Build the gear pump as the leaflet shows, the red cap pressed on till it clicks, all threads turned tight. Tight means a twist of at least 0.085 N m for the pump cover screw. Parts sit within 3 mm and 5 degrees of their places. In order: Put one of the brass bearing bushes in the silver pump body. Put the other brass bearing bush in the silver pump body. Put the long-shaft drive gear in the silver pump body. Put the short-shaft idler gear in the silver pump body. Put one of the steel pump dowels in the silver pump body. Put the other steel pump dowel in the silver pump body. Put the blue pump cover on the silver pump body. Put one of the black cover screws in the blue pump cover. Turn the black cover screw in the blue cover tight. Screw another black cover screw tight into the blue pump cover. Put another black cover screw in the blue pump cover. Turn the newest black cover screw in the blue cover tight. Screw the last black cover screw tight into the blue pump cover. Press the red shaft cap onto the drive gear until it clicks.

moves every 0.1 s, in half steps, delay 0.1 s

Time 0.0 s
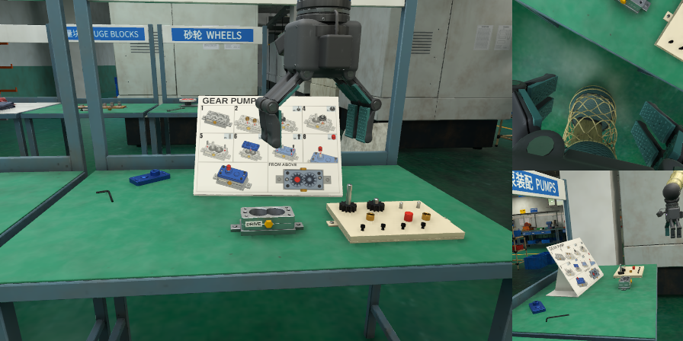C517 R521523363499600500597501525112e627417335

hold
R504502506502500501500
R511508515504500502460
R523518533508500501460
R536530556514502503460
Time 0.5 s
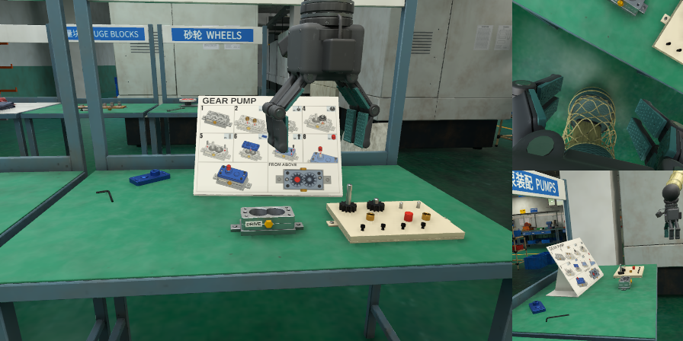C517 R522524366499600502597501525092e628417335

R544538567519502506460e522498498
R550540574522502505465e522498498
R552544579522502505500
R552544579522502505500
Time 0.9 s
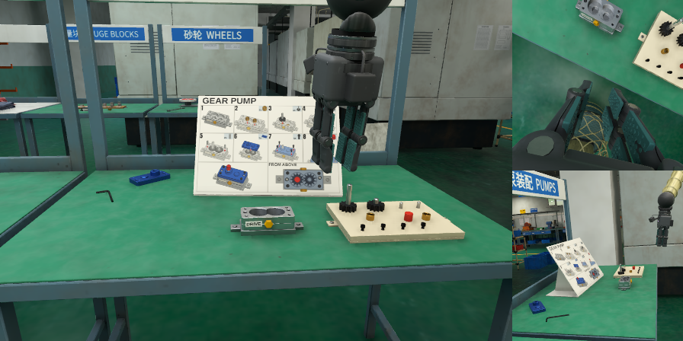C517 R533533381496599516597501524027e632417335

R552546579522502505500
R552544579524502505500e494496493
R552546579524500505500e485496494
R552546579522500505500e471496492
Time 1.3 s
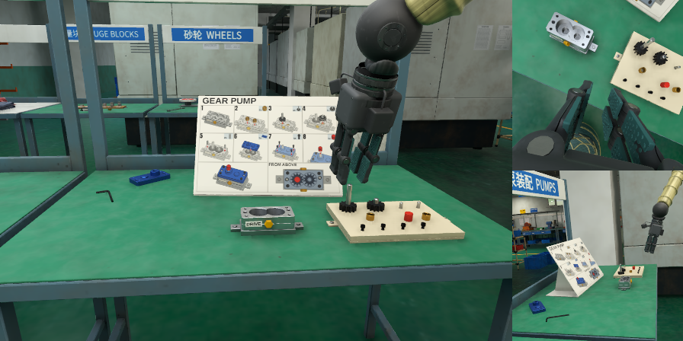C517 R544543399492594532597501522027e633417334

R551548577523502503500e453496489
R551548577524504503500e430494487
R546546573522502505500e408494482
R540540561518502503500e412502488
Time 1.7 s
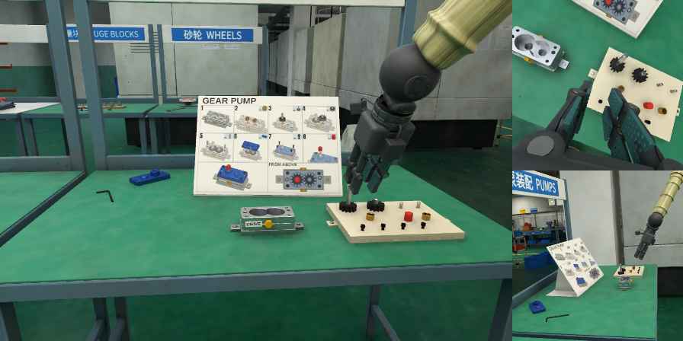C517 R556554417490588547598500521027e624416334

R534536555516502502500e409510489
R531534547514500502500e436514504
R526530537511500500500e501522535
R522530535510502502500e561530563
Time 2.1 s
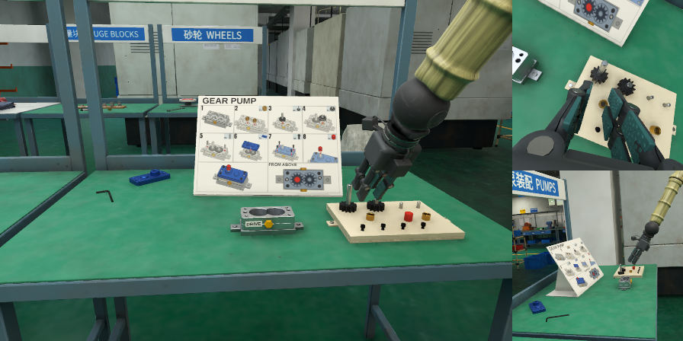C517 R563563429488582556598499521027e610420336

R520528532509502504500e579536566
R511524522e571534555
R503514510504500500500
hold
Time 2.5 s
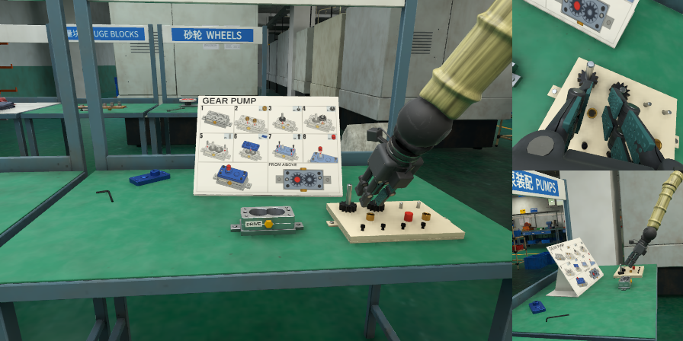C517 R566568434488579560598500520027e622425346

hold
hold
hold
R500510500
R500520500
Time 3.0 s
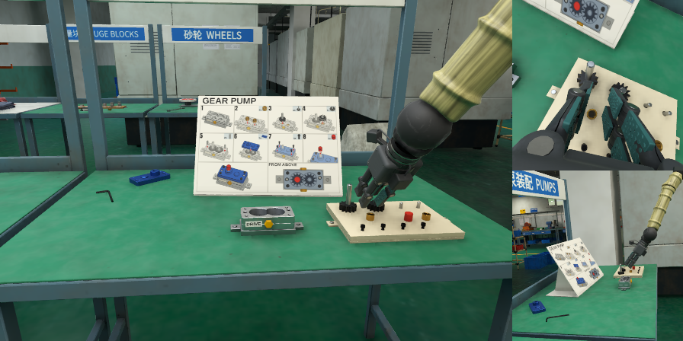C517 R566568434488579561598500520027e624427348

R502524501
R502520501
R499512497
R498508499
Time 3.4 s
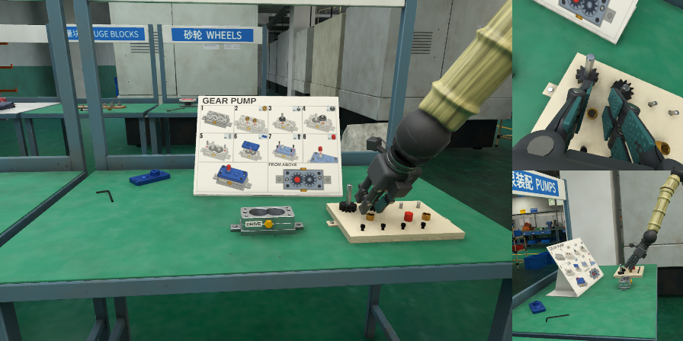C517 R567573434488579561598500520027e627430352

R500506500498500499500
hold
hold
hold
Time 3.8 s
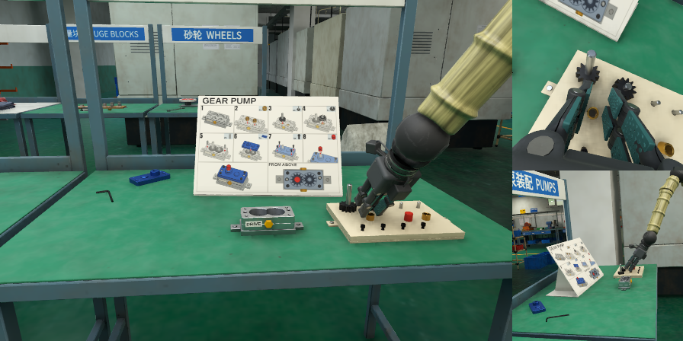C517 R567574434488579560598500520027e626431353

R500500500500500500486
hold
hold
hold
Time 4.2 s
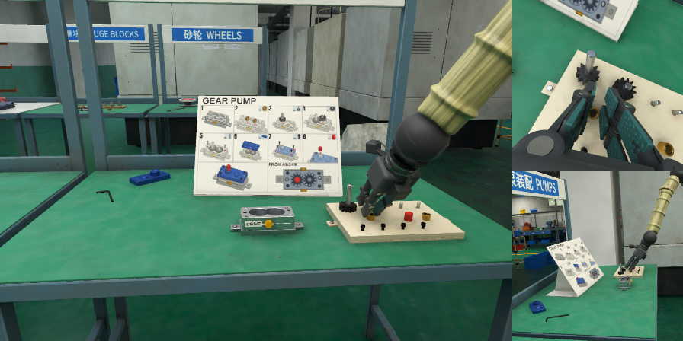C517 R567574434488579560598500520017e626431353

R498494499
R496484498500500500495
R482478497
R457478495500502500500e443484475
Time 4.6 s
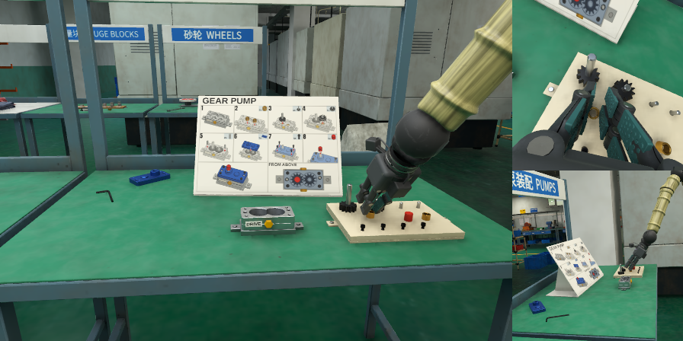C517 R566572434488579560598500520017e626430351

R434480497500506500500e418486473
R422482496500506500500e410492472
R420486496500506500500e412496473
R421488494502506501500e420502478
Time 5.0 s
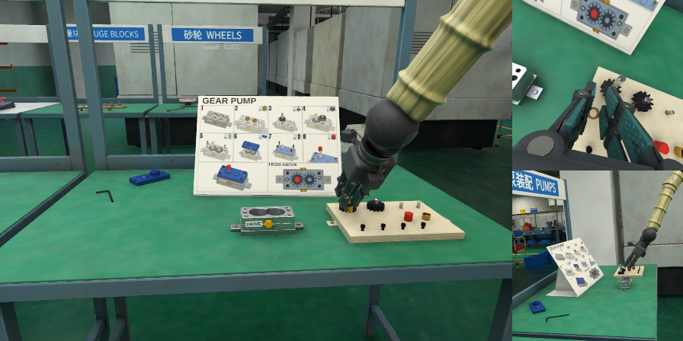C517 R549568433490579560599500516017e605427344

R419490493502504501500e431506483
R416492494500504500500e444512490
R418492495500506500500e452516496
R420494496500506500500e457518500
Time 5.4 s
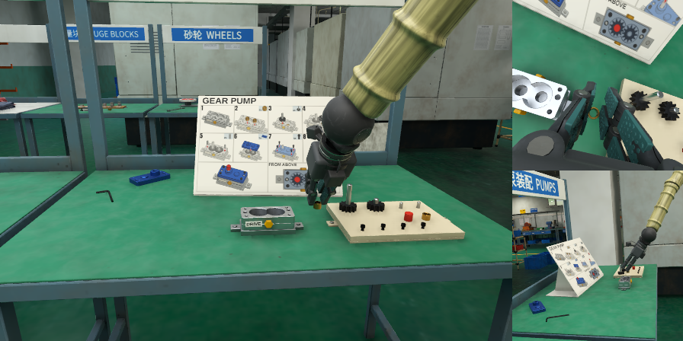C517 R531566432493579561599500511017e591429342

R420496496500504500500e460520503
R422498494500504500500e461522506
R439502497502504501500e465520505
R460506497e475516503
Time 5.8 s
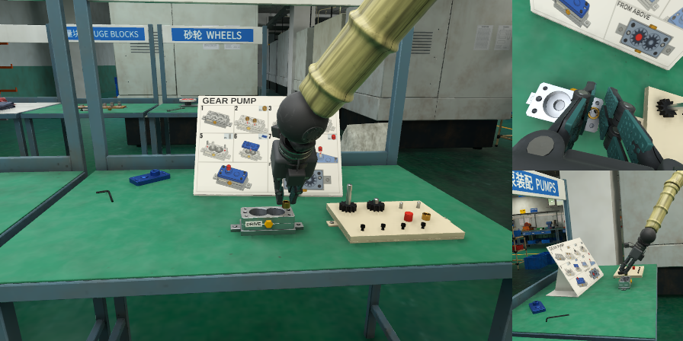C517 R516565431495579561600500508017e585433343

R479506498e485510500
R492502499499500502500e494504500
hold
hold
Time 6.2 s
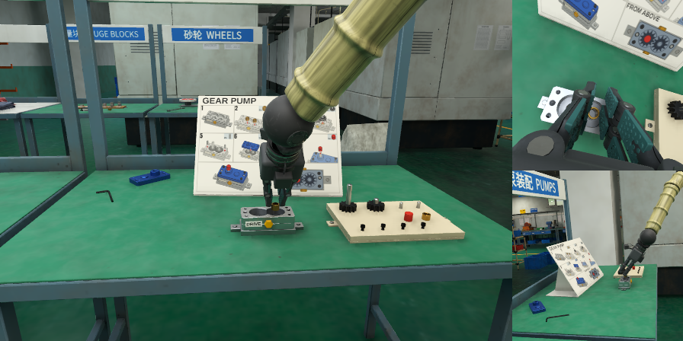C517 R512566430495579561600500507017e581435343

hold
R500512500499500497500
R499524502500500496500
R499524502500500496500
R498516499
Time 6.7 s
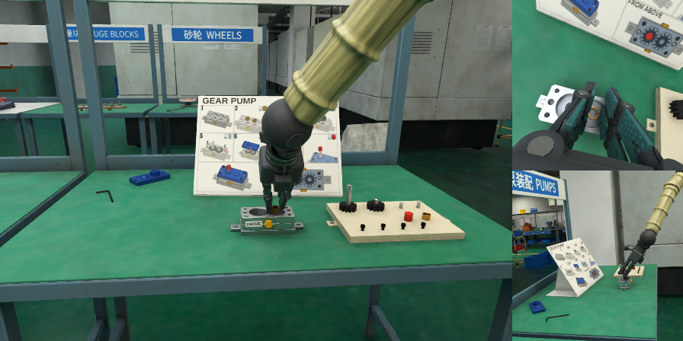C517 R512569431496579561600499508017e579437344

R501510498
R502508501500500500510
R500504500500500500504
hold
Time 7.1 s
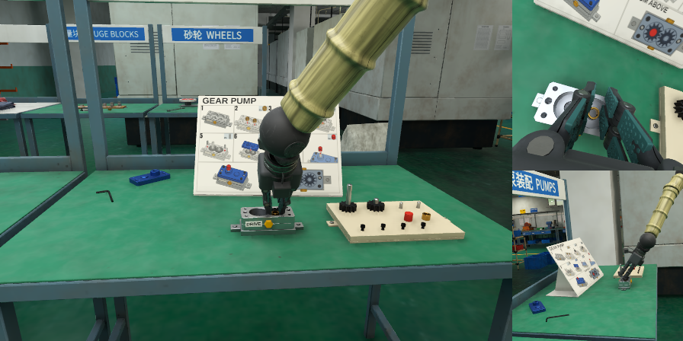C517 R512572431497579561600498508018e578438344

R503502499
hold
hold
hold
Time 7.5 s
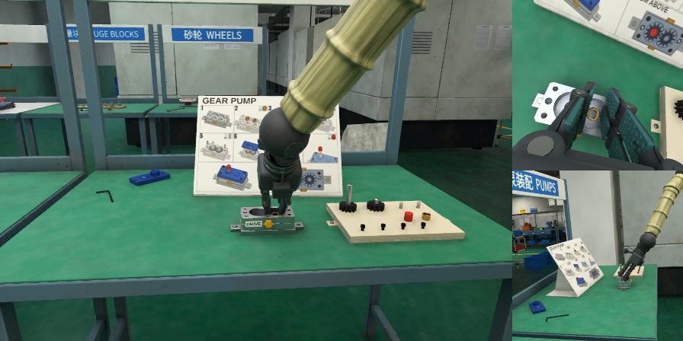C517 R512572431497579561600498508021e577438344

R501492498
R501486498500500500479
R501486498
hold
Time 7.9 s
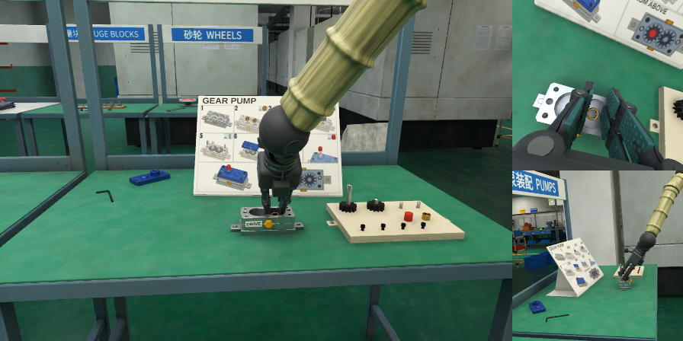C517 R512570430497579561600498507020e578438344

hold
Re504502506
R502502501507500503500e497500501
R504506502515500506500e491502496
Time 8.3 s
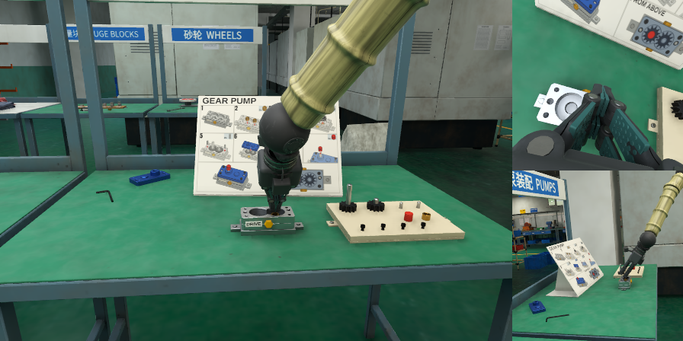C517 R512570430497579561600498508000e579437344

R502514501511500505500e494508504
R500520500e503514519
R500524500e509518525
R500530500500500500500e508522527
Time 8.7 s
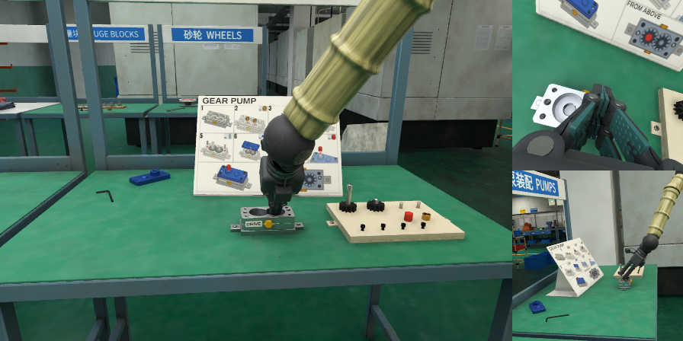C517 R512571431495574567600500507000e578438345

R498538499e499524523
R497540501e491522516
R498534499e489518511
Re492516510
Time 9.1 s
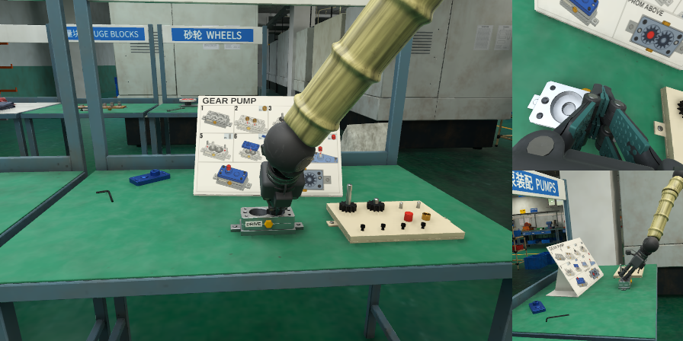C517 R512574431495574567600500507000e580441348

hold
hold
R498518499
R497502501
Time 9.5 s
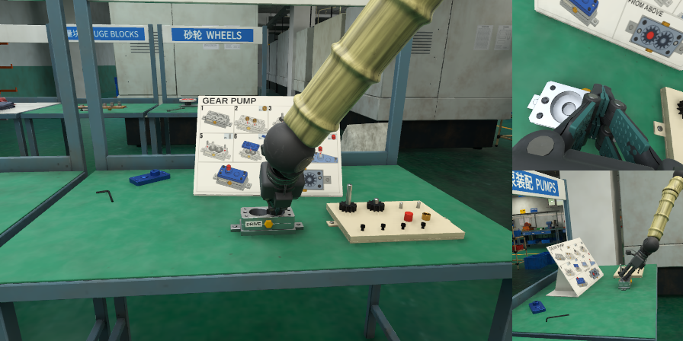C517 R512574431495574568600500507000e580441348

R500476500
R502450501
R523442501e539466488
R551454501500500500527e555464492
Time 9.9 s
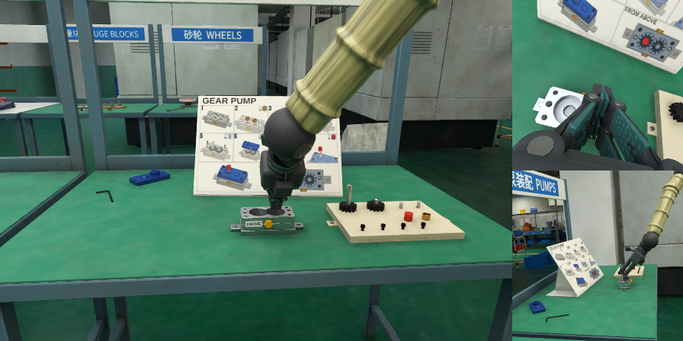C517 R513567431495574567600500507000e583437346

R578472504498500499500e563466493
R595480504e569466494
R604486503497500501500
R606492504496502500500
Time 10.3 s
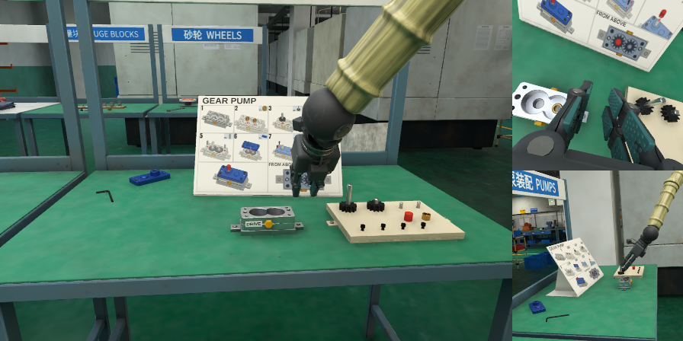C517 R534560431495575566600500508027e601428344

R606498504496502498500
R606502504e577484501
R606504504498500499500
R606506504496500498500
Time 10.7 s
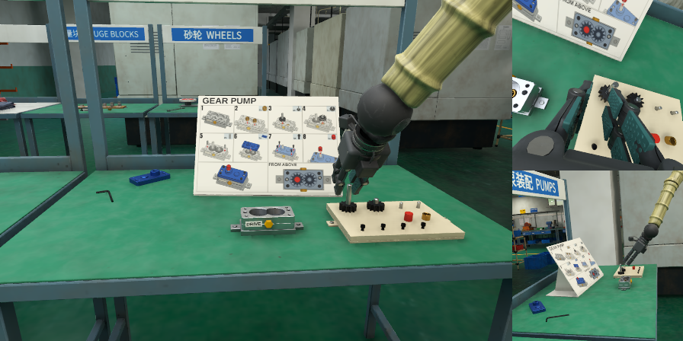C517 R558560433495576564600500507027e618424344

R604508504496500498500
R604508503
R606512504498502499500
R604516504496502498500
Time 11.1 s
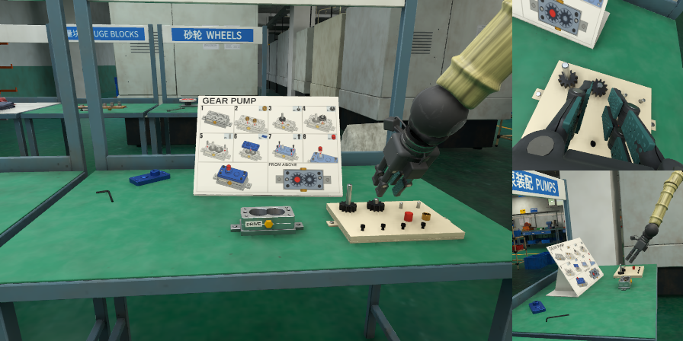C517 R578562433495577563600500508027e632423344

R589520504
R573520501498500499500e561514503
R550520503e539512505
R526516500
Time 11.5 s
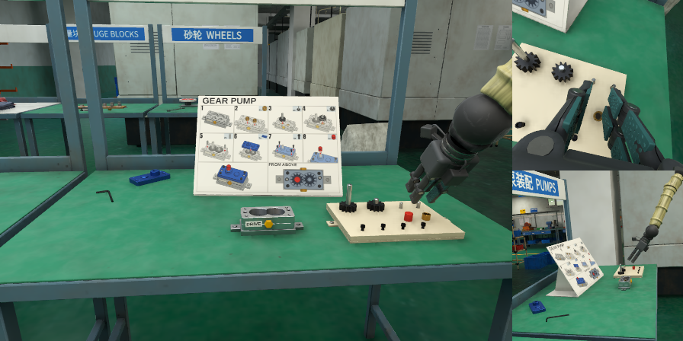C517 R597566434496579562600500507027e650426345

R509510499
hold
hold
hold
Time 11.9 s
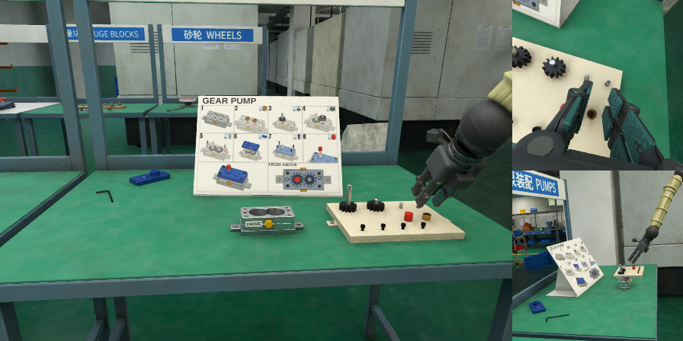C517 R599568434496579562600500507027e653428346

hold
hold
R502492496
R505484489
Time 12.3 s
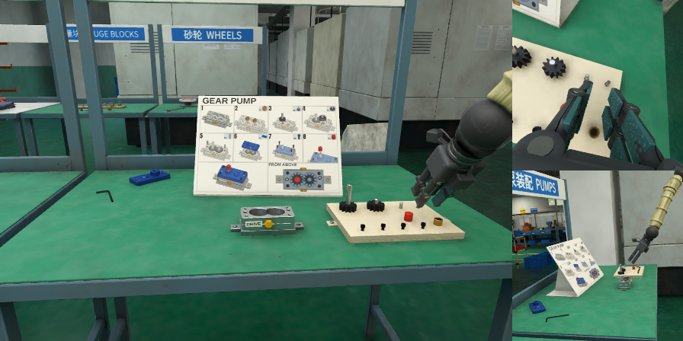C517 R599568434496579562600500507027e653427346

R512488475
R518498466
R515510474
R505514487
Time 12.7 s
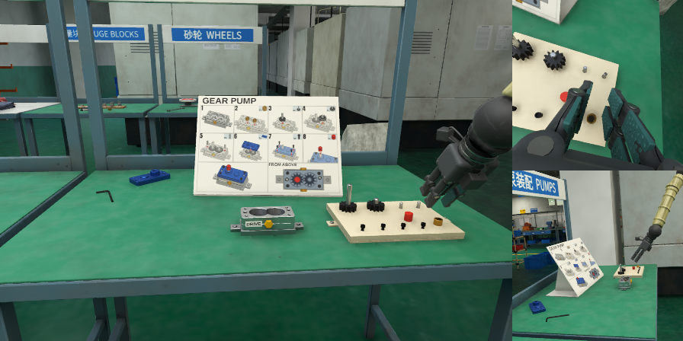C517 R602567428496579562600500507027e657426343

R500510496
hold
hold
R500510500
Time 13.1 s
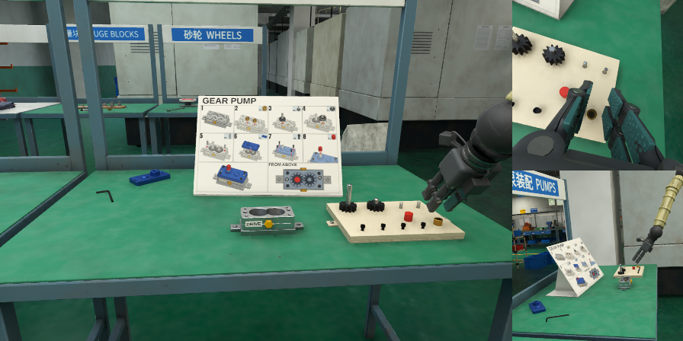C517 R603568428496579562600500507027e659427344

R500520500
R500522500499500502500
R500518500
R499512497e496506509
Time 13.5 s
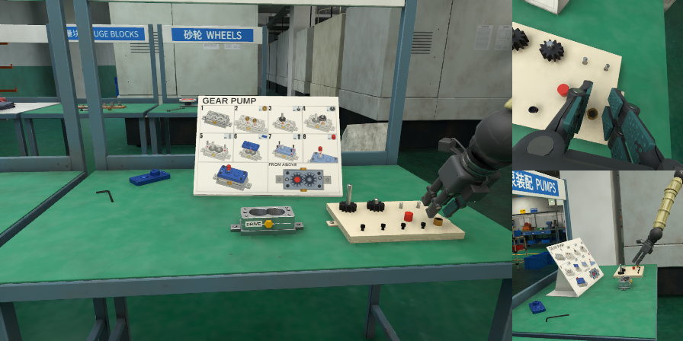C517 R603573428495579561600500507027e662431348

R498508499e491502505
R498504499e498502504
Re501502503
hold
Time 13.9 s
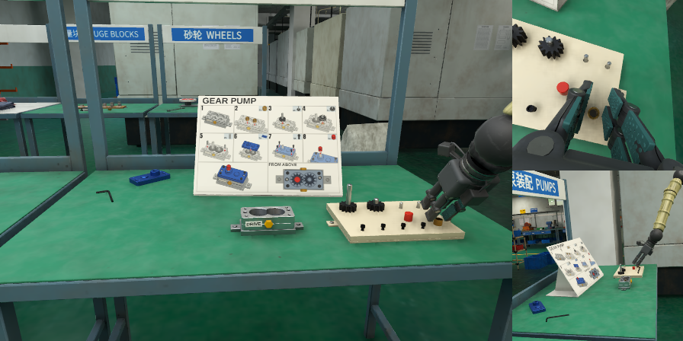C517 R603574427495579561600500507027e661431348

hold
R498500499498500499486
hold
hold
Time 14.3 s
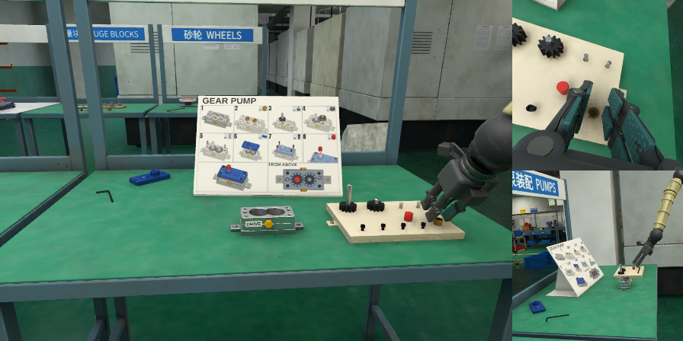C517 R603574427495579561600500507024e660431348

hold
hold
R500498500500500500495
R498492499
R498482499
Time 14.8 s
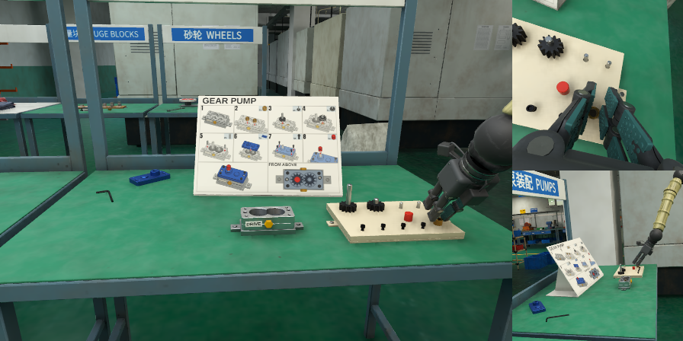C517 R603574428495579561600500507017e660431348

R485472500
R459466501
R437470500
R424476501
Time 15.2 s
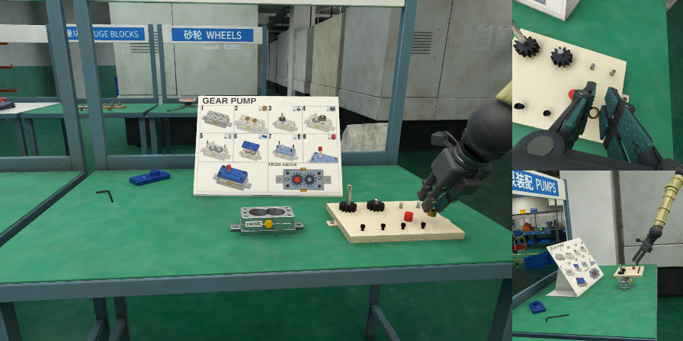C517 R597568428495579561600500507017e655427345

R419482502
R419488502e425494500
R417490503e425496500
R416492500e428500501
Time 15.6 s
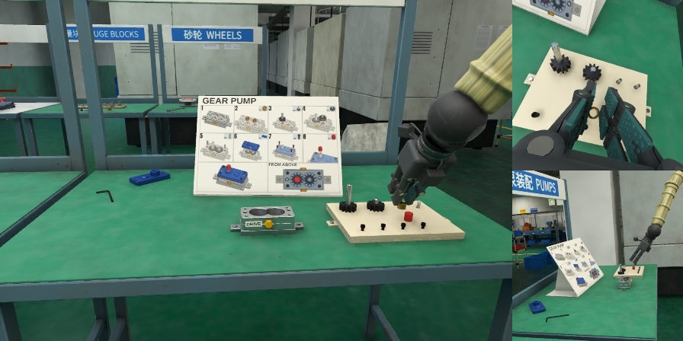C517 R579564428496579561600500507017e638423344

R418494501e430502502
R419496502
R417496503502498501500
R418498501
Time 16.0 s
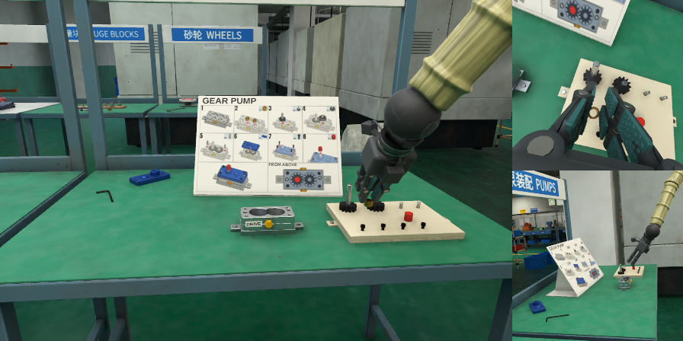C517 R561563429496579561600500507017e622424344

R418498501
R418498501
R418498501
R418500501e451520508
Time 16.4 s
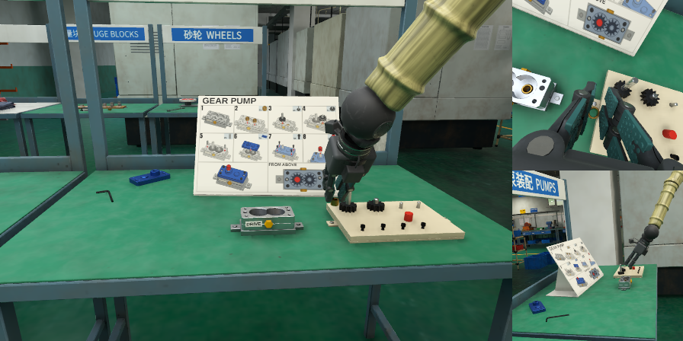C517 R540563429495579561600500507017e605427345

R418502501e452524511
R417502503e451524510
R419504502e451526510
R418504501e451528508
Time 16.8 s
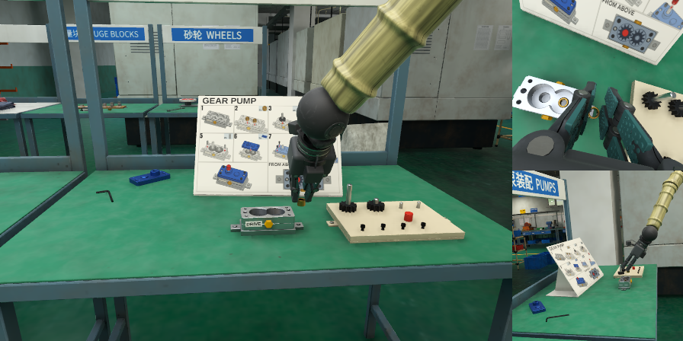C517 R524563429496579561600500507017e597431346

R421506503e453530509
R424506501e453530509
R439508501e462524508
R460508499e472518504
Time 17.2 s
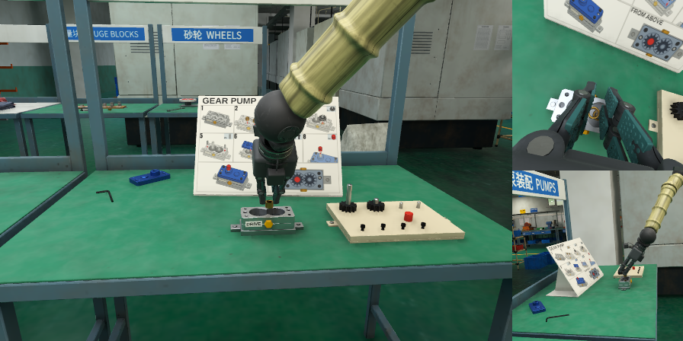C517 R505565430496579561600500507017e584439349

R480506501
hold
hold
hold
hold
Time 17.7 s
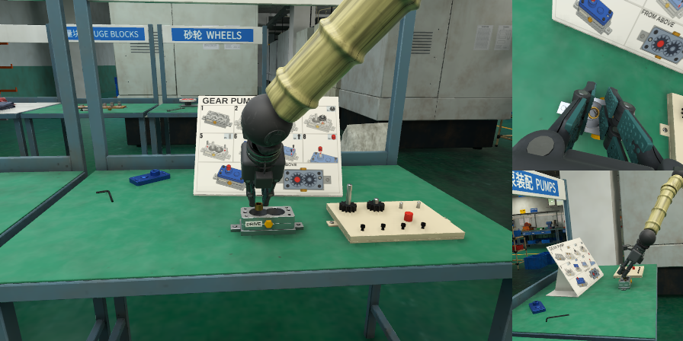C517 R503566430495579561600500508017e583440349

R501512498499500502500
R501526498498500504500
R501526498498500504500
R500516500
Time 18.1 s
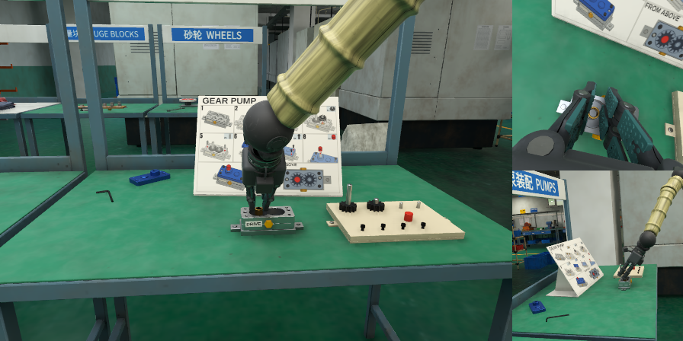C517 R503570430494579561600502508017e582441350

R500510500
R501508498500500500510
R501506498500500500505
hold
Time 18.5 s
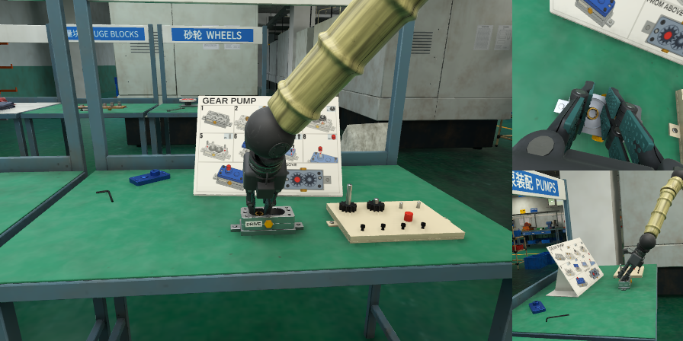C517 R504571430494579561600502507026e581442350

hold
R498500499
R498492499
R498484499
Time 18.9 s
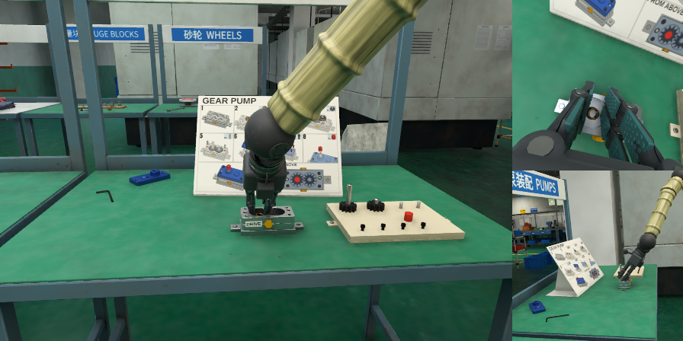C517 R503572430494579561600502507021e580442350

R501486498
hold
R500500500
R500500500500500500478
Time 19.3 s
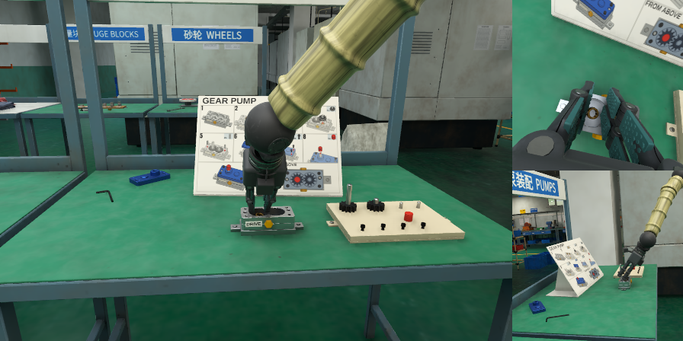C517 R503570430493579561600503507022e581441350

hold
R500498500
Re506502507
hold
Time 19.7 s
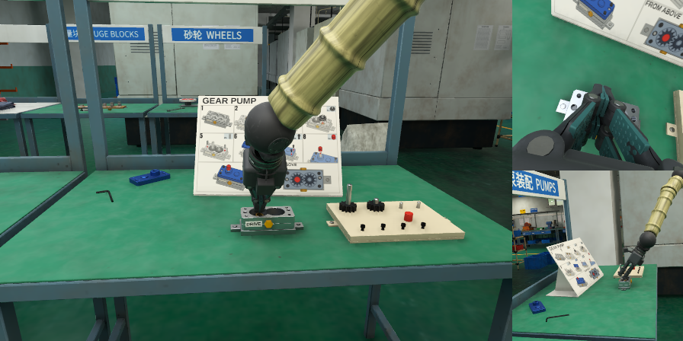C517 R503569430493579561600503507000e581441350

R499504502510500497500
R497508501517500496500e464504481
R494512498512500496500e486512503
R499520502e500516517
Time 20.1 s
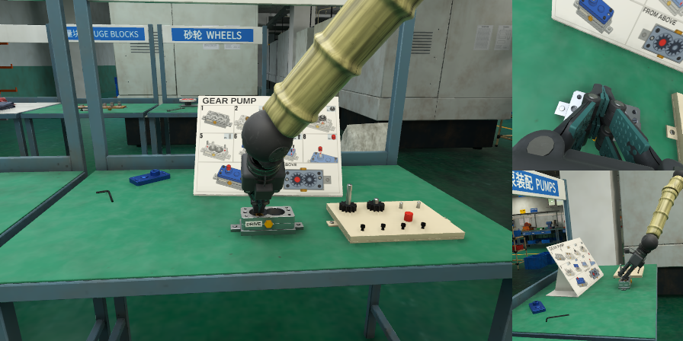C517 R503571430495575566600500508000e578441348

R503524503e498516516
R504530502e493518512
R504536502
R504536502
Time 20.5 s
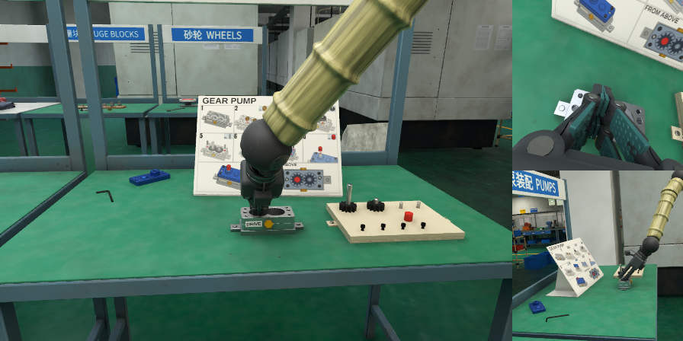C517 R502574430495574567600500508000e578444351

R504530502
hold
hold
R504520502
R504506502
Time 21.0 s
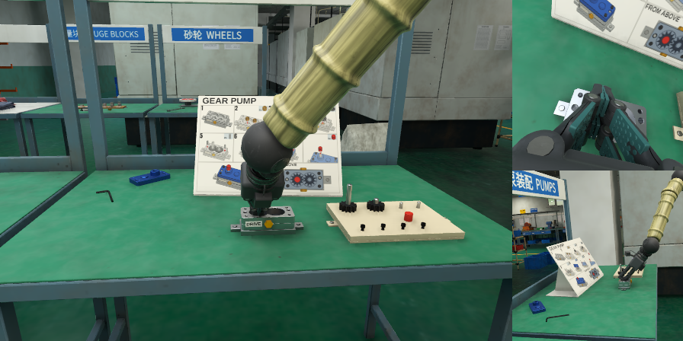C517 R502574430494574567600501507000e578444350

R504478502
R506450502e526476493
R521434506494500500500
R540444514484500498526
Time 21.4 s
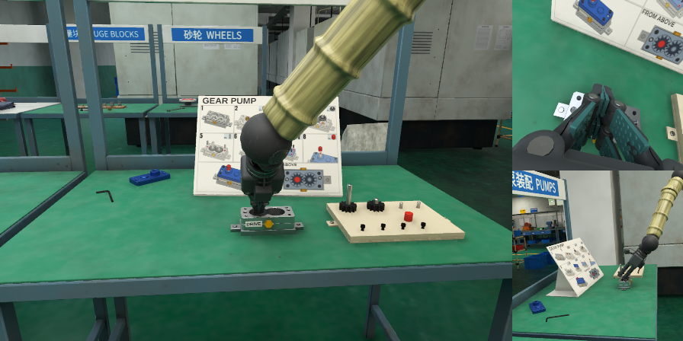C517 R503567430495575566600500508000e584440350

R563456526475500498500e612492543
R583466529468502498500e639510561
R593474531464502498500e644526565
R596482535462500498500e635538561
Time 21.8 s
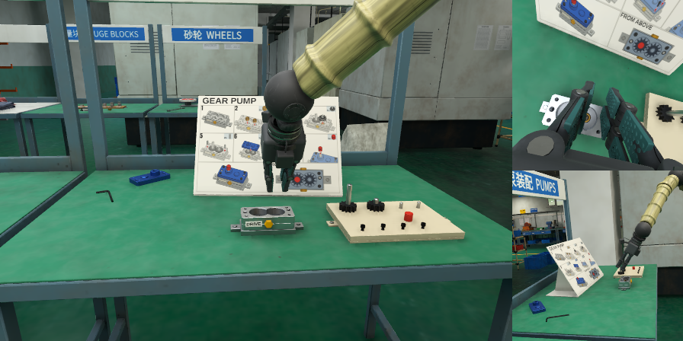C517 R519557435497586551600500507026e611441361

R593490536462500498500e622548556
R594494534462500498500e607554550
R596500535462500498500e592558544
R594506534463500496500e576558537
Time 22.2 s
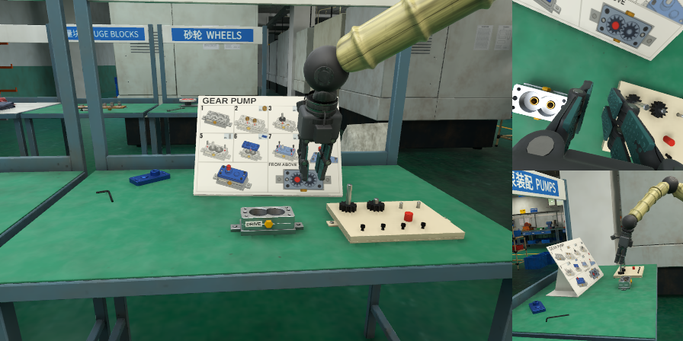C517 R536555442498596528600500507026e630448369

R581512529467500497500e556552531
R566516524473500498500e538544524
R542518515484500498500e519532516
R519516506493500497500e509520510
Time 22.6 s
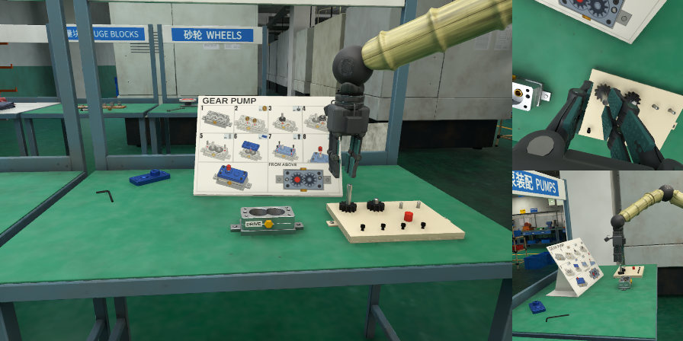C517 R555557448499600504600500507026e644460376

R506508502e500508504
Re499502502
R500500500500502500500
hold
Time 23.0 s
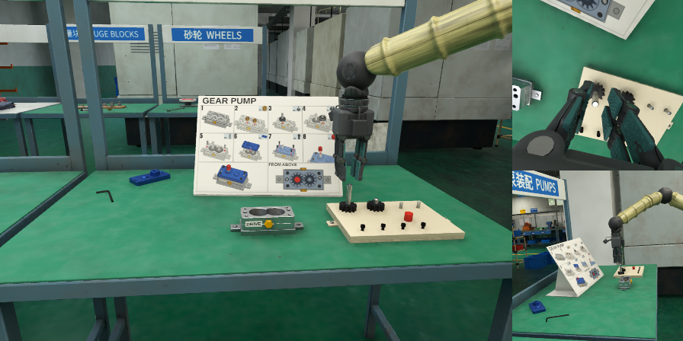C517 R558559449500600500600500507026e645462377

R499504497500500500496
R499514497
R500528500
R500540500
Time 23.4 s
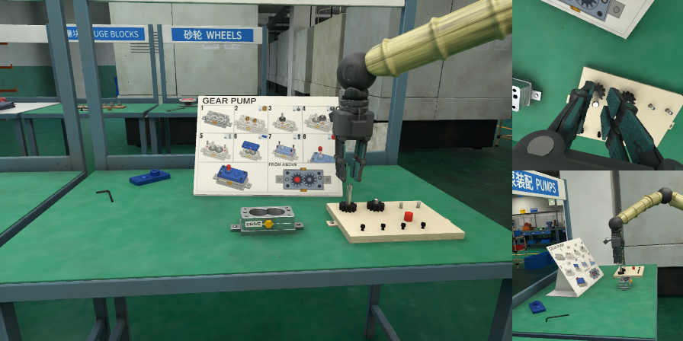C517 R558561449500600500600500507022e645463378

R500546500
R500542500
R500536500
R500526500
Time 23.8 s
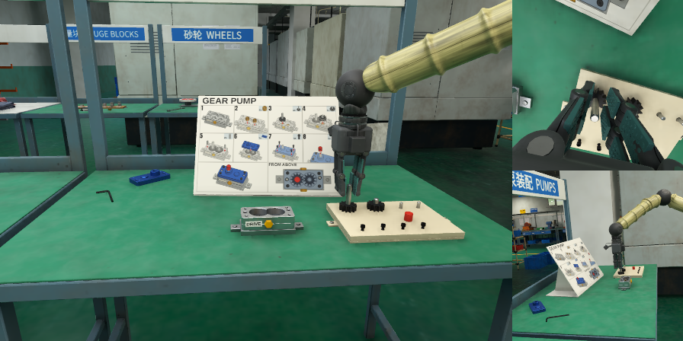C517 R558570449500600500600500507022e644466380

R500516500
R500506500e507510505
Re507508503
R500500500
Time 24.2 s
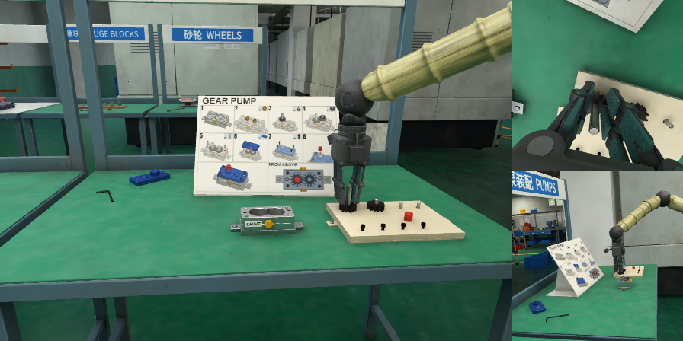C517 R558574449500600500600500507022e643468381

hold
R498500499500500500478
R500500500
hold
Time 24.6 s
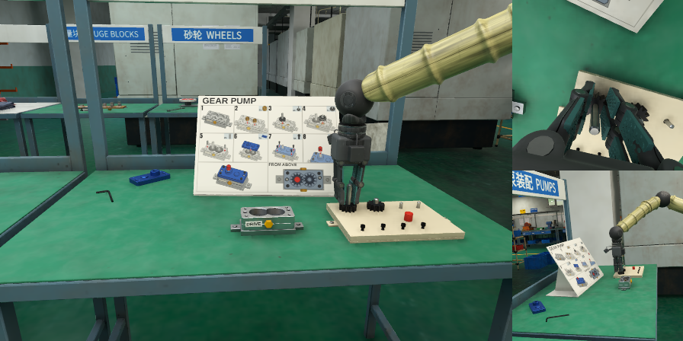C517 R558574449500600500600500507016e644469381

hold
R500492500
R500482500
R499466497
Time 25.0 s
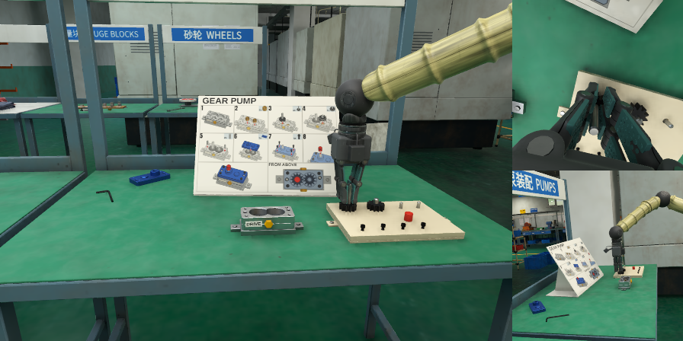C517 R558573450500600500600500507011e644468381

R499456497
R485456494
R461470489
R438482481500498500500e461494501
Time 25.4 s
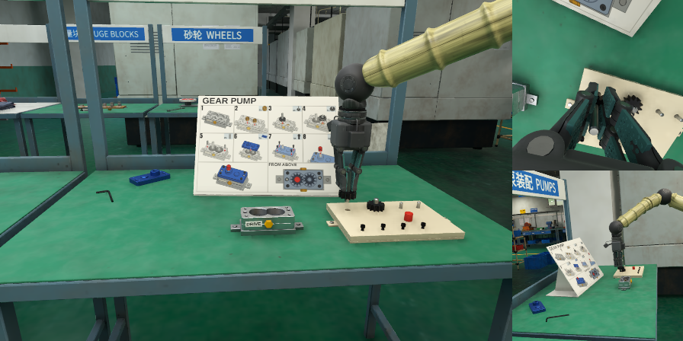C517 R555565449500600500600500507011e643464379

R422486475e449498503
R415488470e439498501
R411490470e435498500
R411492470e434500499
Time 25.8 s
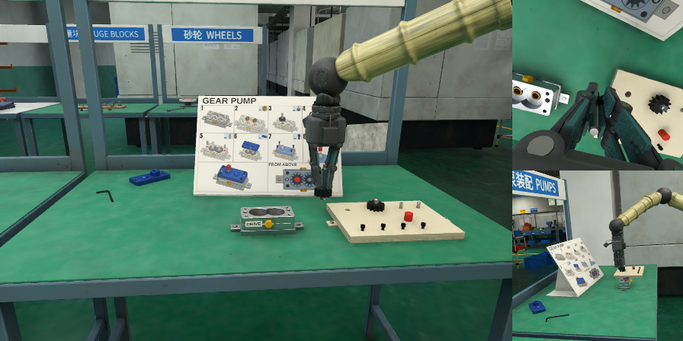C517 R536562442500600500600500507011e629463379

R412496471500498500500e434504497
R414498472e434506497
R412498471e432506496
R417498471e435508495
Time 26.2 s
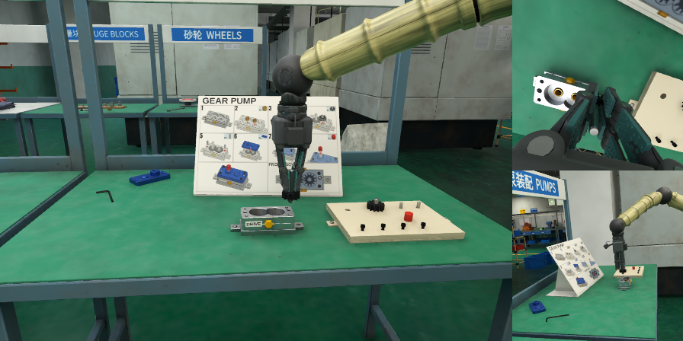C517 R519562437500600500600500508011e617464378

R424502474
R443504481
R466508488
R483506493
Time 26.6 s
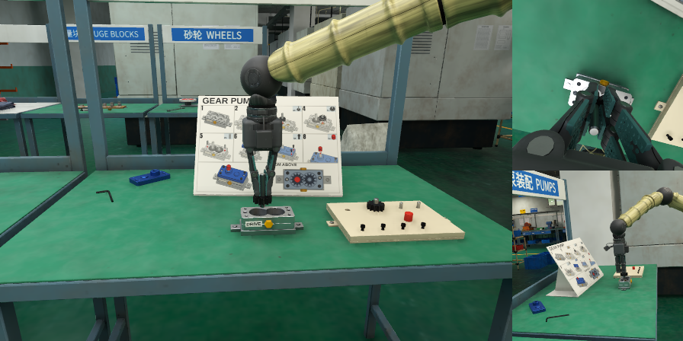C517 R504562432501600500600499508011e604466377

hold
hold
hold
hold
R500512500
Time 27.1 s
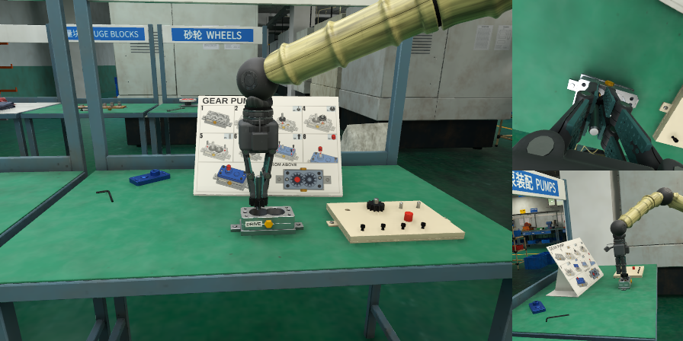C517 R503563432500600500600500508011e602466377

R501526498
R501526498
R500516500e503514508
R500514500e503514508
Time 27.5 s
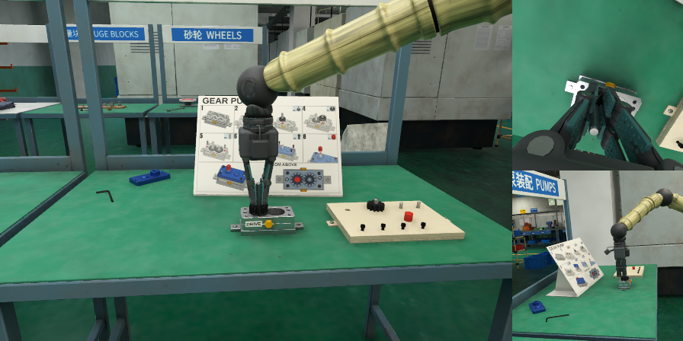C517 R503568432500600500600500508011e602469378

R500520500e500510504
R498522499
R498520499
R501518498
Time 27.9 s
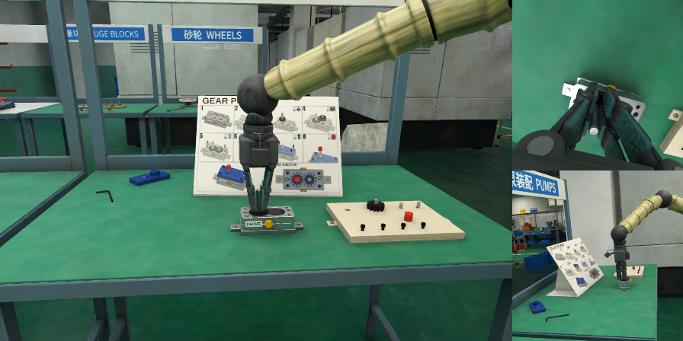C517 R503571432500600500600500508011e601470379

R501522498
R500526500
R500528500500498500500
hold
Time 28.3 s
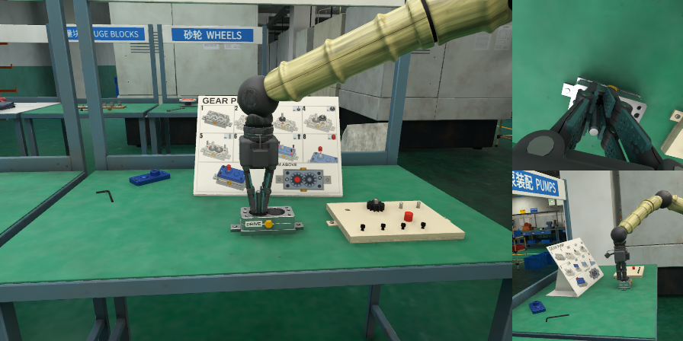C517 R503572432500600500600500508012e601471379

hold
hold
hold
R500512500
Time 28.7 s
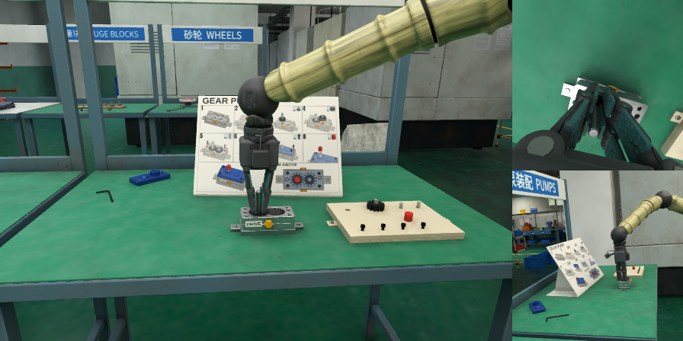C517 R503572432500600500600500509011e601471379

R500502500500500500511
R500500500
hold
hold
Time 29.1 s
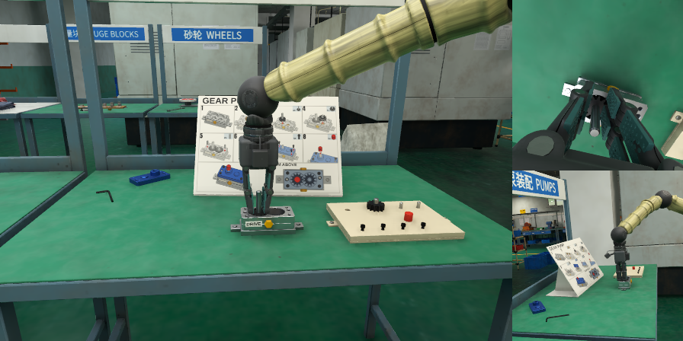C517 R503572432500600500600501509022e601471379

R500498500
R500488500
R500472500
R501448498e507480492
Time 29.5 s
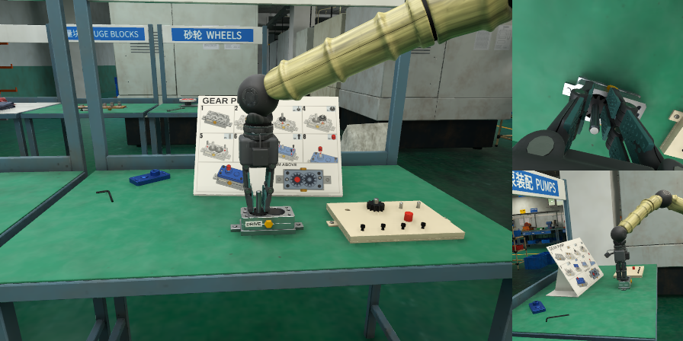C517 R503570432500600500600500509022e601470379

R501432498e511474489
R504432502500502500500e510472487
R514444503501502498504e515474489
R541462510501506498500e536476495
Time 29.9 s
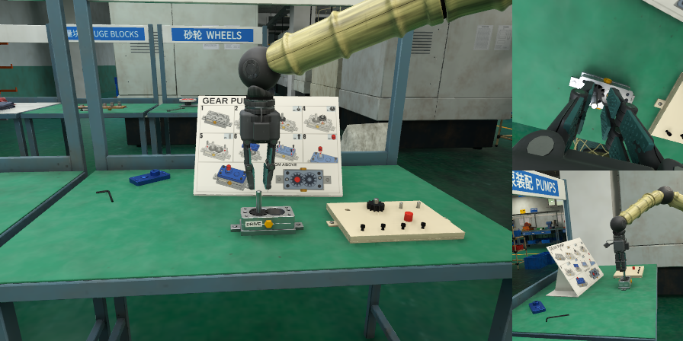C517 R504557432500600500600500508023e604464376

R570476520500512500500e557476497
R592490524499514502500e571480501
R597500526500516500500e575486500
R599508527498516499500e573490501
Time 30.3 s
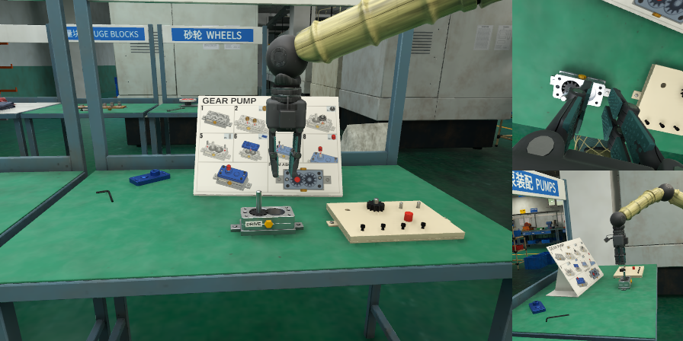C517 R520552436499600500600501500026e615459375

R600514525498516499500e571494501
R598514525500516500500e572494499
R598518525501516498500e567498499
R597522527501516498500e565502498
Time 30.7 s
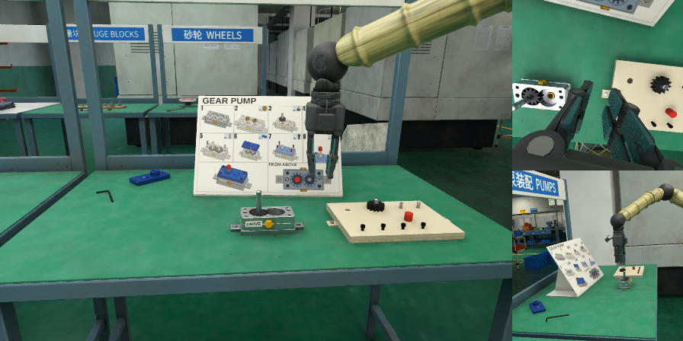C517 R542555442499600500599501487026e632457375

R595524526500514500500e564504498
R596526524500514500500e562506497
R594528523500516500500e557508497
R582530522500514500500e548512500
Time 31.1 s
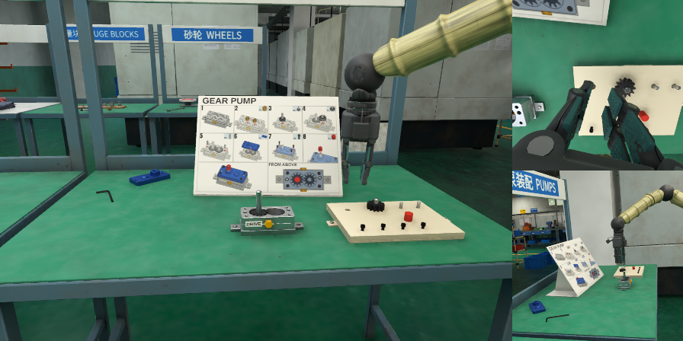C517 R563561447499600500597501476026e646458375

R566530518499510497500e538514502
R541526510499506497500
R520520504
R506510500
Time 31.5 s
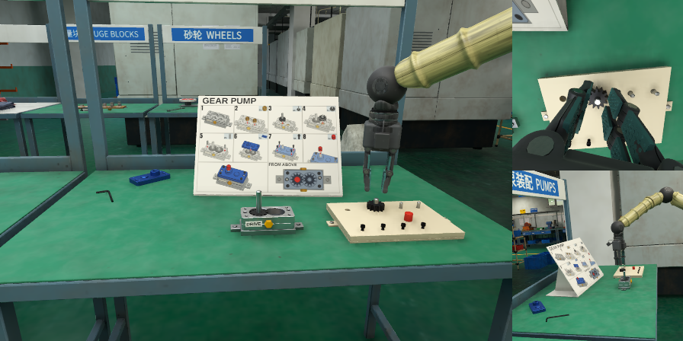C517 R576568451500600499595500469026e655461375

hold
R500500500502502501500
hold
R498498499500500500500
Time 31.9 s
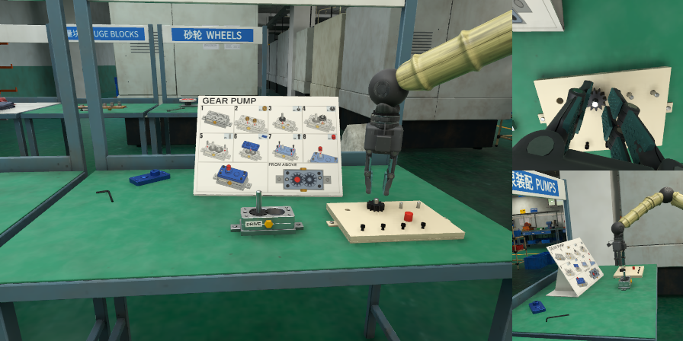C517 R577569451500600500595500468026e656461375

R498500499500500500496
R498510499
R500518500
R500520500
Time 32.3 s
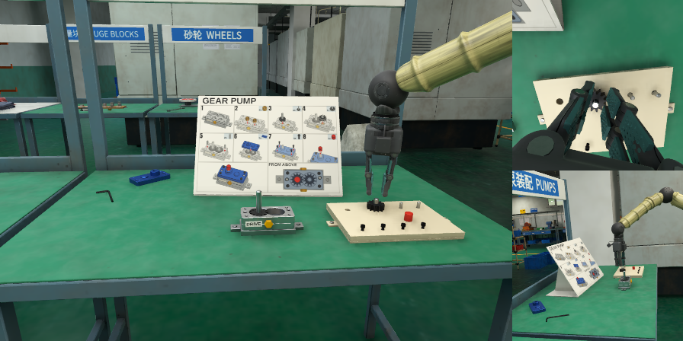C517 R576570451500600500595500468022e655462375

R500520500
R501514498
R498508499499500497500
R498504499
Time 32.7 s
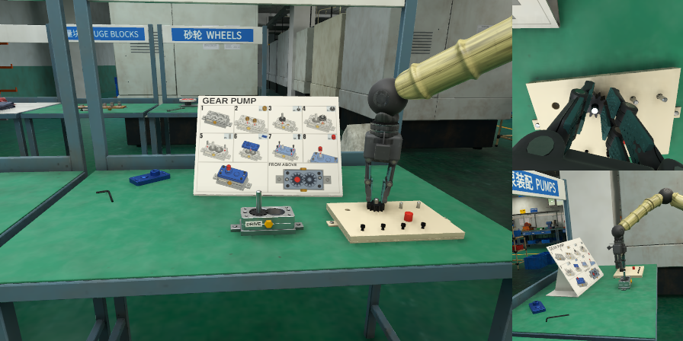C517 R577574451500600500595500468022e655463376

hold
hold
R500498500502500501478
hold
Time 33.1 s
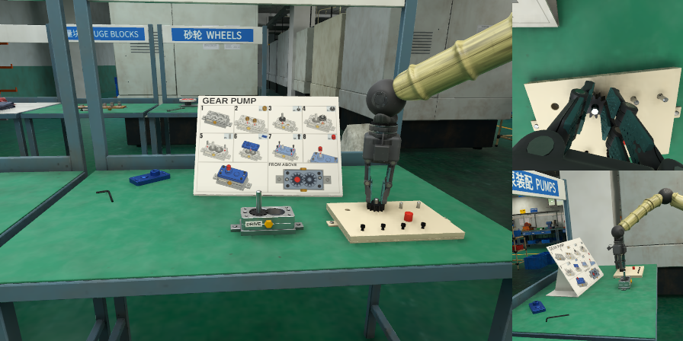C517 R576574451500600500595500468018e654463377

hold
hold
R501496498
R501486498
R500470500e507494494
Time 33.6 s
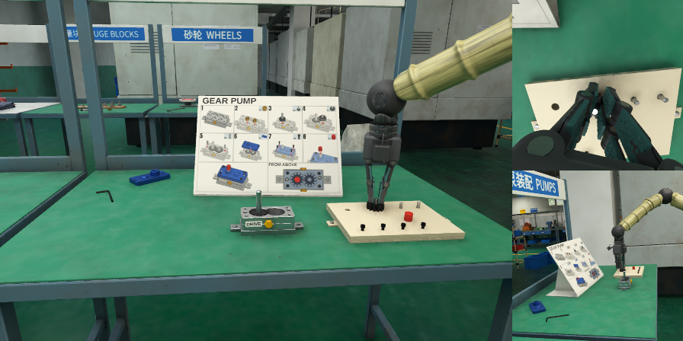C517 R577574451500600500595500468011e654462376

R496452498e506486490
R486442497498504499500e499478487
R460448488500514500500
R434462477500524500500
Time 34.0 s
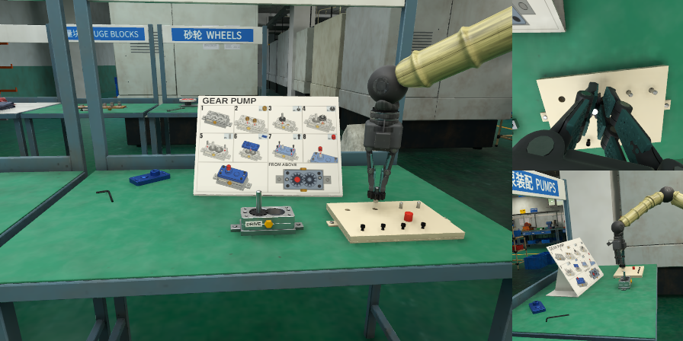C517 R575565451500600500594500467011e655460374

R417476471500530500500e436474493
R411484470500532500500e431480496
R410492468500534500500e424484495
R408496467500534500500e422486494
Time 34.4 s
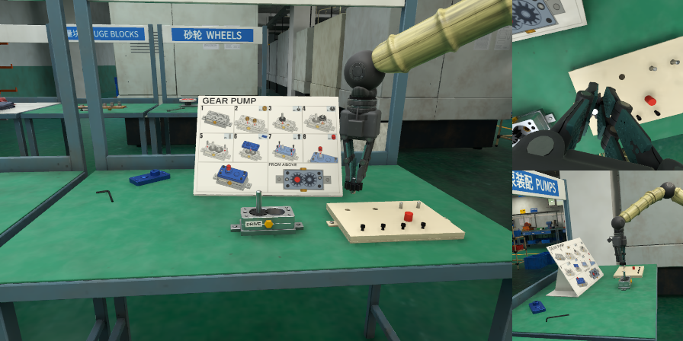C517 R559559445501600500585500448011e641454373

R407500469500534500500e421488492
R407504469499534502500e419490491
R410508468499534502500e420494489
R411508468502534501500e421496487
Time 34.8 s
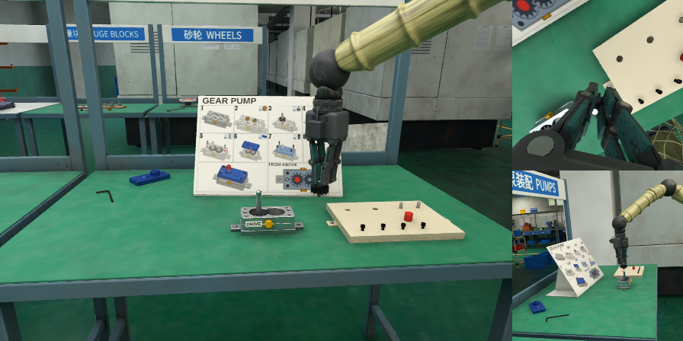C517 R538559438501600499569499427011e623451371

R417510471502530501500e425500489
R426512474500526500500e433504490
R449512482500520500500e453506494
R470512488500512500500
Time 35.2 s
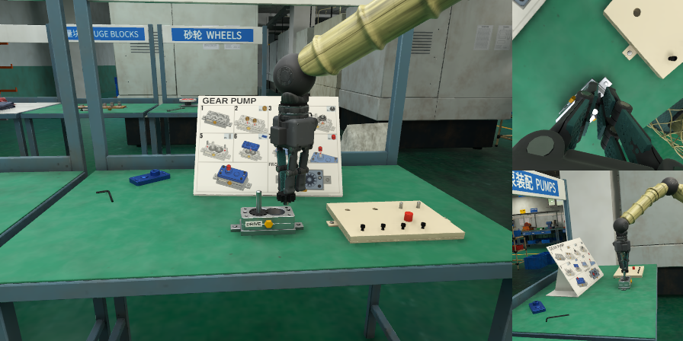C517 R520562432501600500550499413011e606451368

hold
R498500499
hold
hold
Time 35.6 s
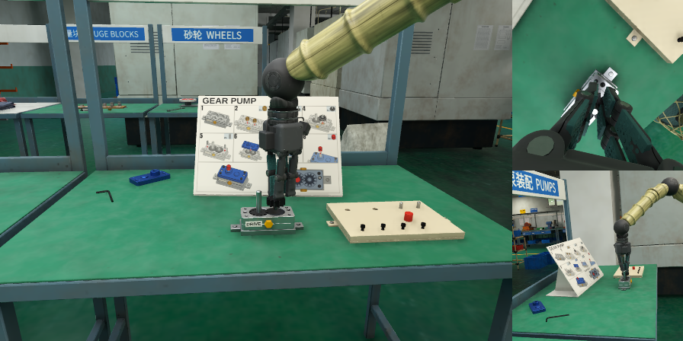C517 R516563430501600500545499411011e602452368

R498512499503502499500
R498524499504502500500
R498524499
R500518500
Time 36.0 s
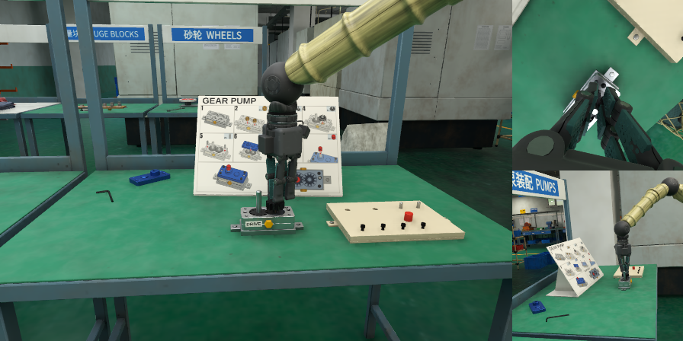C517 R515566430501600501544501410011e601452368

R502518501
R500520500
R500522500
R500518500
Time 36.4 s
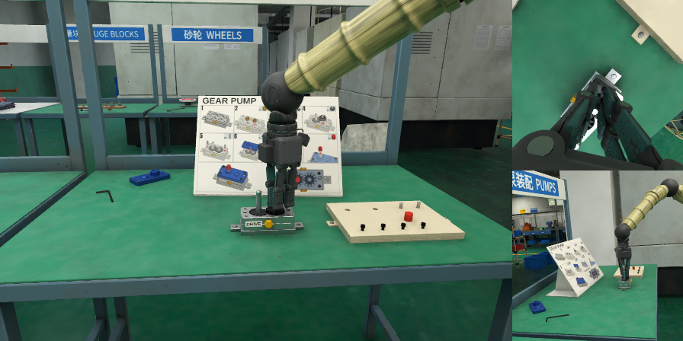C517 R515571430501600501544501410011e600454369

R500518500e498510506
R500522500501500498500e496510505
R500528500e493512506
R500530500
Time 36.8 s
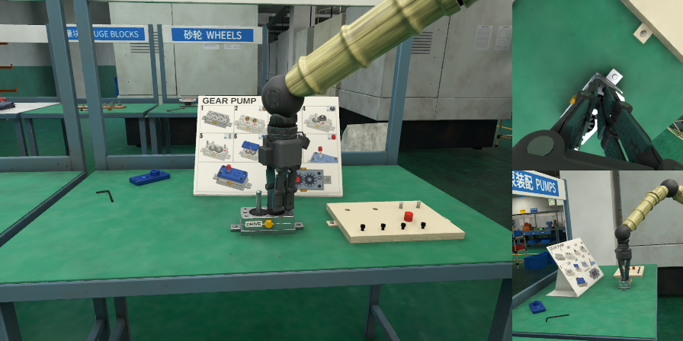C517 R515571430500600502544501410011e600455369

R500528500
hold
hold
R500512500
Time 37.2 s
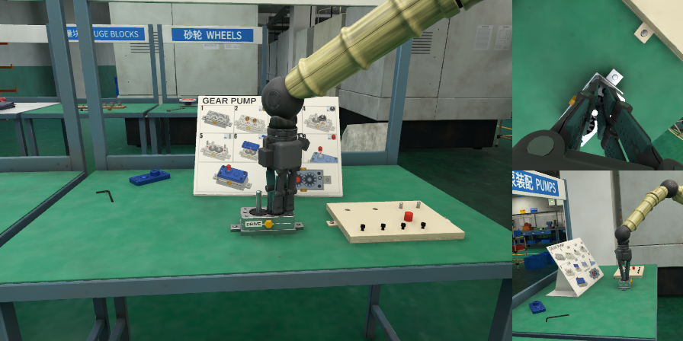C517 R515572430500600502544501410011e600455370

R500502500501500498510
R500500500501500498507
hold
hold
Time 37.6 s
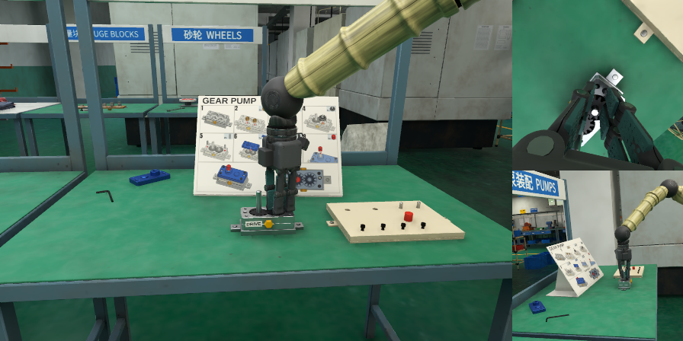C517 R515572430501600502544501410018e600455369

hold
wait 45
R500498500
R500488500
R502474501
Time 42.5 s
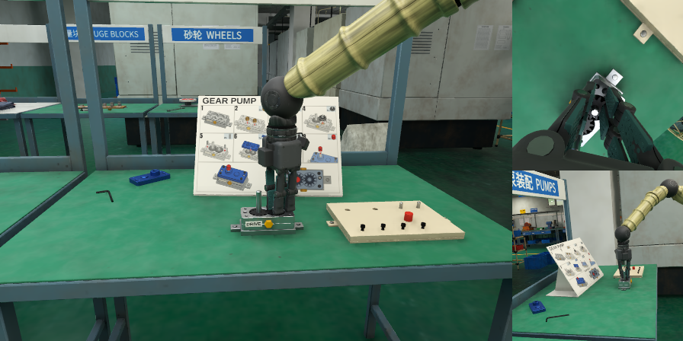C517 R515572430501600502544501410018e600455369

R508460501
R520454504500500500508e527480492
R549462511e549480496
R580474520e567478499
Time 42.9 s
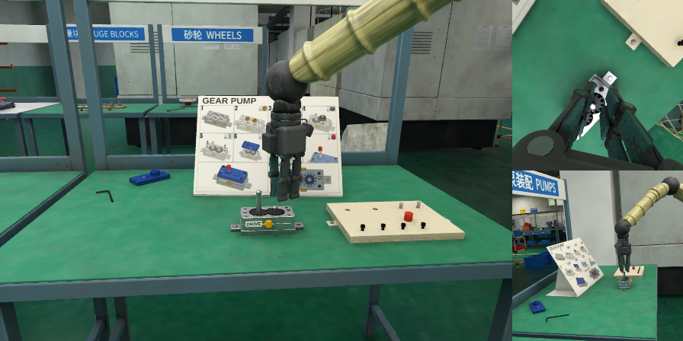C517 R519563431501600502544501410025e603451367

R597484522e576482503
R601492522e579486502
R603498522e577490501
R604502525498500499500e577494501
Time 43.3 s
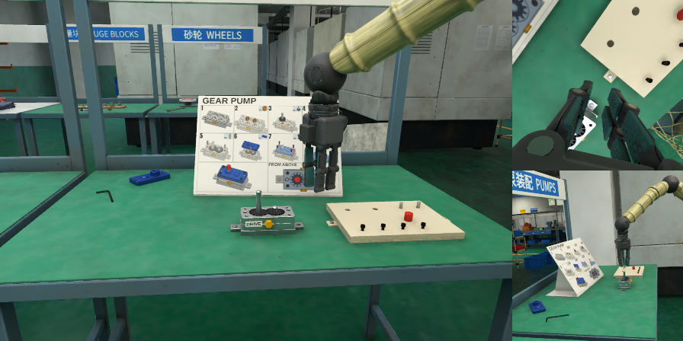C517 R543561437501600502544501410026e623446367

R602504524e575498500
R603506522e574500498
R603508522500500500500e574504498
R602510524e572506497
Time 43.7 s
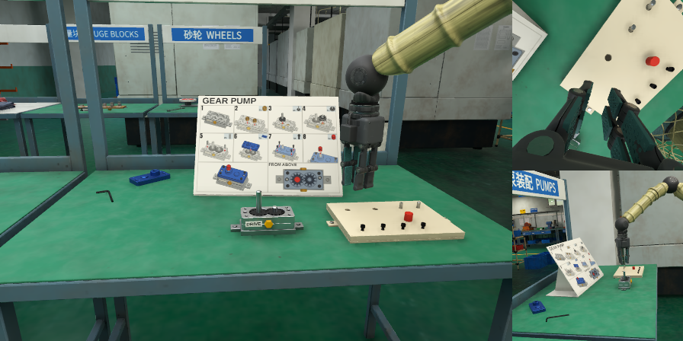C517 R563562441500600501544501410026e636446367

R602512524498498499500e570510498
R602514524e568512497
R601516524500500500500e568514497
R599518523e564516496
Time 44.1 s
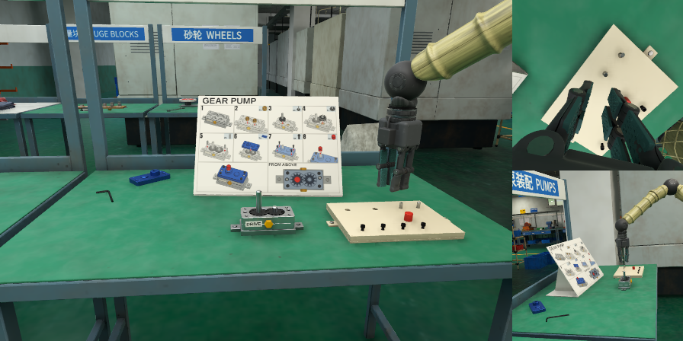C517 R586565447500600501545500411026e653448367

R589522519500500500500e555518497
R573524517e543518500
R547520511
R524516505
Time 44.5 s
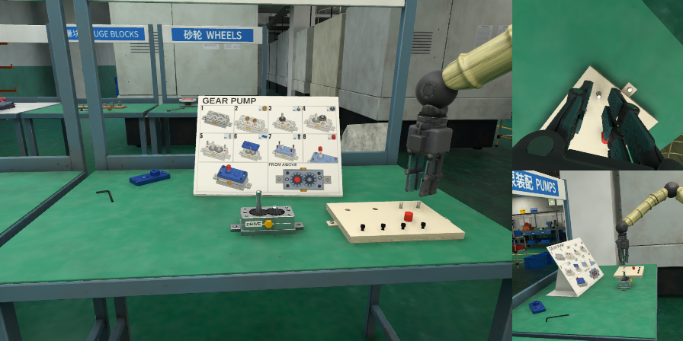C517 R605570451499600501545501411026e666452366

R508510501
hold
hold
hold
hold
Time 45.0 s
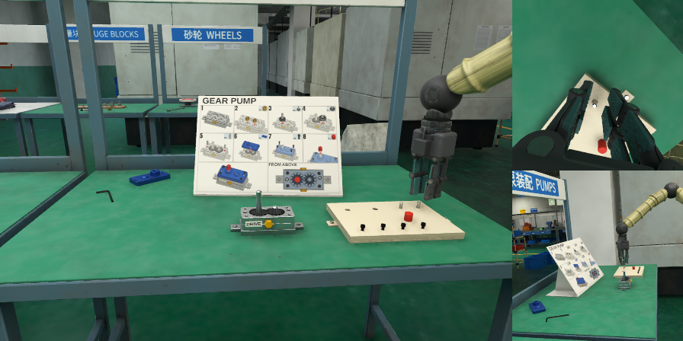C517 R607572451500600501545501411026e667453366

hold
R498498499
hold
R498498499
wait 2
R500508500500500500491
R500518500
R500522500498500499500
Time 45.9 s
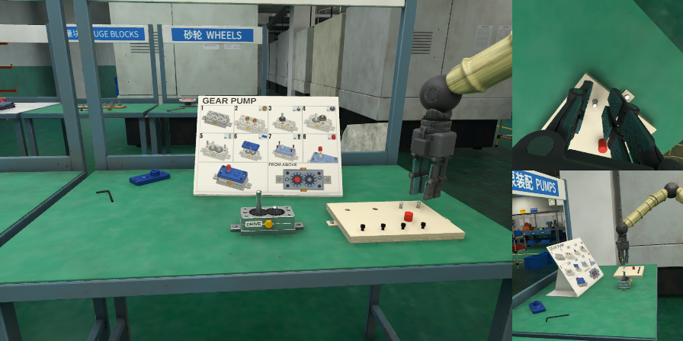C517 R607572451500600501545501411026e667453367

R500520500
R500514500
R500508500
hold
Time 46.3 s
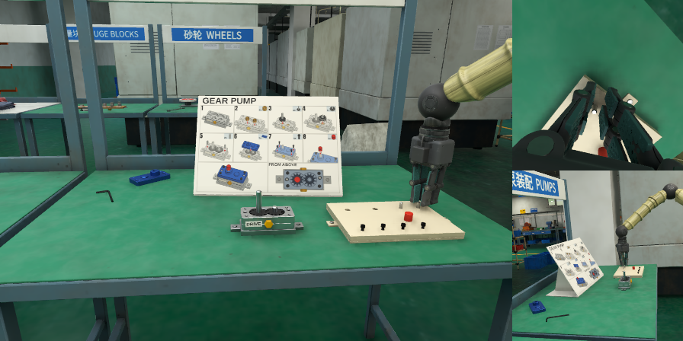C517 R607577451500600500545500411017e666455368

hold
R498500499500500500483
hold
hold
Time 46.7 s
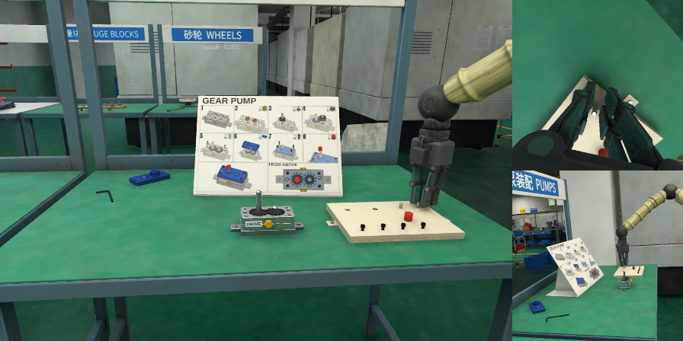C517 R607577451500600500545500411013e665456369

R500498500
R500496500
R500486500
R498472499e510494491
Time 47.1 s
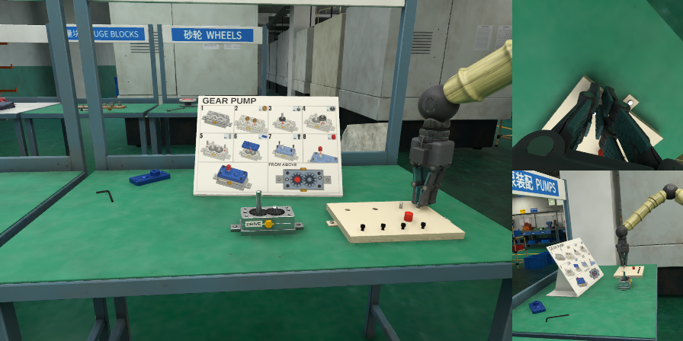C517 R607577452500600500545500411007e665455369

R496458498
R493454497
R469462492
R441472487
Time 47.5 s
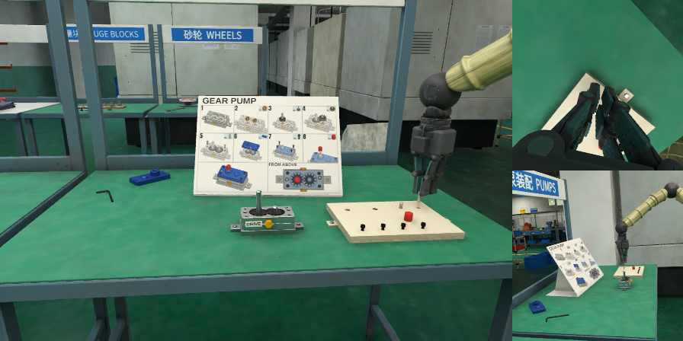C517 R606569451500600500545500411007e667453366

R419482482e453486505
R407486479e449490508
R405490479e442492509
R403492478e439492507
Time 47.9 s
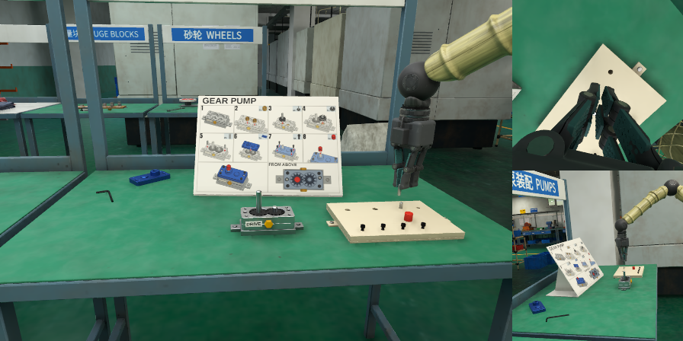C517 R590564448501600500545500411007e656449366

R404494476e438494505
R404496476e436496504
R405498479e435498506
R405498479e433500505
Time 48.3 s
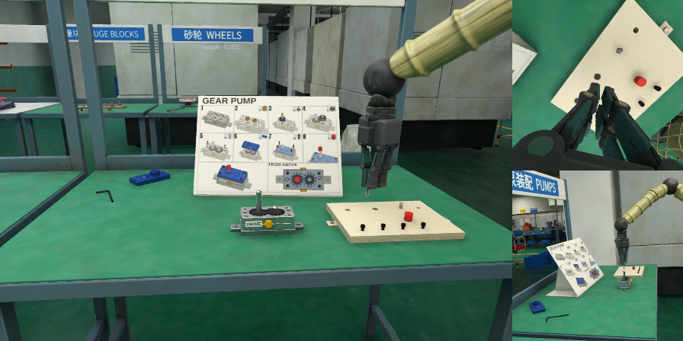C517 R569563443501600500545500411007e642448368

R405500479e434502503
R405500479e434504503
R404502476e432506503
R406504477e433510501
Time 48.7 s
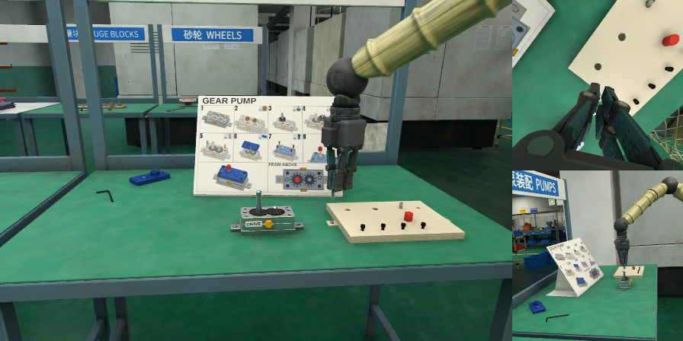C517 R547563438501600500545499411007e626448369

R411506479e435512500
R425506483e444512499
R447508487
R468508494
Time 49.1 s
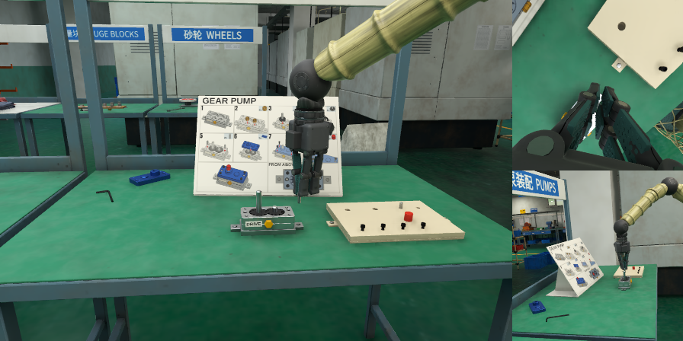C517 R528564434501600500545499411007e612451369

hold
R498500499
hold
hold
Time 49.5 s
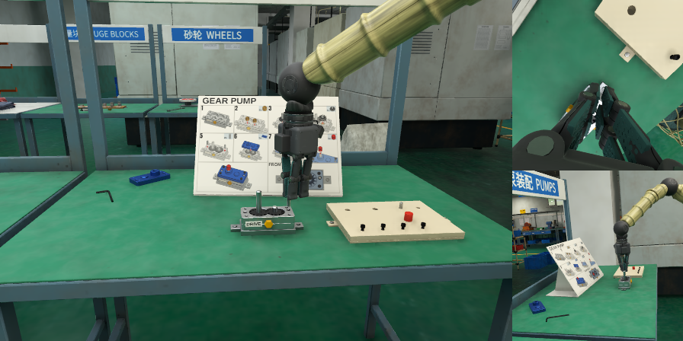C517 R524565433500600500545500411007e608452369

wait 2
R502500501
hold
R503500499
hold
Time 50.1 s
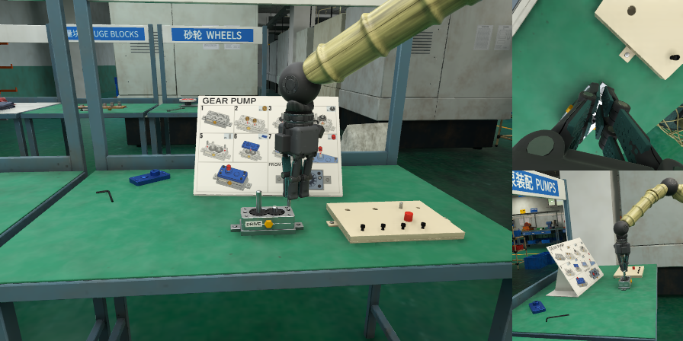C517 R524565433500600500545500411007e609451369

hold
hold
R496506498502500501500
R494510498
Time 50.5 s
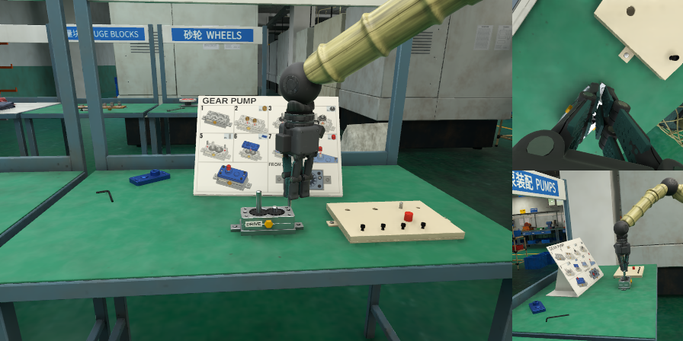C517 R524565433500600500545500411007e609451369

R496512498502500501500
R497514501
R500516500
R500516500500500500510
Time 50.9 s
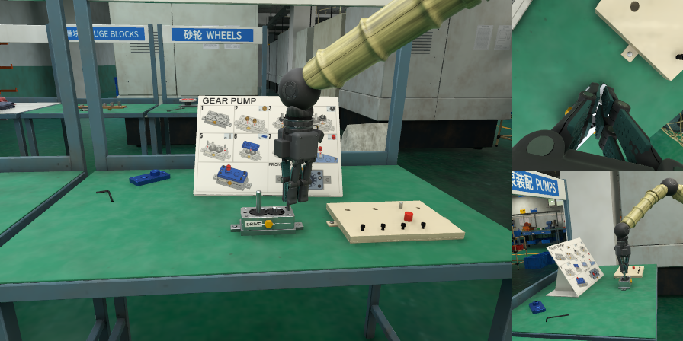C517 R524568433500600501545501411007e608452369

R500516500501500498506
hold
hold
R499494497
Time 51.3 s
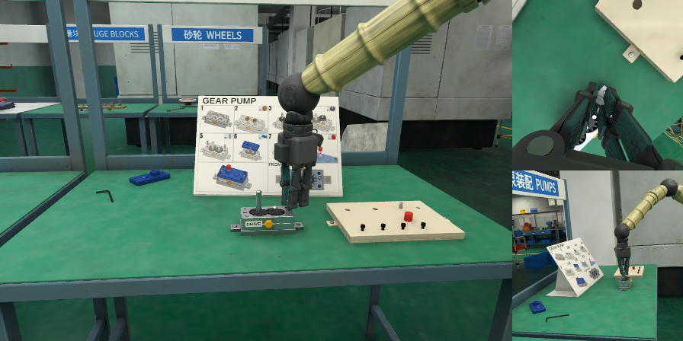C517 R524570433500600501545501411013e607453369

R498484499
R498474499497500501500e511496500
R498476499e512498503
R500488500
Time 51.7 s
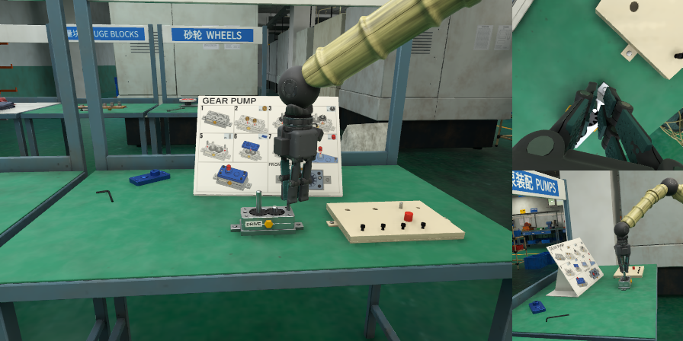C517 R523566433500600500545500411013e608452369

hold
R500500500500500500487
hold
R500500500
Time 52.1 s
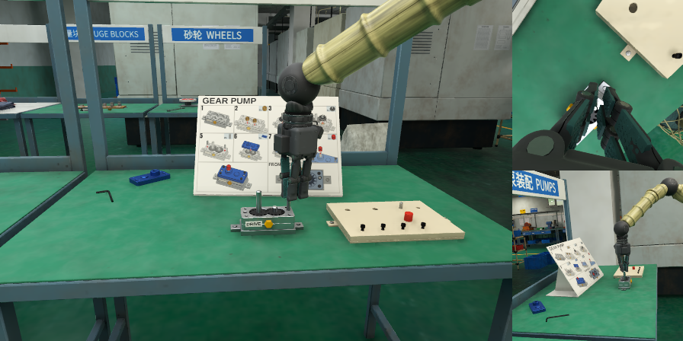C517 R523566433500600500545500411003e608452369

hold
hold
R500512500
R500524500
R500526500
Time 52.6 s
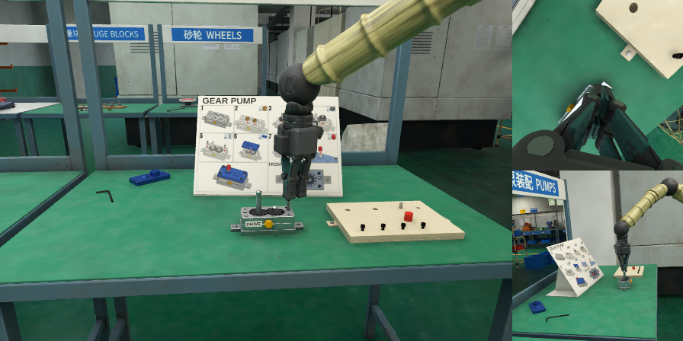C517 R523567433499600500545500411000e608452369

R501524498
R501524498
R501522498
R501518498
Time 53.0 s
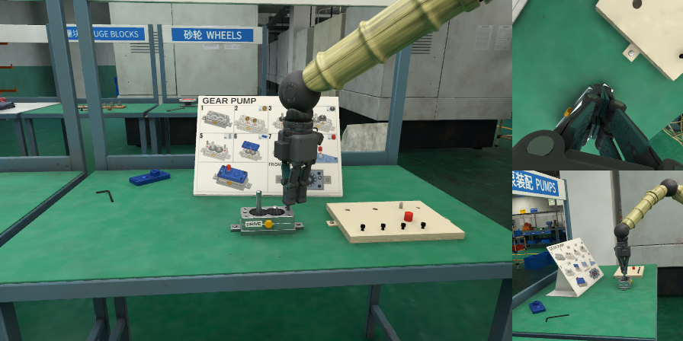C517 R523570433499600500545501411000e608453370

R501520498
R501524498
R501526498
hold
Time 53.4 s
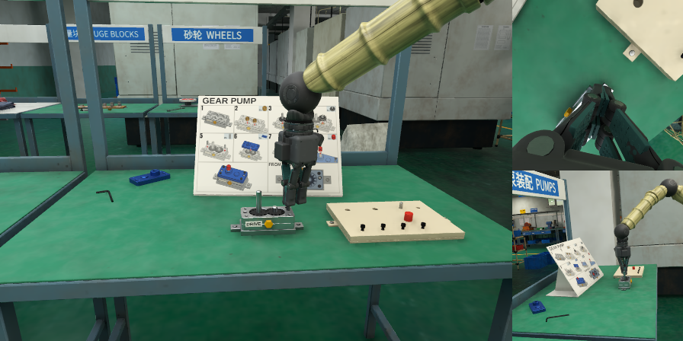C517 R523570433498600500545501411000e608453370

hold
R499528497
R499530497
R501534498
hold
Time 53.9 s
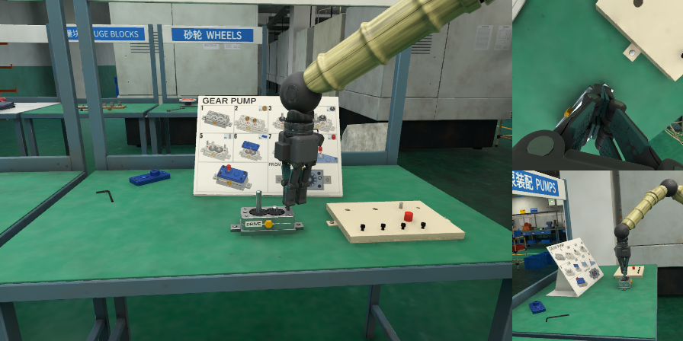C517 R523570433498600500545501411000e608453370

hold
R501524498e491510505
R501510498e493504501
R503488499500498496500e498494495
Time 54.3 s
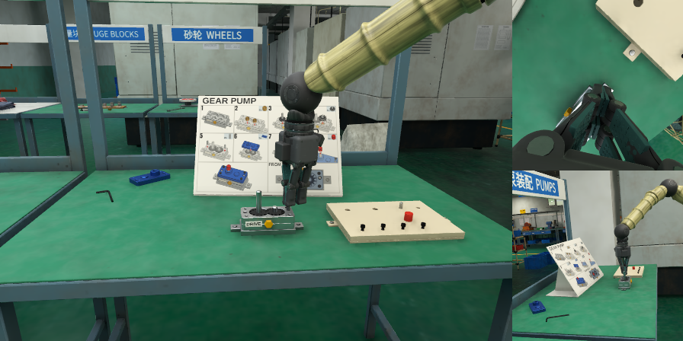C517 R523570433498600500545501411000e608454371

R508466501500496496520e508486490
R529454508500486500500
R556462516500476500500
R579478523500466500500e576496509
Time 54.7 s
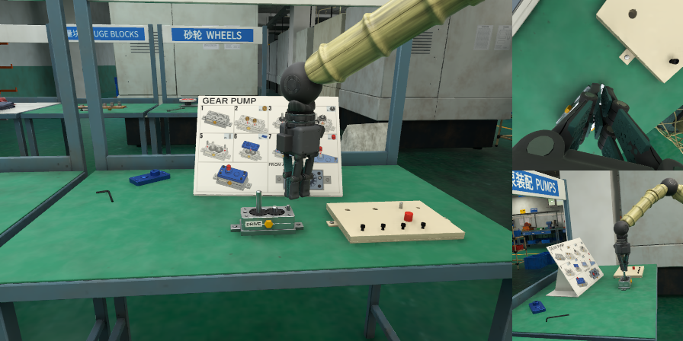C517 R526564433500600500550500413014e612451369

R590490528500460500500e587506514
R594498529498458499500e587512514
R594502529500458500500e585516513
R594506529500458500500e585518509
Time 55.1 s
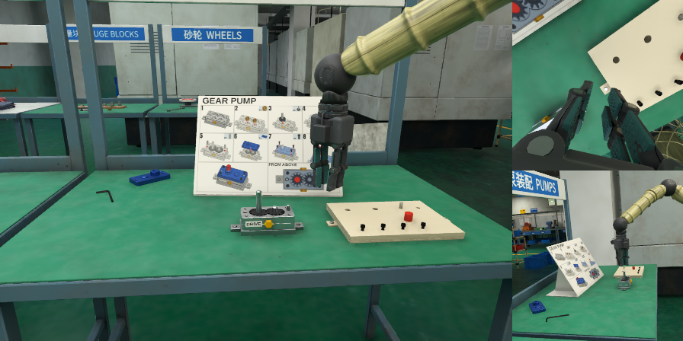C517 R545561439500600500572500431026e630452371

R593508527500460500500e581520507
R593512527501460498500e579524506
R595514528501458498500e578526506
R593518527498458499500e574530504
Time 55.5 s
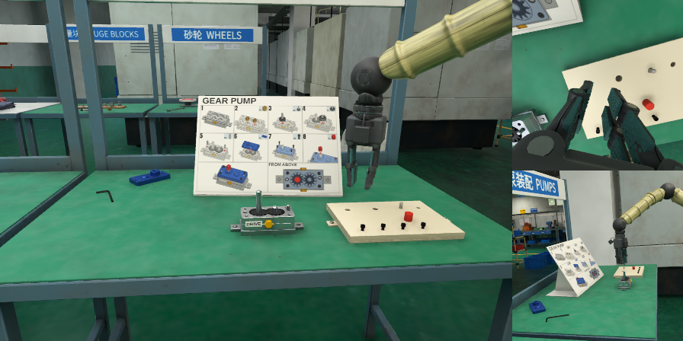C517 R566563446499600500590501457026e649456373

R588522527500462500500e568532502
R576526525501466498500e558530502
R562524519501472498500e544526503
R539520511500482500500
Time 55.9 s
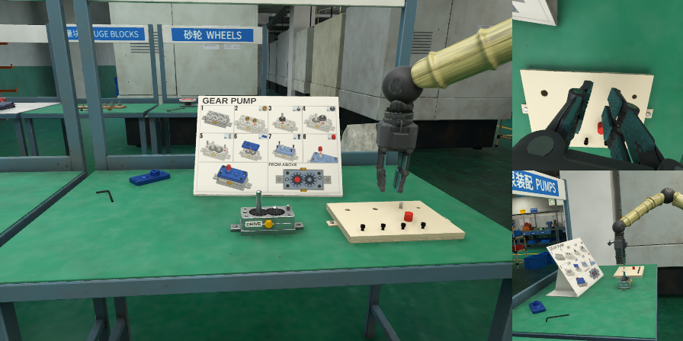C517 R586568452499600500599501485026e664463374

R518518503500492500500
R506510500
hold
hold
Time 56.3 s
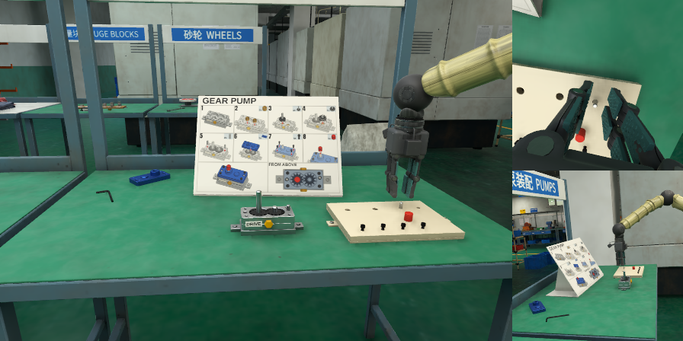C517 R592572453499600500600501494026e669466374

hold
hold
R498500499
hold
R498500499
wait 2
R500508500500500500491
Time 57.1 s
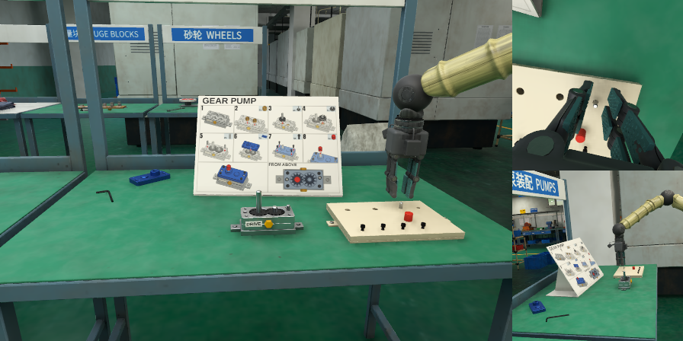C517 R592572453500600500600500494026e668466374

R500518500
R500522500
R500520500501500498500
R501512498
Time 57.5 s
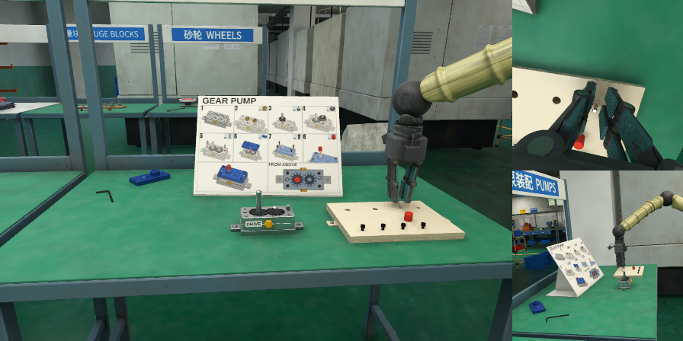C517 R592576453500600500600500494017e667467375

R498506499
R500504500
hold
R500500500500498500483
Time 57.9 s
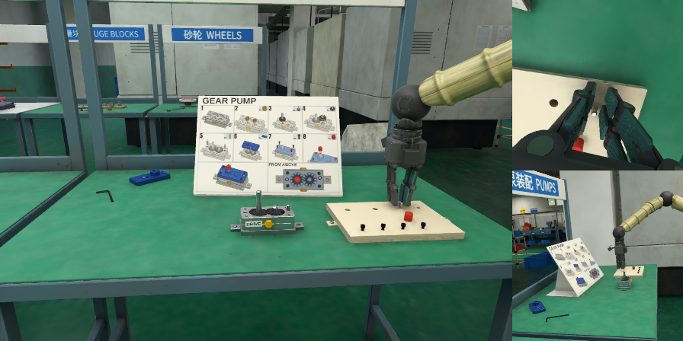C517 R592577453500600500600500494017e667467375

hold
hold
hold
R499496497
R499486497
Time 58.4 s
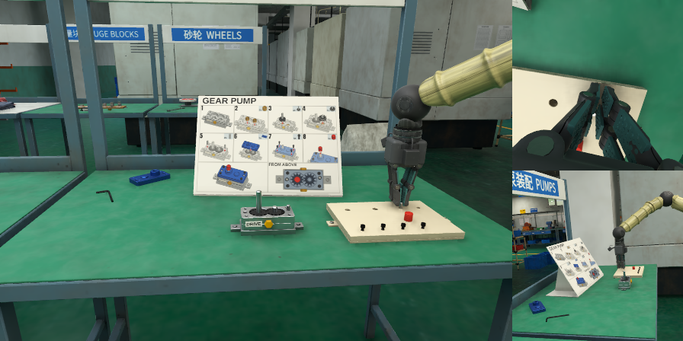C517 R592577453500600500600500495007e667468376

R498474499e507494494
R498460499e507490492
R492454499e499486493
R468462500498492499500
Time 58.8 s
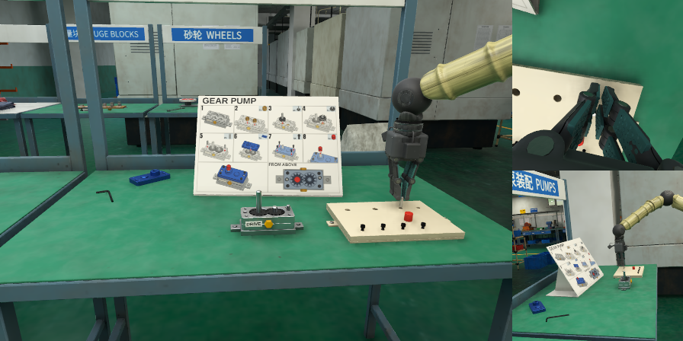C517 R592572453500600500600500495007e668466374

R440476499498484499500
R418484499500480500500
R406486497500478500500e439504518
R400490496502476501500e435510521
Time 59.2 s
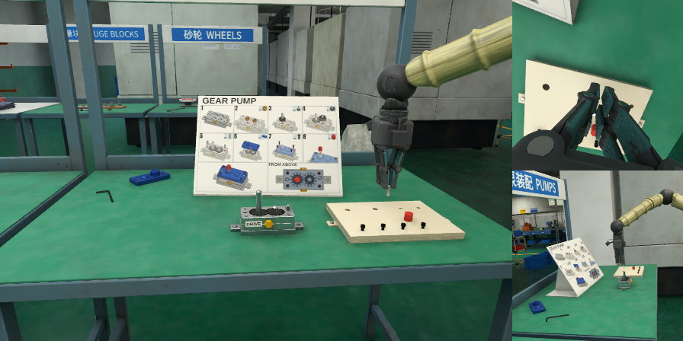C517 R580566453500600499600500505007e660464376

R398494495502474501500e432510518
R399494494500474500500e430512517
R402494492500476500500e429514515
R402496491500476500500e428514512
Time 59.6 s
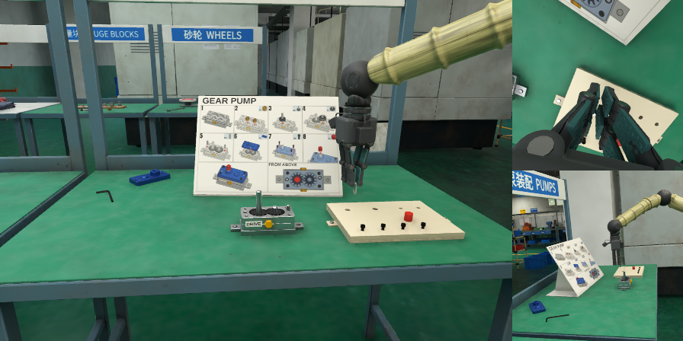C517 R558564452501600500597499524007e644466380

R401498490499474502500e426516511
R401498488501474503500e429516510
R400500485502474501500e428520507
R401500484500474500500e428520503
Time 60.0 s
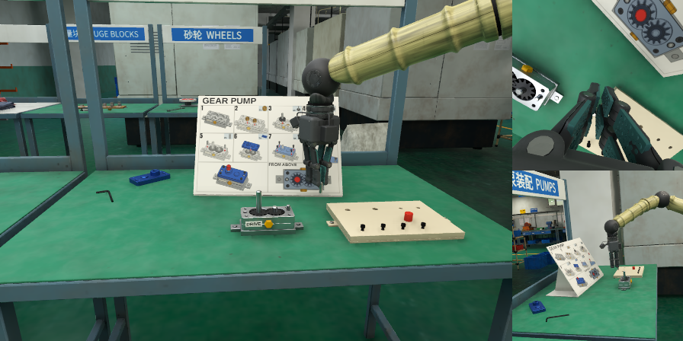C517 R536563450501600500591500542007e628470382

R402502482500474500500e426522502
R403500478502476501500e429520499
R405502472501476503500
R408502467499476502500
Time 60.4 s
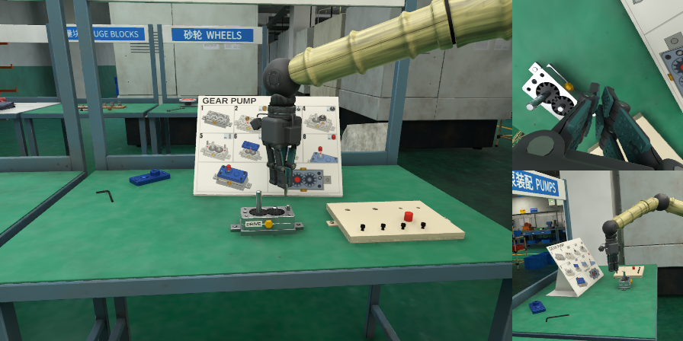C517 R514563446501600500581499559007e611475383

R413506460500476500500
R427508451500478500500e452510491
R448508447500484500500e474504494
R474506457499490502500
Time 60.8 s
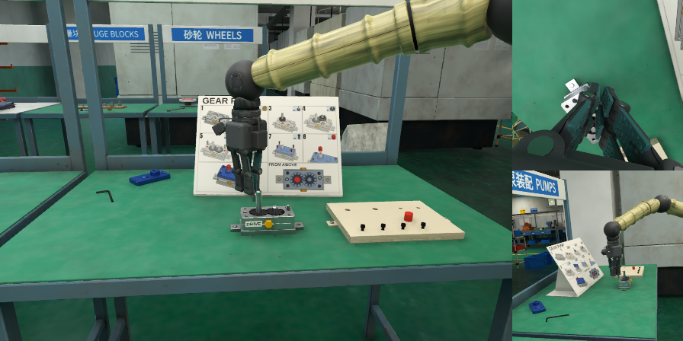C517 R495565437501600500569500573007e597478381

R492504471
R502500486500500500500
hold
hold
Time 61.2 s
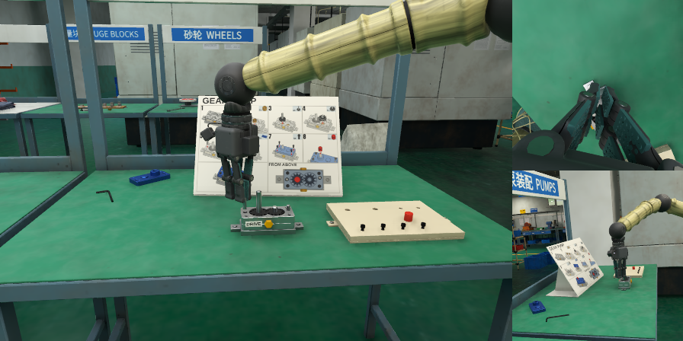C517 R492565430501600500565500576007e596476380

R500502500
hold
hold
hold
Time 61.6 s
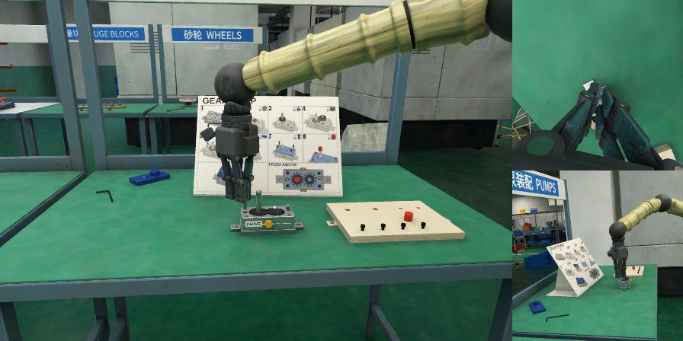C517 R492566430501600500565500576007e596476380

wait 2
R500504500
R502508501
R500512500
R500514500
R500514500
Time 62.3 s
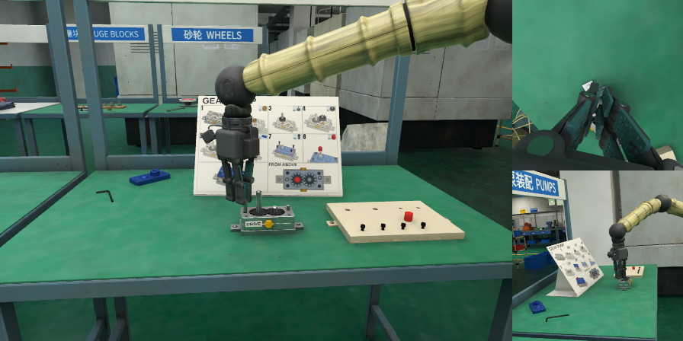C517 R492567431501600500565500576007e596477380

R500514500500500500510
R500514500500500500506
hold
hold
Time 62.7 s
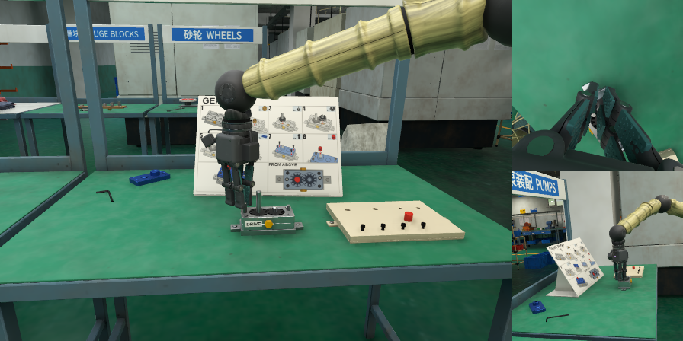C517 R492571431501600500565500576017e595479381

hold
hold
R500498500
R503484499
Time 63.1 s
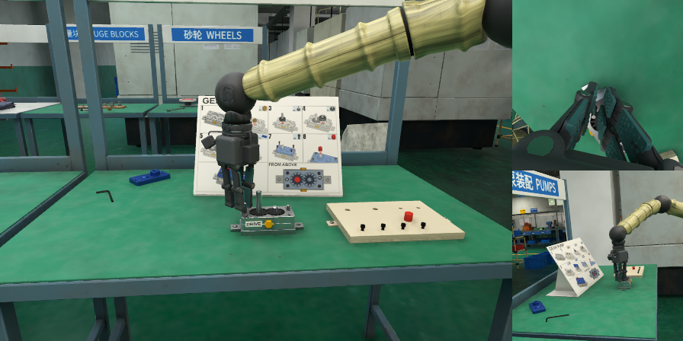C517 R492570431501600500565500576013e595478381

R504470495
R503476497501500503500
R501490498
R500498500
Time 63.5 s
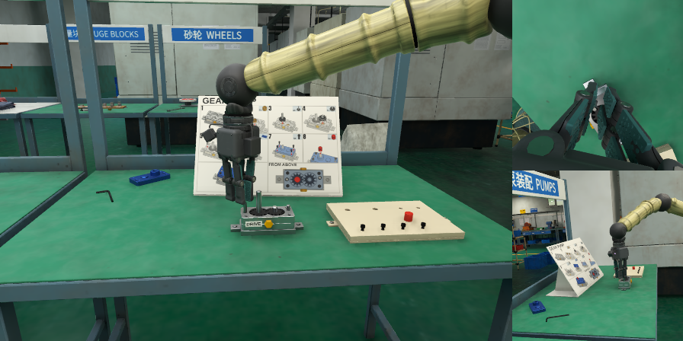C517 R493566430500600500565500576013e597476380

hold
R501498498501500498487
R500500500
hold
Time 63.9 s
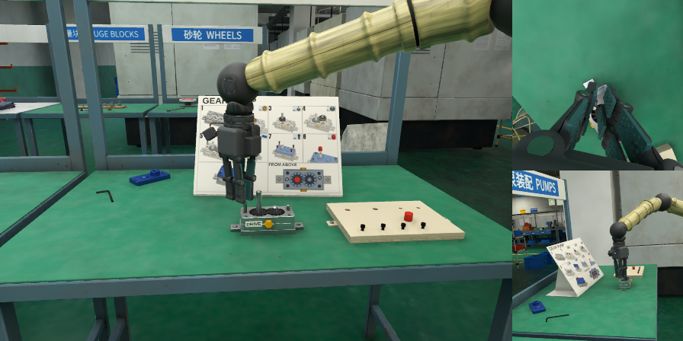C517 R493566430500600500565500576010e597475380

hold
R501502498e505508504
R501512498
R500522500
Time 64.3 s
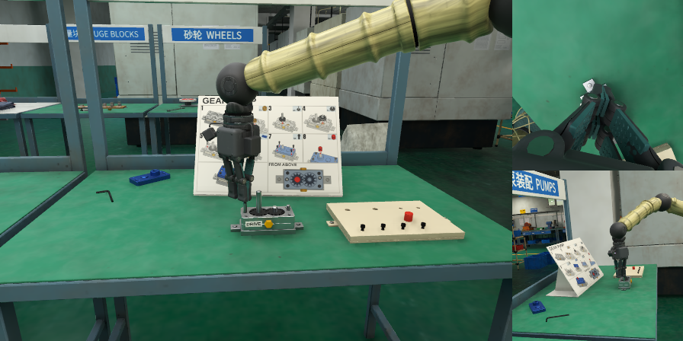C517 R493566430500600501565499576000e597476380

R498524499
R498528499
R500528500
R500528500
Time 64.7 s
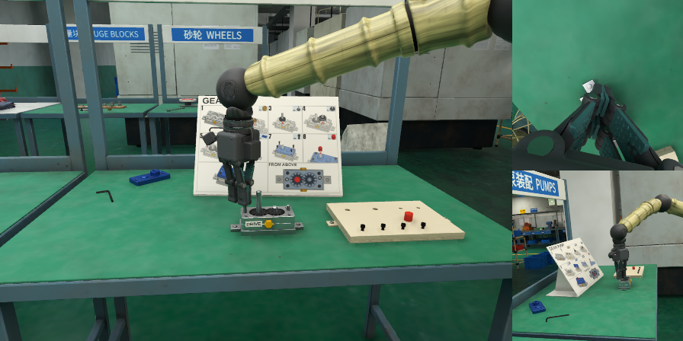C517 R493568430500600501565499576000e596477381

R500526500
R500524500499500502500
R500526500
R500528500
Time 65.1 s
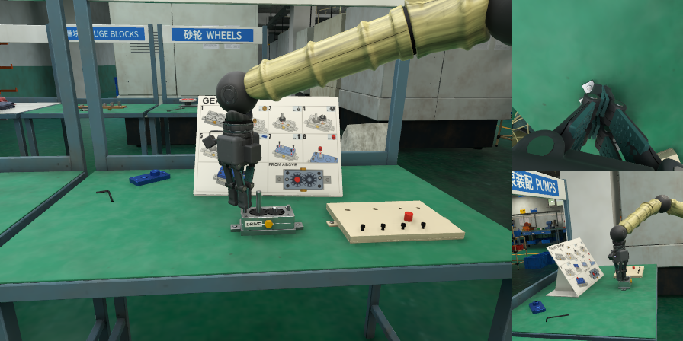C517 R493570430500600500565500576000e596478381

hold
hold
R500514500
R500498500
R500462500e509482495
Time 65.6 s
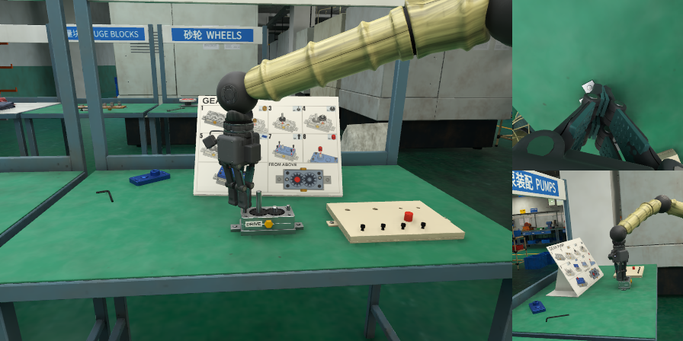C517 R493570430500600500565500576000e596478381

R500424500e511468489
R501410498e505464487
R498420499e503468486
R497446501e500478489
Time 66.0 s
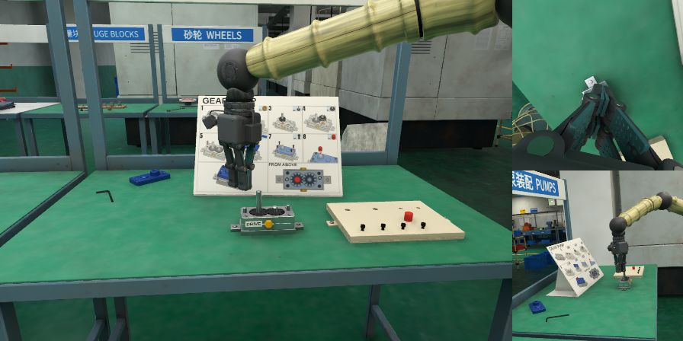C517 R493557430500600500565500576000e598472379

R500468500e500488494
R500484500
R500494500
hold
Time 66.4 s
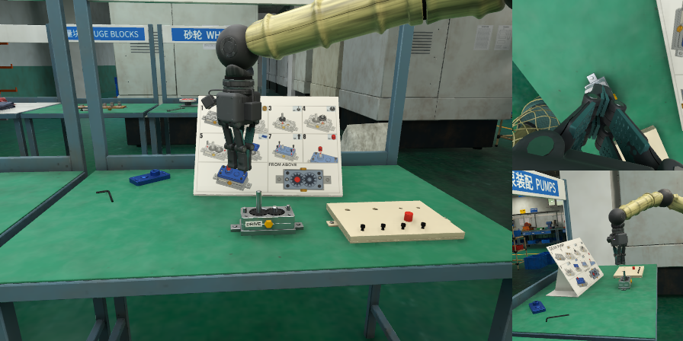C517 R493548430500600500565500576000e598469377

hold
B502500503
B507500512
B515500524
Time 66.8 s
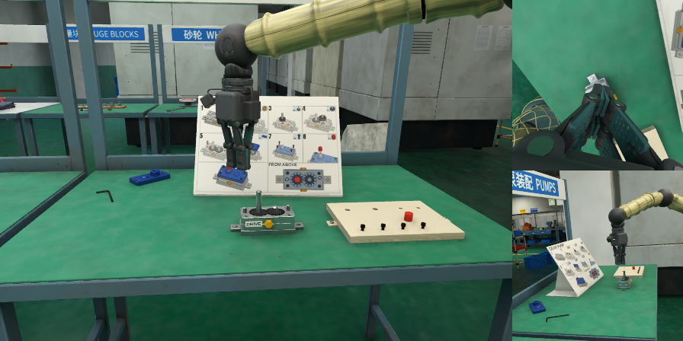C517 R491548430500600500565500576000e598469378

R494504499 B523501536
B529501547
B535502556
R498500499 B541502564
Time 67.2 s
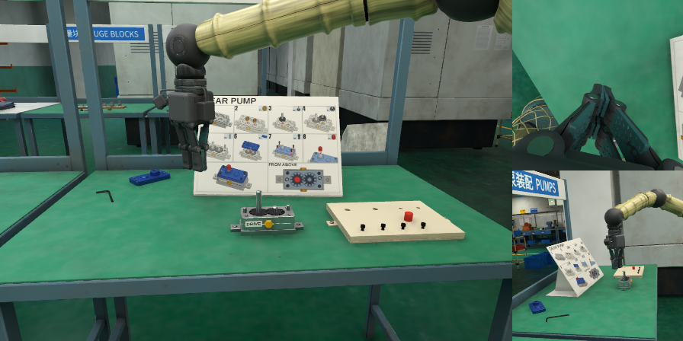C517 R464548428500600500555500583000e580469387

B544503569
R497502501 B546503573
B547503574
B546503573
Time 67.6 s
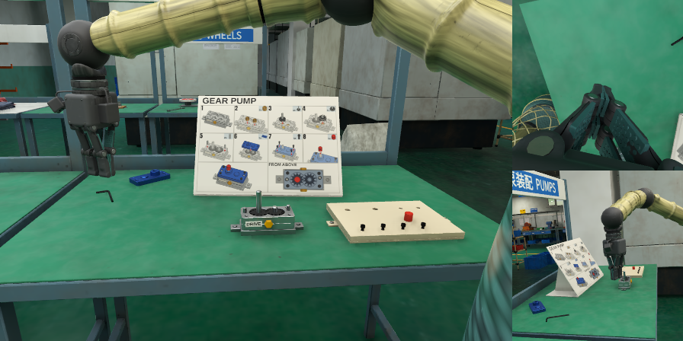C517 R418548416500600500536500593000e540469401

B545503571
B542503565
B536502557
B530502547
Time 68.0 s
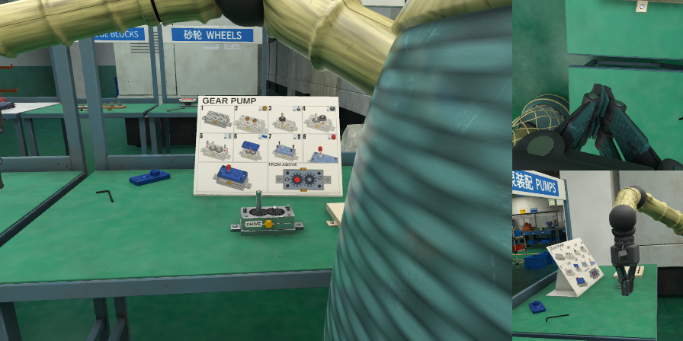C517 R376549395500600500515500599000e498469406

B524501537
R503498501 B516501525
B508501513
R506496503
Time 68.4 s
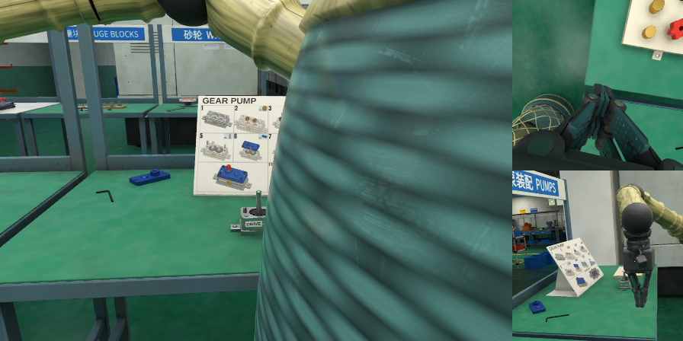C517 R358549383500600500505500600000e475469406

R504496502
hold
hold
hold
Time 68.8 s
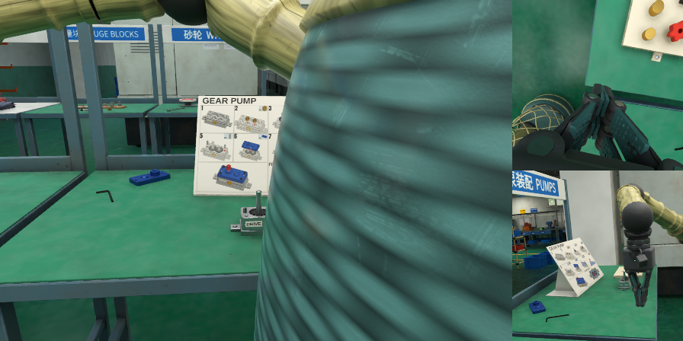C517 R359548383500600500505500600000e474469406

hold
hold
R500498500 B500500500
R504492507500504500500
R508484518500510500500
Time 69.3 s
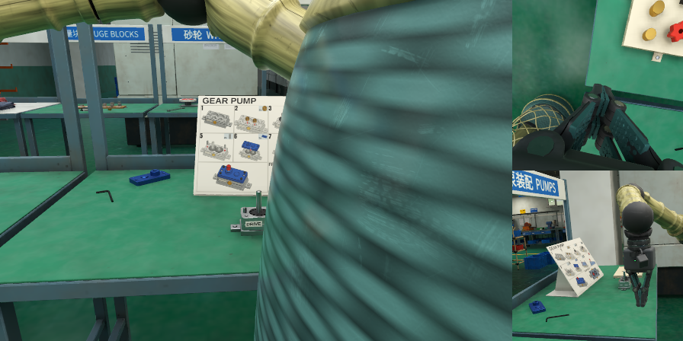C517 R359548383500600500505500600000e474469406

R519484542500522500500
R529488566500534500540
R537494585500542500540e541486539
R540500590500546500540e543490542
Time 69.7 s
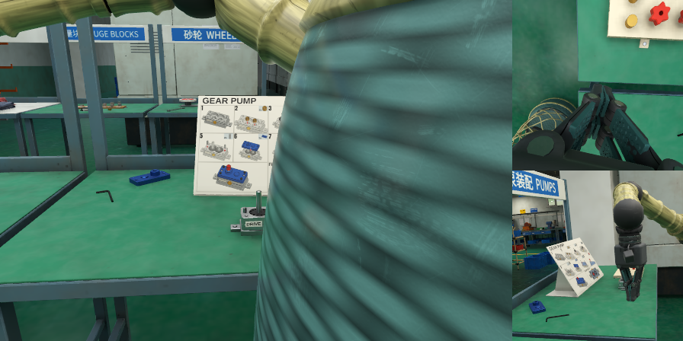C517 R363545392500600500521500598004e479465409

R541504592500548500540e544490540
R541506592500548500529e542490536
R541508592500546500500e540492533
R541510592502546499500e536494530
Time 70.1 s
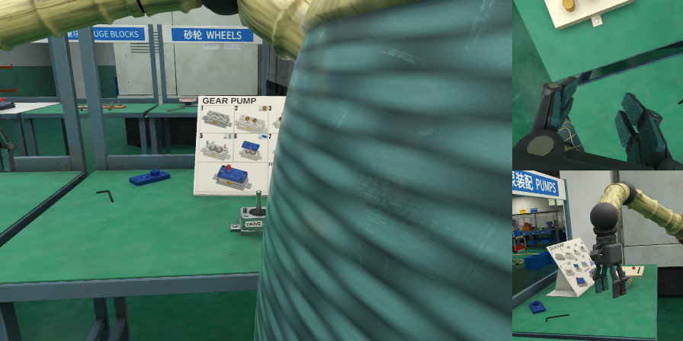C517 R373546415500600500558501581074e491463420

R541512592502548499500e535496528
R541512592500548500500e535498528
R540512590500546500500e532500528
R541514592502546499500e530502524
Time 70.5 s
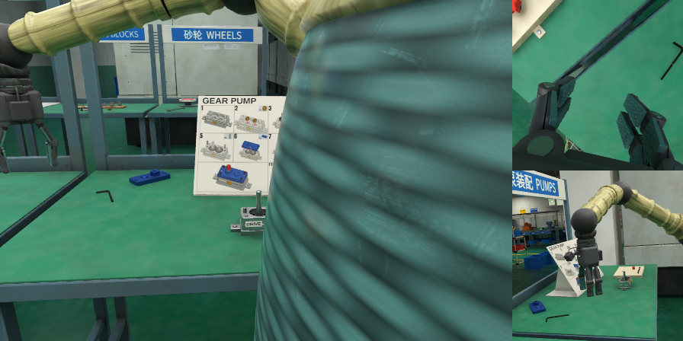C517 R381549433500600500581501559074e497462425

R541514592502546499500e527504523
R538514591500548500500e526508524
R540516590500548500500e525508523
R540520590502546499500e522510522
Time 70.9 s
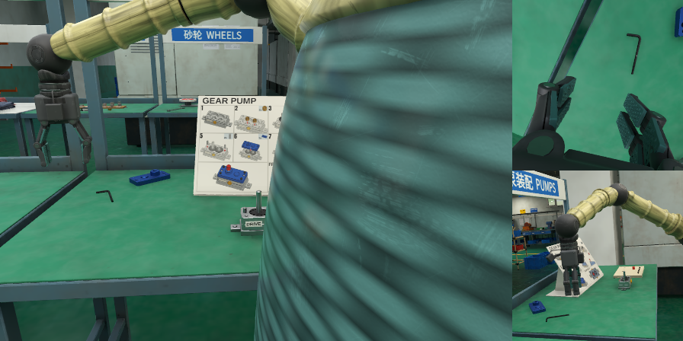C517 R390552453500600500597500526074e504463431

R541518592502546499500e519512521
R540518590502546499500e518514520
R540520590500546500500
R540520590500546500500
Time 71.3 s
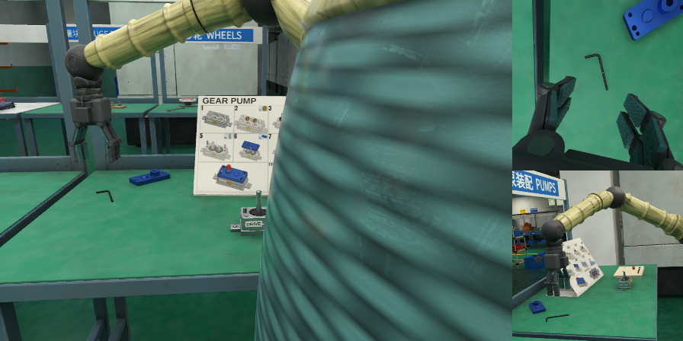C517 R400557476500600500599500485074e509467437

R540522590503546501500
R539522588503546501500e509526520
R539522588502546499500e509534523
R539526588500546500500
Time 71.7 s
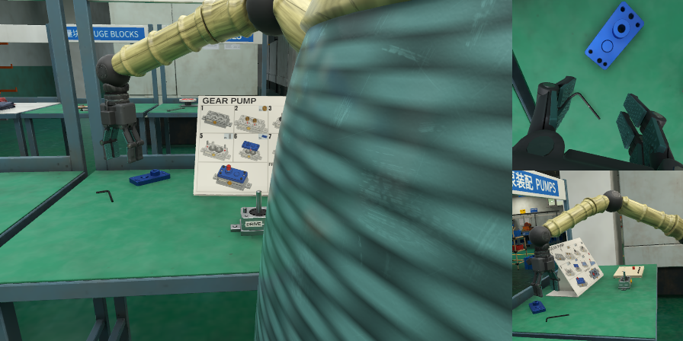C517 R408561493500600500590500456074e511471440

R534528575500540500500
R528524560502532499500
R518520540503520501500
R508514523503510501500
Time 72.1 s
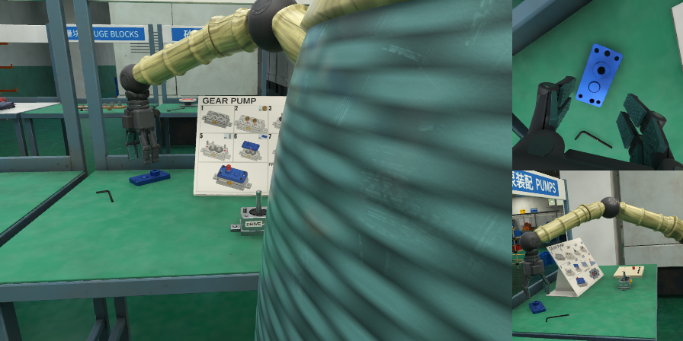C517 R416567511500600499572499430074e511479444

R504508507502504499500
R500502500
hold
R501498497500500500500
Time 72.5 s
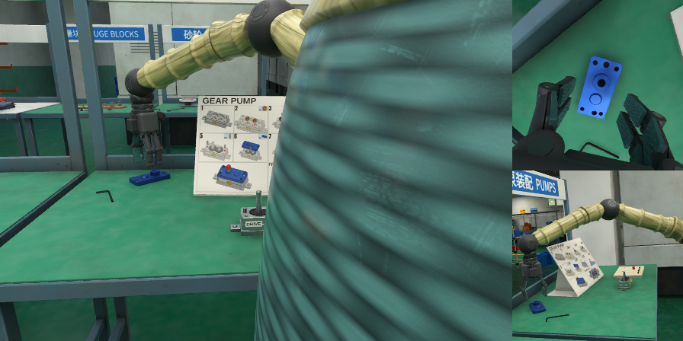C517 R417569514500600500568500427074e510481445

hold
hold
R499498498
hold
R499498498
R499498498
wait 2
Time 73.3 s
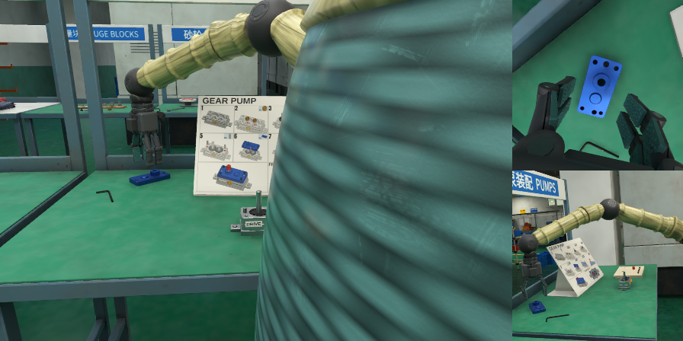C517 R417569514500600500568500427074e510480445

R500510500
R502524499
R502536499
R501540502e501522509
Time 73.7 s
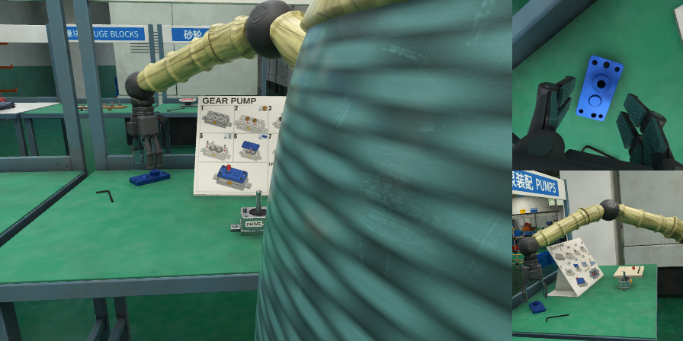C517 R417573514500600500568500427074e510481445

R500538500
R502534499
R502522499
R502512499
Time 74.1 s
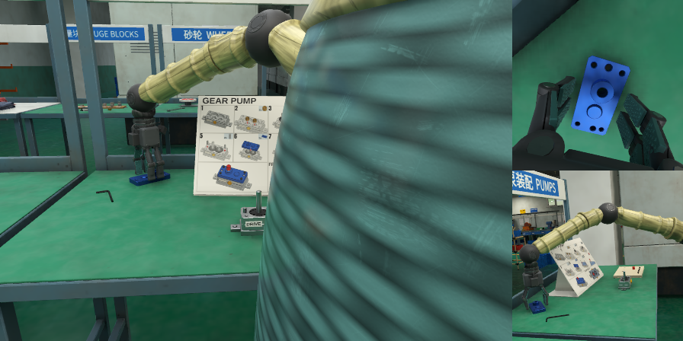C517 R417581514500600500568500427074e510486446

R500506500
R500502500500500500475
hold
hold
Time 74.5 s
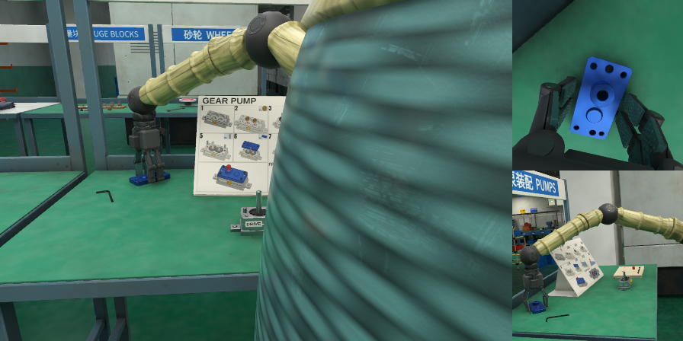C517 R417582514500600500568500427058e509486447

hold
hold
R500486500
R498474497
R490470478500496500500
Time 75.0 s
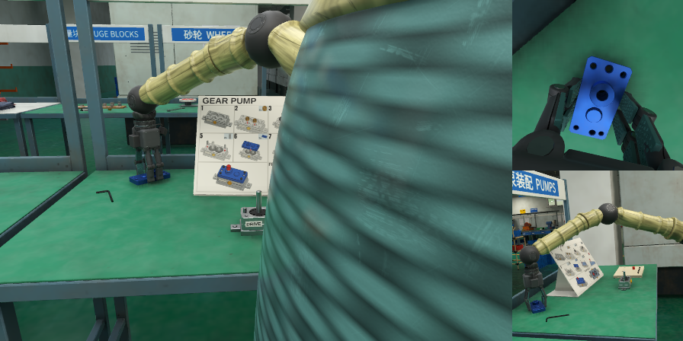C517 R417581514500600500568500427058e510486447

R482470457500490500500
R490468434500476500500e520454491
R506468418500462500500e541442495
R526466413500452500500e558436497
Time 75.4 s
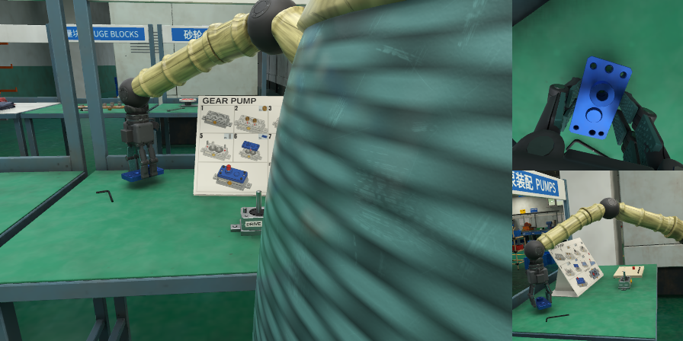C517 R415575503500600500578500437058e511479444

R541468414498446501500e567440501
R550470418497442499500e575446503
R557470423499440498500e577456506
R562472427499440498500e583462508
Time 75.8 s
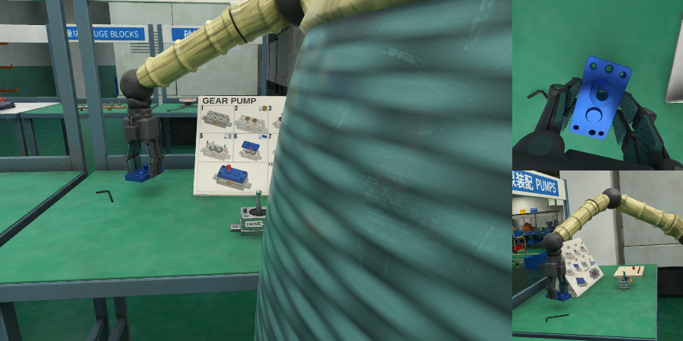C517 R424569485500600501597501474058e526465444

R566474430497440499500e583470508
R567476432497438499500e585476507
R571478434499438498500e586484508
R573478435499440498500e586488508
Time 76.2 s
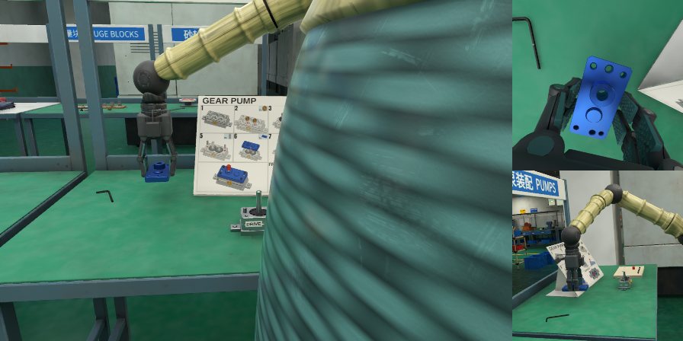C517 R439564470499600501598501520058e544458446

R575478438499440498500e587494507
R576478440499438498500e590500508
R577480442498438497500e590506508
R579482445498440497500e590512508
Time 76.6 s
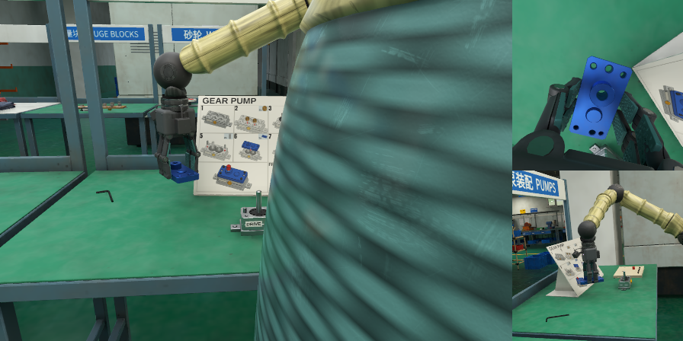C517 R455560456499600501578500562058e564456447

R580484447499440498500e594518506
R583484448499438498500e595524505
R584484449499440498500e595530505
R587488455499440498500e599538503
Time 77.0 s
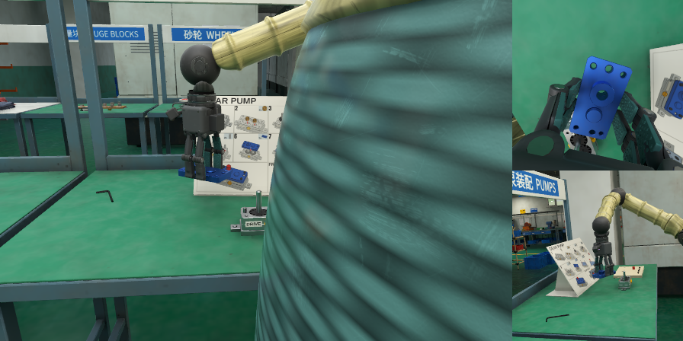C517 R473557445499600501542499591058e585460448

R588492461499442498500e598548501
R584496470498450497500e594556503
R575500482498458497500e582558501
R554506497499472498500e560546500
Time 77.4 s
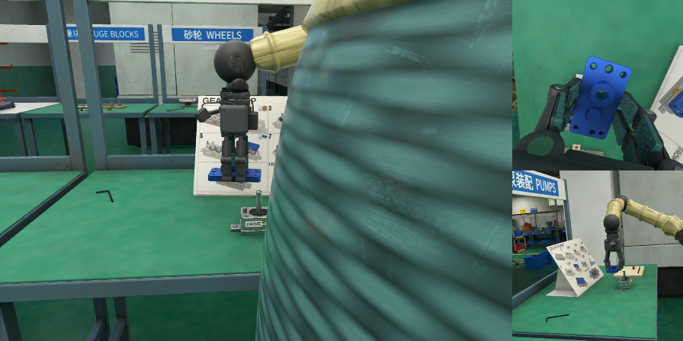C517 R492555437499600501502499600058e607470449

R531508505499488498500e535530501
R512504505
hold
hold
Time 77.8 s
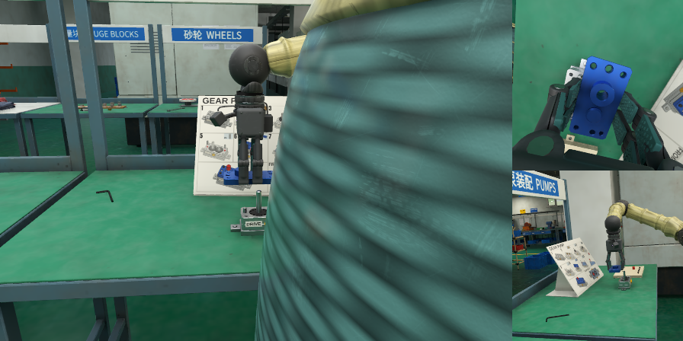C517 R498557437500600500493500600058e615478449

hold
R500498500
hold
R501498502
hold
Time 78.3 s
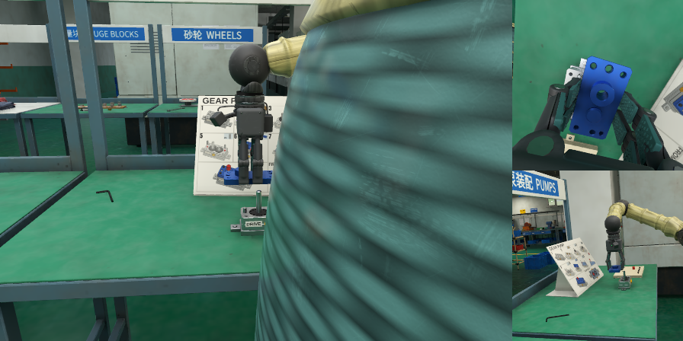C517 R498557438500600500493500600058e616478449

hold
hold
R518498478e523540508
R535498461500498500500e540578514
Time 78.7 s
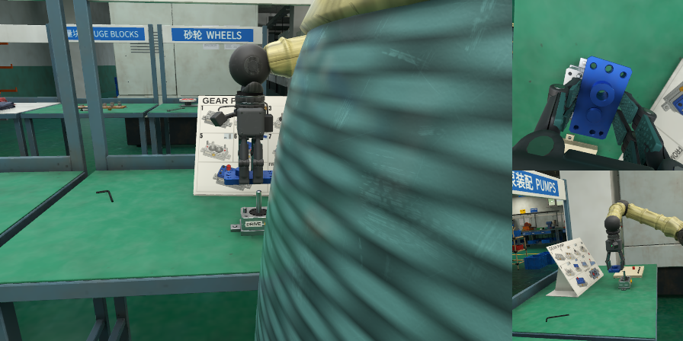C517 R498557438500600500493500600058e616478449

R540500461e539582512
R534502467e532564507
R522502474e521544504
R513502483e511530503
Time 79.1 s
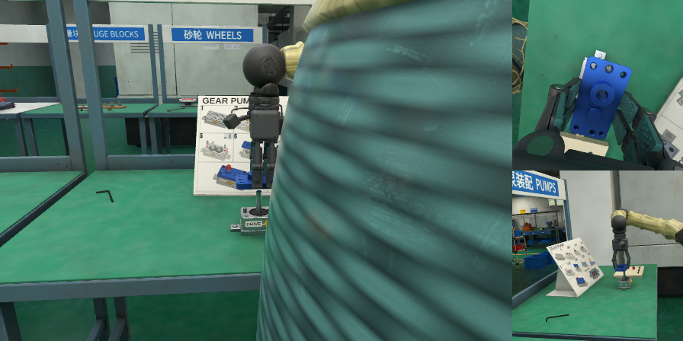C517 R506557430499600500493500600058e624494451

R507504492
R501506497
R499508498
R499512498
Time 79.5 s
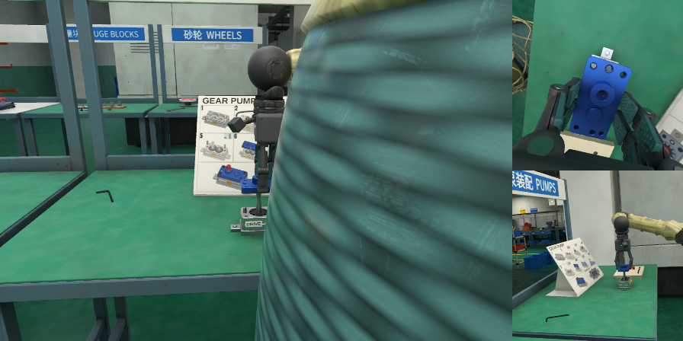C517 R508559428500600500493500600058e625498452

R500522500
R500530500
R499532498
R499530498
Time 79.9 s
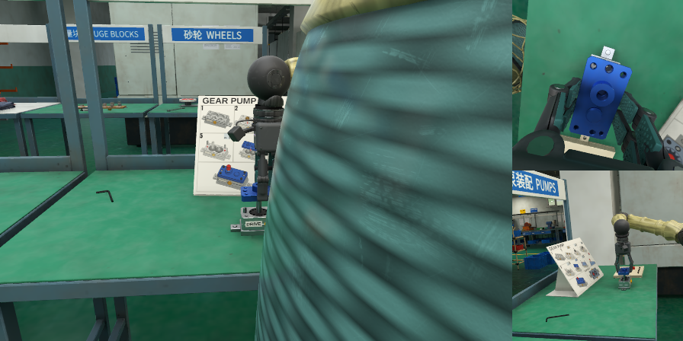C517 R508565428500600500493500600058e625500452

R499524498
R499516498
R502516499
R502520499
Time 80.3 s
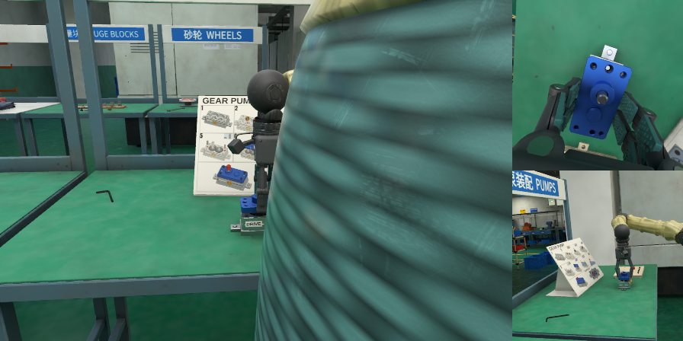C517 R508570428500600500493500600058e624500453

R499514498
hold
hold
R502500499
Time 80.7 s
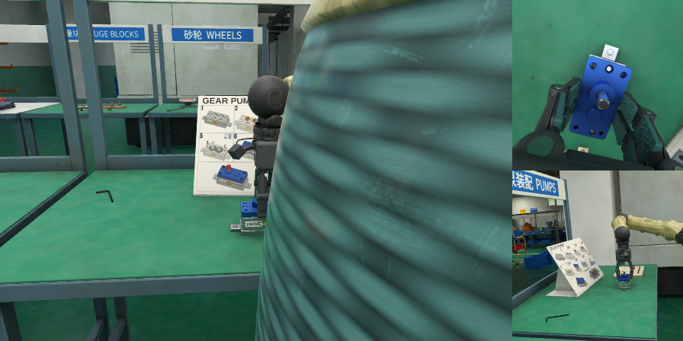C517 R508572428500600500493500600058e624501453

R500500500500500500512
R499498498
hold
hold
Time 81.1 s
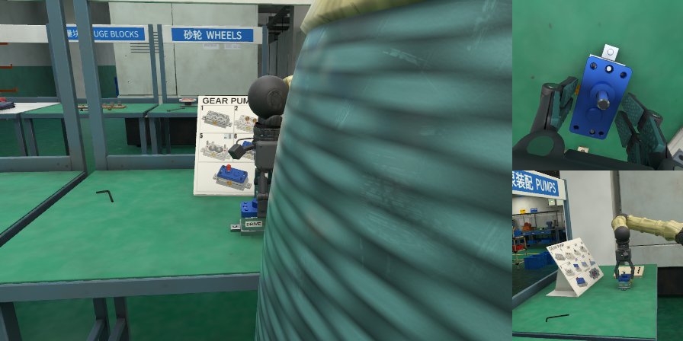C517 R508572428500600500493500600070e624501453

R500498500
R500488500
R499474498
R499450498
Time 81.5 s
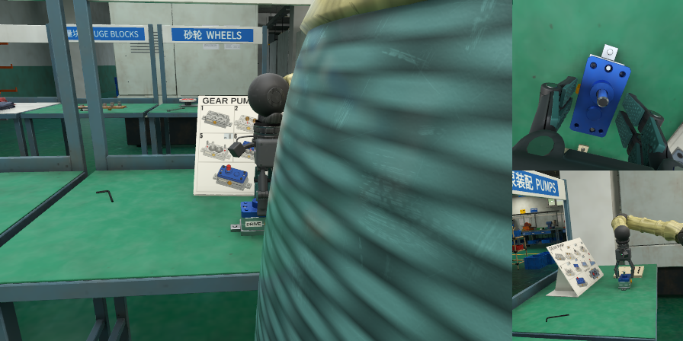C517 R508569428500600500493500600070e625500453

R499430498
R499424498
R500430500e501482495
R500450500e499492498
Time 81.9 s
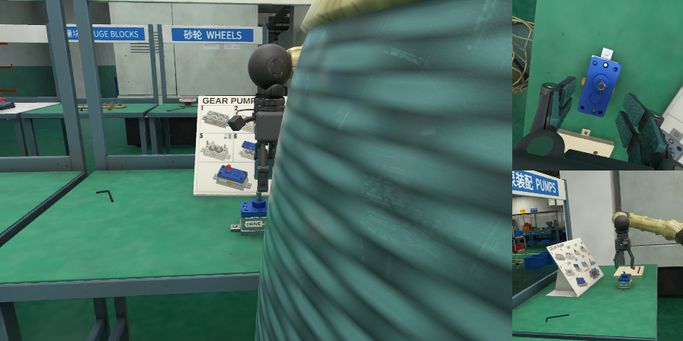C517 R508556428499600500493500600070e626497451

R499470498e497492499
R499488498
R499496498
R500500500
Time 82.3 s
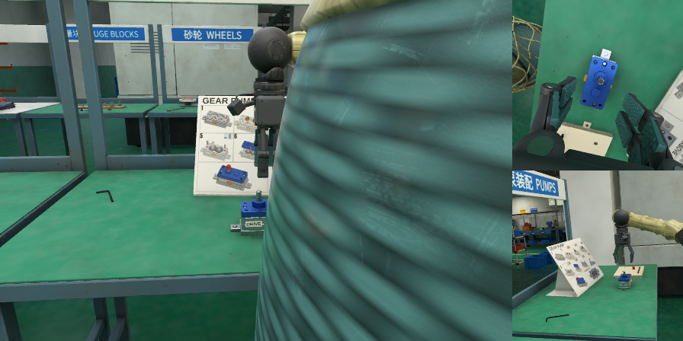C517 R508550428500600500493500600070e626495451

hold
B499500499
B494500491
B485500476
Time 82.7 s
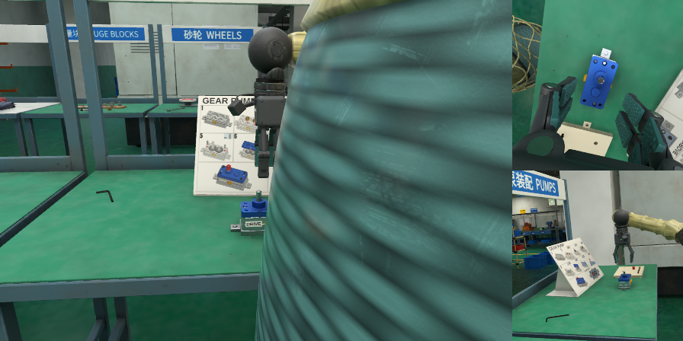C517 R510550428500600500494500600070e628495450

R505496497 B475501460
R507496496 B467502447
B461502439
R500498497 B458502436
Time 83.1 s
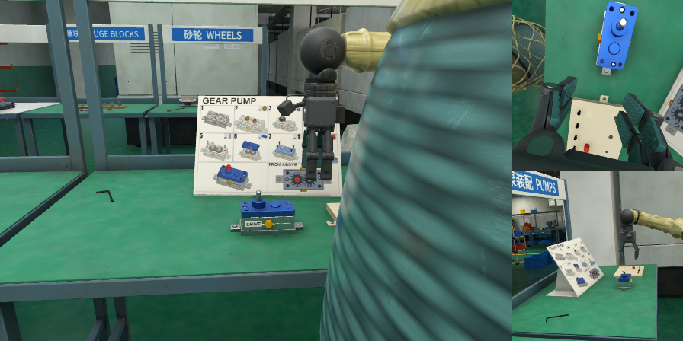C517 R538550424500600500507500600070e653496434

B458502436
B461502440
B467502449
B476501462
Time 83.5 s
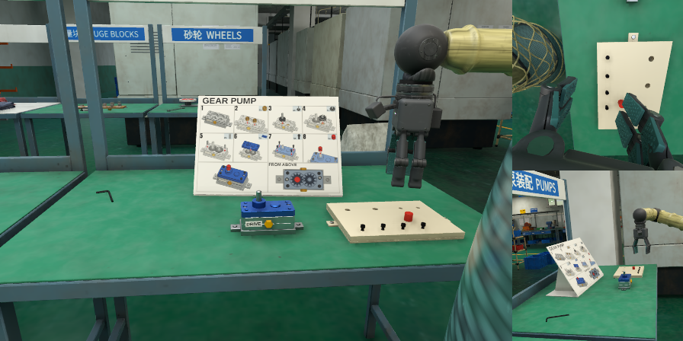C517 R578550412499600500525500597070e693496399

B486501479
R495502503
R493502502
hold
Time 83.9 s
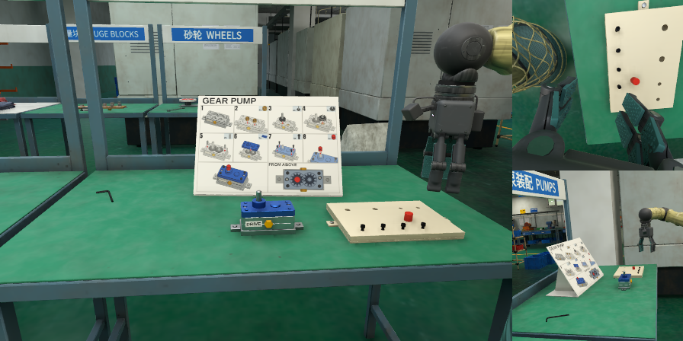C517 R588550407499600500530500595070e707496384

hold
hold
hold
R490494503 B500500500
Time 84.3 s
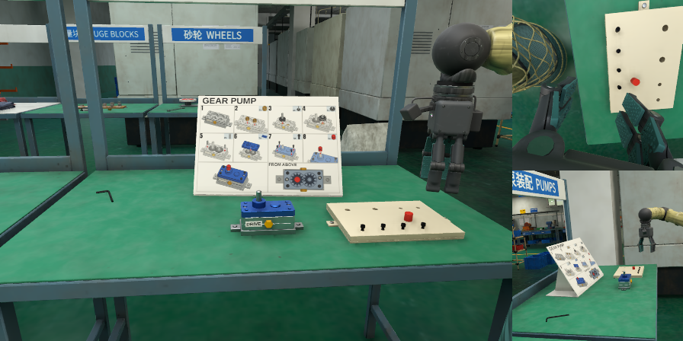C517 R588550407500600500530500595070e706495384

R481490505500500500460
R460500512500500500460
R440516522500500500460
R425532528500500500469
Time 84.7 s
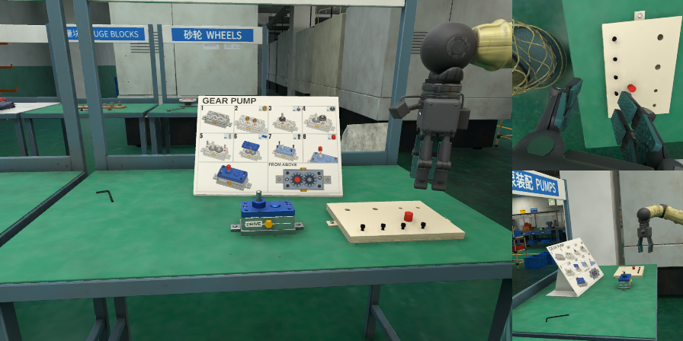C517 R582550409500600500530500595044e702489387

R418540530500502500500
R418546530e409456551
R422550528e413472549
R432550525e421482542
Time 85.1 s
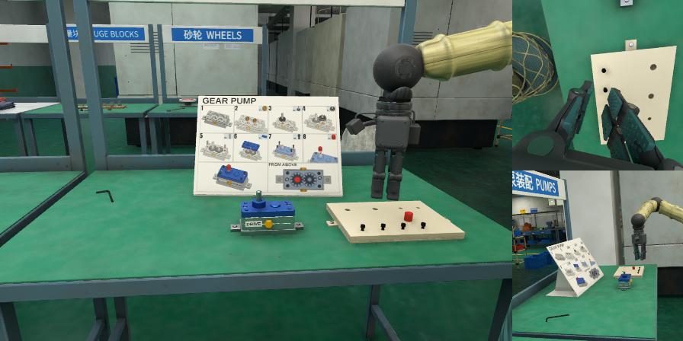C517 R563561416501600499531500595026e677474400

R446542521e436490533
R466530511e460498522
R481520505e480502512
R493510502e491504505
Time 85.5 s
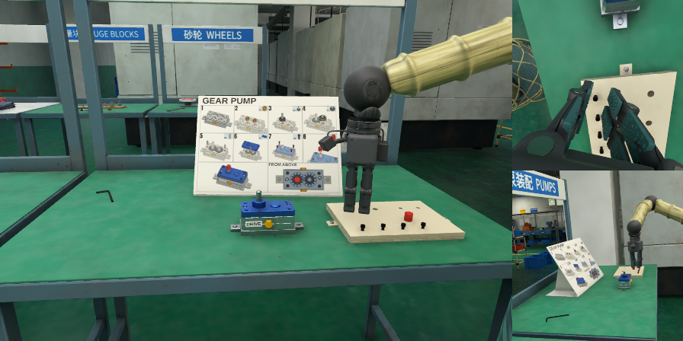C517 R554568420501600500531500595026e668473405

R497502500e500502500
hold
hold
R501514498500500500492
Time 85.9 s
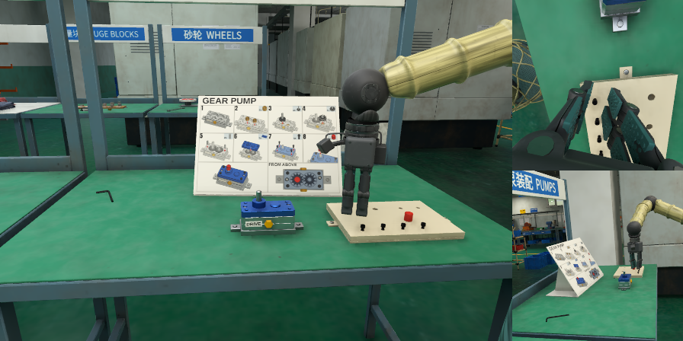C517 R554568420500600500531500595026e667473405

R503530500
R503536500
R501532498
R498522499e497510508
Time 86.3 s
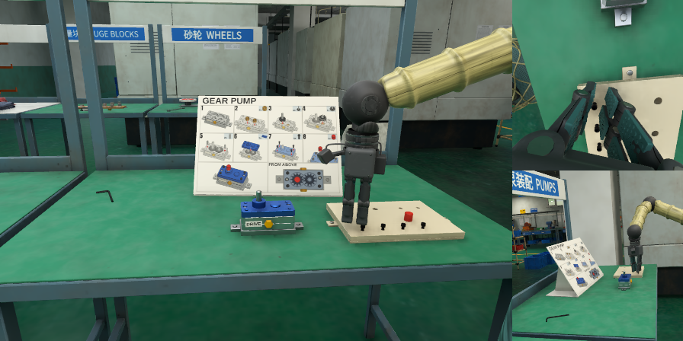C517 R554575420500600500531500595018e666474407

R500512500e496508505
R501506498501502498500e500504503
R501502498e502502501
R500500500500500500500
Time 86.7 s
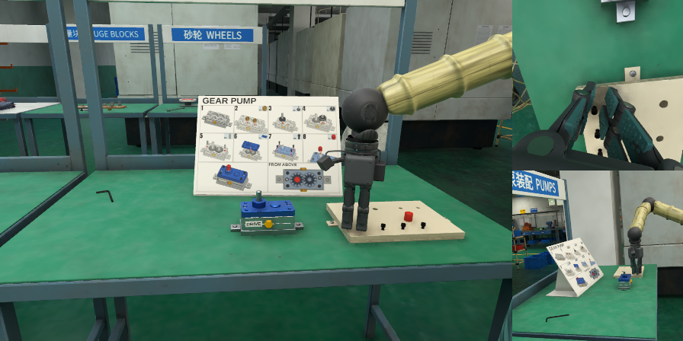C517 R554577420501600500532500595018e665476408

hold
hold
R498500499500500500482
hold
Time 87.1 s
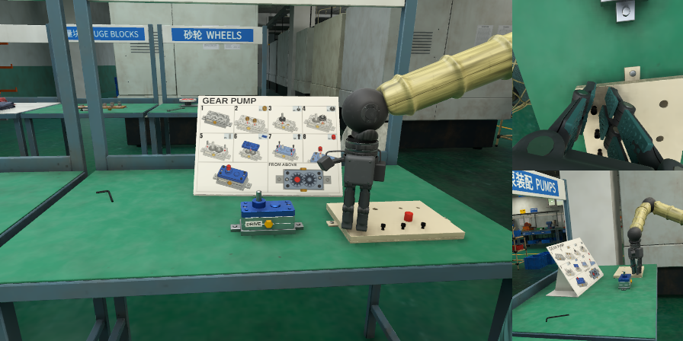C517 R554578420500600500532500595018e665476408

hold
hold
R500496500
R500486500
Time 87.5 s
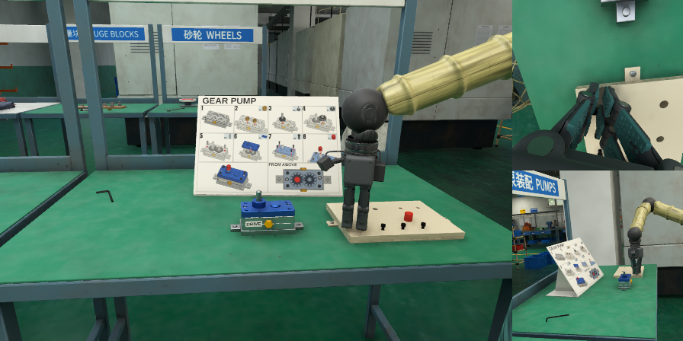C517 R554578420500600500532500595009e665476408

R498472499
R497460498
R490454500
R467460507
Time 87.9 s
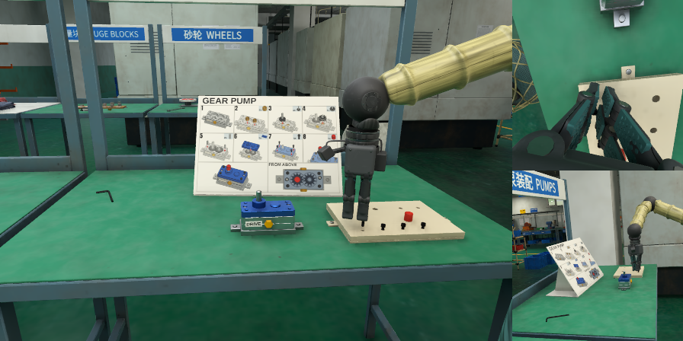C517 R554569420500600500532500595008e666473406

R442470513e446476514
R422476518500502500500e426476520
R411478519e413474520
R407480518502502501500e408478520
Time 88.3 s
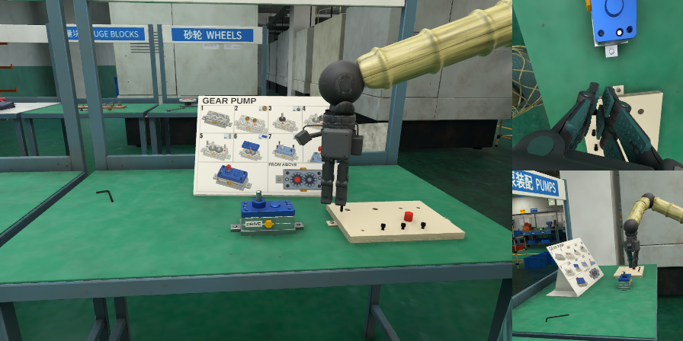C517 R540564423501600500533500595008e655468408

R407484518e410484518
R414488519502502501500e415488515
R426494516e427494512
R449500511
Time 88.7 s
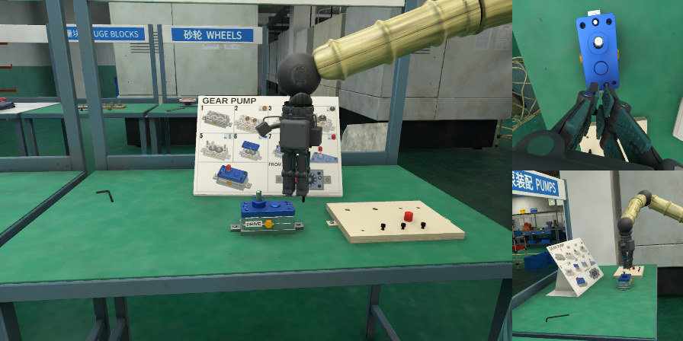C517 R521561427501600500534499594008e635464412

R469506507
R488504503
hold
hold
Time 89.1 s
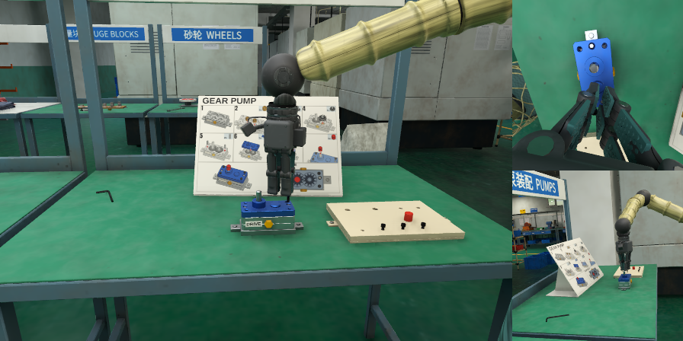C517 R515562428500600501534499594008e627464413

hold
R503504490498500499500
R504508482
R503510487498500499500
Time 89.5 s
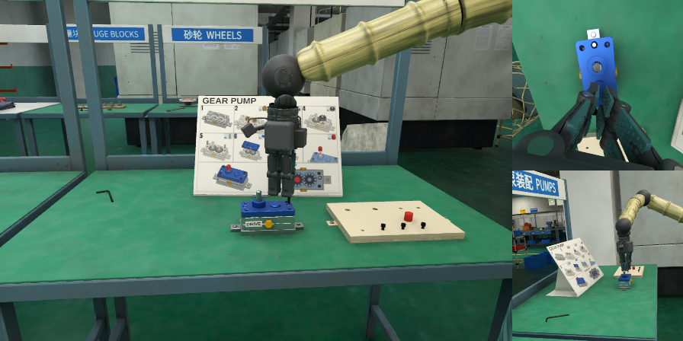C517 R515562427501600500534500594008e627464413

R499508494
R498510499
R500512500
R500514500
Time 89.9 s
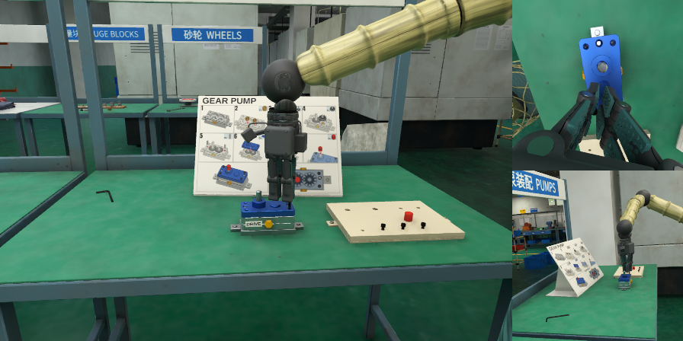C517 R515565426501600499534500594008e626464414

R500514500
R500512500
R498508499e499508504
Re500506503
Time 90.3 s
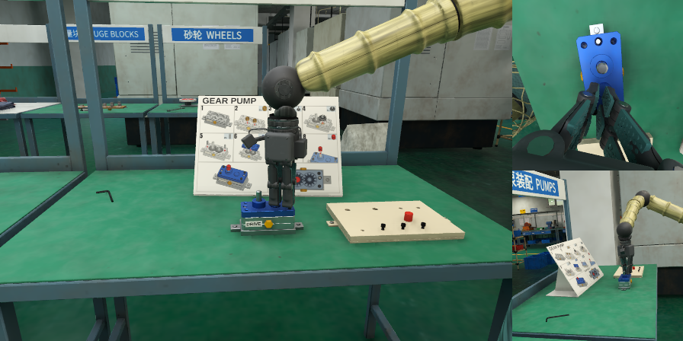C517 R516568426501600499534500594008e626465414

R500500500
hold
hold
R500500500500500500510
R500500500500500500507
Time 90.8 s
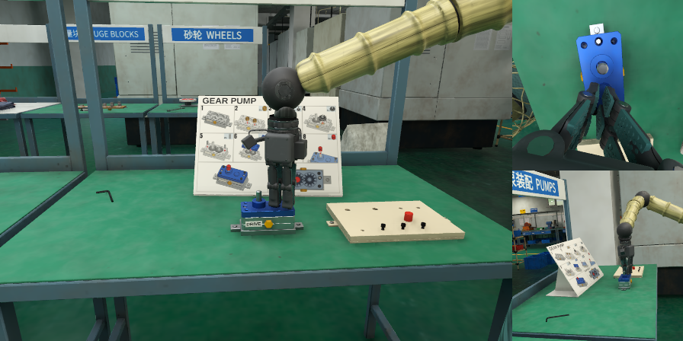C517 R516568426501600499534500594008e626466415

hold
hold
R502500497
R524498489
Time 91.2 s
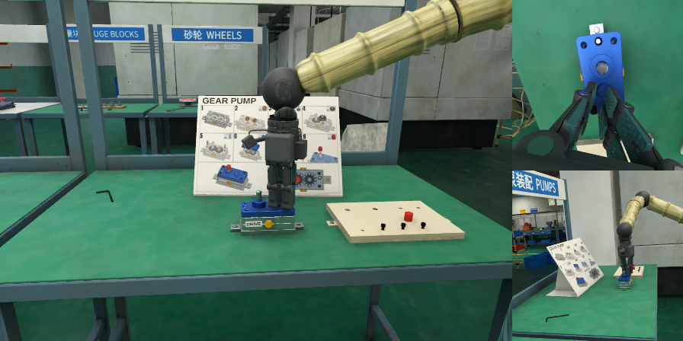C517 R516568426501600499534500594016e626466415

R548500481502500501496
R548502484e551504494
R534506489
R521506499
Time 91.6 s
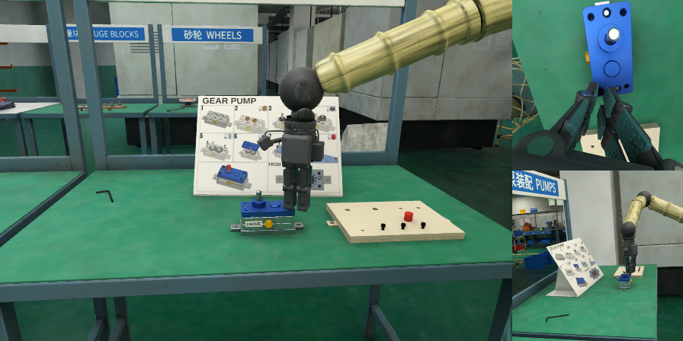C517 R524568423500600500534500594012e634466413

R512502507
R488500516
R463500522
R460500509
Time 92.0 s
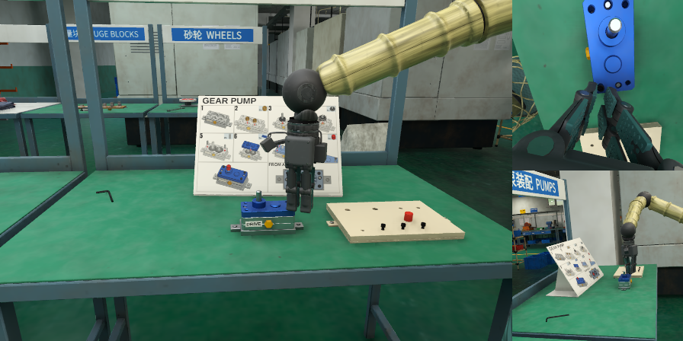C517 R524569424500600499533501594014e635466413

R480500490e483496502
R519498476e518500496
R541498476e542500492
R539498490e538504494
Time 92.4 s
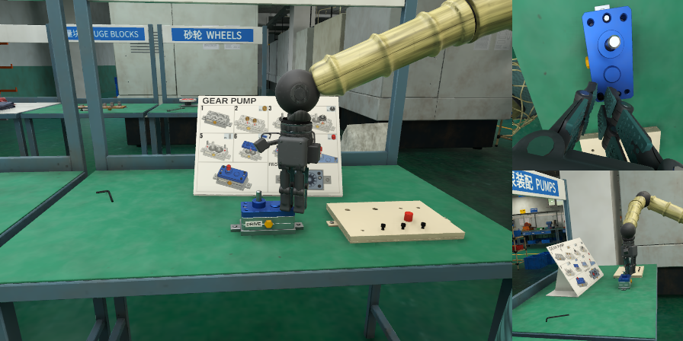C517 R523569423500600500534499594014e632466414

R517498511
R481498524
R456500521
R454502510
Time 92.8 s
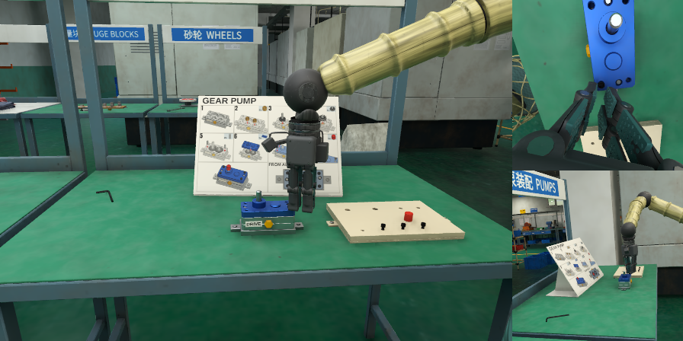C517 R524568423501600499533501594014e636466413

R480502490
R519498476e519498495
R540498478e543504493
R537498491e539506495
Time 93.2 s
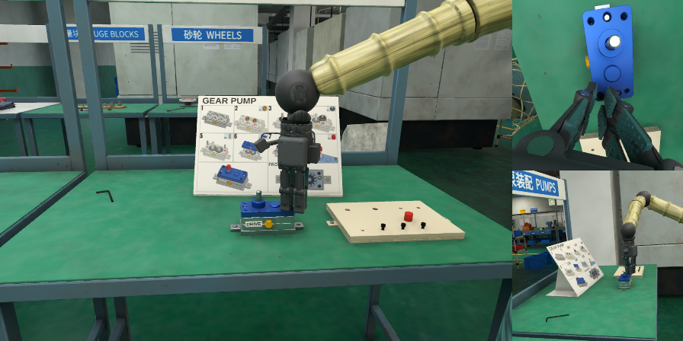C517 R523569423500600501534499594014e632465413

R517498511
R481500521
R456502521
R457504509
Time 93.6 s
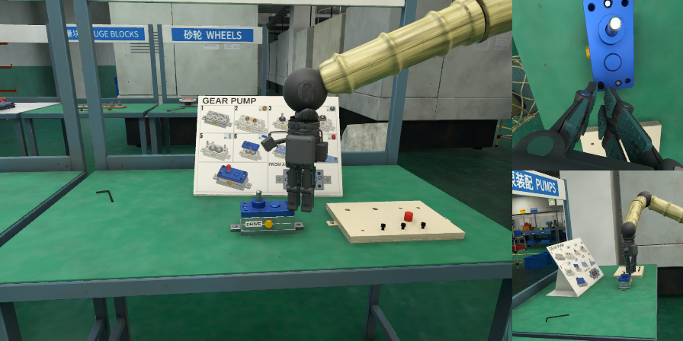C517 R524568423500600499533501594014e636466413

R481502488
R519502476e518500496
R541500476e543504493
R537502491e539506495
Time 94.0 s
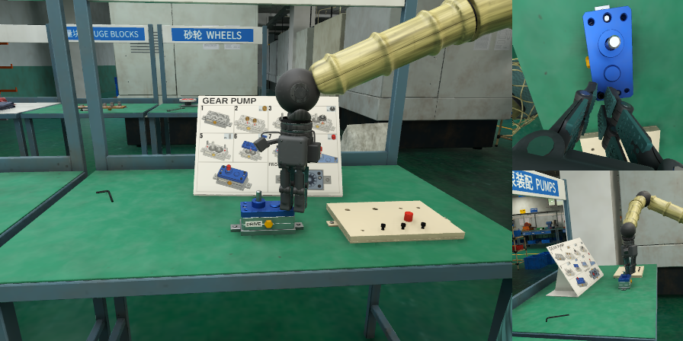C517 R523569423500600501534499594014e632465413

R517500511e517508501
R483500522e484506508
R457502522
R456502511
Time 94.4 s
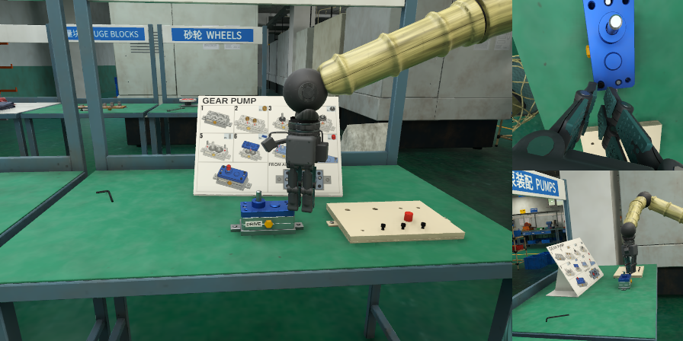C517 R523569424500600499533501594014e633467414

R480502490
R519500476
R540500478e542500492
R537500491e541508496
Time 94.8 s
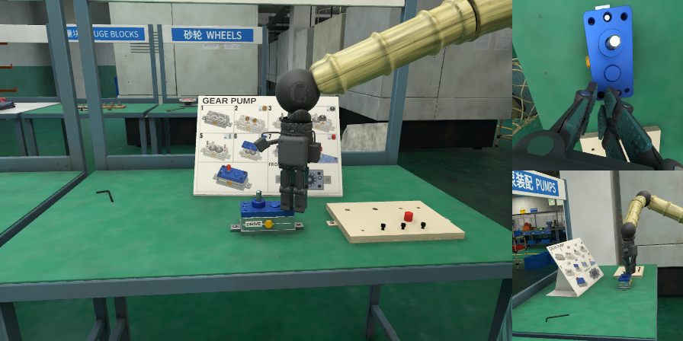C517 R523569423500600500534500594013e632465413

R517500511
R481502524
R456502521
R449502510
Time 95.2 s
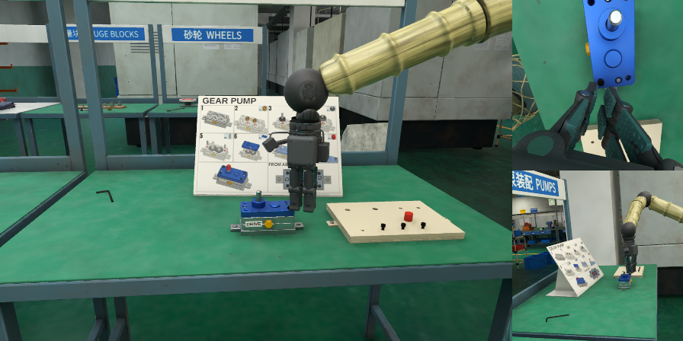C517 R526568423502600499533501594013e636466413

R456502498
R498506483e512500497
R537500476e543504493
R547500489e545506495
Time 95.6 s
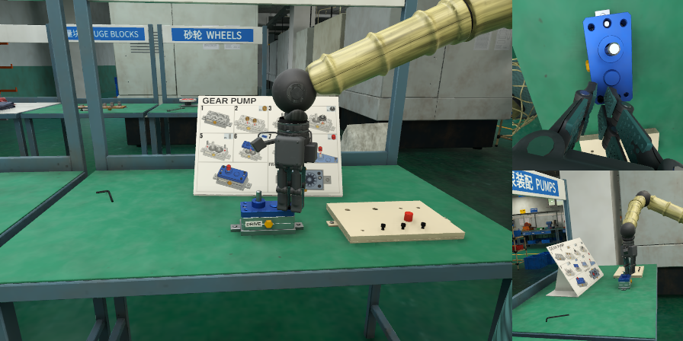C517 R521569423499600501534499594015e631465414

R530498504
R490498520
R458502521
R453500511
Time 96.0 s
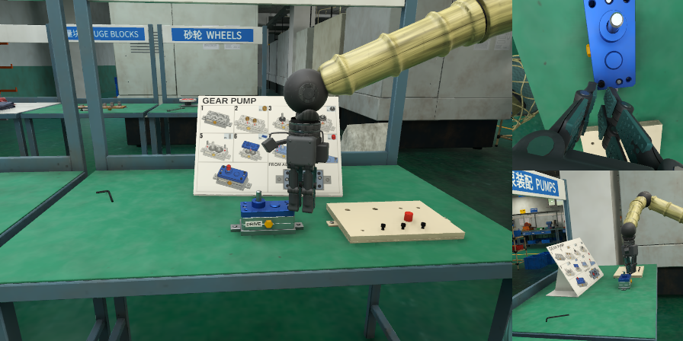C517 R525568423501600499533501594014e636466413

R476502491
R516500477e518498496
R541498476e545504495
R544500489
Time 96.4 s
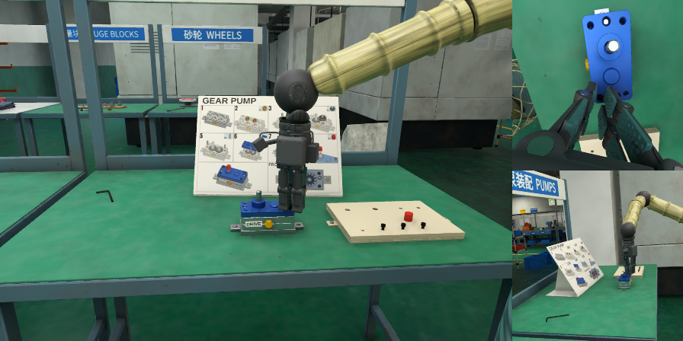C517 R522569423500600501534499594014e632465413

R522498507
R483500522
R458502521
R453500511
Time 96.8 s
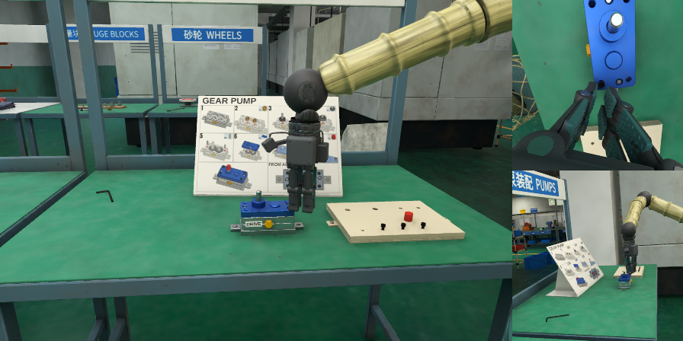C517 R525568423501600499533501594014e636466413

R475504493
R516500477e519500495
R541500476
R538500487
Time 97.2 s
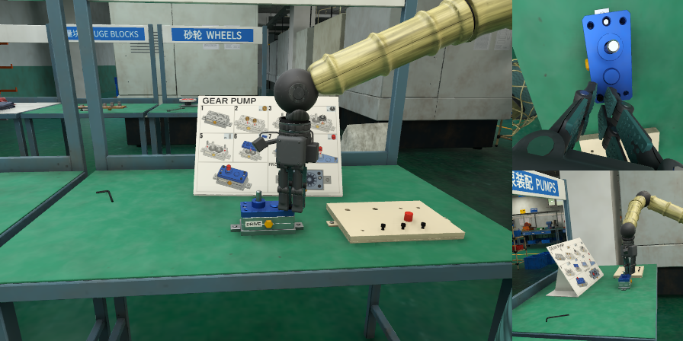C517 R524569422500600501534499594014e635466413

R512498504
R494500508
R489502501
R493500499
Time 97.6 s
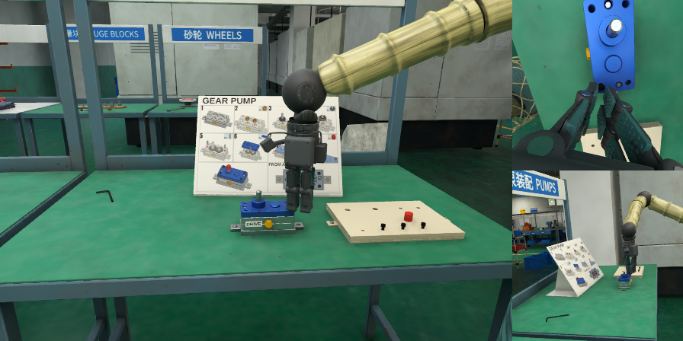C517 R525569423500600500534500594012e636466413

hold
hold
hold
R500498500500500500488
hold
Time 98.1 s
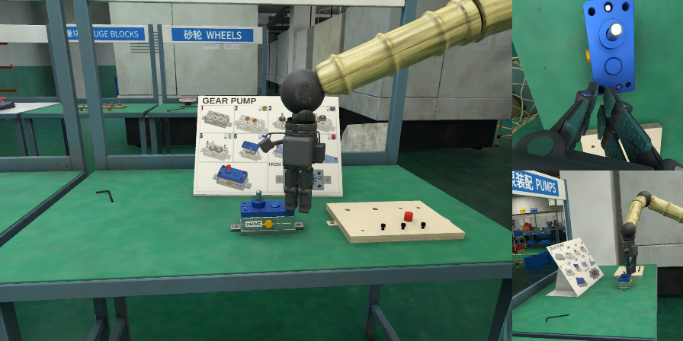C517 R524569423500600500534500594012e634466413

hold
R500500500
R500500500500504500500
R500500497500516500500
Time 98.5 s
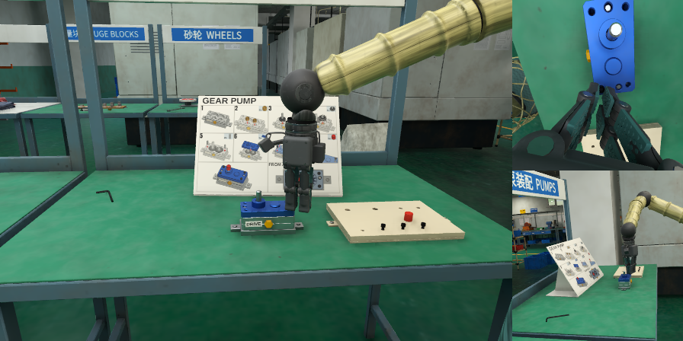C517 R524569423500600500534500594009e634466413

R498500496500530500500e497492498
R497500495500538500500
R497500495500540500500
R497500495500540500500e491486493
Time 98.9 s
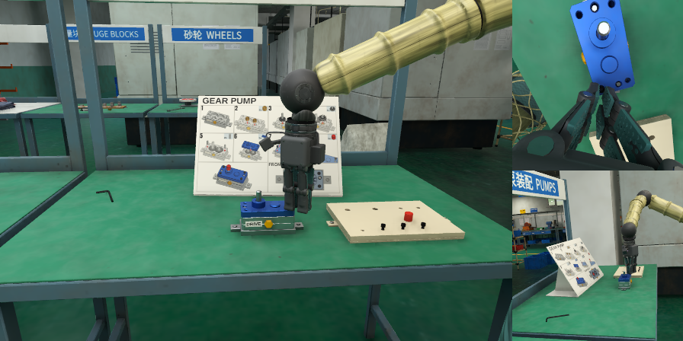C517 R524569422500600500555500583008e633463412

R497500495500538500500
R495500496500538500500e489486494
R502500501500488500500
hold
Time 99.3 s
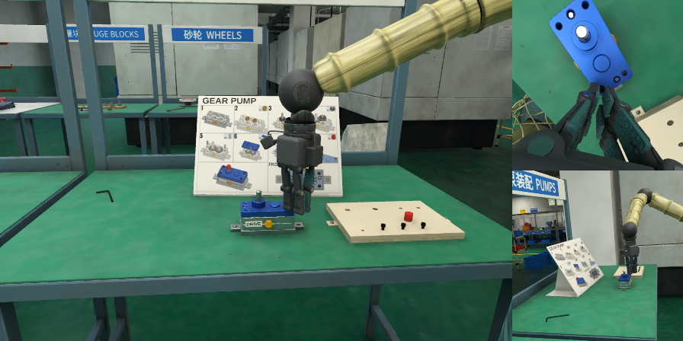C517 R523569421500600500574500567008e631460411

hold
hold
hold
R498500499501514498500
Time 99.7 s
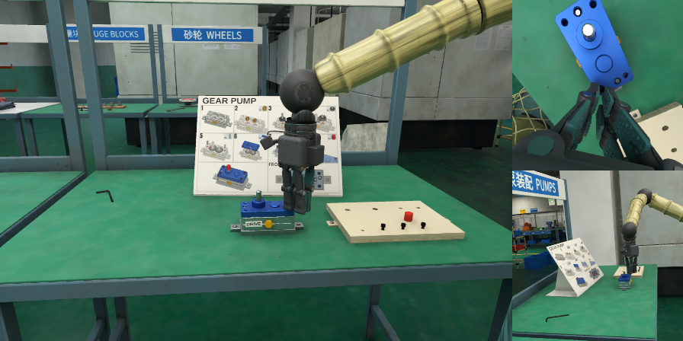C517 R523569421500600500565500576008e632462411

R497500498501526498500e491492495
R495500496500532500500
R495500496500532500500
R497500498500520500500
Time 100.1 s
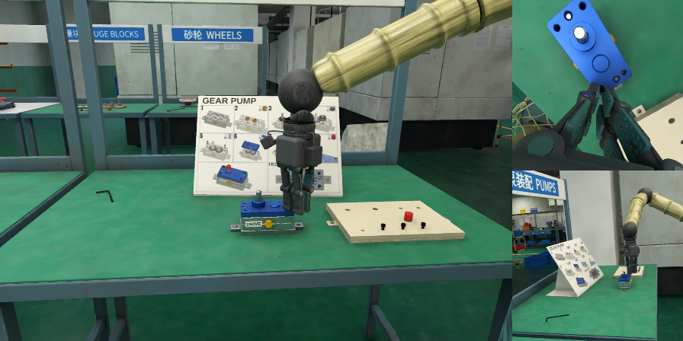C517 R523569421500600500576500565008e631460410

R498500499500508500500
R500500500
hold
R500500500500500500510
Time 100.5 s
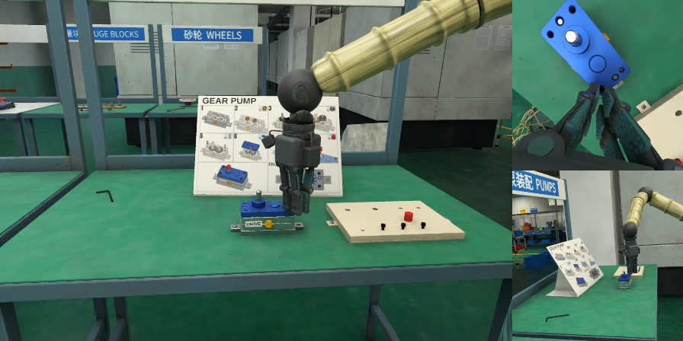C517 R522569421500600500582500558008e630459410

R500500500500500500506
hold
hold
R500498500
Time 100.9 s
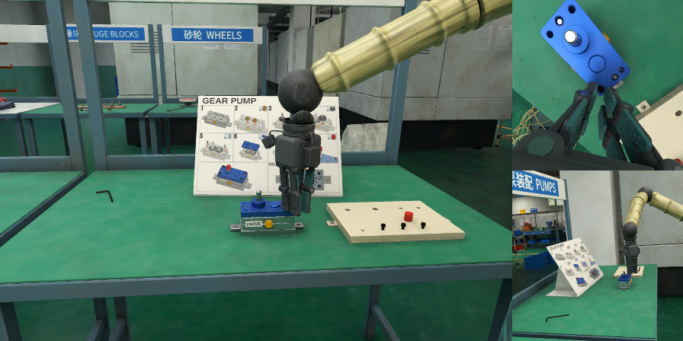C517 R523569421500600500581500558015e630459410

R500488500
R501476498
R508468499500498500500e521494493
R523468500500496500511e536498493
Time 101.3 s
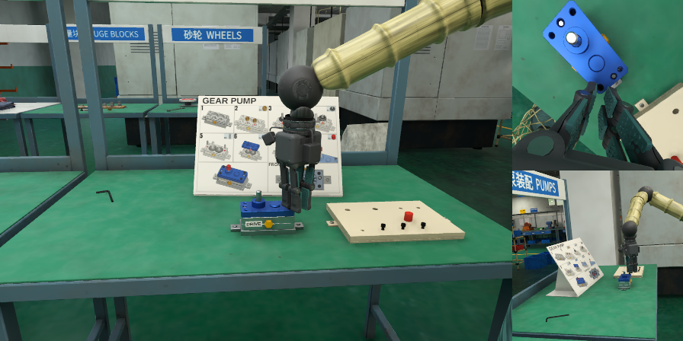C517 R523566421500600500582500558015e631458409

R554478502500492500500e563504488
R582490503500488500500e585514485
R596502504500486500500e599524484
R599512504500484497500e599532484
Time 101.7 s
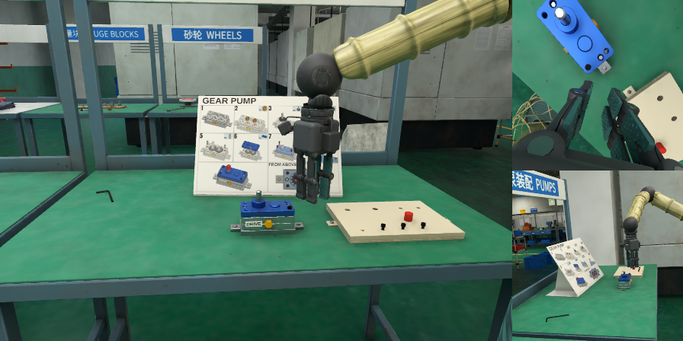C517 R534561421500600500578500563026e644459406

R599520504500484497500e602540481
R597524502501484498500e598544478
R584528503500486500500
R566532503498490499500
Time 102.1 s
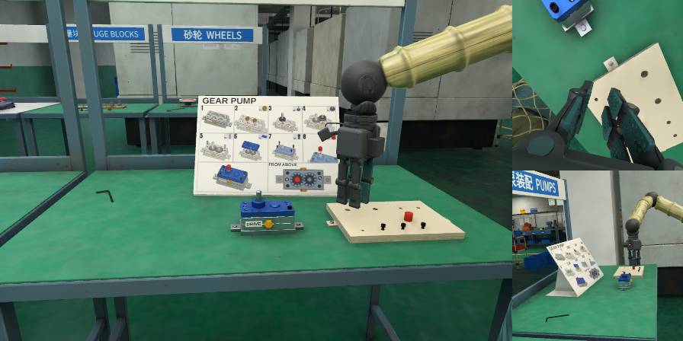C517 R556565422500600500570500572026e667468402

R542530502500494497500
R520520500
R506510499501498498500
hold
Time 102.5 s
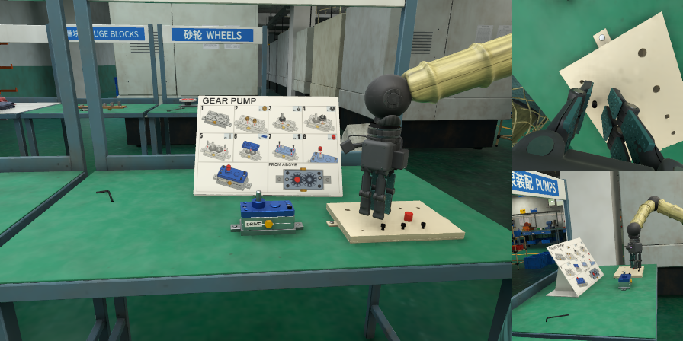C517 R566571423500600500566500575026e677474400

hold
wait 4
R498498499
hold
hold
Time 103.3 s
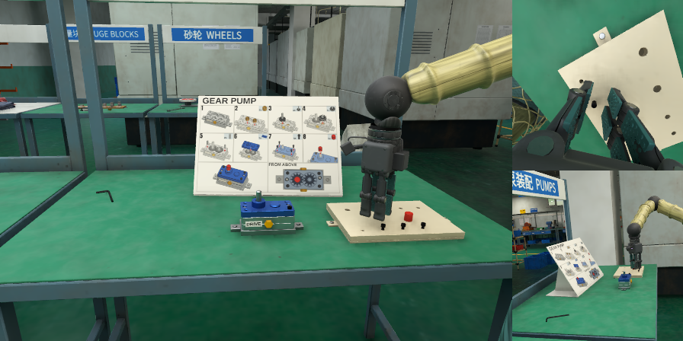C517 R566572422500600500565500576026e677473400

hold
R500510497500500500492
R501520498
R501522498e499512507
R501518498
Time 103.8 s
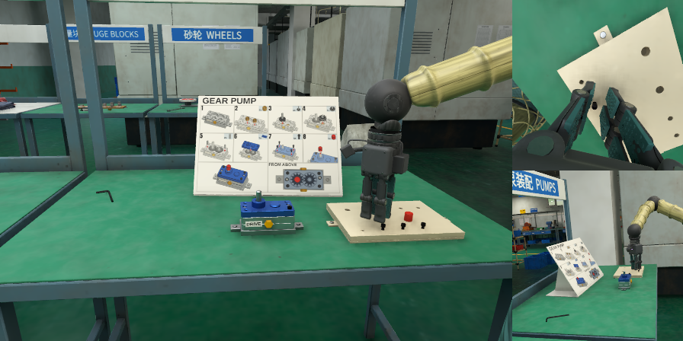C517 R566574422500600500565500576017e676474400

R501514498
R500508497
R498504499
hold
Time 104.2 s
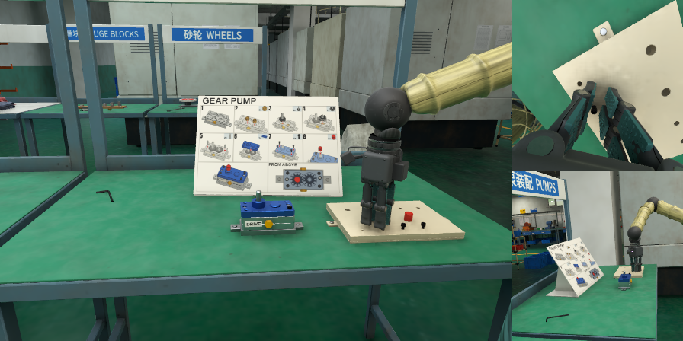C517 R566577422500600500565500576018e676475401

R500500500
R501500498500500500482
hold
hold
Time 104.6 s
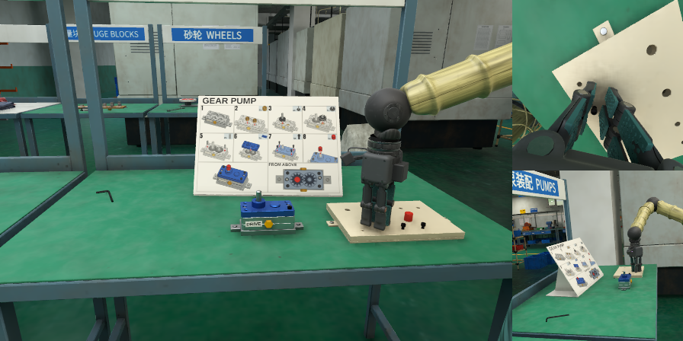C517 R567578422500600500565500576018e676476401

hold
R498496499
R498486499
R498474499
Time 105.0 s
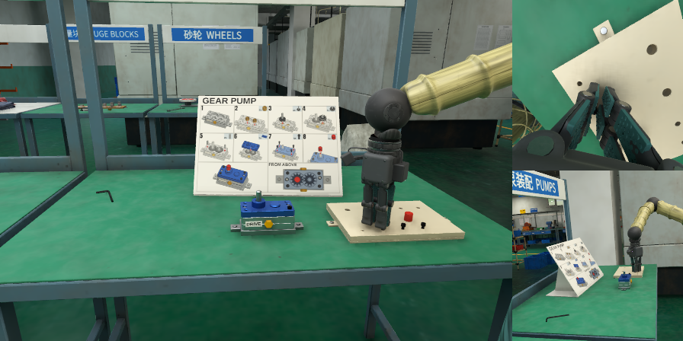C517 R567577422500600500565500576009e676475401

R497458500
R490448503e503486490
R468446508500496500500e479478501
R444452517500492500500e449466513
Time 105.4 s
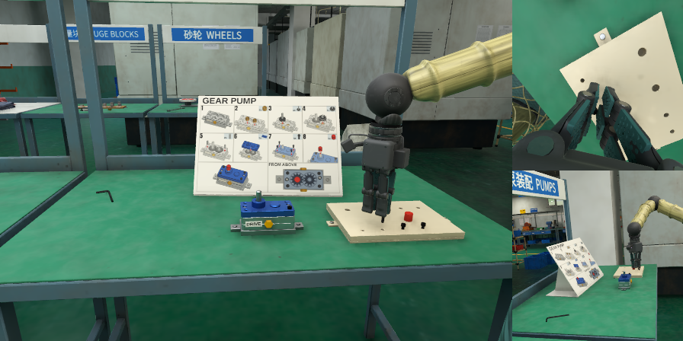C517 R566569422500600500565500576009e677473399

R426462523498490499500e427462522
R417472524500488500500e417468524
R413476523502488501500e415474525
R412480525502488501500e415478525
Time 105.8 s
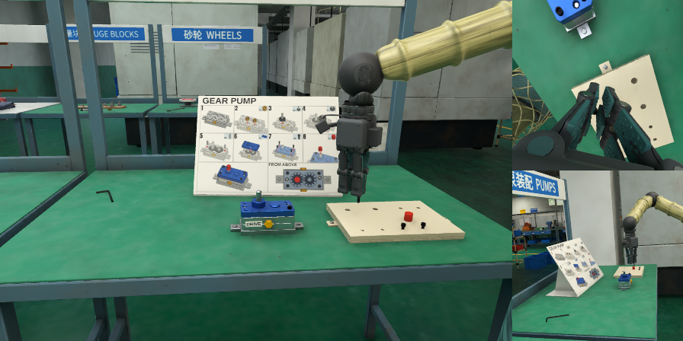C517 R551560427501600500559500580009e662465403

R410484524500488500500e415484525
R409488522499488502500
R409492522500486503500
R410494521502486501500
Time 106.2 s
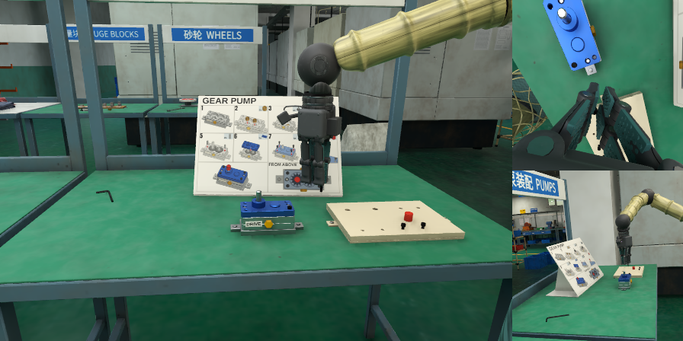C517 R531556432501600499552500586009e642461409

R410496518502488501500e415502517
R408498514502488501500e415510517
R407506511502486501500e415512515
R408512507502486501500e415512512
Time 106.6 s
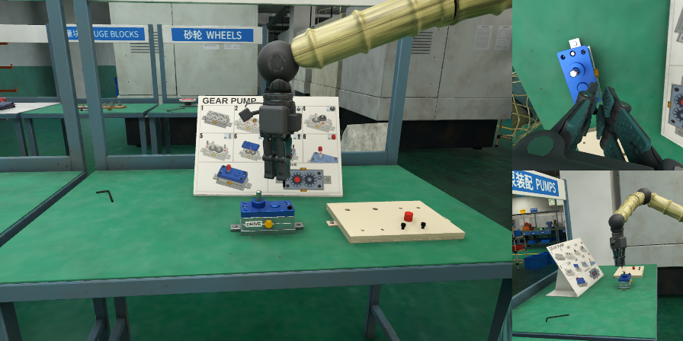C517 R508556437501600500542500591009e617462413

R421520497502490501500e425512508
R439524487500492503500e442512506
R464522484e466510504
R484516485500498500500e483506502
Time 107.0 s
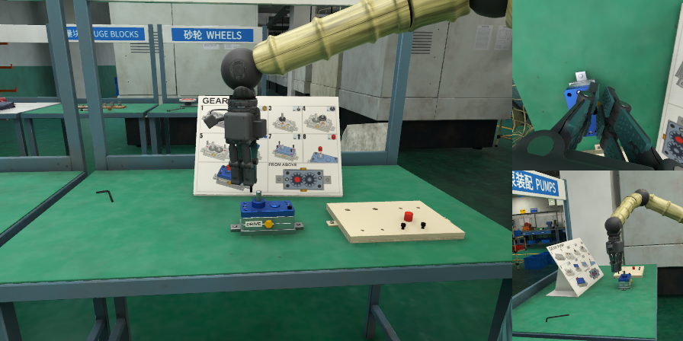C517 R493559436501600500535500594009e605464414

R497510490
hold
hold
hold
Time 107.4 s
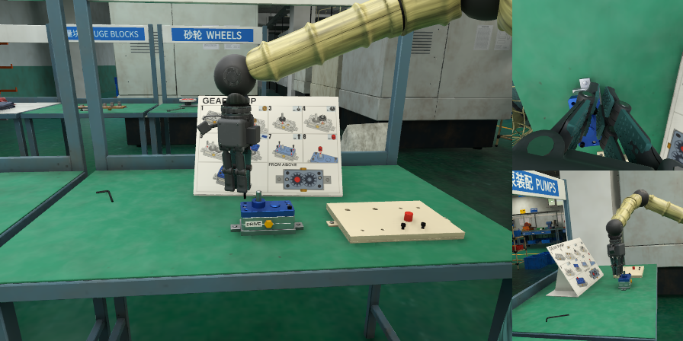C517 R491562434501600500534500594009e603465415

R498506499503500500500
R498514499504500498500
R500514497504500498500
R500512497
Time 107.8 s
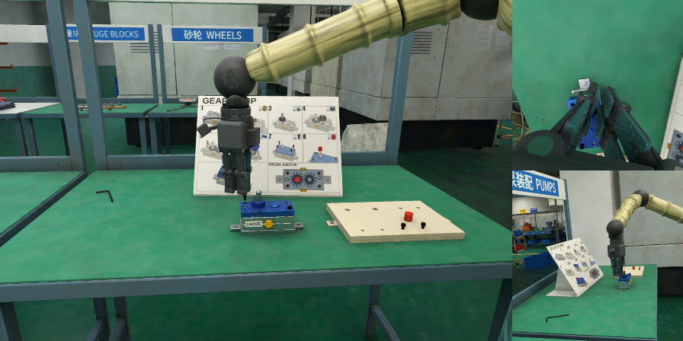C517 R491564434501600502534498594009e601465414

R500514500
R500516500
R500512500
R498506499
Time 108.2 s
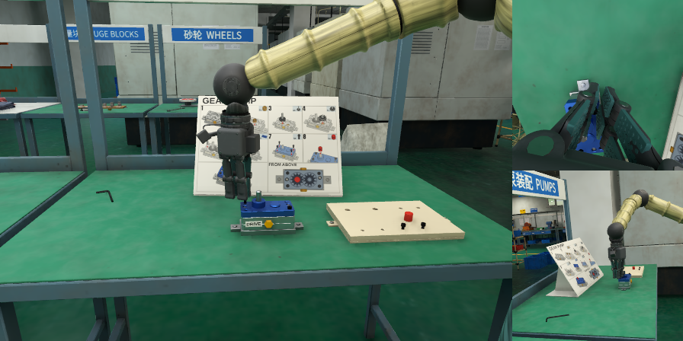C517 R491567434502600502534497594009e601465415

R498502499
hold
hold
hold
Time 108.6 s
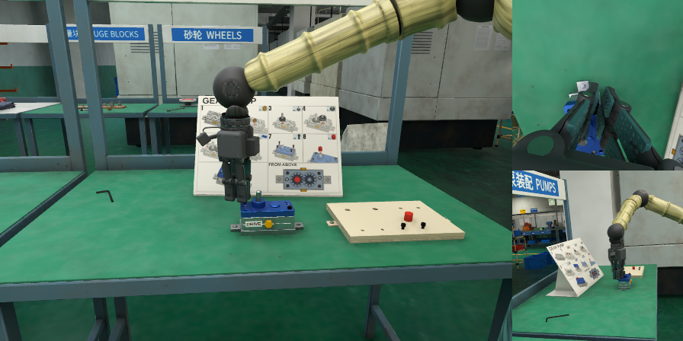C517 R491568434502600502534497594009e600466415

R500500500500500500510
R500500500500500500503
R504502498499500502500
R509504495496500502500
R514506498496500502500
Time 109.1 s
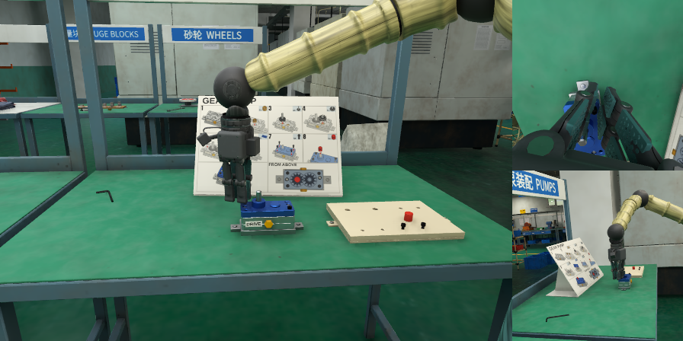C517 R492568434501600501534498594012e602466415

R516504505e522510507
R500500513
R474500520
R462500513
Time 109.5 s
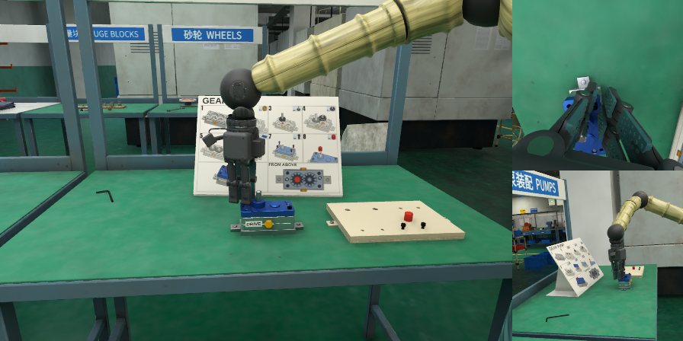C517 R493569434500600500534500594014e604468416

R472500496
R500498480
R530496475e532492497
R541498486
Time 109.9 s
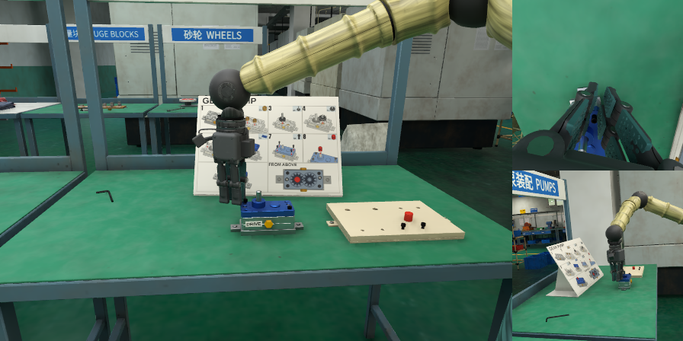C517 R489569434499600501534500594014e601467416

R544498499
R514498511
R470500522
R459502516
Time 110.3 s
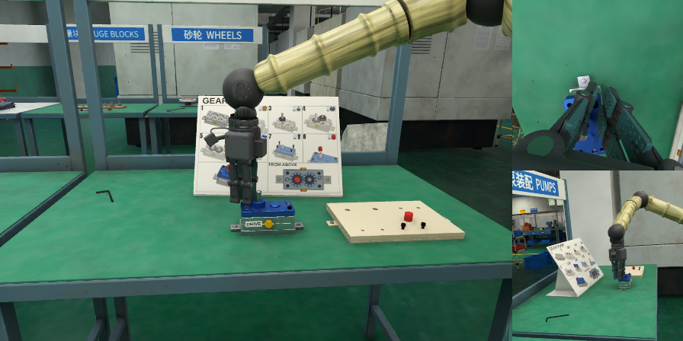C517 R494568433499600500534500594014e604468416

R472500496
R500500480e501496498
R528498477e533494500
R543500488
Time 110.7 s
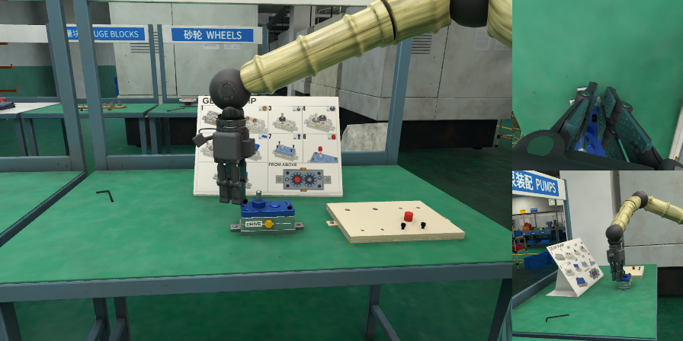C517 R488569434500600500534500594013e599468416

R540500498
R503498515
R469502524
R462500516
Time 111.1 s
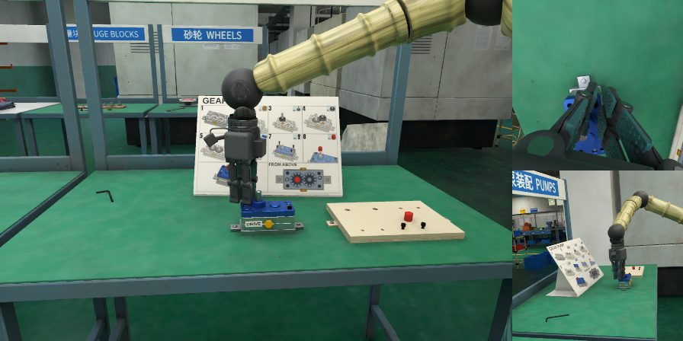C517 R494568434500600500534500594014e604467416

R472500496
R498500480e501496498
R530498475e533494500
R543498488
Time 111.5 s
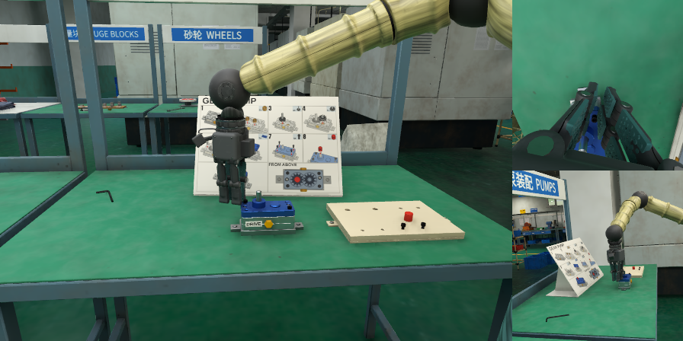C517 R488569434500600500534500594013e599468416

R546500500
R511498511
R470502522
R459504516
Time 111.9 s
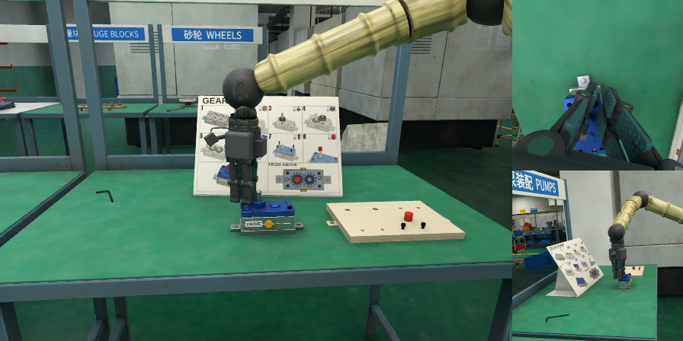C517 R494568434499600500534500594013e604467416

R472502496
R499500482e501498498
R528498477e533494500
R541498486
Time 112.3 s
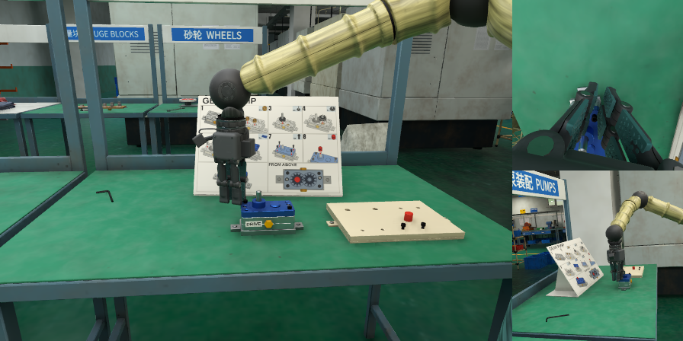C517 R488569434500600500534500594013e599468416

R540498498
R503498515
R469502524
R462500516
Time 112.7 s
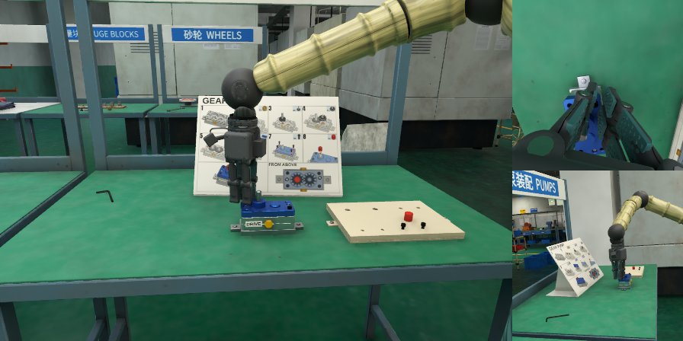C517 R494568434500600500534500594014e604467416

R475500496e477504500
R500500480
R529498477
R541498486
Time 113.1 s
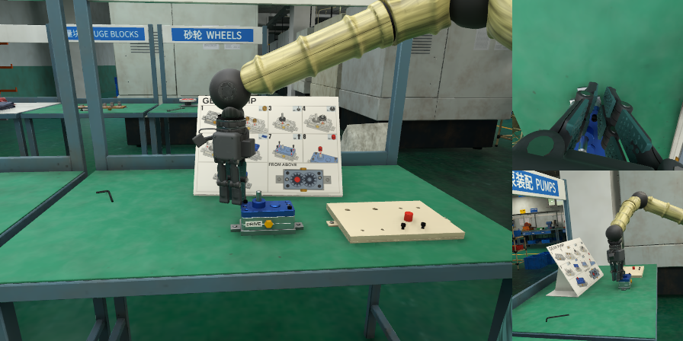C517 R489569434499600501534500594014e601467416

R537500498
R502500517
R469502524e475516506
R462502513
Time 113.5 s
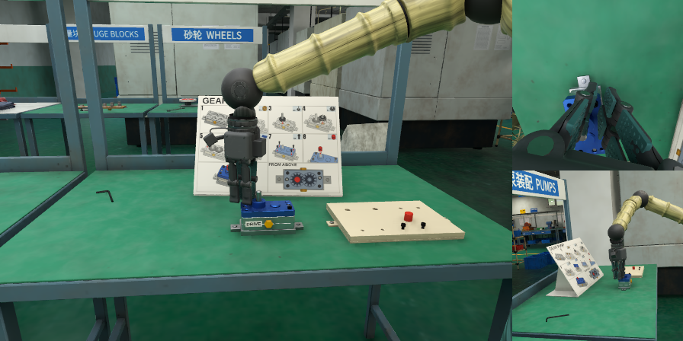C517 R494568434500600500534500594014e604467416

R472502496
R499500482
R530498475
R543498488
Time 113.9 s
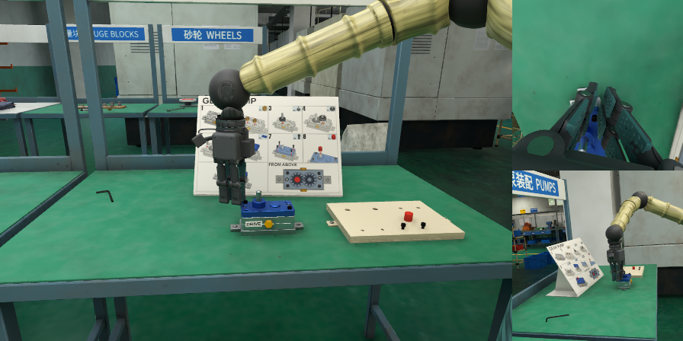C517 R488569434500600500534500594013e599468416

R540500498
R506498515e505512507
R469502524e474518507
R459502516
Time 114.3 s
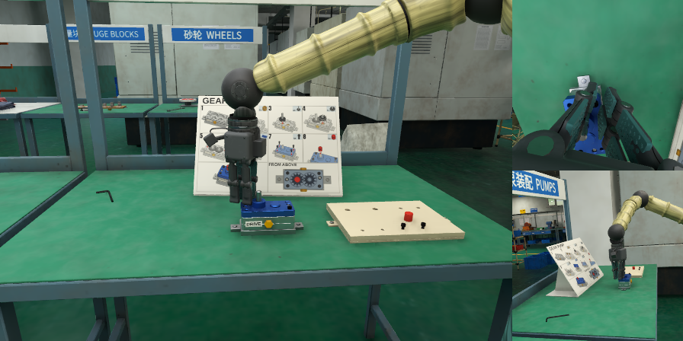C517 R494568434500600500534500594014e604467416

R472502496
R499500479
R530496475
R541498486
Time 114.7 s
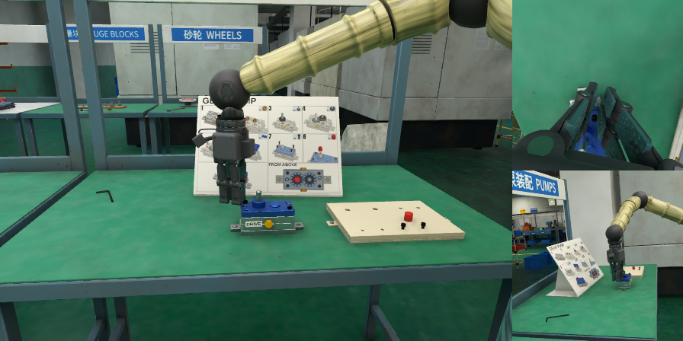C517 R488569434500600500534500594013e599468416

R540500498
R530500504e509508505
R520500503496504492500
R516500500
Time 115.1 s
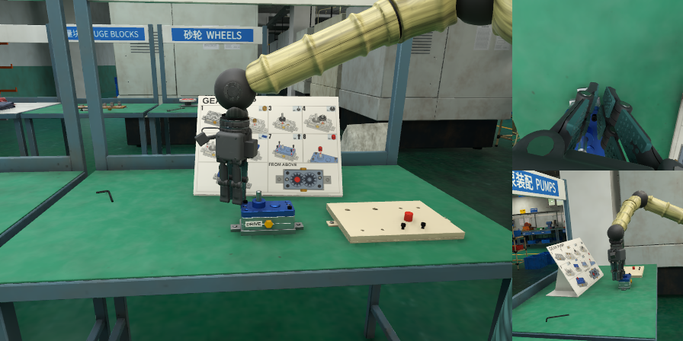C517 R489569434496600501533500594011e602468416

hold
R517498495
R517498495
hold
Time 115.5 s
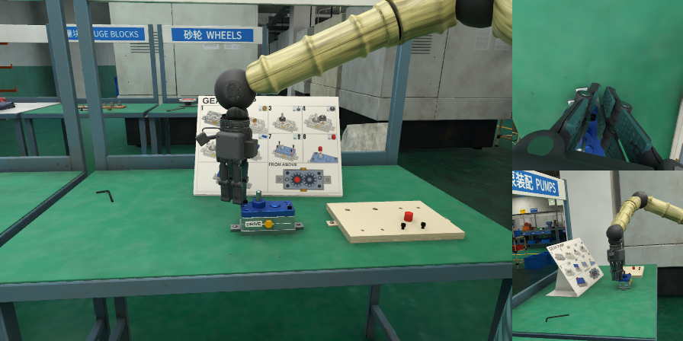C517 R489569434497600501534500594011e602468416

R515498497498500493488
hold
hold
hold
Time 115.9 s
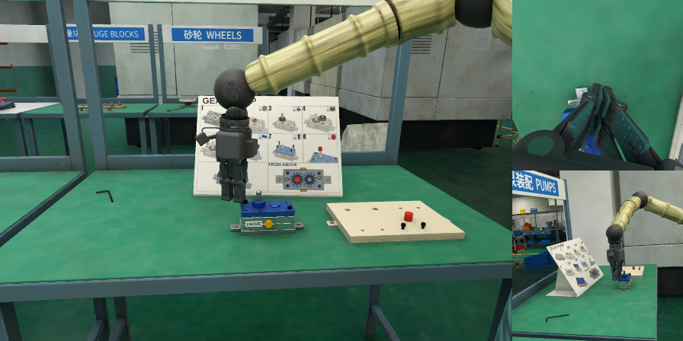C517 R489569435497600501534501594000e602468416

R515500494
hold
R515500494499504494500
R515500494499508494500
R517500495497512495500
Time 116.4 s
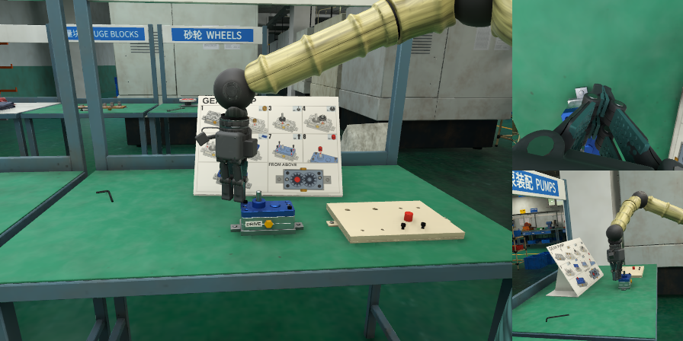C517 R489569435497600501535500593000e601467416

R515500497497514495500
R517500495497514495500
R515500494499514494500
R517500495499520494500e497496498
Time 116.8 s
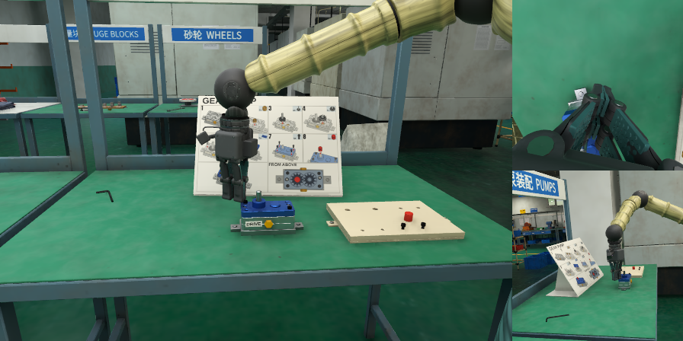C517 R489569435497600501544500590000e601467415

R517500495497530495500
R518500496497532495500
R517500495497522495500
R516500492497516495500
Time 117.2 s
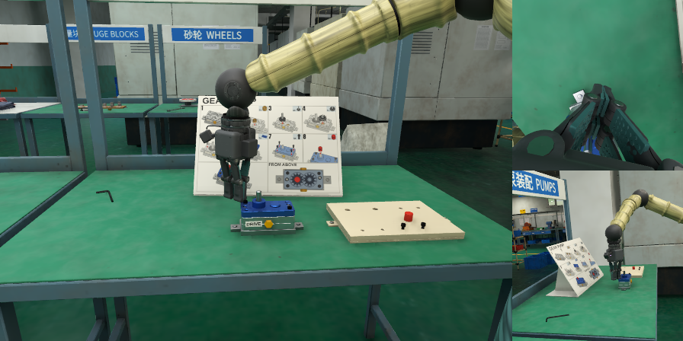C517 R490568437497600501562501578000e600465414

R516500492497514495500
R515500491497512495500
R515500491497512495500
R515500491497512495500
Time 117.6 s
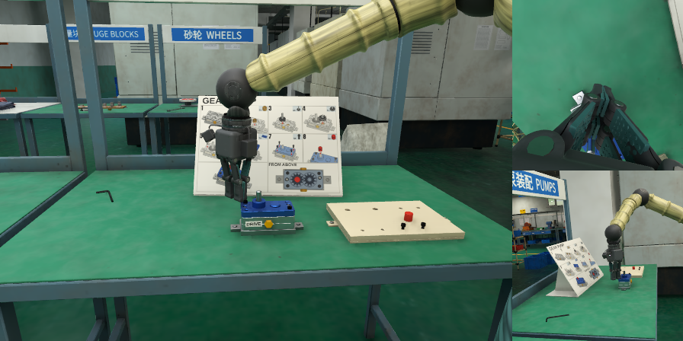C517 R490568437497600501569501573000e600464414

hold
hold
R501496498500500500500
hold
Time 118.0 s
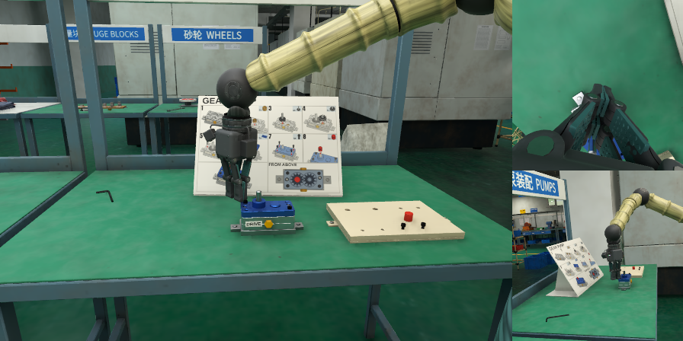C517 R490568437497600502572501569000e600463413

R502498497
hold
hold
R501500498
R500500500498500499516
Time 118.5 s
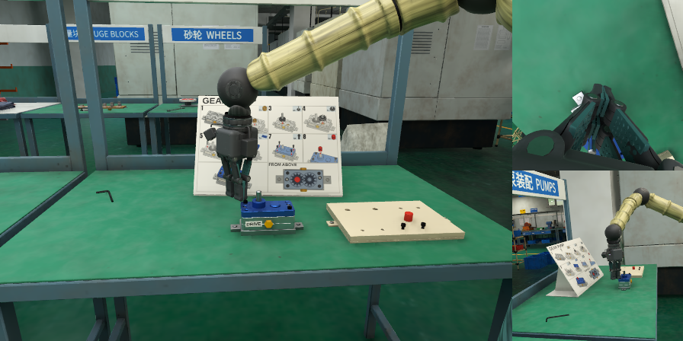C517 R490568437497600502572501569000e600463413

hold
hold
hold
R498500499500498500500
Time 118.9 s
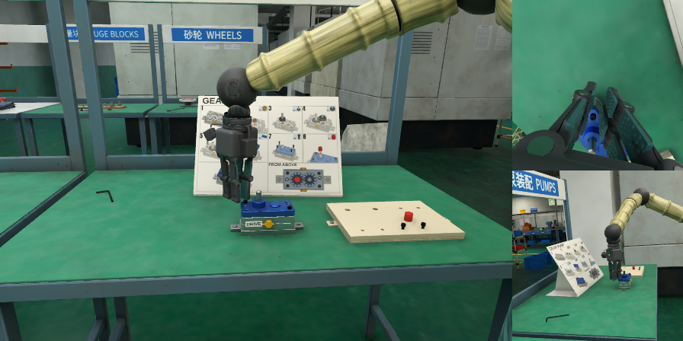C517 R490568437498600501572501569016e599463413

R499500494500486500500
R500500490501476498500
R500502490500472497500
R500502490500470497500e504514508
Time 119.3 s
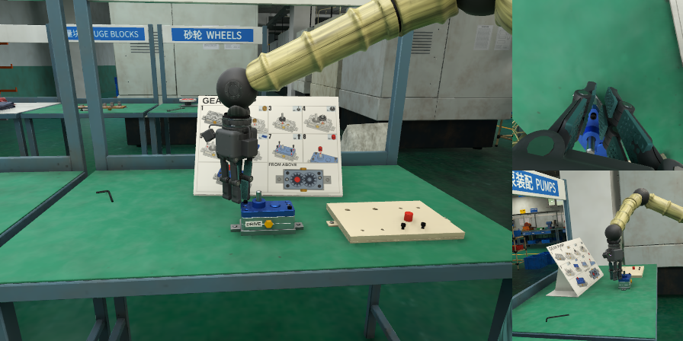C517 R490568436498600501565501576016e600463413

R503502492500470497500
R506500492498470499500
R503498490498470499500
R502500491500472497500
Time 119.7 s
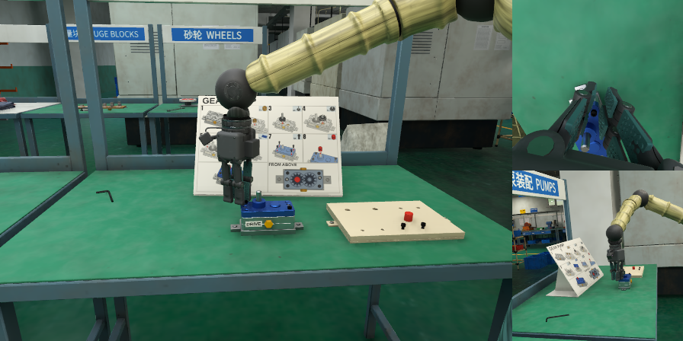C517 R491569435499600500546500589016e601466415

R502500497500484497500
R501500498
hold
hold
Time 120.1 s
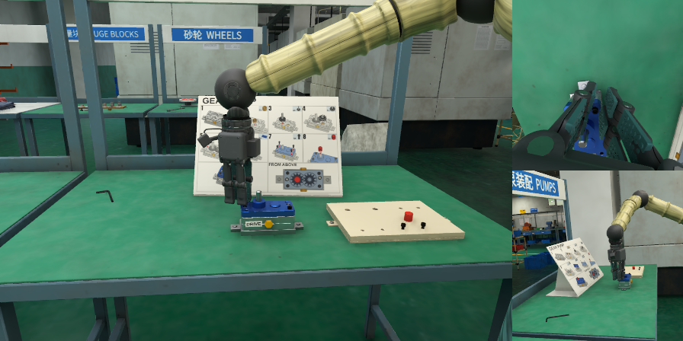C517 R492569433501600500534500594016e601466415

R499500502500500500496
R498498503502500501500
hold
hold
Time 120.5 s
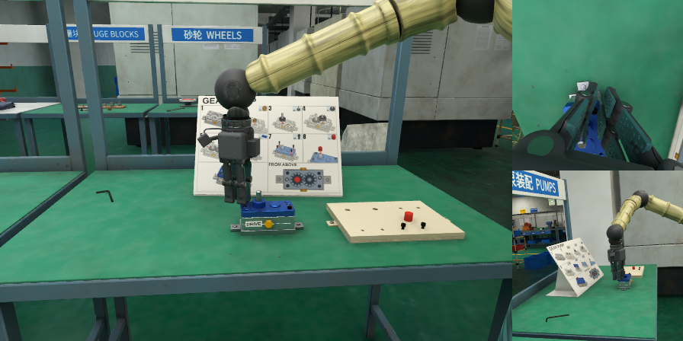C517 R491568434500600500534500594012e601466415

R500500500
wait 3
R500500500500500500488
hold
hold
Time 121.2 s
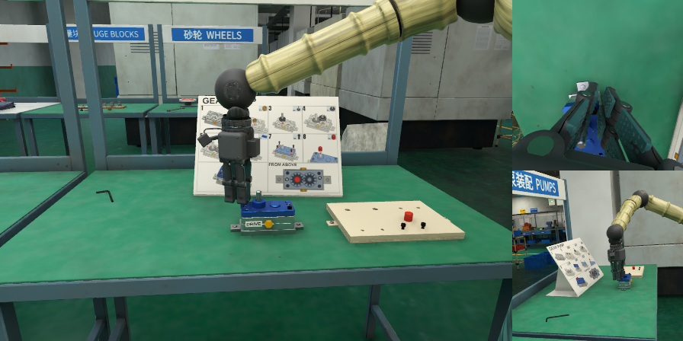C517 R491569434500600500534500594009e601466415

hold
R500500500500508500500e503504502
R500500503500524500500
R502500504500536500500
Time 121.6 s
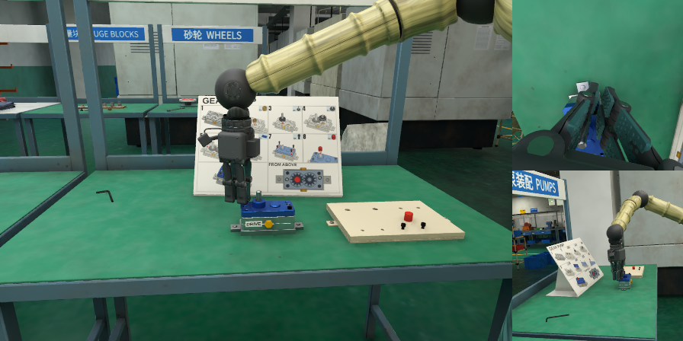C517 R491569434500600500538500592009e601467415

R503500505500538500500
R503500505500538500500e498488493
R503498505500538500500
R505498504502538501500
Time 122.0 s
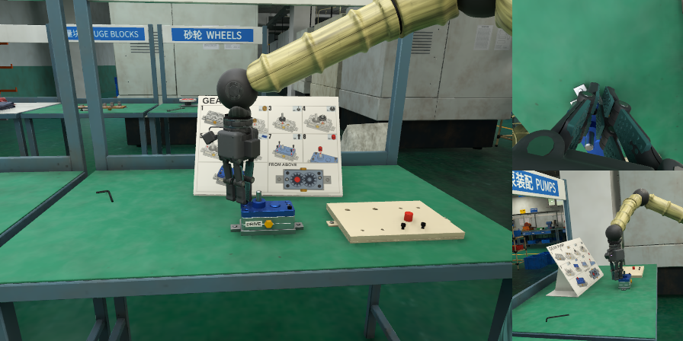C517 R492569435500600499564500577008e600464414

R505498504503538500500e496486492
R505500504501540498500
R500500500500498500500
hold
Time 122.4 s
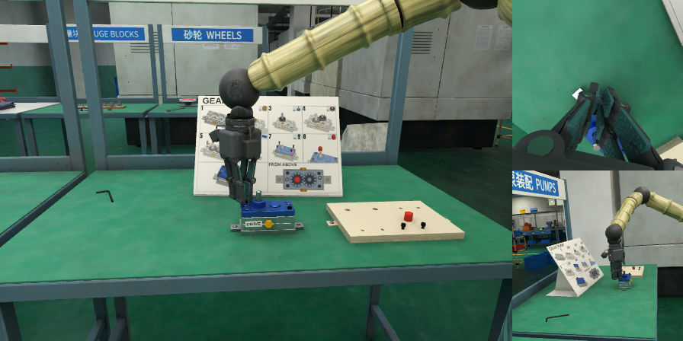C517 R493569436500600500581500559008e599461412

hold
hold
hold
R502500501500514500500
R503500502500526500500
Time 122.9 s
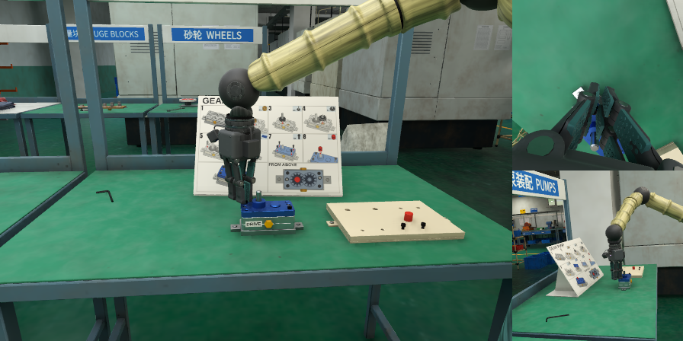C517 R493569436500600500577500564008e600461412

R503500502500532500500e497492495
R503500502500530500500
R503500502500520500500
hold
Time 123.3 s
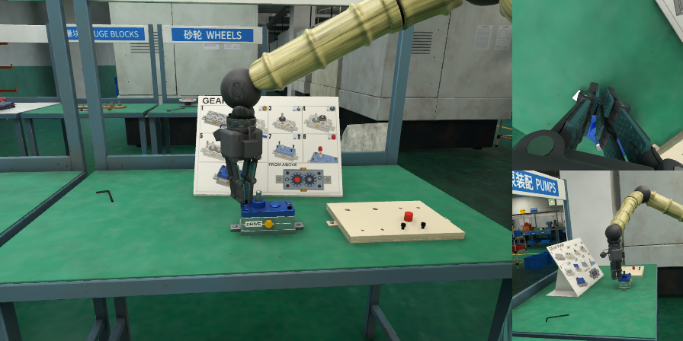C517 R493569437499600500589501546008e599460411

R500500500
hold
R500500500501500498510
R500500500501500498507
hold
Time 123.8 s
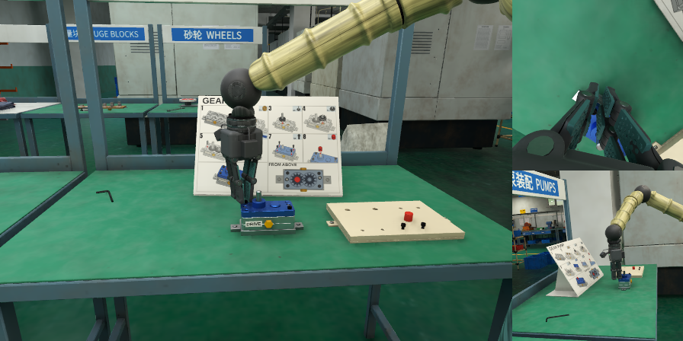C517 R494569437500600500589500545016e599459411

hold
R498496499
R498486499
R501472498
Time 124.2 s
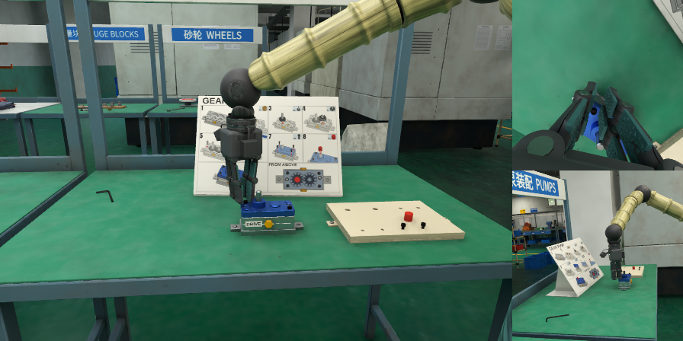C517 R493568437500600500589500545015e598459411

R507448498500498500500e525482491
R518430496500494500511e537478488
R545430492500486500500e561474487
R570442486500478500500e584478487
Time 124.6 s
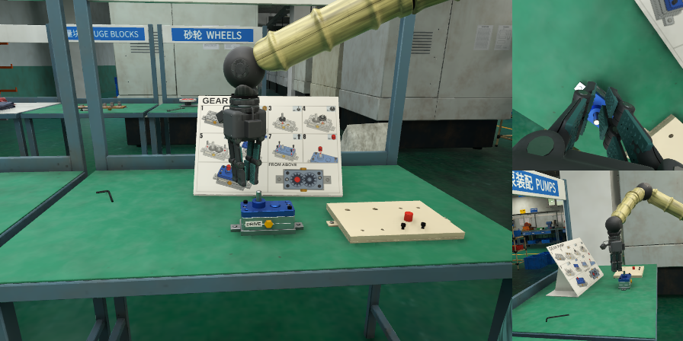C517 R498554436500600501587500550027e607453408

R588462482500472500500e597488490
R596482481498470499500e605500493
R602498481498468499500e606510494
R602508481498468499500e605518493
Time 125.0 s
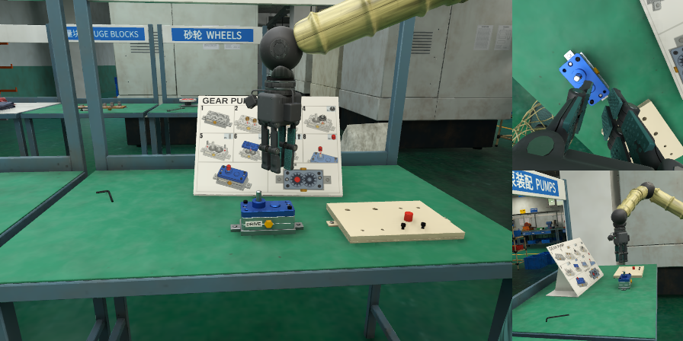C517 R516549432499600501576500565026e624452406

R600518479498468499500e602526493
R599524481500468497500e600532492
R598528483500468497500e597536490
R598530483500470497500e598540485
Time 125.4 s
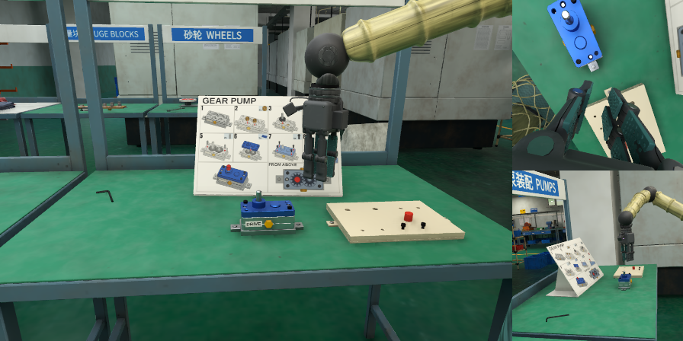C517 R538553428499600501557500582026e647457404

R596534481498470499500e596546484
R593536482498470499500e596550481
R593540482500470497500e593556479
R590542482500472497500e590562476
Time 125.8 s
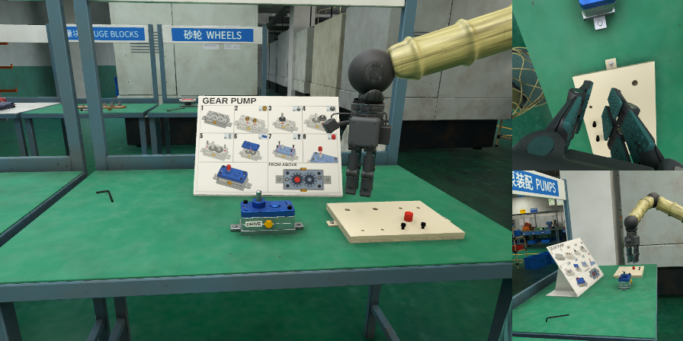C517 R559561424499600500537500593026e670467401

R576542484498476499500
R561540487500480497500
R539532492501488498500
R518522496501494498500
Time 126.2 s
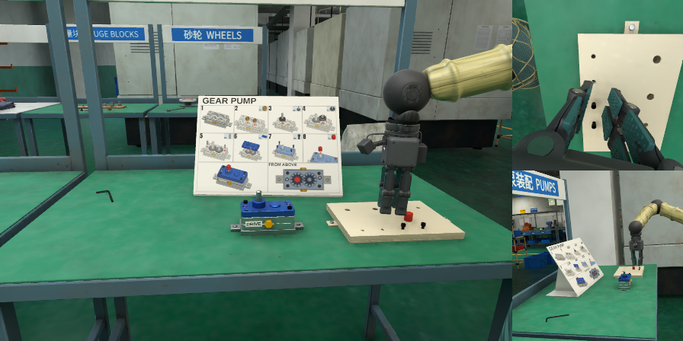C517 R575570421500600500520500598026e687480396

R507512498
hold
hold
hold
R500508500500500500492
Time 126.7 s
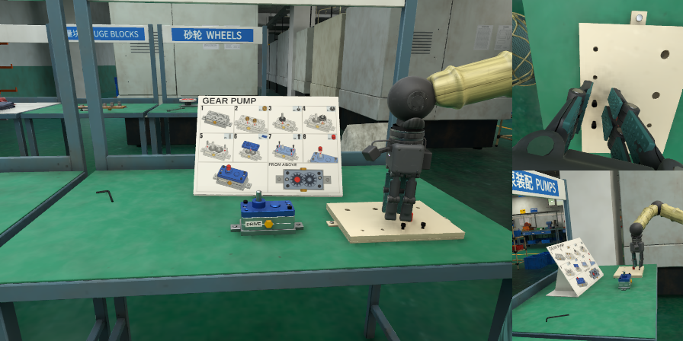C517 R577572421500600501519499598026e689483395

R500518500
R500522497
R500518497497500500500
R500512500
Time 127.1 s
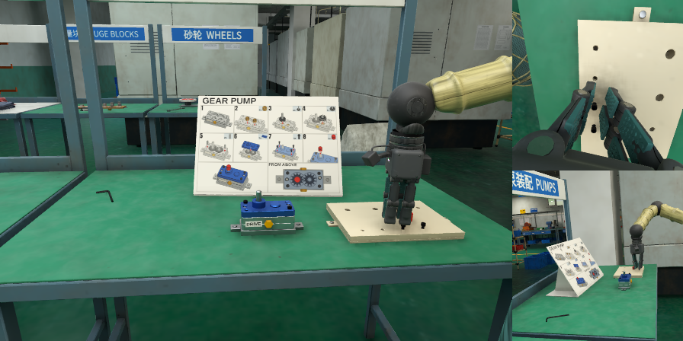C517 R577576421500600500519500598018e689483396

R499508502
hold
R498500499500500500482
hold
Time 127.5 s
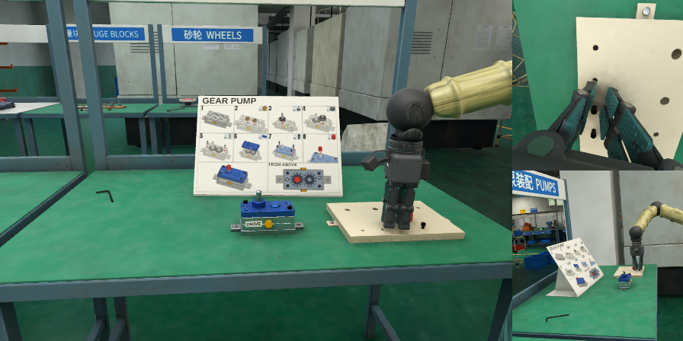C517 R577577421500600499519501598018e688484396

hold
hold
hold
R501486498e505504497
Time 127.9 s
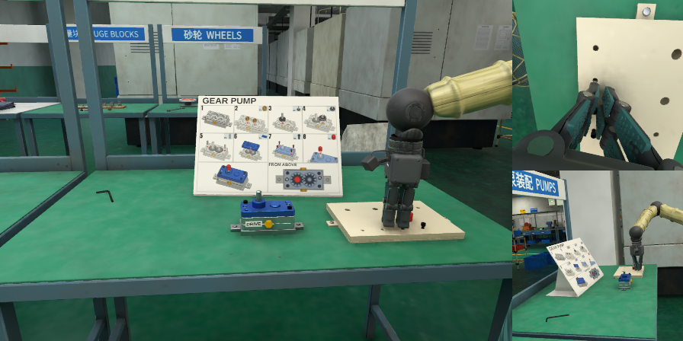C517 R577577421500600499519501598008e688484396

R500472500e508500493
R496462499e505492494
R488456499501496498500
R465462503501484498500
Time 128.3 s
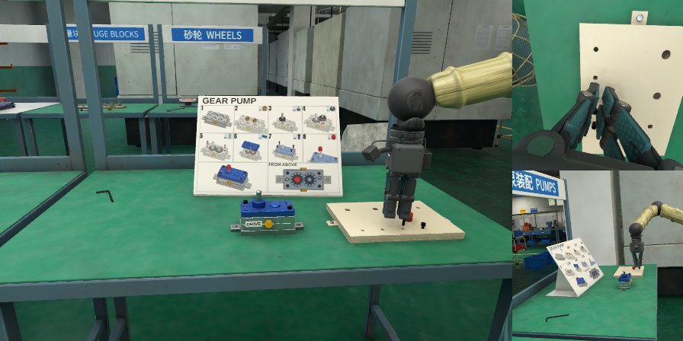C517 R576570421500600500518500598008e689482395

R439474506500472500500
R420482508500462500500
R410482508500456500500e412462538
R407482508499454502500e412472538
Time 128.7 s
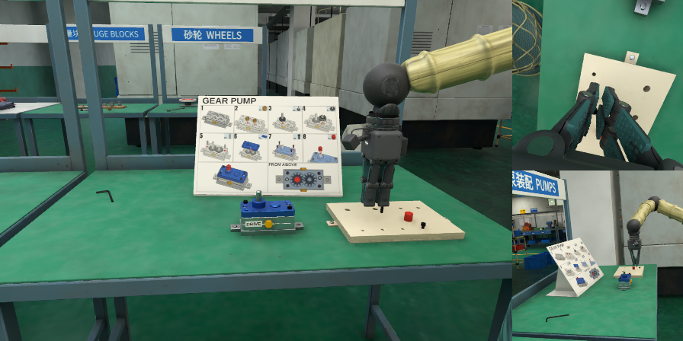C517 R562565422501600500495500600008e677474400

R406486510500454503500e412478535
R406488510500454503500e413482531
R406488510500454503500e412486528
R407490511500454500500e415492527
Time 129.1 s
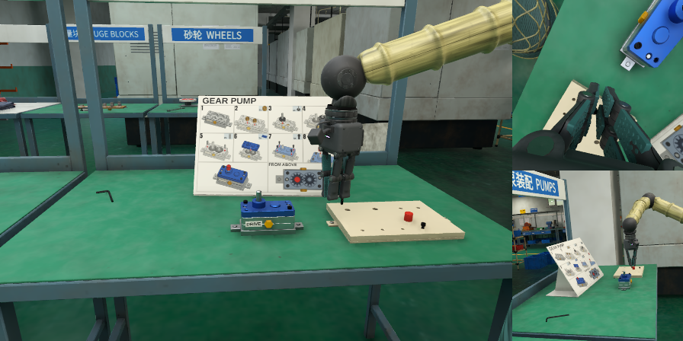C517 R542562425501600499461501592008e657468407

R410492511502456501500e416498526
R416496510500458503500e424502522
R427496509500462503500e435504518
R449502506502474501500e455506513
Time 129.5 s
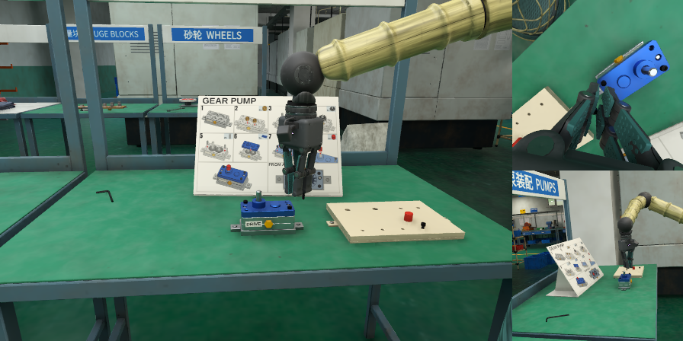C517 R522561427500600499433501574008e638467413

R472506503500486500500
R489504501
R497500500502498501500
hold
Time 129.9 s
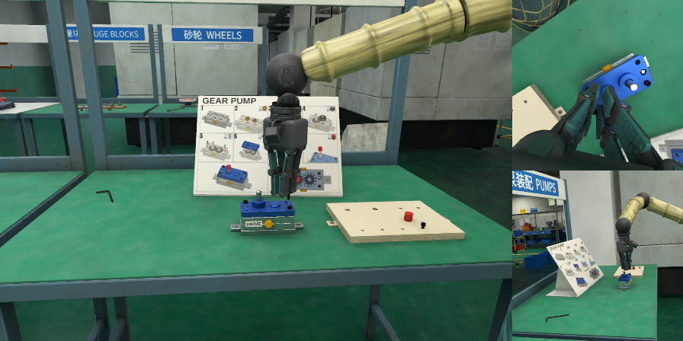C517 R517561428500600500426501567008e630468415

R500498500500500500500
hold
R500500503
R499506512
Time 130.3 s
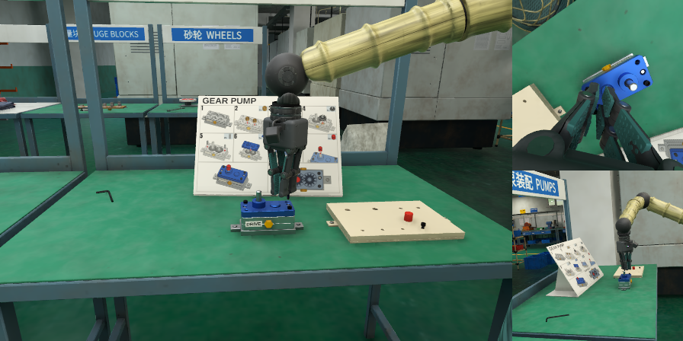C517 R517561428500600500425500567008e630468415

R495510519503500500500
R496510515
R498508503
R498510499
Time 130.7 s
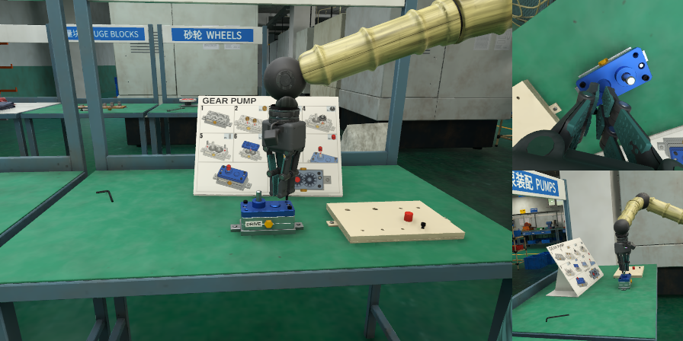C517 R516563431500600501425500567008e629469415

R498512499
R500514500
R501514498
R501512498
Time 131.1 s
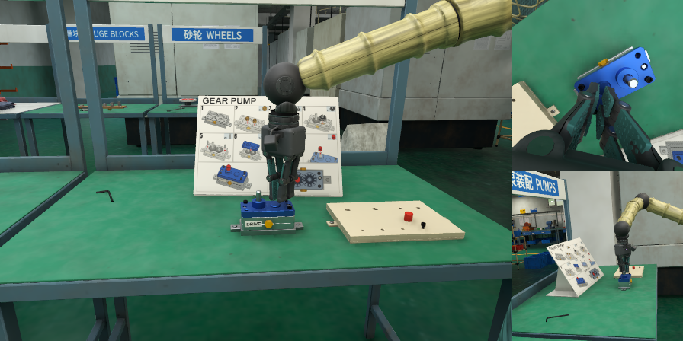C517 R516566431500600501426500567008e628469416

R500508500
hold
hold
hold
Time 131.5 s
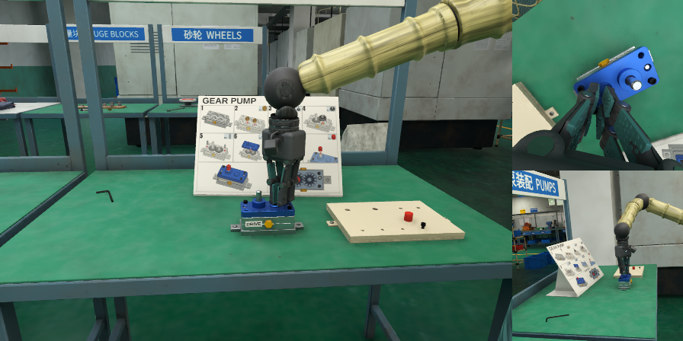C517 R516568431500600501426500567008e628470416

R498498499500500500510
R498498499500500500508
hold
R500500500
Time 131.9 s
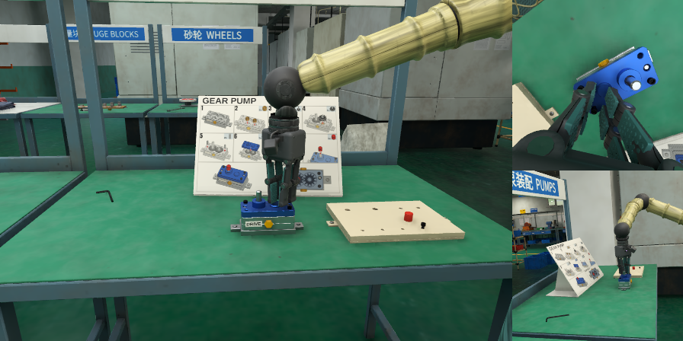C517 R516568431500600501426500567016e628470416

R510500510e513510503
R527500531e530516503
R535502540497500500496
R528506532
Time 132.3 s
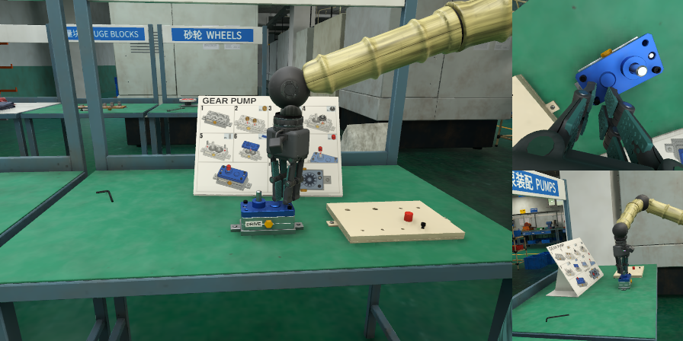C517 R520568435500600501426500567014e631472417

R516506522
R504502518
R489500504
R471500482
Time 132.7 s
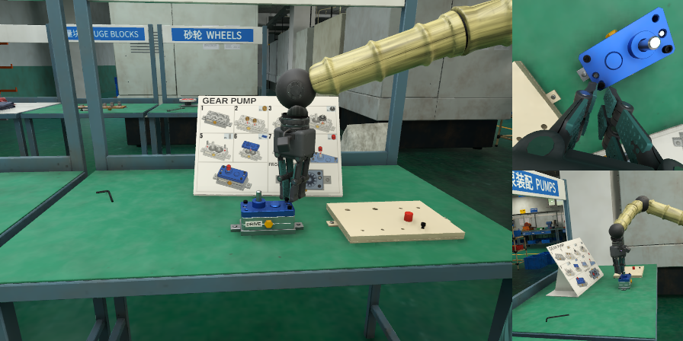C517 R523569439500600499425501567014e634474417

R469498468
R489498469e500496497
R515498491e522504497
R534498522e534510499
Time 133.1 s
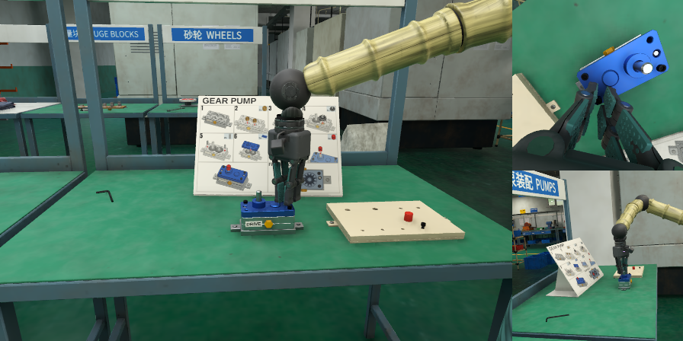C517 R520569434500600500425500566013e632472417

R531498535
R508498529
R482500506
R460500476
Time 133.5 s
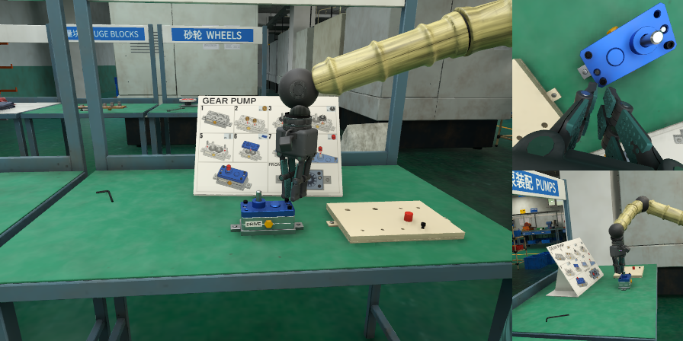C517 R523569440500600500426500567013e634473417

R468500460
R482500458e496498499
R508500486e521506499
R534498522e534510499
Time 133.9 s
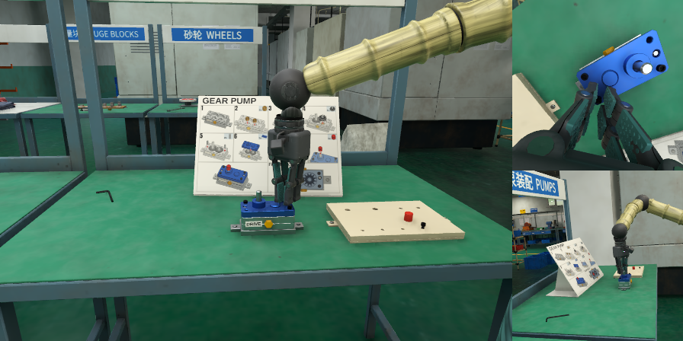C517 R520569434501600500425500567013e631472417

R533500536e528510499
R509500530e503508502
R484498508
R465500477
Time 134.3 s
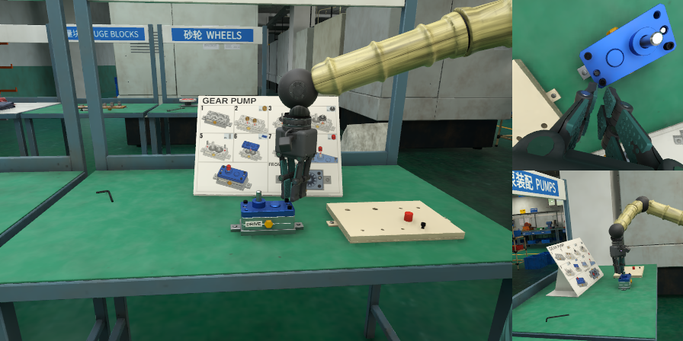C517 R523569440500600500426500567014e634474417

R467500461
R480500457
R506502482
R534498519e538514500
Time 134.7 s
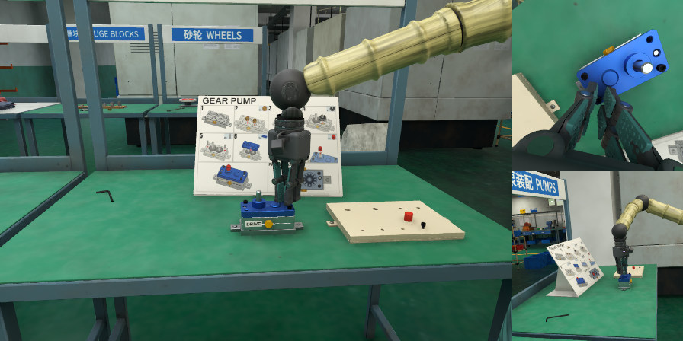C517 R520569434501600500425500566013e632472416

R534498537
R511498534
R484498508
R465500477
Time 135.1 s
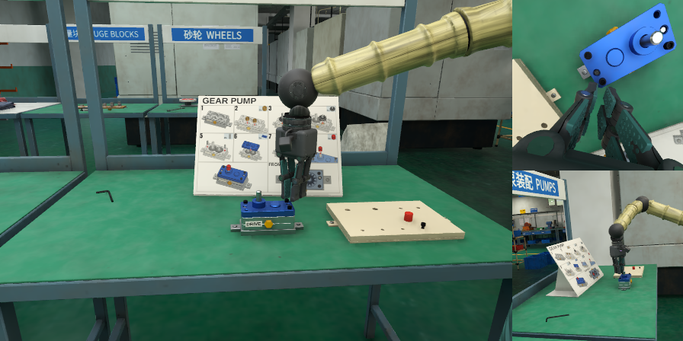C517 R523569440500600500426500567013e635474417

R467500461
R484500462e496498499
R511500489
R535500520
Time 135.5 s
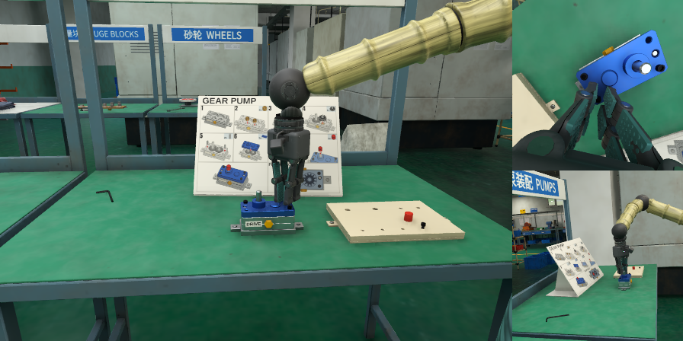C517 R520568434500600500425500566014e633472417

R533500536
R509500530
R484500510
R466500478e469496504
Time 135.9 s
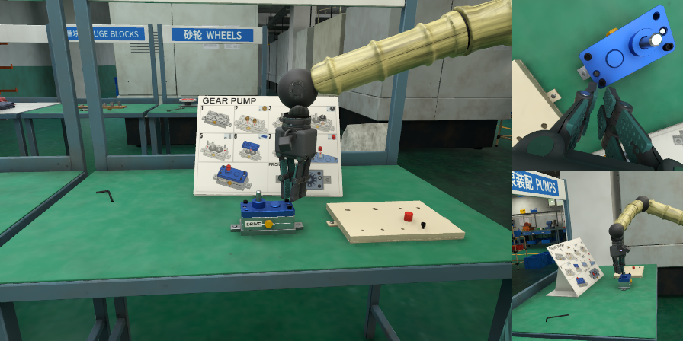C517 R523569440500600499426501567014e634473417

R468500463e478496503
R479500458e496496499
R509500485
R535500520
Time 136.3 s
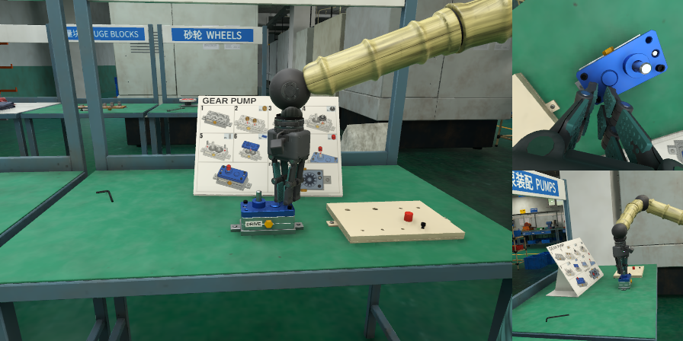C517 R520569434500600500425500566013e633472417

R533500536
R518500545
R494500518
R466500478e469496504
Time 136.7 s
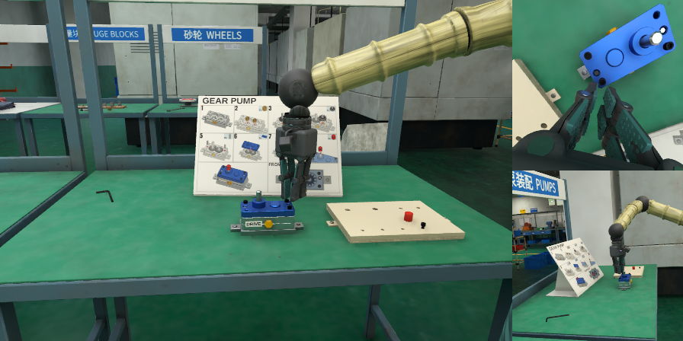C517 R524569441499600499426500567012e635473417

R465498460e475494503
R480500457
R511500486
R534500521
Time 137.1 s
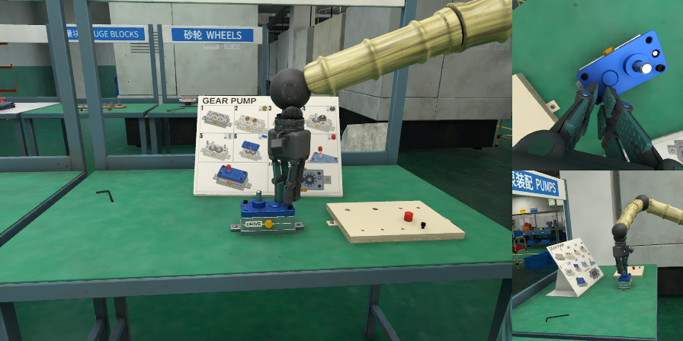C517 R520568434500600500425500567013e632472417

R530502536
R512500533
R485498509e483504505
R464498477e469498504
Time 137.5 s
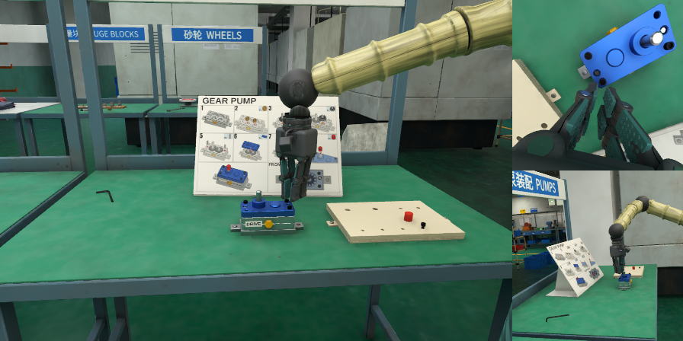C517 R523569440499600499426500567012e635473417

R467500461
R482500461
R510500487
R535500520
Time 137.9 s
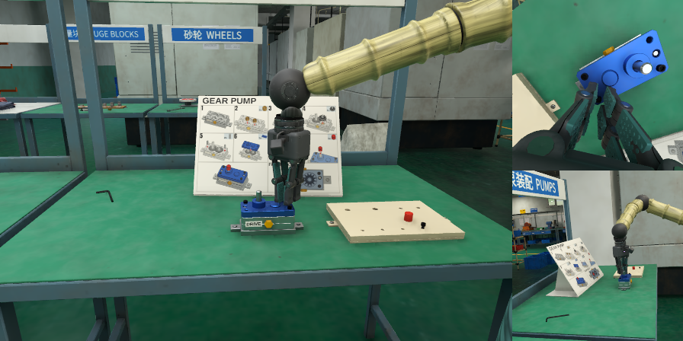C517 R520569434501600500425501566013e631472417

R532500533
R511500524
R494498508
R489498494e492502504
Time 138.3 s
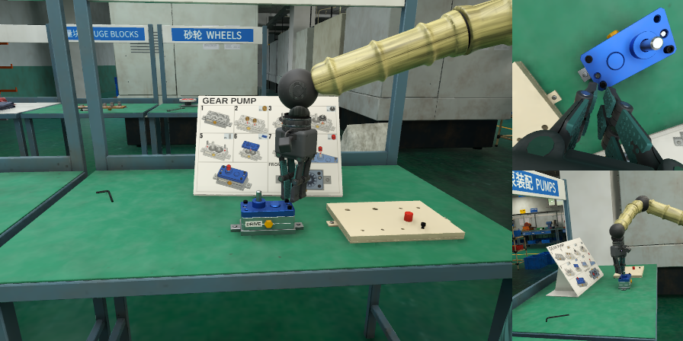C517 R523569439500600500426500567012e635473417

R493500489
hold
hold
hold
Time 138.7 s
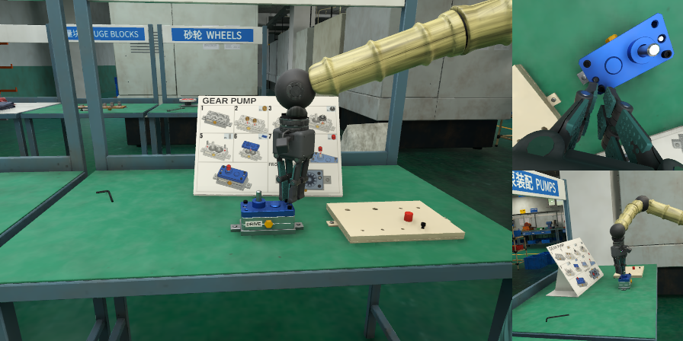C517 R522569438500600500426500567012e634473417

hold
R500498500500500500488
hold
hold
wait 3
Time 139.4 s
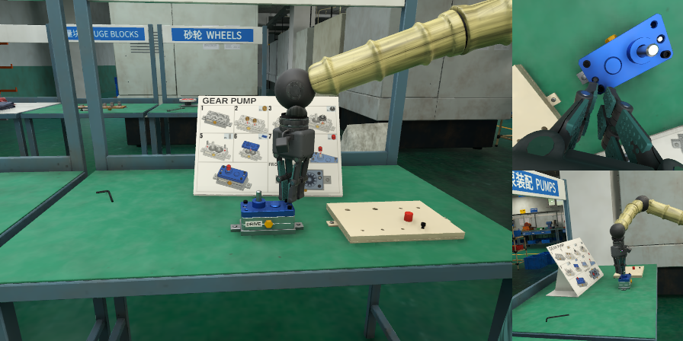C517 R522569438500600500426500567012e634473417

hold
hold
R500500500500510500500
R502500497500524500500
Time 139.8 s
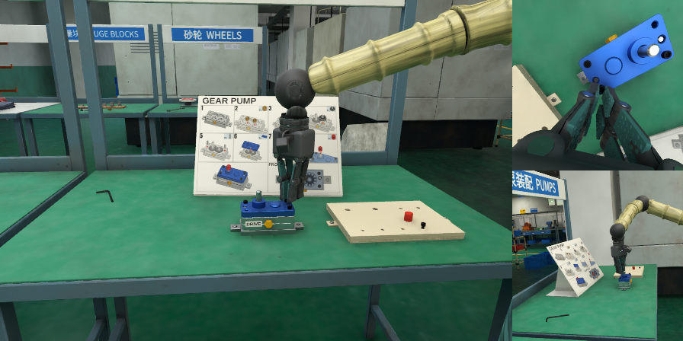C517 R522569438500600499426501567009e634473417

R504500495502536501500
R502500494500540500500e501492496
R502500494500538500500
R502500494500538500500
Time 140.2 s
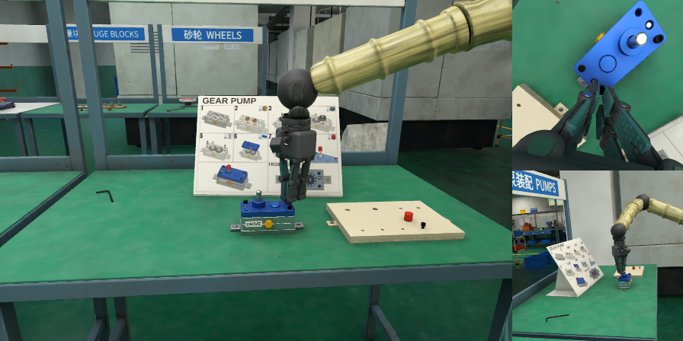C517 R523569437500600500447500585008e634471416

R502500494500538500500
R502498494500540497500e494488495
R499500502500486500500
hold
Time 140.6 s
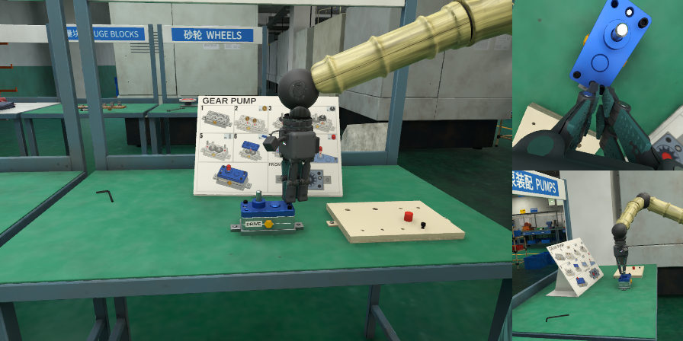C517 R524569436500600500461500592008e634469415

hold
hold
hold
R500500497500512500500
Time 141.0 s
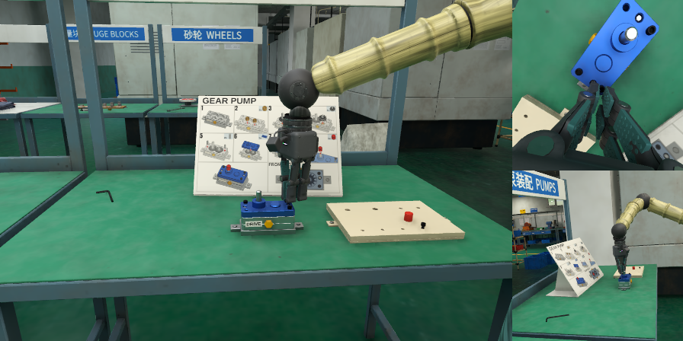C517 R523569436499600500457500590008e634470415

R501500496500526500500
R501500496500532500500
R499500494500532500500
R500500497500520500500
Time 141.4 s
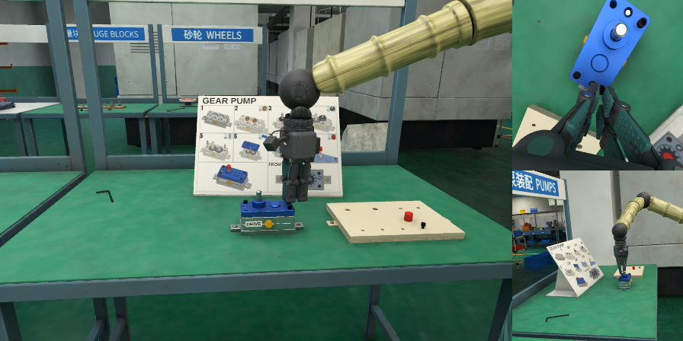C517 R524569435499600500474500596008e634468414

hold
R500500500
hold
R500500500500502500510
R500500500500502500507
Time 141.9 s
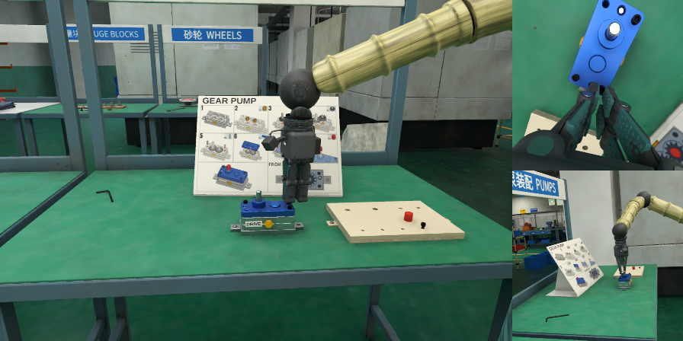C517 R524569435499600500479500598008e633466414

hold
hold
R498496499e500504503
R498486499e503500500
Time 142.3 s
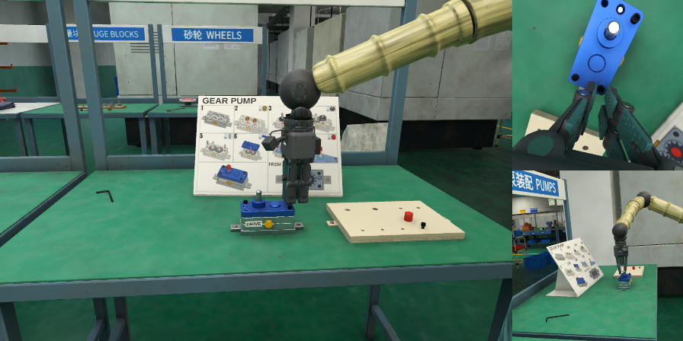C517 R524569435499600500480500598016e634467414

R501476498e507494495
R511466496500498500500e517490491
R526460493501496498511e532488485
R555466485501494498500e560494481
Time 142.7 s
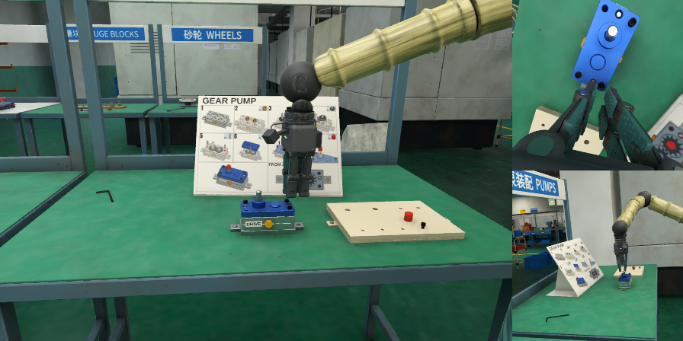C517 R525563435499600500479500598016e638465412

R580480479500492500500
R594492477498490499500
R597502477498488499500
R597508474498488499500e603534472
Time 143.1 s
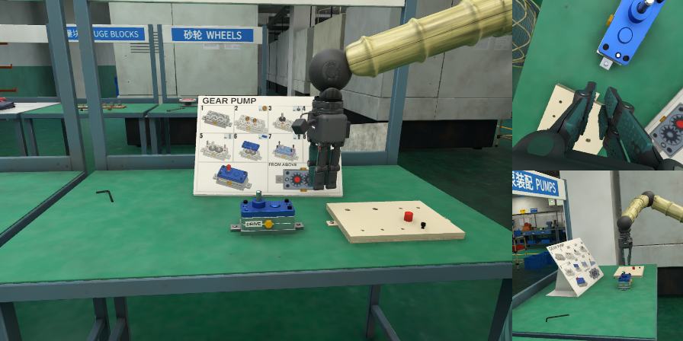C517 R541559431499600500473499596016e653466408

R597512474500488497500e602544471
R598516475500488497500e600548467
R598520475500488497500e601554462
R595522476498490499500e599564461
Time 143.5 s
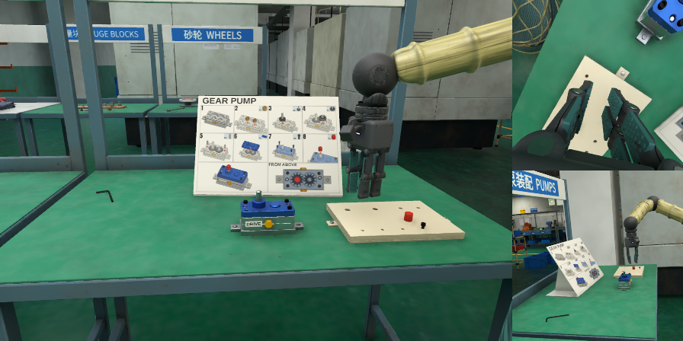C517 R562562425500600500465500593027e676475401

R593526476498490499500e593572459
R580530479500490497500e581572462
R564530484501492498500
R541526489
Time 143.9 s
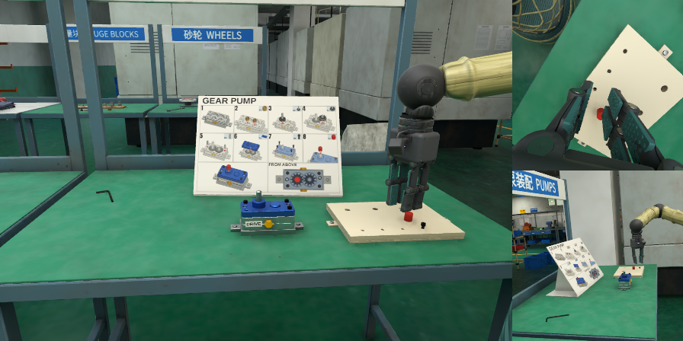C517 R582567420499600500457500590027e697490391

R521520493500498497500
R507512498
hold
hold
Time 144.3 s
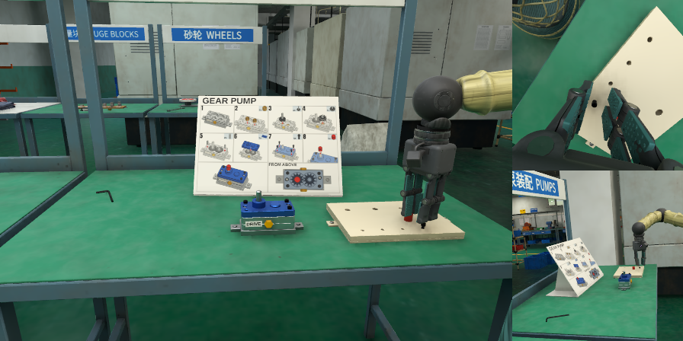C517 R588572419500600500455500589027e703498388

hold
R498508499500500500492
R500518500
R500522500
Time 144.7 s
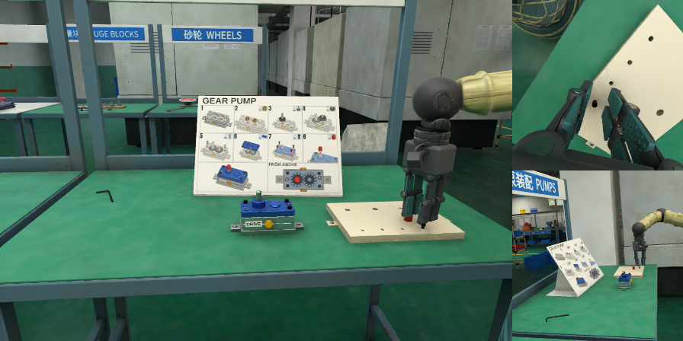C517 R588573419500600500455500589026e703498388

R500520500
R498514499
R498506499
R500502500
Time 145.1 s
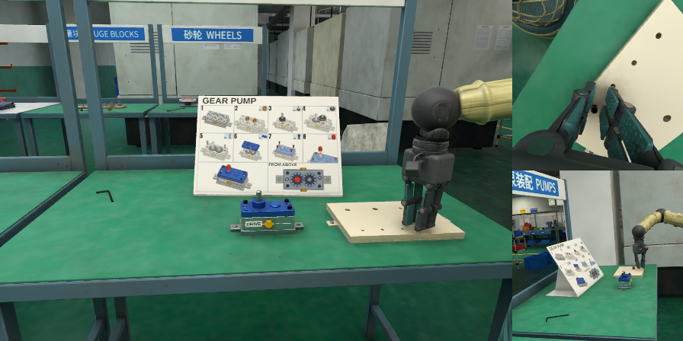C517 R588577419500600500455500589019e703498389

hold
R498500499500500500482
hold
hold
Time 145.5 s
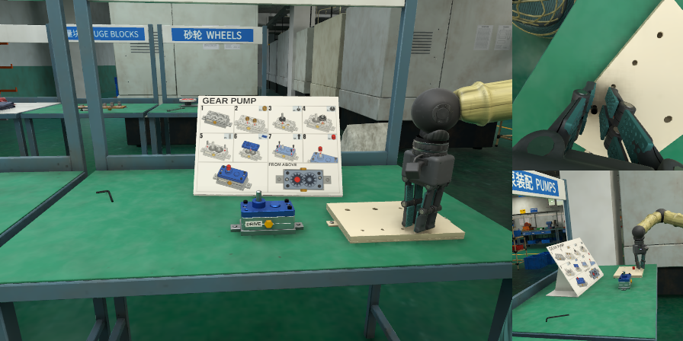C517 R588577419500600500455500589014e703498389

hold
R500492500
R500480500
R497464500
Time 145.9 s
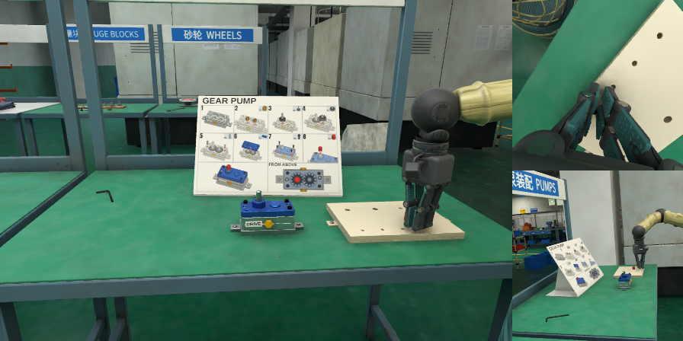C517 R588576419500600500455500589008e703498389

R493450499
R474446497498498499500
R446450498500494500500e450438525
R422460499500490500500e428428537
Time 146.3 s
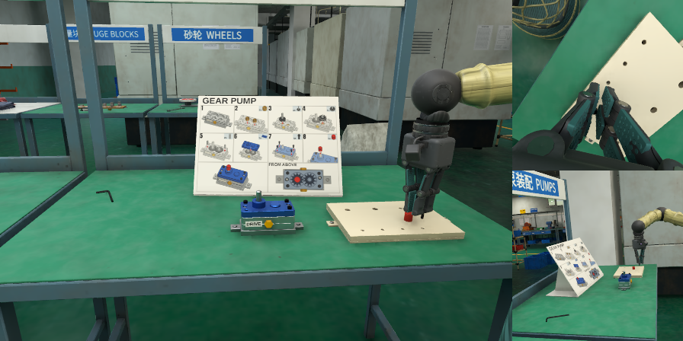C517 R586567419500600500455500589008e701493389

R409470500500488500500
R404476499500490500500
R403482497499490502500
R402484499500488503500e406454536
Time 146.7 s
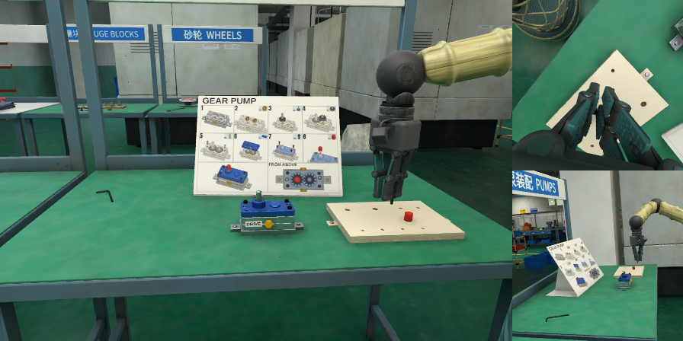C517 R567560419501600500448501585008e682476398

R403486500500488503500e406462533
R403490500499490502500e403466530
R400492501500490500500e402472528
R400492501502488501500
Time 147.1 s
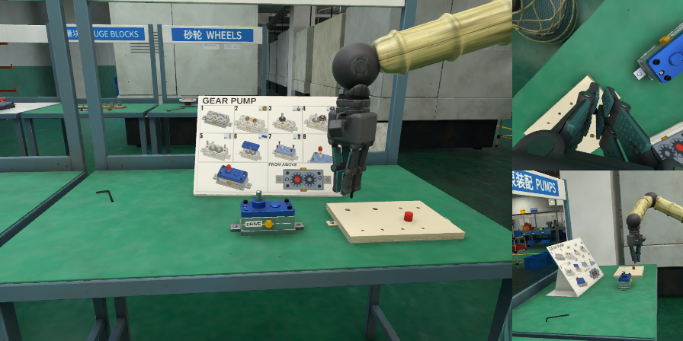C517 R546557419501600500441501581008e659466405

R403494500500488503500
R403496500500490503500e406486520
R400498501502490501500e404494519
R400504501500488500500
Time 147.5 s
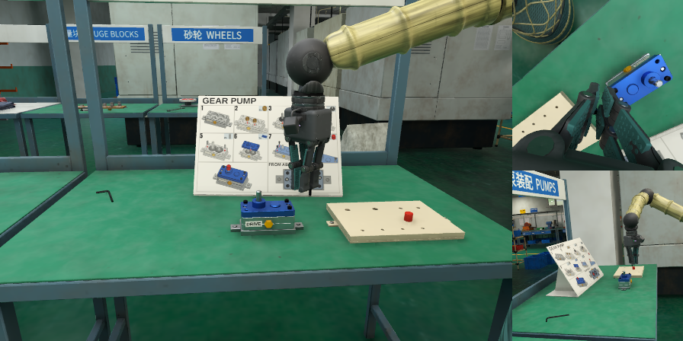C517 R524555419501600500434501575008e637461410

R403508500499488502500
R408512501500490503500
R418520501502490501500e420512511
R438524502502492501500e440518512
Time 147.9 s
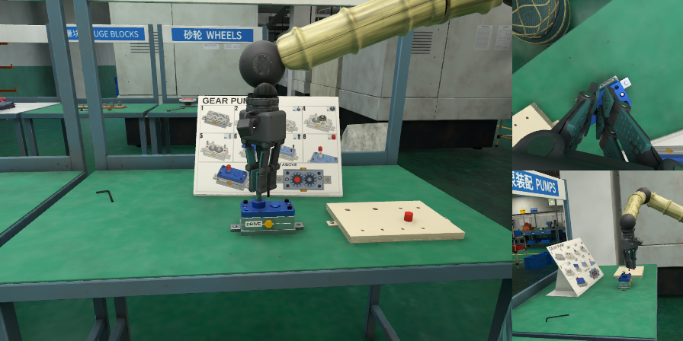C517 R502557419501600500428501569008e615461412

R465524503e468516508
R489516501
R499506502
hold
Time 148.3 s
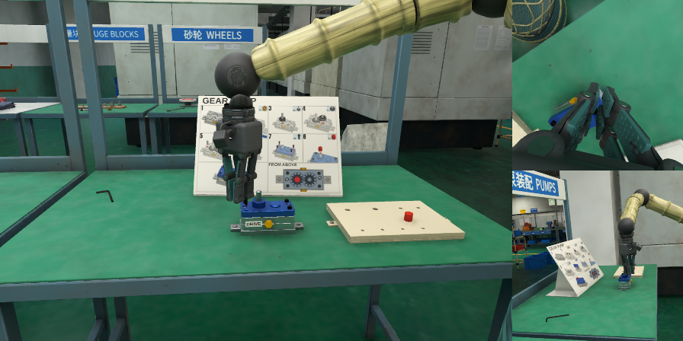C517 R493562419500600500426500567008e606464414

hold
hold
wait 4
R501506498
R501514498502500501500
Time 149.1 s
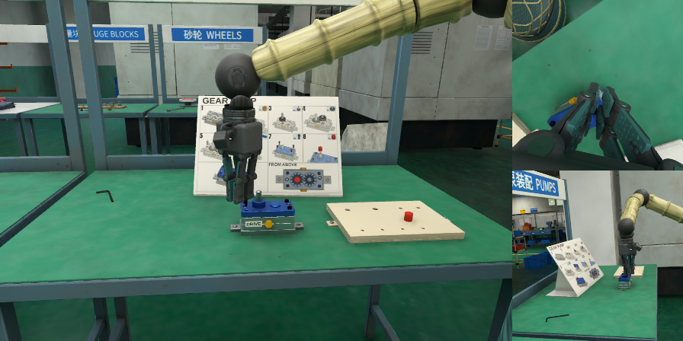C517 R493562419500600500426500567008e606464414

R500516500
R500514500
R500514497
R500514497
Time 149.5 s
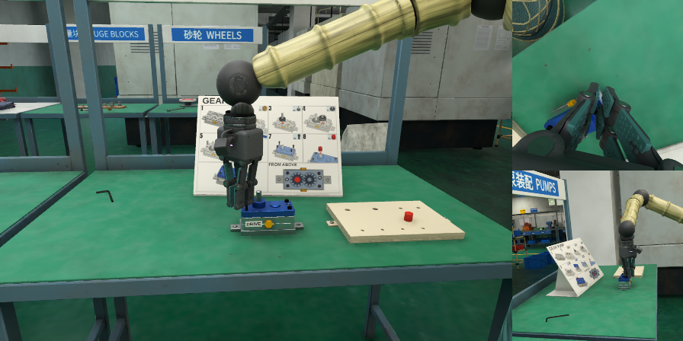C517 R493566419500600501426499567008e605465415

R500512500
R500508500
hold
hold
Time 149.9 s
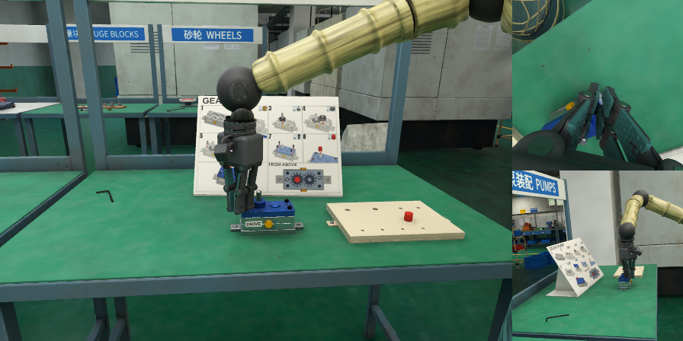C517 R493568419500600501426499567008e605466415

hold
hold
R500500500501500498510
R500500500501500498504
R500500500500500500500
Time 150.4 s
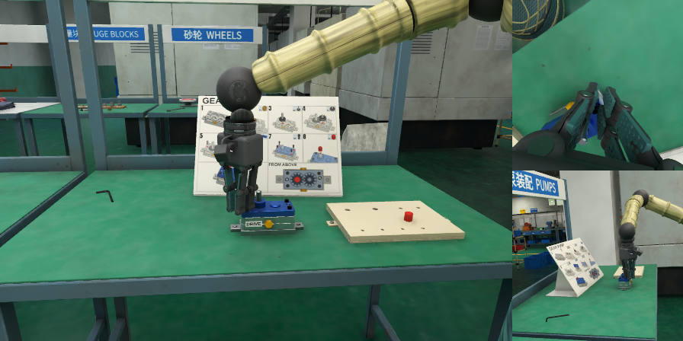C517 R493568419500600501426499567017e605465415

R505504507
R510506513497500500500
R505504517
R496502515
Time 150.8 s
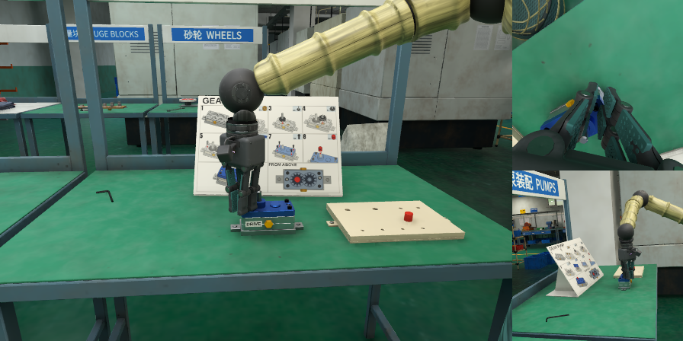C517 R495569421500600500426500567012e606466415

R479500494e483504502
R469500475e473500499
R481498470
R503498480
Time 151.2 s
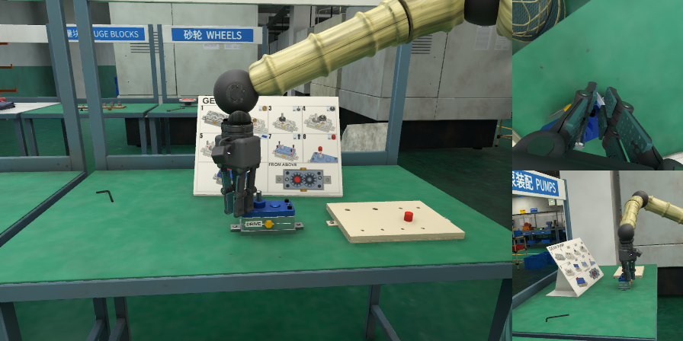C517 R492569418501600500426501567012e603466415

R526498505
R533500529
R523500539
R500498523e496510505
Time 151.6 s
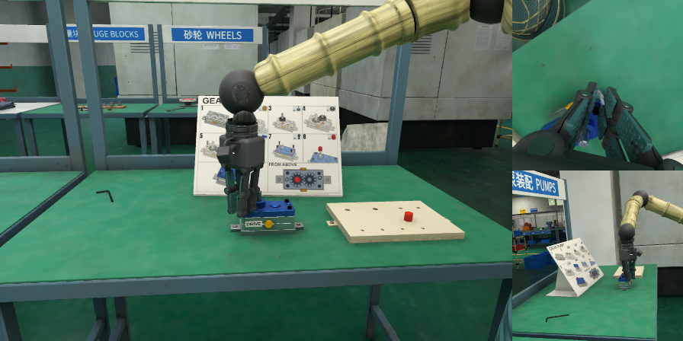C517 R495569421499600500425499566013e606466416

R475498496
R467500477
R481500470
R503498477
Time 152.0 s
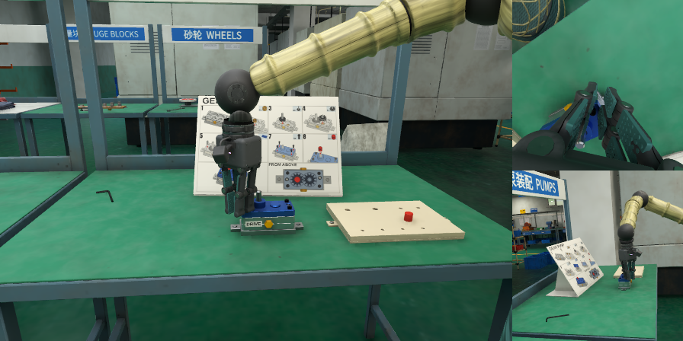C517 R492569419501600500426501567013e604467416

R525498504
R533500529e535510507
R523500536
R498500522
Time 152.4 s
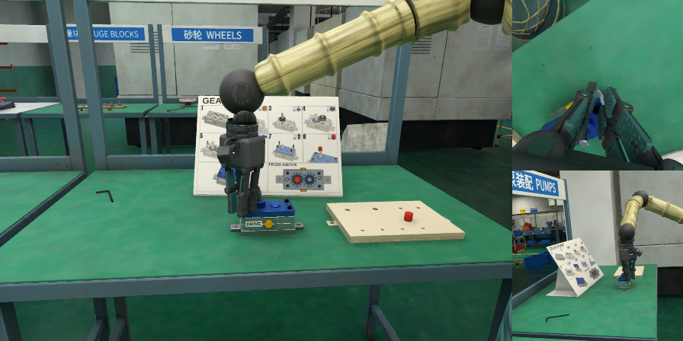C517 R495569421499600500425499566013e606467416

R474500495
R466500476
R481500470
R504498478e510498500
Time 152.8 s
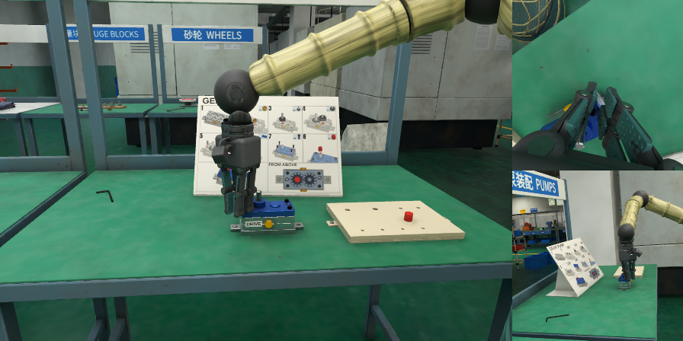C517 R492569418501600500426501567013e603466415

R526498505
R535500530
R523500539
R498498522
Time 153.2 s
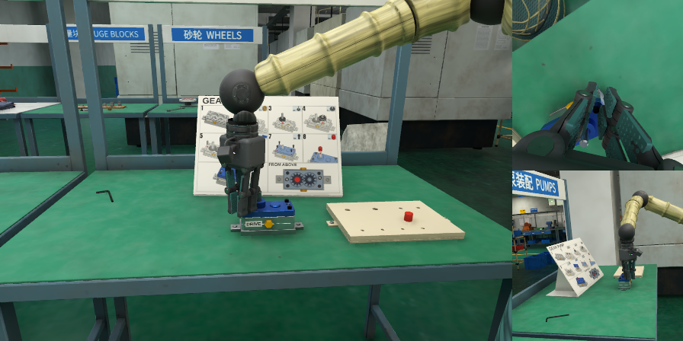C517 R496569421499600500425500566012e607467416

R474498495
R466500476
R482500471e482496496
R503500480
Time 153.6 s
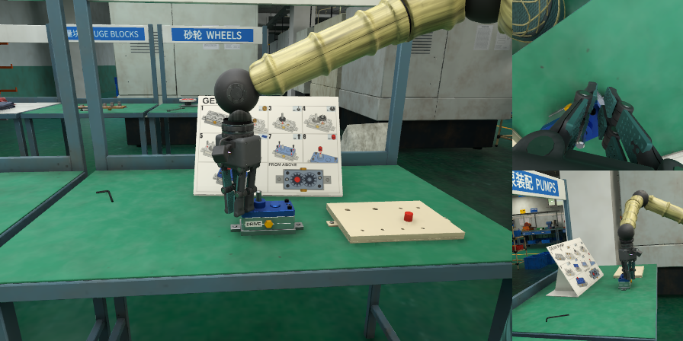C517 R492568418501600500426501567013e603466415

R525502504
R532500527
R522502533
R497502520
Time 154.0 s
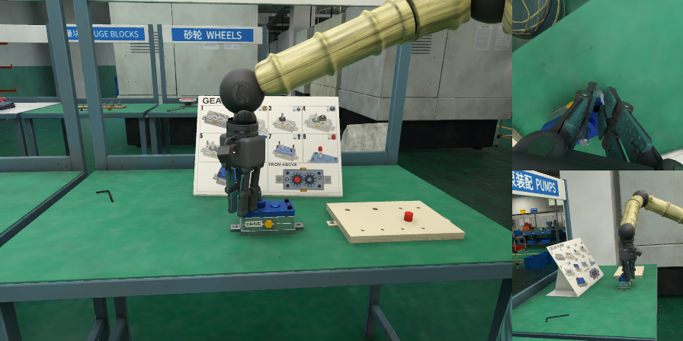C517 R495569421499600500425499566013e606466416

R474500495e472504501
R467500474e468500498
R482502471
R504500478
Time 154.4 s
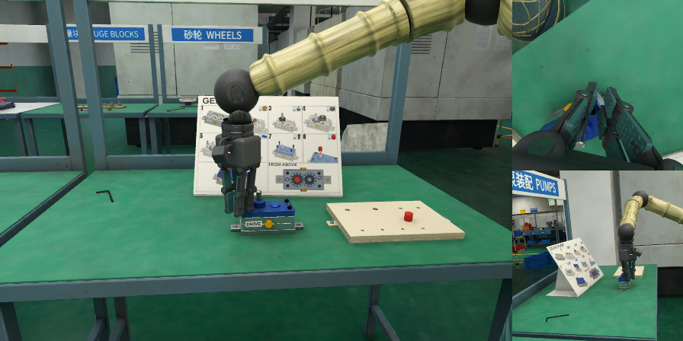C517 R492569418501600500426501567013e603467416

R525498504
R533500526
R521500534
R497500523
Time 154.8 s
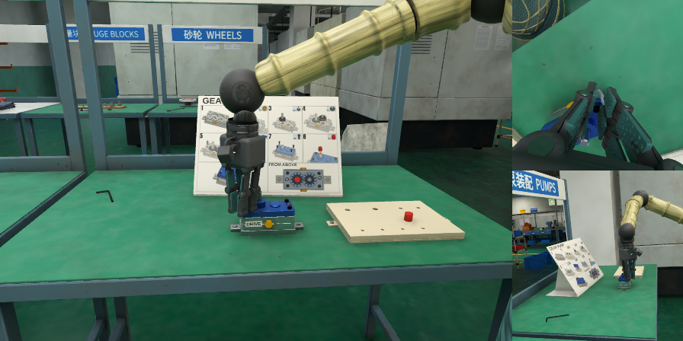C517 R495569420499600500425499566013e606466416

R474500495e476506501
R467502474
R482500471
R504500478
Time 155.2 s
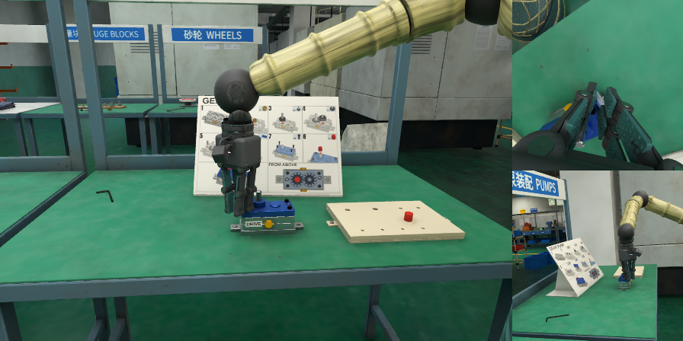C517 R492569419501600500426501567013e603467416

R525500504
R533500529
R523500539
R511502541e501508506
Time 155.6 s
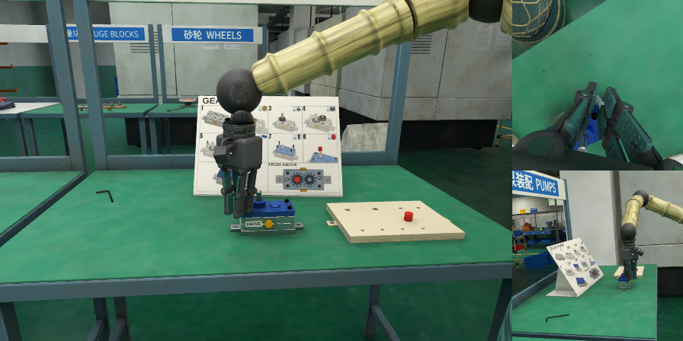C517 R493568417498600499424500565013e605466416

R497502526e484502500
R478502485e469492494
R479500468e478488493
R497500472
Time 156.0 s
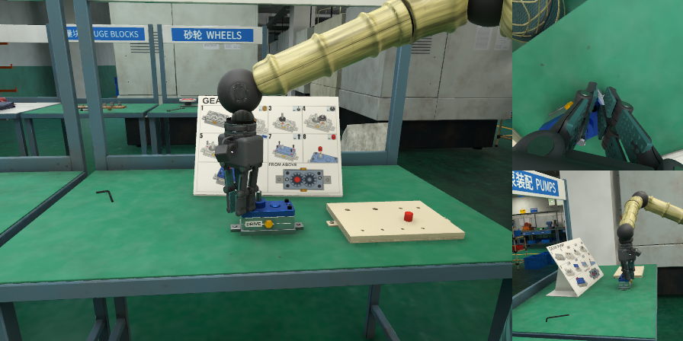C517 R493569419500600499426501567012e605467416

R522500502
R532500527
R522500533
R512502530
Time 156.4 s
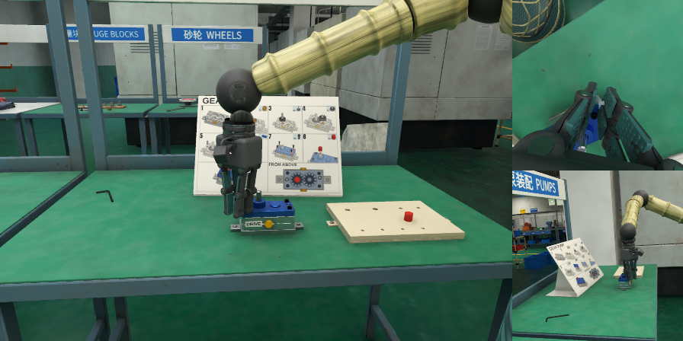C517 R493568418499600499424500565013e605466416

R498500506
R486498482
R488498483
hold
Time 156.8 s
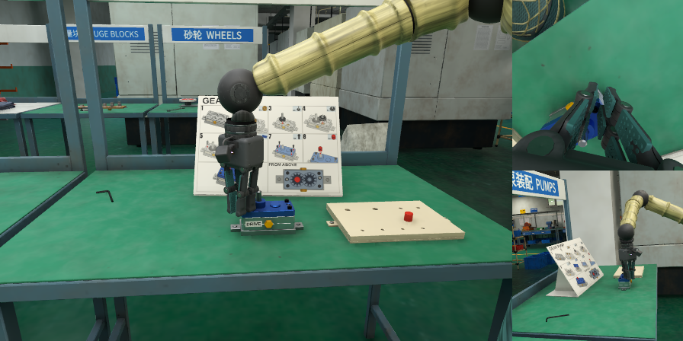C517 R493568419500600500426500567012e605466415

R500502500
R498500499
hold
hold
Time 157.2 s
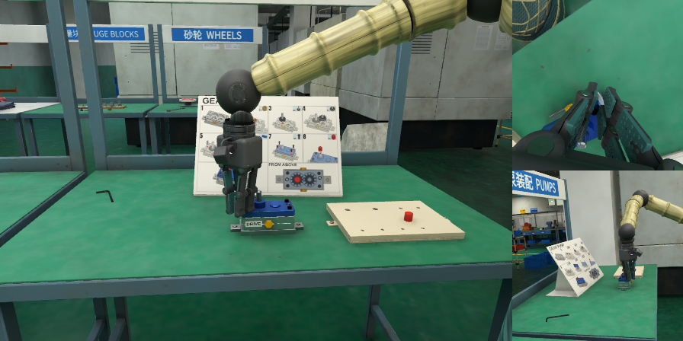C517 R493569419500600500426500567012e604466415

R500500500500500500488
hold
hold
hold
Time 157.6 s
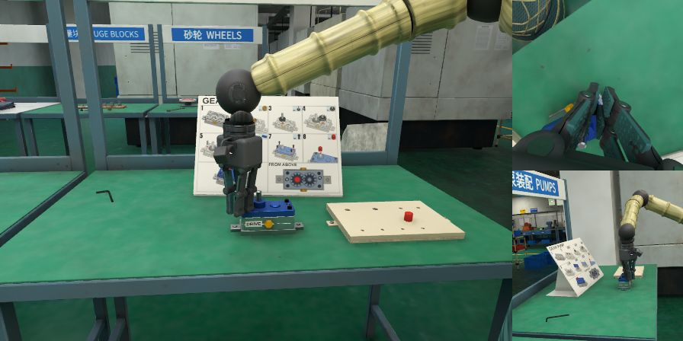C517 R493569419500600500426500567008e604466415

R498500499500508500500e502504501
R496500502500524500500e497498498
R495500503500534500500
R496500505500538500500
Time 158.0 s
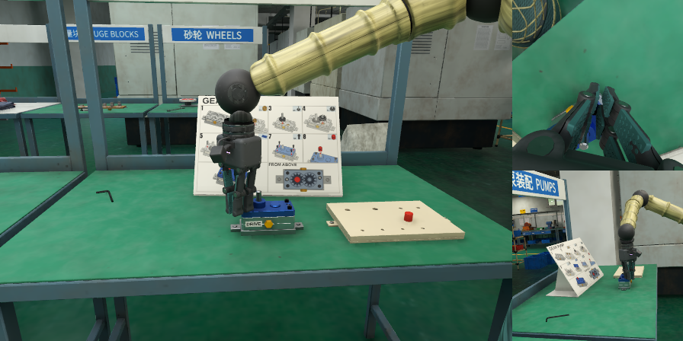C517 R493569419500600500434500575008e604466415

R496500505500534500500
R501500498500490500500
hold
hold
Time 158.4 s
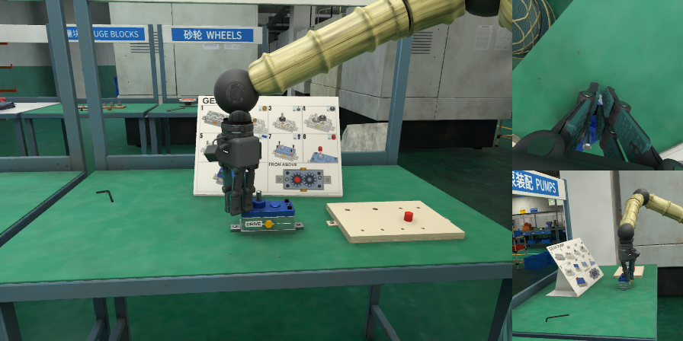C517 R493569420500600500439500579008e602464414

hold
hold
R499500502500514500500e497502500
R498500503500528500500
R496500505500532500500
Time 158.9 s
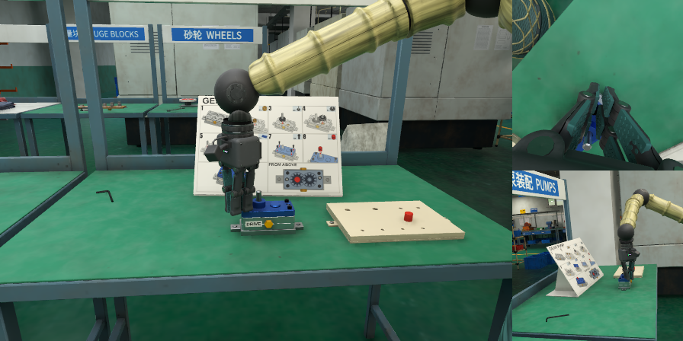C517 R492569420500600500444500583008e602464414

R498500503500530500500
R498500503500520500500
hold
hold
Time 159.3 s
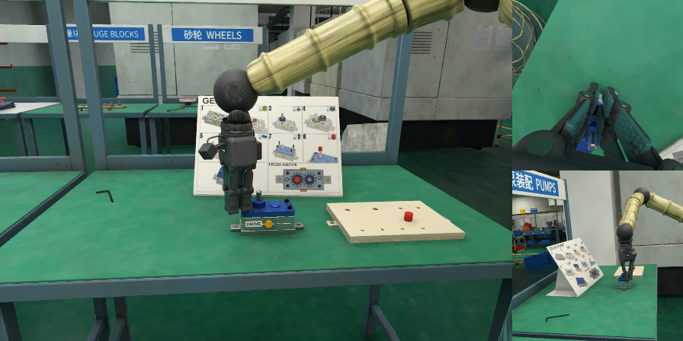C517 R492569421500600499459501591008e601462413

R500500500503500500510
R500500500503500500507
R498500499500500500500
hold
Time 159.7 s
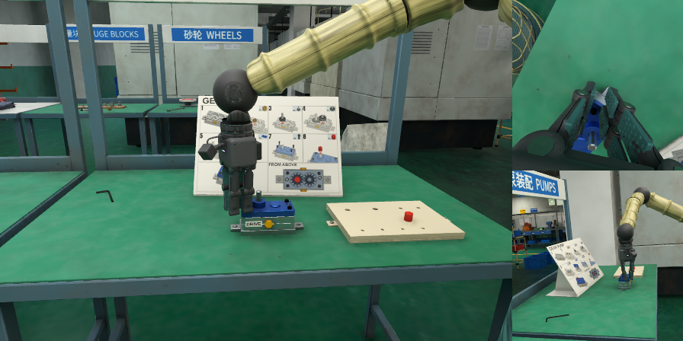C517 R492569421501600500459500591016e600462412

R500498500
R500488500
R501472498e511494499
R508448499e523484493
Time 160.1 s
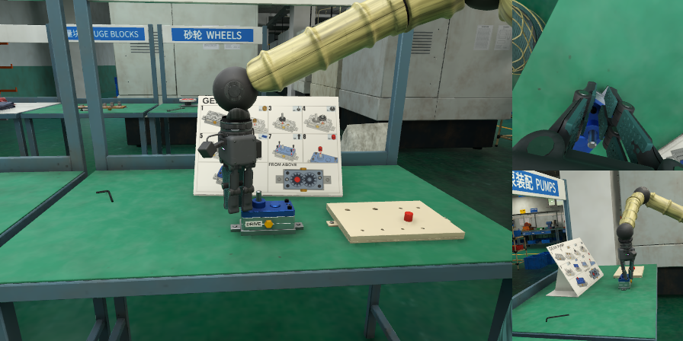C517 R492567421501600500459500591016e601461412

R519432502500500500511e535474487
R545430505e560474486
R571440507e582478486
R589462509500498500500e595488488
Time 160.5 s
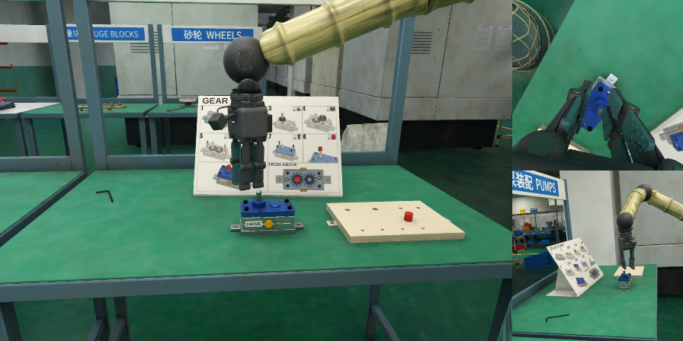C517 R502551422500600500459500591027e614455409

R599480509e601498491
R601492511e601508491
R601500511e600514489
R601510511498498499500e598520488
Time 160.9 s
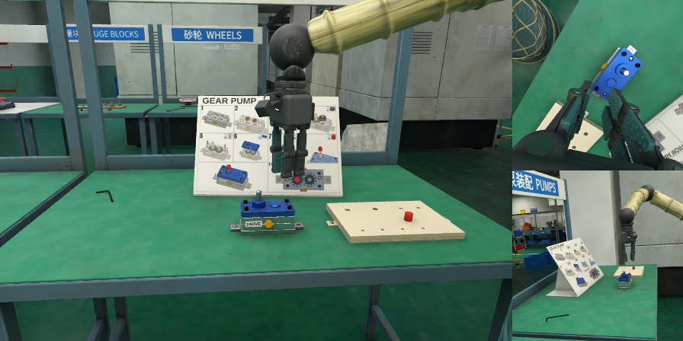C517 R521549424500600500459500591027e632456408

R601514511e597524487
R601518511501498498500e596530484
R601522511e595536483
R598524511e594542480
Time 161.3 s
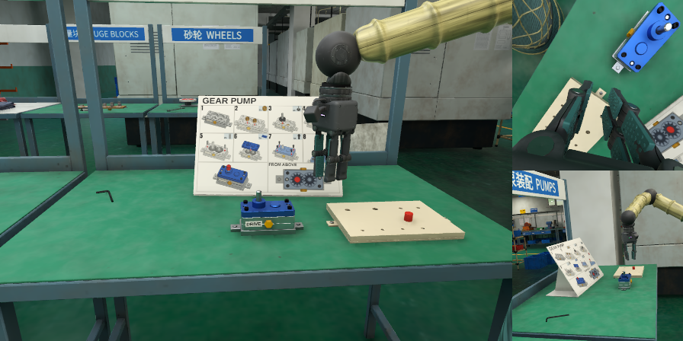C517 R543552426500600501457499590027e654461404

R597528510498498499500e591546478
R597530510e591552475
R598532511e591556472
R597536510501498498500e590562469
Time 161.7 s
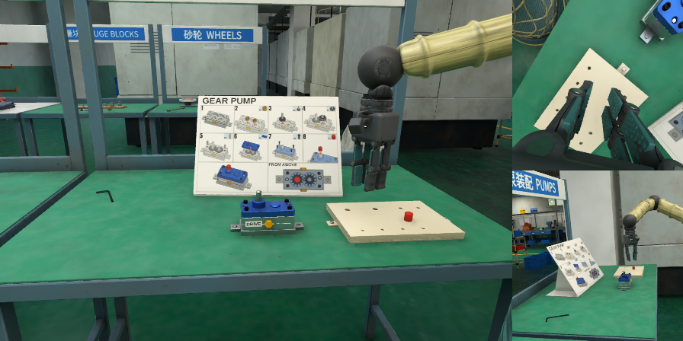C517 R565559428499600500456500590027e676472399

R591538510e583568469
R579538509e571566472
R565536508e554558476
R542530505e535540484
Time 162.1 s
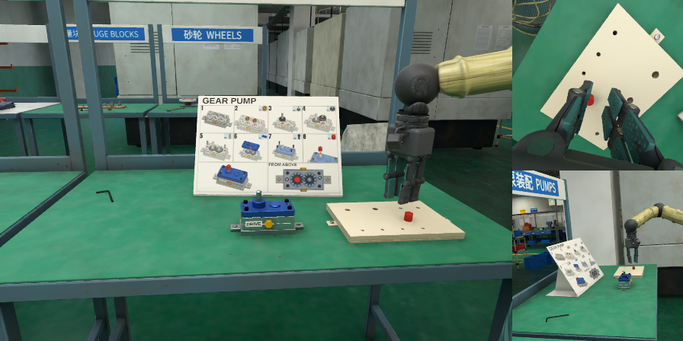C517 R586568431499600500456499590027e698490391

R522522502
R506510499
hold
hold
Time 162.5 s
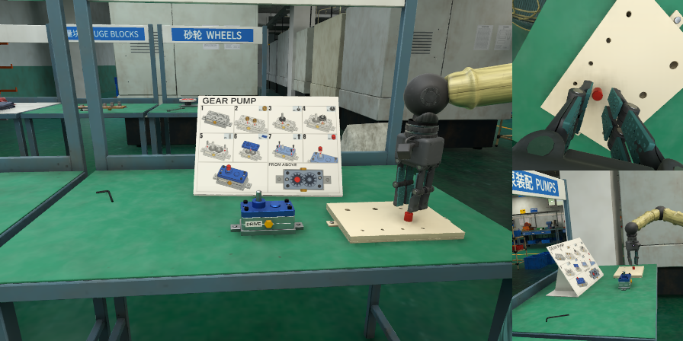C517 R588571431500600500456500590027e700493390

R500498500
R500500500
R500512500
R498522499
R498526499498498499500
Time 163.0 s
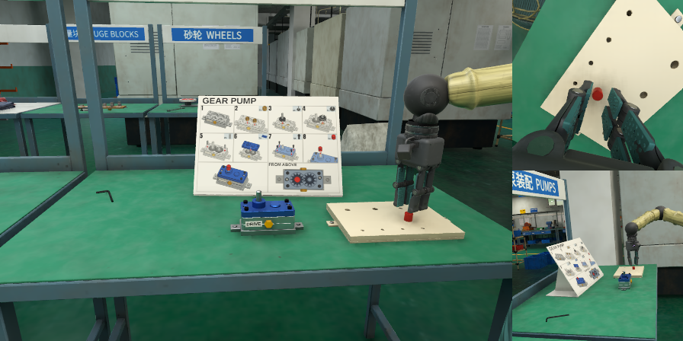C517 R589573431500600500456500590027e699493390

R501524498
R501518498
R498510499
R498504499
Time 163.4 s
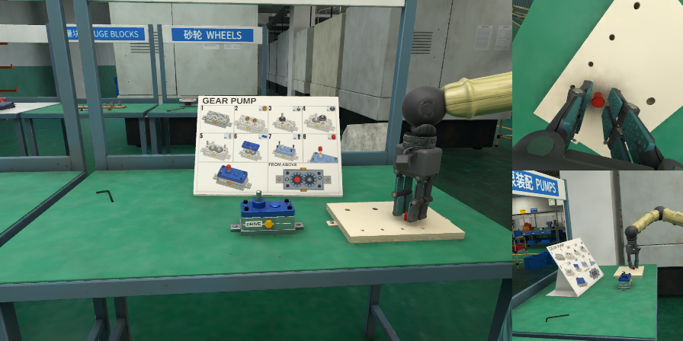C517 R589577431501600500455501589027e699494391

hold
R500500500500500500474
hold
hold
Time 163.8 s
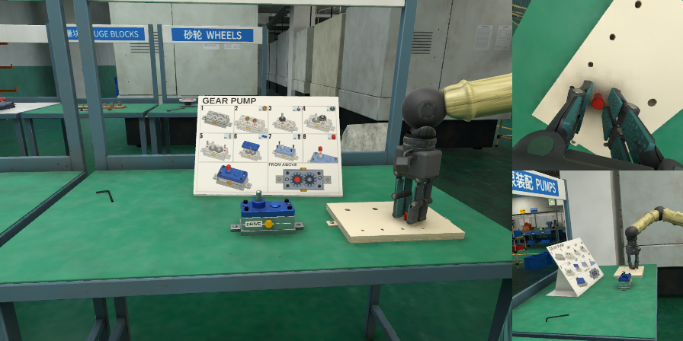C517 R589578431500600500455500589026e699494391

hold
R498496499
R498488499
R494480498
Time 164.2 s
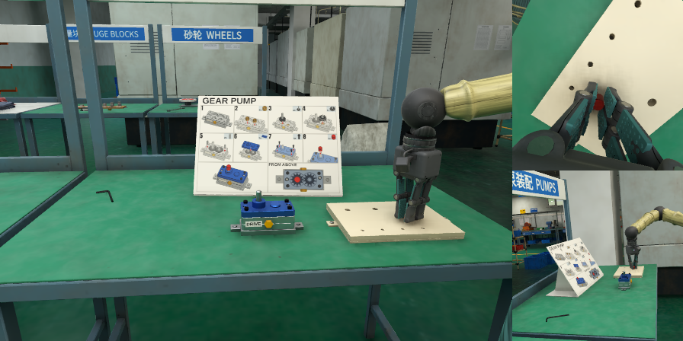C517 R589578431500600500455500589014e699494391

R474472497
R453470499
R434472497e441450530
R427474496e434452532
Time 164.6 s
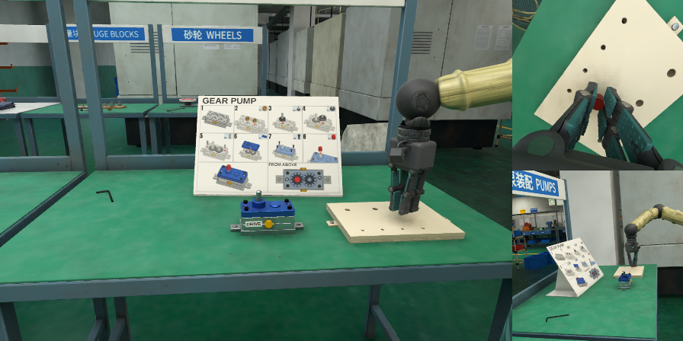C517 R583572431501600500455500589014e694487393

R424478496e430450531
R422480495e429454528
R421482497e426456526
R421482497e425462525
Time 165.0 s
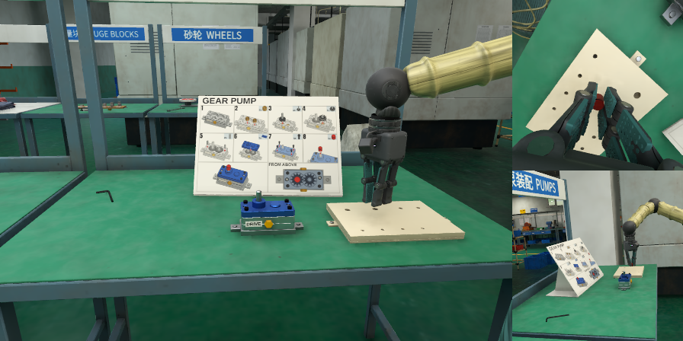C517 R567567430501600500455501589014e678476401

R421482497e426468523
R421484497e427470522
R421484497e427472519
R421484497e425476518
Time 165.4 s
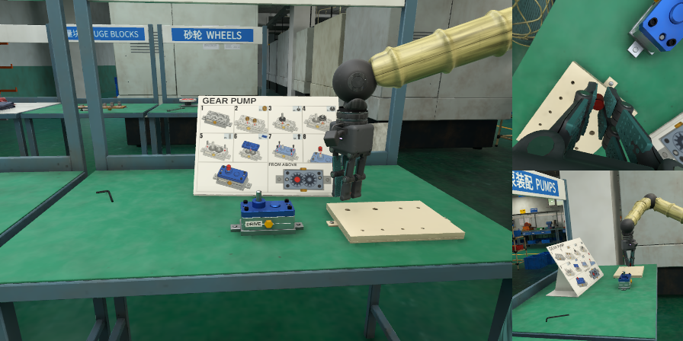C517 R549564429501600500455501589014e660468406

R422486495e426478516
R422486495e428482514
R423486498e427484512
R421488497e427486509
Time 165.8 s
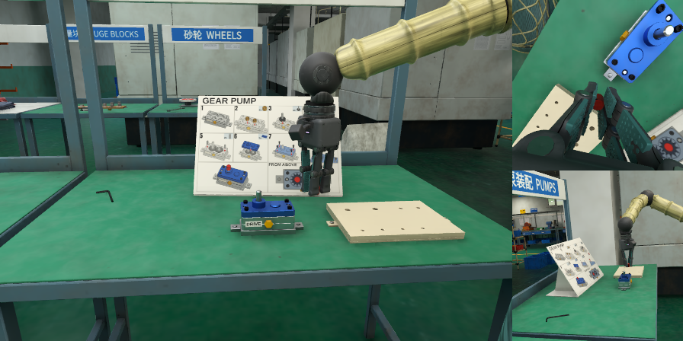C517 R530560428501600500455501589014e639462410

R421486497e428488507
R421486497e427490506
R427488496e431492504
R434490497e439494503
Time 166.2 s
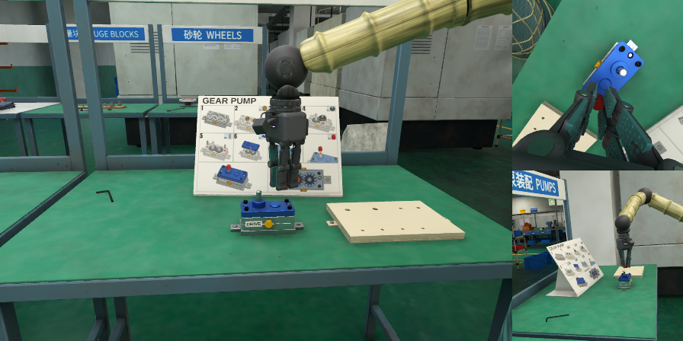C517 R515557428501600500455501589014e626460411

R452492496e458498502
R471496498
R487496500
hold
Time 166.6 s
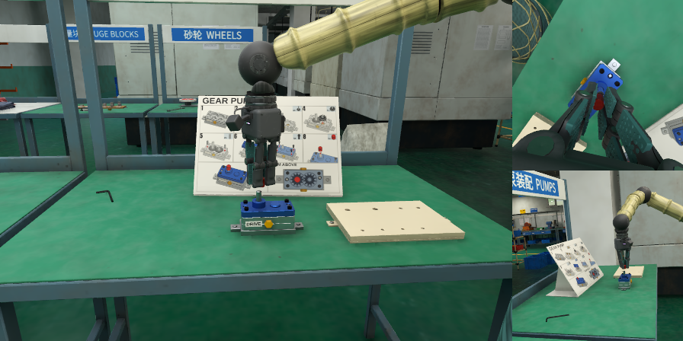C517 R503556428501600500455501589014e615460412

hold
hold
R500510500501500496500
R499518502502500494500
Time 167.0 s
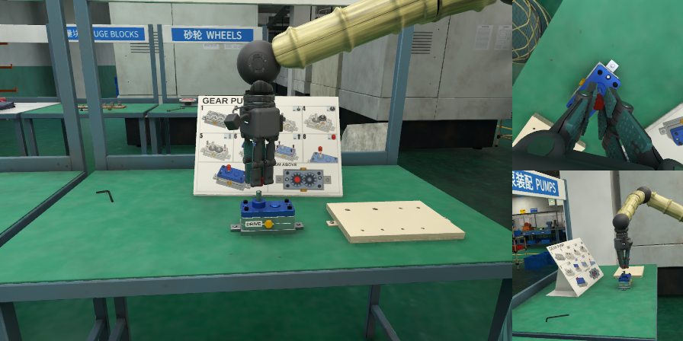C517 R503556428501600500455500589014e615460412

R497518500501500496500
R500516500
R501518498
R501520498
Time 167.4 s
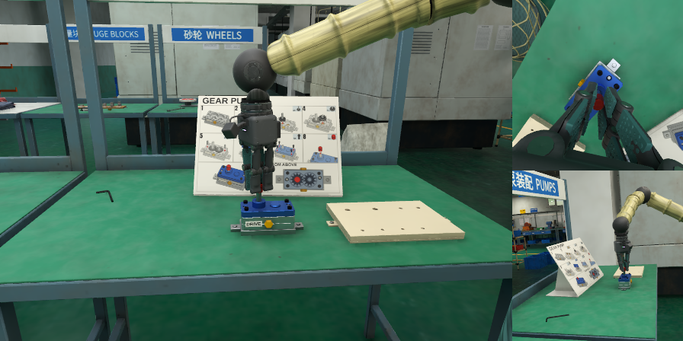C517 R503560428503600500455501589014e612460412

R500520500
R500518500
R498518499
R498526499e497514508
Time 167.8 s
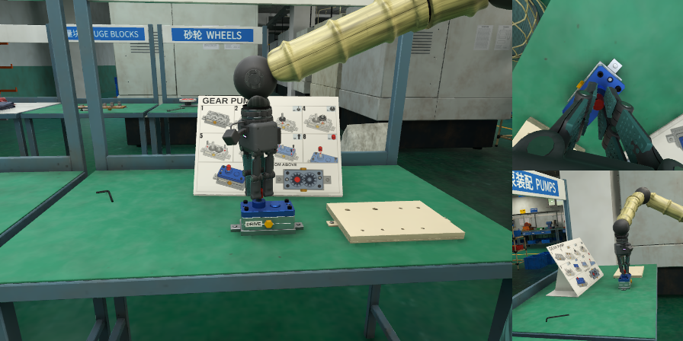C517 R503563428503600501455501589014e611461413

R500528500
R500526500
hold
hold
R500512500
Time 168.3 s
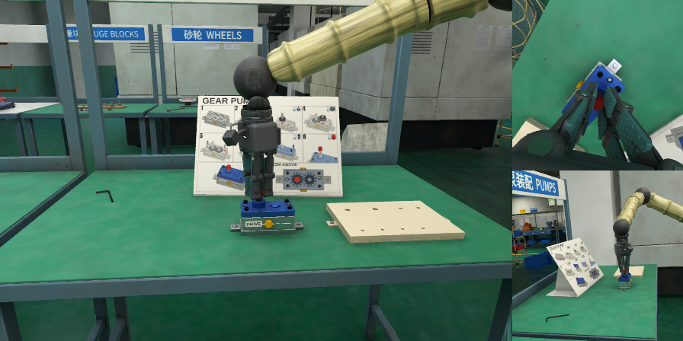C517 R503563428503600501455501589014e611462413

R500502500498500499518
R500498500
hold
hold
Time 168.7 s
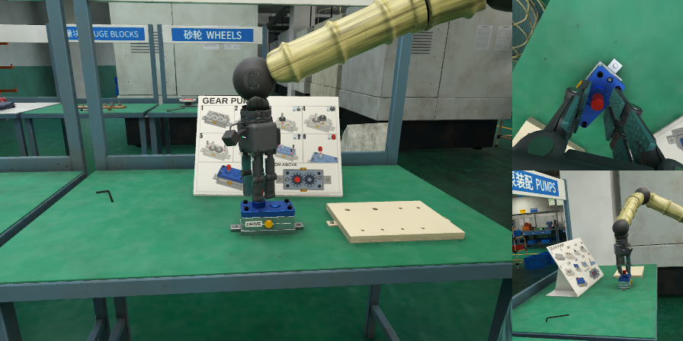C517 R503563428504600500455502589032e611461413

hold
R498490499
R500476497
R500456497e512486491
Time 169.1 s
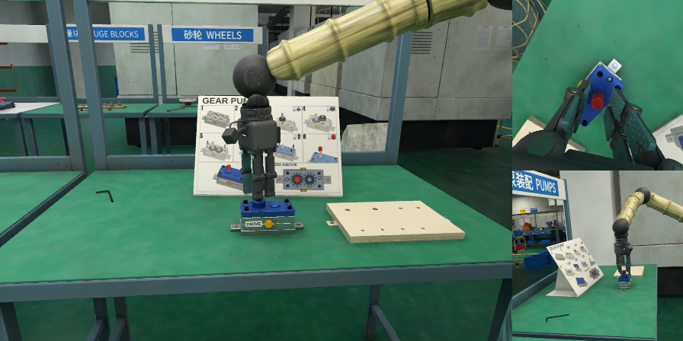C517 R503561428504600500455502589032e612461413

R502438494500500500540e517482488
R505426487500500500540e522472482
R509420476500500500540e523466477
R510428475500500500520e522468479
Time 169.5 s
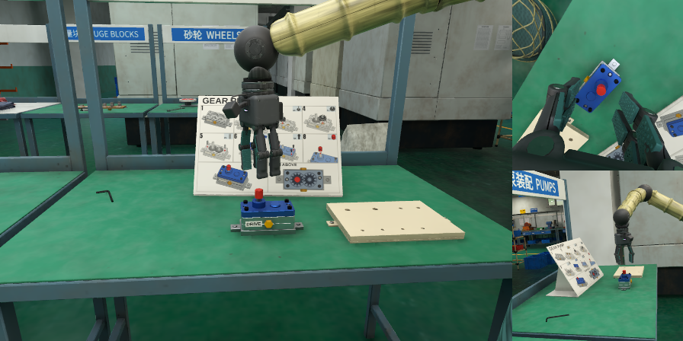C517 R504547426503600500455501589073e615456410

R509444476e516476482
R505464484e510484487
R504478488e505492494
hold
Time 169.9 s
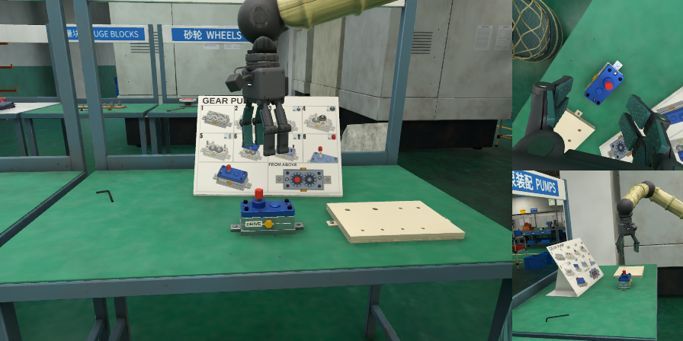C517 R506536421503600500455501589080e619451406

hold
hold
hold
hold
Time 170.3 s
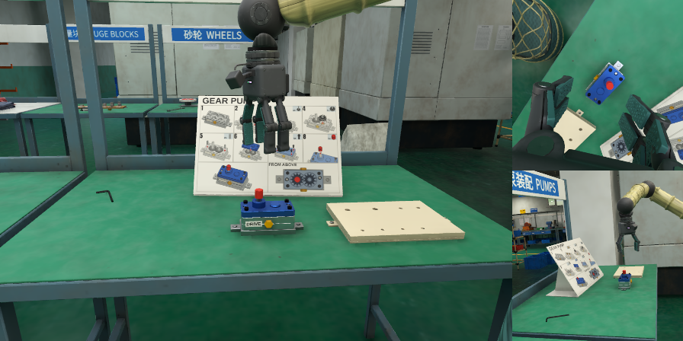C517 R506535421503600500455501589080e620450405

hold
hold
hold
hold
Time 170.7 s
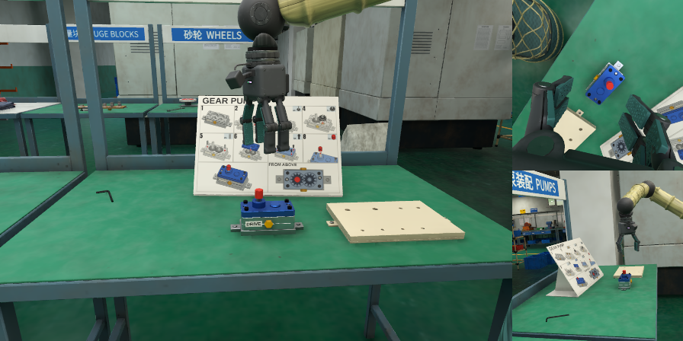C517 R506535421503600500455501589080e620450405

hold
hold
hold
hold
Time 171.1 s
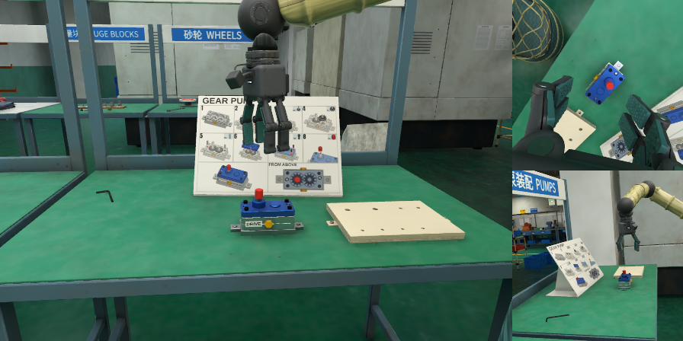C517 R506535421503600500455501589080e620450405

done
